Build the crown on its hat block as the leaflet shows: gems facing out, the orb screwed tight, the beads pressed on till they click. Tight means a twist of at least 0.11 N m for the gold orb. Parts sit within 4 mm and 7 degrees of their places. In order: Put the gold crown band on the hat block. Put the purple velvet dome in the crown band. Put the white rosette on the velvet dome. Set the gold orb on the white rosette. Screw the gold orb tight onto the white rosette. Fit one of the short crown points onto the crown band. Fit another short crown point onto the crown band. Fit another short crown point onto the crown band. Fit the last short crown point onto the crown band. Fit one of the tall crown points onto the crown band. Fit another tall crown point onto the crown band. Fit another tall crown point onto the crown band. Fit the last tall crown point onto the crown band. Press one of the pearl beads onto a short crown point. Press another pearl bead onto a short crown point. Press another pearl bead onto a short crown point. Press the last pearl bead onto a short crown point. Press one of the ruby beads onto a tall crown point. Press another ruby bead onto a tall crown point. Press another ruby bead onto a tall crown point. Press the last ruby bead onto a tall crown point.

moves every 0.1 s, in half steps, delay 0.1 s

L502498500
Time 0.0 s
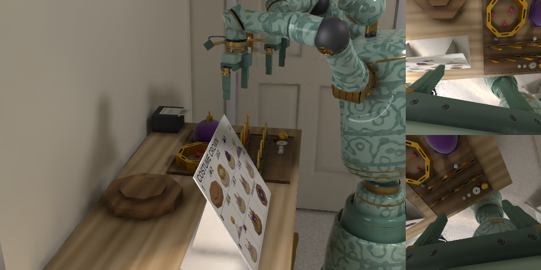C523 R562631702500600501550499587110e609580758 L522624621500600501550499586110e579572576

R502494500 L502494500
R504480498e510476494 L502480498e504480500
R504462498e516456489 L504464498e508460500
R504450498500500502500e517446487 L506450498500500502500e508448502
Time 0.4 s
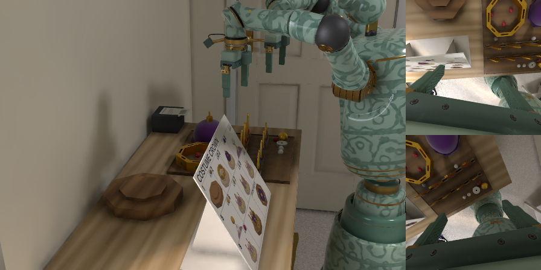C523 R562628702500600501550499587110e610578758 L522621621500600501550499586110e579571576

R504444498e517446485 L504444500e508446506
R500450500e515450487 L500450502e506450506
R500460502e512458489 L500460500e502456502
R500462502e510460492 L500462500e502458500
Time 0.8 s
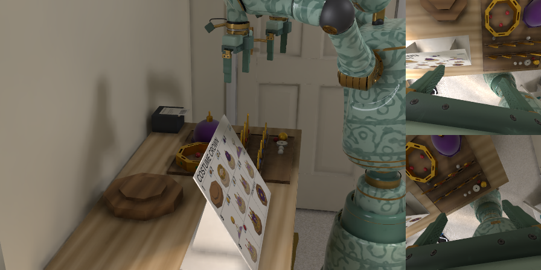C523 R563617702499600501550500587110e614567755 L523610621500600501550500586110e581559578

R500458500e510458490 L500458500e502456502
R500458500e510458490 L500458500e500456502
R500464500e508460492 L498464502e498458500
R500478502e504470496 L498478502e496468498
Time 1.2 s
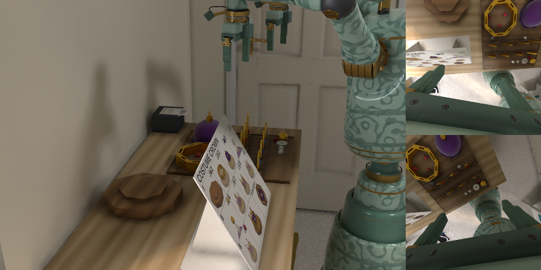C523 R563608702499600501550500587110e616558753 L523602620500600500550500586110e581550578

R498494502
hold
hold
R502496500500500500500 L500496500500500500500
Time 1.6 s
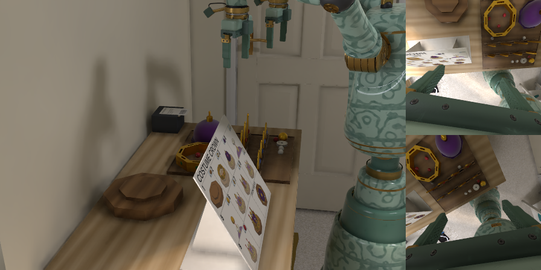C523 R562607702499600501550500587110e616554752 L522600621500600501550500586110e581546578

hold
R504496502 L504502500
R509498512 L508512498
R517498527 L516528493
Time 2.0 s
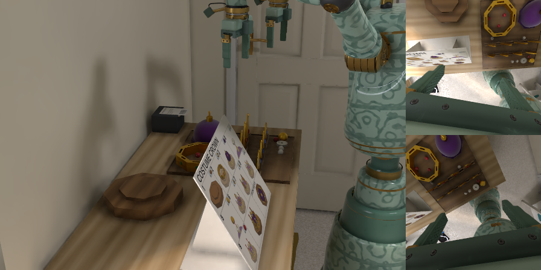C523 R563607702500600501550499587110e616554752 L522601621500600500550500586110e581546578

R532498551 L528550489
R545498572 L539572484
R558500593 L549592482
R565500605 L553604480
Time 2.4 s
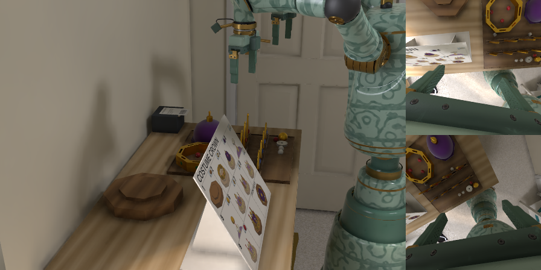C523 R570607715499600501550500587110e622553763 L529614618500600500550500586110e582552571

R569500609 L557610477
R569500611 L555608481500502498500
R569500611 L550598492500504498500e505544474
R569500611 L540586506500504500460e491540486
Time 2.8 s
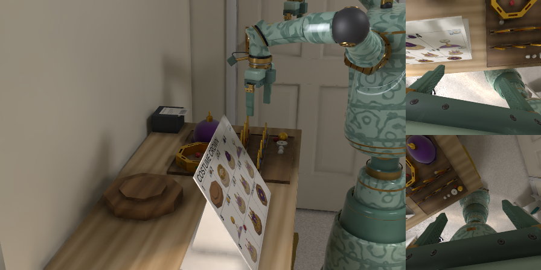C523 R584607738499600500550500587110e639554782 L540637614500600501551499586110e586564561

R567500609 L529574527500504500460e470544497
R563500601 L520558543500504500460e454554506
R546500576 L508536552498502500465
R533500555500500498500 L500522552498502500500e448598506
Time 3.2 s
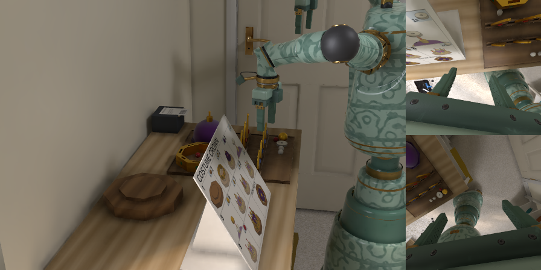C523 R597607761499600500550500587110e660557795 L545652621500600501554500584049e580574560

R528498547 L498518546500500498500e458658504
R528500543 L495516556502500498500e457702528
R526498537 L488510579500504500500e439680571
R522500537 L482506597498506502500
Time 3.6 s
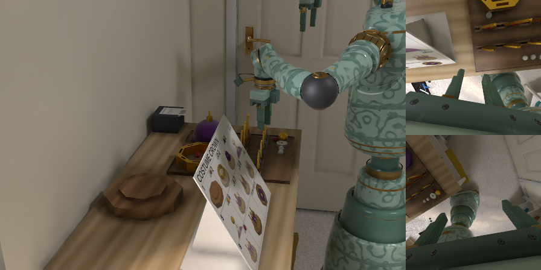C523 R603607770499600500550500587110e670560798 L545655632501600501554498584036e571604562

R515500531 L479504611498506502500
R513500521 L479506621500506500500
L478508625500506500500
L478508623500506500500e447512619
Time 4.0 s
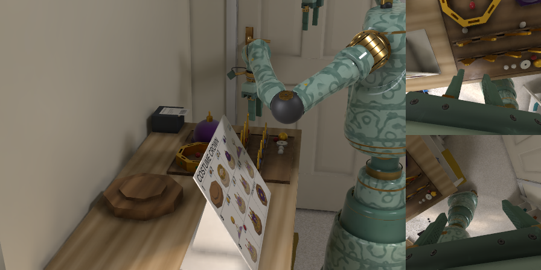C523 R606607776500600500550500587110e675562800 L540657657501600500558500582036e555623585

R502500500 L481506611502506502500e461496602
L482504597502504502500
L486504579
L491504562502502500500
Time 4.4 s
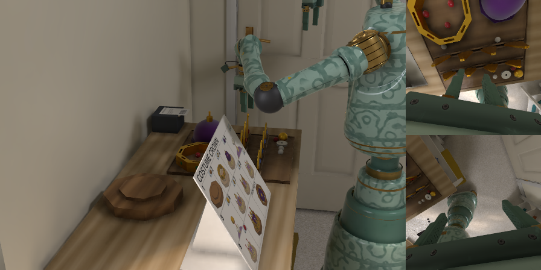C523 R606607776500600501550499587110e675562800 L535658680500600499561500579036e546624609

L494504540
L495502524
L497500512
hold
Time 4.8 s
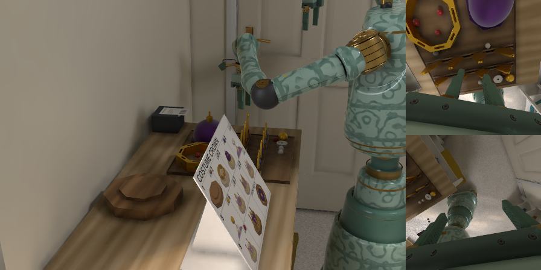C523 R606607776500600501550499587110e675562800 L534658688500600500561500579036e544625619

hold
hold
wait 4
Le498492496
Le490468490
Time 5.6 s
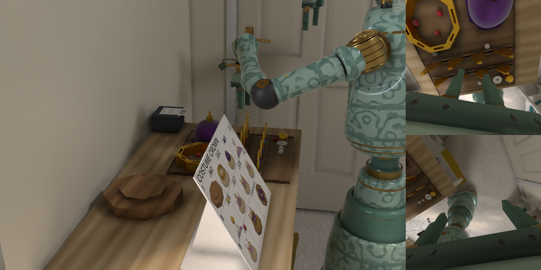C523 R606607776500600501550500587110e675562800 L534658688500600500561500579036e545625619

Le483446485
Le483436483
Le485432487
Le488430491
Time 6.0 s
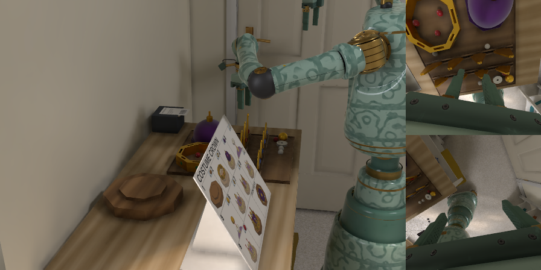C523 R606607776500600501550499587110e675562800 L534659688500600500561500579036e542615617

R502498500 Le492432492
Le494428498
Le496426506
L500498500e500428508
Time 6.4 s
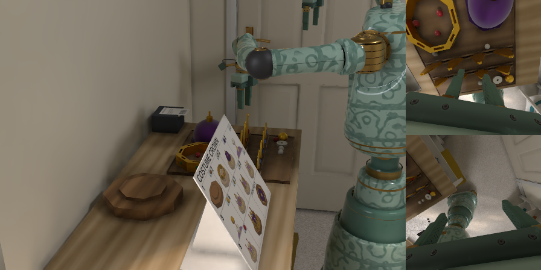C523 R606607776500600501550499587110e675562800 L534659688500600500561500579036e540600616

Le504426510
L500496500e507428516
Le509428520
Le515424525
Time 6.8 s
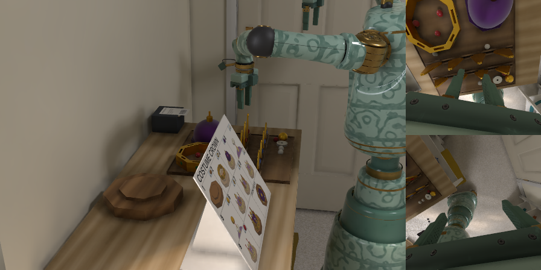C523 R606607776500600501550499587110e675562800 L534659688501600500561500579036e540585618

Le519424531
Le519438531
hold
R500498498 Le504488506
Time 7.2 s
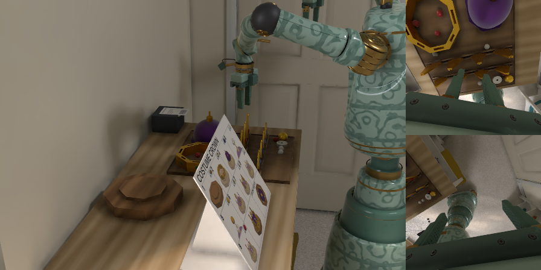C523 R606607776500600501550500587110e675562800 L534658688501600500561500579036e544570625

hold
hold
hold
B500502498
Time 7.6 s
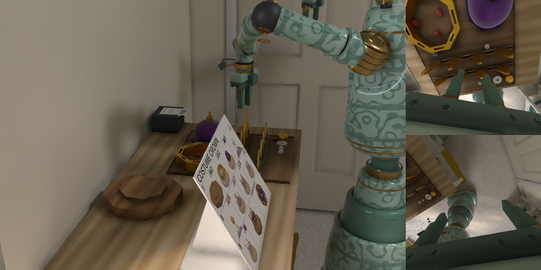C523 R606607776500600501550499587110e675562800 L534658688501600500561500579036e544569625

B499509493
B498519485
L498500496502500502500 B498529477
B498537470
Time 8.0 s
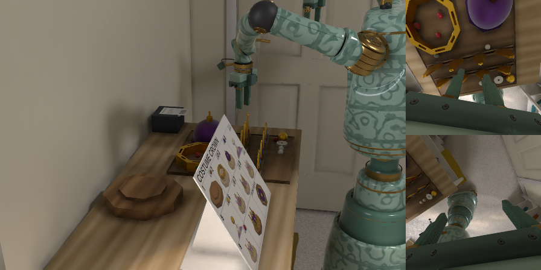C523 R607607773500600500553500585110e676562796 L533658687500600499563500577036e542569624

B498544464
B497549460
B497553457
B497555456
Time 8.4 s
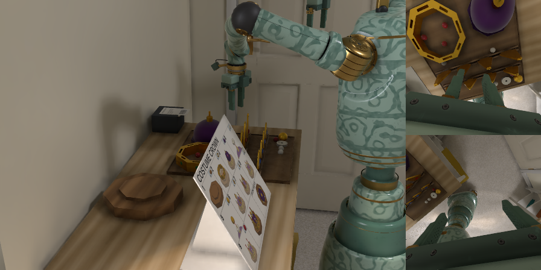C523 R610607761500600500562500579110e681562777 L526658684500600500571500570036e529569621

B497554457
B497552458
B498547462
B498541468
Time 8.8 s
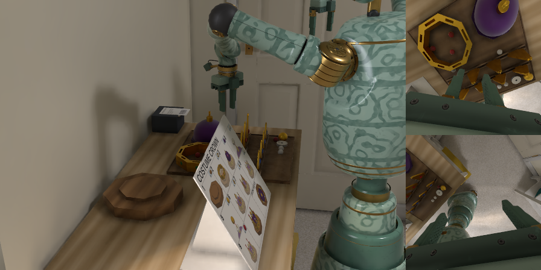C523 R611607746500600501571499570110e683562754 L518658680500600500580500560036e513569618

B498533474
B498523481
B499513489
hold
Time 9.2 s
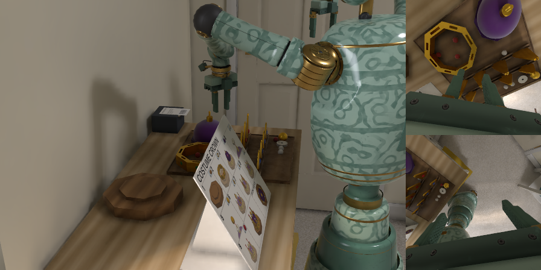C523 R610607738500600501576499565110e683562739 L513659679500600500584500555036e503569617

L503498501
hold
hold
hold
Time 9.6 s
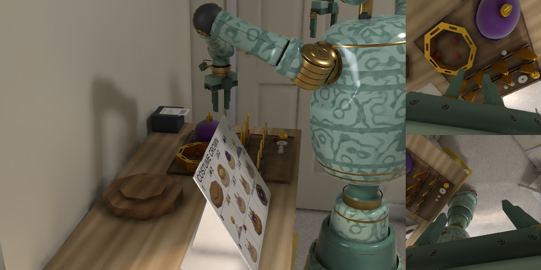C523 R611607739500600501576500565110e683562737 L513658679500600500584500554036e502569617

hold
hold
L500486500e496502491
L497474499e491508484
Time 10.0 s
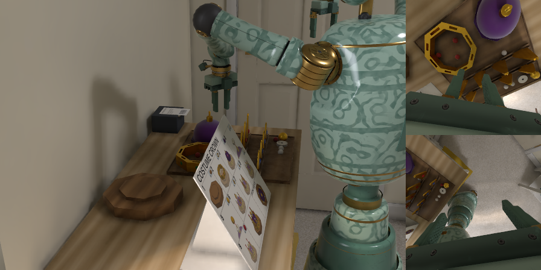C523 R611607739500600501576500565110e683562737 L513658679500600500584500554036e502568617

L485480495500502500500e487514479
L471496492500506500500e481530473
L450526488500522500500e472564473
Re502500499 L429554484500542500500e471578471
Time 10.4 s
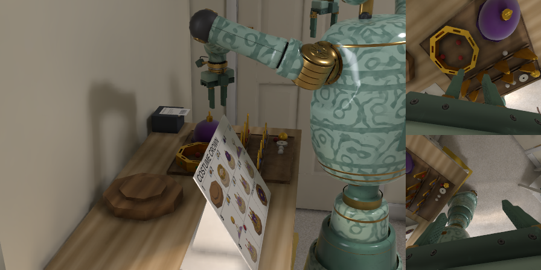C523 R611607738500600501576500565110e683562738 L509655678500600501586500551036e499572613

L412578480500560500500
L405586478501570502500
L409584479501568502500
L419574481501560502500
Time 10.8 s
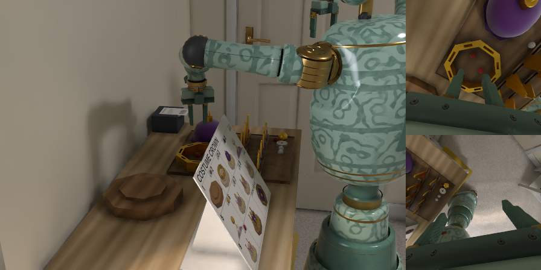C523 R611607738500600501576500565110e684562737 L490672675501600500600499509036e494589607

L435562483501546502500
L452552487501530502500
L472536494501516502500
L487522499
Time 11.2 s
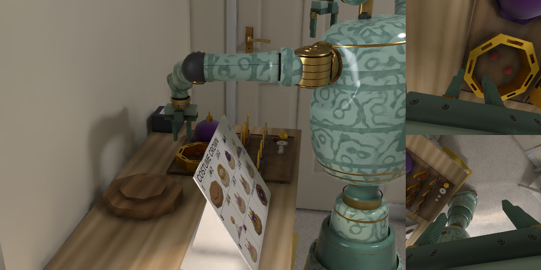C523 R611607738500600501576500565110e683562737 L477685671501600500598499480036e494600607

L496510502
hold
hold
hold
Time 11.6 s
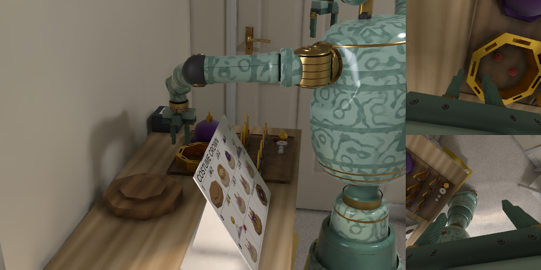C523 R611607738500600501576500565110e683562737 L477687672500600500598500479036e494603608

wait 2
L500512500
L501526502
L501540502501500502500
L501546502
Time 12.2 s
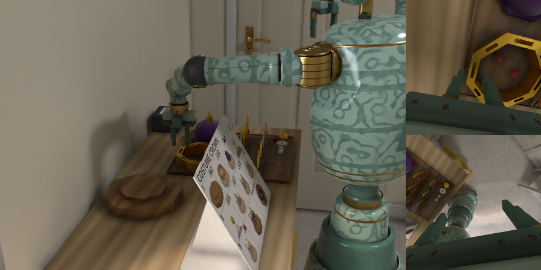C523 R611607738500600501576499565110e683562737 L477689672500600500598500479036e494604609

L503538501
L500524500
hold
hold
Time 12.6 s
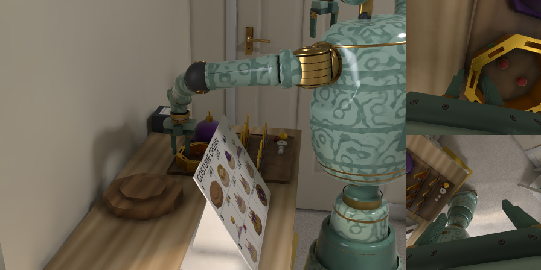C523 R611607738500600501576499565110e683562737 L477697672500600500598500479036e496609611

hold
L500500500500500500464
hold
hold
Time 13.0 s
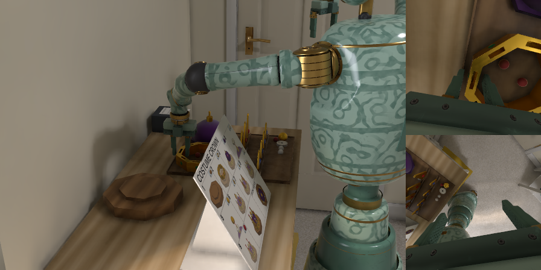C523 R611607738500600501576500565110e683562737 L476698672500600500598501479025e496609611

hold
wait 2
L501486497
L500472496e495478493
L494458485500504500500e492468480
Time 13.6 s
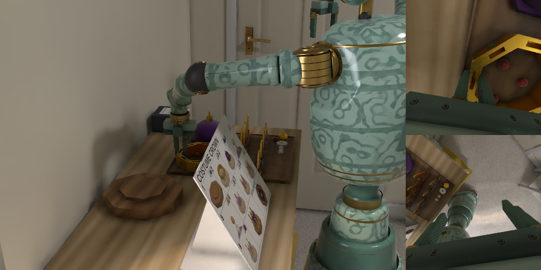C523 R611607739500600501576499565110e683562737 L477697672499600500598501479017e495609610

L487450468499512498500
L477456444499538498500
L469468428499564498500
L465476419499578498500
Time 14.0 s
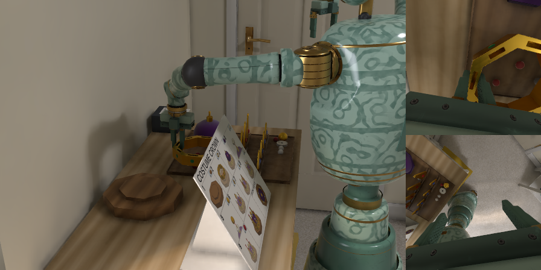C523 R611607739500600501576500565110e683562737 L474688666499600500594501466017e493603602

L464478417497584499500
L464478417498586501500
L465478419499584498500e505492433
L466478417499584498500e507492437
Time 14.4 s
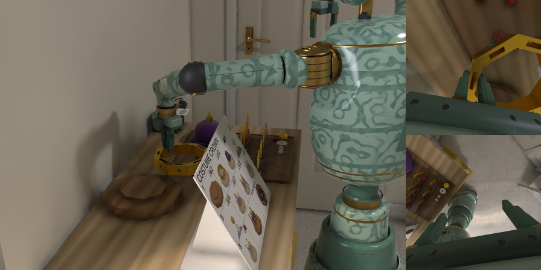C523 R611607738500600501576500565110e683562737 L466683649499600500557501418017e493602586

L465478419499584498500e510494440
L466482421498582501500
L469492428498570501500
L477508444497548499500
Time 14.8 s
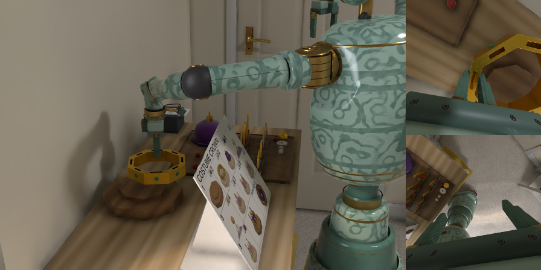C523 R611607738500600501576500565110e683562737 L458679631500600500498500400017e495601573

L485522463499528498500
L492524481500512500500
L500518494
L502508499
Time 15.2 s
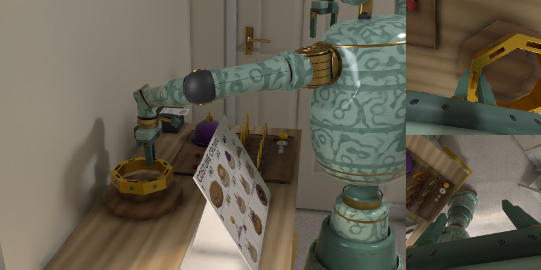C523 R611607738500600501576500565110e683562737 L455683623500600500474500404017e496603569

hold
L500500500
hold
hold
L500502500
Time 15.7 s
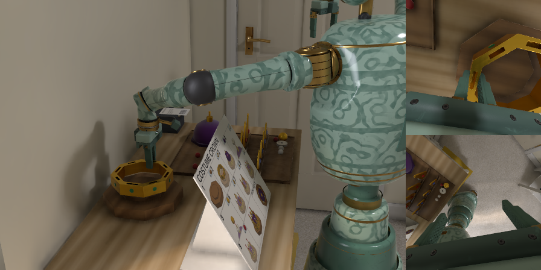C523 R611607738500600501576499565110e683562737 L455684623500600500474500404017e496603569

L499506503
L500508504
L500508504
L501508502
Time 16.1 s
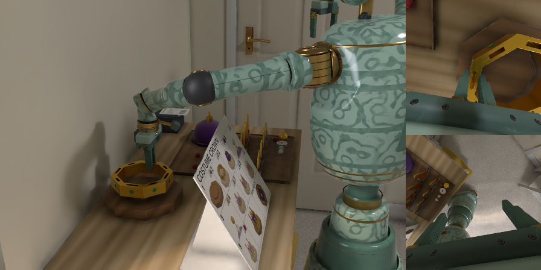C523 R611607738500600501576499565110e683562737 L454686623500600500474500403017e496604570

L500508500
L500508500
L500508500
L502508499
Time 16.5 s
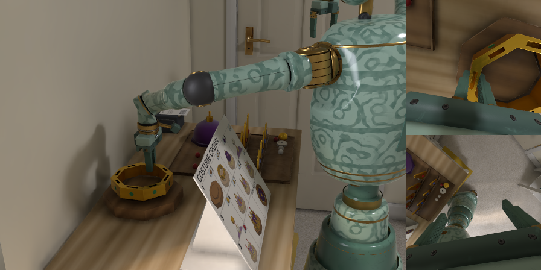C523 R611607738500600501576499565110e683562737 L454688624500600500474500403017e496605571

L502508499
L500508500
L500508500
L500508500
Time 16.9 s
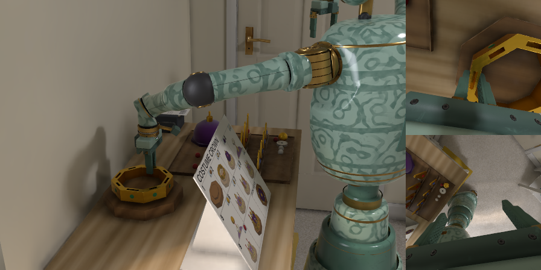C523 R611607738500600501576499565110e683562737 L454690624500600500474500404017e495605572

L502508499
L502504499
hold
hold
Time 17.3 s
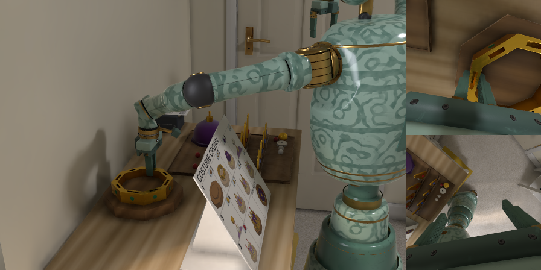C523 R611607738500600501576500565110e683562737 L454691624500600500474500403017e495606572

L500502500500500500515
hold
hold
hold
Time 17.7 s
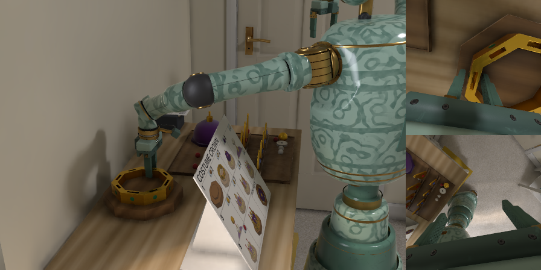C523 R611607738500600501576499565110e683562737 L454692624500600500474500403032e495606572

L502492499
L500480500
L504466509
L513454523
L528454547
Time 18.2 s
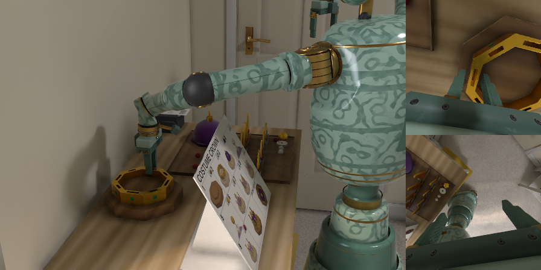C523 R611607738500600501576499565110e683562737 L455688625500600500474500403032e496605571

L542464576499498498500
L551474598499498498510
L558478610e487490574
L561476613500498500500
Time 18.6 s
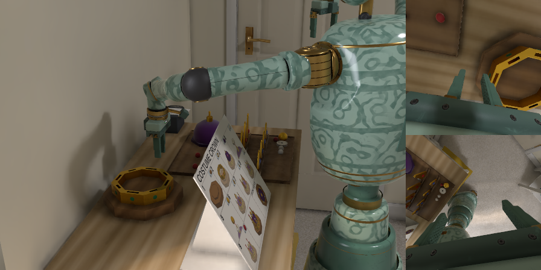C523 R611607738500600501576499565110e683562737 L463680639500600500475500403040e494603578

L561474613
L562476615500498500500
L562476615500498500500
L562476615500498500500e513486601
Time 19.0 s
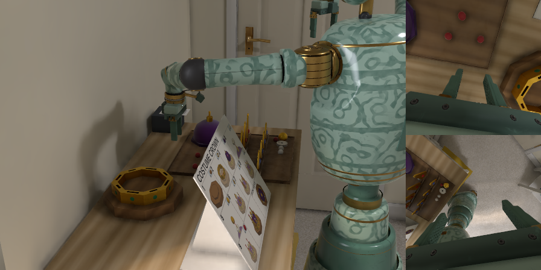C523 R611607738500600501576499565110e683561737 L475675664500600500476500403042e493601596

L561476613502496499500e520488602
L561474613e529492603
L560476611500498500500e540492605
L557478604
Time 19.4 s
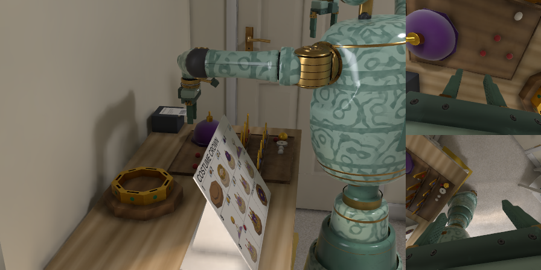C523 R611607739500600501576499565110e683562737 L489670688501600500478500402042e497599618

L552480596
L541484579
L534490564503498501500
L524498544
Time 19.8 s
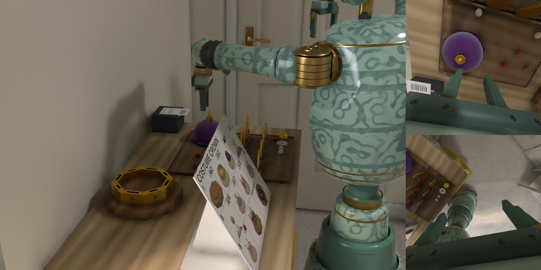C523 R611607739500600501576499565110e683562737 L500666709501600499479499402042e508599638

L513508523
L504510509
hold
hold
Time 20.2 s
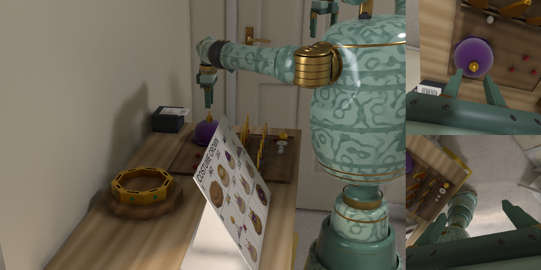C523 R611607739500600501576499565110e683562737 L503667715500600499480500402042e513600645

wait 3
L499498498
hold
hold
L502498499
hold
hold
L501508497
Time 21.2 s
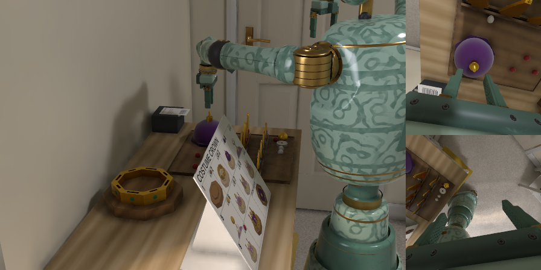C523 R611607739500600501576500565110e683562737 L503667715500600500479500402042e512600644

L503520497
L505536496
L506546498
L502548499
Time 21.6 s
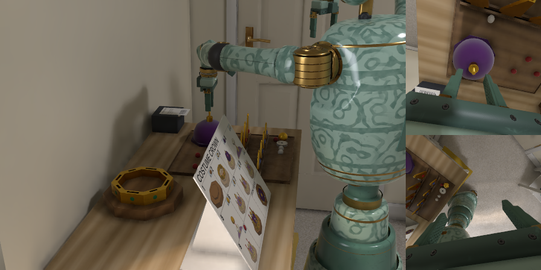C523 R611607738500600501576500565110e683562737 L504671715500600500480500402042e513603644

L502542499e509518505
L499532498
L499518498
L499508498
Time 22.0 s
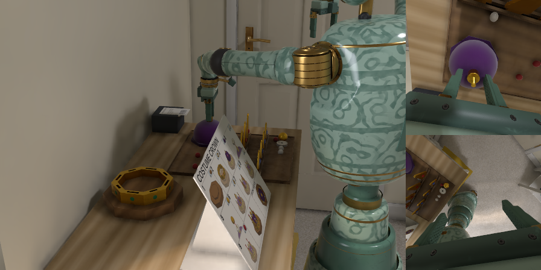C523 R611607739500600501576500565110e683562737 L504680715500600500480500402042e514607645

hold
hold
L502498499501500502460
L502498499501500502460
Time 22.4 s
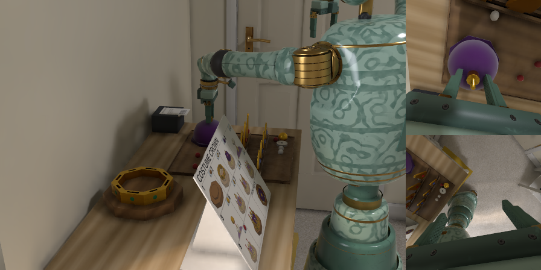C523 R611607739500600501576500565110e683562737 L504681715500600500480500402042e514608645

L500498500500500500472
hold
hold
hold
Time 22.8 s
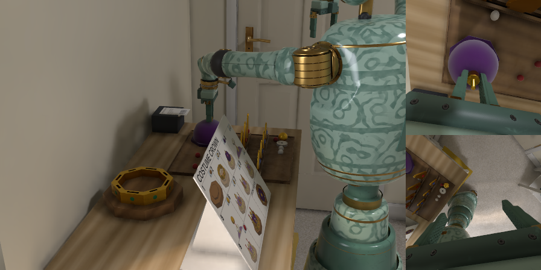C523 R611607739500600501576500565110e683562737 L504681715500600500480500402023e514608645

L502488499
L500474496
L492462481
L480456463
L467464436
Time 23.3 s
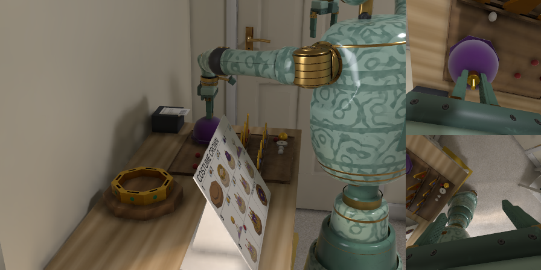C523 R611607739500600501576500565110e683562737 L503677713499600500480500402023e512605643

L455474410499502498500
L448478394e442474399
L445478386e449474391
L444478384e459480389
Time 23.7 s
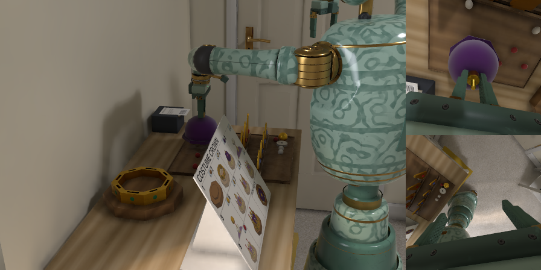C523 R611607739500600500576500565110e683562737 L494670696500600501479500402023e500599626

L444480384497502499500e470486389
L444480383e479488390
L442480383e488490391
L443480385500502500500e496492394
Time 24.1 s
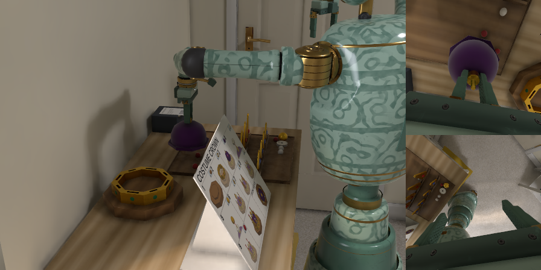C523 R611607739500600500576500565110e684562737 L483666672500600500478500403023e493596602

L444480384
L444480383497502499500
L444480384497502499500
L443478385
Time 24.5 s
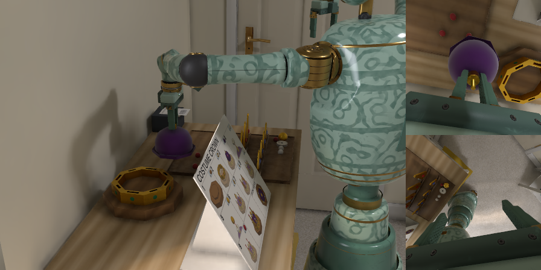C523 R611607738500600501576500565110e684562737 L470662648500600501476501403023e493595580

L443480387
L446480388498502501500
L448482394
L453488405
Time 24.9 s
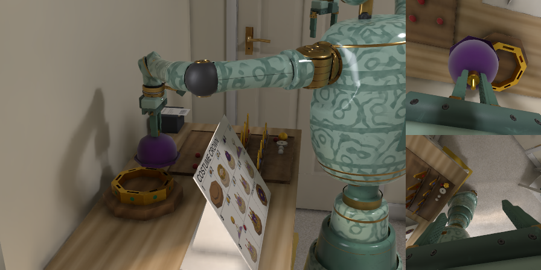C523 R611607738500600501576500565110e684562737 L459658624500600500475500403023e498596563

L461496421
L473512444
L483524464
L492526481
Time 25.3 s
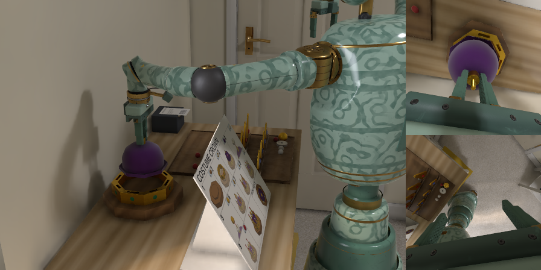C523 R611607738500600501576500565110e684562737 L450657607500600500475500403023e501597556

L498520494
L502510499
hold
hold
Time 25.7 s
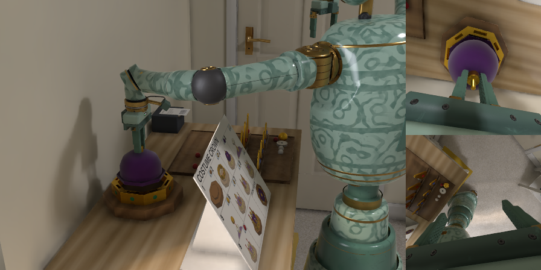C523 R611607738500600501576499565110e683562737 L449662605500600500475500403023e501598556

L500498500
hold
L502502499
L504506498
L503510497501502502500
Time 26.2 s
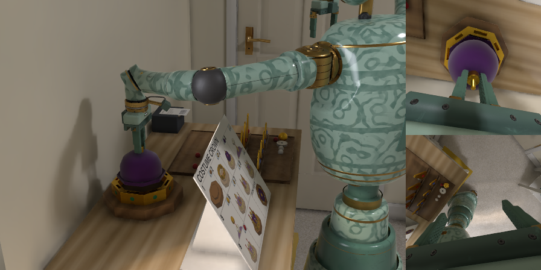C523 R611607738500600501576499565110e683562737 L449662605500600500475500403023e501598556

L501510497
L502510499
L502508499
L502508499
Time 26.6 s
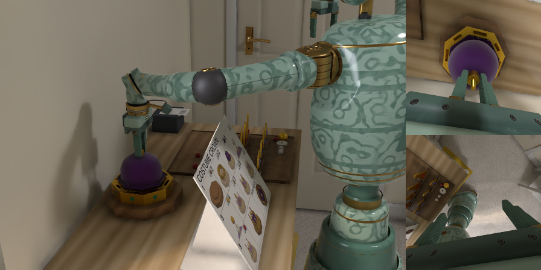C523 R611607738500600501576499565110e683562737 L449665605499600500474500403023e502598555

L502510499
L500510500
L500510500
L502510499
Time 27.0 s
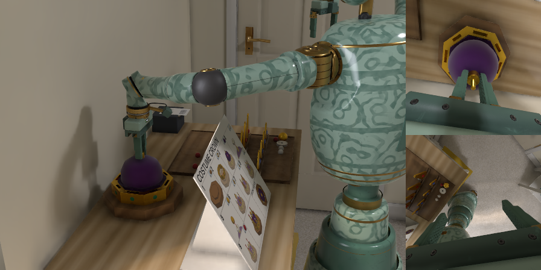C523 R611607738500600501576499565110e683562737 L449667605499600500474500403023e502598555

L502508499
L500508500
L500508500
L500508500
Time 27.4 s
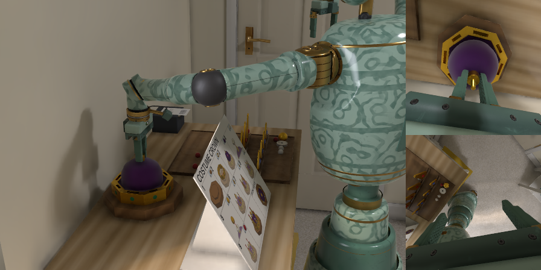C523 R611607738500600501576499565110e683562737 L449669605499600500474500403023e501599556

L502510499
L502510499
L500508500
L500504500
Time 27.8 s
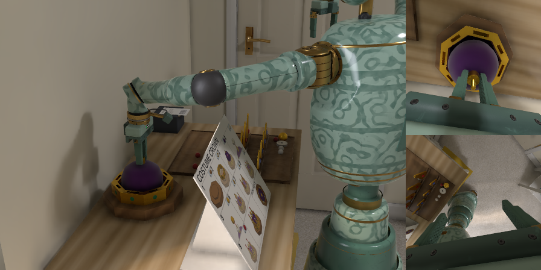C523 R611607738500600501576499565110e683562737 L450672605499600500474500403023e501599556

L500502500501500502500
hold
hold
L500500500500500500500
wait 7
L500498500500500500518
L500500500
hold
hold
hold
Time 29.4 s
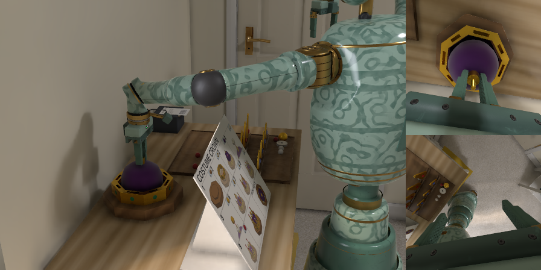C523 R611607738500600501576499565110e683562737 L449672605499600501474500403023e501599556

hold
hold
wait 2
L502492499
L502480499
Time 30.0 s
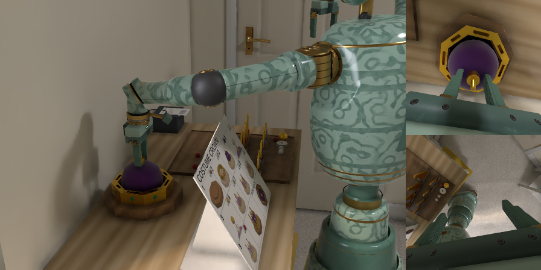C523 R611607738500600501576499565110e683562737 L449672605499600501474500403041e501599556

L503460501
L505442507
L517444521
L535460540
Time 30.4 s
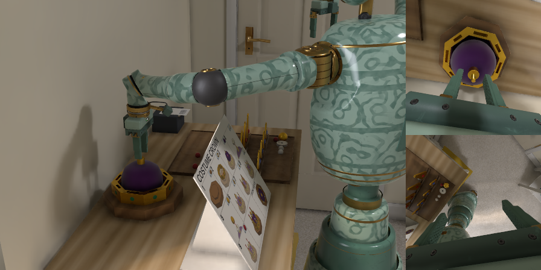C523 R611607738500600501576499565110e683562737 L450664605499600501474500403041e502598555

L553480562500504500500
L571492584500508500500
L582500596500514500500
L586500599501518497512
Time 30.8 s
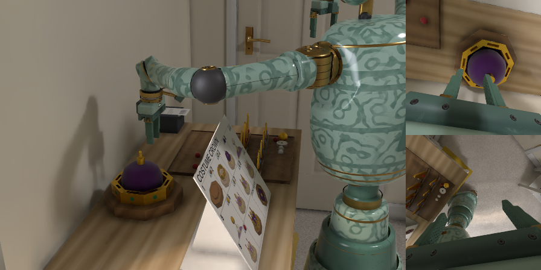C523 R611607738500600501576499565110e683562737 L461658618498600501471500404041e501597557

L587500598501518497500e477490555
L588500600501520497500e476490568
L590502599500520500500
L593506596500520500500
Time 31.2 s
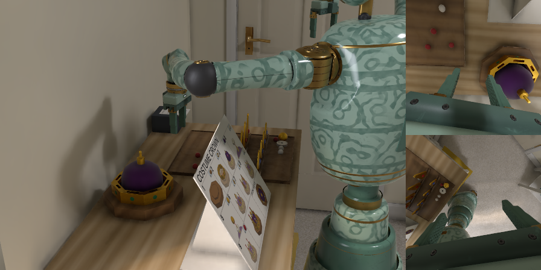C523 R611607738500600501576499565110e683562737 L479659639499600501458500409053e496596568

L596508593502520499500
L599512589501520497500
L601514584501520497500
L604518581502520499500e502500601
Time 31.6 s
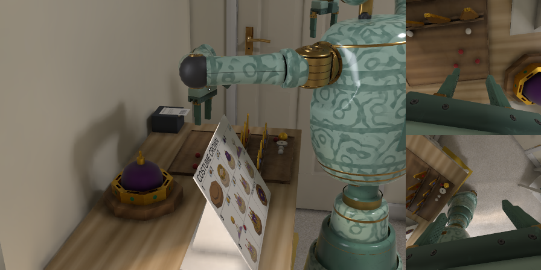C523 R611607738500600501576499565110e683562737 L499661659499600500445500416053e493597587

L606522576502518499500
L610524570500520500500
L611526565500520500500
L614530562501520497500
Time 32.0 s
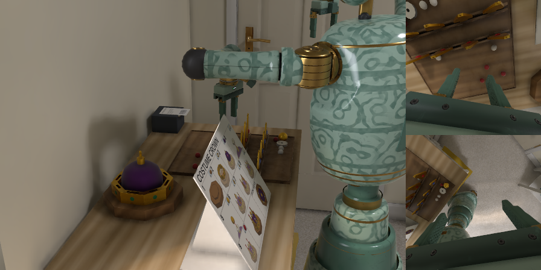C523 R611607738500600501576499565110e683562737 L522665675499600500434499425053e494598610

L613532560501520497500
L615532559502520499500
L613532560502518499500
L613534560502518499500
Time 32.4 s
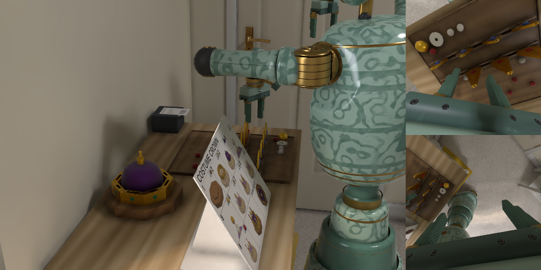C523 R611607738500600501576499565110e683562737 L546672688499600500423499436053e503603632

L602542554502516499500
L585550543502512499500
L560556530
L530558516502504499500
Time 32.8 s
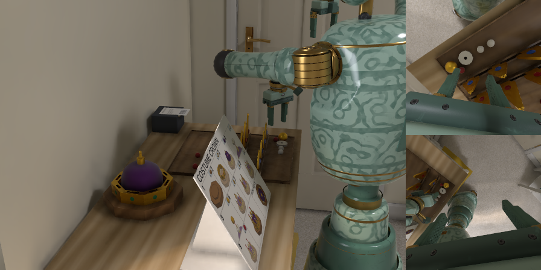C523 R611607739500600501576499565110e683562737 L568681700500600500417499445053e519610649

L511548506
L501534502
L497518499
L497506499
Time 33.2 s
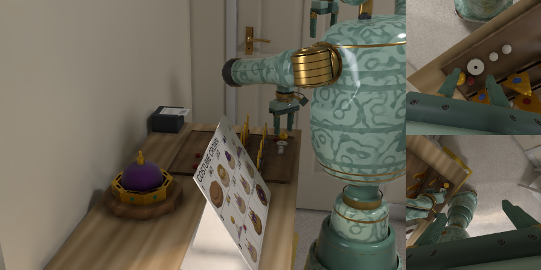C523 R611607738500600501576499565110e683562737 L572691702500600500416500446053e524618651

hold
hold
L497510499
L498524496501498502500
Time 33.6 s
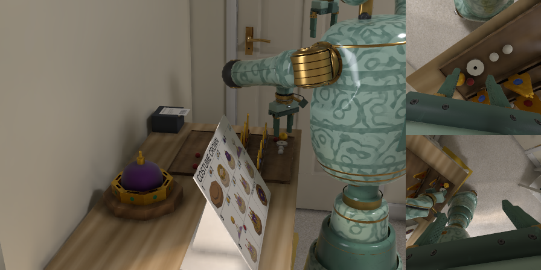C523 R611607738500600501576500565110e683562737 L572692702500600500416500446053e524618651

L497536493
L497542493500498500500
L498536494
L499522498
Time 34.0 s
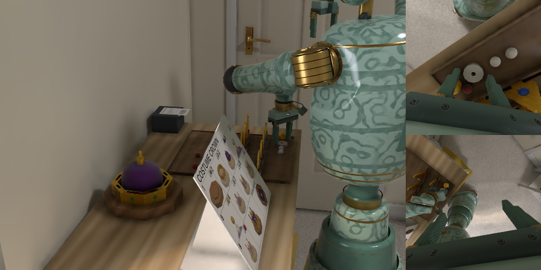C523 R611607738500600501576500565110e683562737 L571700701500600500417500445053e525623650

L502510499
L500502500
hold
L500498500500500500460
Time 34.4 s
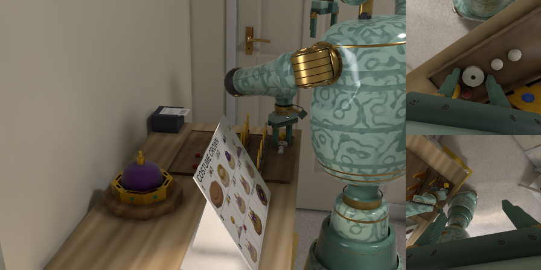C523 R611607739500600501576500565110e683562737 L571702701500600500417500445053e525625650

L500498500500500500460
L500500500500500500460
hold
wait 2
L500486500
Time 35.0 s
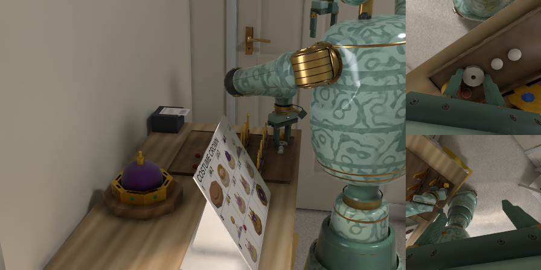C523 R611607738500600501576500565110e683562737 L571702701500600500417500445041e525625650

L500470500
L497444497
L493422494500498500500
L480412487
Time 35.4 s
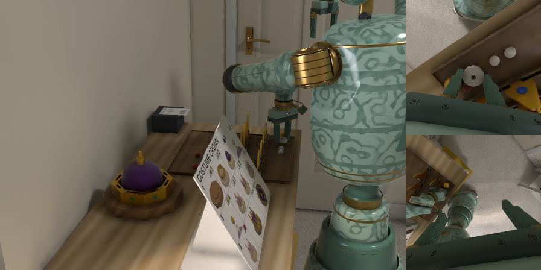C523 R611607739500600501576500565110e683562737 L571696701500600501417500445041e523621650

L461414479498496501500
L440422468498492501500
L421432459497486499500
L406446450497480499500
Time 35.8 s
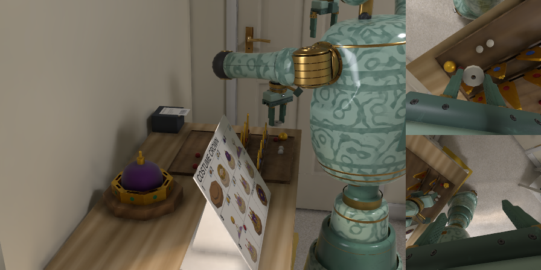C523 R611607739500600501576500565110e683562737 L563678697499600501419500442041e514608645

L393456444498476501500
L387462440498474501500
L386464438498474501500
L386466438498472501500
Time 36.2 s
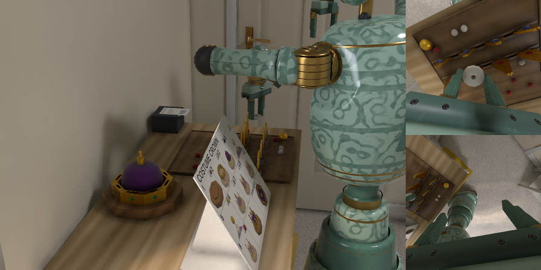C523 R611607738500600501576500565110e683562737 L542668686500600501429500430041e501600627

L390468437498472501500
L390470432498474501500
L391474428498474501500e485482398
L393476423500472500500e492484395
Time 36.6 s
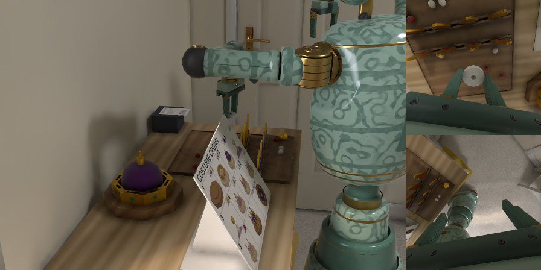C523 R611607739500600501576500565110e684562737 L518661672499600501444500417041e493596605

L393480418500472500500
L398484414498474501500
L401486411498474501500
L406490407498474501500
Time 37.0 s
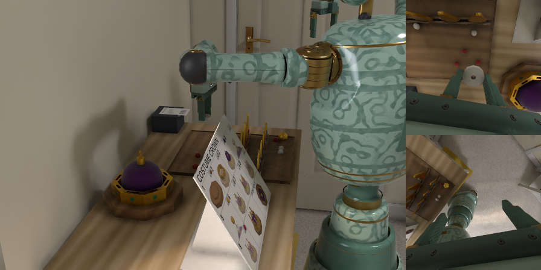C523 R611607738500600501576500565110e684562737 L496657656500600501462501408041e493594583

L408492401498472501500
L412496400498472501500
L414498401498474501500
L414498399498474501500
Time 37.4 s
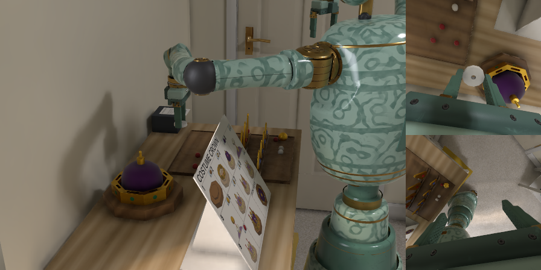C523 R611607738500600501576500565110e683562737 L479655638500600501478501402041e497595566

L417496402498476501500
L425498410501482502500
L433498421499488503500
L448502437498492501500
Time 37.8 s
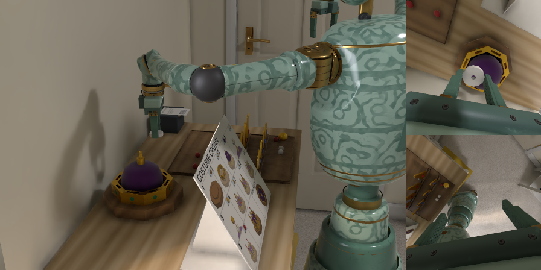C523 R611607738500600501576500565110e683562737 L459655615500600501497501400041e501597556

L459504452
L475510471
L488512486
hold
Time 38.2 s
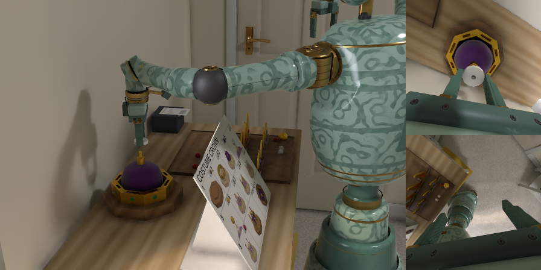C523 R611607738500600501576500565110e683562737 L450656605500600500501500400041e502597554

L500502500
hold
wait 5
L503500501
hold
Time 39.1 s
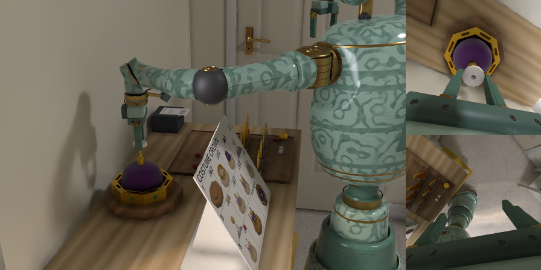C523 R611607738500600501576499565110e683562737 L449657604500600500501500400041e502597554

hold
hold
L499500498
L500504500
L498510501
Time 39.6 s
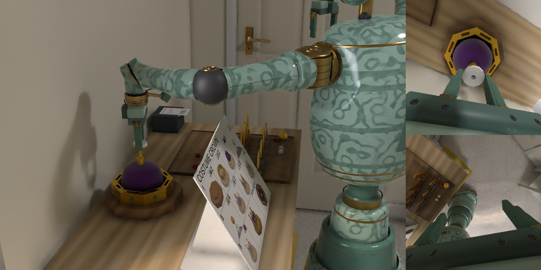C523 R611607738500600501576499565110e683562737 L449657604500600500501500400041e502597554

L498512501
L498510501
L500508500
L500510500
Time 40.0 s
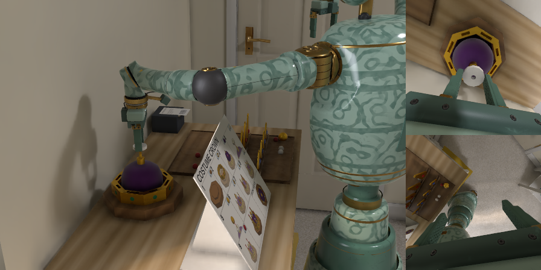C523 R611607738500600501576499565110e683562737 L449660605500600500501500400041e502598555

L500510500
L500510500
L500510500
L500510500
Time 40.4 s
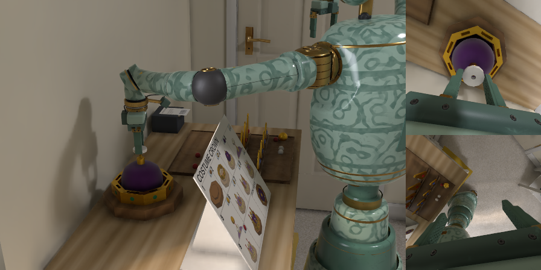C523 R611607738500600501576499565110e683562737 L449662605500600500501500400041e501598555

L502510499
L502510499
L502510499
L500510500
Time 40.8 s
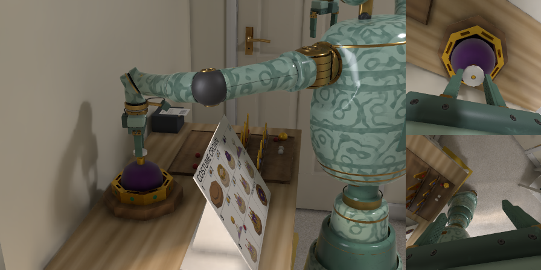C523 R611607738500600501576499565110e683562737 L449664605500600500501500400041e501599556

L500510500
L499510498
L501510497
L502508499
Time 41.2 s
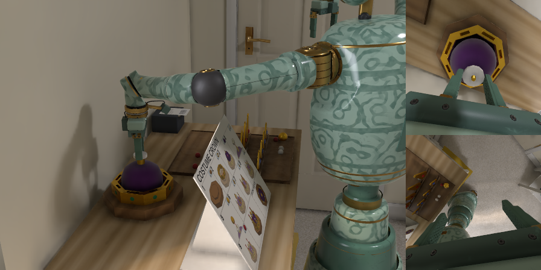C523 R611607738500600501576499565110e683562737 L449667605500600500501500400041e501599556

hold
hold
hold
L500502500500500500514
L500502500500500500509
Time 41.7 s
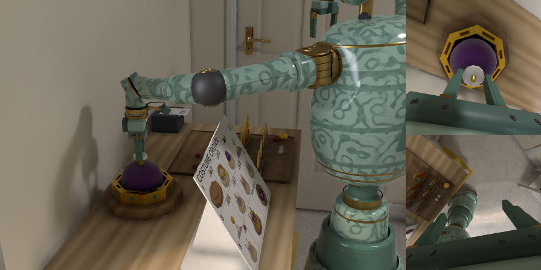C523 R611607738500600501576500565110e683562737 L449667605500600500501500400041e501599556

hold
hold
L502492499
L503480501
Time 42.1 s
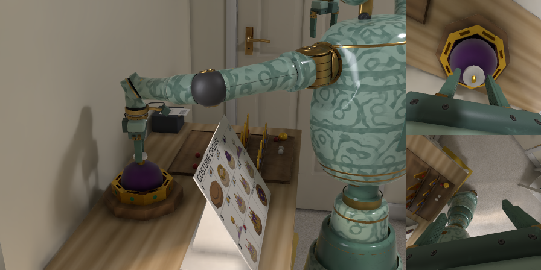C523 R611607738500600501576499565110e683562737 L449668605500600500501500400050e501599556

L511474511
L524472527
L544478549500496500500
L564492571500492500500
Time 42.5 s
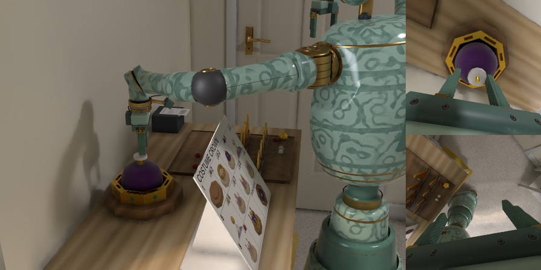C523 R611607738500600501576499565110e683562737 L452663609500600500501500400050e501599556

L576502586500486500500
L583504594500480500500
L587504598501476497500e480498547
L590504599501472497500e478492557
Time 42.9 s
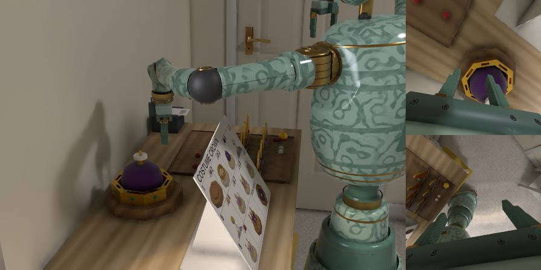C523 R611607738500600501576499565110e683562737 L469663627499600500513500401050e499599560

L589502598502472499503
L587502598500472500500
L587502598500474500495
L587504596501474497500
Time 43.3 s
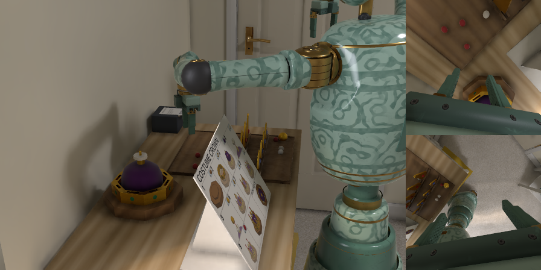C523 R611607738500600501576499565110e683562737 L487663648499600500533500406050e494598574

L589504596501472497500
L589504598502472499500
L589504596502472499500
L590506593502472499500e517492610
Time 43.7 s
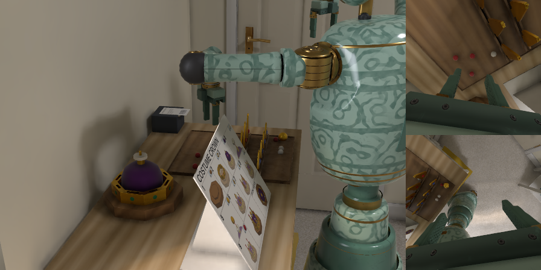C523 R611607738500600501576499565110e683562737 L506664669500600500551500414048e492597596

L594508587500474500500e525490609
L597512586500474500500e534494611
L600516582502472499500
L603520577502472499500
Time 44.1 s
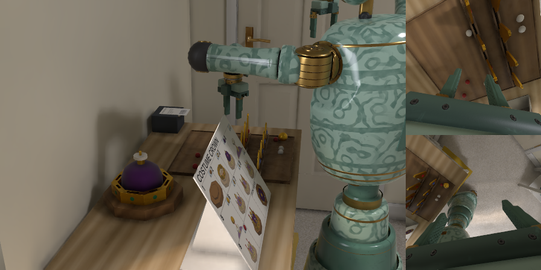C523 R611607738500600501576499565110e683561737 L526667687500600499568499426048e498596620

L606524569502474499500
L607528562502474499500
L609532557503474501500
L611534554503474501500
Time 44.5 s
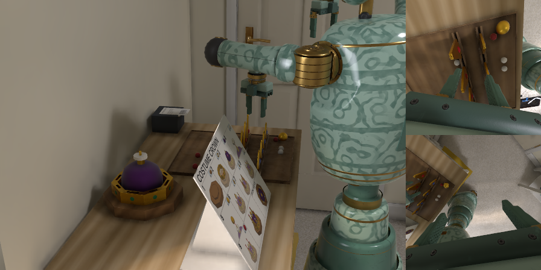C523 R611607738500600501576499565110e683561737 L549673702500600499581499441048e510598641

L604536548502478499500
L590536541502486499500
L570538530502492499500
L547544520502496499500
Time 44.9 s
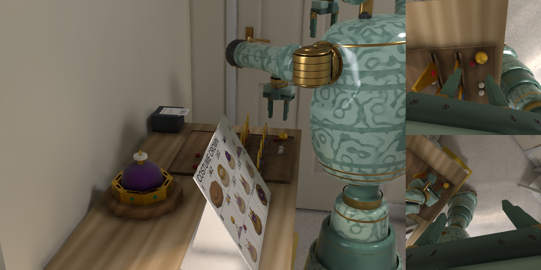C523 R611607739500600501576499565110e683561737 L570681712500600499588500453048e527603656

L522540513
L507530506
L500516500
L499506498
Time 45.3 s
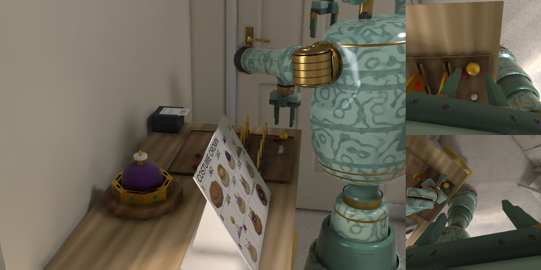C523 R611607739500600501576499565110e683562737 L575688714500600499589500454048e534609660

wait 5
L499500498
hold
hold
hold
L498512496
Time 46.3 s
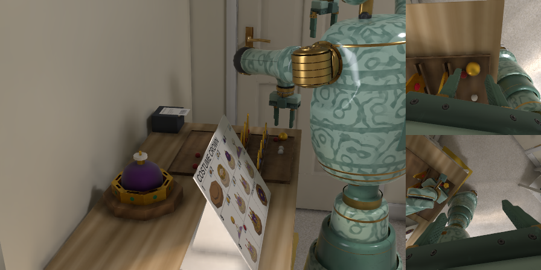C523 R611607739500600501576500565110e683562737 L575689714500600500589500454048e533610660

L498528494
L498546494
L498554496
L501544497
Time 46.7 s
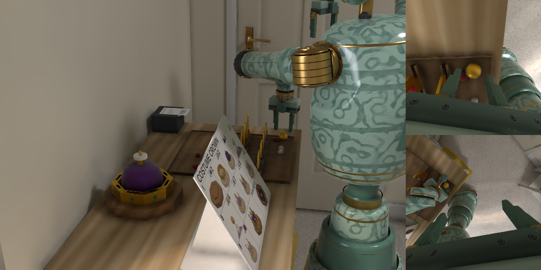C523 R611607738500600501576500565110e683562737 L574694713500600500589500454048e534613659

L501526497
L501512497
hold
L500500500
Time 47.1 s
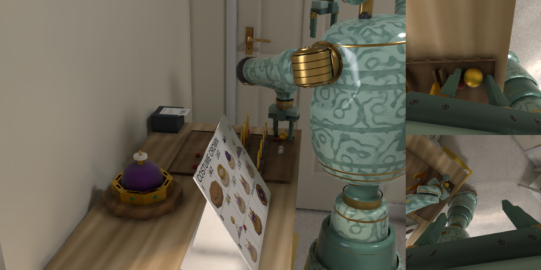C523 R611607739500600501576500565110e683562737 L574701713500600500589500454048e536618659

L500498500502500499460
L500498500500500500460
L500498500500500500460
L502500499500500500490
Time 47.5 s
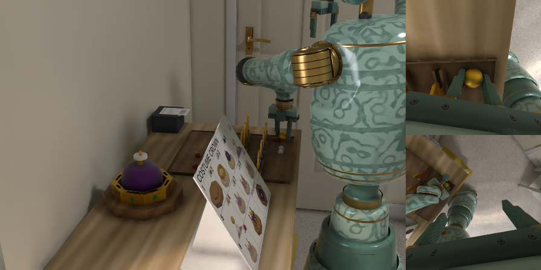C523 R611607738500600501576500565110e683562737 L574701713500600500589500454033e535618658

L501500497500500500490
L499498498500500500490
hold
L500500500
hold
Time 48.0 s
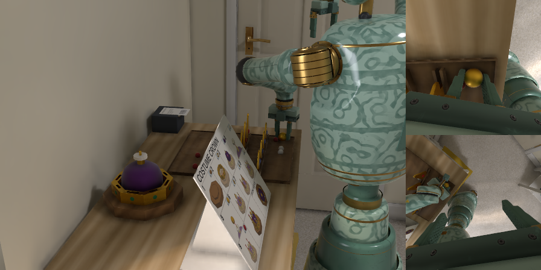C523 R611607739500600501576500565110e683562737 L574701713500600500589500454033e535618658

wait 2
L502486499
L501470497
L495444493e479454502
L490424485500498500500
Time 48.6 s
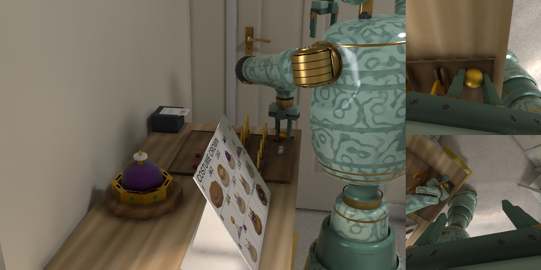C523 R611607739500600501576500565110e683562737 L574698713500600500589500454033e534616659

L476416462500488500500
L462418438498478501500
L446432416497462499500
L439444402497448499500
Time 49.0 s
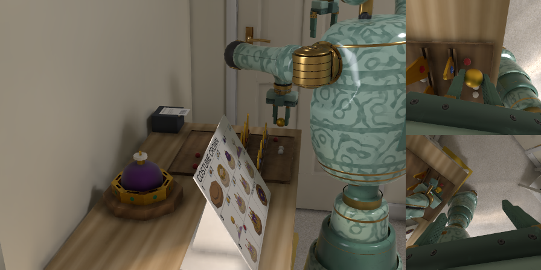C523 R611607739500600501576500565110e683562737 L569682705499600501592501461033e524602654

L431452394497436499500
L427456394497428499500
L422460398497426499500
L416464400497426499500
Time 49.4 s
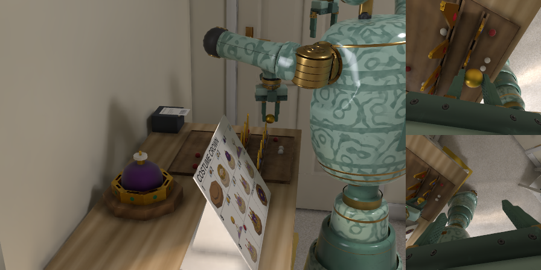C523 R611607739500600500576500565110e684562737 L555671684500600501600500505033e507588637

L409470403497426499500
L402472408498426501500
L400476413498428501500
L397480417498426501500e482502360
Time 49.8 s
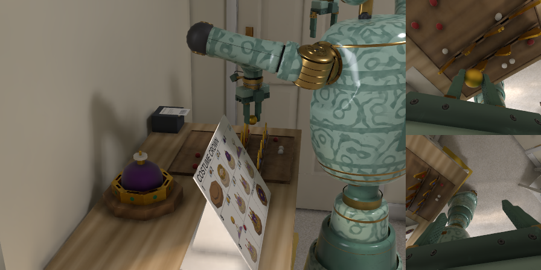C523 R611607738500600501576500565110e684562737 L536665664500600502583499555033e496580610

L392484421496426500500e489524362
L389486422496426500500e501542364
L389488422498426501500
L389492422499426503500e518540391
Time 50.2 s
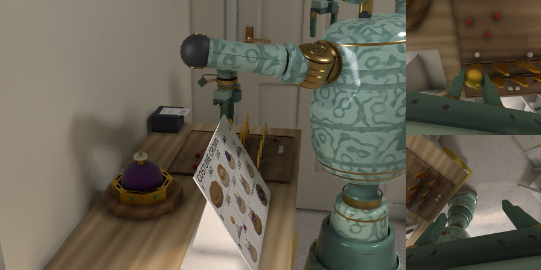C523 R610606738500600501576500565110e684561737 L514660648501600501544499590033e494584581

L386486426499426503500
L387488423498426501500
L389488422498426501500
L389488422496426502500
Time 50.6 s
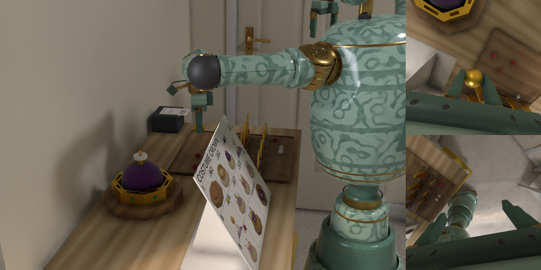C523 R611607738500600501576500565110e684562737 L491658632500600501491499600033e499591560

L389488424496430502500
L390488426498436501500
L399488431499450503500
L412490437499464503500
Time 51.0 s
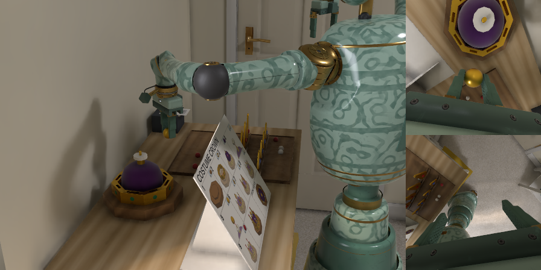C523 R611607738500600501576500565110e684562737 L468655617501600501444500583033e503594553

L428494449499480503500
L443500461498490501500
L466506475
L484510487
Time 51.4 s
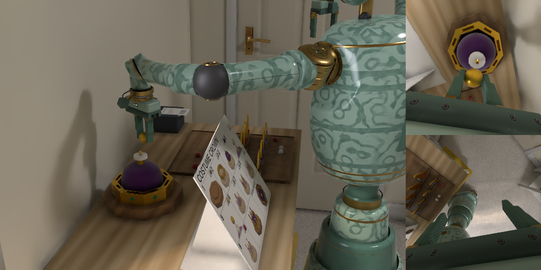C523 R611607738500600501576500565110e683562737 L452654606501600501431500572033e502594554

L493508494
hold
hold
hold
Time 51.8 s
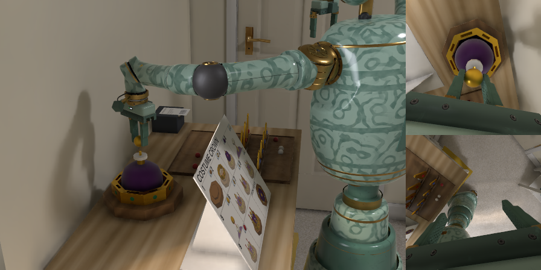C523 R611607738500600501576499565110e683562737 L449656604500600500430500572033e502594555

L502502499
L501506502
L501508502
L500508500
L500508500
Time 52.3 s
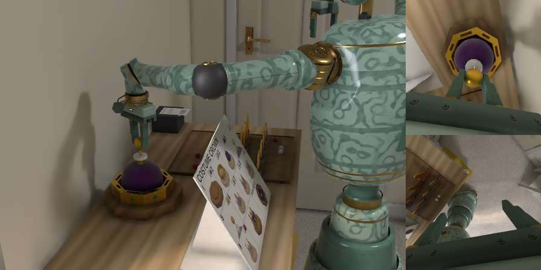C523 R611607738500600501576499565110e683562737 L449657605500600500430500572033e502594555

L500508500
L500510500501500502500
L500510500
L500508500
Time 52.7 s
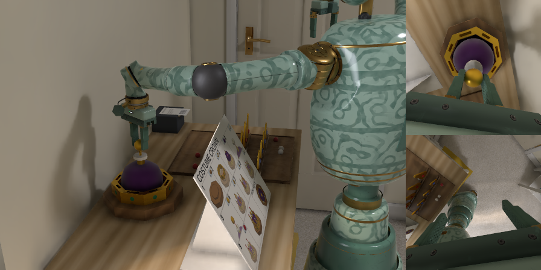C523 R611607738500600501576499565110e683562737 L449660605500600500430500572033e502595555

L500508500
L500510500
L500510500
L500506500
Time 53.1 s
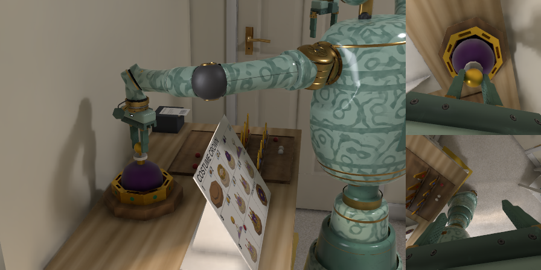C523 R611607738500600501576499565110e683562737 L449662605500600500430500572033e501595555

hold
hold
L502502499500530500500
L502502499500562500500
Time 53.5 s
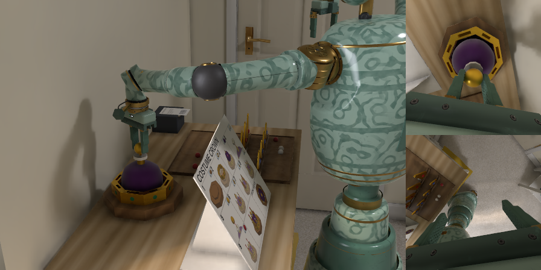C523 R611607738500600501576500565110e683562737 L449662605499600500432499573033e501595556

L502502499499586498500
L502502499499602498500
L502502499499608498500
L502502499499608498500
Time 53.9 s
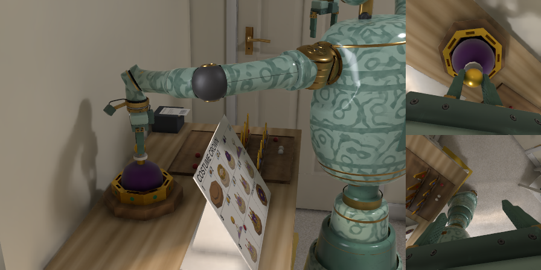C523 R611607738500600501576500565110e683562737 L449662605500600501491499600033e501596555

L499502498499608498500
L499502498499608498500
L499502498499610498500
L499502498499608498500e497498503
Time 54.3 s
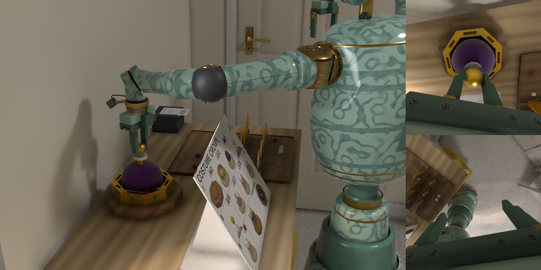C523 R611607738500600501576500565110e683562737 L449662605500600501565499576033e501596555

L500502500500606500500
L500502500500608500500
L500502500499606498500
L500502500499606498500
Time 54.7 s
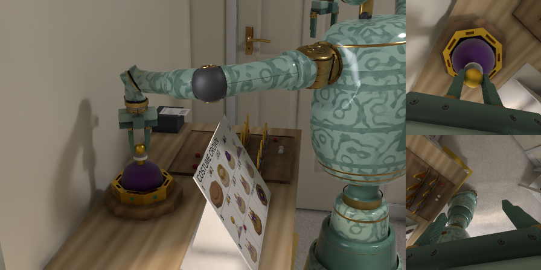C523 R611607738500600501576499565110e683562737 L449662605500600500600500507033e501596556

L500502500499608498500
L499504498500608500500e496496502
L500504500499608498500
L500502500499606498500
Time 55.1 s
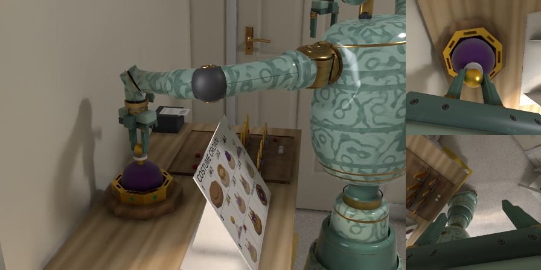C523 R611607738500600501576500565110e683562737 L449662605500600500575500434033e501596556

L500502500499608498500
L500504500499608498500
L502504499500606500500
L502504499500606500500
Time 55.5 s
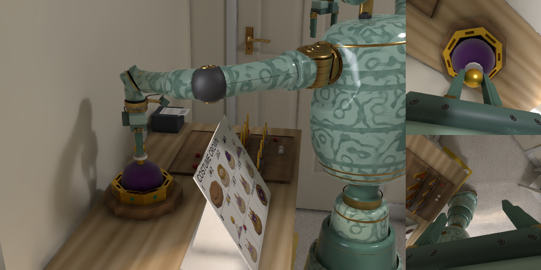C523 R611607738500600501576500565110e683562737 L449663605500600500506500400033e501597556

L500502500497608499500
L500502500497604499500
L500502500500592500500
L502504499500576500500
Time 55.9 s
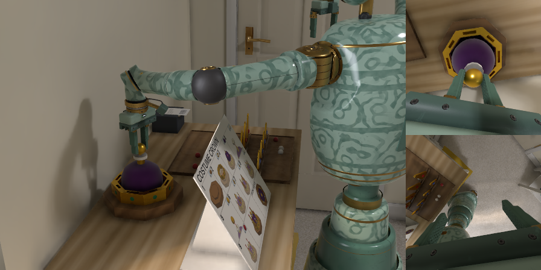C523 R611607738500600501576500565110e683562737 L449663605500600500435500424033e501598556

L500502500498546501500
L500502500
hold
L499502498500500500500
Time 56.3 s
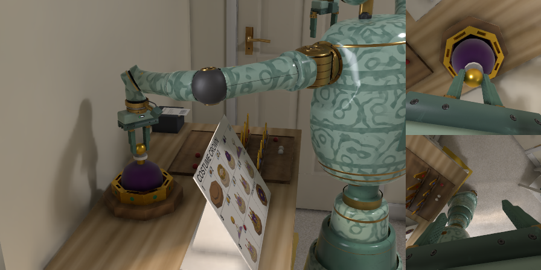C523 R611607738500600501576500565110e683562737 L449663605500600500416500445033e501598556

hold
L500502500
L500502500498500501514
hold
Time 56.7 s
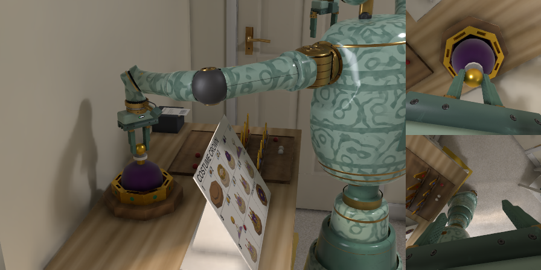C523 R611607738500600501576500565110e683562737 L449663605500600500416500446033e501598556

hold
L502500499500498500500
L502498499500494500500
L502498499500468500500
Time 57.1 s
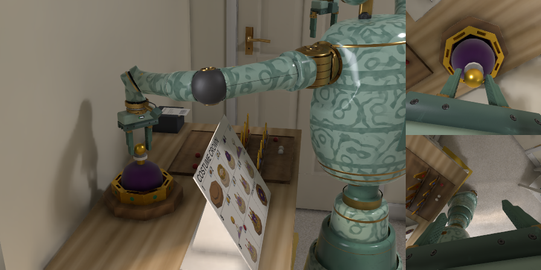C523 R611607738500600501576499565110e683562737 L449663605500600500416500445047e501598556

L500498500501438502500e497492499
L499500498501412502500
L500498500501396502500
L501500497500392500500
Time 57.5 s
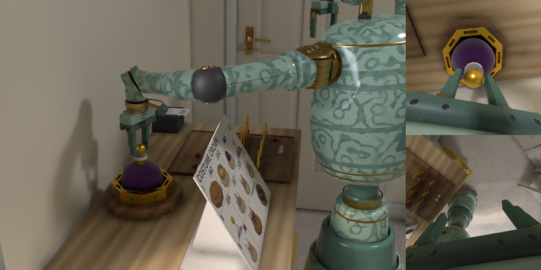C523 R611607738500600501576499565110e683562737 L449663605499600500453500412047e501597556

L500500500501390502500
L500500500501392502500
L502498499501390502500
L501498497500390500500
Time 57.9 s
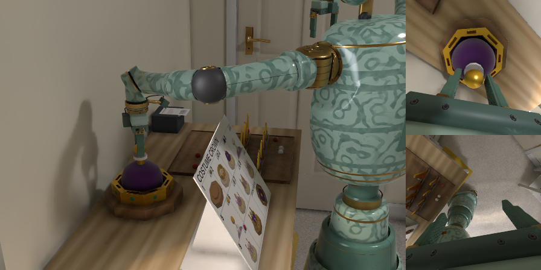C523 R611607738500600501576499565110e683562737 L449663605499600500531500405047e501597556

L501498497500390500500
L502500499501390502500e496492502
L502500499501390502500
L500498500501392502500
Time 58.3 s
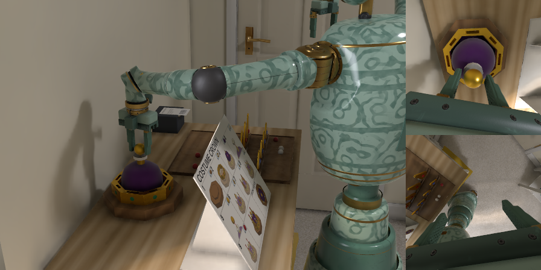C523 R611607738500600501576499565110e683562737 L449663605499600500591500458047e501597555

L502500499500390500500
L502500499500390500500
L502500499500390500500
L500498500501390502500
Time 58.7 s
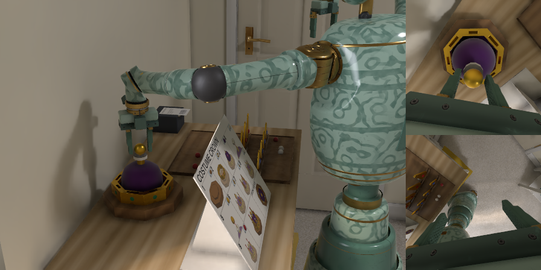C523 R611607738500600501576499565110e683561737 L449663605500600499593500537047e501596556

L501498502501392502500
L503498501501390502500
L502500499501390502500
Re500502500 L500500500501390502500e499492503
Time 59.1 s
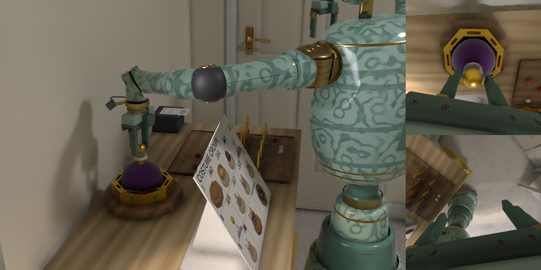C523 R611607738500600501576499565110e684561737 L449663605499600499537501593047e501596556

L500500500500390500500
L501496502501390502500
L502498499501394502500
L500498500501404502500
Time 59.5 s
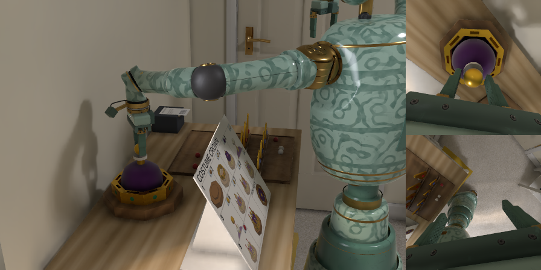C523 R611607739500600501576500565110e683562737 L449663605500600499458501591047e501595556

L500500500500422500460
L500500500500454500460
L500500500501484502460
L500498500501498502490
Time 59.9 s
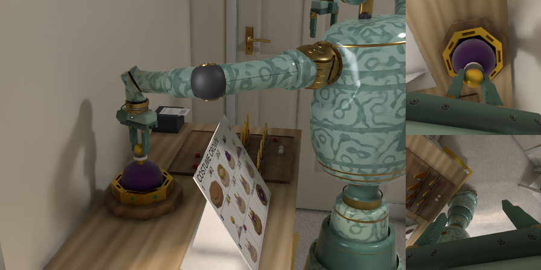C523 R611607738500600501576499565110e683562737 L449663605500600499421501562034e501595556

L500500500500506500490
L500500500500532500490
L502500499500564500500
L502500499502588499500
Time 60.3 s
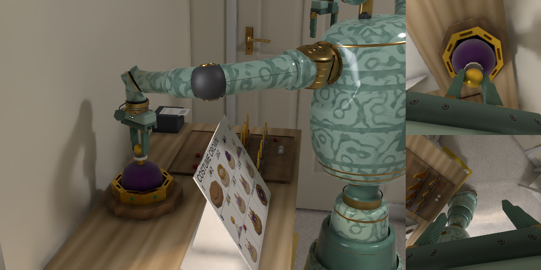C523 R611607738500600501576499565110e683562737 L449663605500600499432501573034e501595556

L502500499501602497500
L499500498499608498500e496496502
L499500498499610498500
L500500500499610498500
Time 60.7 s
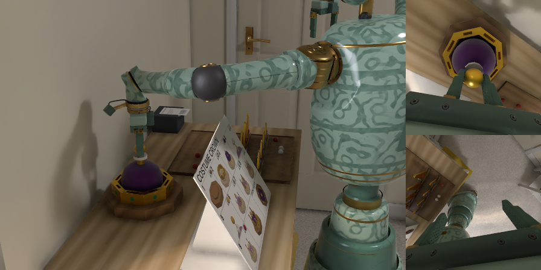C523 R611607738500600501576500565110e683562737 L449663605500600499501501600034e501596556

L500500500499612498500
L499500498499608498500
L499500498499610498500
L500500500499610498500
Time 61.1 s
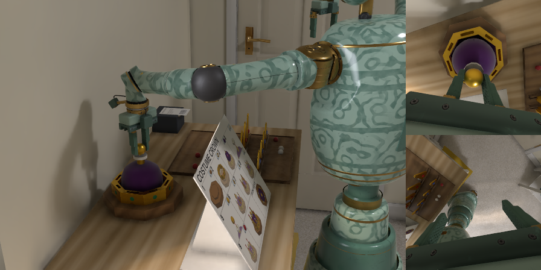C523 R611607738500600501576500565110e683562737 L449663605500600499573501568034e501596556

L502500499499610498500
L502500499499610498500
L499500498499610498500e499496498
L500500500499610498500
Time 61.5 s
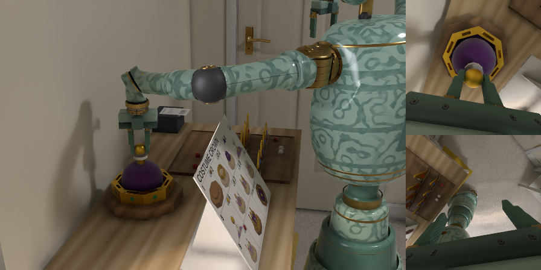C523 R611607738500600501576499565110e683562737 L449663605499600499600501493034e501597556

L500500500499610498500
L500500500499612498500
L502500499499610498500
L502500499499608498500
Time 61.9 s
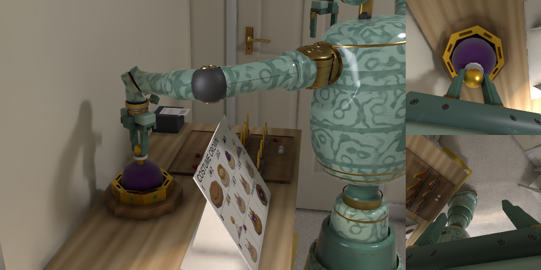C523 R611607738500600501576500565110e683562737 L449663605499600500563500422034e501597556

L502500499498608496500
L500500500497612497500
L500502500497612499500
L501502497499610498500e498496501
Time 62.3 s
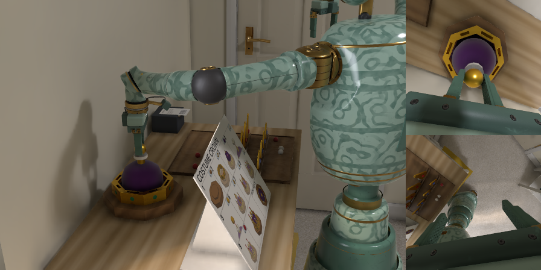C523 R611607738500600501576500565110e683562737 L449663605500600500487500401034e501598556

L501502497499608498500
L500500500498598501500
L500500500498580501500
L500500500498546501500
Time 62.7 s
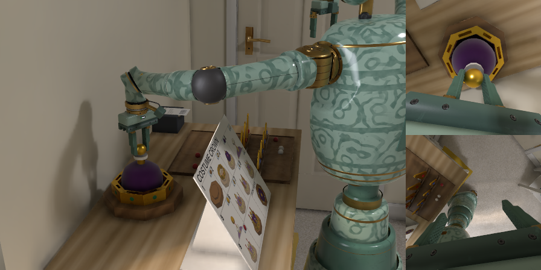C523 R611607738500600501576499565110e683562737 L449664605500600500423500436034e501597556

L499500498498516501500
hold
hold
L499500498499500503514
L500500500499500503513
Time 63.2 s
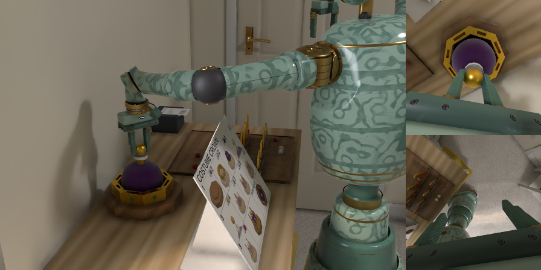C523 R611607738500600501576500565110e683562737 L449664605500600500415500447034e501597556

L500500500
L500500500500500500500
L500500500500494500500
L500498500500468500500
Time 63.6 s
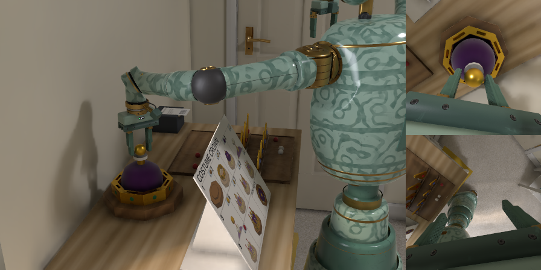C523 R611607738500600501576499565110e683562737 L449664605500600499415499447047e501598556

L500498500500438500500
L500498500501414502500
L502500499501400502500
L501500497501394502500
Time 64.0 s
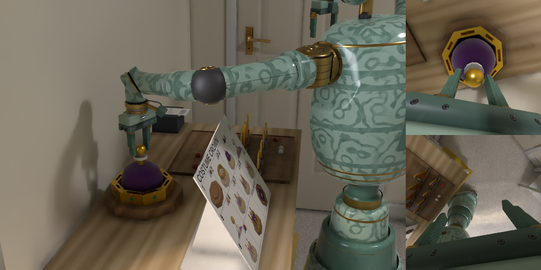C523 R611607738500600501576499565110e683562737 L449664605500600499443499418047e501598556

L499498498501390502500
L499498498503392501500e497492499
L502500499502392499500
L502498499500392500500
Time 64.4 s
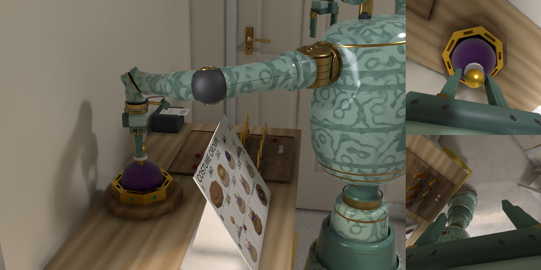C523 R611607738500600501576499565110e683562737 L449664605500600500518500402047e501597556

L502500499500392500500
L502500499501392502500
L502500499501390502500
L502498499501392502500
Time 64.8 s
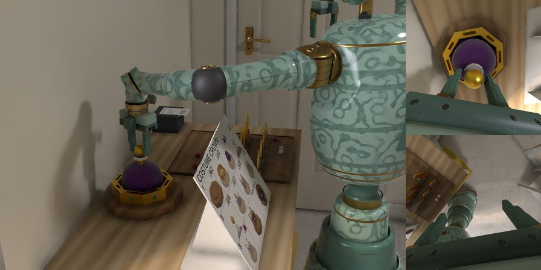C523 R611607738500600501576499565110e683562737 L449664605499600500584501446047e501597555

L500498500500392500500
L500500500502392499500
L502500499503392501500
L502498499501392502500e499494498
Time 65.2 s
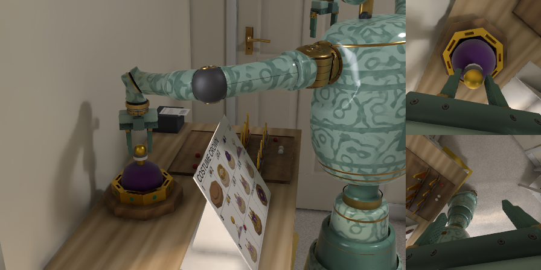C523 R611607738500600501576499565110e683562737 L449664605499600500597501523047e502597555

L502498499500392500500
L501498502500392500500
L502500499500392500500
L500500500501392502500
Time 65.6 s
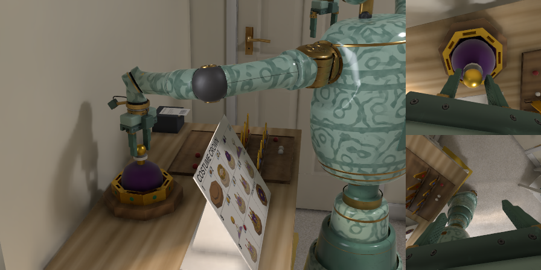C523 R611607738500600501576499565110e683561737 L449664605499600500551501586047e501596555

L500500500501392502500
L500498500503392501500
Re499500498 L500498500503394501500e500492500
L502498499501404502500
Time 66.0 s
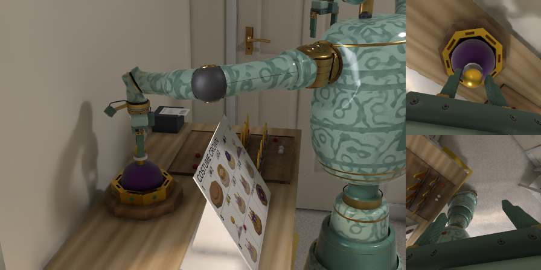C523 R611607738500600501576499565110e684561737 L449664605499600499474500597047e501596556

L501498502500422500460
L502500499500454500460
L500500500500484500467
hold
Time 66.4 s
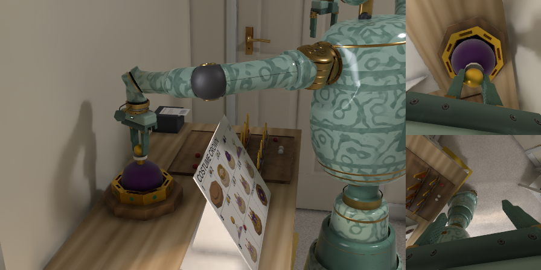C523 R611607738500600501576500565110e684561737 L449664605499600499427500568033e501595556

L500500500500506500500
L502500499500532500500
L502500499500562500500
L502500499499586498500
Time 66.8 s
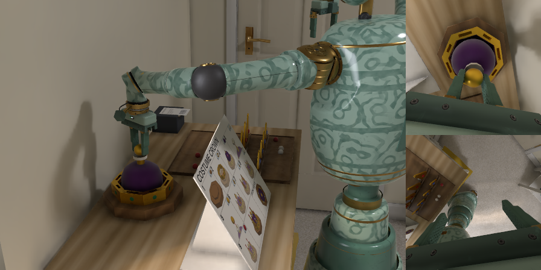C523 R611607738500600501576499565110e683561737 L449664605499600499433500574033e501595556

L502500499499600498500
L499500498499608498500
L499500498499610498500
L500500500497608499500
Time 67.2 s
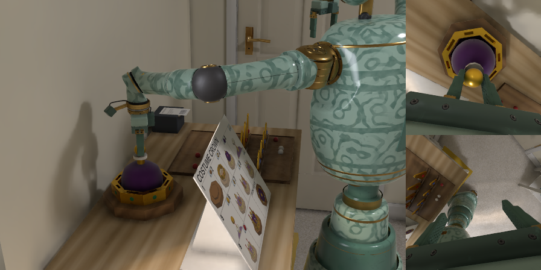C523 R611607738500600501576499565110e683561737 L449664605499600500497500600033e502596555

L502500499498608501500
L501502497497608499500
L499502498497610499500e498496501
L500500500497608499500
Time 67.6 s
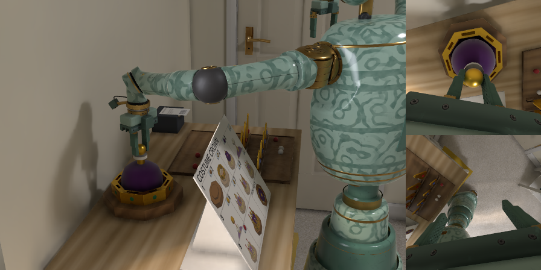C523 R611607738500600501576499565110e683561737 L449664605499600500570500572033e502597555

L498500501500608500500
L500500500500608500500
L500500500500608500500
L500500500500610500500
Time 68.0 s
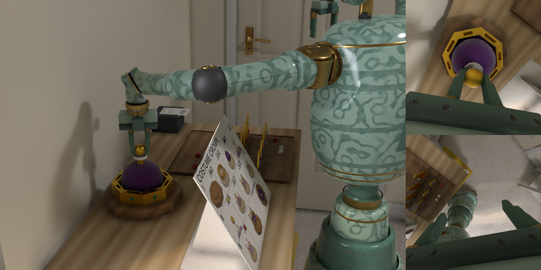C523 R611607738500600501576499565110e683561737 L449664605499600500600501500033e502597555

L500500500500608500500
L500500500498608501500
L500500500497608499500e497496503
L500500500499610498500
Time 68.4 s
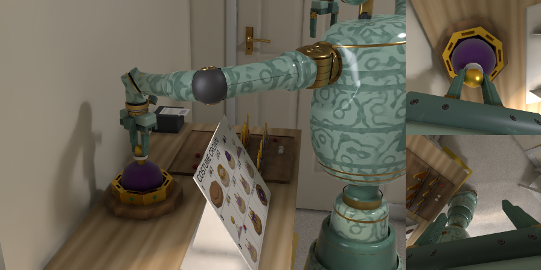C523 R611607738500600501576499565110e684561737 L449664605499600501569501428033e502597555

L498500501500608500500
L500500500500608500500
L500500500500608500500
L500500500498608501500
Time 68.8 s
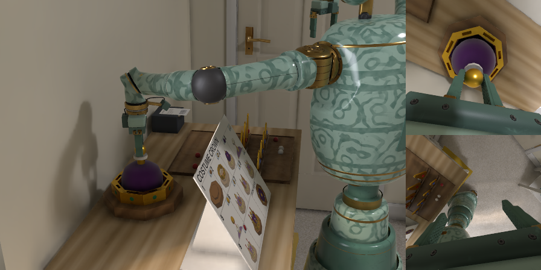C523 R611607738500600501576499565110e684561737 L449664605500600500495500400033e501597556

L500500500498606501500
L500500500498594501500
L500500500500578500500
L500500500500546500500
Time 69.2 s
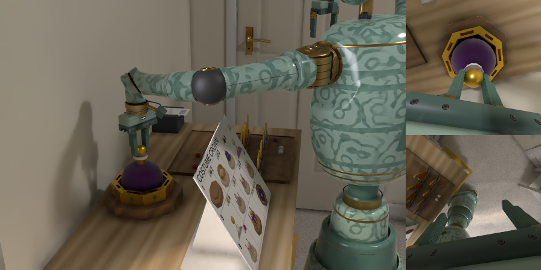C523 R611607738500600501576500565110e684561737 L449664605500600500428500431033e501598556

L499500498498516501500
hold
hold
L500500500501500502514
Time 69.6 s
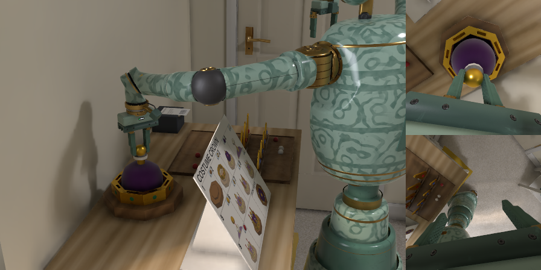C523 R611607738500600501576500565110e684561737 L449664605500600500415500448033e501598556

hold
hold
hold
L501498497498482501500
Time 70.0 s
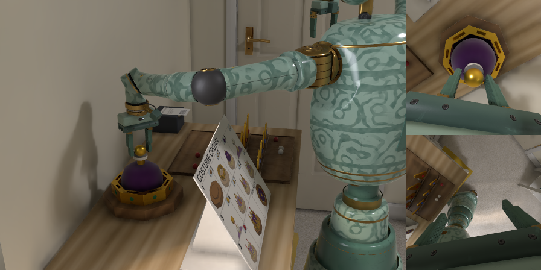C523 R611607738500600501576499565110e683561737 L449664605500600500415500448047e501598556

L501498497500452500500e496492502
L500500500500422500500
L500498500501402502500
L502500499501394502500
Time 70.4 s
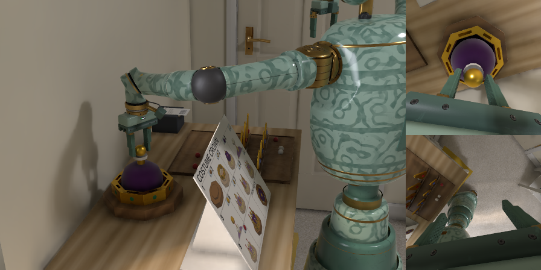C523 R611607738500600501576499565110e684561737 L449664605500600500436500423047e501597556

L499498498501390502500
L499500498500390500500
L502500499502388499500
L502500499501390502500
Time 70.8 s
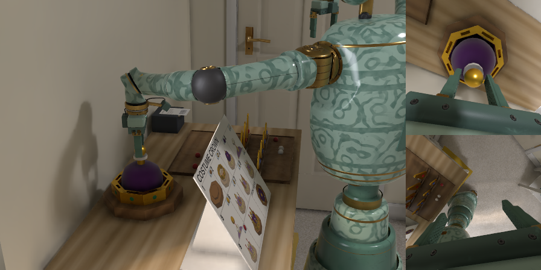C523 R611607738500600501576499565110e684561737 L449664605500600500511500401047e501597556

L502498499501390502500
L502498499501390502500
L502500499500388500500e498494501
L500500500500390500500
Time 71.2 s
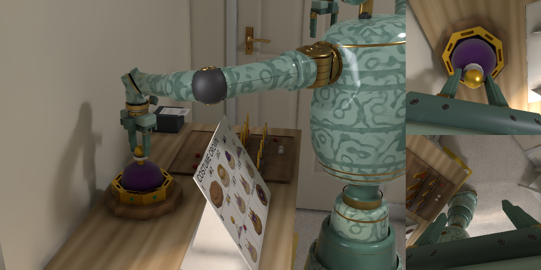C523 R611607738500600501576499565110e684561737 L449664605499600500581501441047e502598555

L500498500501390502500
L502498499501390502500
L502498499503390501500
L502500499503388501500
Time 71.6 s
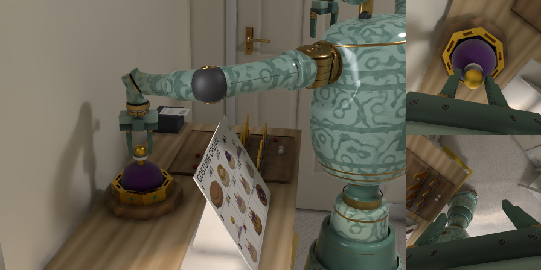C523 R611607738500600501576499565110e684561737 L449664605499600500598501518047e502597555

L500500500500388500500
L500498500500390500500e497492503
L503498501501390502500
L502498499503390501500
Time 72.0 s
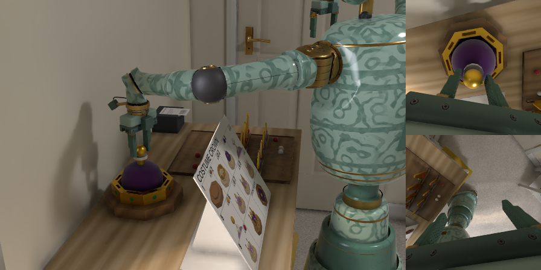C523 R611607738500600501576499565110e684561737 L449664605499600500553501585047e501596555

L502500499502388499500
L500500500500394500500
L500500500501410502500
L500500500501436502460
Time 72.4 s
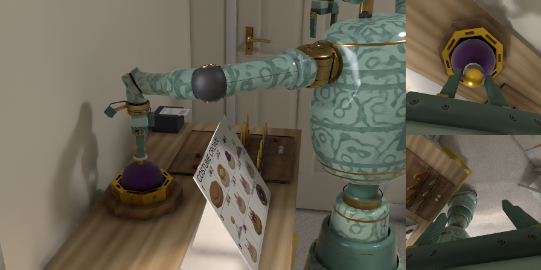C523 R611607738500600501576499565110e684561737 L449664605499600499476500597047e501596556

L500498500500470500460
L500498500500492500466
hold
L502498499500520500500
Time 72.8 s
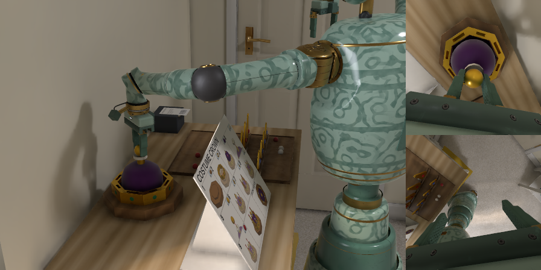C523 R611607738500600501576499565110e684561737 L449664605499600499449500586033e501596556

L502498499500550500500
L502500499500580500500
L500500500499602498500
L500500500499612498500e498496501
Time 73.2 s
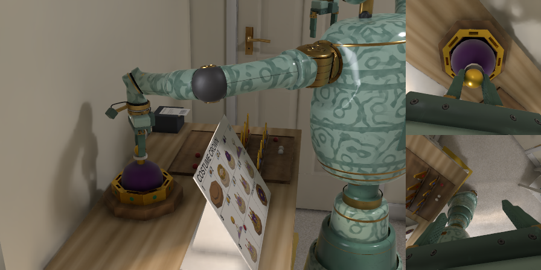C523 R611607738500600501576499565110e684561737 L449664605498600500480500598033e502596555

L500500500499614498500
L501500497498616501500
L501500497498616501500
L499500498497614499500
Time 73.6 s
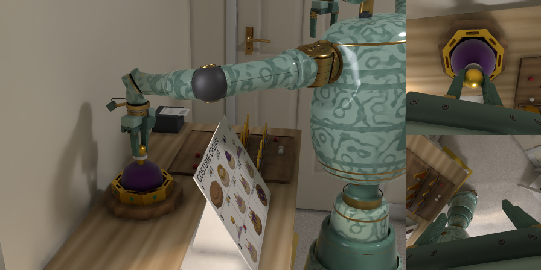C523 R611607738500600501576499565110e684561737 L449664605499600501560500580033e502596555

L497500499497616499500
L497500499498616501500
L499500498498616501500
L500500500498616501500
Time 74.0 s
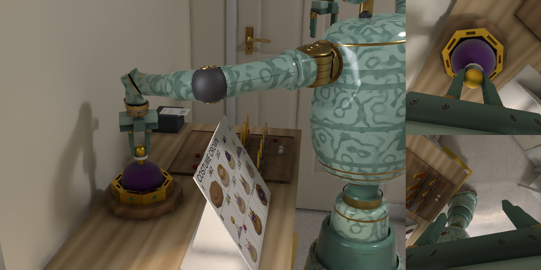C523 R611607738500600501576499565110e684561737 L449665605500600501600500508033e501597555

L498500501500614500500
Re499500498 L498498501500614500500e498494501
L500498500500616500500
L501498502500608500500
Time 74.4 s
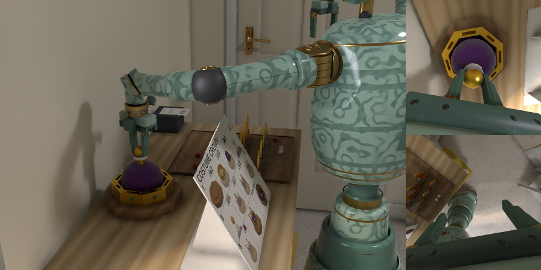C523 R611607738500600501576499565110e684561737 L449665605500600500571500430033e501597556

L501500502500596500500
L500500500500566500500
L500498500500530500500
hold
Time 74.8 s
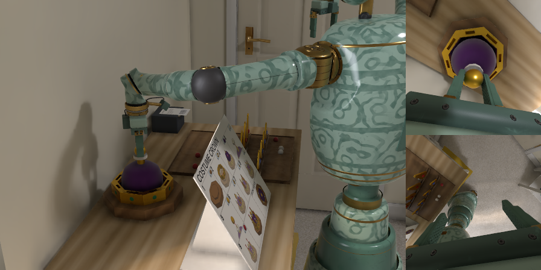C523 R611607738500600501576499565110e684561737 L449665605500600500512500401033e501597556

hold
L502500499500516500504
L502500499500530500500
L500498500500536500500
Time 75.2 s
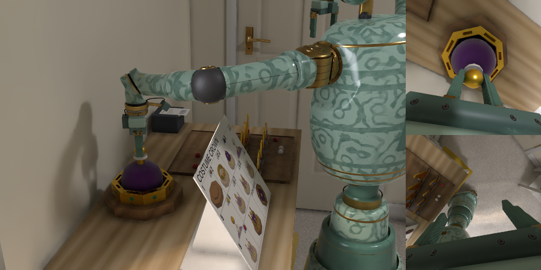C523 R611607738500600501576499565110e684561737 L449665605500600500504500400033e501597556

L500498500500536500500
L500500500500538500500
L502500499500538500500
L502500499500536500500
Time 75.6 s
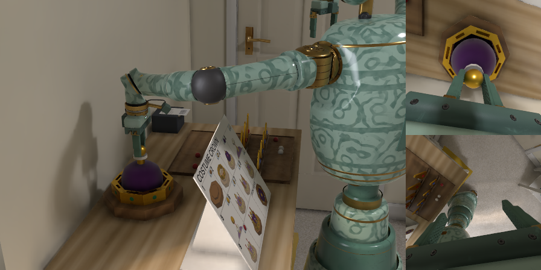C523 R611607738500600501576499565110e684561737 L449665605500600500477500403034e501598556

L500500500500536500500
L500498500500536500500
L500498500500536500500
L500500500500538500500
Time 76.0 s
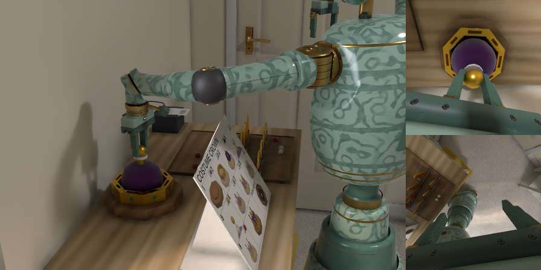C523 R611607738500600501576499565110e684561737 L449665605500600500452500412034e501598556

L500500500498538501500
L500500500498540501500
L502498499500540500504
L502498499500540500500
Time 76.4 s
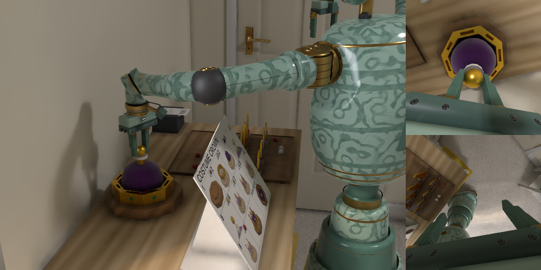C523 R611607738500600501576499565110e684561737 L449665605500600500431500428035e501598556

L502498499500536500500
L500500500500524500500
hold
hold
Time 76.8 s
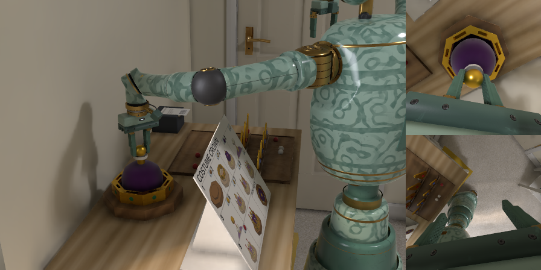C523 R611607738500600501576499565110e684561737 L449665605500600500416500447034e501598556

hold
L500500500500502500514
hold
hold
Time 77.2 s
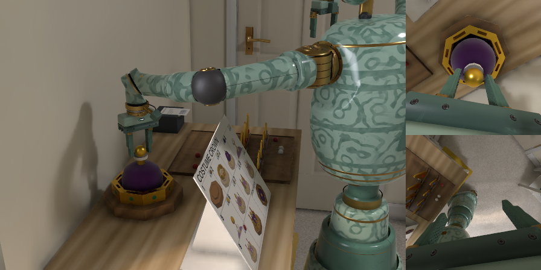C523 R611607738500600501576499565110e684561737 L449665605500600500415500448048e501598556

L501498497
L501498497500488500500
L500498500500466500500
L500500500500450500500
L500500500501446502500
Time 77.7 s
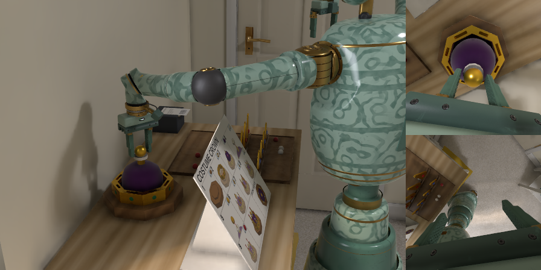C523 R611607738500600501576499565110e684561737 L449665605500600500421500438048e501598556

L502498499501458502460
L502498499500480500460
L500498500500496500460
L500500500500500500490
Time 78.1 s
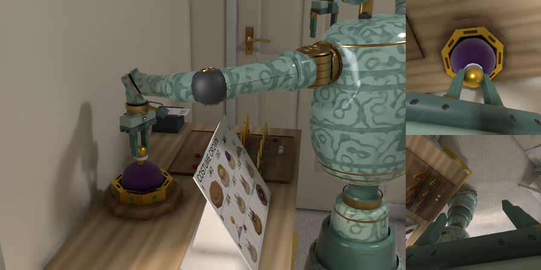C523 R611607738500600501576499565110e684561737 L449665605500600500442500418034e501598556

L500500500500500500490
L500500500500500500490
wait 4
L500500500500514500500
L502500499500528500500
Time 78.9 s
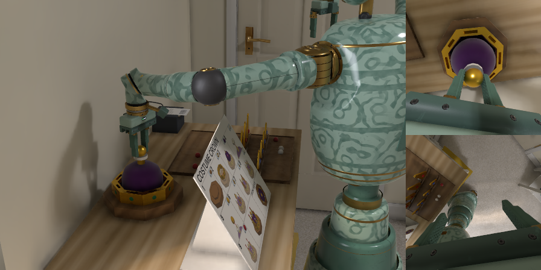C523 R611607738500600501576499565110e684561737 L449665605500600500442500418033e501598556

L502500499500536500500
L500500500500538500500
L500500500500538500500
L502500499500538500500
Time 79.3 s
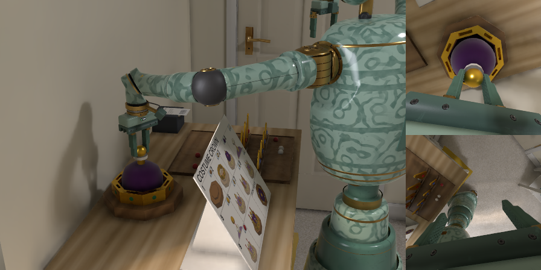C523 R611607738500600501576499565110e684561737 L449665605499600500427499432034e501598556

L502500499500538500500
L500500500502534499500
L500500500500522500500
hold
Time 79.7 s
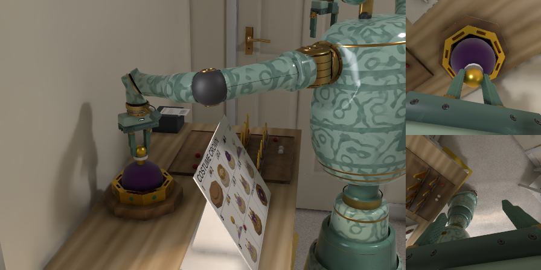C523 R611607738500600501576499565110e684561737 L449665605499600500412500452034e501599556

hold
L502500499500502500515
hold
hold
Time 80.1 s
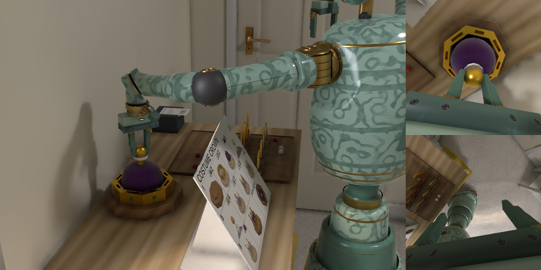C523 R611607738500600501576499565110e684561737 L449665605499600500411499455033e501599556

L499498498
L500496500
L500486500
L503474501
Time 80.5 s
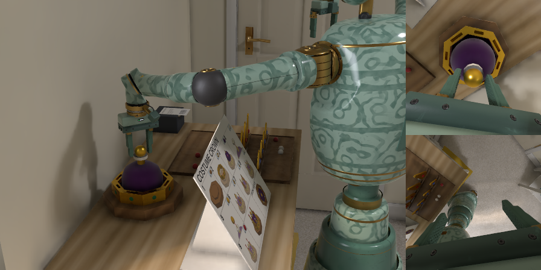C523 R611607738500600501576499565110e684561737 L449665605499600500410499456048e501599555

L507462508
L516456519500498500500
L535468538499490498500
L552488554499480498500
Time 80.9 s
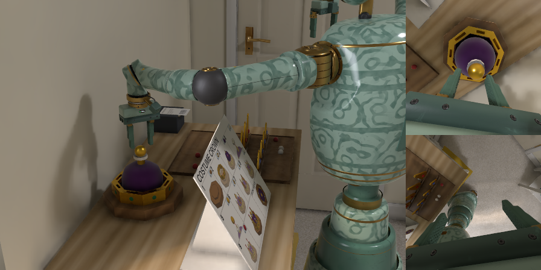C523 R611607738500600501576499565110e684561737 L451658607499600500410499455048e502598555

L571504573500458500500
L582512585500434500476e486492525
L588516589502420499500
L590514589502416499500
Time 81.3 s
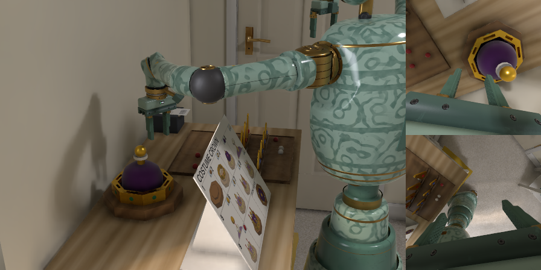C523 R611607738500600501576499565110e684561737 L465657621499600500428499431034e500597558

L596516586501414497500
L600516582500412500500
L604516576500412500500
L608514570502412499500
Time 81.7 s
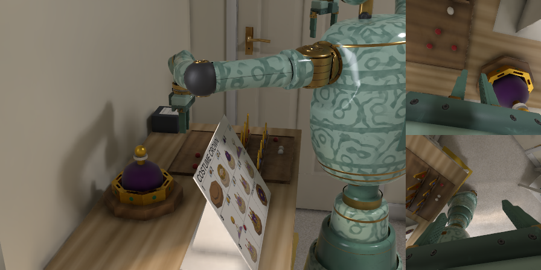C523 R611607738500600501576499565110e684561737 L485661639499600499482499402024e496596569

L612516563501412497500e486486572
L616516557501412497500
L617514550502412499500
L619514542500414500500
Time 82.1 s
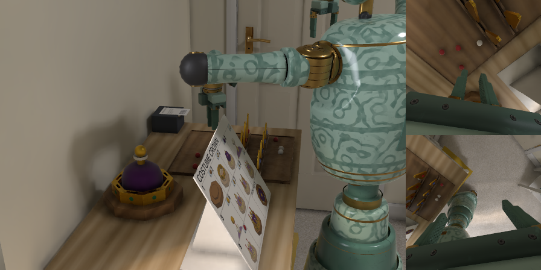C523 R611607738500600501576499565110e684561737 L508664653500600500545500411024e493594584

L620514540501414497500
L619514538501416497500
L606516532501434497500
L591522528500452500500
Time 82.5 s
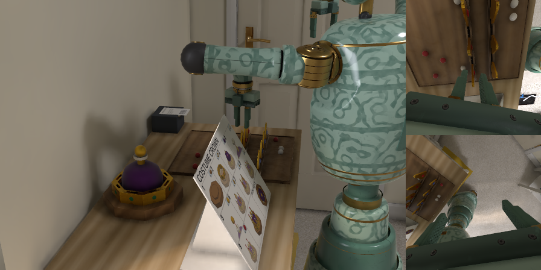C523 R611607738500600501576499565110e684561737 L533668662500600500589500454024e494592605

L566530519500472500500
L541536511501486497500
L517532506501494497500
L505522502
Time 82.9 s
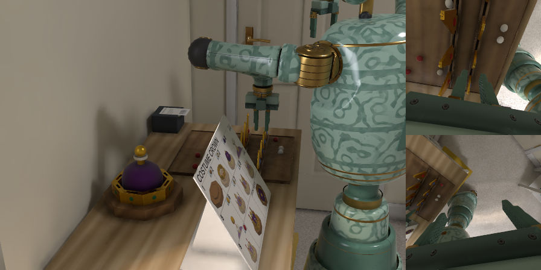C523 R611607739500600501576499565110e684561737 L548674666500600500597500477024e498594620

L502510499
hold
hold
hold
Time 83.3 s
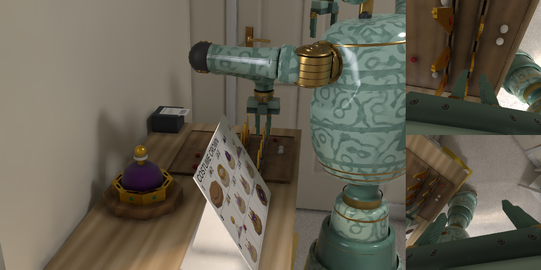C523 R611607739500600501576499565110e684561737 L549677666500600500598500478024e498596621

L496512502
L493526505
L495540504
L498548501501498502500
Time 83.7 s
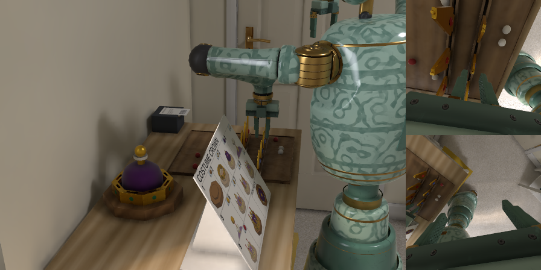C523 R611607738500600501576499565110e684561737 L548681667500600500598500478024e498598621

L499540498
L499524498
L500512500
L500504500
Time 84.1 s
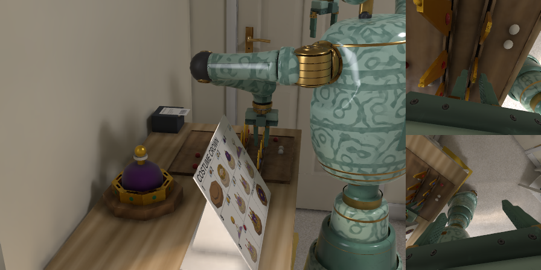C523 R611607738500600501576499565110e684561737 L547688667500600500598500479024e499604622

hold
L502498499500500500476
hold
hold
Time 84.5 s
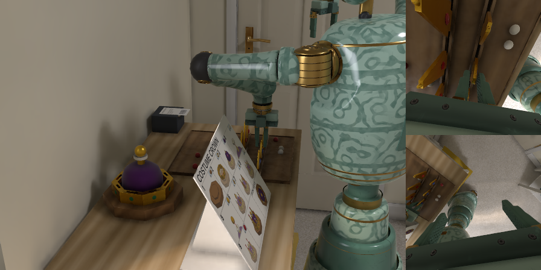C523 R611607738500600501576499565110e684561737 L548688667500600500598500479006e499604622

hold
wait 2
L499486498
L499470498
L496444495
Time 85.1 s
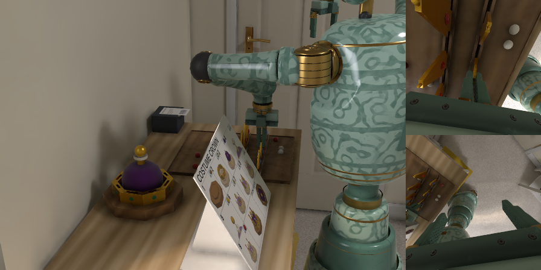C523 R611607739500600501576499565110e684561737 L548687667500600500598500479005e499604622

L490424485500498500500
L479416463500494500500
L467418440499488498500
L455430421497482499500
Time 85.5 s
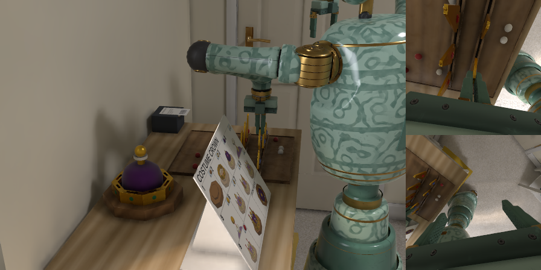C523 R611607739500600501576500565110e684561737 L545673664499600501598501481005e496593616

L442444411498476501500
L428458413498474501500
L412468417497472499500
L398478425497472499500
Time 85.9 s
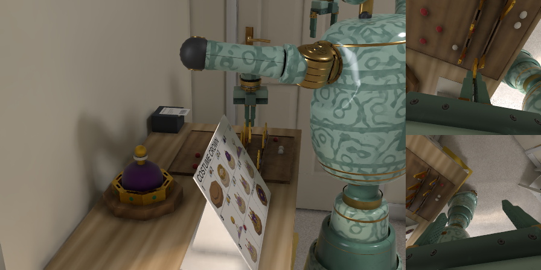C523 R611607738500600501576500565110e684561737 L533661646500600501600500496005e493586588

L390484430498472501500
L384490437497472503500
L380496443496470502500
L376498449498470501500
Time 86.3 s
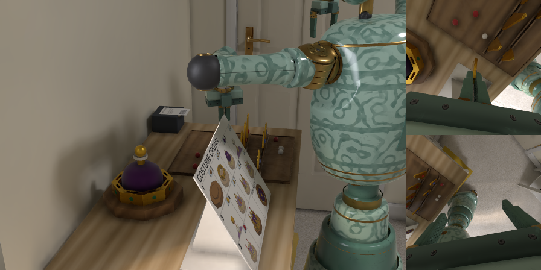C523 R611607738500600501576500565110e684561737 L511657632501600501599499517005e499591560

L375500452499470503500
L376502451499472503500
L383508452498472501500
L400518461499478503500
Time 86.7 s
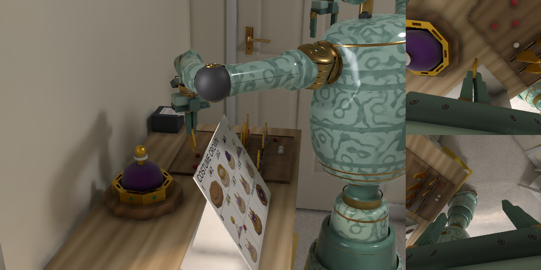C523 R611607738500600501576500565110e684561737 L484657622501600501593499537005e504595552

L418532468499484503500
L446544479499490503500
L473550487499494503500
L491540493
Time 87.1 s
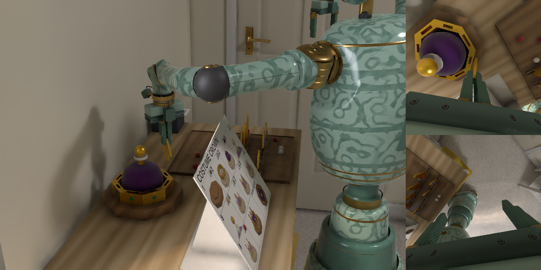C523 R611607738500600501576499565110e684561737 L467663615501600501587499549005e503596553

L497526497
hold
hold
hold
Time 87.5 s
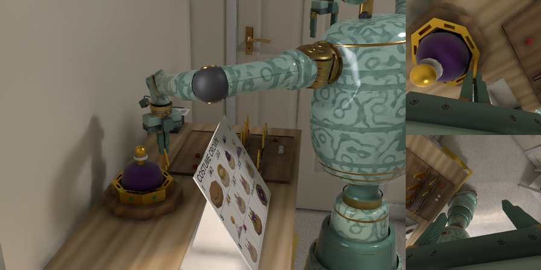C523 R611607738500600501576499565110e684561737 L466669615500600500587500550005e502596554

L502500499
L503504497
L504506494500502500500
L505508496500504500500
L505508496500504500500
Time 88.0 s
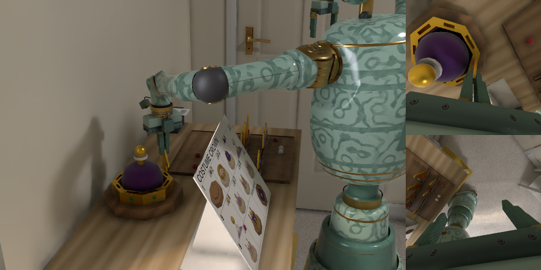C523 R611607738500600501576499565110e684561737 L466670614500600500587500549005e502597554

L503508497
L501510497500502500500
L501510497
L502510499
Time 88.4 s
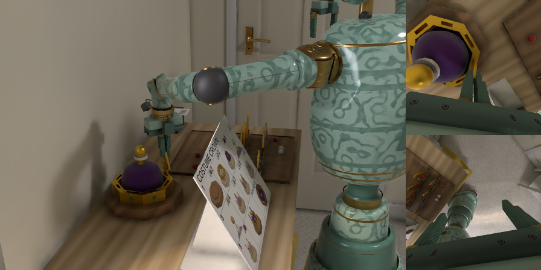C523 R611607738500600501576499565110e684561737 L467672614500600500588500548005e502597554

L502510499
L502510499
L501510497
L501510497
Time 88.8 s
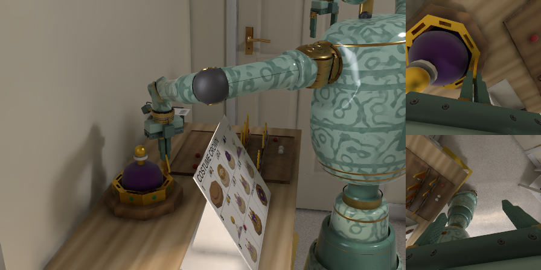C523 R611607739500600501576499565110e684561737 L467674614500600501588500547005e502597554

L502510499
L502510499
L499510498
L501510497
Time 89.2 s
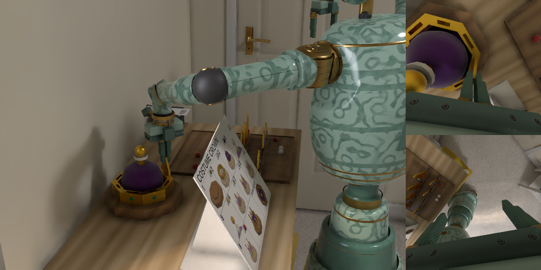C523 R611607738500600501576499565110e684561737 L467676614500600501588500547005e502598554

L502510499500500500500
L500508500
L500504500
hold
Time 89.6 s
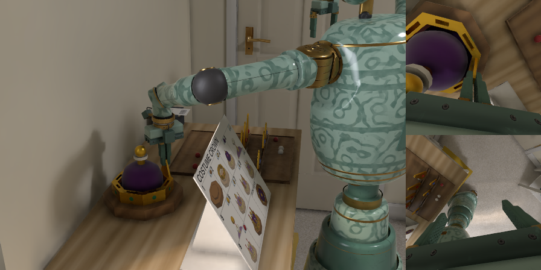C523 R611607738500600501576500565110e684561737 L467678614500600501588500547005e502598555

hold
L500500500
hold
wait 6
L500500500500500500515
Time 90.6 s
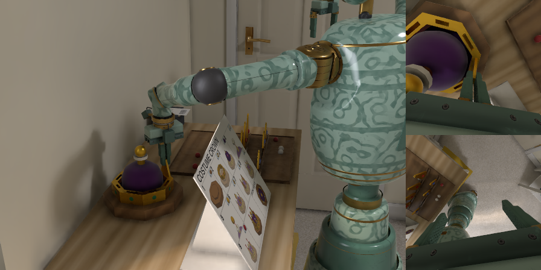C523 R611607738500600501576499565110e684561737 L467678614500600501588500547005e502598555

hold
hold
hold
L502496499
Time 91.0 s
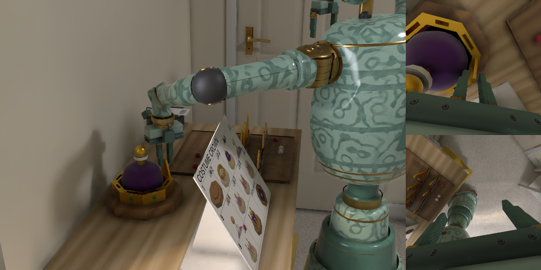C523 R611607738500600501576499565110e684561737 L467678614500600500588500547020e502598555

L502486499
L501474502
L505460513
L515452531500502500500
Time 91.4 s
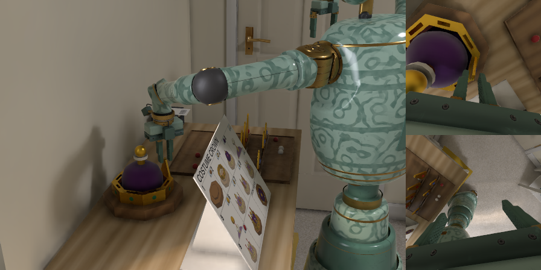C523 R611607738500600501576499565110e684561737 L467675614500600501588500547020e502598554

L528466558500506500500
L540486583500510500500
L554498601500516500500
L566500609500522500504
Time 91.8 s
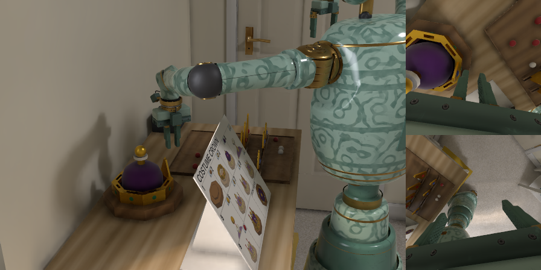C523 R611607738500600501576499565110e684561737 L474669628500600501591500542020e499596560

L582500607500526500500e474484590
L592500599502528499500
L601500590502528499500
L609500583501526497500
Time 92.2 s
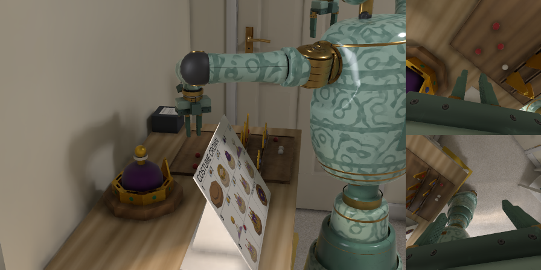C523 R611607739500600501576499565110e684561737 L491669650499600500597501524024e494593578

L613500577501526497500
L616500574502528499500
L617500569500528500500
L617502569500528500500e518492609
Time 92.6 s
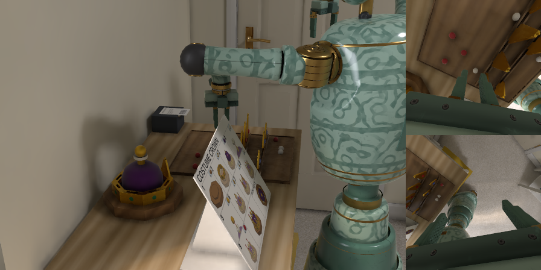C523 R611607738500600501576499565110e684561737 L516669667499600500600500504024e493592598

L616502567501526497500e531494613
L615500566501526497500
L607502560502522499500
L590510552502516499500
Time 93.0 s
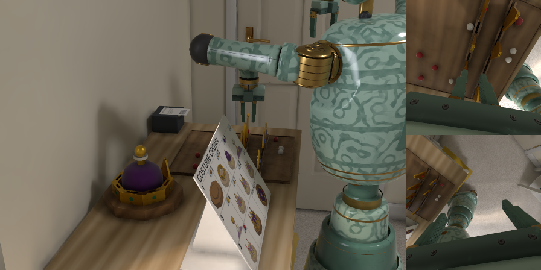C523 R611607739500600501576499565110e684561737 L540670681500600500599500485024e499591622

L565524538502510499500
L539534523
L519530510
L505522502
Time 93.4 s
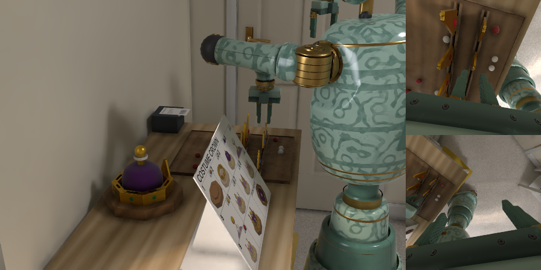C523 R611607739500600501576499565110e684561737 L553675688500600500598500479024e507595637

hold
L500502500500502500500
L500500500
L500500500500500500500
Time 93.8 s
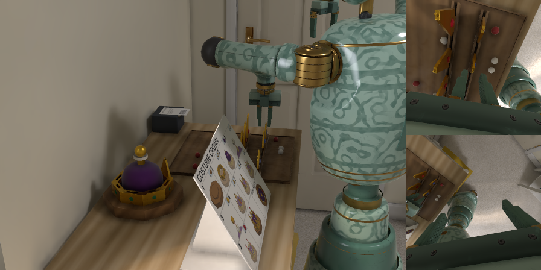C523 R611607738500600501576499565110e684561737 L553677688500600500598500478024e507597638

L499502498
L499512498
L499526498
L499540498
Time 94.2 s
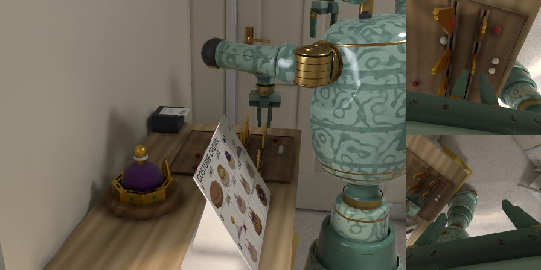C523 R611607738500600501576499565110e684561737 L553679688500600500598500479024e507598638

L498546501
L499538498
L501522497
L500508500
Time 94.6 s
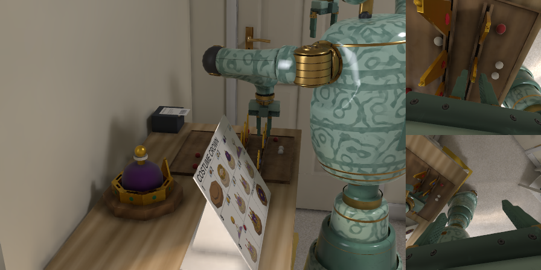C523 R611607739500600501576499565110e684561737 L552688688500600500598500479024e508604638

L500502500
hold
L501500497500500500476
hold
hold
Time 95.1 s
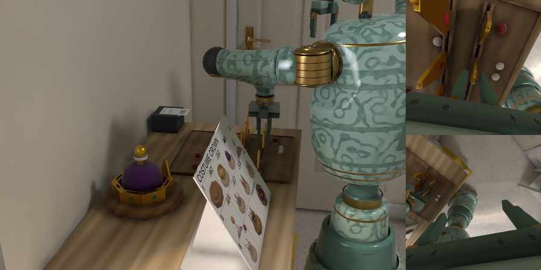C523 R611607739500600501576499565110e684561737 L552689688500600500598500479022e508605638

L500498500
hold
hold
L500496500
L500486500
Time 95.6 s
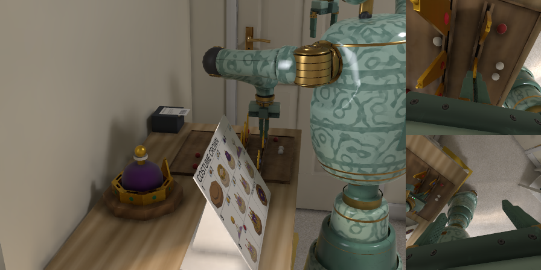C523 R611607739500600501576499565110e684561737 L552688688500600500598500479005e508605638

L499470498
L498442496
L495418493500498500500
L484408481500494500500
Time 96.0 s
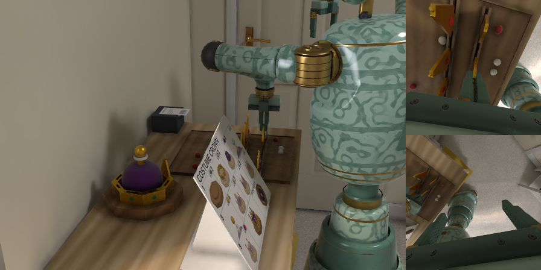C523 R611607739500600501576499565110e684561737 L552679688500600501598500479005e507600637

L470412463499486498500
L454422441497470499500
L441436425498454501500
L426452413498440501500
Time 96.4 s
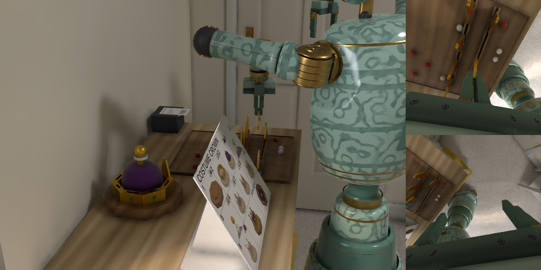C523 R611607739500600501576500565110e684561737 L544662678500600501600500494005e502586627

L415466407497432499500
L404478407497428499500
L394486416498428501500
L387494425498426501500
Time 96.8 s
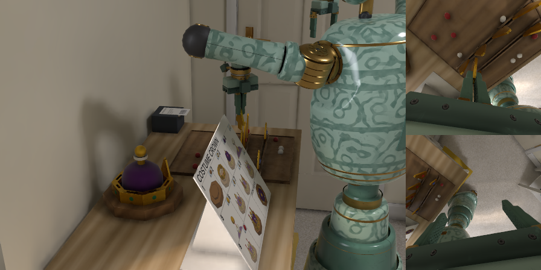C523 R611607738500600501576500565110e684561737 L526655660500600501591499542005e495580600

L381500430496426502500
L379506435496426502500
L377508442498426501500
L374510445498426501500e508532441
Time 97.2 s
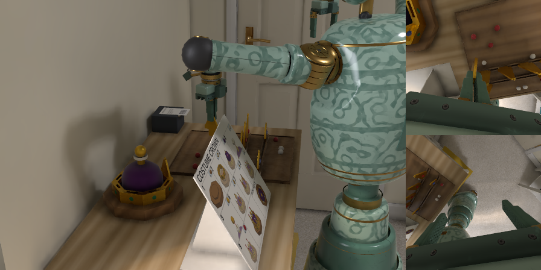C523 R611607738500600501576500565110e684561737 L501656646501600500556499583005e495583577

L372512446499426503500
L370514447499426503500
L373514448499426503500
L375514447499428503500
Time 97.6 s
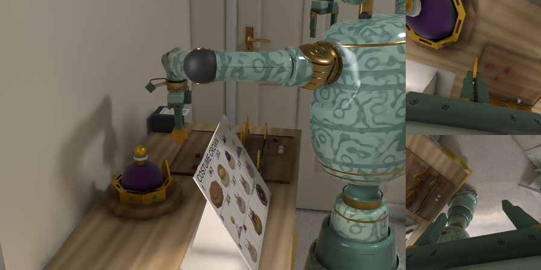C523 R611607738500600501576500565110e684561737 L474658635501600501505499600005e497588568

L375512447499430503500
L384514452499442503500
L399520459499458503500
L427530469499474503500
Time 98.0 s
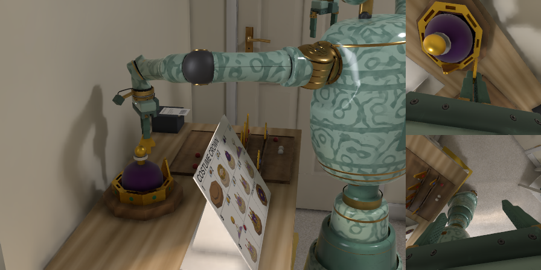C523 R611607738500600501576499565110e684561737 L449661625501600501461500592005e496590571

L452536478499486503500
L474532489
L491524495
L499512498
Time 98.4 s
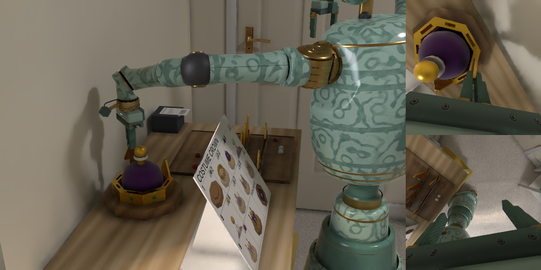C523 R611607738500600501576499565110e684561737 L440668622501600500453500588005e494593577

hold
hold
L500500500
L500504500
L501508502
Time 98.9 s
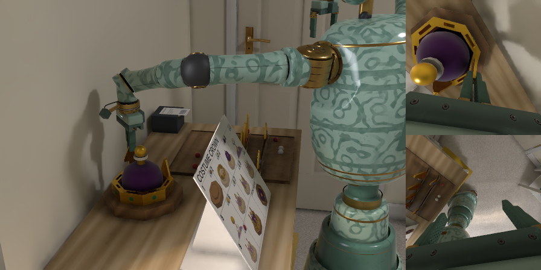C523 R611607738500600501576499565110e684561737 L440669622500600500453500588005e494594577

L501510502
L501510502500502500500
L501510502
L500510500
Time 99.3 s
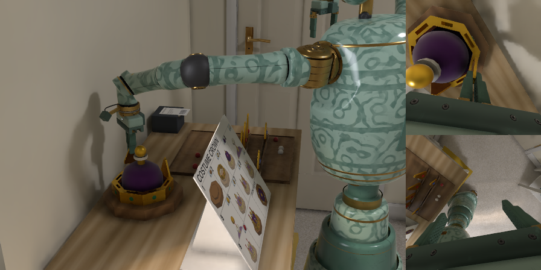C523 R611607738500600501576499565110e684561737 L440672622500600500453500588005e494595578

L499510498
L500510500
L500510500
L502510499
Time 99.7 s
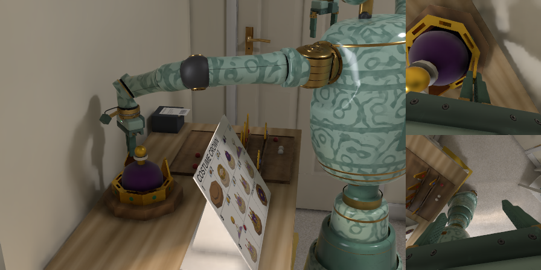C523 R611607738500600501576499565110e684561737 L440674622500600500453500588005e494596579

L502510499
L502512499
L500512500
L500510500
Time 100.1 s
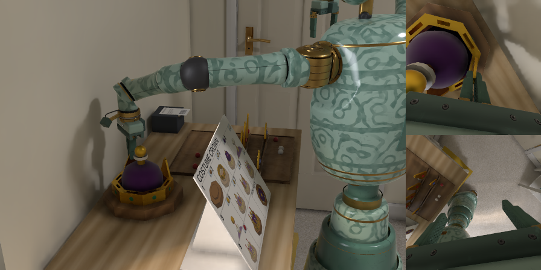C523 R611607738500600501576499565110e684561737 L440677622500600500453500588005e493597579

L500510500
L502508499501500502500
L502506499
hold
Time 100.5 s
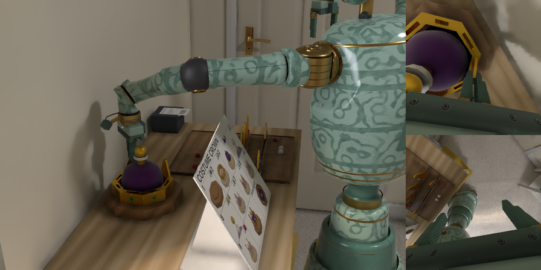C523 R611607738500600501576499565110e684561737 L440678622500600500453499588005e493598580

hold
hold
L500500500
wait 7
L500500500500500500515
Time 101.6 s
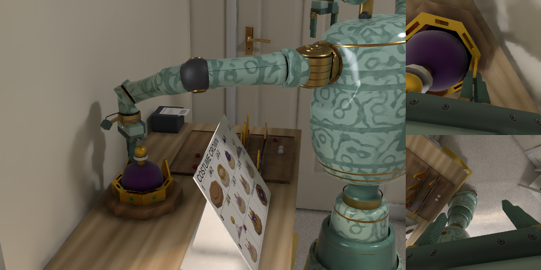C523 R611607738500600501576499565110e684561737 L440678622500600500453500588005e493598580

hold
hold
hold
L502496499
L502486499
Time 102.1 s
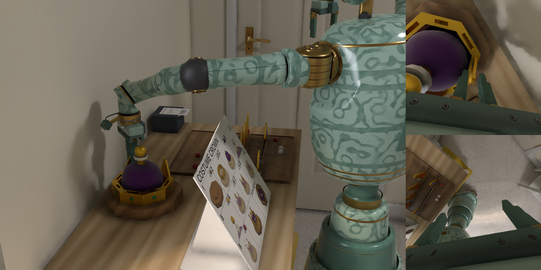C523 R611607738500600501576499565110e684561737 L440678623500600500453500588020e493598580

L503474501
L512458508
L527452519500502500500
L552466537500510500500
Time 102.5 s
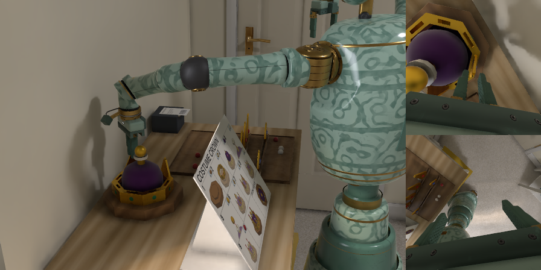C523 R611607738500600501576499565110e684561737 L441673623500600500453500588020e494596578

L575484556499522498500
L593494570501540497500
L605500578501556497504e497492514
L611502582501564497500e495490530
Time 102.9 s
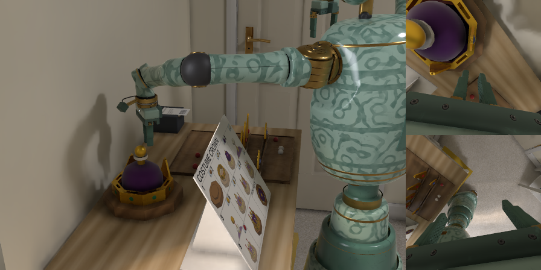C523 R611607738500600501576499565110e684561737 L456669634500600500469500595020e494593576

L612500584499570498500e494490543
L611500582499572498500
L613502581501572497500
L610500580501570497500
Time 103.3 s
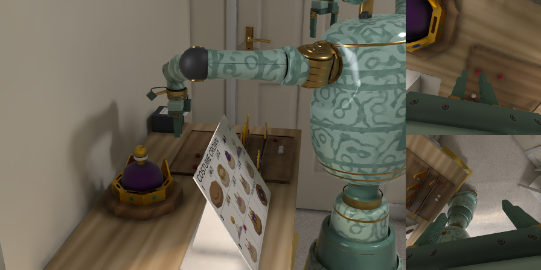C523 R611607738500600501576499565110e684561737 L479669651500600500518500598024e493591584

L611500582501570497500
L611500582502570499500
L611500582502570499500
L613500581502572499500e519500600
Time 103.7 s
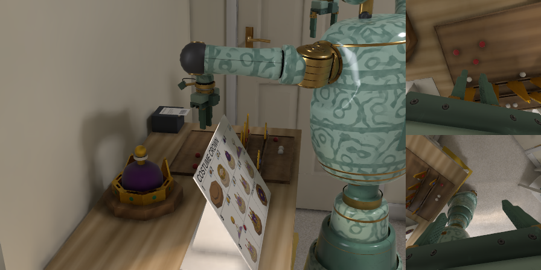C523 R611607738500600501576499565110e684561737 L502669668500600500564500577024e493591600

L611500582501572497500
L608500579499570498500
L610500580500568500500
L610500580502568499500
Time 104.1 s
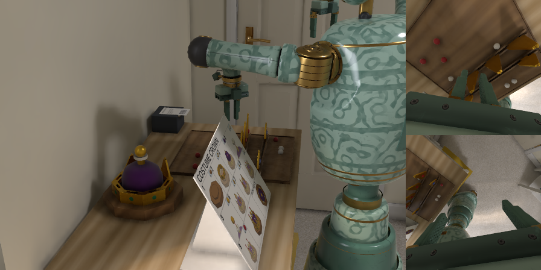C523 R611607739500600501576499565110e684561737 L526669686501600499594500534024e499592622

L607502577502564499500
L596504571502552499500
L581510560502536499500
L559522545502520499500
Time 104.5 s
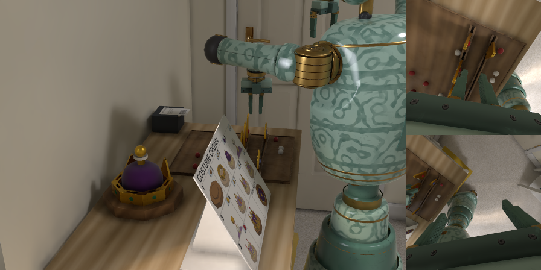C523 R611607739500600501576499565110e684561737 L548670702500600499599500488024e511596643

L540532529502510499500
L516530513
L503522503
L499512498
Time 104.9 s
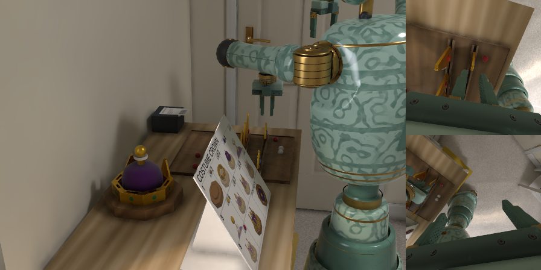C523 R611607739500600501576499565110e684561737 L557675709501600499597499478024e519602651

hold
hold
L498500501
L498512501
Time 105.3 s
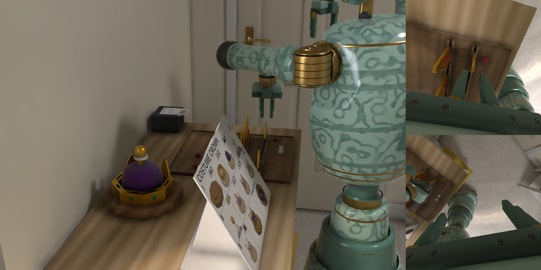C523 R611607739500600501576499565110e684561737 L557677709501600499598499478024e519603651

L498524501501500502500
L498540501
L500548500503498501500
L499538498
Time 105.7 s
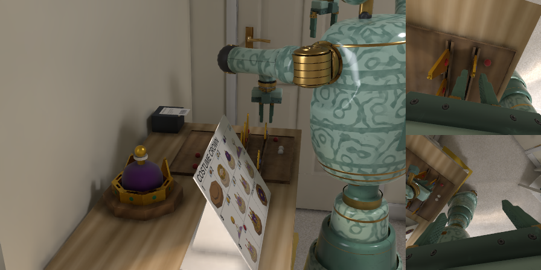C523 R611607739500600501576499565110e684561737 L557684709500600500598500478024e520606651

L499524498
hold
hold
L500498500
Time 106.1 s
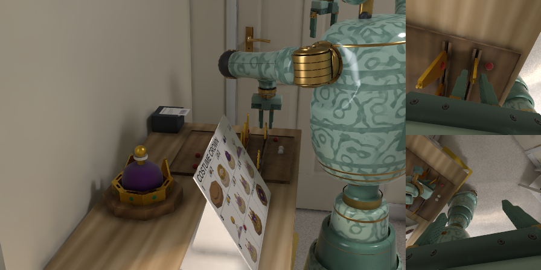C523 R611607739500600501576499565110e684561737 L557688709500600501598500479024e521610651

L500500500500500500476
hold
hold
hold
hold
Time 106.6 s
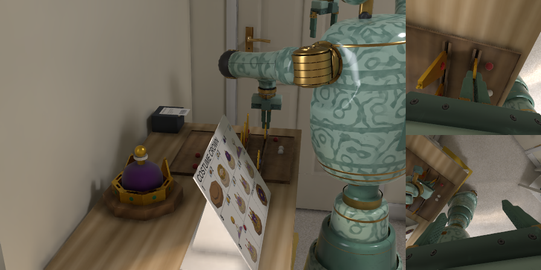C523 R611607739500600501576499565110e684561737 L557688709500600501598500479005e521610651

hold
L499486498
L499470498
L500444500
L497422499
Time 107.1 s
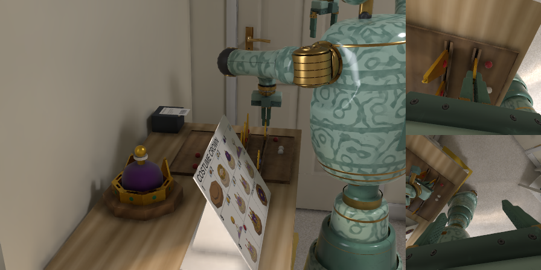C523 R611607739500600501576499565110e684561737 L557684709500600501598500479005e520608650

L489410489
L479410480
L464418469498504501500
L450428456498508501500
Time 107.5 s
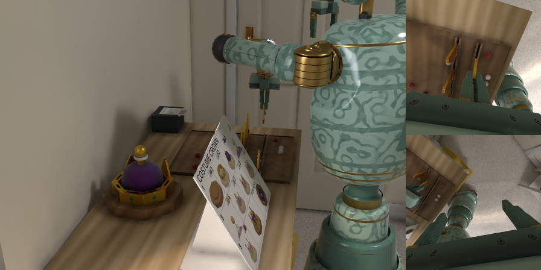C523 R611607739500600501576500565110e684561737 L554666707500600501598501479005e516596648

L434438443497512499500
L421450433497514499500
L410464422497518499500
L403474416498522501500
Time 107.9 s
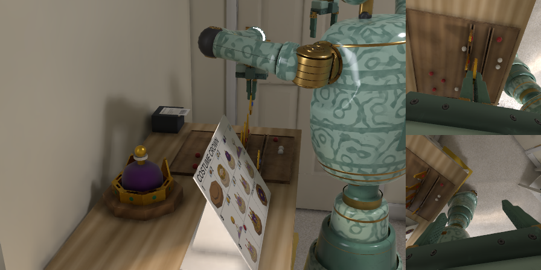C523 R611607739500600501576500565110e684561737 L539654694500600501595501470005e505588634

L403480414498522501500
L402484412498522501500
L402488408498522501500
L403490405498522501500
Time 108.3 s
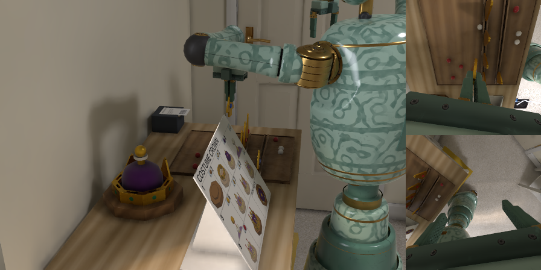C523 R611607739500600501576500565110e684561737 L518649676500600501589501454005e495588611

L406494402498522501500
L412496400498524501500
L417500396498524501500
L420504392498522501500
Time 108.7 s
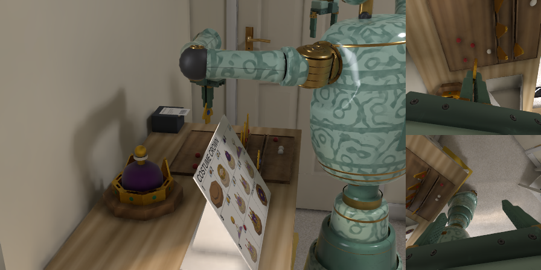C523 R611607738500600501576500565110e684561737 L499648656500600501580501440005e493591586

L423508389498522501500
L428510387498522501500
L434512384498522501500
L435514382498522501500
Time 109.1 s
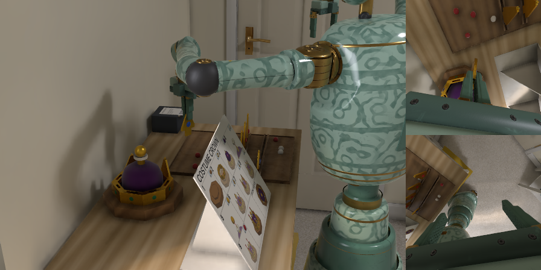C523 R611607738500600501576500565110e684561737 L483650633500600501569501428005e498595564

L437516383498522501500
L439516382498522501500
L440516384498522501500
L442522390498520501500
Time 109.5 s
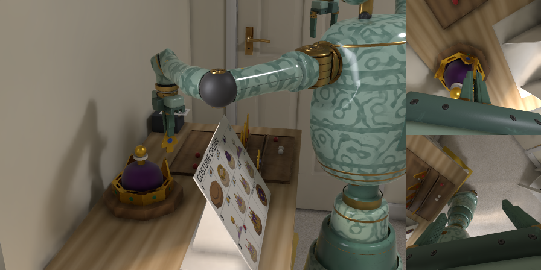C523 R611607738500600501576500565110e684561737 L470653608500600501556500417005e506597547

L450532404499514503500
L459544420499510503500
L475550450
L488550475
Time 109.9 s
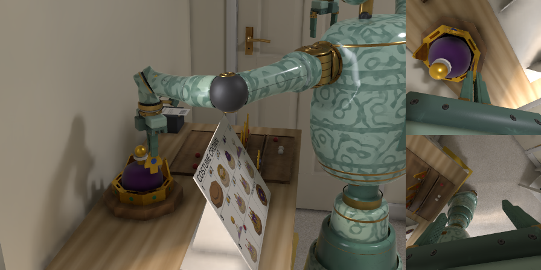C523 R611607738500600501576500565110e684561737 L460661589500600500548500412005e512597540

L494540491
L499526498500502500500
hold
L503502501
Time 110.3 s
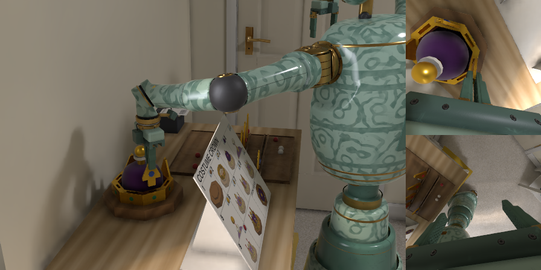C523 R611607738500600501576499565110e684561737 L459669587500600500547500412005e512597540

hold
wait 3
L500502500
L500506500
L500510500
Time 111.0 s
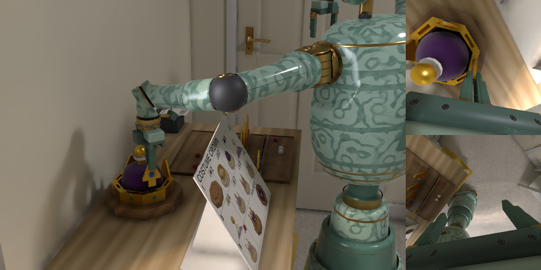C523 R611607738500600501576499565110e684561737 L459669587500600500547500412005e512598540

L502510499
L502508499
L502508499
L499510498
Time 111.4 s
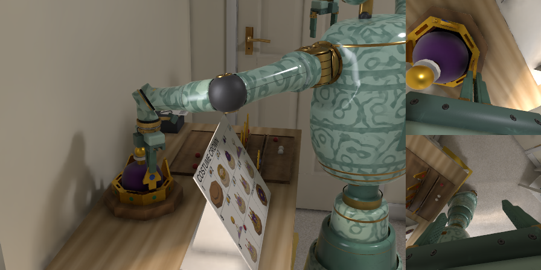C523 R611607738500600501576499565110e684561737 L459671587500600500547500412005e511598541

L499510498
L500510500
L502510499
L502510499
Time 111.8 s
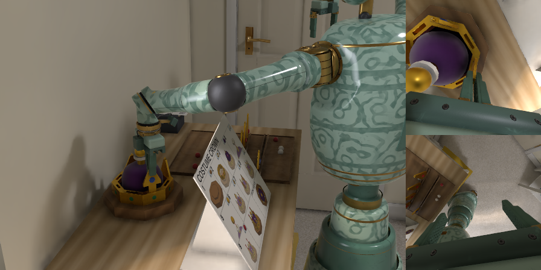C523 R611607738500600501576499565110e684561737 L459673588500600500547500412005e511598541

L499510498
L499510498
L500510500
L500510500
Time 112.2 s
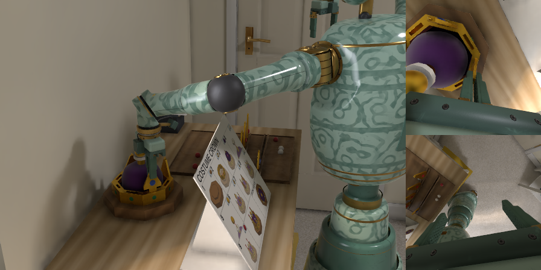C523 R611607738500600501576499565110e684561737 L459676587500600500547500412005e511598542

L499510498
L499510498
L499510498
L500508500
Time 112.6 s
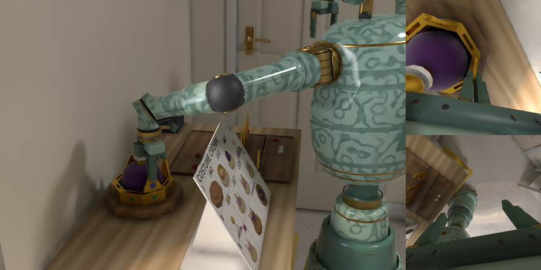C523 R611607738500600501576499565110e684561737 L459678587500600500547500412005e510598542

hold
hold
L500500500
hold
hold
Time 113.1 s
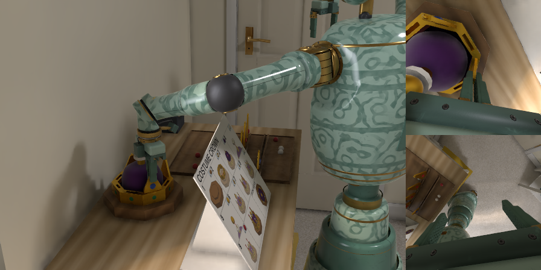C523 R611607738500600501576499565110e684561737 L459678587500600500547500412005e510598542

hold
L500500500500500500515
hold
hold
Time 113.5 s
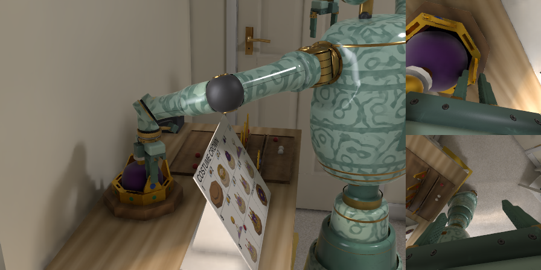C523 R611607738500600501576499565110e684561737 L459679587500600500547500412020e510598543

L500490500
L500476500
L506458510
L512446525500502500500
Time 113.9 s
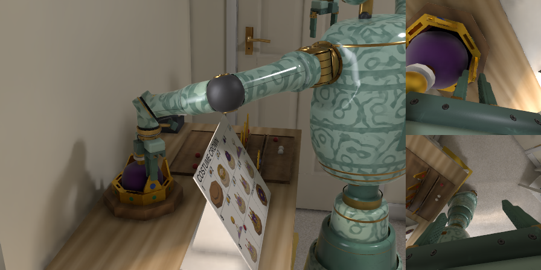C523 R611607738500600501576499565110e684561737 L459675588500600500547500412020e510598542

L526452552500514500500
L538466582502530499500
L547476604500554500500
L554480616500574500504
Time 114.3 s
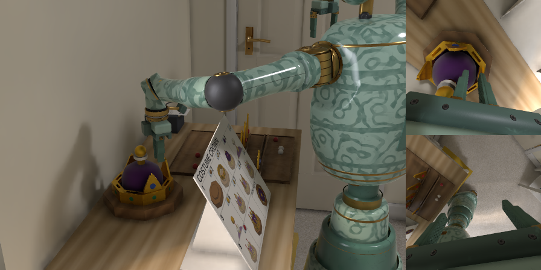C523 R611607738500600501576499565110e684561737 L465666601500600501533501406020e509598543

L562482620499586498500
L568482615499588498500
L576486603502584499500
L584492591502580499500e473500556
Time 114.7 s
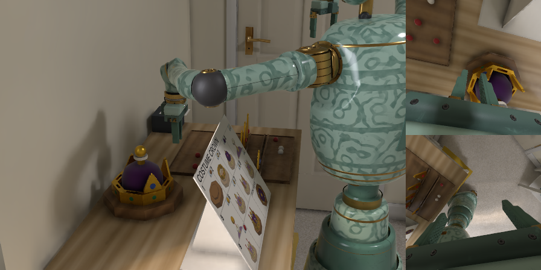C523 R611607739500600501576499565110e684561737 L478662626500600500471500404024e502599555

L595498576502578499500e478498552
L605504561499578498500
L618510545499582498500
L625516531502584499500
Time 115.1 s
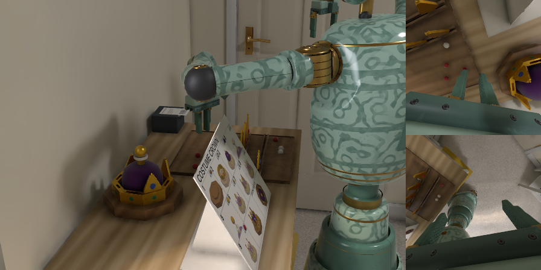C523 R611607738500600501576499565110e684561737 L499662641499600500422499437024e496600567

L632520522502586499500
L633522515501586497500
L625524510499576498500
L611526507499560498500
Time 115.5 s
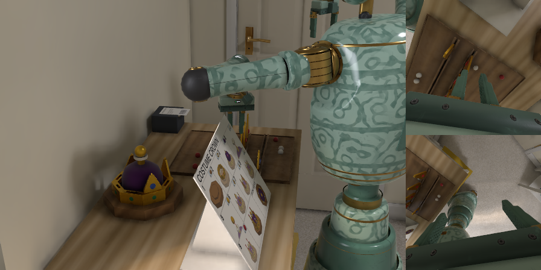C523 R611607738500600501576499565110e684561737 L527667645499600500400499495024e494604579

L584534505501540497500e501530562
L557540503501520497500e503528544
L530536501499508498500
L511528500
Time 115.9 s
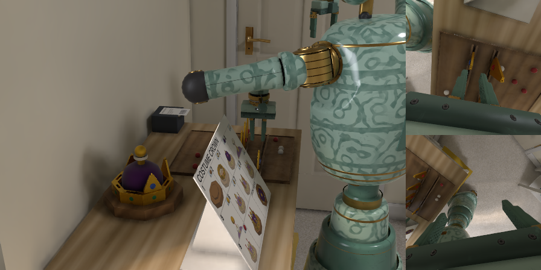C523 R611607738500600501576499565110e684561737 L543674646500600500402500521024e494610593

L502516499
hold
hold
hold
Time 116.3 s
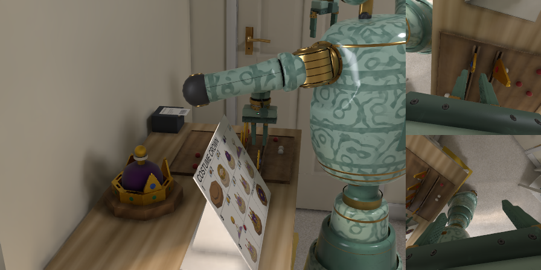C523 R611607738500600501576499565110e684561737 L543677646500600500402500521024e494613594

hold
Le497476508
Le493456516
Le493450520
Le496452521
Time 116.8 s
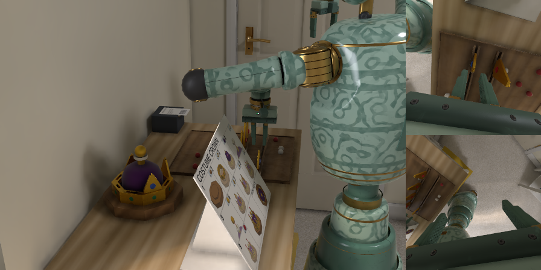C523 R611607738500600501576499565110e684561737 L543677646500600500402500521024e493608596

L501498502502500499500e498450522
Le500466515
L500498500500500500500
hold
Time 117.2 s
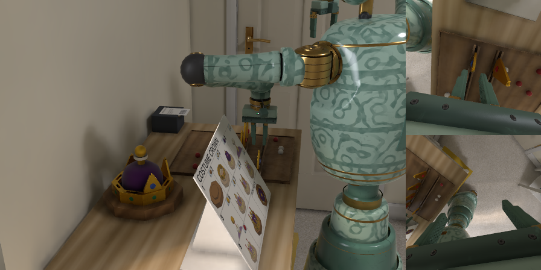C523 R611607738500600501576499565110e684561737 L543677646500600501402500521024e493599600

L499500498
hold
hold
L501510497
L500524496
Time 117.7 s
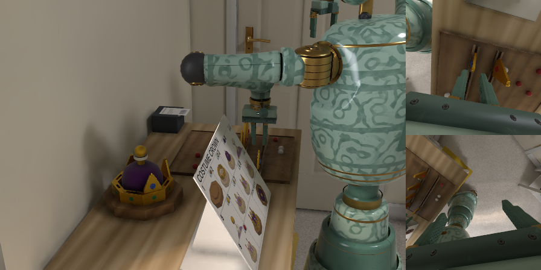C523 R611607738500600501576499565110e684561737 L543677646500600500402500521024e493599600

L500538496
L501548497
L500540500
L499526498
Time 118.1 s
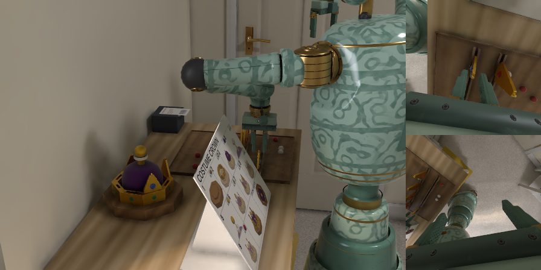C523 R611607738500600501576499565110e684561737 L543685646500600500402500521024e493604600

L499512498
hold
hold
L500500500500500500476
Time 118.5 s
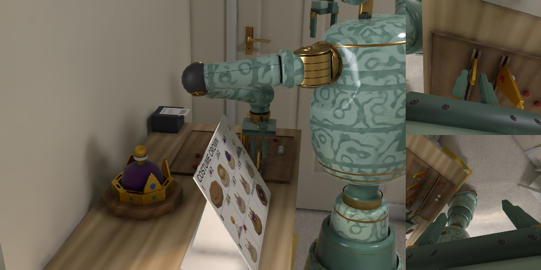C523 R611607738500600501576499565110e684561737 L543689646500600500402500521024e493607600

hold
hold
hold
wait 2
L502486499
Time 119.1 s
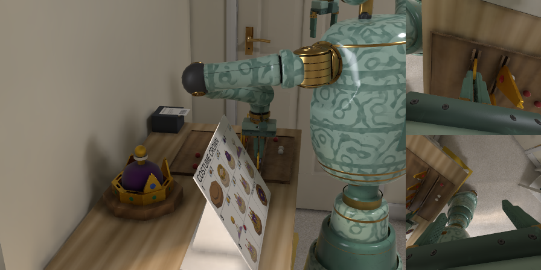C523 R611607738500600501576499565110e684561737 L543689646500600500402500521005e493607600

L500470500
L498444501
L493422503
L477412507498494501500
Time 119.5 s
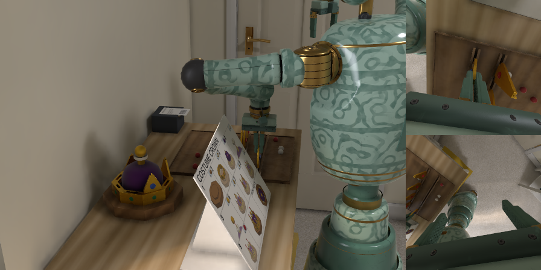C523 R611607738500600501576499565110e684561737 L543682646500600501402500521005e493602599

L460410512498484501500
L438414519500464500500
L418422522500444500500
L407436525498426501500
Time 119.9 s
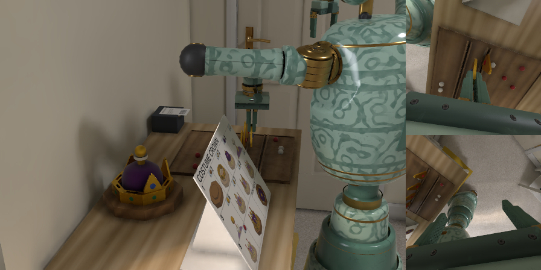C523 R611607739500600501576500565110e684561737 L535664648500600501400500508005e493590592

L404448524498418501500
L401456516498414501500e507472474
L396462505501412502500e507476469
L397464490501412502500
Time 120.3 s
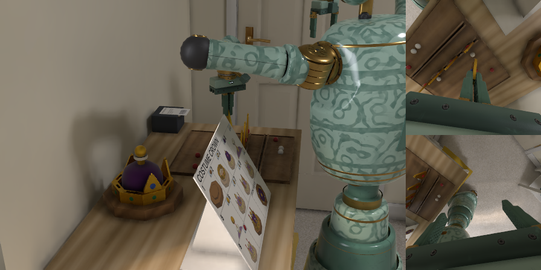C523 R611607739500600501576500565110e684561737 L515652653501600500412500452005e494583585

L398466477499412503500
L401472464499414503500
L404476455499414503500
L408480443498412501500
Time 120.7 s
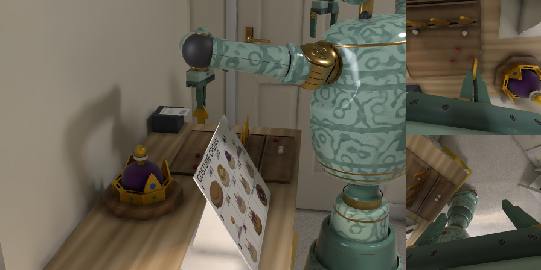C523 R611607738500600501576500565110e684561737 L493645649500600500459500409005e496581577

L414482436498412501500
L418484430499414503500
L418484425499412503500
L419486423498412501500
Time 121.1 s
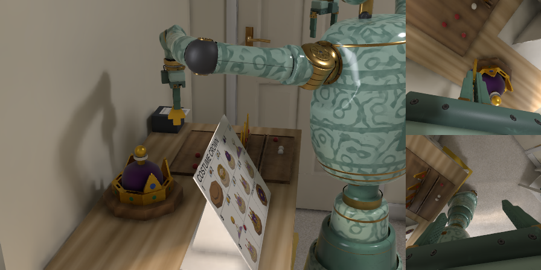C523 R611607738500600501576500565110e684561737 L474641636500600501523501403005e498583567

L422488424498414501500e507520474
L423492423498414501500e505518481
L421496422496412502500e506508487
L421502422497412503500
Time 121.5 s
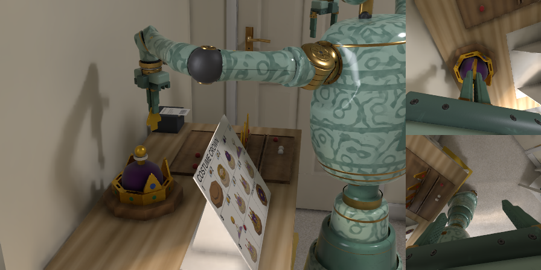C523 R611607738500600501576500565110e684561737 L457638620501600501577500436005e500586561

L423512423497414503500
L431526431499420503500
L439538441499426503500
L450552451499434503500
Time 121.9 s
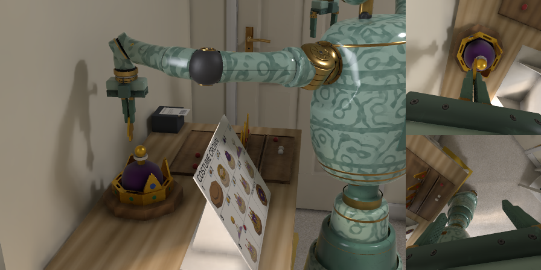C523 R611607738500600501576500565110e684561737 L441640605500600501600500494005e499587561

Re500500500 L461564462499442503500e490524517
L475576476499452503500
L488582486499464503500
L495574493498478501500
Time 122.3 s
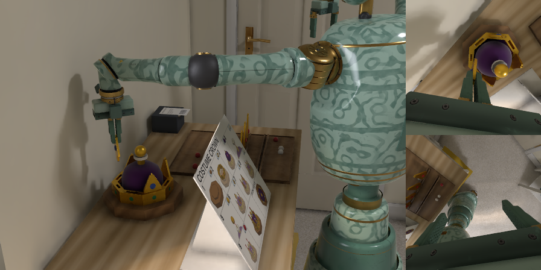C523 R611607738500600501576499565110e684561737 L433654597500600501593500537005e497591565

L498562496498488501500
L500542500
L502526499
L502512499
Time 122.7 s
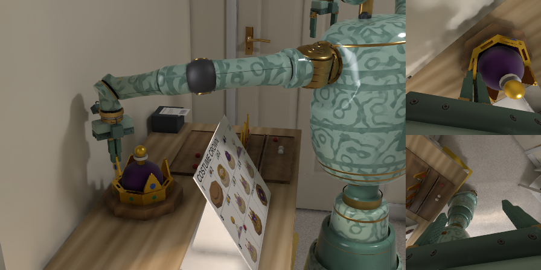C523 R611607738500600501576499565110e684561737 L432667596500600500588500548005e496595567

hold
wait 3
L500500500
L500506500
L500510500502502499500
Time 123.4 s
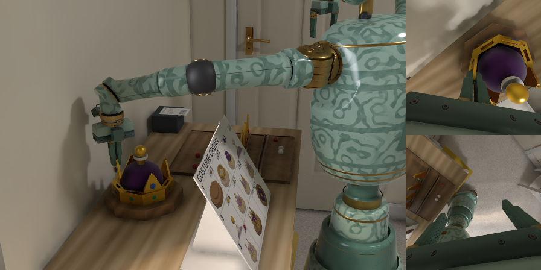C523 R611607738500600501576499565110e684561737 L432669596500600500588500547005e496596568

L500510500
L500508500
L500508500
L500510500
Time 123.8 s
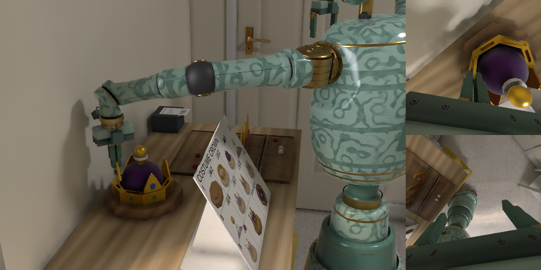C523 R611607738500600501576499565110e684561737 L432671596500600500588499547005e496597569

L500510500
L502510499
L502508499
L502508499
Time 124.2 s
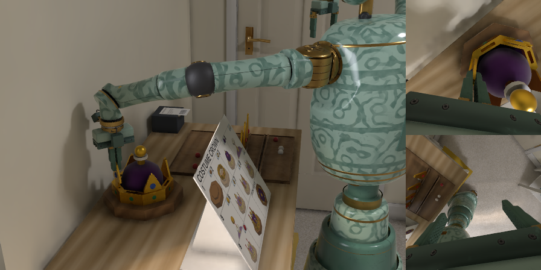C523 R611607738500600501576499565110e684561737 L432673596500600500588499547005e496598569

L500510500
L500510500
L500510500
L500508500
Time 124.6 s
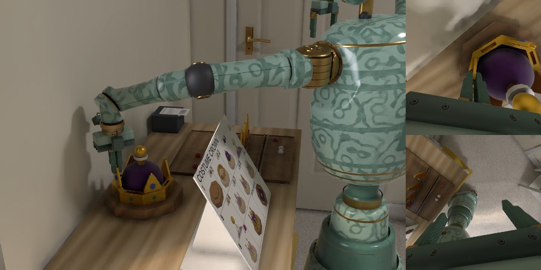C523 R611607738500600501576499565110e684561737 L432676596500600500588499547005e496599570

L500508500
L502510499
L502510499
L500508500
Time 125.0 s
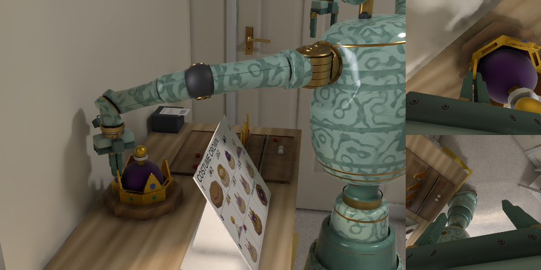C523 R611607738500600501576499565110e684561737 L432678596500600501588499547005e495600571

hold
hold
hold
L500500500
hold
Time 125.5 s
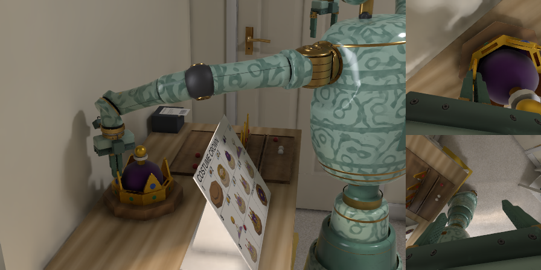C523 R611607738500600501576500565110e684561737 L432678596500600500588499547005e495600571

hold
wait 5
L500500500500500500515
hold
hold
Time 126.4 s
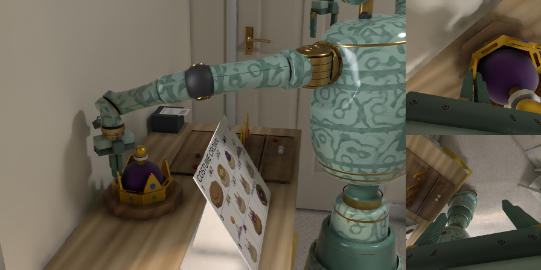C523 R611607738500600501576499565110e684561737 L432678596500600500588499547016e495600571

hold
L502496499
L501486497
L501472497
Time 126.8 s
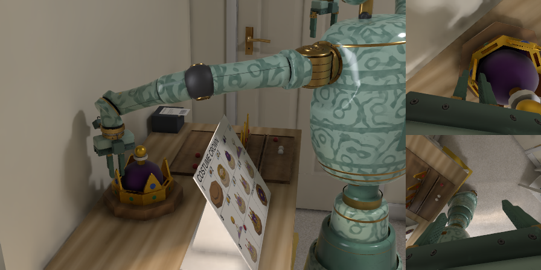C523 R611607738500600501576499565110e684561737 L432678596500600500588499547020e495600571

L503446501
L509422505502500499500
L520414511
L535422518500502500500
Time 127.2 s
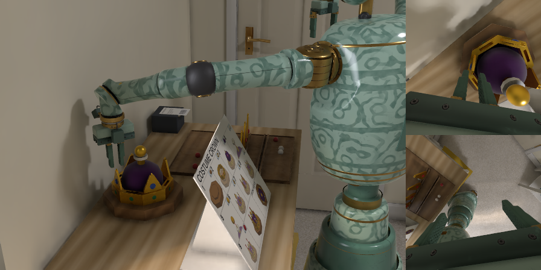C523 R611607738500600501576499565110e684561737 L432667596500600501588499547020e497596567

L553438530499508498500
L570454540499512498500
L590474552499518498500
L606488558501522497506
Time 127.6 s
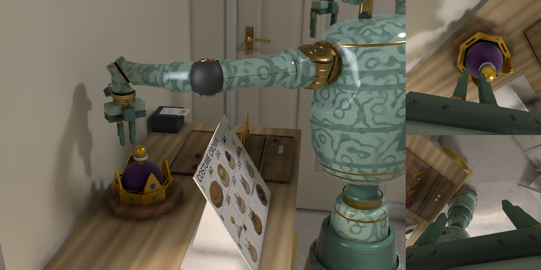C523 R611607738500600501576499565110e684561737 L443654602500600501591500542020e500593558

L614498564501526497500
L617504565501528497500
L618508567501528497500
L618508567499528498500e491492515
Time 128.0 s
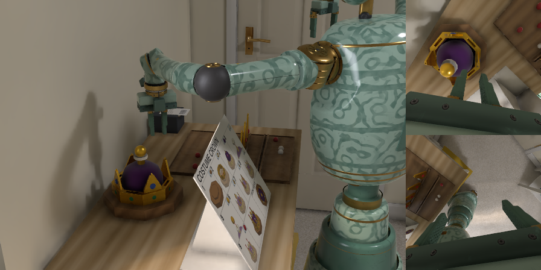C523 R611607738500600501576499565110e684561737 L463653613499600501596501528026e503595552

L620506568499528498500e485486528
L622506567501526497500e480482536
L620508568501526497500e475482551
L618508567501528497500e471478568
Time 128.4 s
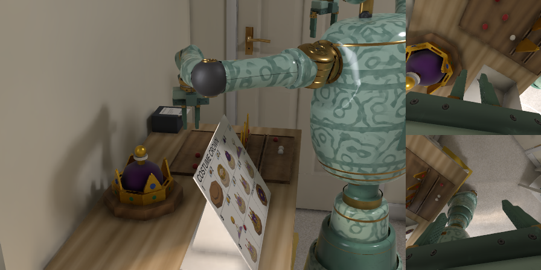C523 R611607738500600501576499565110e684560737 L487654627499600500600501508026e501592557

L617508565501528497500e472474580
L613512560501526497500e477474591
L601524552500520496500
L580538543501516497500
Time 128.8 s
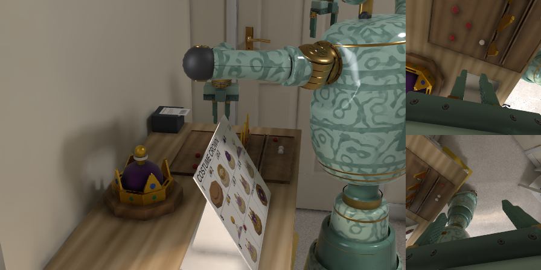C523 R611607738500600501576499565110e684561737 L514656643499600500599501486026e495587574

L552548526501510497500
L527550513
L512540504501502497500
L504526500
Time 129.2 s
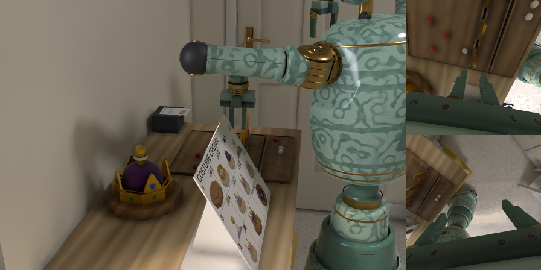C523 R611607739500600501576499565110e684561737 L526665649500600500598500479026e493589588

L502512499
hold
hold
L503514501
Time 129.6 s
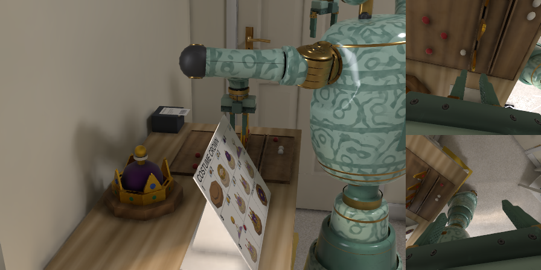C523 R611607738500600501576499565110e684561737 L526669649500600501598500478026e493591589

L502530504
L501544502498500501500
L500552500
L500544500
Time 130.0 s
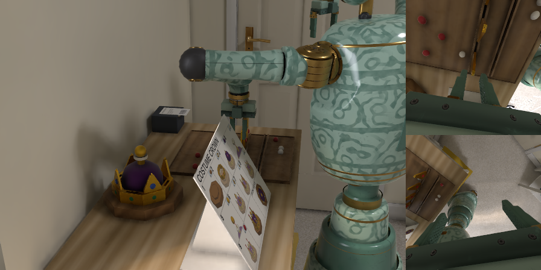C523 R611607738500600501576499565110e684561737 L526675650500600500598500478026e492594591

L500528500
L502512499
hold
hold
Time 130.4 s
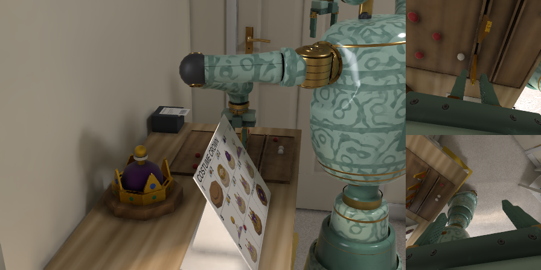C523 R611607738500600501576499565110e684561737 L526682650500600500598500478026e492598593

L499498498501500502474
hold
hold
L500500500
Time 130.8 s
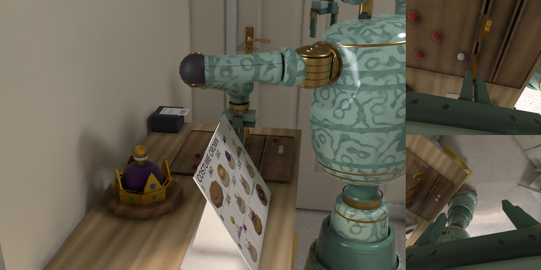C523 R611607738500600501576499565110e684561737 L526681650499600500598501478005e492598592

hold
hold
L500486500
L494470502
L476460505500494500500
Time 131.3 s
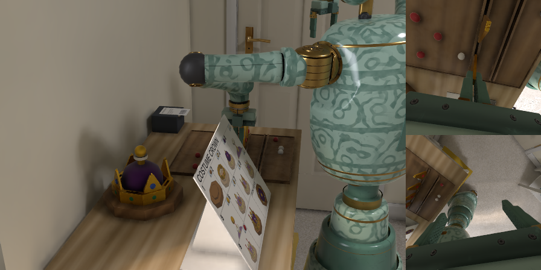C523 R611607739500600501576499565110e684561737 L526680650499600500598501478005e492597592

L451458511500486500500
L420466515500466500500
L396474516500446500500
L383478498500430500500
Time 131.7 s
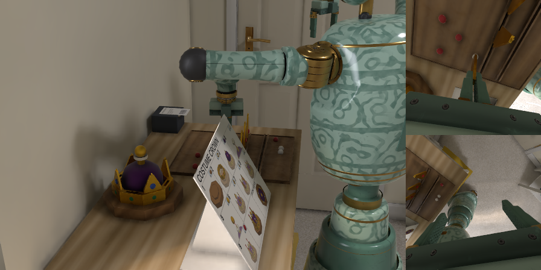C523 R611607738500600501576500565110e684561737 L513672652500600500600500496005e493593588

L378476476498422501500
L378474455499418503500
L383474440499418503500
L389476429501416502500e511492448
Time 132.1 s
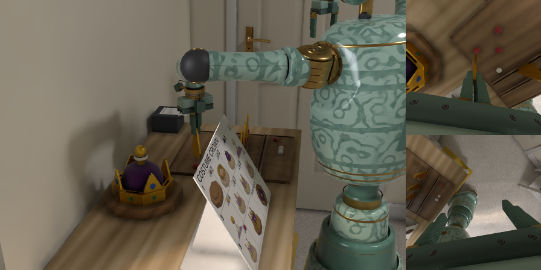C523 R611607738500600501576500565110e684561737 L488667646500600500586500552005e494591579

L392476425500418500500
L402476428498428501500
L413480434498438501500
L429486447499458503500
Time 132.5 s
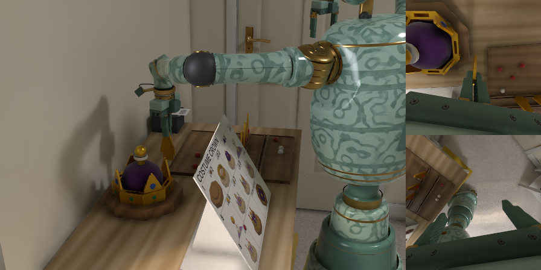C523 R611607738500600501576500565110e684561737 L466662631501600501544499590005e496590568

L445492460499476503500
L467502477
L485510489
L496508495
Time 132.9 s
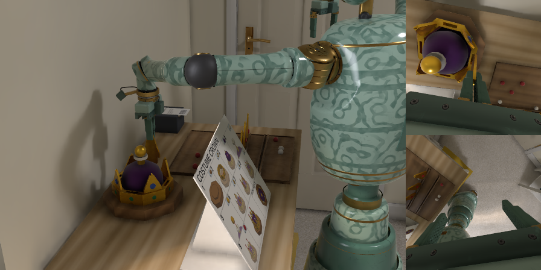C523 R611607738500600501576499565110e684561737 L455661624501600500529499596005e497591566

hold
hold
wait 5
L503502501
L503506501
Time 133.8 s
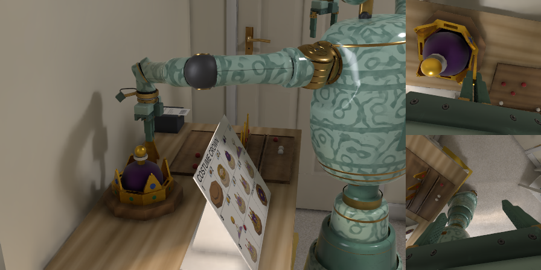C523 R611607738500600501576499565110e684561737 L455662624500600500529500596005e497592566

L502508499
L501508497
L501508497
L502510499
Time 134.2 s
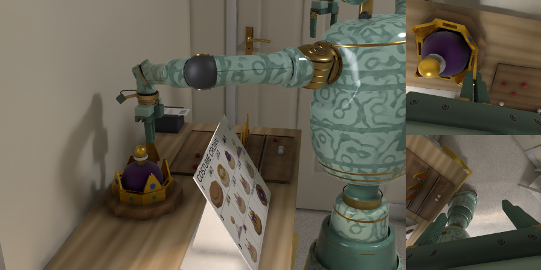C523 R611607738500600501576499565110e684561737 L455664624500600500529500596005e497592566

L502510499
L502510499
L502508499
L500508500
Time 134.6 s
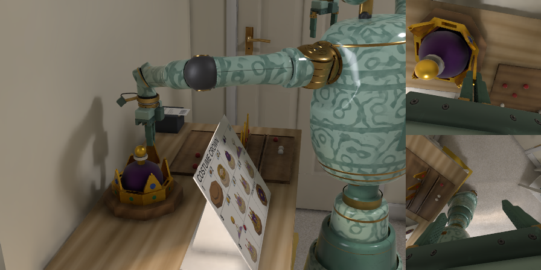C523 R611607738500600501576499565110e684561737 L456666624500600500529500596005e497593567

L502510499500500500500
L502510499
L502510499
L500508500
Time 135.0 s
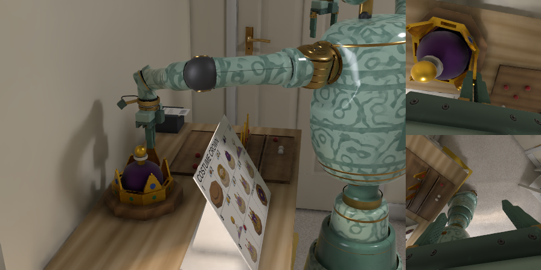C523 R611607738500600501576499565110e684561737 L456668624500600500529500596005e497593567

L500508500
L502508499
L502510499
L502510499
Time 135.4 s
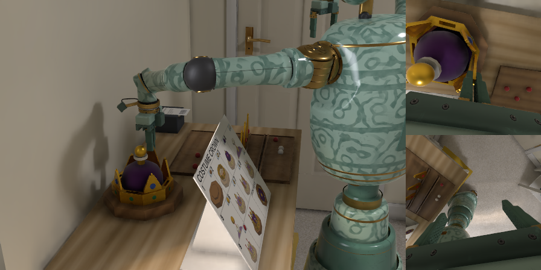C523 R611607738500600501576499565110e684561737 L455670624500600500529500596005e496594567

L500506500
L500506500
hold
hold
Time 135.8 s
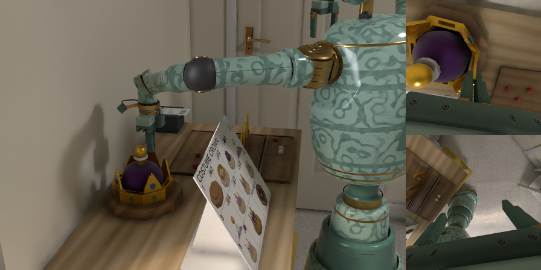C523 R611607738500600501576500565110e684561737 L455671624500600500529500596005e496594568

L500500500
hold
hold
L500500500
L500498500
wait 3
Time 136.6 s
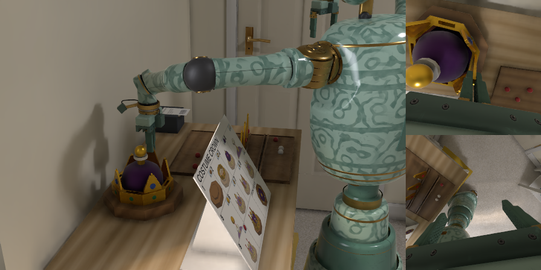C523 R611607738500600501576499565110e684561737 L455671624500600500529500596005e496594568

L502500499500500500515
hold
hold
L500498500
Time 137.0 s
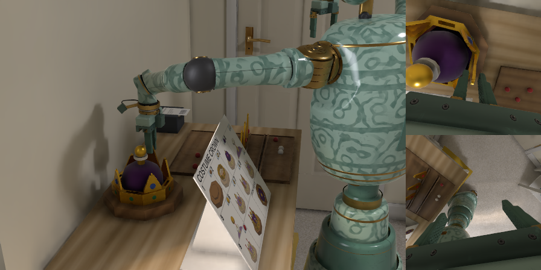C523 R611607738500600501576499565110e684561737 L455671624500600500529500596020e496594568

L500496500
L500488500
L504474500
L510456504
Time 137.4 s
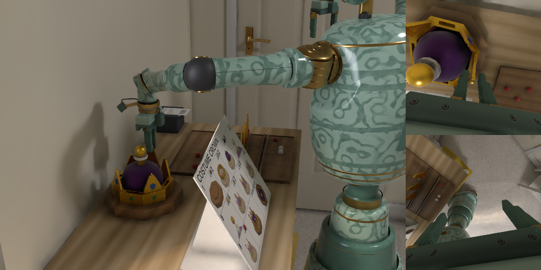C523 R611607738500600501576499565110e684561737 L455669624500600500529500596020e496594568

L523448514500502500500
L546464529500512500500
L569486543500526500506
L591500558499548498500
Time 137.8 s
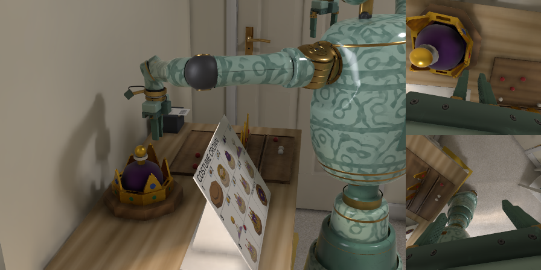C523 R611607738500600501576499565110e684561737 L463661628499600500535500594020e497592566

L608506569499566498500
L616508572501574497500e488490544
L618510573501578497500
L616510572501578497500
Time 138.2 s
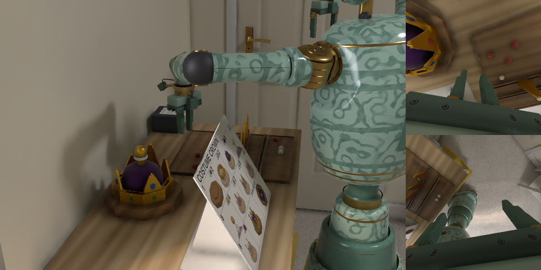C523 R611607738500600501576499565110e684561737 L485662642500600500575500567026e495591571

L617510571501578497500
L616508572502578499500
L615508570502576499500
L606508565501566497500
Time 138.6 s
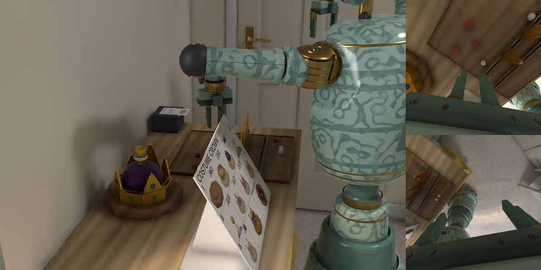C523 R611607738500600501576499565110e683561737 L510665658499600500599501515026e493590587

L592508557501554497500
L575510547501536497500
L556512536502518499500
L532514520500506500500
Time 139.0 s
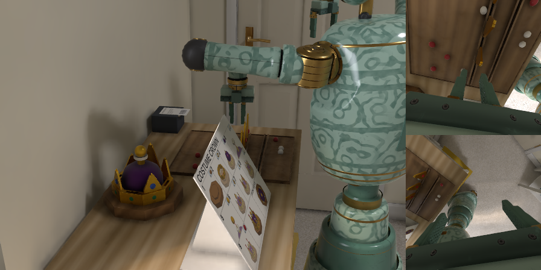C523 R611607739500600501576499565110e683561737 L528667669500600500598500481026e494591606

L516514508500502500500
hold
hold
hold
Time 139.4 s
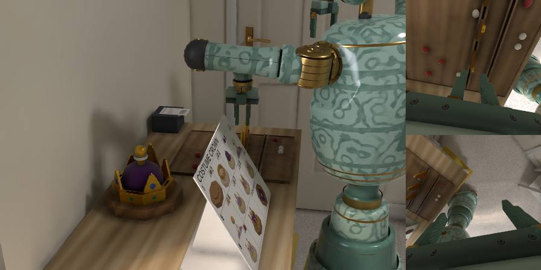C523 R611607738500600501576499565110e684561737 L531669671500600500598500479026e495592612

hold
hold
L498514501
L498530501
L500544500
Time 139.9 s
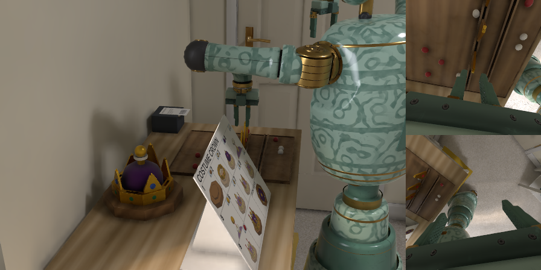C523 R611607738500600501576499565110e684561737 L531671671500600500598500479026e495593612

L500550500
L499542498
L501528497
L502512499
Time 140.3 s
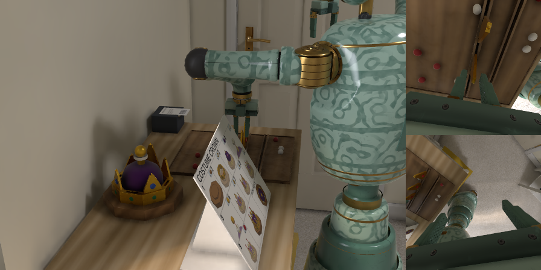C523 R611607739500600501576499565110e684561737 L531680671500600500598500479026e495599613

hold
hold
L500500500502500499474
hold
hold
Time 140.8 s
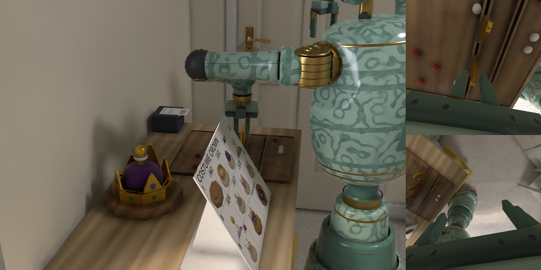C523 R611607739500600501576499565110e684561737 L531682671500600500598500479018e495600613

hold
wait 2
L499484498
L495470498e498474496
L477458492
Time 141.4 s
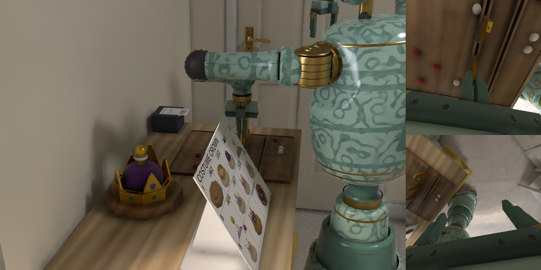C523 R611607739500600501576499565110e684561737 L531681671500600501598500479005e495600613

L454454482
L426460467498502501500
L403466457498504501500
L394468441
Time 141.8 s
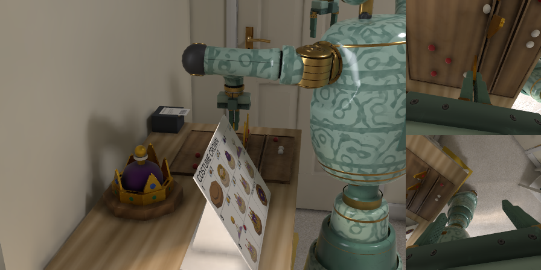C523 R611607739500600501576500565110e684561737 L521672667500600501598500478005e493594604

L396468426499502503500
L407466410499504503500
L416466400
L424466393498502501500
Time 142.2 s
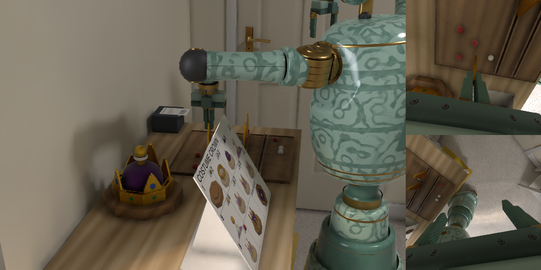C523 R611607739500600501576500565110e684561737 L500665652500600501597500476005e493593582

L429466389498504501500
L434466384498504501500
L437466383498504501500
L439468387
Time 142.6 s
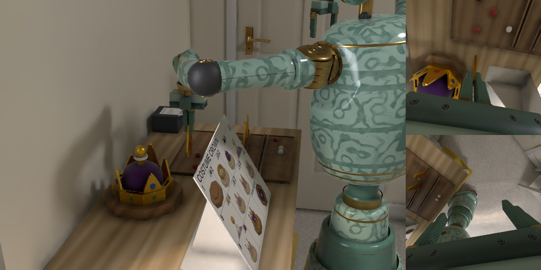C523 R611607738500600501576500565110e684561737 L484657629500600501596500473005e500595558

L441474392498502501500
L452490407496502502500
L460508423496502502500
L473528449
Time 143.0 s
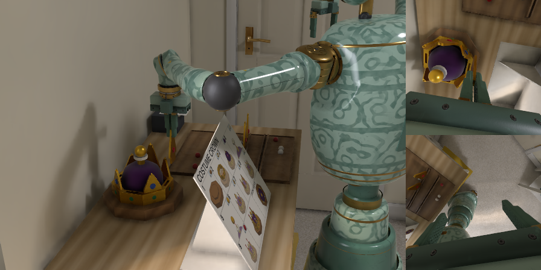C523 R611607738500600501576500565110e684561737 L472653606500600501596500471005e509598544

L484542472
L494538490
L498526496
L502512499
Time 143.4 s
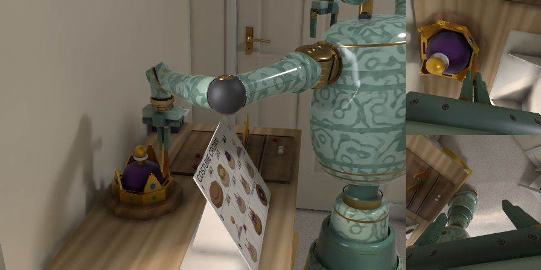C523 R611607738500600501576499565110e684561737 L468660599500600500596500471005e511599541

hold
hold
L500498500
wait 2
L500502500
L502506499
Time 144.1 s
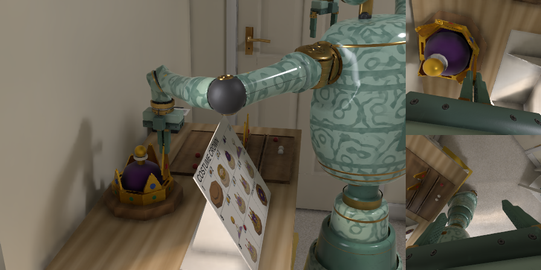C523 R611607738500600501576499565110e684561737 L468661599500600500596500471005e511599541

L502508499502502499500
L501510497
L501510497
L502510499
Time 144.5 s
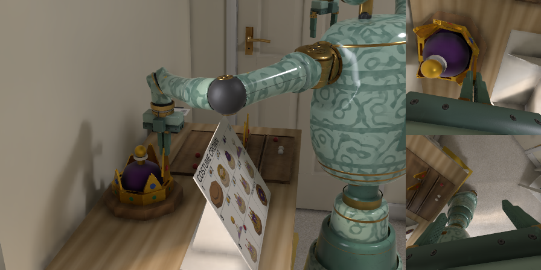C523 R611607738500600501576499565110e684561737 L468663599500600500595500470005e511599541

L502510499
L502510499502502499500
L500510500
L499510498
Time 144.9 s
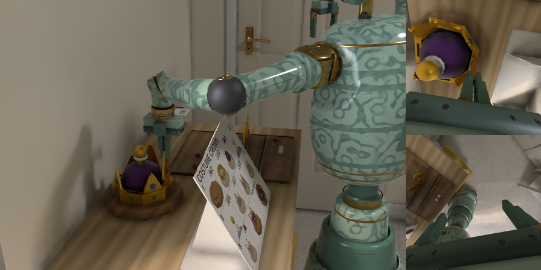C523 R611607738500600501576499565110e684561737 L468666599500600501595500470005e511599541

L500510500
L502510499
L502510499
L500510500
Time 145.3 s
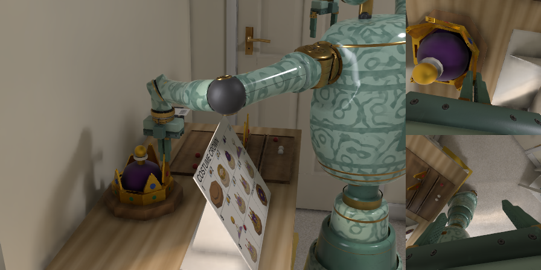C523 R611607738500600501576499565110e684561737 L468668599500600501595500469005e511599541

L500508500
L500508500
L502510499
L502510499
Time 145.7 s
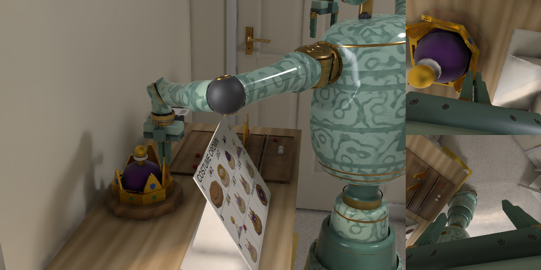C523 R611607738500600501576499565110e684561737 L468670599500600501595500469005e511599542

L502508499
hold
L500504500500500500500
hold
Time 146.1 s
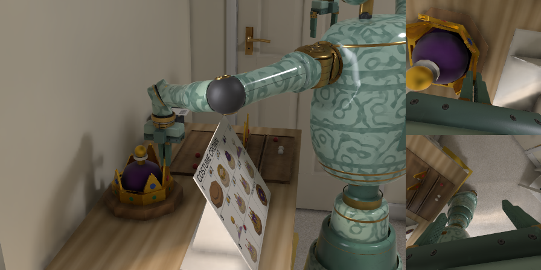C523 R611607738500600501576500565110e684561737 L468671599500600501595500469005e511599542

hold
L500500500
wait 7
L500500500500500500515
hold
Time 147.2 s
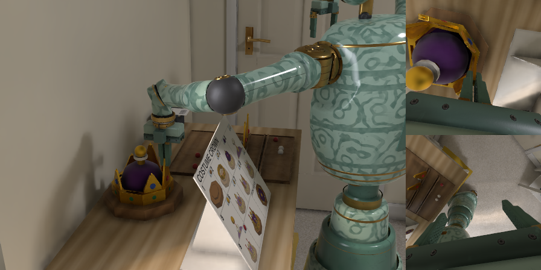C523 R611607738500600501576499565110e684561737 L468671599500600501595500469005e510599542

hold
hold
L502496499
L502486499
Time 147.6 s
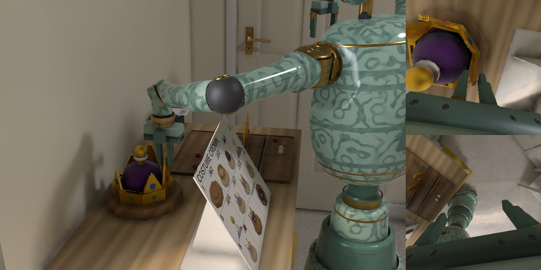C523 R611607738500600501576499565110e684561737 L468672599500600501595500469020e510599542

L501472502
L504456509
L509450522
L520462550
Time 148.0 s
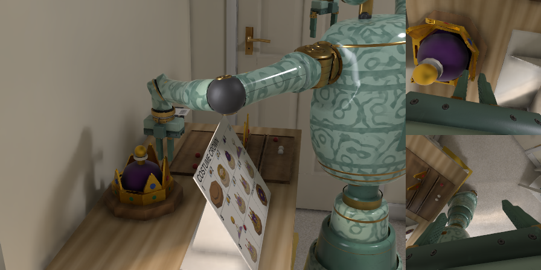C523 R611607738500600501576499565110e684561737 L469666600500600501595500469020e511599541

L529484577500498500500
L539498601
L546504617500496500506
L551506626
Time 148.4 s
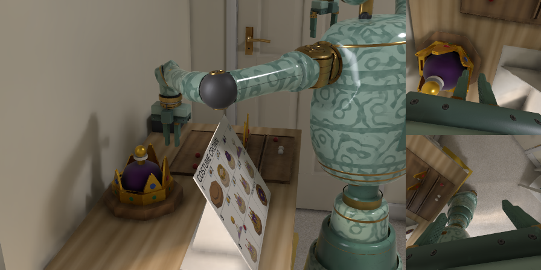C523 R611607738500600501576499565110e684561737 L474661615500600501595501470020e505597549

L555506624500496500500e456486598
L562508621e462484604
L567506617502496499500e471486609
L574506613502496499500
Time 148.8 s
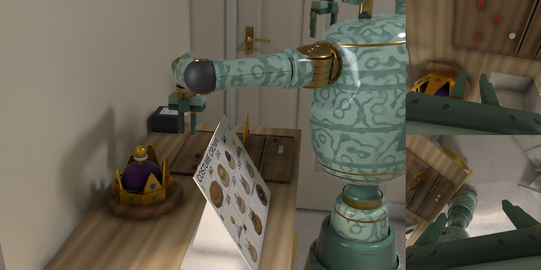C523 R611607738500600501576499565110e683561737 L484663638499600500596501473026e495595570

L582506607502496499500
L588508600500496500500
L594506598
L600506591502496499500
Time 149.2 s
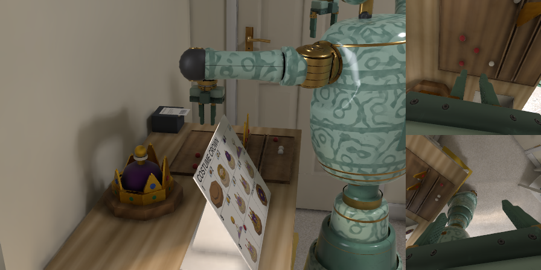C523 R611607738500600501576499565110e684561737 L503664664499600500597500476026e493593594

L602506586
L594506576502498499500e528494601
L582504568502498499500
L565506554
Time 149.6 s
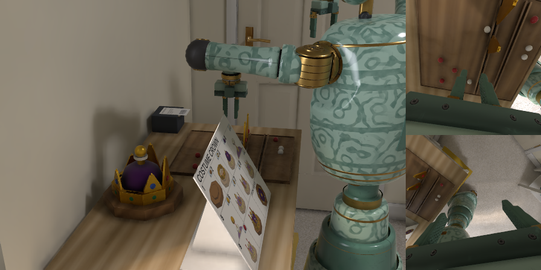C523 R611607738500600501576499565110e684561737 L524666682500600500598500478026e497593618

L549508541
L529512523
L513512510
L503508503
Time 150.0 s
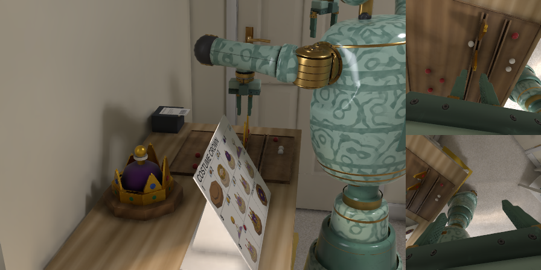C523 R611607739500600501576499565110e683561737 L535668692500600500598500479026e502593630

hold
hold
hold
hold
L501514497
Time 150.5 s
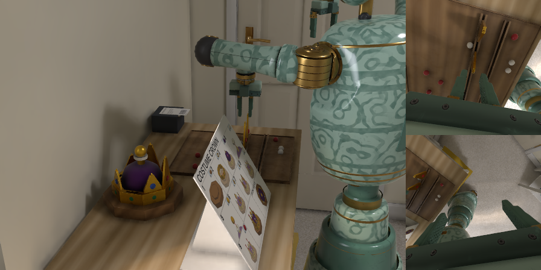C523 R611607738500600501576499565110e684561737 L535669692500600500598500479026e503594631

L500528496
L500544496
L501550497
L501542497
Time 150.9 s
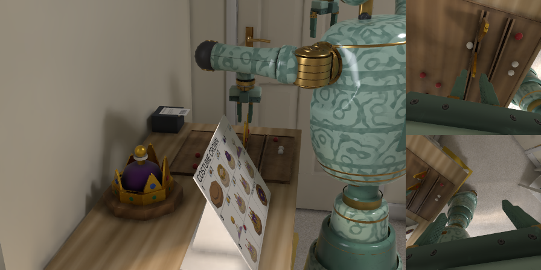C523 R611607738500600501576499565110e684561737 L535676692500600500598500479026e503598631

L502528499500500500500
hold
hold
L499500498
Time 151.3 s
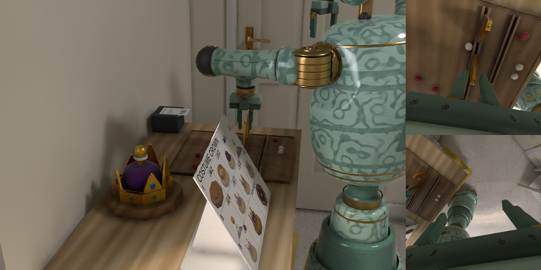C523 R611607739500600501576499565110e684561737 L535681692500600500598500479026e503602632

L499500498500500500474
hold
hold
hold
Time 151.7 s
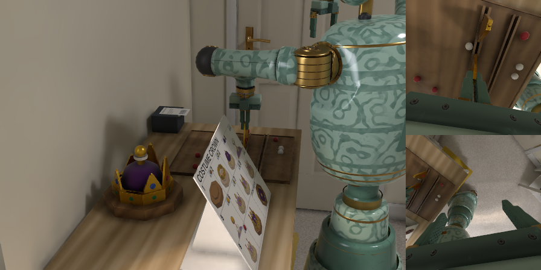C523 R611607739500600501576499565110e684561737 L535681691500600500598500479005e503602631

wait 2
L500484500
L498470496
L488454477
L475444454500504500500
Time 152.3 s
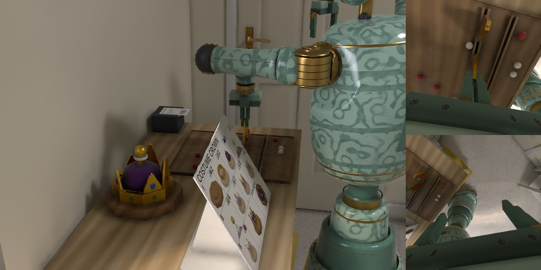C523 R611607739500600501576500565110e684561737 L535677691500600500598500479005e503600631

L459442426500514500500
L448444403497524499500
L442446390497534499500
L439448387498542501500
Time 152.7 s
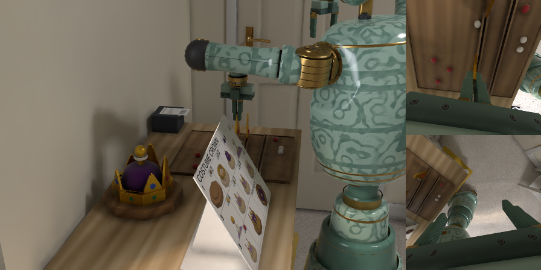C523 R611607739500600501576500565110e684561737 L526665674500600501594500466005e496593614

L439448387498546501500
L437448387497548499500
L433450389497548499500
L427454389498548501500
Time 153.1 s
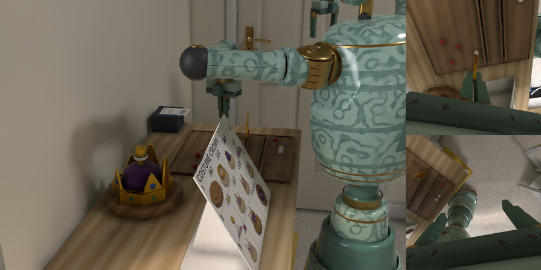C523 R611607738500600501576500565110e684561737 L512654650500600501578500437005e493590584

L422458393498546501500
L417460396498546501500
L412464400498546501500
L406468402498548501500
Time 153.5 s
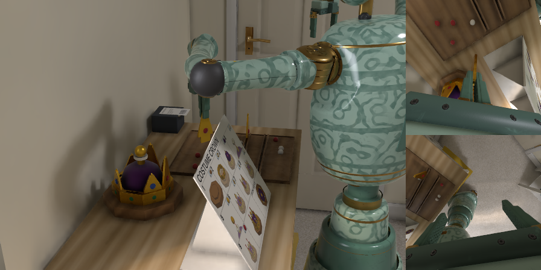C523 R611607738500600501576500565110e684561737 L496646628500600501552501415005e500593558

L401472406498548501500
L396476408498548501500
L393480412499546503500
L392484414499546503500
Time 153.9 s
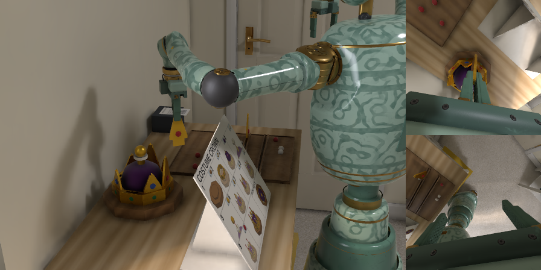C523 R611607738500600501576500565110e684561737 L474640609501600501519501402005e507596546

L398494418499544503500
L405508424499542503500
L417524434499536503500
L431540446499530503500
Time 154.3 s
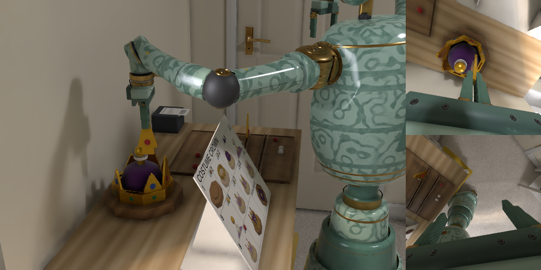C523 R611607738500600501576500565110e684561737 L454640593501600501488501401005e508596545

L449560460499524503500
L467572472499520503500
L483572485499512503500
L493564494499506503500
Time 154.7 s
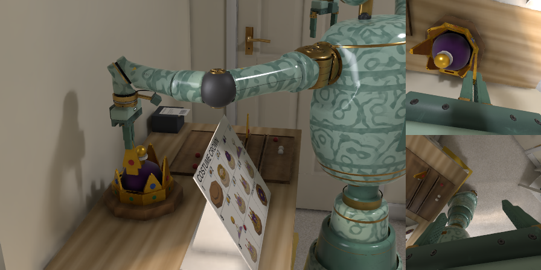C523 R611607738500600501576499565110e684561737 L444653586501600500472501404005e506597548

L499546498
L501528497
L502514499
hold
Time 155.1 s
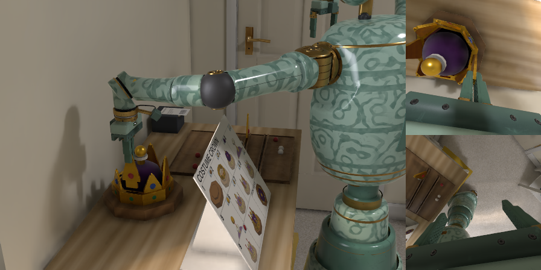C523 R611607738500600501576499565110e684561737 L444662585500600500471500404005e506598548

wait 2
L500500500
L498504501500502500500
L498510501
L498510501500502500500
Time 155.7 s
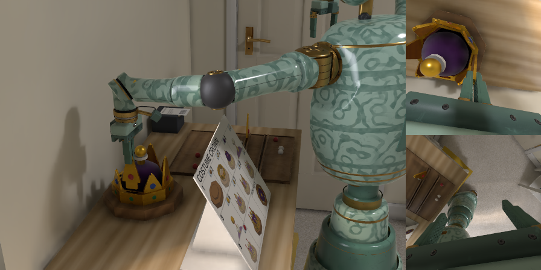C523 R611607738500600501576499565110e684561737 L443663586500600500470500404005e505598549

L498510501
L500510500
L500510500
L500510500
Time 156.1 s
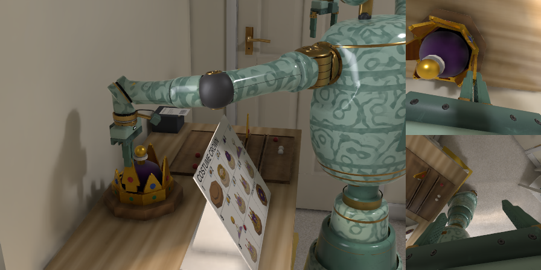C523 R611607738500600501576499565110e684561737 L443665586500600500470500405005e505598550

L500510500
L501510497
L501510497
L499512498
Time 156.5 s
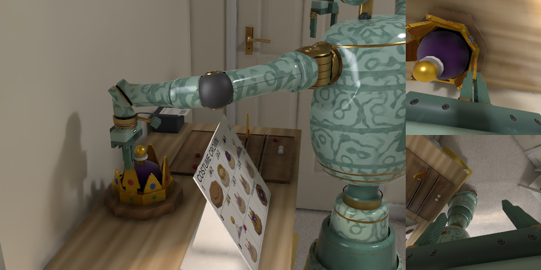C523 R611607738500600501576499565110e684561737 L443668586500600500470500405005e505599550

L500512500
L500510500
L500510500
L500510500
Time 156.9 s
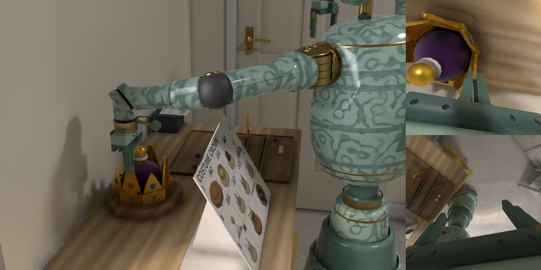C523 R611607738500600501576499565110e684561737 L443670586500600500470500405005e504599550

L502508499
hold
L499502498502500499500
L499502498
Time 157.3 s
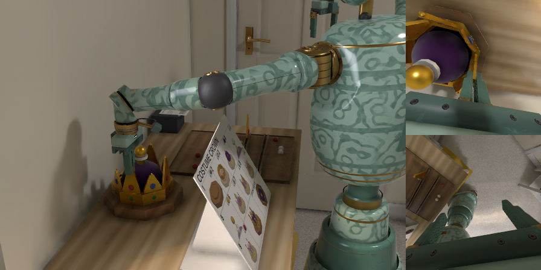C523 R611607738500600501576500565110e684561737 L443672586499600500470500405005e504599550

hold
L500500500
hold
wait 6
L500500500500500500515
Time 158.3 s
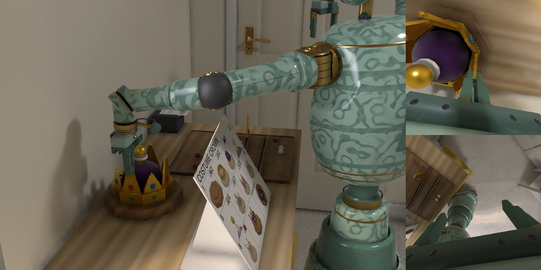C523 R611607738500600501576499565110e684561737 L443671586500600501470501405005e504599551

hold
hold
hold
L502496499
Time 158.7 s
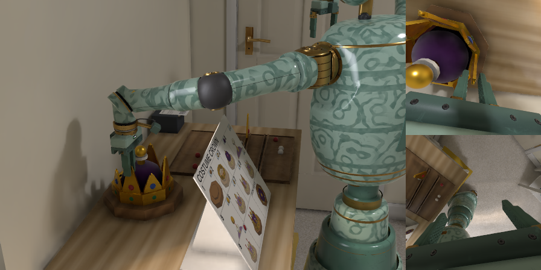C523 R611607738500600501576499565110e684561737 L443672586500600501470501405020e504599551

L502486499
L502472499
L503446503
L508428510
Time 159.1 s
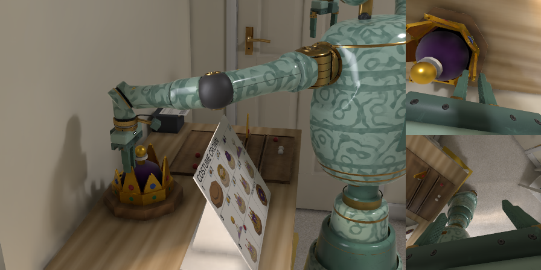C523 R611607738500600501576499565110e684561737 L443667586500600501470501405020e505599550

L519428527500502500500
L533440545500504500500
L548462565500510500500
L560484579499518498500
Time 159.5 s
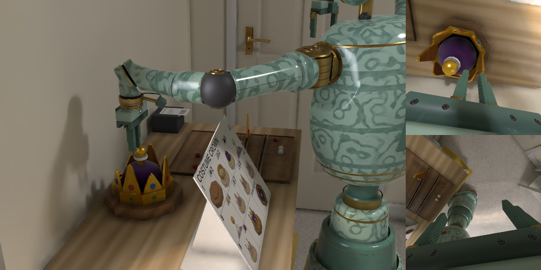C523 R611607738500600501576499565110e684561737 L448653593499600501468501405020e506597548

L573500594499528498500
L577510600499536498506
L581514603499540498500
L581514603501540497500
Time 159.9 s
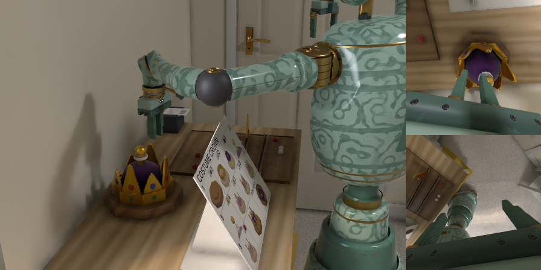C523 R611607738500600501576499565110e683561737 L463654613499600500448500415026e504597551

L582514605501540497500e472494553
L581514603502540499500
L581510603502540499500
L581512603499540498500
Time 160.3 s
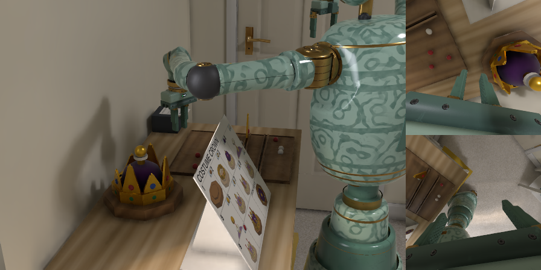C523 R611607738500600501576499565110e683561737 L480657635500600500425500434026e498597562

L582514605499542498500
L581514603502542499500
L581514603502540499500
L581512603502540499500e496504612
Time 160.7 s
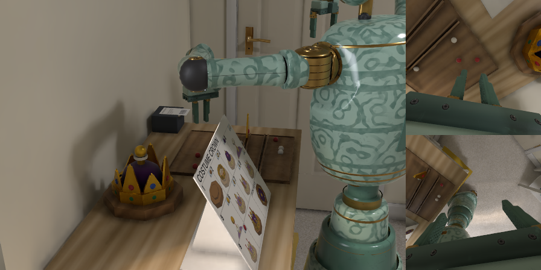C523 R611607739500600501576499565110e683561737 L497659657500600500409500459026e493598582

L581512603502540499500
L578512602502540499500
L578512602502540499500
L579512604502540499500
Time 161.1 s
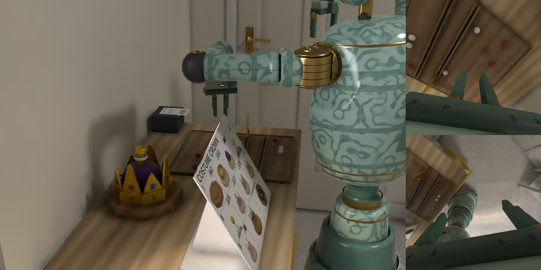C523 R611607739500600501576499565110e683561737 L514662679500600499401500488026e494599606

L580514601502538499500
L577512598503536501500
L568510589503528501500
L559510577503518501500
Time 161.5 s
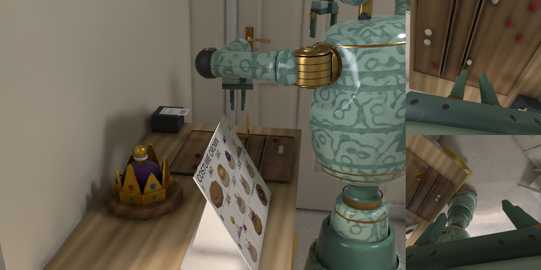C523 R611607739500600501576499565110e683561737 L531665700500600499401500515026e503603630

L547510563502510499500
L534512547
L519514527
L507514512503500501500
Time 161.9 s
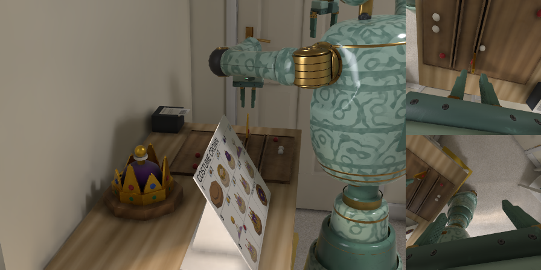C523 R611607739500600501576499565110e683561737 L540668712500600499402501522026e513606644

hold
L500502500
hold
hold
L497514497e500502500
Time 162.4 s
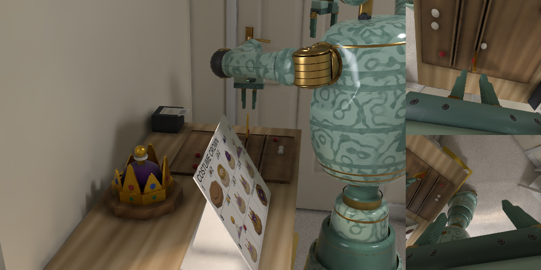C523 R611607739500600501576499565110e684561737 L541669713500600500402500522026e514608646

L497530497
L497544497500498500500
L499550498
L499542498
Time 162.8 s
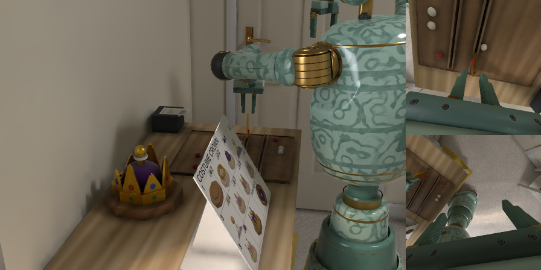C523 R611607738500600501576499565110e684561737 L540675713500600500402500521026e515610645

L499526498
L499512498
hold
hold
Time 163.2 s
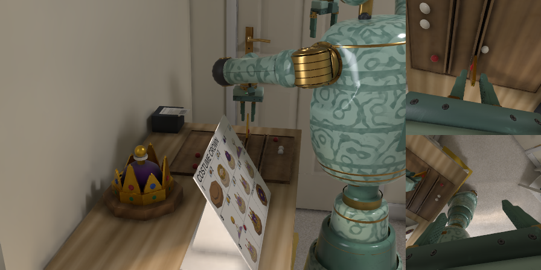C523 R611607739500600501576499565110e684561737 L540682713500600500402500521026e516614645

L500498500500500500474
hold
hold
hold
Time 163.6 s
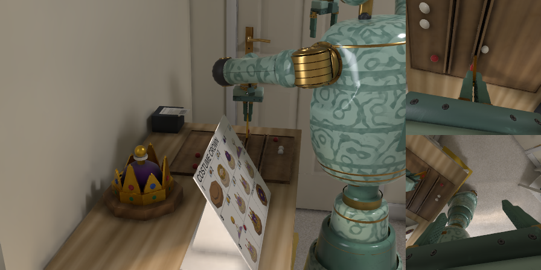C523 R611607739500600501576499565110e684561737 L540682713500600500402500521005e516615645

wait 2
L499486498
L497472497
L484460487500498500500
L465454473500494500500
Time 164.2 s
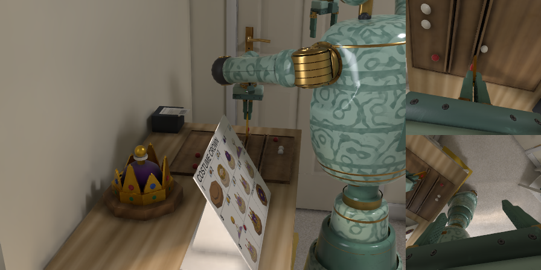C523 R611607739500600501576499565110e684561737 L540679712500600500402500521005e515613645

L436456455500480500500
L413462440500464500500
L400466430497444499500
L397468427497428499500e452460418
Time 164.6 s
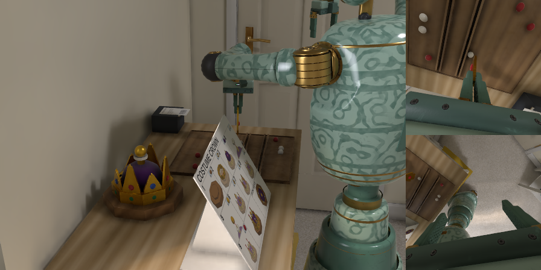C523 R611607739500600501576500565110e684561737 L527670704500600501400500507005e506607634

L395468426498420501500
L394466424498416501500
L394466424500414500500
L396466426500416500500
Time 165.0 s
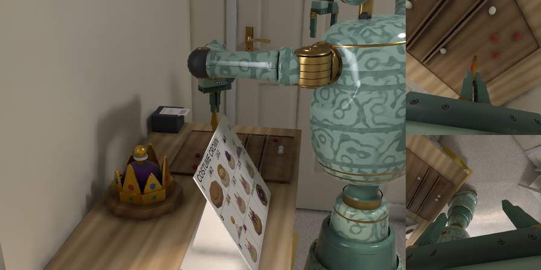C523 R611607739500600501576500565110e684561737 L505663688500600500412500452005e496599617

L396468426498416501500
L395466426498416501500
L396468424498418501500e495474444
L397470421500416500500e497476445
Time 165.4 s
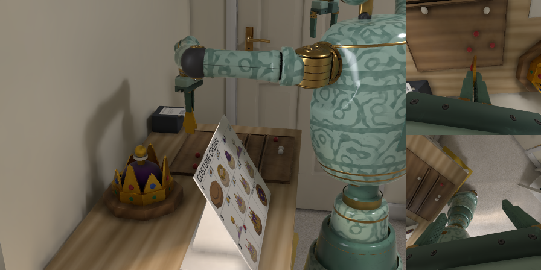C523 R611607738500600501576500565110e684561737 L483656673500600501457500410005e493594601

L400472418500416500500e498482453
L404476414498418501500
L409478409498418501500
L413484404499418503500
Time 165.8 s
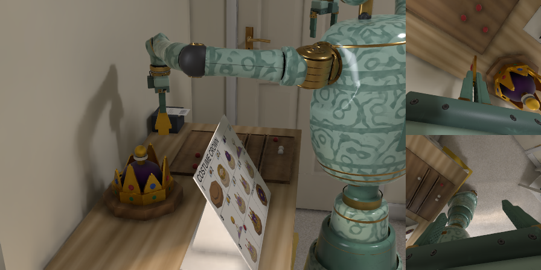C523 R611607738500600501576500565110e684561737 L461650655501600501518500402005e493590590

L419490397499418503500
L426496392498418501500
L431502390498420501500
L439510391499426503500e504500468
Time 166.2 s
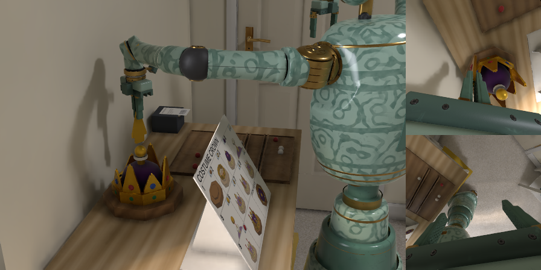C523 R611607738500600501576500565110e684561737 L444648634501600501572500430005e493591581

L450524404499444503500
L459534421498464501500
L473546450498480501500
L488550475501490502500
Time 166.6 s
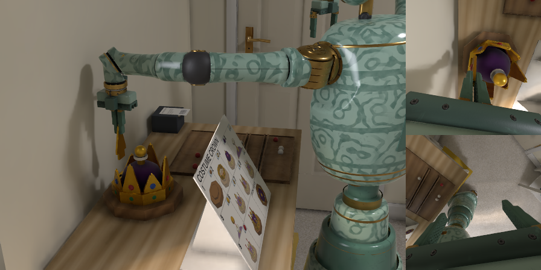C523 R611607738500600501576500565110e684561737 L432653614500600500594500467005e494592577

L497540493
L499524498
hold
hold
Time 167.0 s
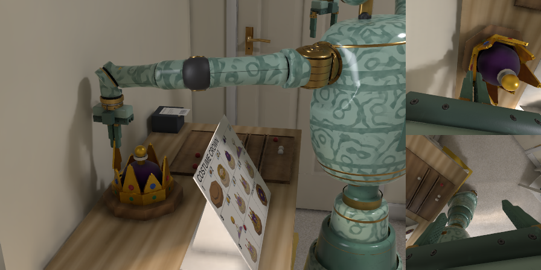C523 R611607738500600501576499565110e684561737 L430661610500600500596500471005e494596577

L502500499
L502500499
hold
L503502501
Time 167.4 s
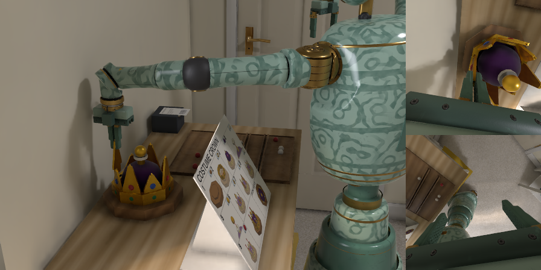C523 R611607738500600501576499565110e684561737 L430662610500600501596500471005e494596577

L503508501499500498500
L502510499
L502510499
L502508499
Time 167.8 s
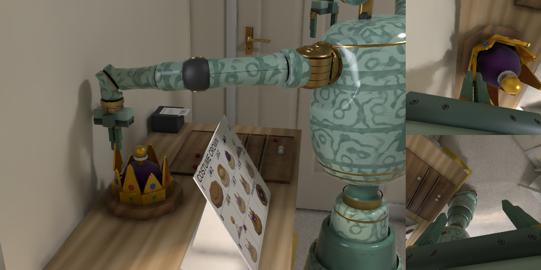C523 R611607738500600501576499565110e684561737 L431663611501600500596499471005e494597577

L502508499
L502508499
L500510500
L500510500
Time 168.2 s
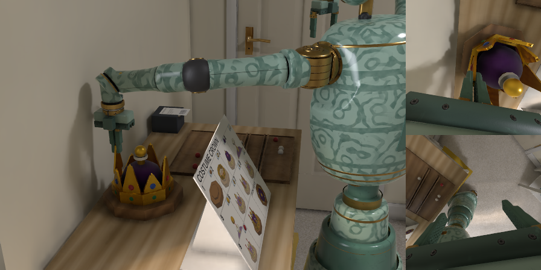C523 R611607738500600501576499565110e684561737 L431666611501600500596499471005e494598577

L500510500
L502510499
L502508499
L502508499
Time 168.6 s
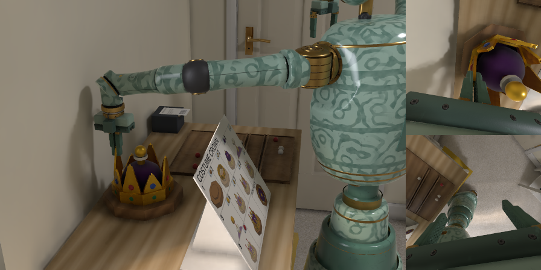C523 R611607738500600501576499565110e684561737 L431668611501600500596500471005e494599578

L501510497
L501510497
L502510499
L502510499
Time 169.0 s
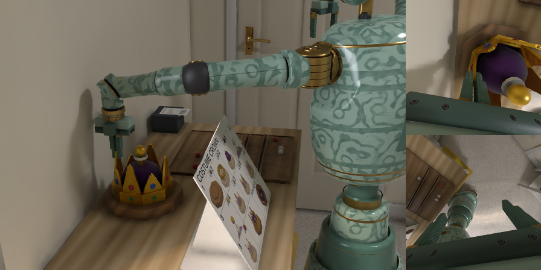C523 R611607739500600501576499565110e684561737 L431670611500600501596500471005e494599578

L502508499
hold
hold
hold
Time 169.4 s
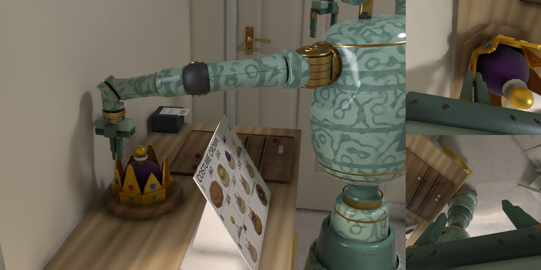C523 R611607738500600501576499565110e684561737 L431671611500600501596500471005e494600578

L500500500500500500500
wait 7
L500500500500500500515
hold
hold
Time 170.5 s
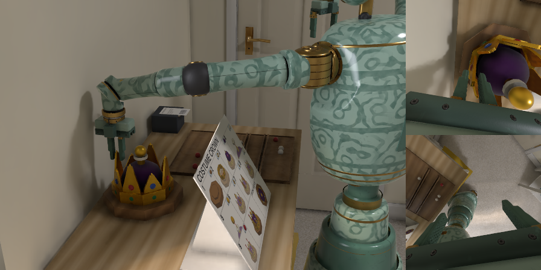C523 R611607738500600501576499565110e684561737 L431672611500600500596500471020e494600579

hold
L502496499
L501486497
L502474499
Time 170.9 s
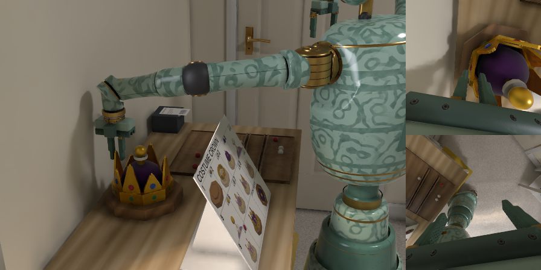C523 R611607738500600501576499565110e684561737 L431671611500600500596500471020e494600579

L508452503
L516438507
L535448516501504497500
L554470528501510497500
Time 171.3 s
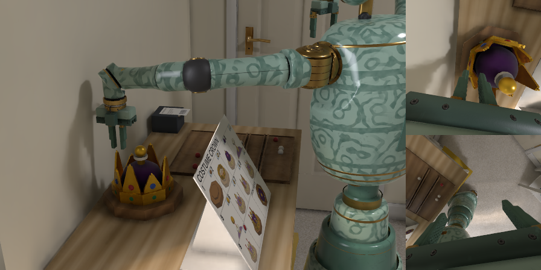C523 R611607738500600501576499565110e684561737 L433661612500600501596500471020e494596575

L579496539499520498500
L599516548500534500511
L611526554502544499500
L613530555501548497500e505502485
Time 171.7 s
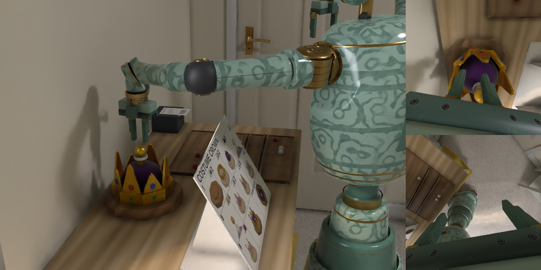C523 R611607738500600501576499565110e684561737 L451661621499600500588501453031e497595566

L615532555499550498500e501500497
L616532557501552497500
L615532555501552497500
L618532556501552497500
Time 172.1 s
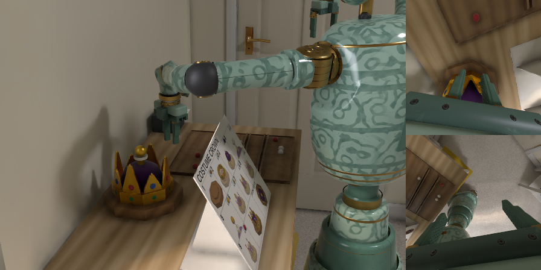C523 R611607738500600501576499565110e684561737 L474667632500600500565501424031e497596565

L618532556499552498500
L616532557499550498500
L613532555501550497500e485506569
L607536551501548497500
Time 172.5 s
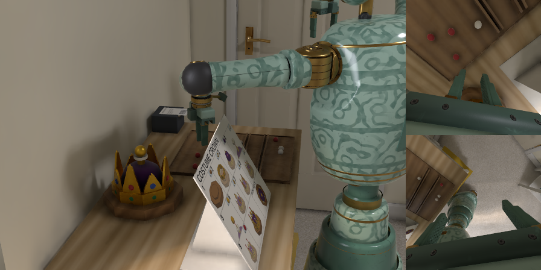C523 R611607738500600501576499565110e684561737 L499674644500600500533500406031e495598573

L590544541501540497500
L571554532501530497500
L544556519502518499500
L521552509502508499500
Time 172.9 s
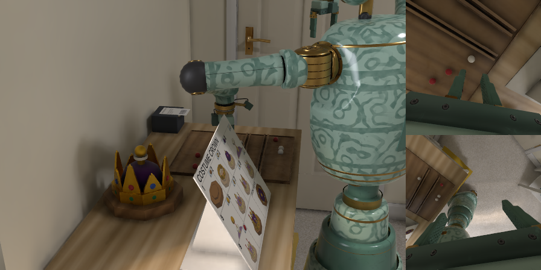C523 R611607739500600501576499565110e684561737 L515683652500600500508500400031e493602588

L507538501
L502522499
L500510500
hold
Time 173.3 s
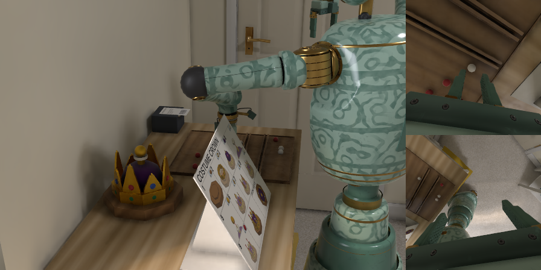C523 R611607738500600501576499565110e684561737 L518692653501600500505500400031e493607592

hold
hold
L500498500500502500500e499488509
Le498468520
L502500499e497454529
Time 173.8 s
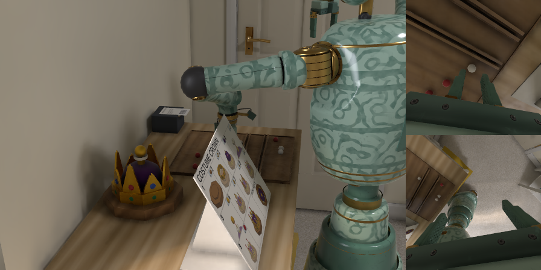C523 R611607738500600501576499565110e684561737 L518692653501600500504500400031e493606592

Le499456529
Le502456532
L500498500e504452537
Le505458533
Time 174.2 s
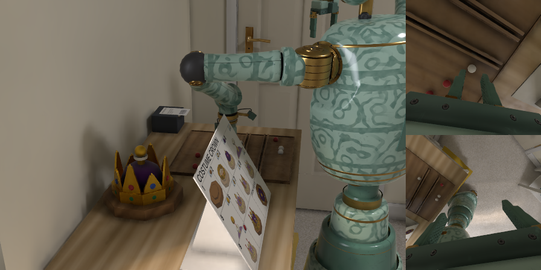C523 R611607739500600501576499565110e684561737 L518692653501600500504500400031e493597598

hold
hold
hold
L500510500e499516498
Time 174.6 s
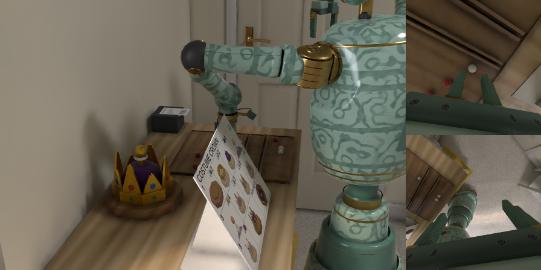C523 R611607739500600501576499565110e684561737 L518692653501600500504500400031e493591602

L501524502e499526503
L501538502501500502500e499540503
L501542502e500548500
L500534500e501540497
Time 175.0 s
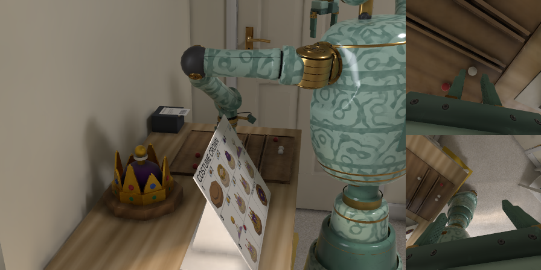C523 R611607739500600501576499565110e684561737 L518697654500600500504500400031e493597603

L499522498e502530495
L499512498
hold
hold
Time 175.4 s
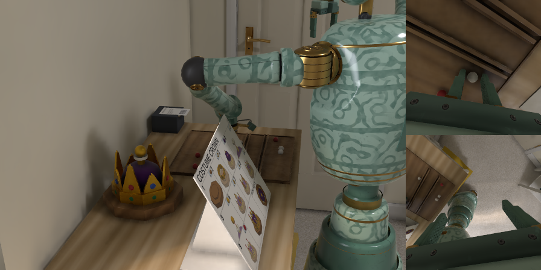C523 R611607738500600501576499565110e684561737 L518702654500600500504500400031e493603602

L502498499498500501469
hold
hold
hold
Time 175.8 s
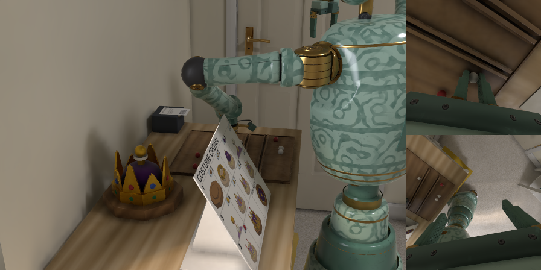C523 R611607738500600501576499565110e684561737 L518702654500600500504500400018e493603602

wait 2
L500488500
L497474497e497498477
L487458488e495492455
L471448477500502500500e495492435
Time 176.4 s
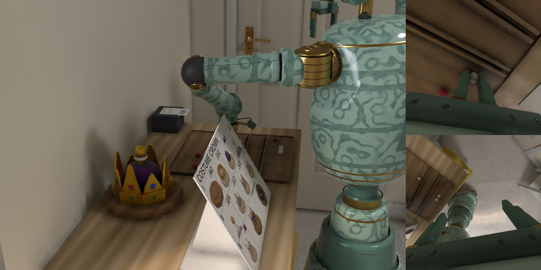C523 R611607739500600501576500565110e684561737 L518700654500600500504500400018e493602601

L449444460500508500500e498486416
L429446442500514500500
L416446432500518500500
L413448430500520500500
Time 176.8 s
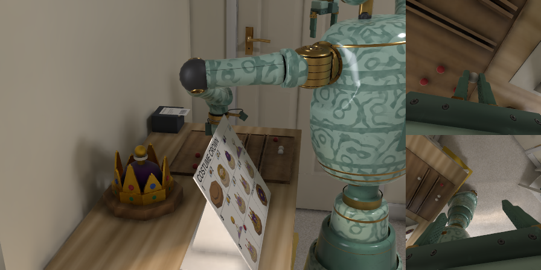C523 R611607739500600501576500565110e684561737 L507688646500600500499500400018e493599583

L411448430498520501500
L411446430498518501500
L414448431498518501500
L415450433500518500500
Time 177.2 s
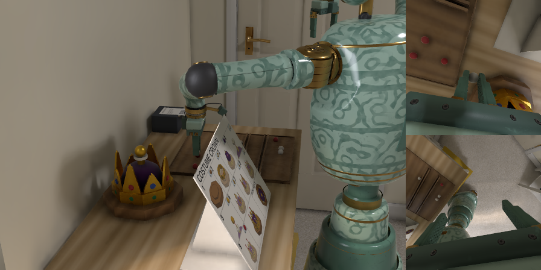C523 R611607738500600501576500565110e684561737 L489677631500600501485501401018e498597563

L424456440500516500500
L436462448498514501500
L449472458
L459482469498504501500
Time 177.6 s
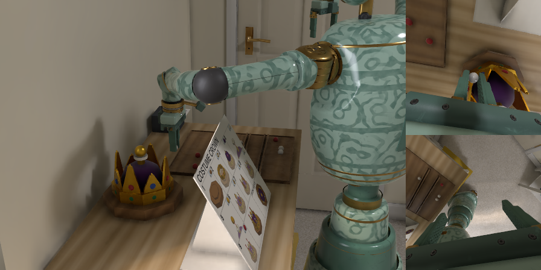C523 R611607738500600501576500565110e684561737 L473667618500600501473501404018e502597553

L475496480
L489504489
L497506497
hold
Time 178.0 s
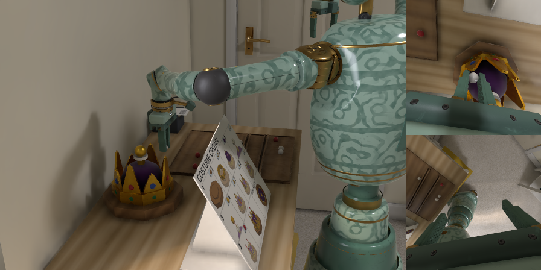C523 R611607738500600501576499565110e684561737 L467666614500600500471500404018e503597552

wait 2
L500500500
L502504499
L502508499
L502510499
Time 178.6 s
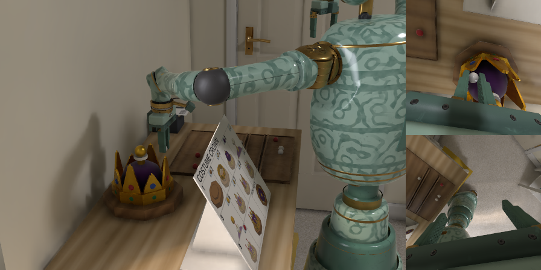C523 R611607738500600501576499565110e684561737 L467667614500600500471500404018e503597552

L500510500
L500510500
L502510499
L502510499
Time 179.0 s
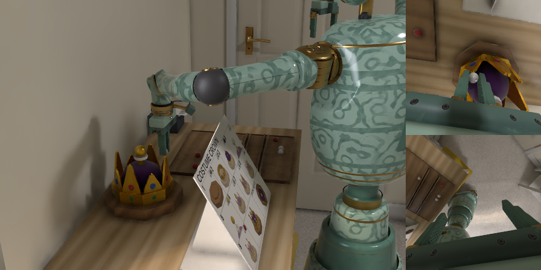C523 R611607738500600501576499565110e684561737 L467669614500600500471500404018e503597553

L502510499
L500510500
L499510498
L499508498
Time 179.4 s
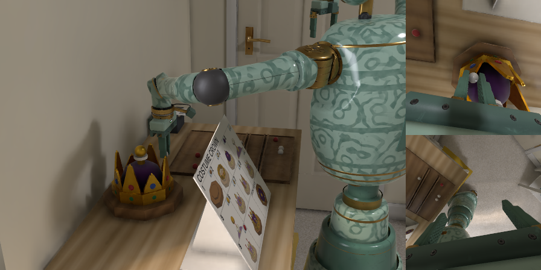C523 R611607738500600501576499565110e684561737 L467671614500600500471500404018e503598553

L502508499
L502508499
L500506500
L500504500
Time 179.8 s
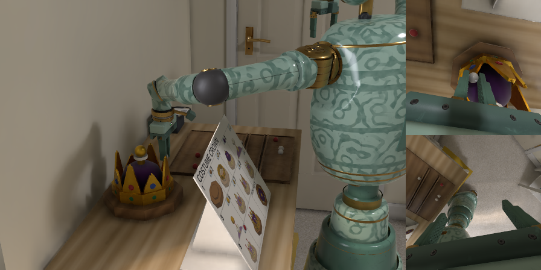C523 R611607738500600501576499565110e684561737 L467673614500600500471500404018e502598554

hold
hold
L500500500
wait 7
L500500500500500500515
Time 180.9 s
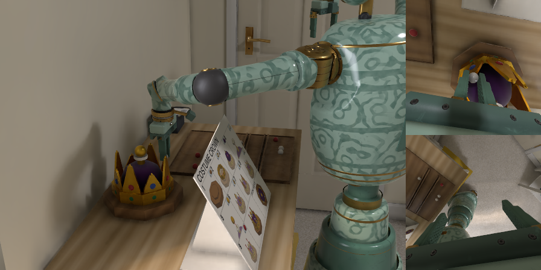C523 R611607738500600501576499565110e684561737 L467673614500600500471500404018e502598554

L500500500500500500513
hold
hold
L502496499
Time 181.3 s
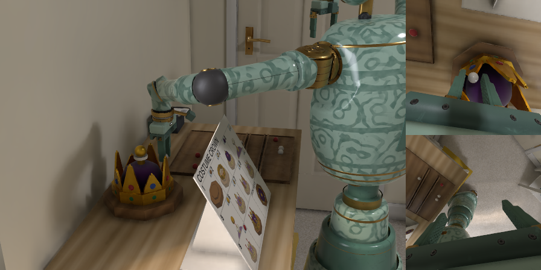C523 R611607738500600501576499565110e684561737 L467674614500600500471500404031e502598554

L502488499
L503478501
L512470513
L523470525500498500500
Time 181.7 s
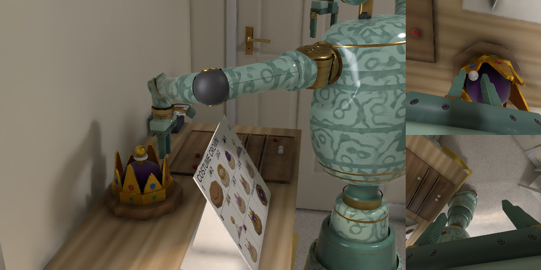C523 R611607738500600501576499565110e684561737 L467670614500600500471500404031e503598553

L542486545500492500500
L559506565500482500500
L574518582500470500500
L582522590502460499500
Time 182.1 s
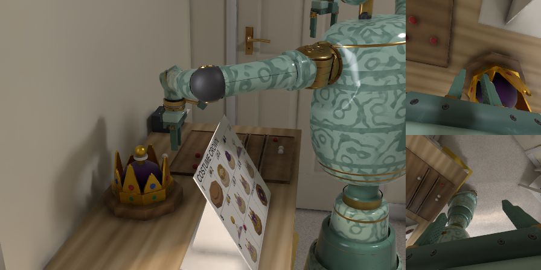C523 R611607738500600501576499565110e684561737 L477669625500600500480500402031e501597557

L586522590502456499500e471488579
L588522589502452499500e473488589
L591522586500452500500
L598524581502452499500
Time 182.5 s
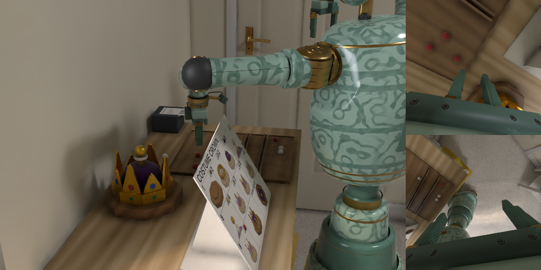C523 R611607738500600501576499565110e683561737 L495674645499600500513500401031e495595573

L600524576502452499500
L604522570502452499500
L608522564501452497500
L611522561501450497500
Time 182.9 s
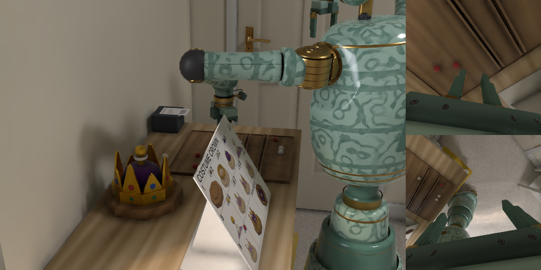C523 R611607738500600501576499565110e683561737 L517679660499600500547500412031e492596595

L615524555502450499500
L616522548502452499500
L617522543502454499500
L612522541502456499500
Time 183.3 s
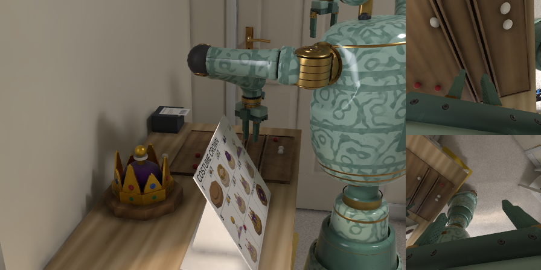C523 R611607739500600501576499565110e683561737 L538684670499600500572501431031e497598619

L603520536501464497500
L586516532501476497500
L571516525500486500500
L551516518500492500500
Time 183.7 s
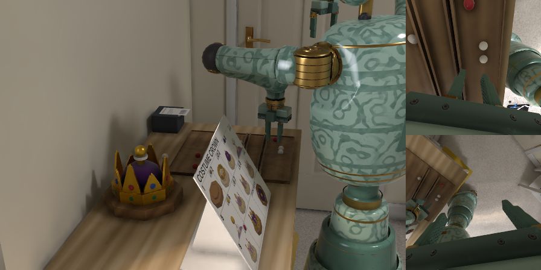C523 R611607739500600501576499565110e683561737 L562689679500600500588500453031e508602639

L528516510
L512514504
L504508500
hold
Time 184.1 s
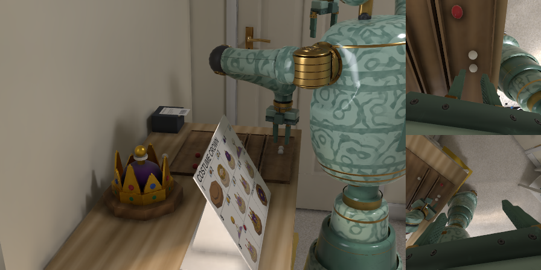C523 R611607738500600501576499565110e683561737 L567692681500600500589500455031e513605645

hold
L500500500
L498510501
L497522499
L499536498
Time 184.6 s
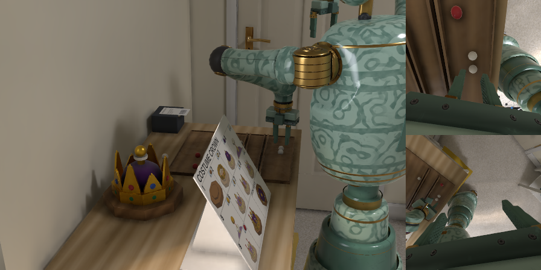C523 R611607738500600501576499565110e684561737 L567693681500600500589500455031e514606645

L500542500
L500536500
L500522500
L501510497
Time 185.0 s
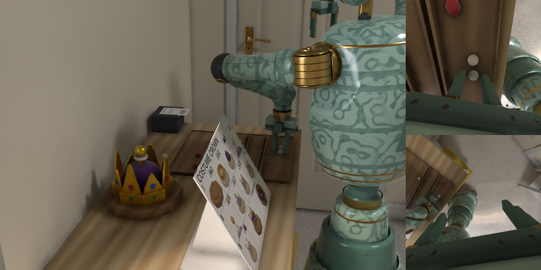C523 R611607739500600501576499565110e684561737 L567701681500600500589500455031e515612645

hold
hold
L500500500500500500469
hold
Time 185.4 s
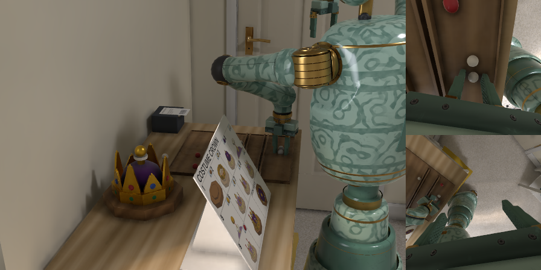C523 R611607738500600501576499565110e684561737 L567702681500600500589500455031e515613645

hold
L500498500
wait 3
L499486498
L497470497
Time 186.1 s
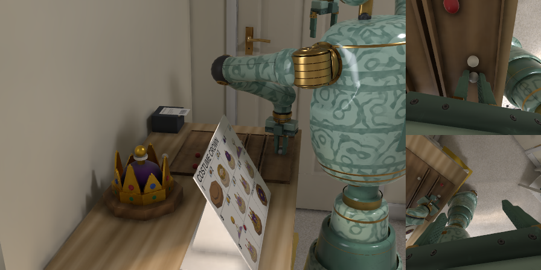C523 R611607739500600501576499565110e684561737 L567702681500600500589500455018e515613645

L478458489
L455452479
L423454464
L399460453500502500500
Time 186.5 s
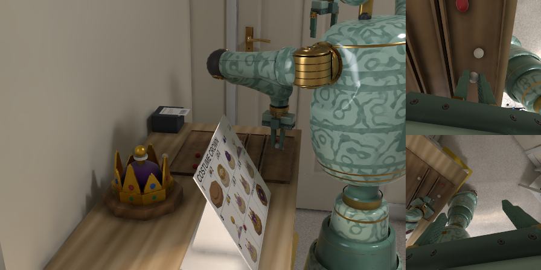C523 R611607739500600501576500565110e684561737 L562694679500600501589500455018e510606641

L387464445
L384464443498502501500
L382462444498502501500
L380462443498502501500e470468378
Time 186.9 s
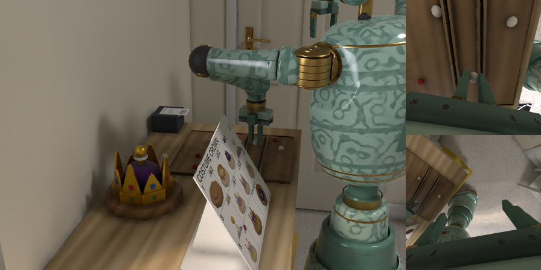C523 R611607738500600501576500565110e684561737 L540686668500600501589500454018e497599619

L380464443498502501500e481472385
L378464444498502501500e491478393
L380464443498502501500
L378462444499504503500
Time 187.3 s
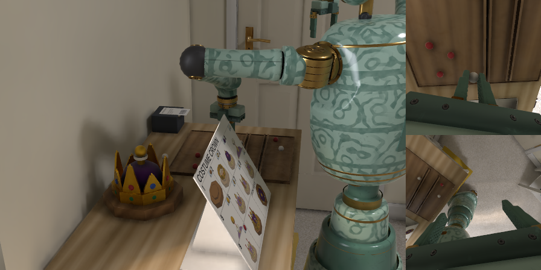C523 R611607738500600501576500565110e684561737 L514678656501600501588500452018e492593594

L377462442
L379462441
L380462443498502501500
L380462443
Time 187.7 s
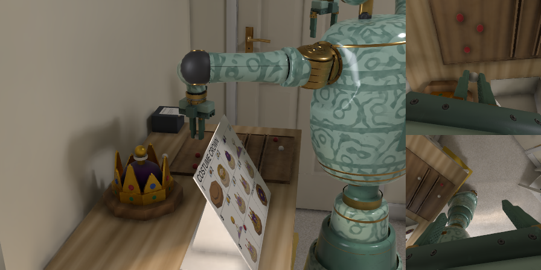C523 R611607738500600501576500565110e684561737 L489670645501600501587500450018e494592575

L380462443498502501500
L380464443499502503500e503492490
L383466446499502503500
L391470449499502503500
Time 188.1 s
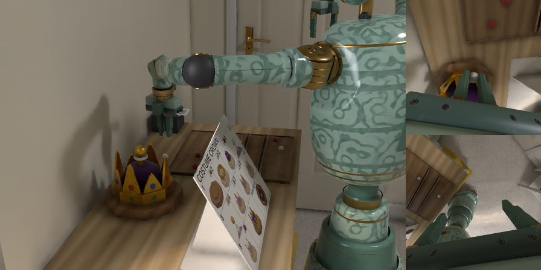C523 R611607738500600501576500565110e684561737 L464662633501600501586499449018e496592569

L406486454
L422506463
L447526476499502503500
L473540487
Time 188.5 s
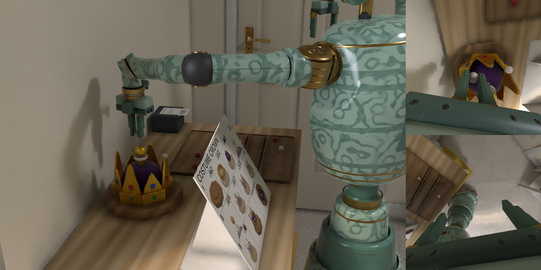C523 R611607738500600501576499565110e684561737 L443659623501600501585500448018e495592573

L489538494
L497526497
L500512500
hold
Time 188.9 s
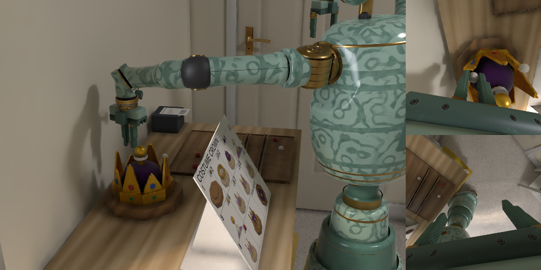C523 R611607738500600501576499565110e684561737 L440666622500600501585500447018e494595576

hold
hold
L502502499
L502506499
L502510499
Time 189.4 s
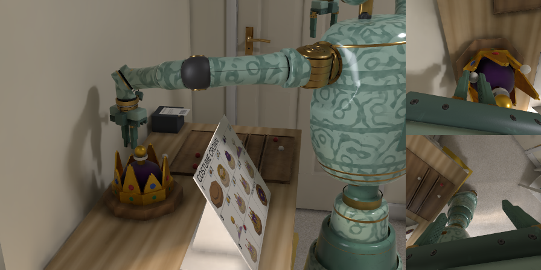C523 R611607738500600501576499565110e684561737 L440667622500600501585500447018e494595576

L500510500
L500510500
L502510499498500501500
L502510499
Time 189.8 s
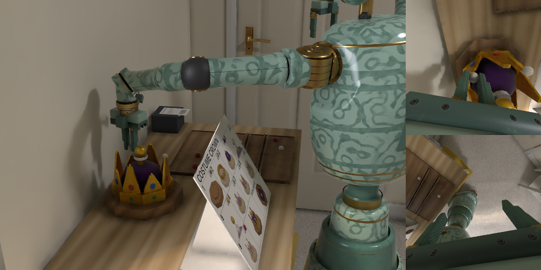C523 R611607738500600501576499565110e684561737 L440669622500600501585500447018e494596577

L502510499
L502510499
L500508500
L500508500
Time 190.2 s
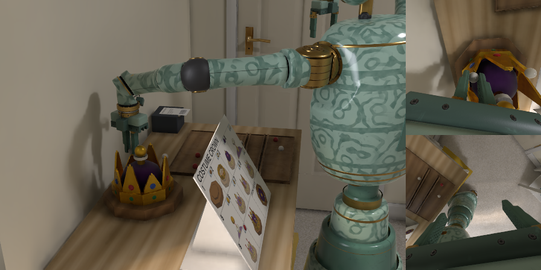C523 R611607738500600501576499565110e684561737 L440672622500600500585500447018e494597577

L500510500
L502508499
hold
hold
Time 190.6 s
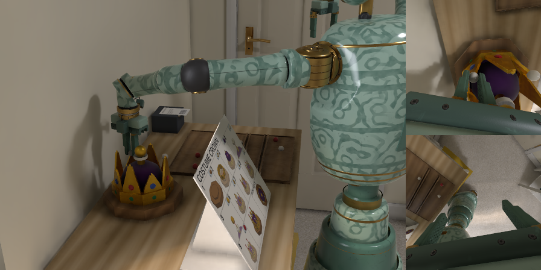C523 R611607738500600501576499565110e684561737 L440673622500600500585500447018e494598578

hold
L499502498500500500515
L499502498500500500513
hold
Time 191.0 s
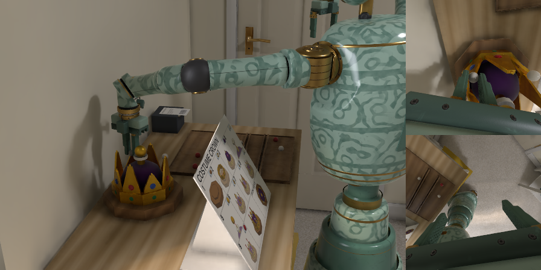C523 R611607738500600501576499565110e684561737 L440674622500600500585500447033e494598578

hold
L502492499
L502480499
L503462501
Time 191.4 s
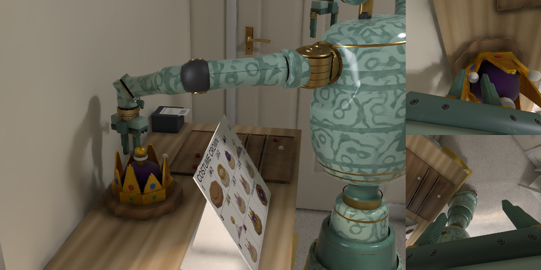C523 R611607738500600501576499565110e684561737 L440673622500600500585500447031e494598577

L509442505
L524438512
L546450522
L568474535499498498500
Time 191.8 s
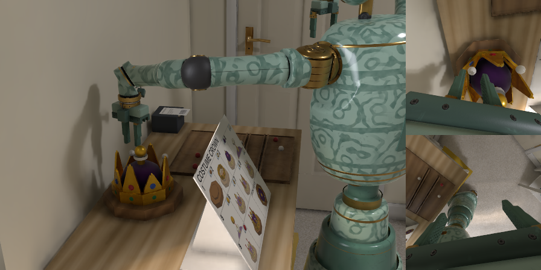C523 R611607738500600501576499565110e684561737 L442663623499600500585501447031e494594574

L590498547
L604516555e500496496
L610524559501498497500e500492504
L613528560
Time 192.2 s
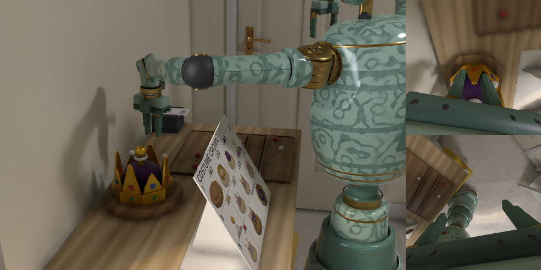C523 R611607738500600501576499565110e683561737 L460661632499600499585500448031e495593571

L614530557501498497500
L617530558
L617530560501498497500
L617530560501496497500e490496567
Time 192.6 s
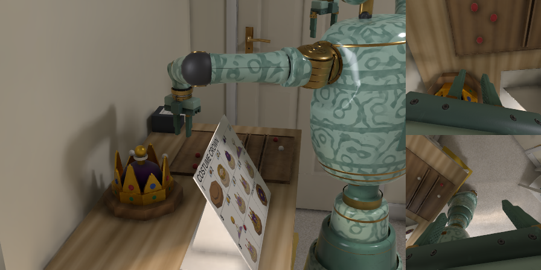C523 R611607738500600501576499565110e684561737 L483667645500600500586500449031e494592576

L614530557
L614528557500498500500
L614528557
L614528557501498497500
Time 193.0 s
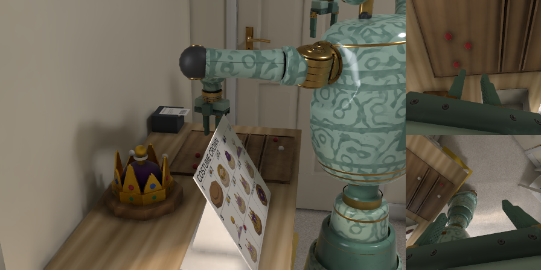C523 R611607738500600501576499565110e684561737 L507673657499600499587500451031e493592592

L616530557
L615530559502498499500
L613528560502498499500
L614528557501498497500
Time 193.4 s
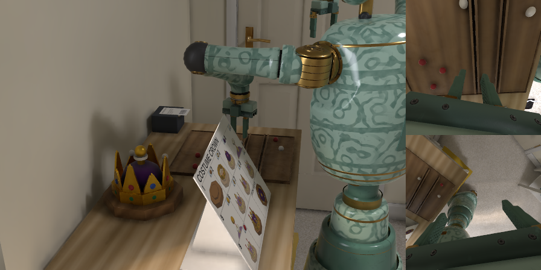C523 R611607738500600501576499565110e684561737 L531680669500600499588500453031e496595615

L614528557501498497500
L606526554502498499500
L595524548502498499500
L577520540e555516566
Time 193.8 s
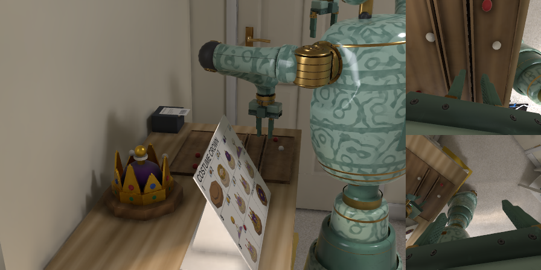C523 R611607739500600501576499565110e683561737 L555686681500600499589500454031e507600637

L562520531
L541518522
L522518513
L508512503
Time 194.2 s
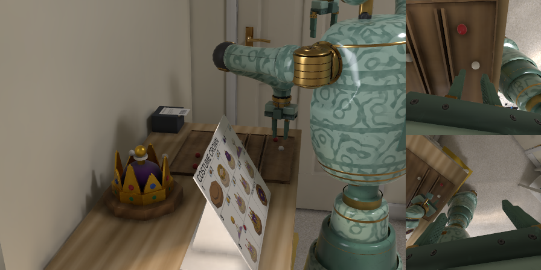C523 R611607739500600501576499565110e684561737 L568690688500600500589500455031e517603649

L502506499
hold
hold
hold
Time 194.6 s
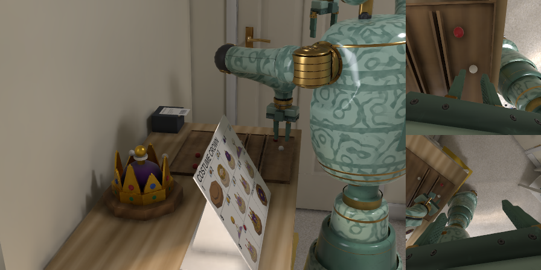C523 R611607739500600501576499565110e684561737 L569692689500600500589500455031e518605649

L501510497
L501522497
L499536498
L500544500
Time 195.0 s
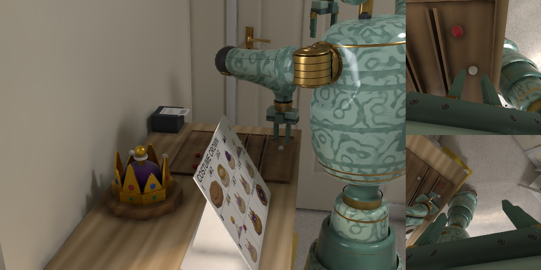C523 R611607738500600501576499565110e684561737 L569695689500600500589500454031e518607649

L502536499
L499522498501500502500
hold
L500502500
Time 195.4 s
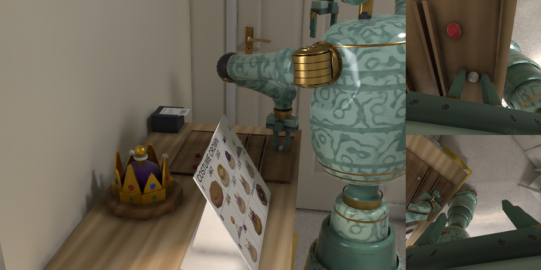C523 R611607739500600501576499565110e684561737 L569702689500600500589500455031e519612649

hold
L502498499500500500469
hold
hold
L500500500
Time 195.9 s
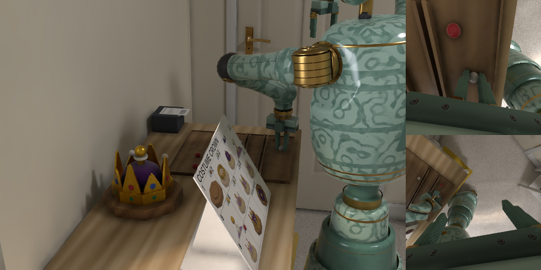C523 R611607739500600501576499565110e684561737 L569702689500600500589500455018e520612649

hold
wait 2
L499486498
L497472497
L480460493
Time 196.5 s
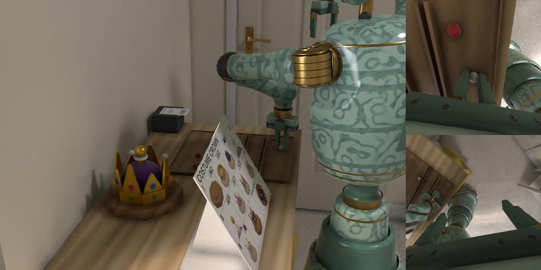C523 R611607739500600501576499565110e684561737 L569700689500600500589500455018e519612649

L459454484
L430458472
L405466463
L392470457
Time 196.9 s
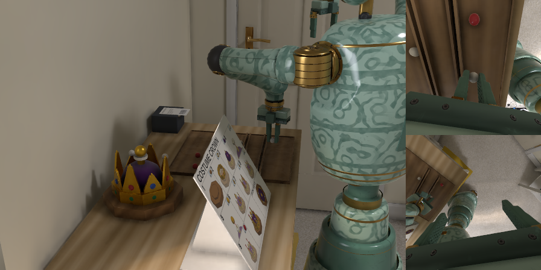C523 R611607739500600501576500565110e684561737 L558692684500600501589500454018e512604643

L385470456498502501500
L384470454498504501500
L384470452
L383468450
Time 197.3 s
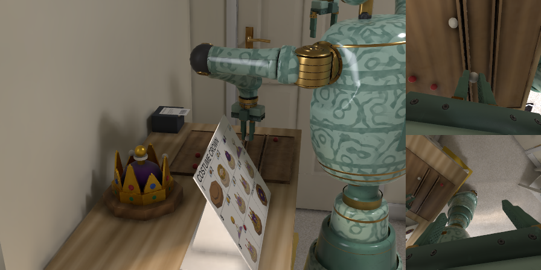C523 R611607739500600501576500565110e684561737 L534685675500600500588500453018e499599623

L382468449500502500500
L389468444
L392466436499502503500
L399466427498502501500
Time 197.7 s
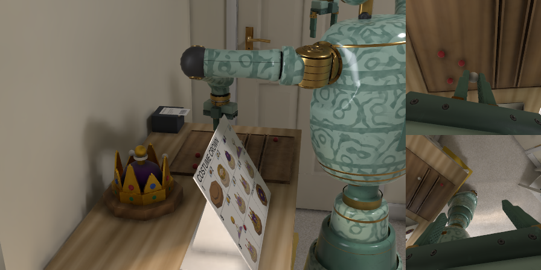C523 R611607739500600501576500565110e684561737 L509678664501600501588500452018e493595601

L406466417498502501500
L412466411498502501500
L418466404498502501500
L428468397498502501500
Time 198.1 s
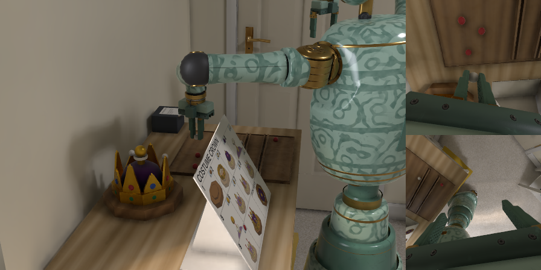C523 R611607738500600501576500565110e684561737 L489671646501600501587500450018e493594579

L437468392498502501500
L441468388498502501500
L446468388498502501500
L445468386498502501500
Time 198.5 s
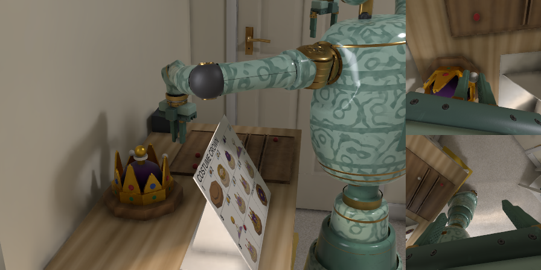C523 R611607738500600501576500565110e684561737 L476664623501600501586500449018e500595558

L446468388498502501500
L449474391498502501500
L453480400498502501500
L459494415e524514475
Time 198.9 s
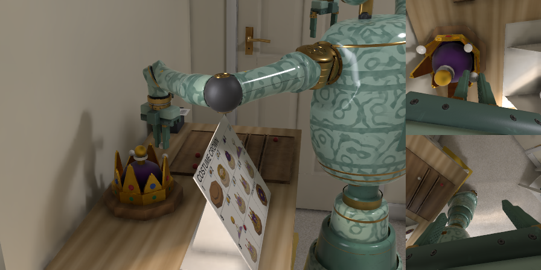C523 R611607738500600501576500565110e684561737 L465658600501600501585500447018e509599544

L468512431e517516484
L478532457
L489542479
L496536491
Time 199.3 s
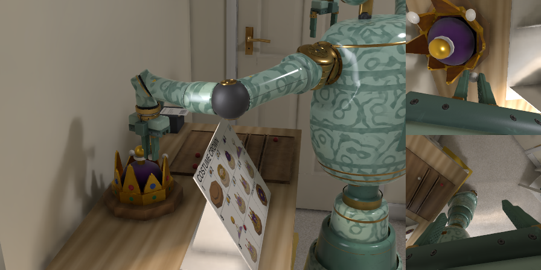C523 R611607738500600501576500565110e684561737 L459662587501600501585500447018e513601539

L499522498
L500510500
hold
hold
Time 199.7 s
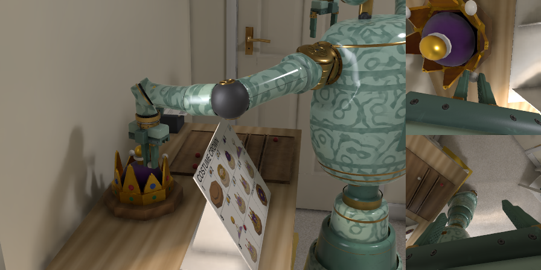C523 R611607738500600501576499565110e684561737 L458667587500600500585500447018e513601539

hold
L502502499
L502506499
L500510500
L501510502
L501510502
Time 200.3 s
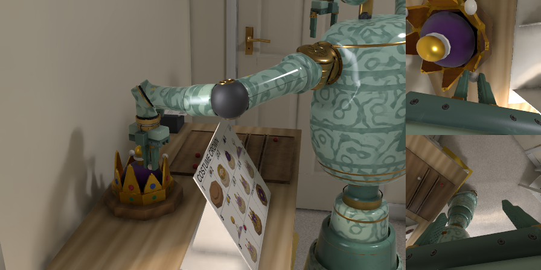C523 R611607738500600501576499565110e684561737 L459668587500600500585500447018e513601540

L502510499
L502510499
L502510499
L500510500
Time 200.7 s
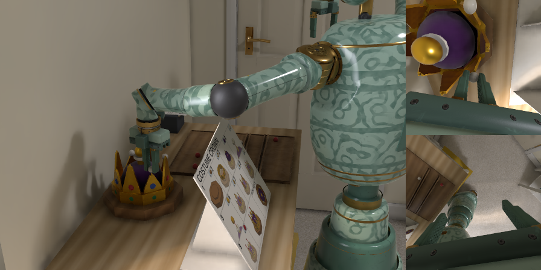C523 R611607738500600501576499565110e684561737 L459671587500600500585500447018e512601540

L500510500
L500510500
L500510500
L502508499498502501500
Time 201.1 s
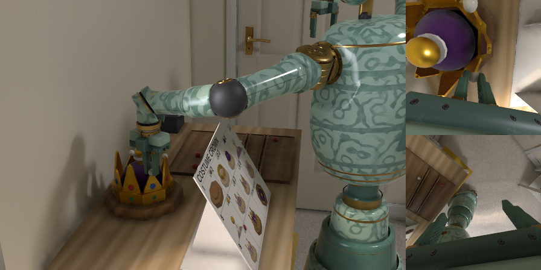C523 R611607738500600501576499565110e684561737 L459673587500600500585500447018e512601540

L501506497
L501504497
hold
hold
L500500500500500500500
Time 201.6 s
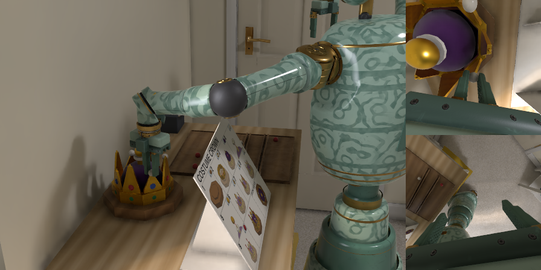C523 R611607738500600501576499565110e684561737 L459673587500600500584500446018e512601541

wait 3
L499500498500500500515
L499500498500500500513
hold
hold
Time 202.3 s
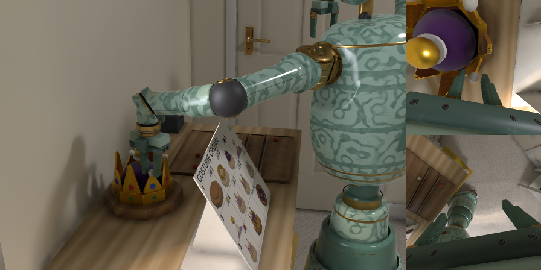C523 R611607738500600501576499565110e684561737 L458673587500600500584500446031e512601541

L503494501
L502484499
L503468501
L506446509
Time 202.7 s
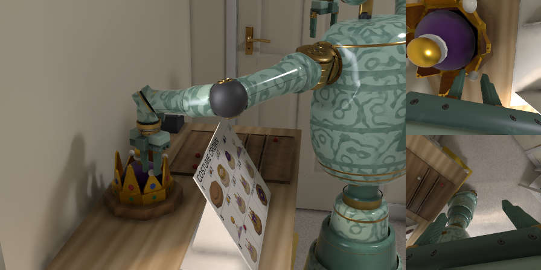C523 R611607738500600501576499565110e684561737 L459671587500600500584500446031e512601540

L515434522
L528446543500504500500
L540470568499510498500
L555496592499520498500
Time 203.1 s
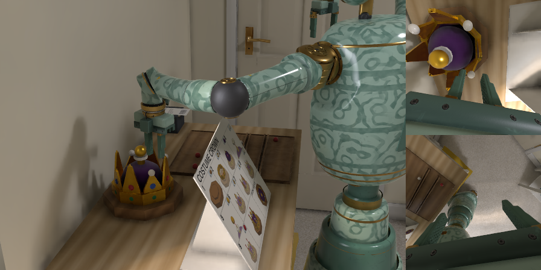C523 R611607738500600501576499565110e684561737 L463660594499600500583501445031e513600540

L564514604500528500500
L569524610502534499500
L569526612501538497500
L572526613501538497500e452480580
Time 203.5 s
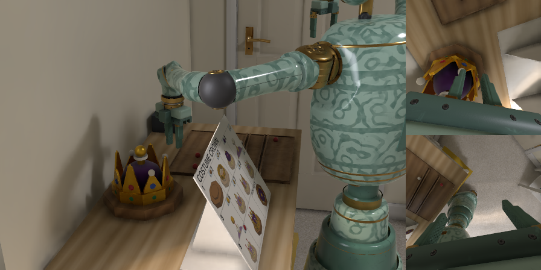C523 R611607738500600501576499565110e683561737 L476663616500600500570500428031e506598548

L572526613502538499500e456480593
L569526612502538499500e460484603
L572528613502540499500
L569528612502540499500
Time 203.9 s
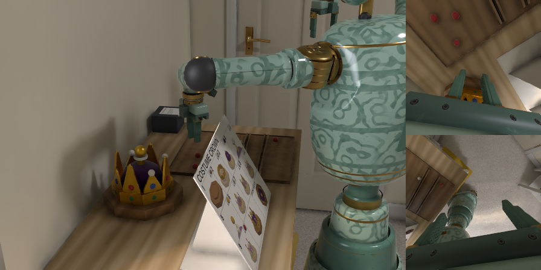C523 R611607738500600501576499565110e683561737 L491669640500600499547499412031e496594568

L570528614502540499500
L572528613502538499500
L572526613502538499500
L570526614502540499500
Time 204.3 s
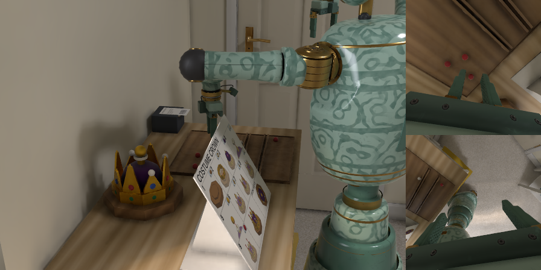C523 R611607738500600501576499565110e683561737 L506675663500600499520499402031e492595594

L570528614504540500500e527520625
L569528612504538500500
L565528607503534501500
L560528599502528499500
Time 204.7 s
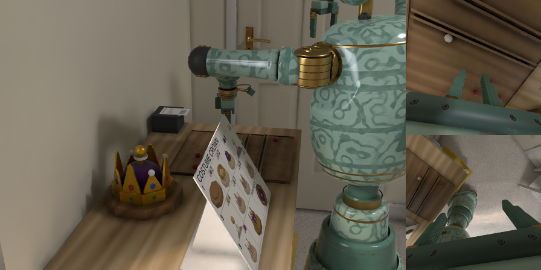C523 R611607738500600501576499565110e683561737 L521681687500600499492499400031e498599620

L550532581502520499500
L535538555
L520540533503504501500
L506532515
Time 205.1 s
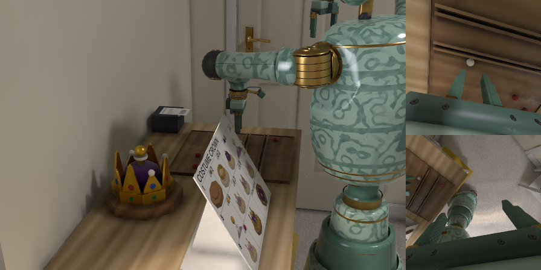C523 R611607739500600501576499565110e683561737 L530688702501600499480499402031e508607638

L500520504
L500508500
hold
L500500500
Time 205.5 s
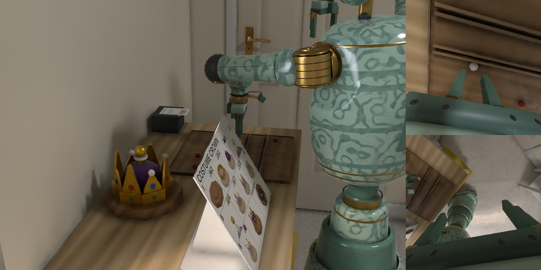C523 R611607739500600501576499565110e684561737 L531692703500600500479500402031e510610639

hold
L502504499
L502512499
L502526499
L504538498
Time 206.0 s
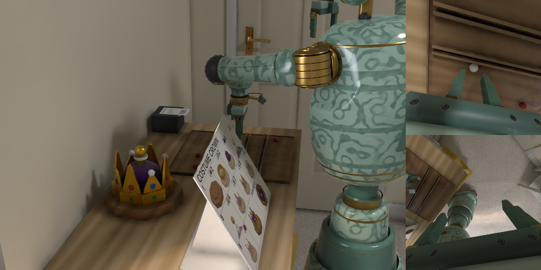C523 R611607738500600501576499565110e684561737 L531694703500600500479500402031e510611640

L504540498
L500532500503500501500
L500518500
hold
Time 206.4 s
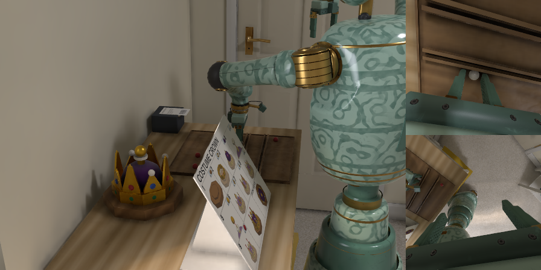C523 R611607739500600501576499565110e684561737 L531702703500600500479500402031e512616640

hold
L501500497500500500469
hold
hold
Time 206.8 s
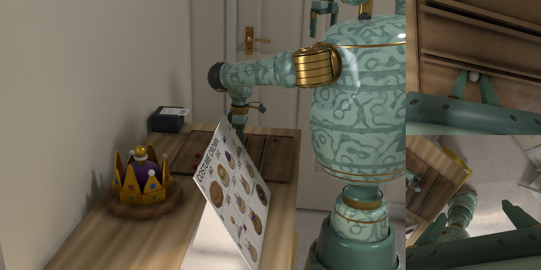C523 R611607739500600501576499565110e684561737 L531702703500600501479501402018e512617640

hold
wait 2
L500486500
L497470499
L491450493e484460492
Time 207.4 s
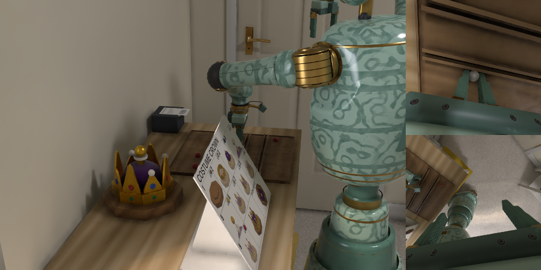C523 R611607739500600501576499565110e684561737 L531700703500600501479501402018e512617640

L478436483500498500500
L454434462500490500500
L431442442497480499500
L412452428497466499500
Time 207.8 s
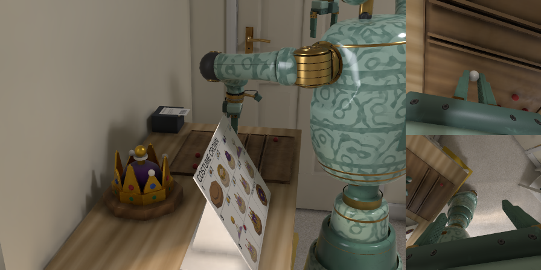C523 R611607739500600501576500565110e684561737 L524688698499600501484501401018e506607634

L403460421498454501500
L402462417498446501500
L402462419499444498500e471466412
L402460419499444498500
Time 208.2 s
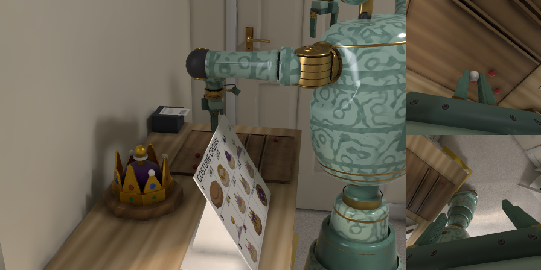C523 R611607738500600501576500565110e684561737 L504679681499600501518501402018e496600616

L402460419498444501500
L402462419498444501500
L400462420498444501500
L402462419498444501500
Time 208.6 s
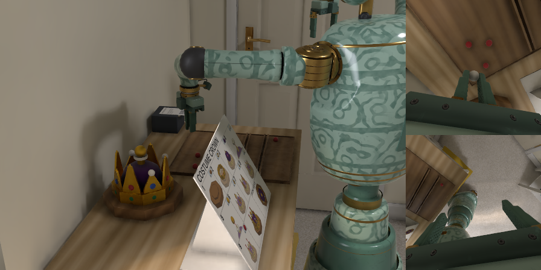C523 R611607738500600501576500565110e684561737 L483671664500600501556501417018e493594597

L404462418498444501500e503482438
L406466413498444501500e504486446
L409468409498444501500e506490450
L412472406500444500500e508492451
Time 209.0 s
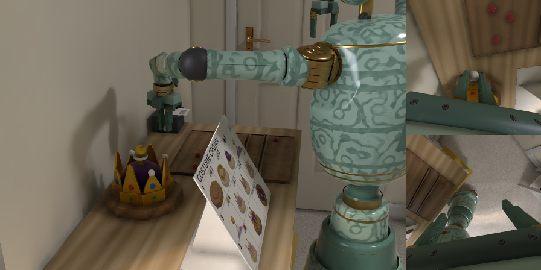C523 R611607739500600501576500565110e684561737 L463663647500600500585500447018e493592584

L420476403500446500500
L423480395499444503500
L432488392499446503500
L439494387498448501500
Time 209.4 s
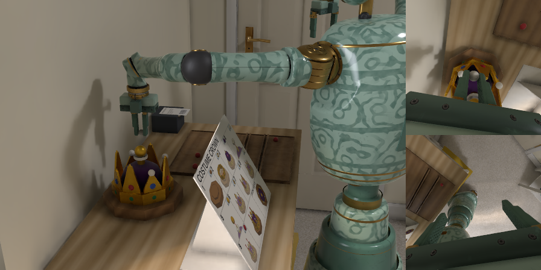C523 R611607738500600501576500565110e684561737 L446659625500600500599500486018e495591574

L445498386498450501500
L454504398498462501500
L462512412498476501500
L473522433498486501500
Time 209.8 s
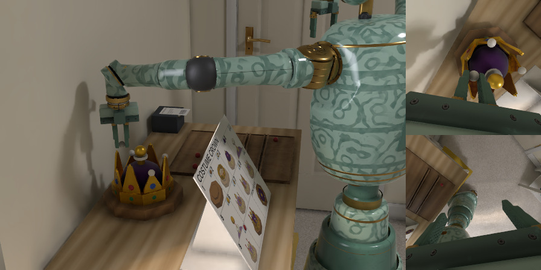C523 R611607738500600501576500565110e684561737 L435659603500600500598500518018e497593567

L483532457
L492530480499498503500
L498522494
L500510500
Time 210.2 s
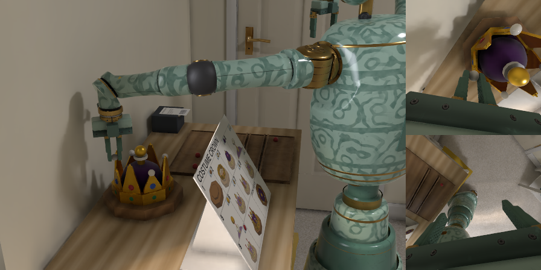C523 R611607738500600501576499565110e684561737 L431665595500600500597500523018e497596566

L500502500
hold
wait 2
L503504501
L503508501
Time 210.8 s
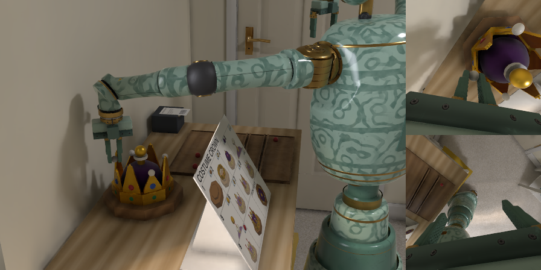C523 R611607738500600501576499565110e684561737 L431666595499600500597501523018e497596566

L502510499502500499500
L502510499
L504510498
L504510498
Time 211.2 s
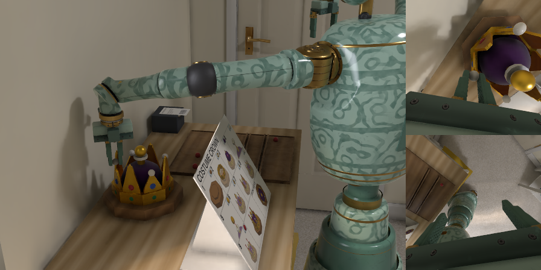C523 R611607738500600501576499565110e684561737 L432668595500600500597500523018e497597567

L502510499
L502510499
L502510499
L502508499
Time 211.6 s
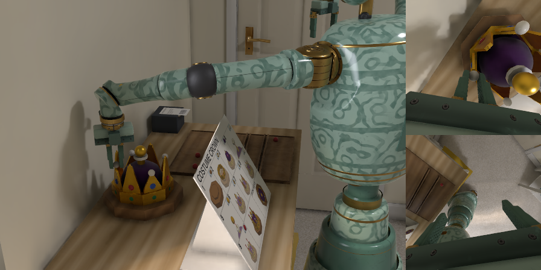C523 R611607738500600501576499565110e684561737 L432671595500600500597500523018e497598567

L500508500
L500510500
L502510499
L502510499
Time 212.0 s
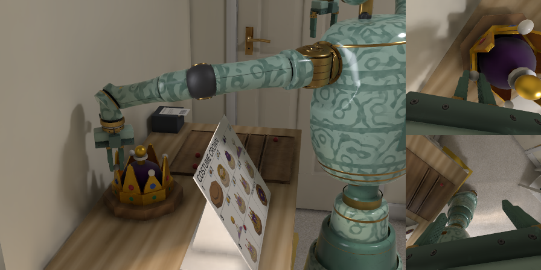C523 R611607738500600501576499565110e684561737 L432673595500600500597500523018e496598567

hold
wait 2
L500500500500500500500
hold
hold
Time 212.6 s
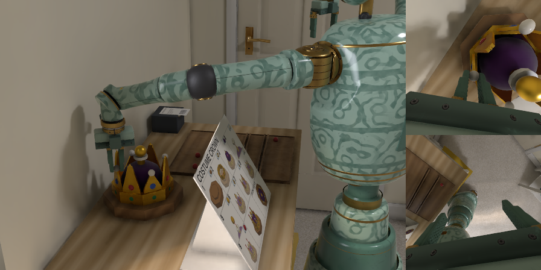C523 R611607738500600501576499565110e684561737 L432674595499600500597501523018e496599567

hold
L500500500500500500515
L500500500500500500513
hold
hold
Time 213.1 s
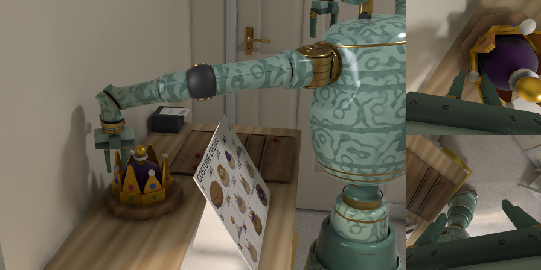C523 R611607738500600501576499565110e684561737 L432674595499600500597501523031e496599567

L502498499
L502490499
L502480499501500497500
L502458506
L505438513
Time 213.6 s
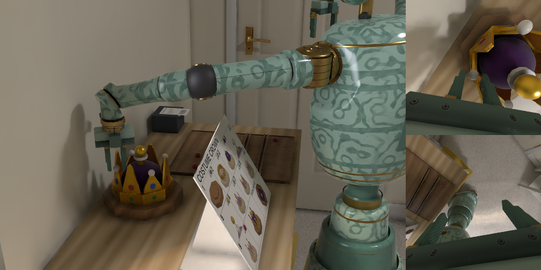C523 R611607738500600501576499565110e684561737 L432672595500600501597500523031e497598567

L513436532
L524452553
L535474581500498500500
L543496601500496500500
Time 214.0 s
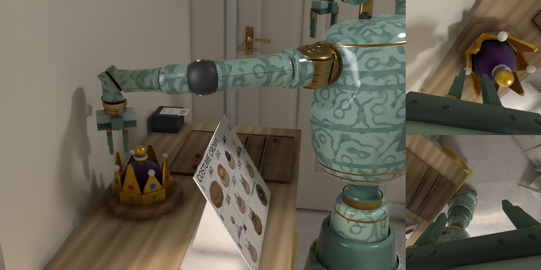C523 R611607738500600501576499565110e684561737 L435660601500600501597500523031e497595565

L551514609e486492540
L560524610499496498500e487492546
L570534603e491496541
L578542591502496499500
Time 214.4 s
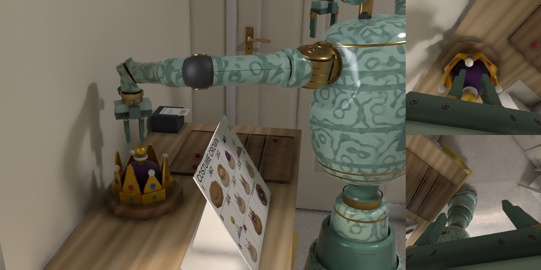C523 R611607738500600501576499565110e684561737 L445662624500600500597500525031e495593572

L584548580
L591556569502498499500
L594560561502496499500
L597562553
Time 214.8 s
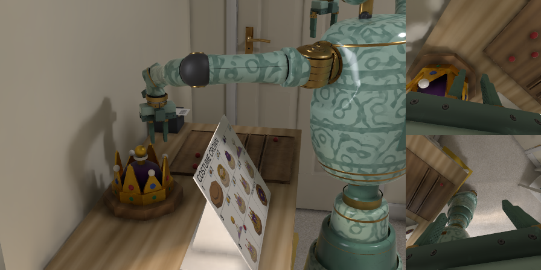C523 R611607738500600501576499565110e684561737 L463672641500600500596500528031e493594579

L591558543501498497500e495512541
L580552537501498497500
L562542531
L548538524
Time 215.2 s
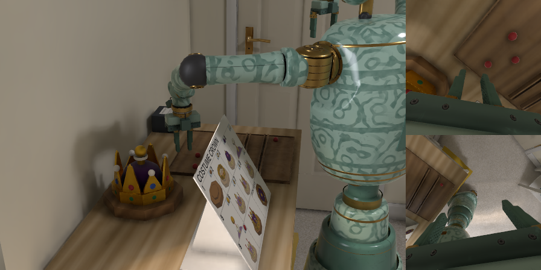C523 R611607738500600501576499565110e684561737 L482685651501600500595499530031e493597587

L529530514500500500500
L513520506
L504510500
hold
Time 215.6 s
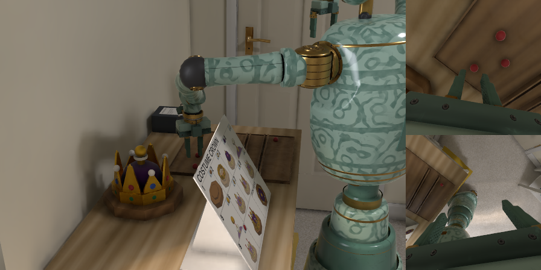C523 R611607739500600501576499565110e684561737 L489691655501600500595499530031e492600592

hold
hold
hold
L500512500
L500524500
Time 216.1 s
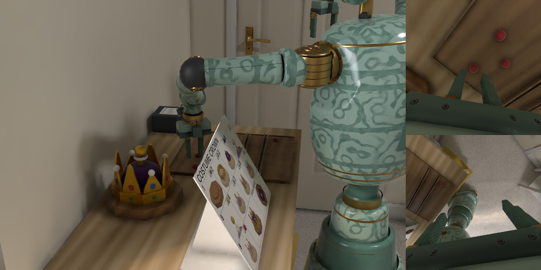C523 R611607738500600501576499565110e684561737 L489692655501600500595499530031e493600592

L502536499501500502500
L503542501
L502538499
L500522500
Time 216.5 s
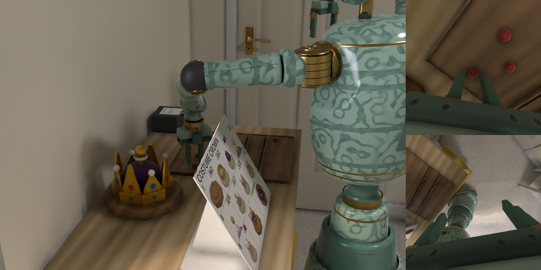C523 R611607738500600501576499565110e684561737 L489699655500600500595500530031e493604594

L500510500
hold
hold
L500498500500500500469
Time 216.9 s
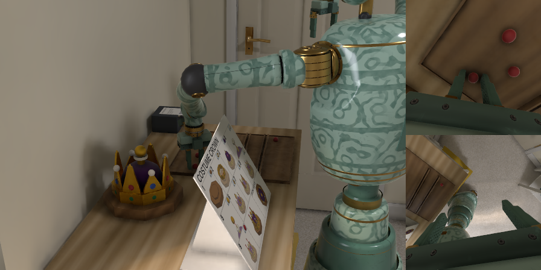C523 R611607738500600501576499565110e684561737 L489702655500600500595500531031e493606596

hold
hold
hold
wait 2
L499486498
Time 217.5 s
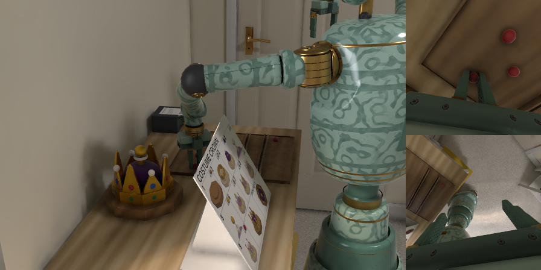C523 R611607738500600501576499565110e684561737 L489702655500600500595500531018e493606596

L499468498
L499440498
L493418494
L482404482e499450460
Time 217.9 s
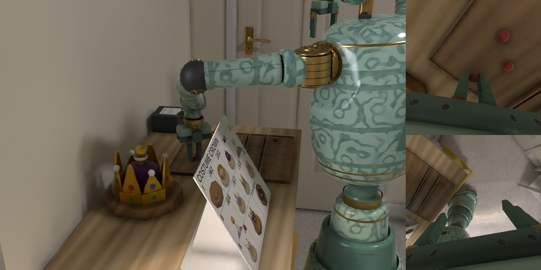C523 R611607738500600501576499565110e684561737 L489693655500600501595500530018e493603593

L468402468500502500500e502450447
L447408450497506499500
L431416435497506499500
L420428425497506499500
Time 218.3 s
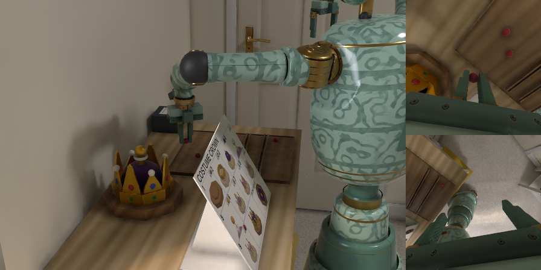C523 R611607738500600501576500565110e684561737 L480673647500600501596500528018e493593582

L418436421498506501500
L422446426498506501500
L430456434498506501500
L441466446
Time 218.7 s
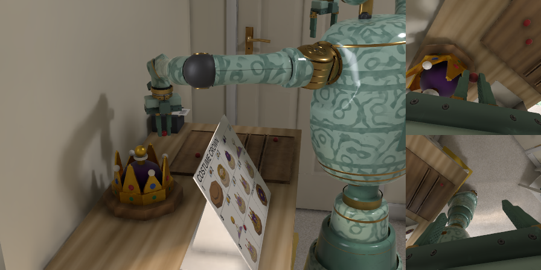C523 R611607738500600501576500565110e684561737 L464660631500600501597500523018e496592569

L457478457
L472492473
L486504486500502500500
hold
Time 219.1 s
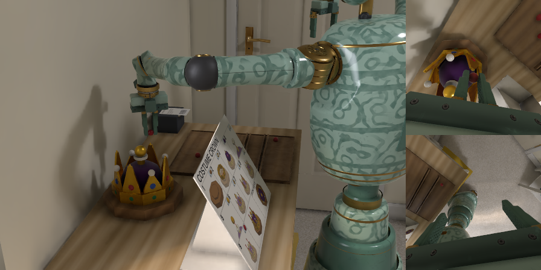C523 R611607738500600501576499565110e684561737 L455657624500600500597500522018e497592565

L499502498
hold
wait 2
L500504500
L500508500
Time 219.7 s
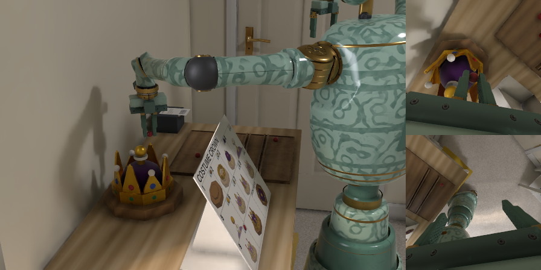C523 R611607738500600501576499565110e684561737 L455658623500600500598500522018e497592565

L502510499
L502510499
L501508497
L499508498
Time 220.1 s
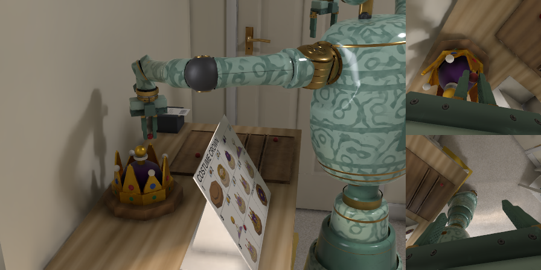C523 R611607738500600501576499565110e684561737 L455660623500600500598500522018e497593565

L500510500
L502510499
L502510499
L502510499
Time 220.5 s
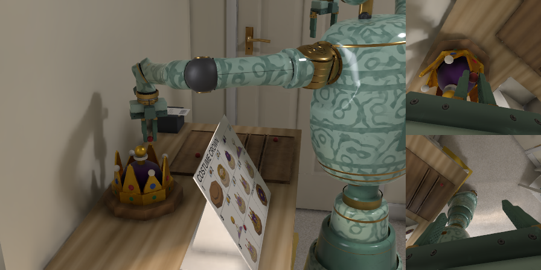C523 R611607738500600501576499565110e684561737 L455662623500600500598500522018e497593566

L500510500
L500510500
L500510500
L502508499
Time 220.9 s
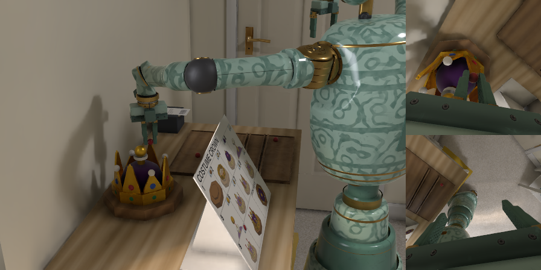C523 R611607738500600501576499565110e684561737 L455665623500600500598500522018e497594566

hold
L501504497
hold
hold
L500500500500500500500
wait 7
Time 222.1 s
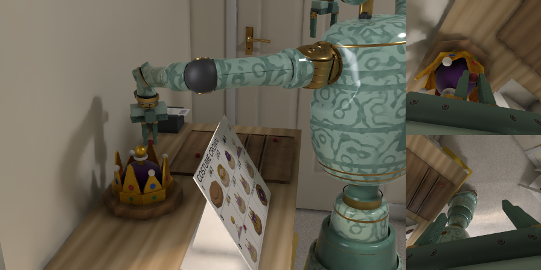C523 R611607738500600501576499565110e684561737 L455665624500600500598500522018e497594566

L500500500500500500515
L500500500500500500513
hold
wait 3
L502496499
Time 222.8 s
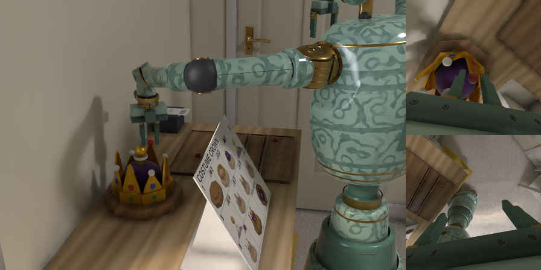C523 R611607738500600501576499565110e684561737 L455665624500600500598500522031e497594566

L501486497
L502474499
L506460510
L515458522498498501500
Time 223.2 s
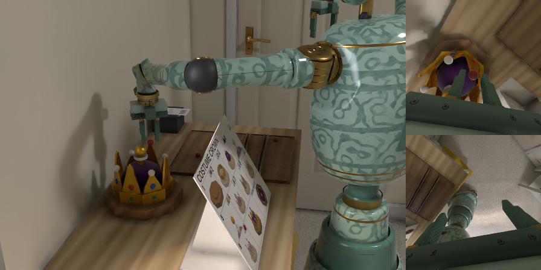C523 R611607738500600501576499565110e684561737 L455662624500600500598500522031e497594565

L528482543498496501500
L540512561500492500500
L551540578500486500500
L560558590500480500500
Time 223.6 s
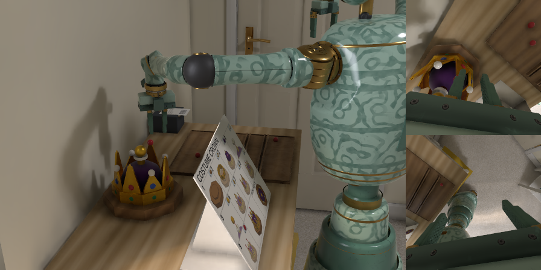C523 R611607738500600501576499565110e684561737 L462660634499600500597501526031e496592569

L565566597500478500500e484504584
L567568600502478499500
L566566598502478499500
L565566597502478499500
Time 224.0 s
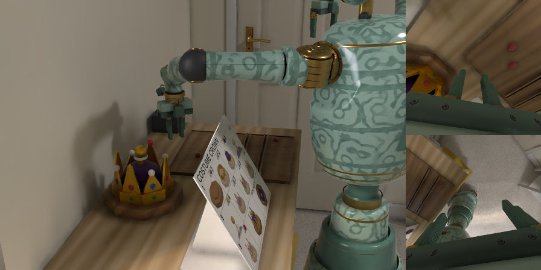C523 R611607739500600501576499565110e684561737 L476674655500600499591501541031e493593587

L560560590502480499500
L552554580503484501500
L543546563503490501500
L531538546503494501500
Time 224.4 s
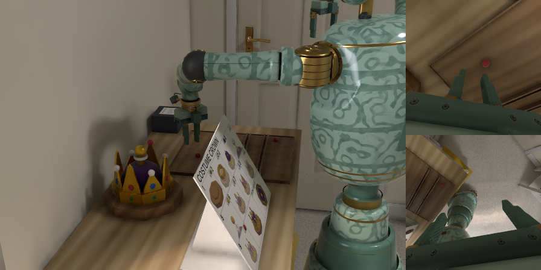C523 R611607739500600501576499565110e684561737 L488687673500600499585501553031e494599607

L517528526
L507520512
L501510502500500500500
L500502500
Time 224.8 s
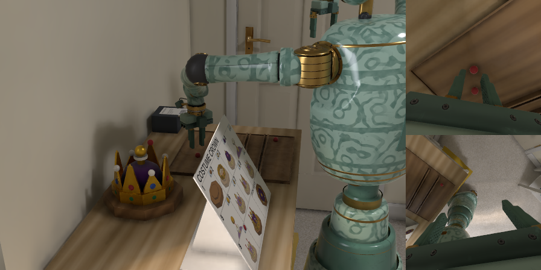C523 R611607738500600501576499565110e684561737 L491692678500600499584500555031e496604614

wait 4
L499498498
hold
hold
L500500500
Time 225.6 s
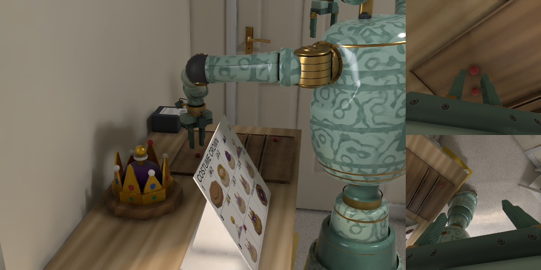C523 R611607738500600501576499565110e684561737 L491692678500600499584500555031e496604614

L502510499
L504522498
L504534498502500499500e504514509
L504540498
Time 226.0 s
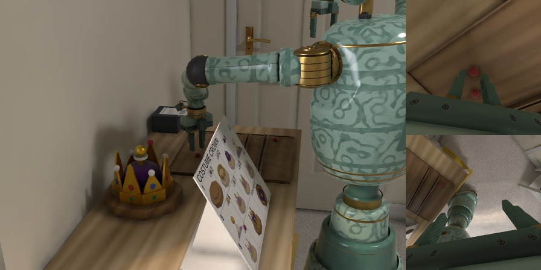C523 R611607738500600501576499565110e684561737 L491696678500600499584500555031e496605615

L502532499
L502520499
L500508500
hold
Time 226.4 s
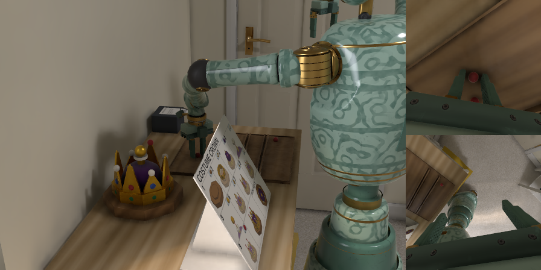C523 R611607739500600501576499565110e684561737 L491702678500600500584500555031e497609616

hold
L501500497500500500469
hold
hold
L500498500
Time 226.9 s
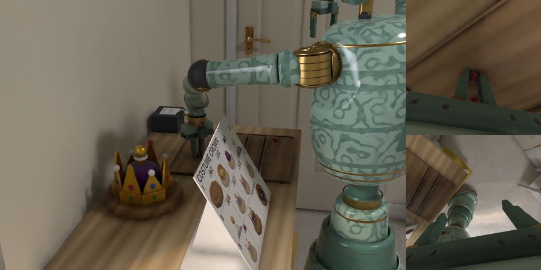C523 R611607738500600501576499565110e684561737 L491702678500600500584500555018e497609616

hold
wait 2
L502486499
L500472496
L494456481
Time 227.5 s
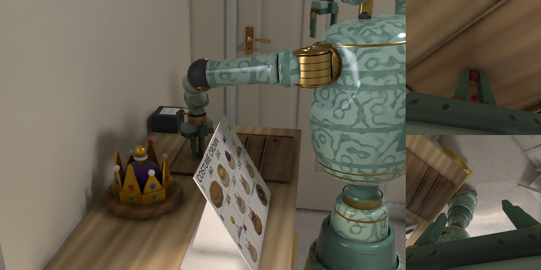C523 R611607739500600501576499565110e684561737 L492700678500600500584500555018e497608616

L488444460
L480440428500502500500
L472444404
L468446390499504498500
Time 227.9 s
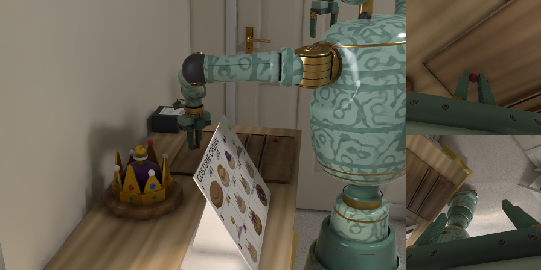C523 R611607739500600501576500565110e684561737 L488689667499600501584500554018e494601605

L469444385497504499500
L468444384497504499500
L469444385497504499500
L467444386498504501500
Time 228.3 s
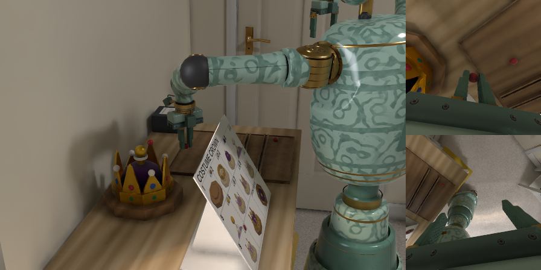C523 R611607738500600501576500565110e684561737 L481677643500600501586500551018e493596579

L466444384498504501500
L467446386497504499500
L468448390
L473452401497502499500
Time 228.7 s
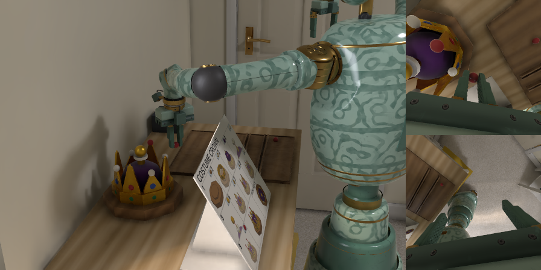C523 R611607738500600501576500565110e684561737 L474665619500600501587500549018e501596555

L475458413
L480468428498502501500
L484480444
L490494465
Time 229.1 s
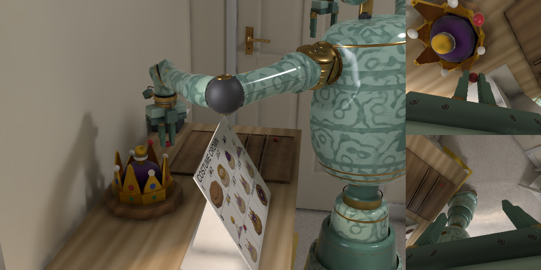C523 R611607738500600501576500565110e684561737 L470658603500600501588500548018e510599542

L495504483
L497506493
hold
hold
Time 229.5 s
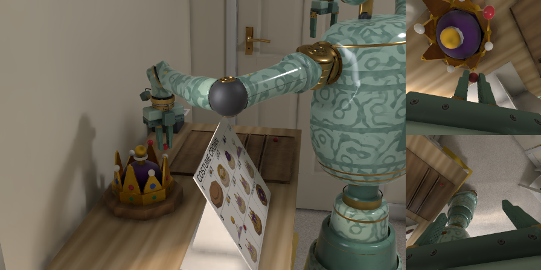C523 R611607738500600501576499565110e684561737 L468658599499600500588500547018e512600540

hold
L500502500
L500506500
L502510499
L502510499
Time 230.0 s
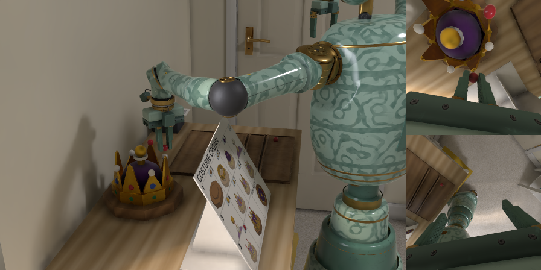C523 R611607738500600501576499565110e684561737 L468659599499600500588500547018e512600540

L500510500
L500510500499500498500
L501512502
L501510502
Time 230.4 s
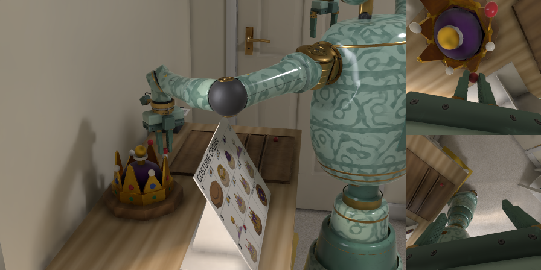C523 R611607738500600501576499565110e684561737 L468661599500600500588500548018e512600541

L502510499
L501510497
L502510499
L500510500
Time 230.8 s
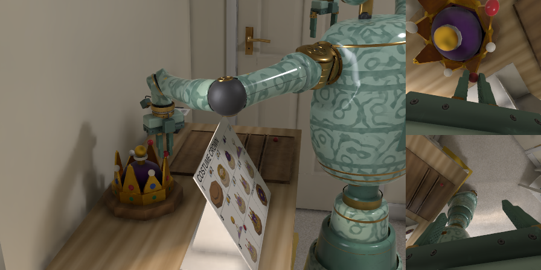C523 R611607738500600501576499565110e684561737 L468664599500600500588500548018e511600541

L500508500
hold
hold
hold
L502502499500500500515
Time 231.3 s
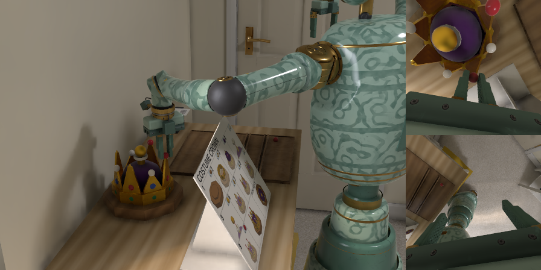C523 R611607738500600501576499565110e684561737 L468665599500600500588500548018e511600541

L502502499500500500513
hold
hold
L500492500
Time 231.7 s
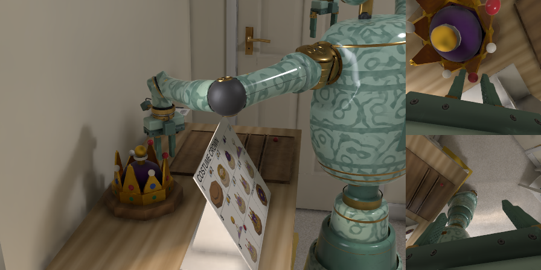C523 R611607738500600501576499565110e684561737 L468666599500600500588500548031e511600541

L500480500
L501472508
L503470524
L506484552500498500500
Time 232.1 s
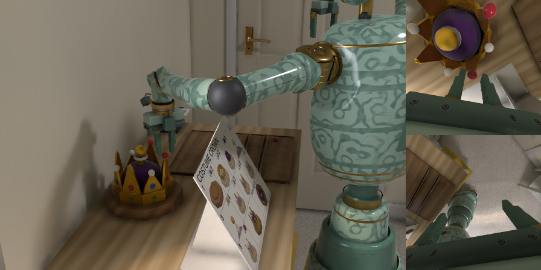C523 R611607738500600501576499565110e684561737 L469661600500600500588500548031e511600541

L510508578500494500500
L512526599500490500500
L516536614500486500500
L525540619500484500500
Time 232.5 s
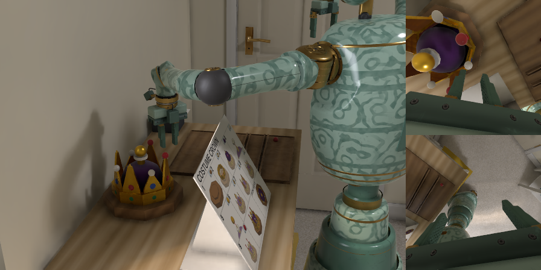C523 R611607738500600501576499565110e684561737 L471664618500600500585500552031e504597551

L538542621503484501500e459488601
L551542615503482501500
L563540608503482501500
L579542599502484499500
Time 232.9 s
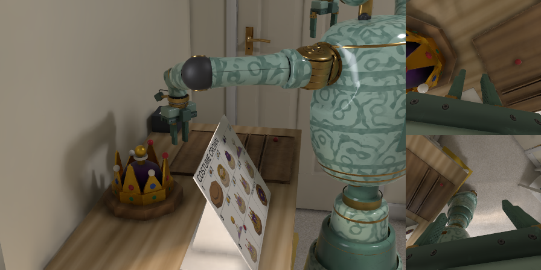C523 R611607738500600501576499565110e683561737 L479673643500600499578500563031e495595573

L588540589502484499500
L586540579503484501500
L577540568503486501500
L562542552502490499500
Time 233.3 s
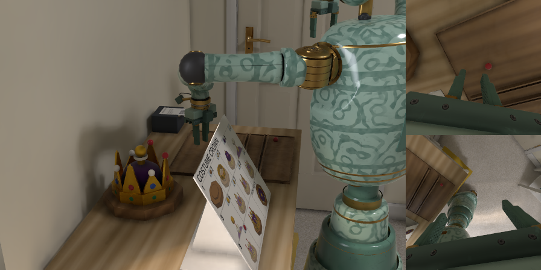C523 R611607739500600501576499565110e683561737 L497682661500600500570500571031e492597593

L544544534
L525540518502498499500
L509530505
L502516499
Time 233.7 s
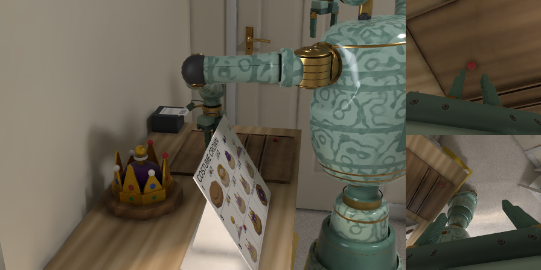C523 R611607739500600501576499565110e683561737 L505690668500600500567500574031e493602604

L500506500
hold
hold
hold
L497510497
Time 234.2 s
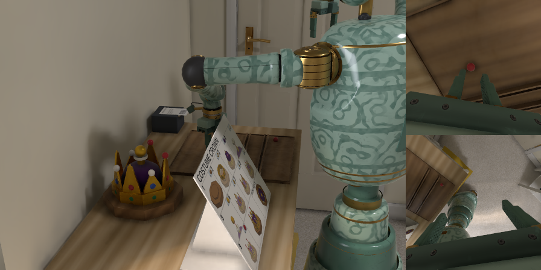C523 R611607739500600501576499565110e684561737 L505692668500600500567500574031e493603605

L494522496
L493536494
L492542497499500503500
L497536497
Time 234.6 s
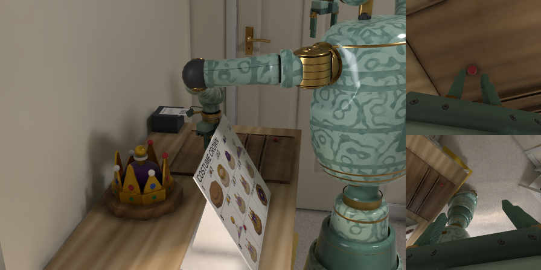C523 R611607738500600501576499565110e684561737 L504696667500600500567499574031e494606605

L499522498
L500510500
hold
hold
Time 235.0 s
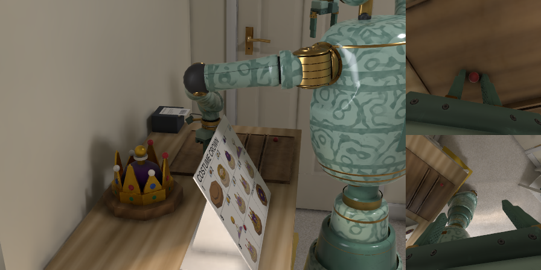C523 R611607738500600501576499565110e684561737 L503702667499600500567501574031e494609606

L500498500500500500469
hold
hold
L501500497
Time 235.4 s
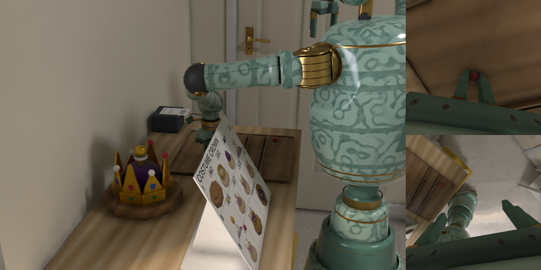C523 R611607738500600501576499565110e684561737 L503702667499600500567501574018e494609606

hold
hold
hold
L500486500
L500468500e498476494
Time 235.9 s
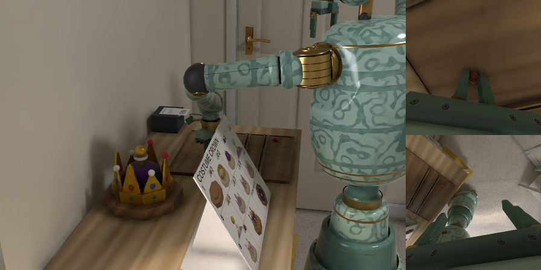C523 R611607738500600501576499565110e684561737 L503702667499600500567501574018e494609606

L497438499e495460487
L491414493e492450475
L475402482e491446456
L459402469499500498500e494450442
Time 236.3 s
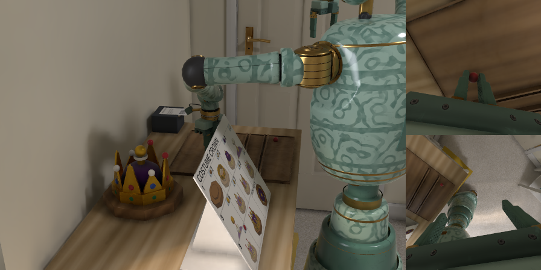C523 R611607738500600501576499565110e684561737 L502690666499600500567501574018e493601603

L440408453499502498500e497456430
L423418438
L410430428497502499500
L404440423497504499500
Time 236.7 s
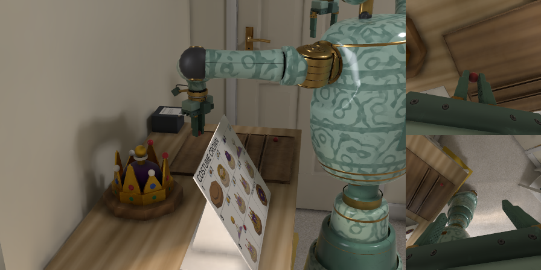C523 R611607738500600501576500565110e684561737 L490671657500600501568500573018e493592588

L403448414498504501500
L406452407
L414458399498504501500
L420464392
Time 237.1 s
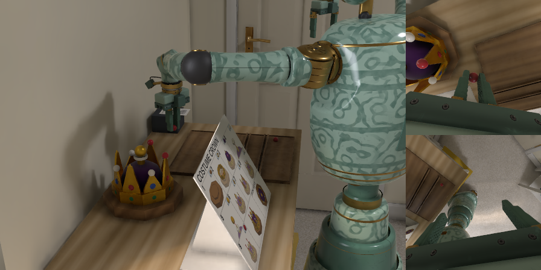C523 R611607738500600501576500565110e684561737 L470659640500600500570500572018e495591572

L429472384500504500500
L438478379
L446484373498502501500
L453490372498504501500
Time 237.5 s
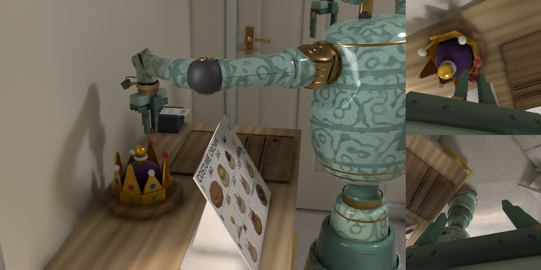C523 R611607738500600501576500565110e684561737 L455653616501600501572499570018e500593559

L459496383
L465502398498502501500
L475516424
L483528448
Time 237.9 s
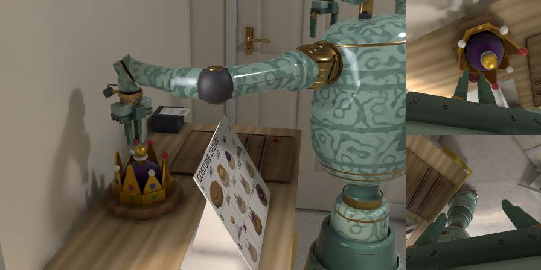C523 R611607738500600501576500565110e684561737 L446652592501600501573499568018e505596549

L491530473498500501500
L496522491
L499512498
hold
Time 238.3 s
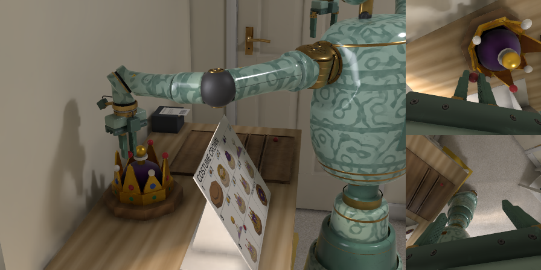C523 R611607738500600501576499565110e684561737 L444658585501600500573499568018e506597548

hold
hold
L500500500
L501506502
L501510502
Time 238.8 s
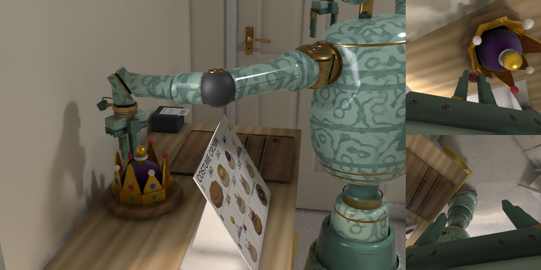C523 R611607738500600501576499565110e684561737 L443658585500600500573500568018e506597548

L501510502
L501508502
L501510502
L500510500
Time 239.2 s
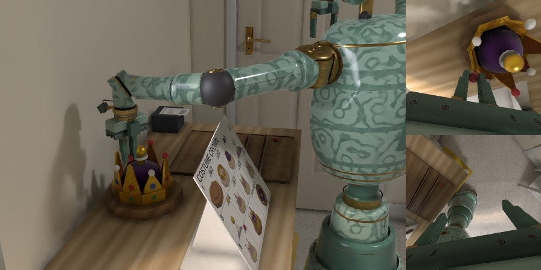C523 R611607738500600501576499565110e684561737 L443661586500600500573500568018e505597549

L500510500
L502510499
L502510499
L500510500
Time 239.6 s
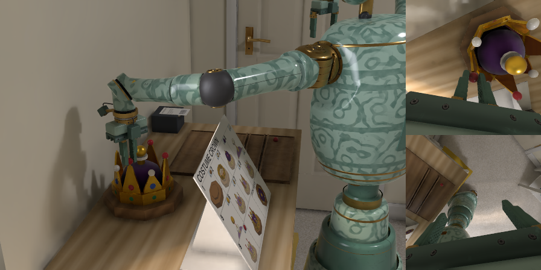C523 R611607738500600501576499565110e684561737 L443663586500600500573500568018e505597549

L500510500
L502508499
hold
hold
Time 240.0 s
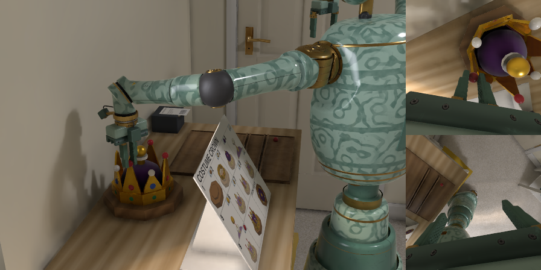C523 R611607738500600501576499565110e684561737 L443665586500600500573500568018e505597549

hold
L499502498500500500514
L499502498500500500513
hold
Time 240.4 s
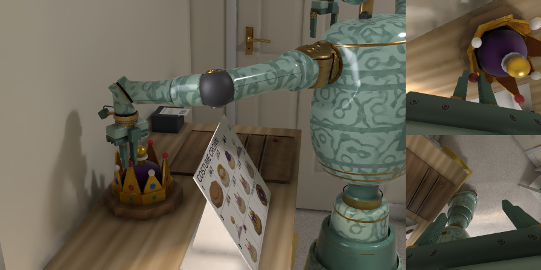C523 R611607738500600501576499565110e684561737 L443665586500600500573500568032e505597549

hold
L502492499
L502480499
L504464505
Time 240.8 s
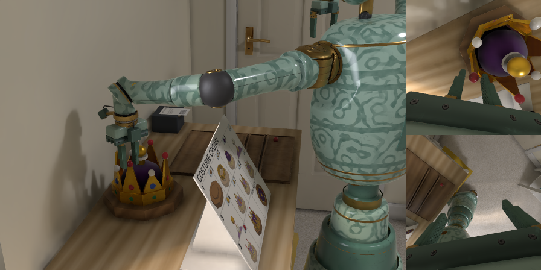C523 R611607738500600501576499565110e684561737 L443664586500600500573500568031e505597549

L509448516
L520446537
L534460562
L547478584500498500500
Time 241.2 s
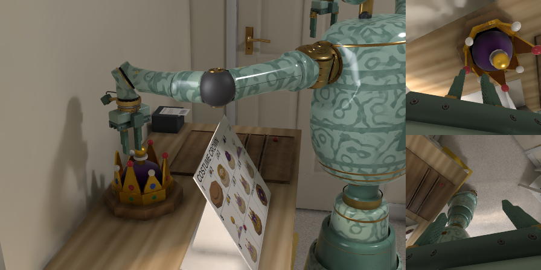C523 R611607738500600501576499565110e684561737 L446655591500600500573500568031e506597548

L557494602500494500500
L562502611499492498500
L567506613499492498500
L573510611502492499500
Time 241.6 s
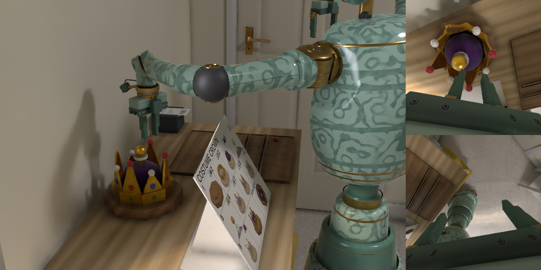C523 R611607738500600501576499565110e684561737 L458653613500600499570501571031e503595553

L578514607502492499500e476488548
L581518599502492499500e477484555
L586520595502492499500e478490563
L591524592502492499500
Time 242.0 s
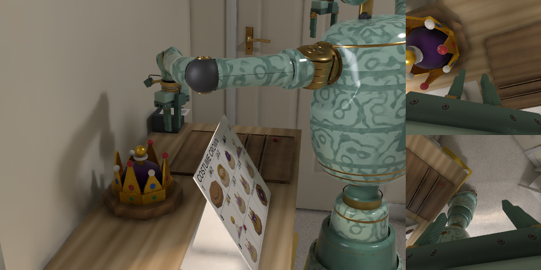C523 R611607738500600501576499565110e684561737 L475657634499600500566501575031e498593564

L594528587502492499500
L597532584501492497500
L598536581501492497500
L599536579502492499500
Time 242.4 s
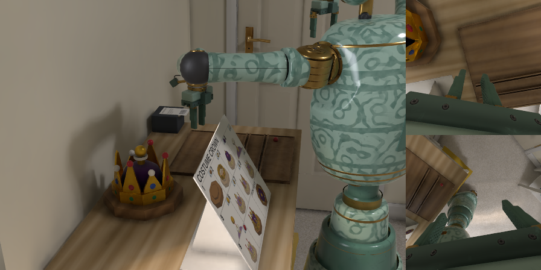C523 R611607738500600501576499565110e683561737 L495663653500600499561501579031e493593580

L601538578502492499500
L601536578502492499500
L600536576502492499500
L600536576502492499500e524510613
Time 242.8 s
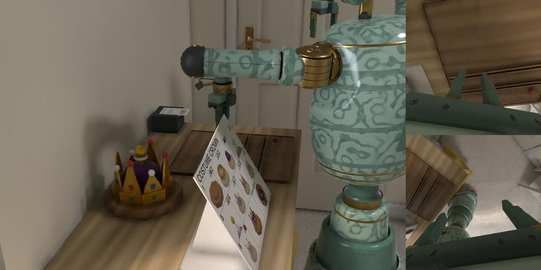C523 R611607738500600501576499565110e683561737 L516671669499600499556501583031e493594601

L598536577502492499500
L599536579502492499500
L601538578502492499500
L601536578502492499500
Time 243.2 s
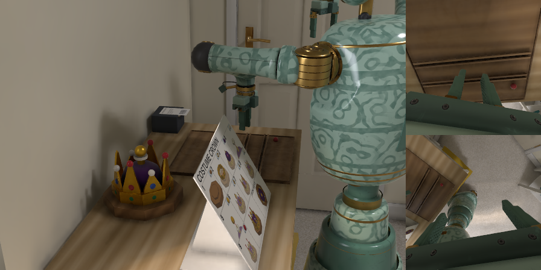C523 R611607739500600501576499565110e683561737 L537679686500600499551501586031e500597626

L598536577502492499500
L592534573502494499500
L583530566502496499500
L569528554
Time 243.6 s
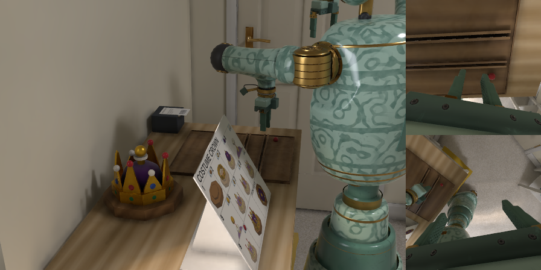C523 R611607739500600501576499565110e683561737 L557686701500600499547501588031e515604646

L554526543
L536522531
L519518516
L507514506
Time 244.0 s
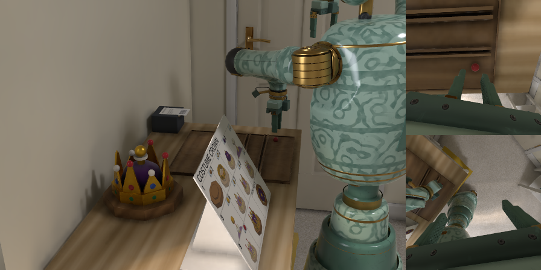C523 R611607739500600501576499565110e683561737 L567691709500600499546501589031e526609655

hold
hold
hold
L497508499
L496520500
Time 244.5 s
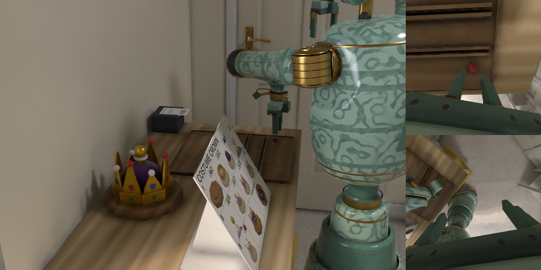C523 R611607739500600501576499565110e684561737 L568693710500600499546500589031e528611656

L494534500501498502500
L496540502503498501500
L498534501
L499522498
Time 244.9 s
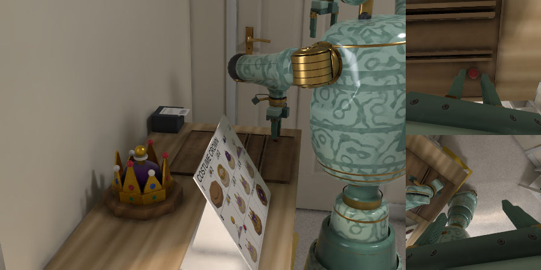C523 R611607739500600501576499565110e684561737 L567699710500600500545500589031e529615656

hold
L500502500
hold
L500500500500500500469
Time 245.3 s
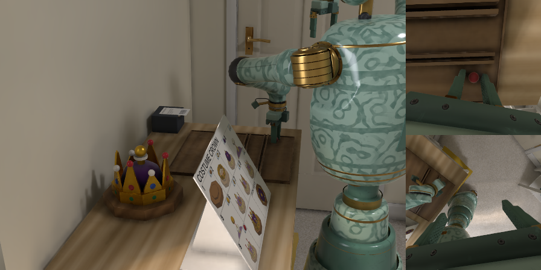C523 R611607739500600501576499565110e684561737 L567702710500600501545500589031e529617655

hold
hold
hold
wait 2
L499484498
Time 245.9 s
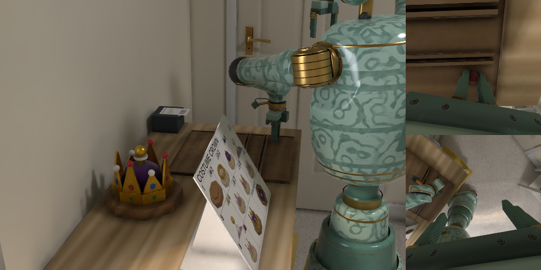C523 R611607739500600501576499565110e684561737 L567702710500600500546500589018e529617655

L497470497
L482458488
L463454472
L435456451
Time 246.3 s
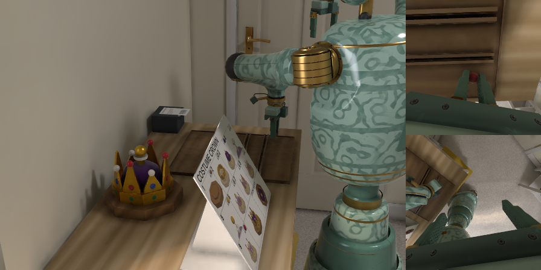C523 R611607739500600501576500565110e684561737 L564696708500600501546499589018e526613654

L413462434498498501500
L401466426
L396466424497496499500
L393466423497496499500
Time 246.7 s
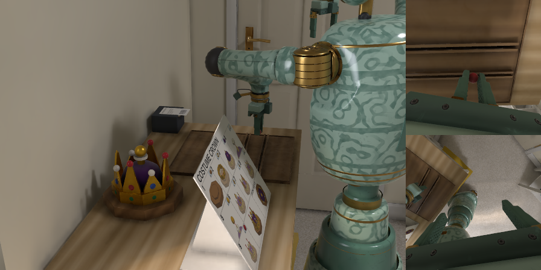C523 R611607739500600501576500565110e684561737 L546687695499600501545499590018e510605641

L395466422498496501500
L395466422498494501500
L393466423498494501500
L395468422498496501500
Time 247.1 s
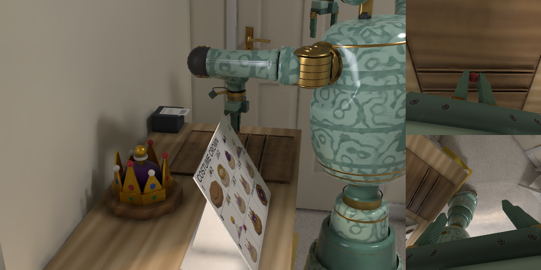C523 R611607738500600501576500565110e684561737 L523680679500600501541499591018e497599619

L392466421498496501500
L392466421498494501500
L393466423
L395466422498496501500
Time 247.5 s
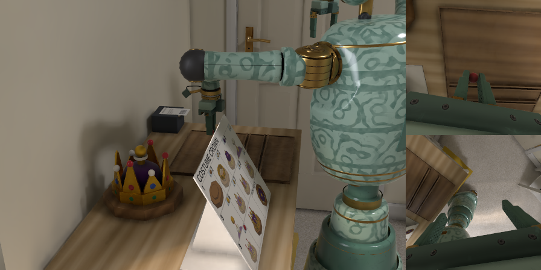C523 R611607738500600501576500565110e684561737 L501673662500600501538499593018e492596596

L395466422498494501500
L393466423498494501500
L392466421498496501500
L392466421498496501500
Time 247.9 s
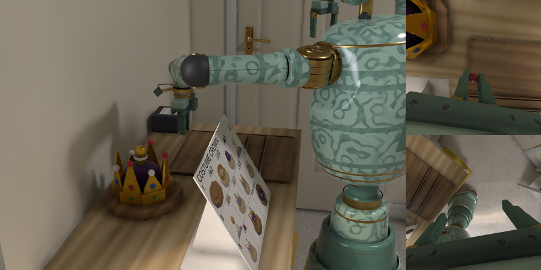C523 R611607738500600501576500565110e684561737 L478666646500600501535499594018e494594578

L395466422498494501500e508492467
L395466422e506490478
L395464422498496501500
L396464424499496503500
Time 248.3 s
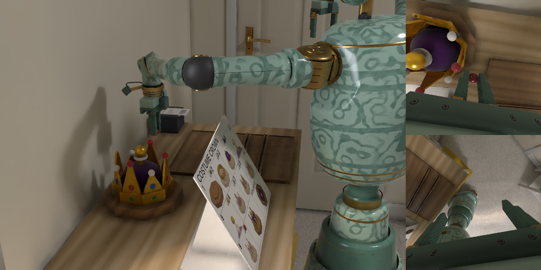C523 R611607738500600501576500565110e684561737 L456659630501600501532499595018e496593570

L402468428499496503500
L413476436
L426486446498498501500
L445504460
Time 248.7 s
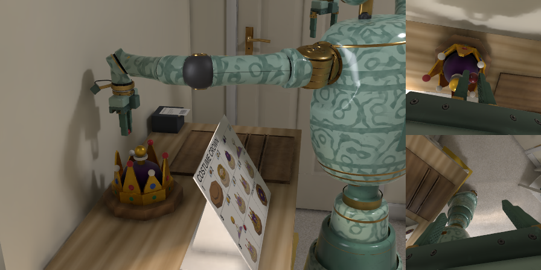C523 R611607738500600501576499565110e684561737 L436653615501600501530499595018e495593572

L463520474
L481526486
L494520496499500503500
L500510500
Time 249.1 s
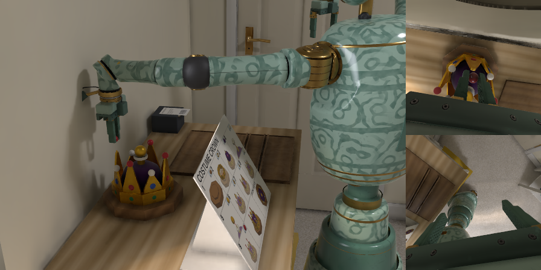C523 R611607738500600501576499565110e684561737 L430656610500600500529500596018e494595577

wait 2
L500500500
hold
L502504499
L502508499
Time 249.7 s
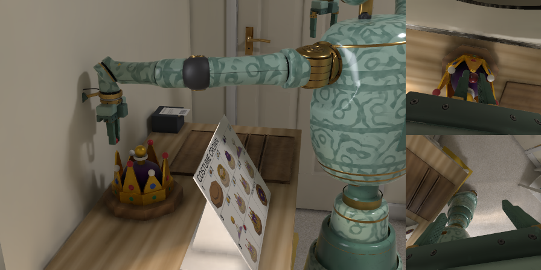C523 R611607738500600501576499565110e684561737 L429657611500600500529500596018e494596577

L504510498
L502510499
L502510499
L502510499
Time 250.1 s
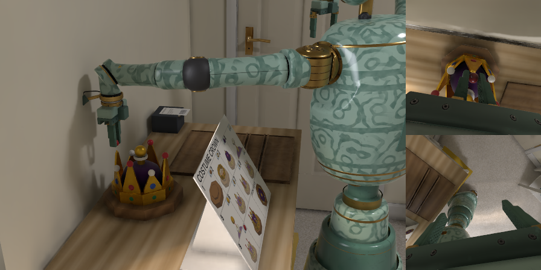C523 R611607738500600501576499565110e684561737 L430660610500600500529500596018e494596577

L504510498
L504510498
L502510499
L502510499
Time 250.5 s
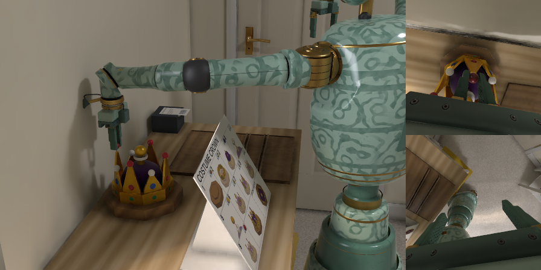C523 R611607738500600501576499565110e684561737 L430662610500600500529500596018e494597577

L500508500
L499510498
L502510499
L502510499
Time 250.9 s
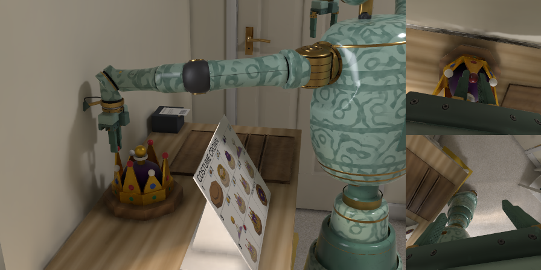C523 R611607738500600501576499565110e684561737 L430664610500600500529500596018e494598577

hold
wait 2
L500500500500500500500
hold
hold
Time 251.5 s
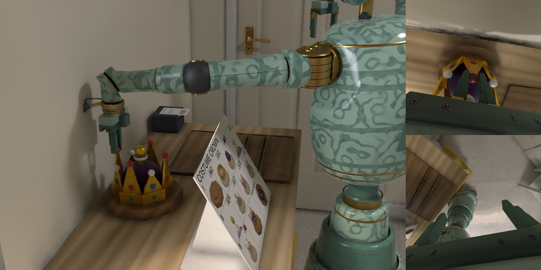C523 R611607738500600501576499565110e684561737 L430665611500600500529500596018e494598577

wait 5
L500500500500500500514
L500500500500500500513
hold
hold
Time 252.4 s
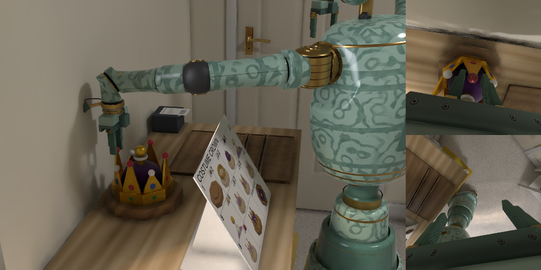C523 R611607738500600501576499565110e684561737 L430665611500600500529500596031e494598577

hold
L501492497
L501482497
L506460500
L513434501
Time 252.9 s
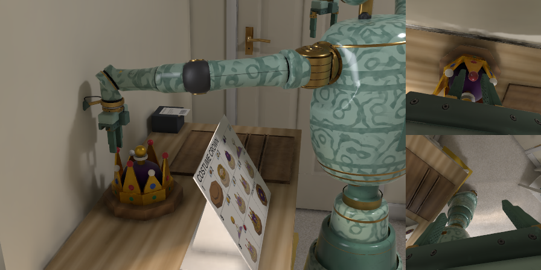C523 R611607738500600501576499565110e684561737 L430663610500600500529500596031e494598576

L534414504499498498500
L561408507
L577414508
L578424507
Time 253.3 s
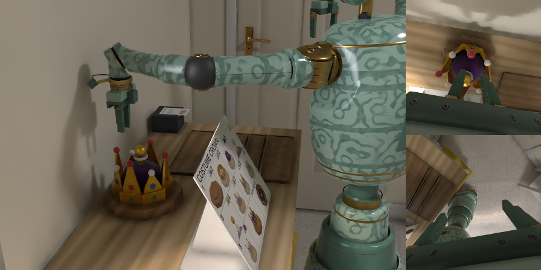C523 R611607738500600501576499565110e684561737 L440645611499600500529500596031e496592568

L568440507
L554452506
L541466505
L527478502
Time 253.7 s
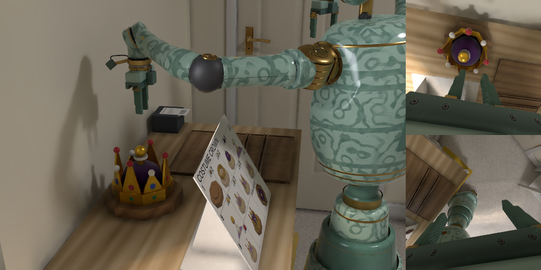C523 R611607738500600501576499565110e684561737 L453633612499600500529500596031e500591559

L513488501
hold
L503500501
hold
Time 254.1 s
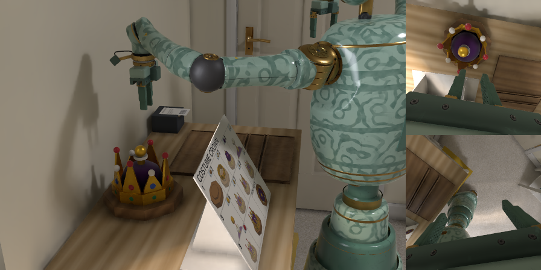C523 R611607738500600501576499565110e684561737 L455631613500600500529500596031e501590558

hold
hold
hold
hold
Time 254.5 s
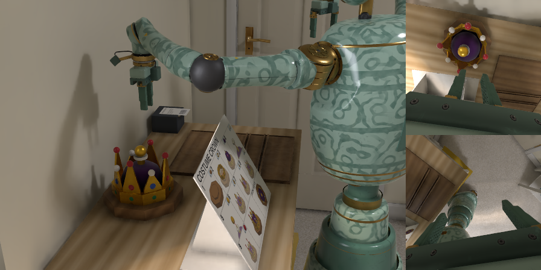C523 R611607738500600501576499565110e684561737 L455631613500600500529500596031e500590558

hold
hold
hold
hold
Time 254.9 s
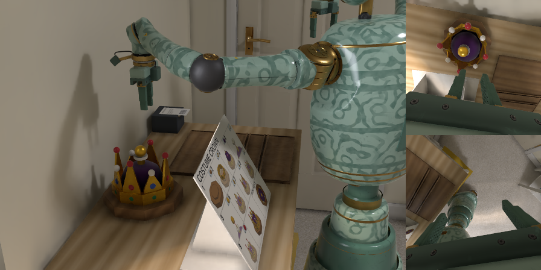C523 R611607738500600501576499565110e684561737 L455631613500600500529500596031e500590558

done
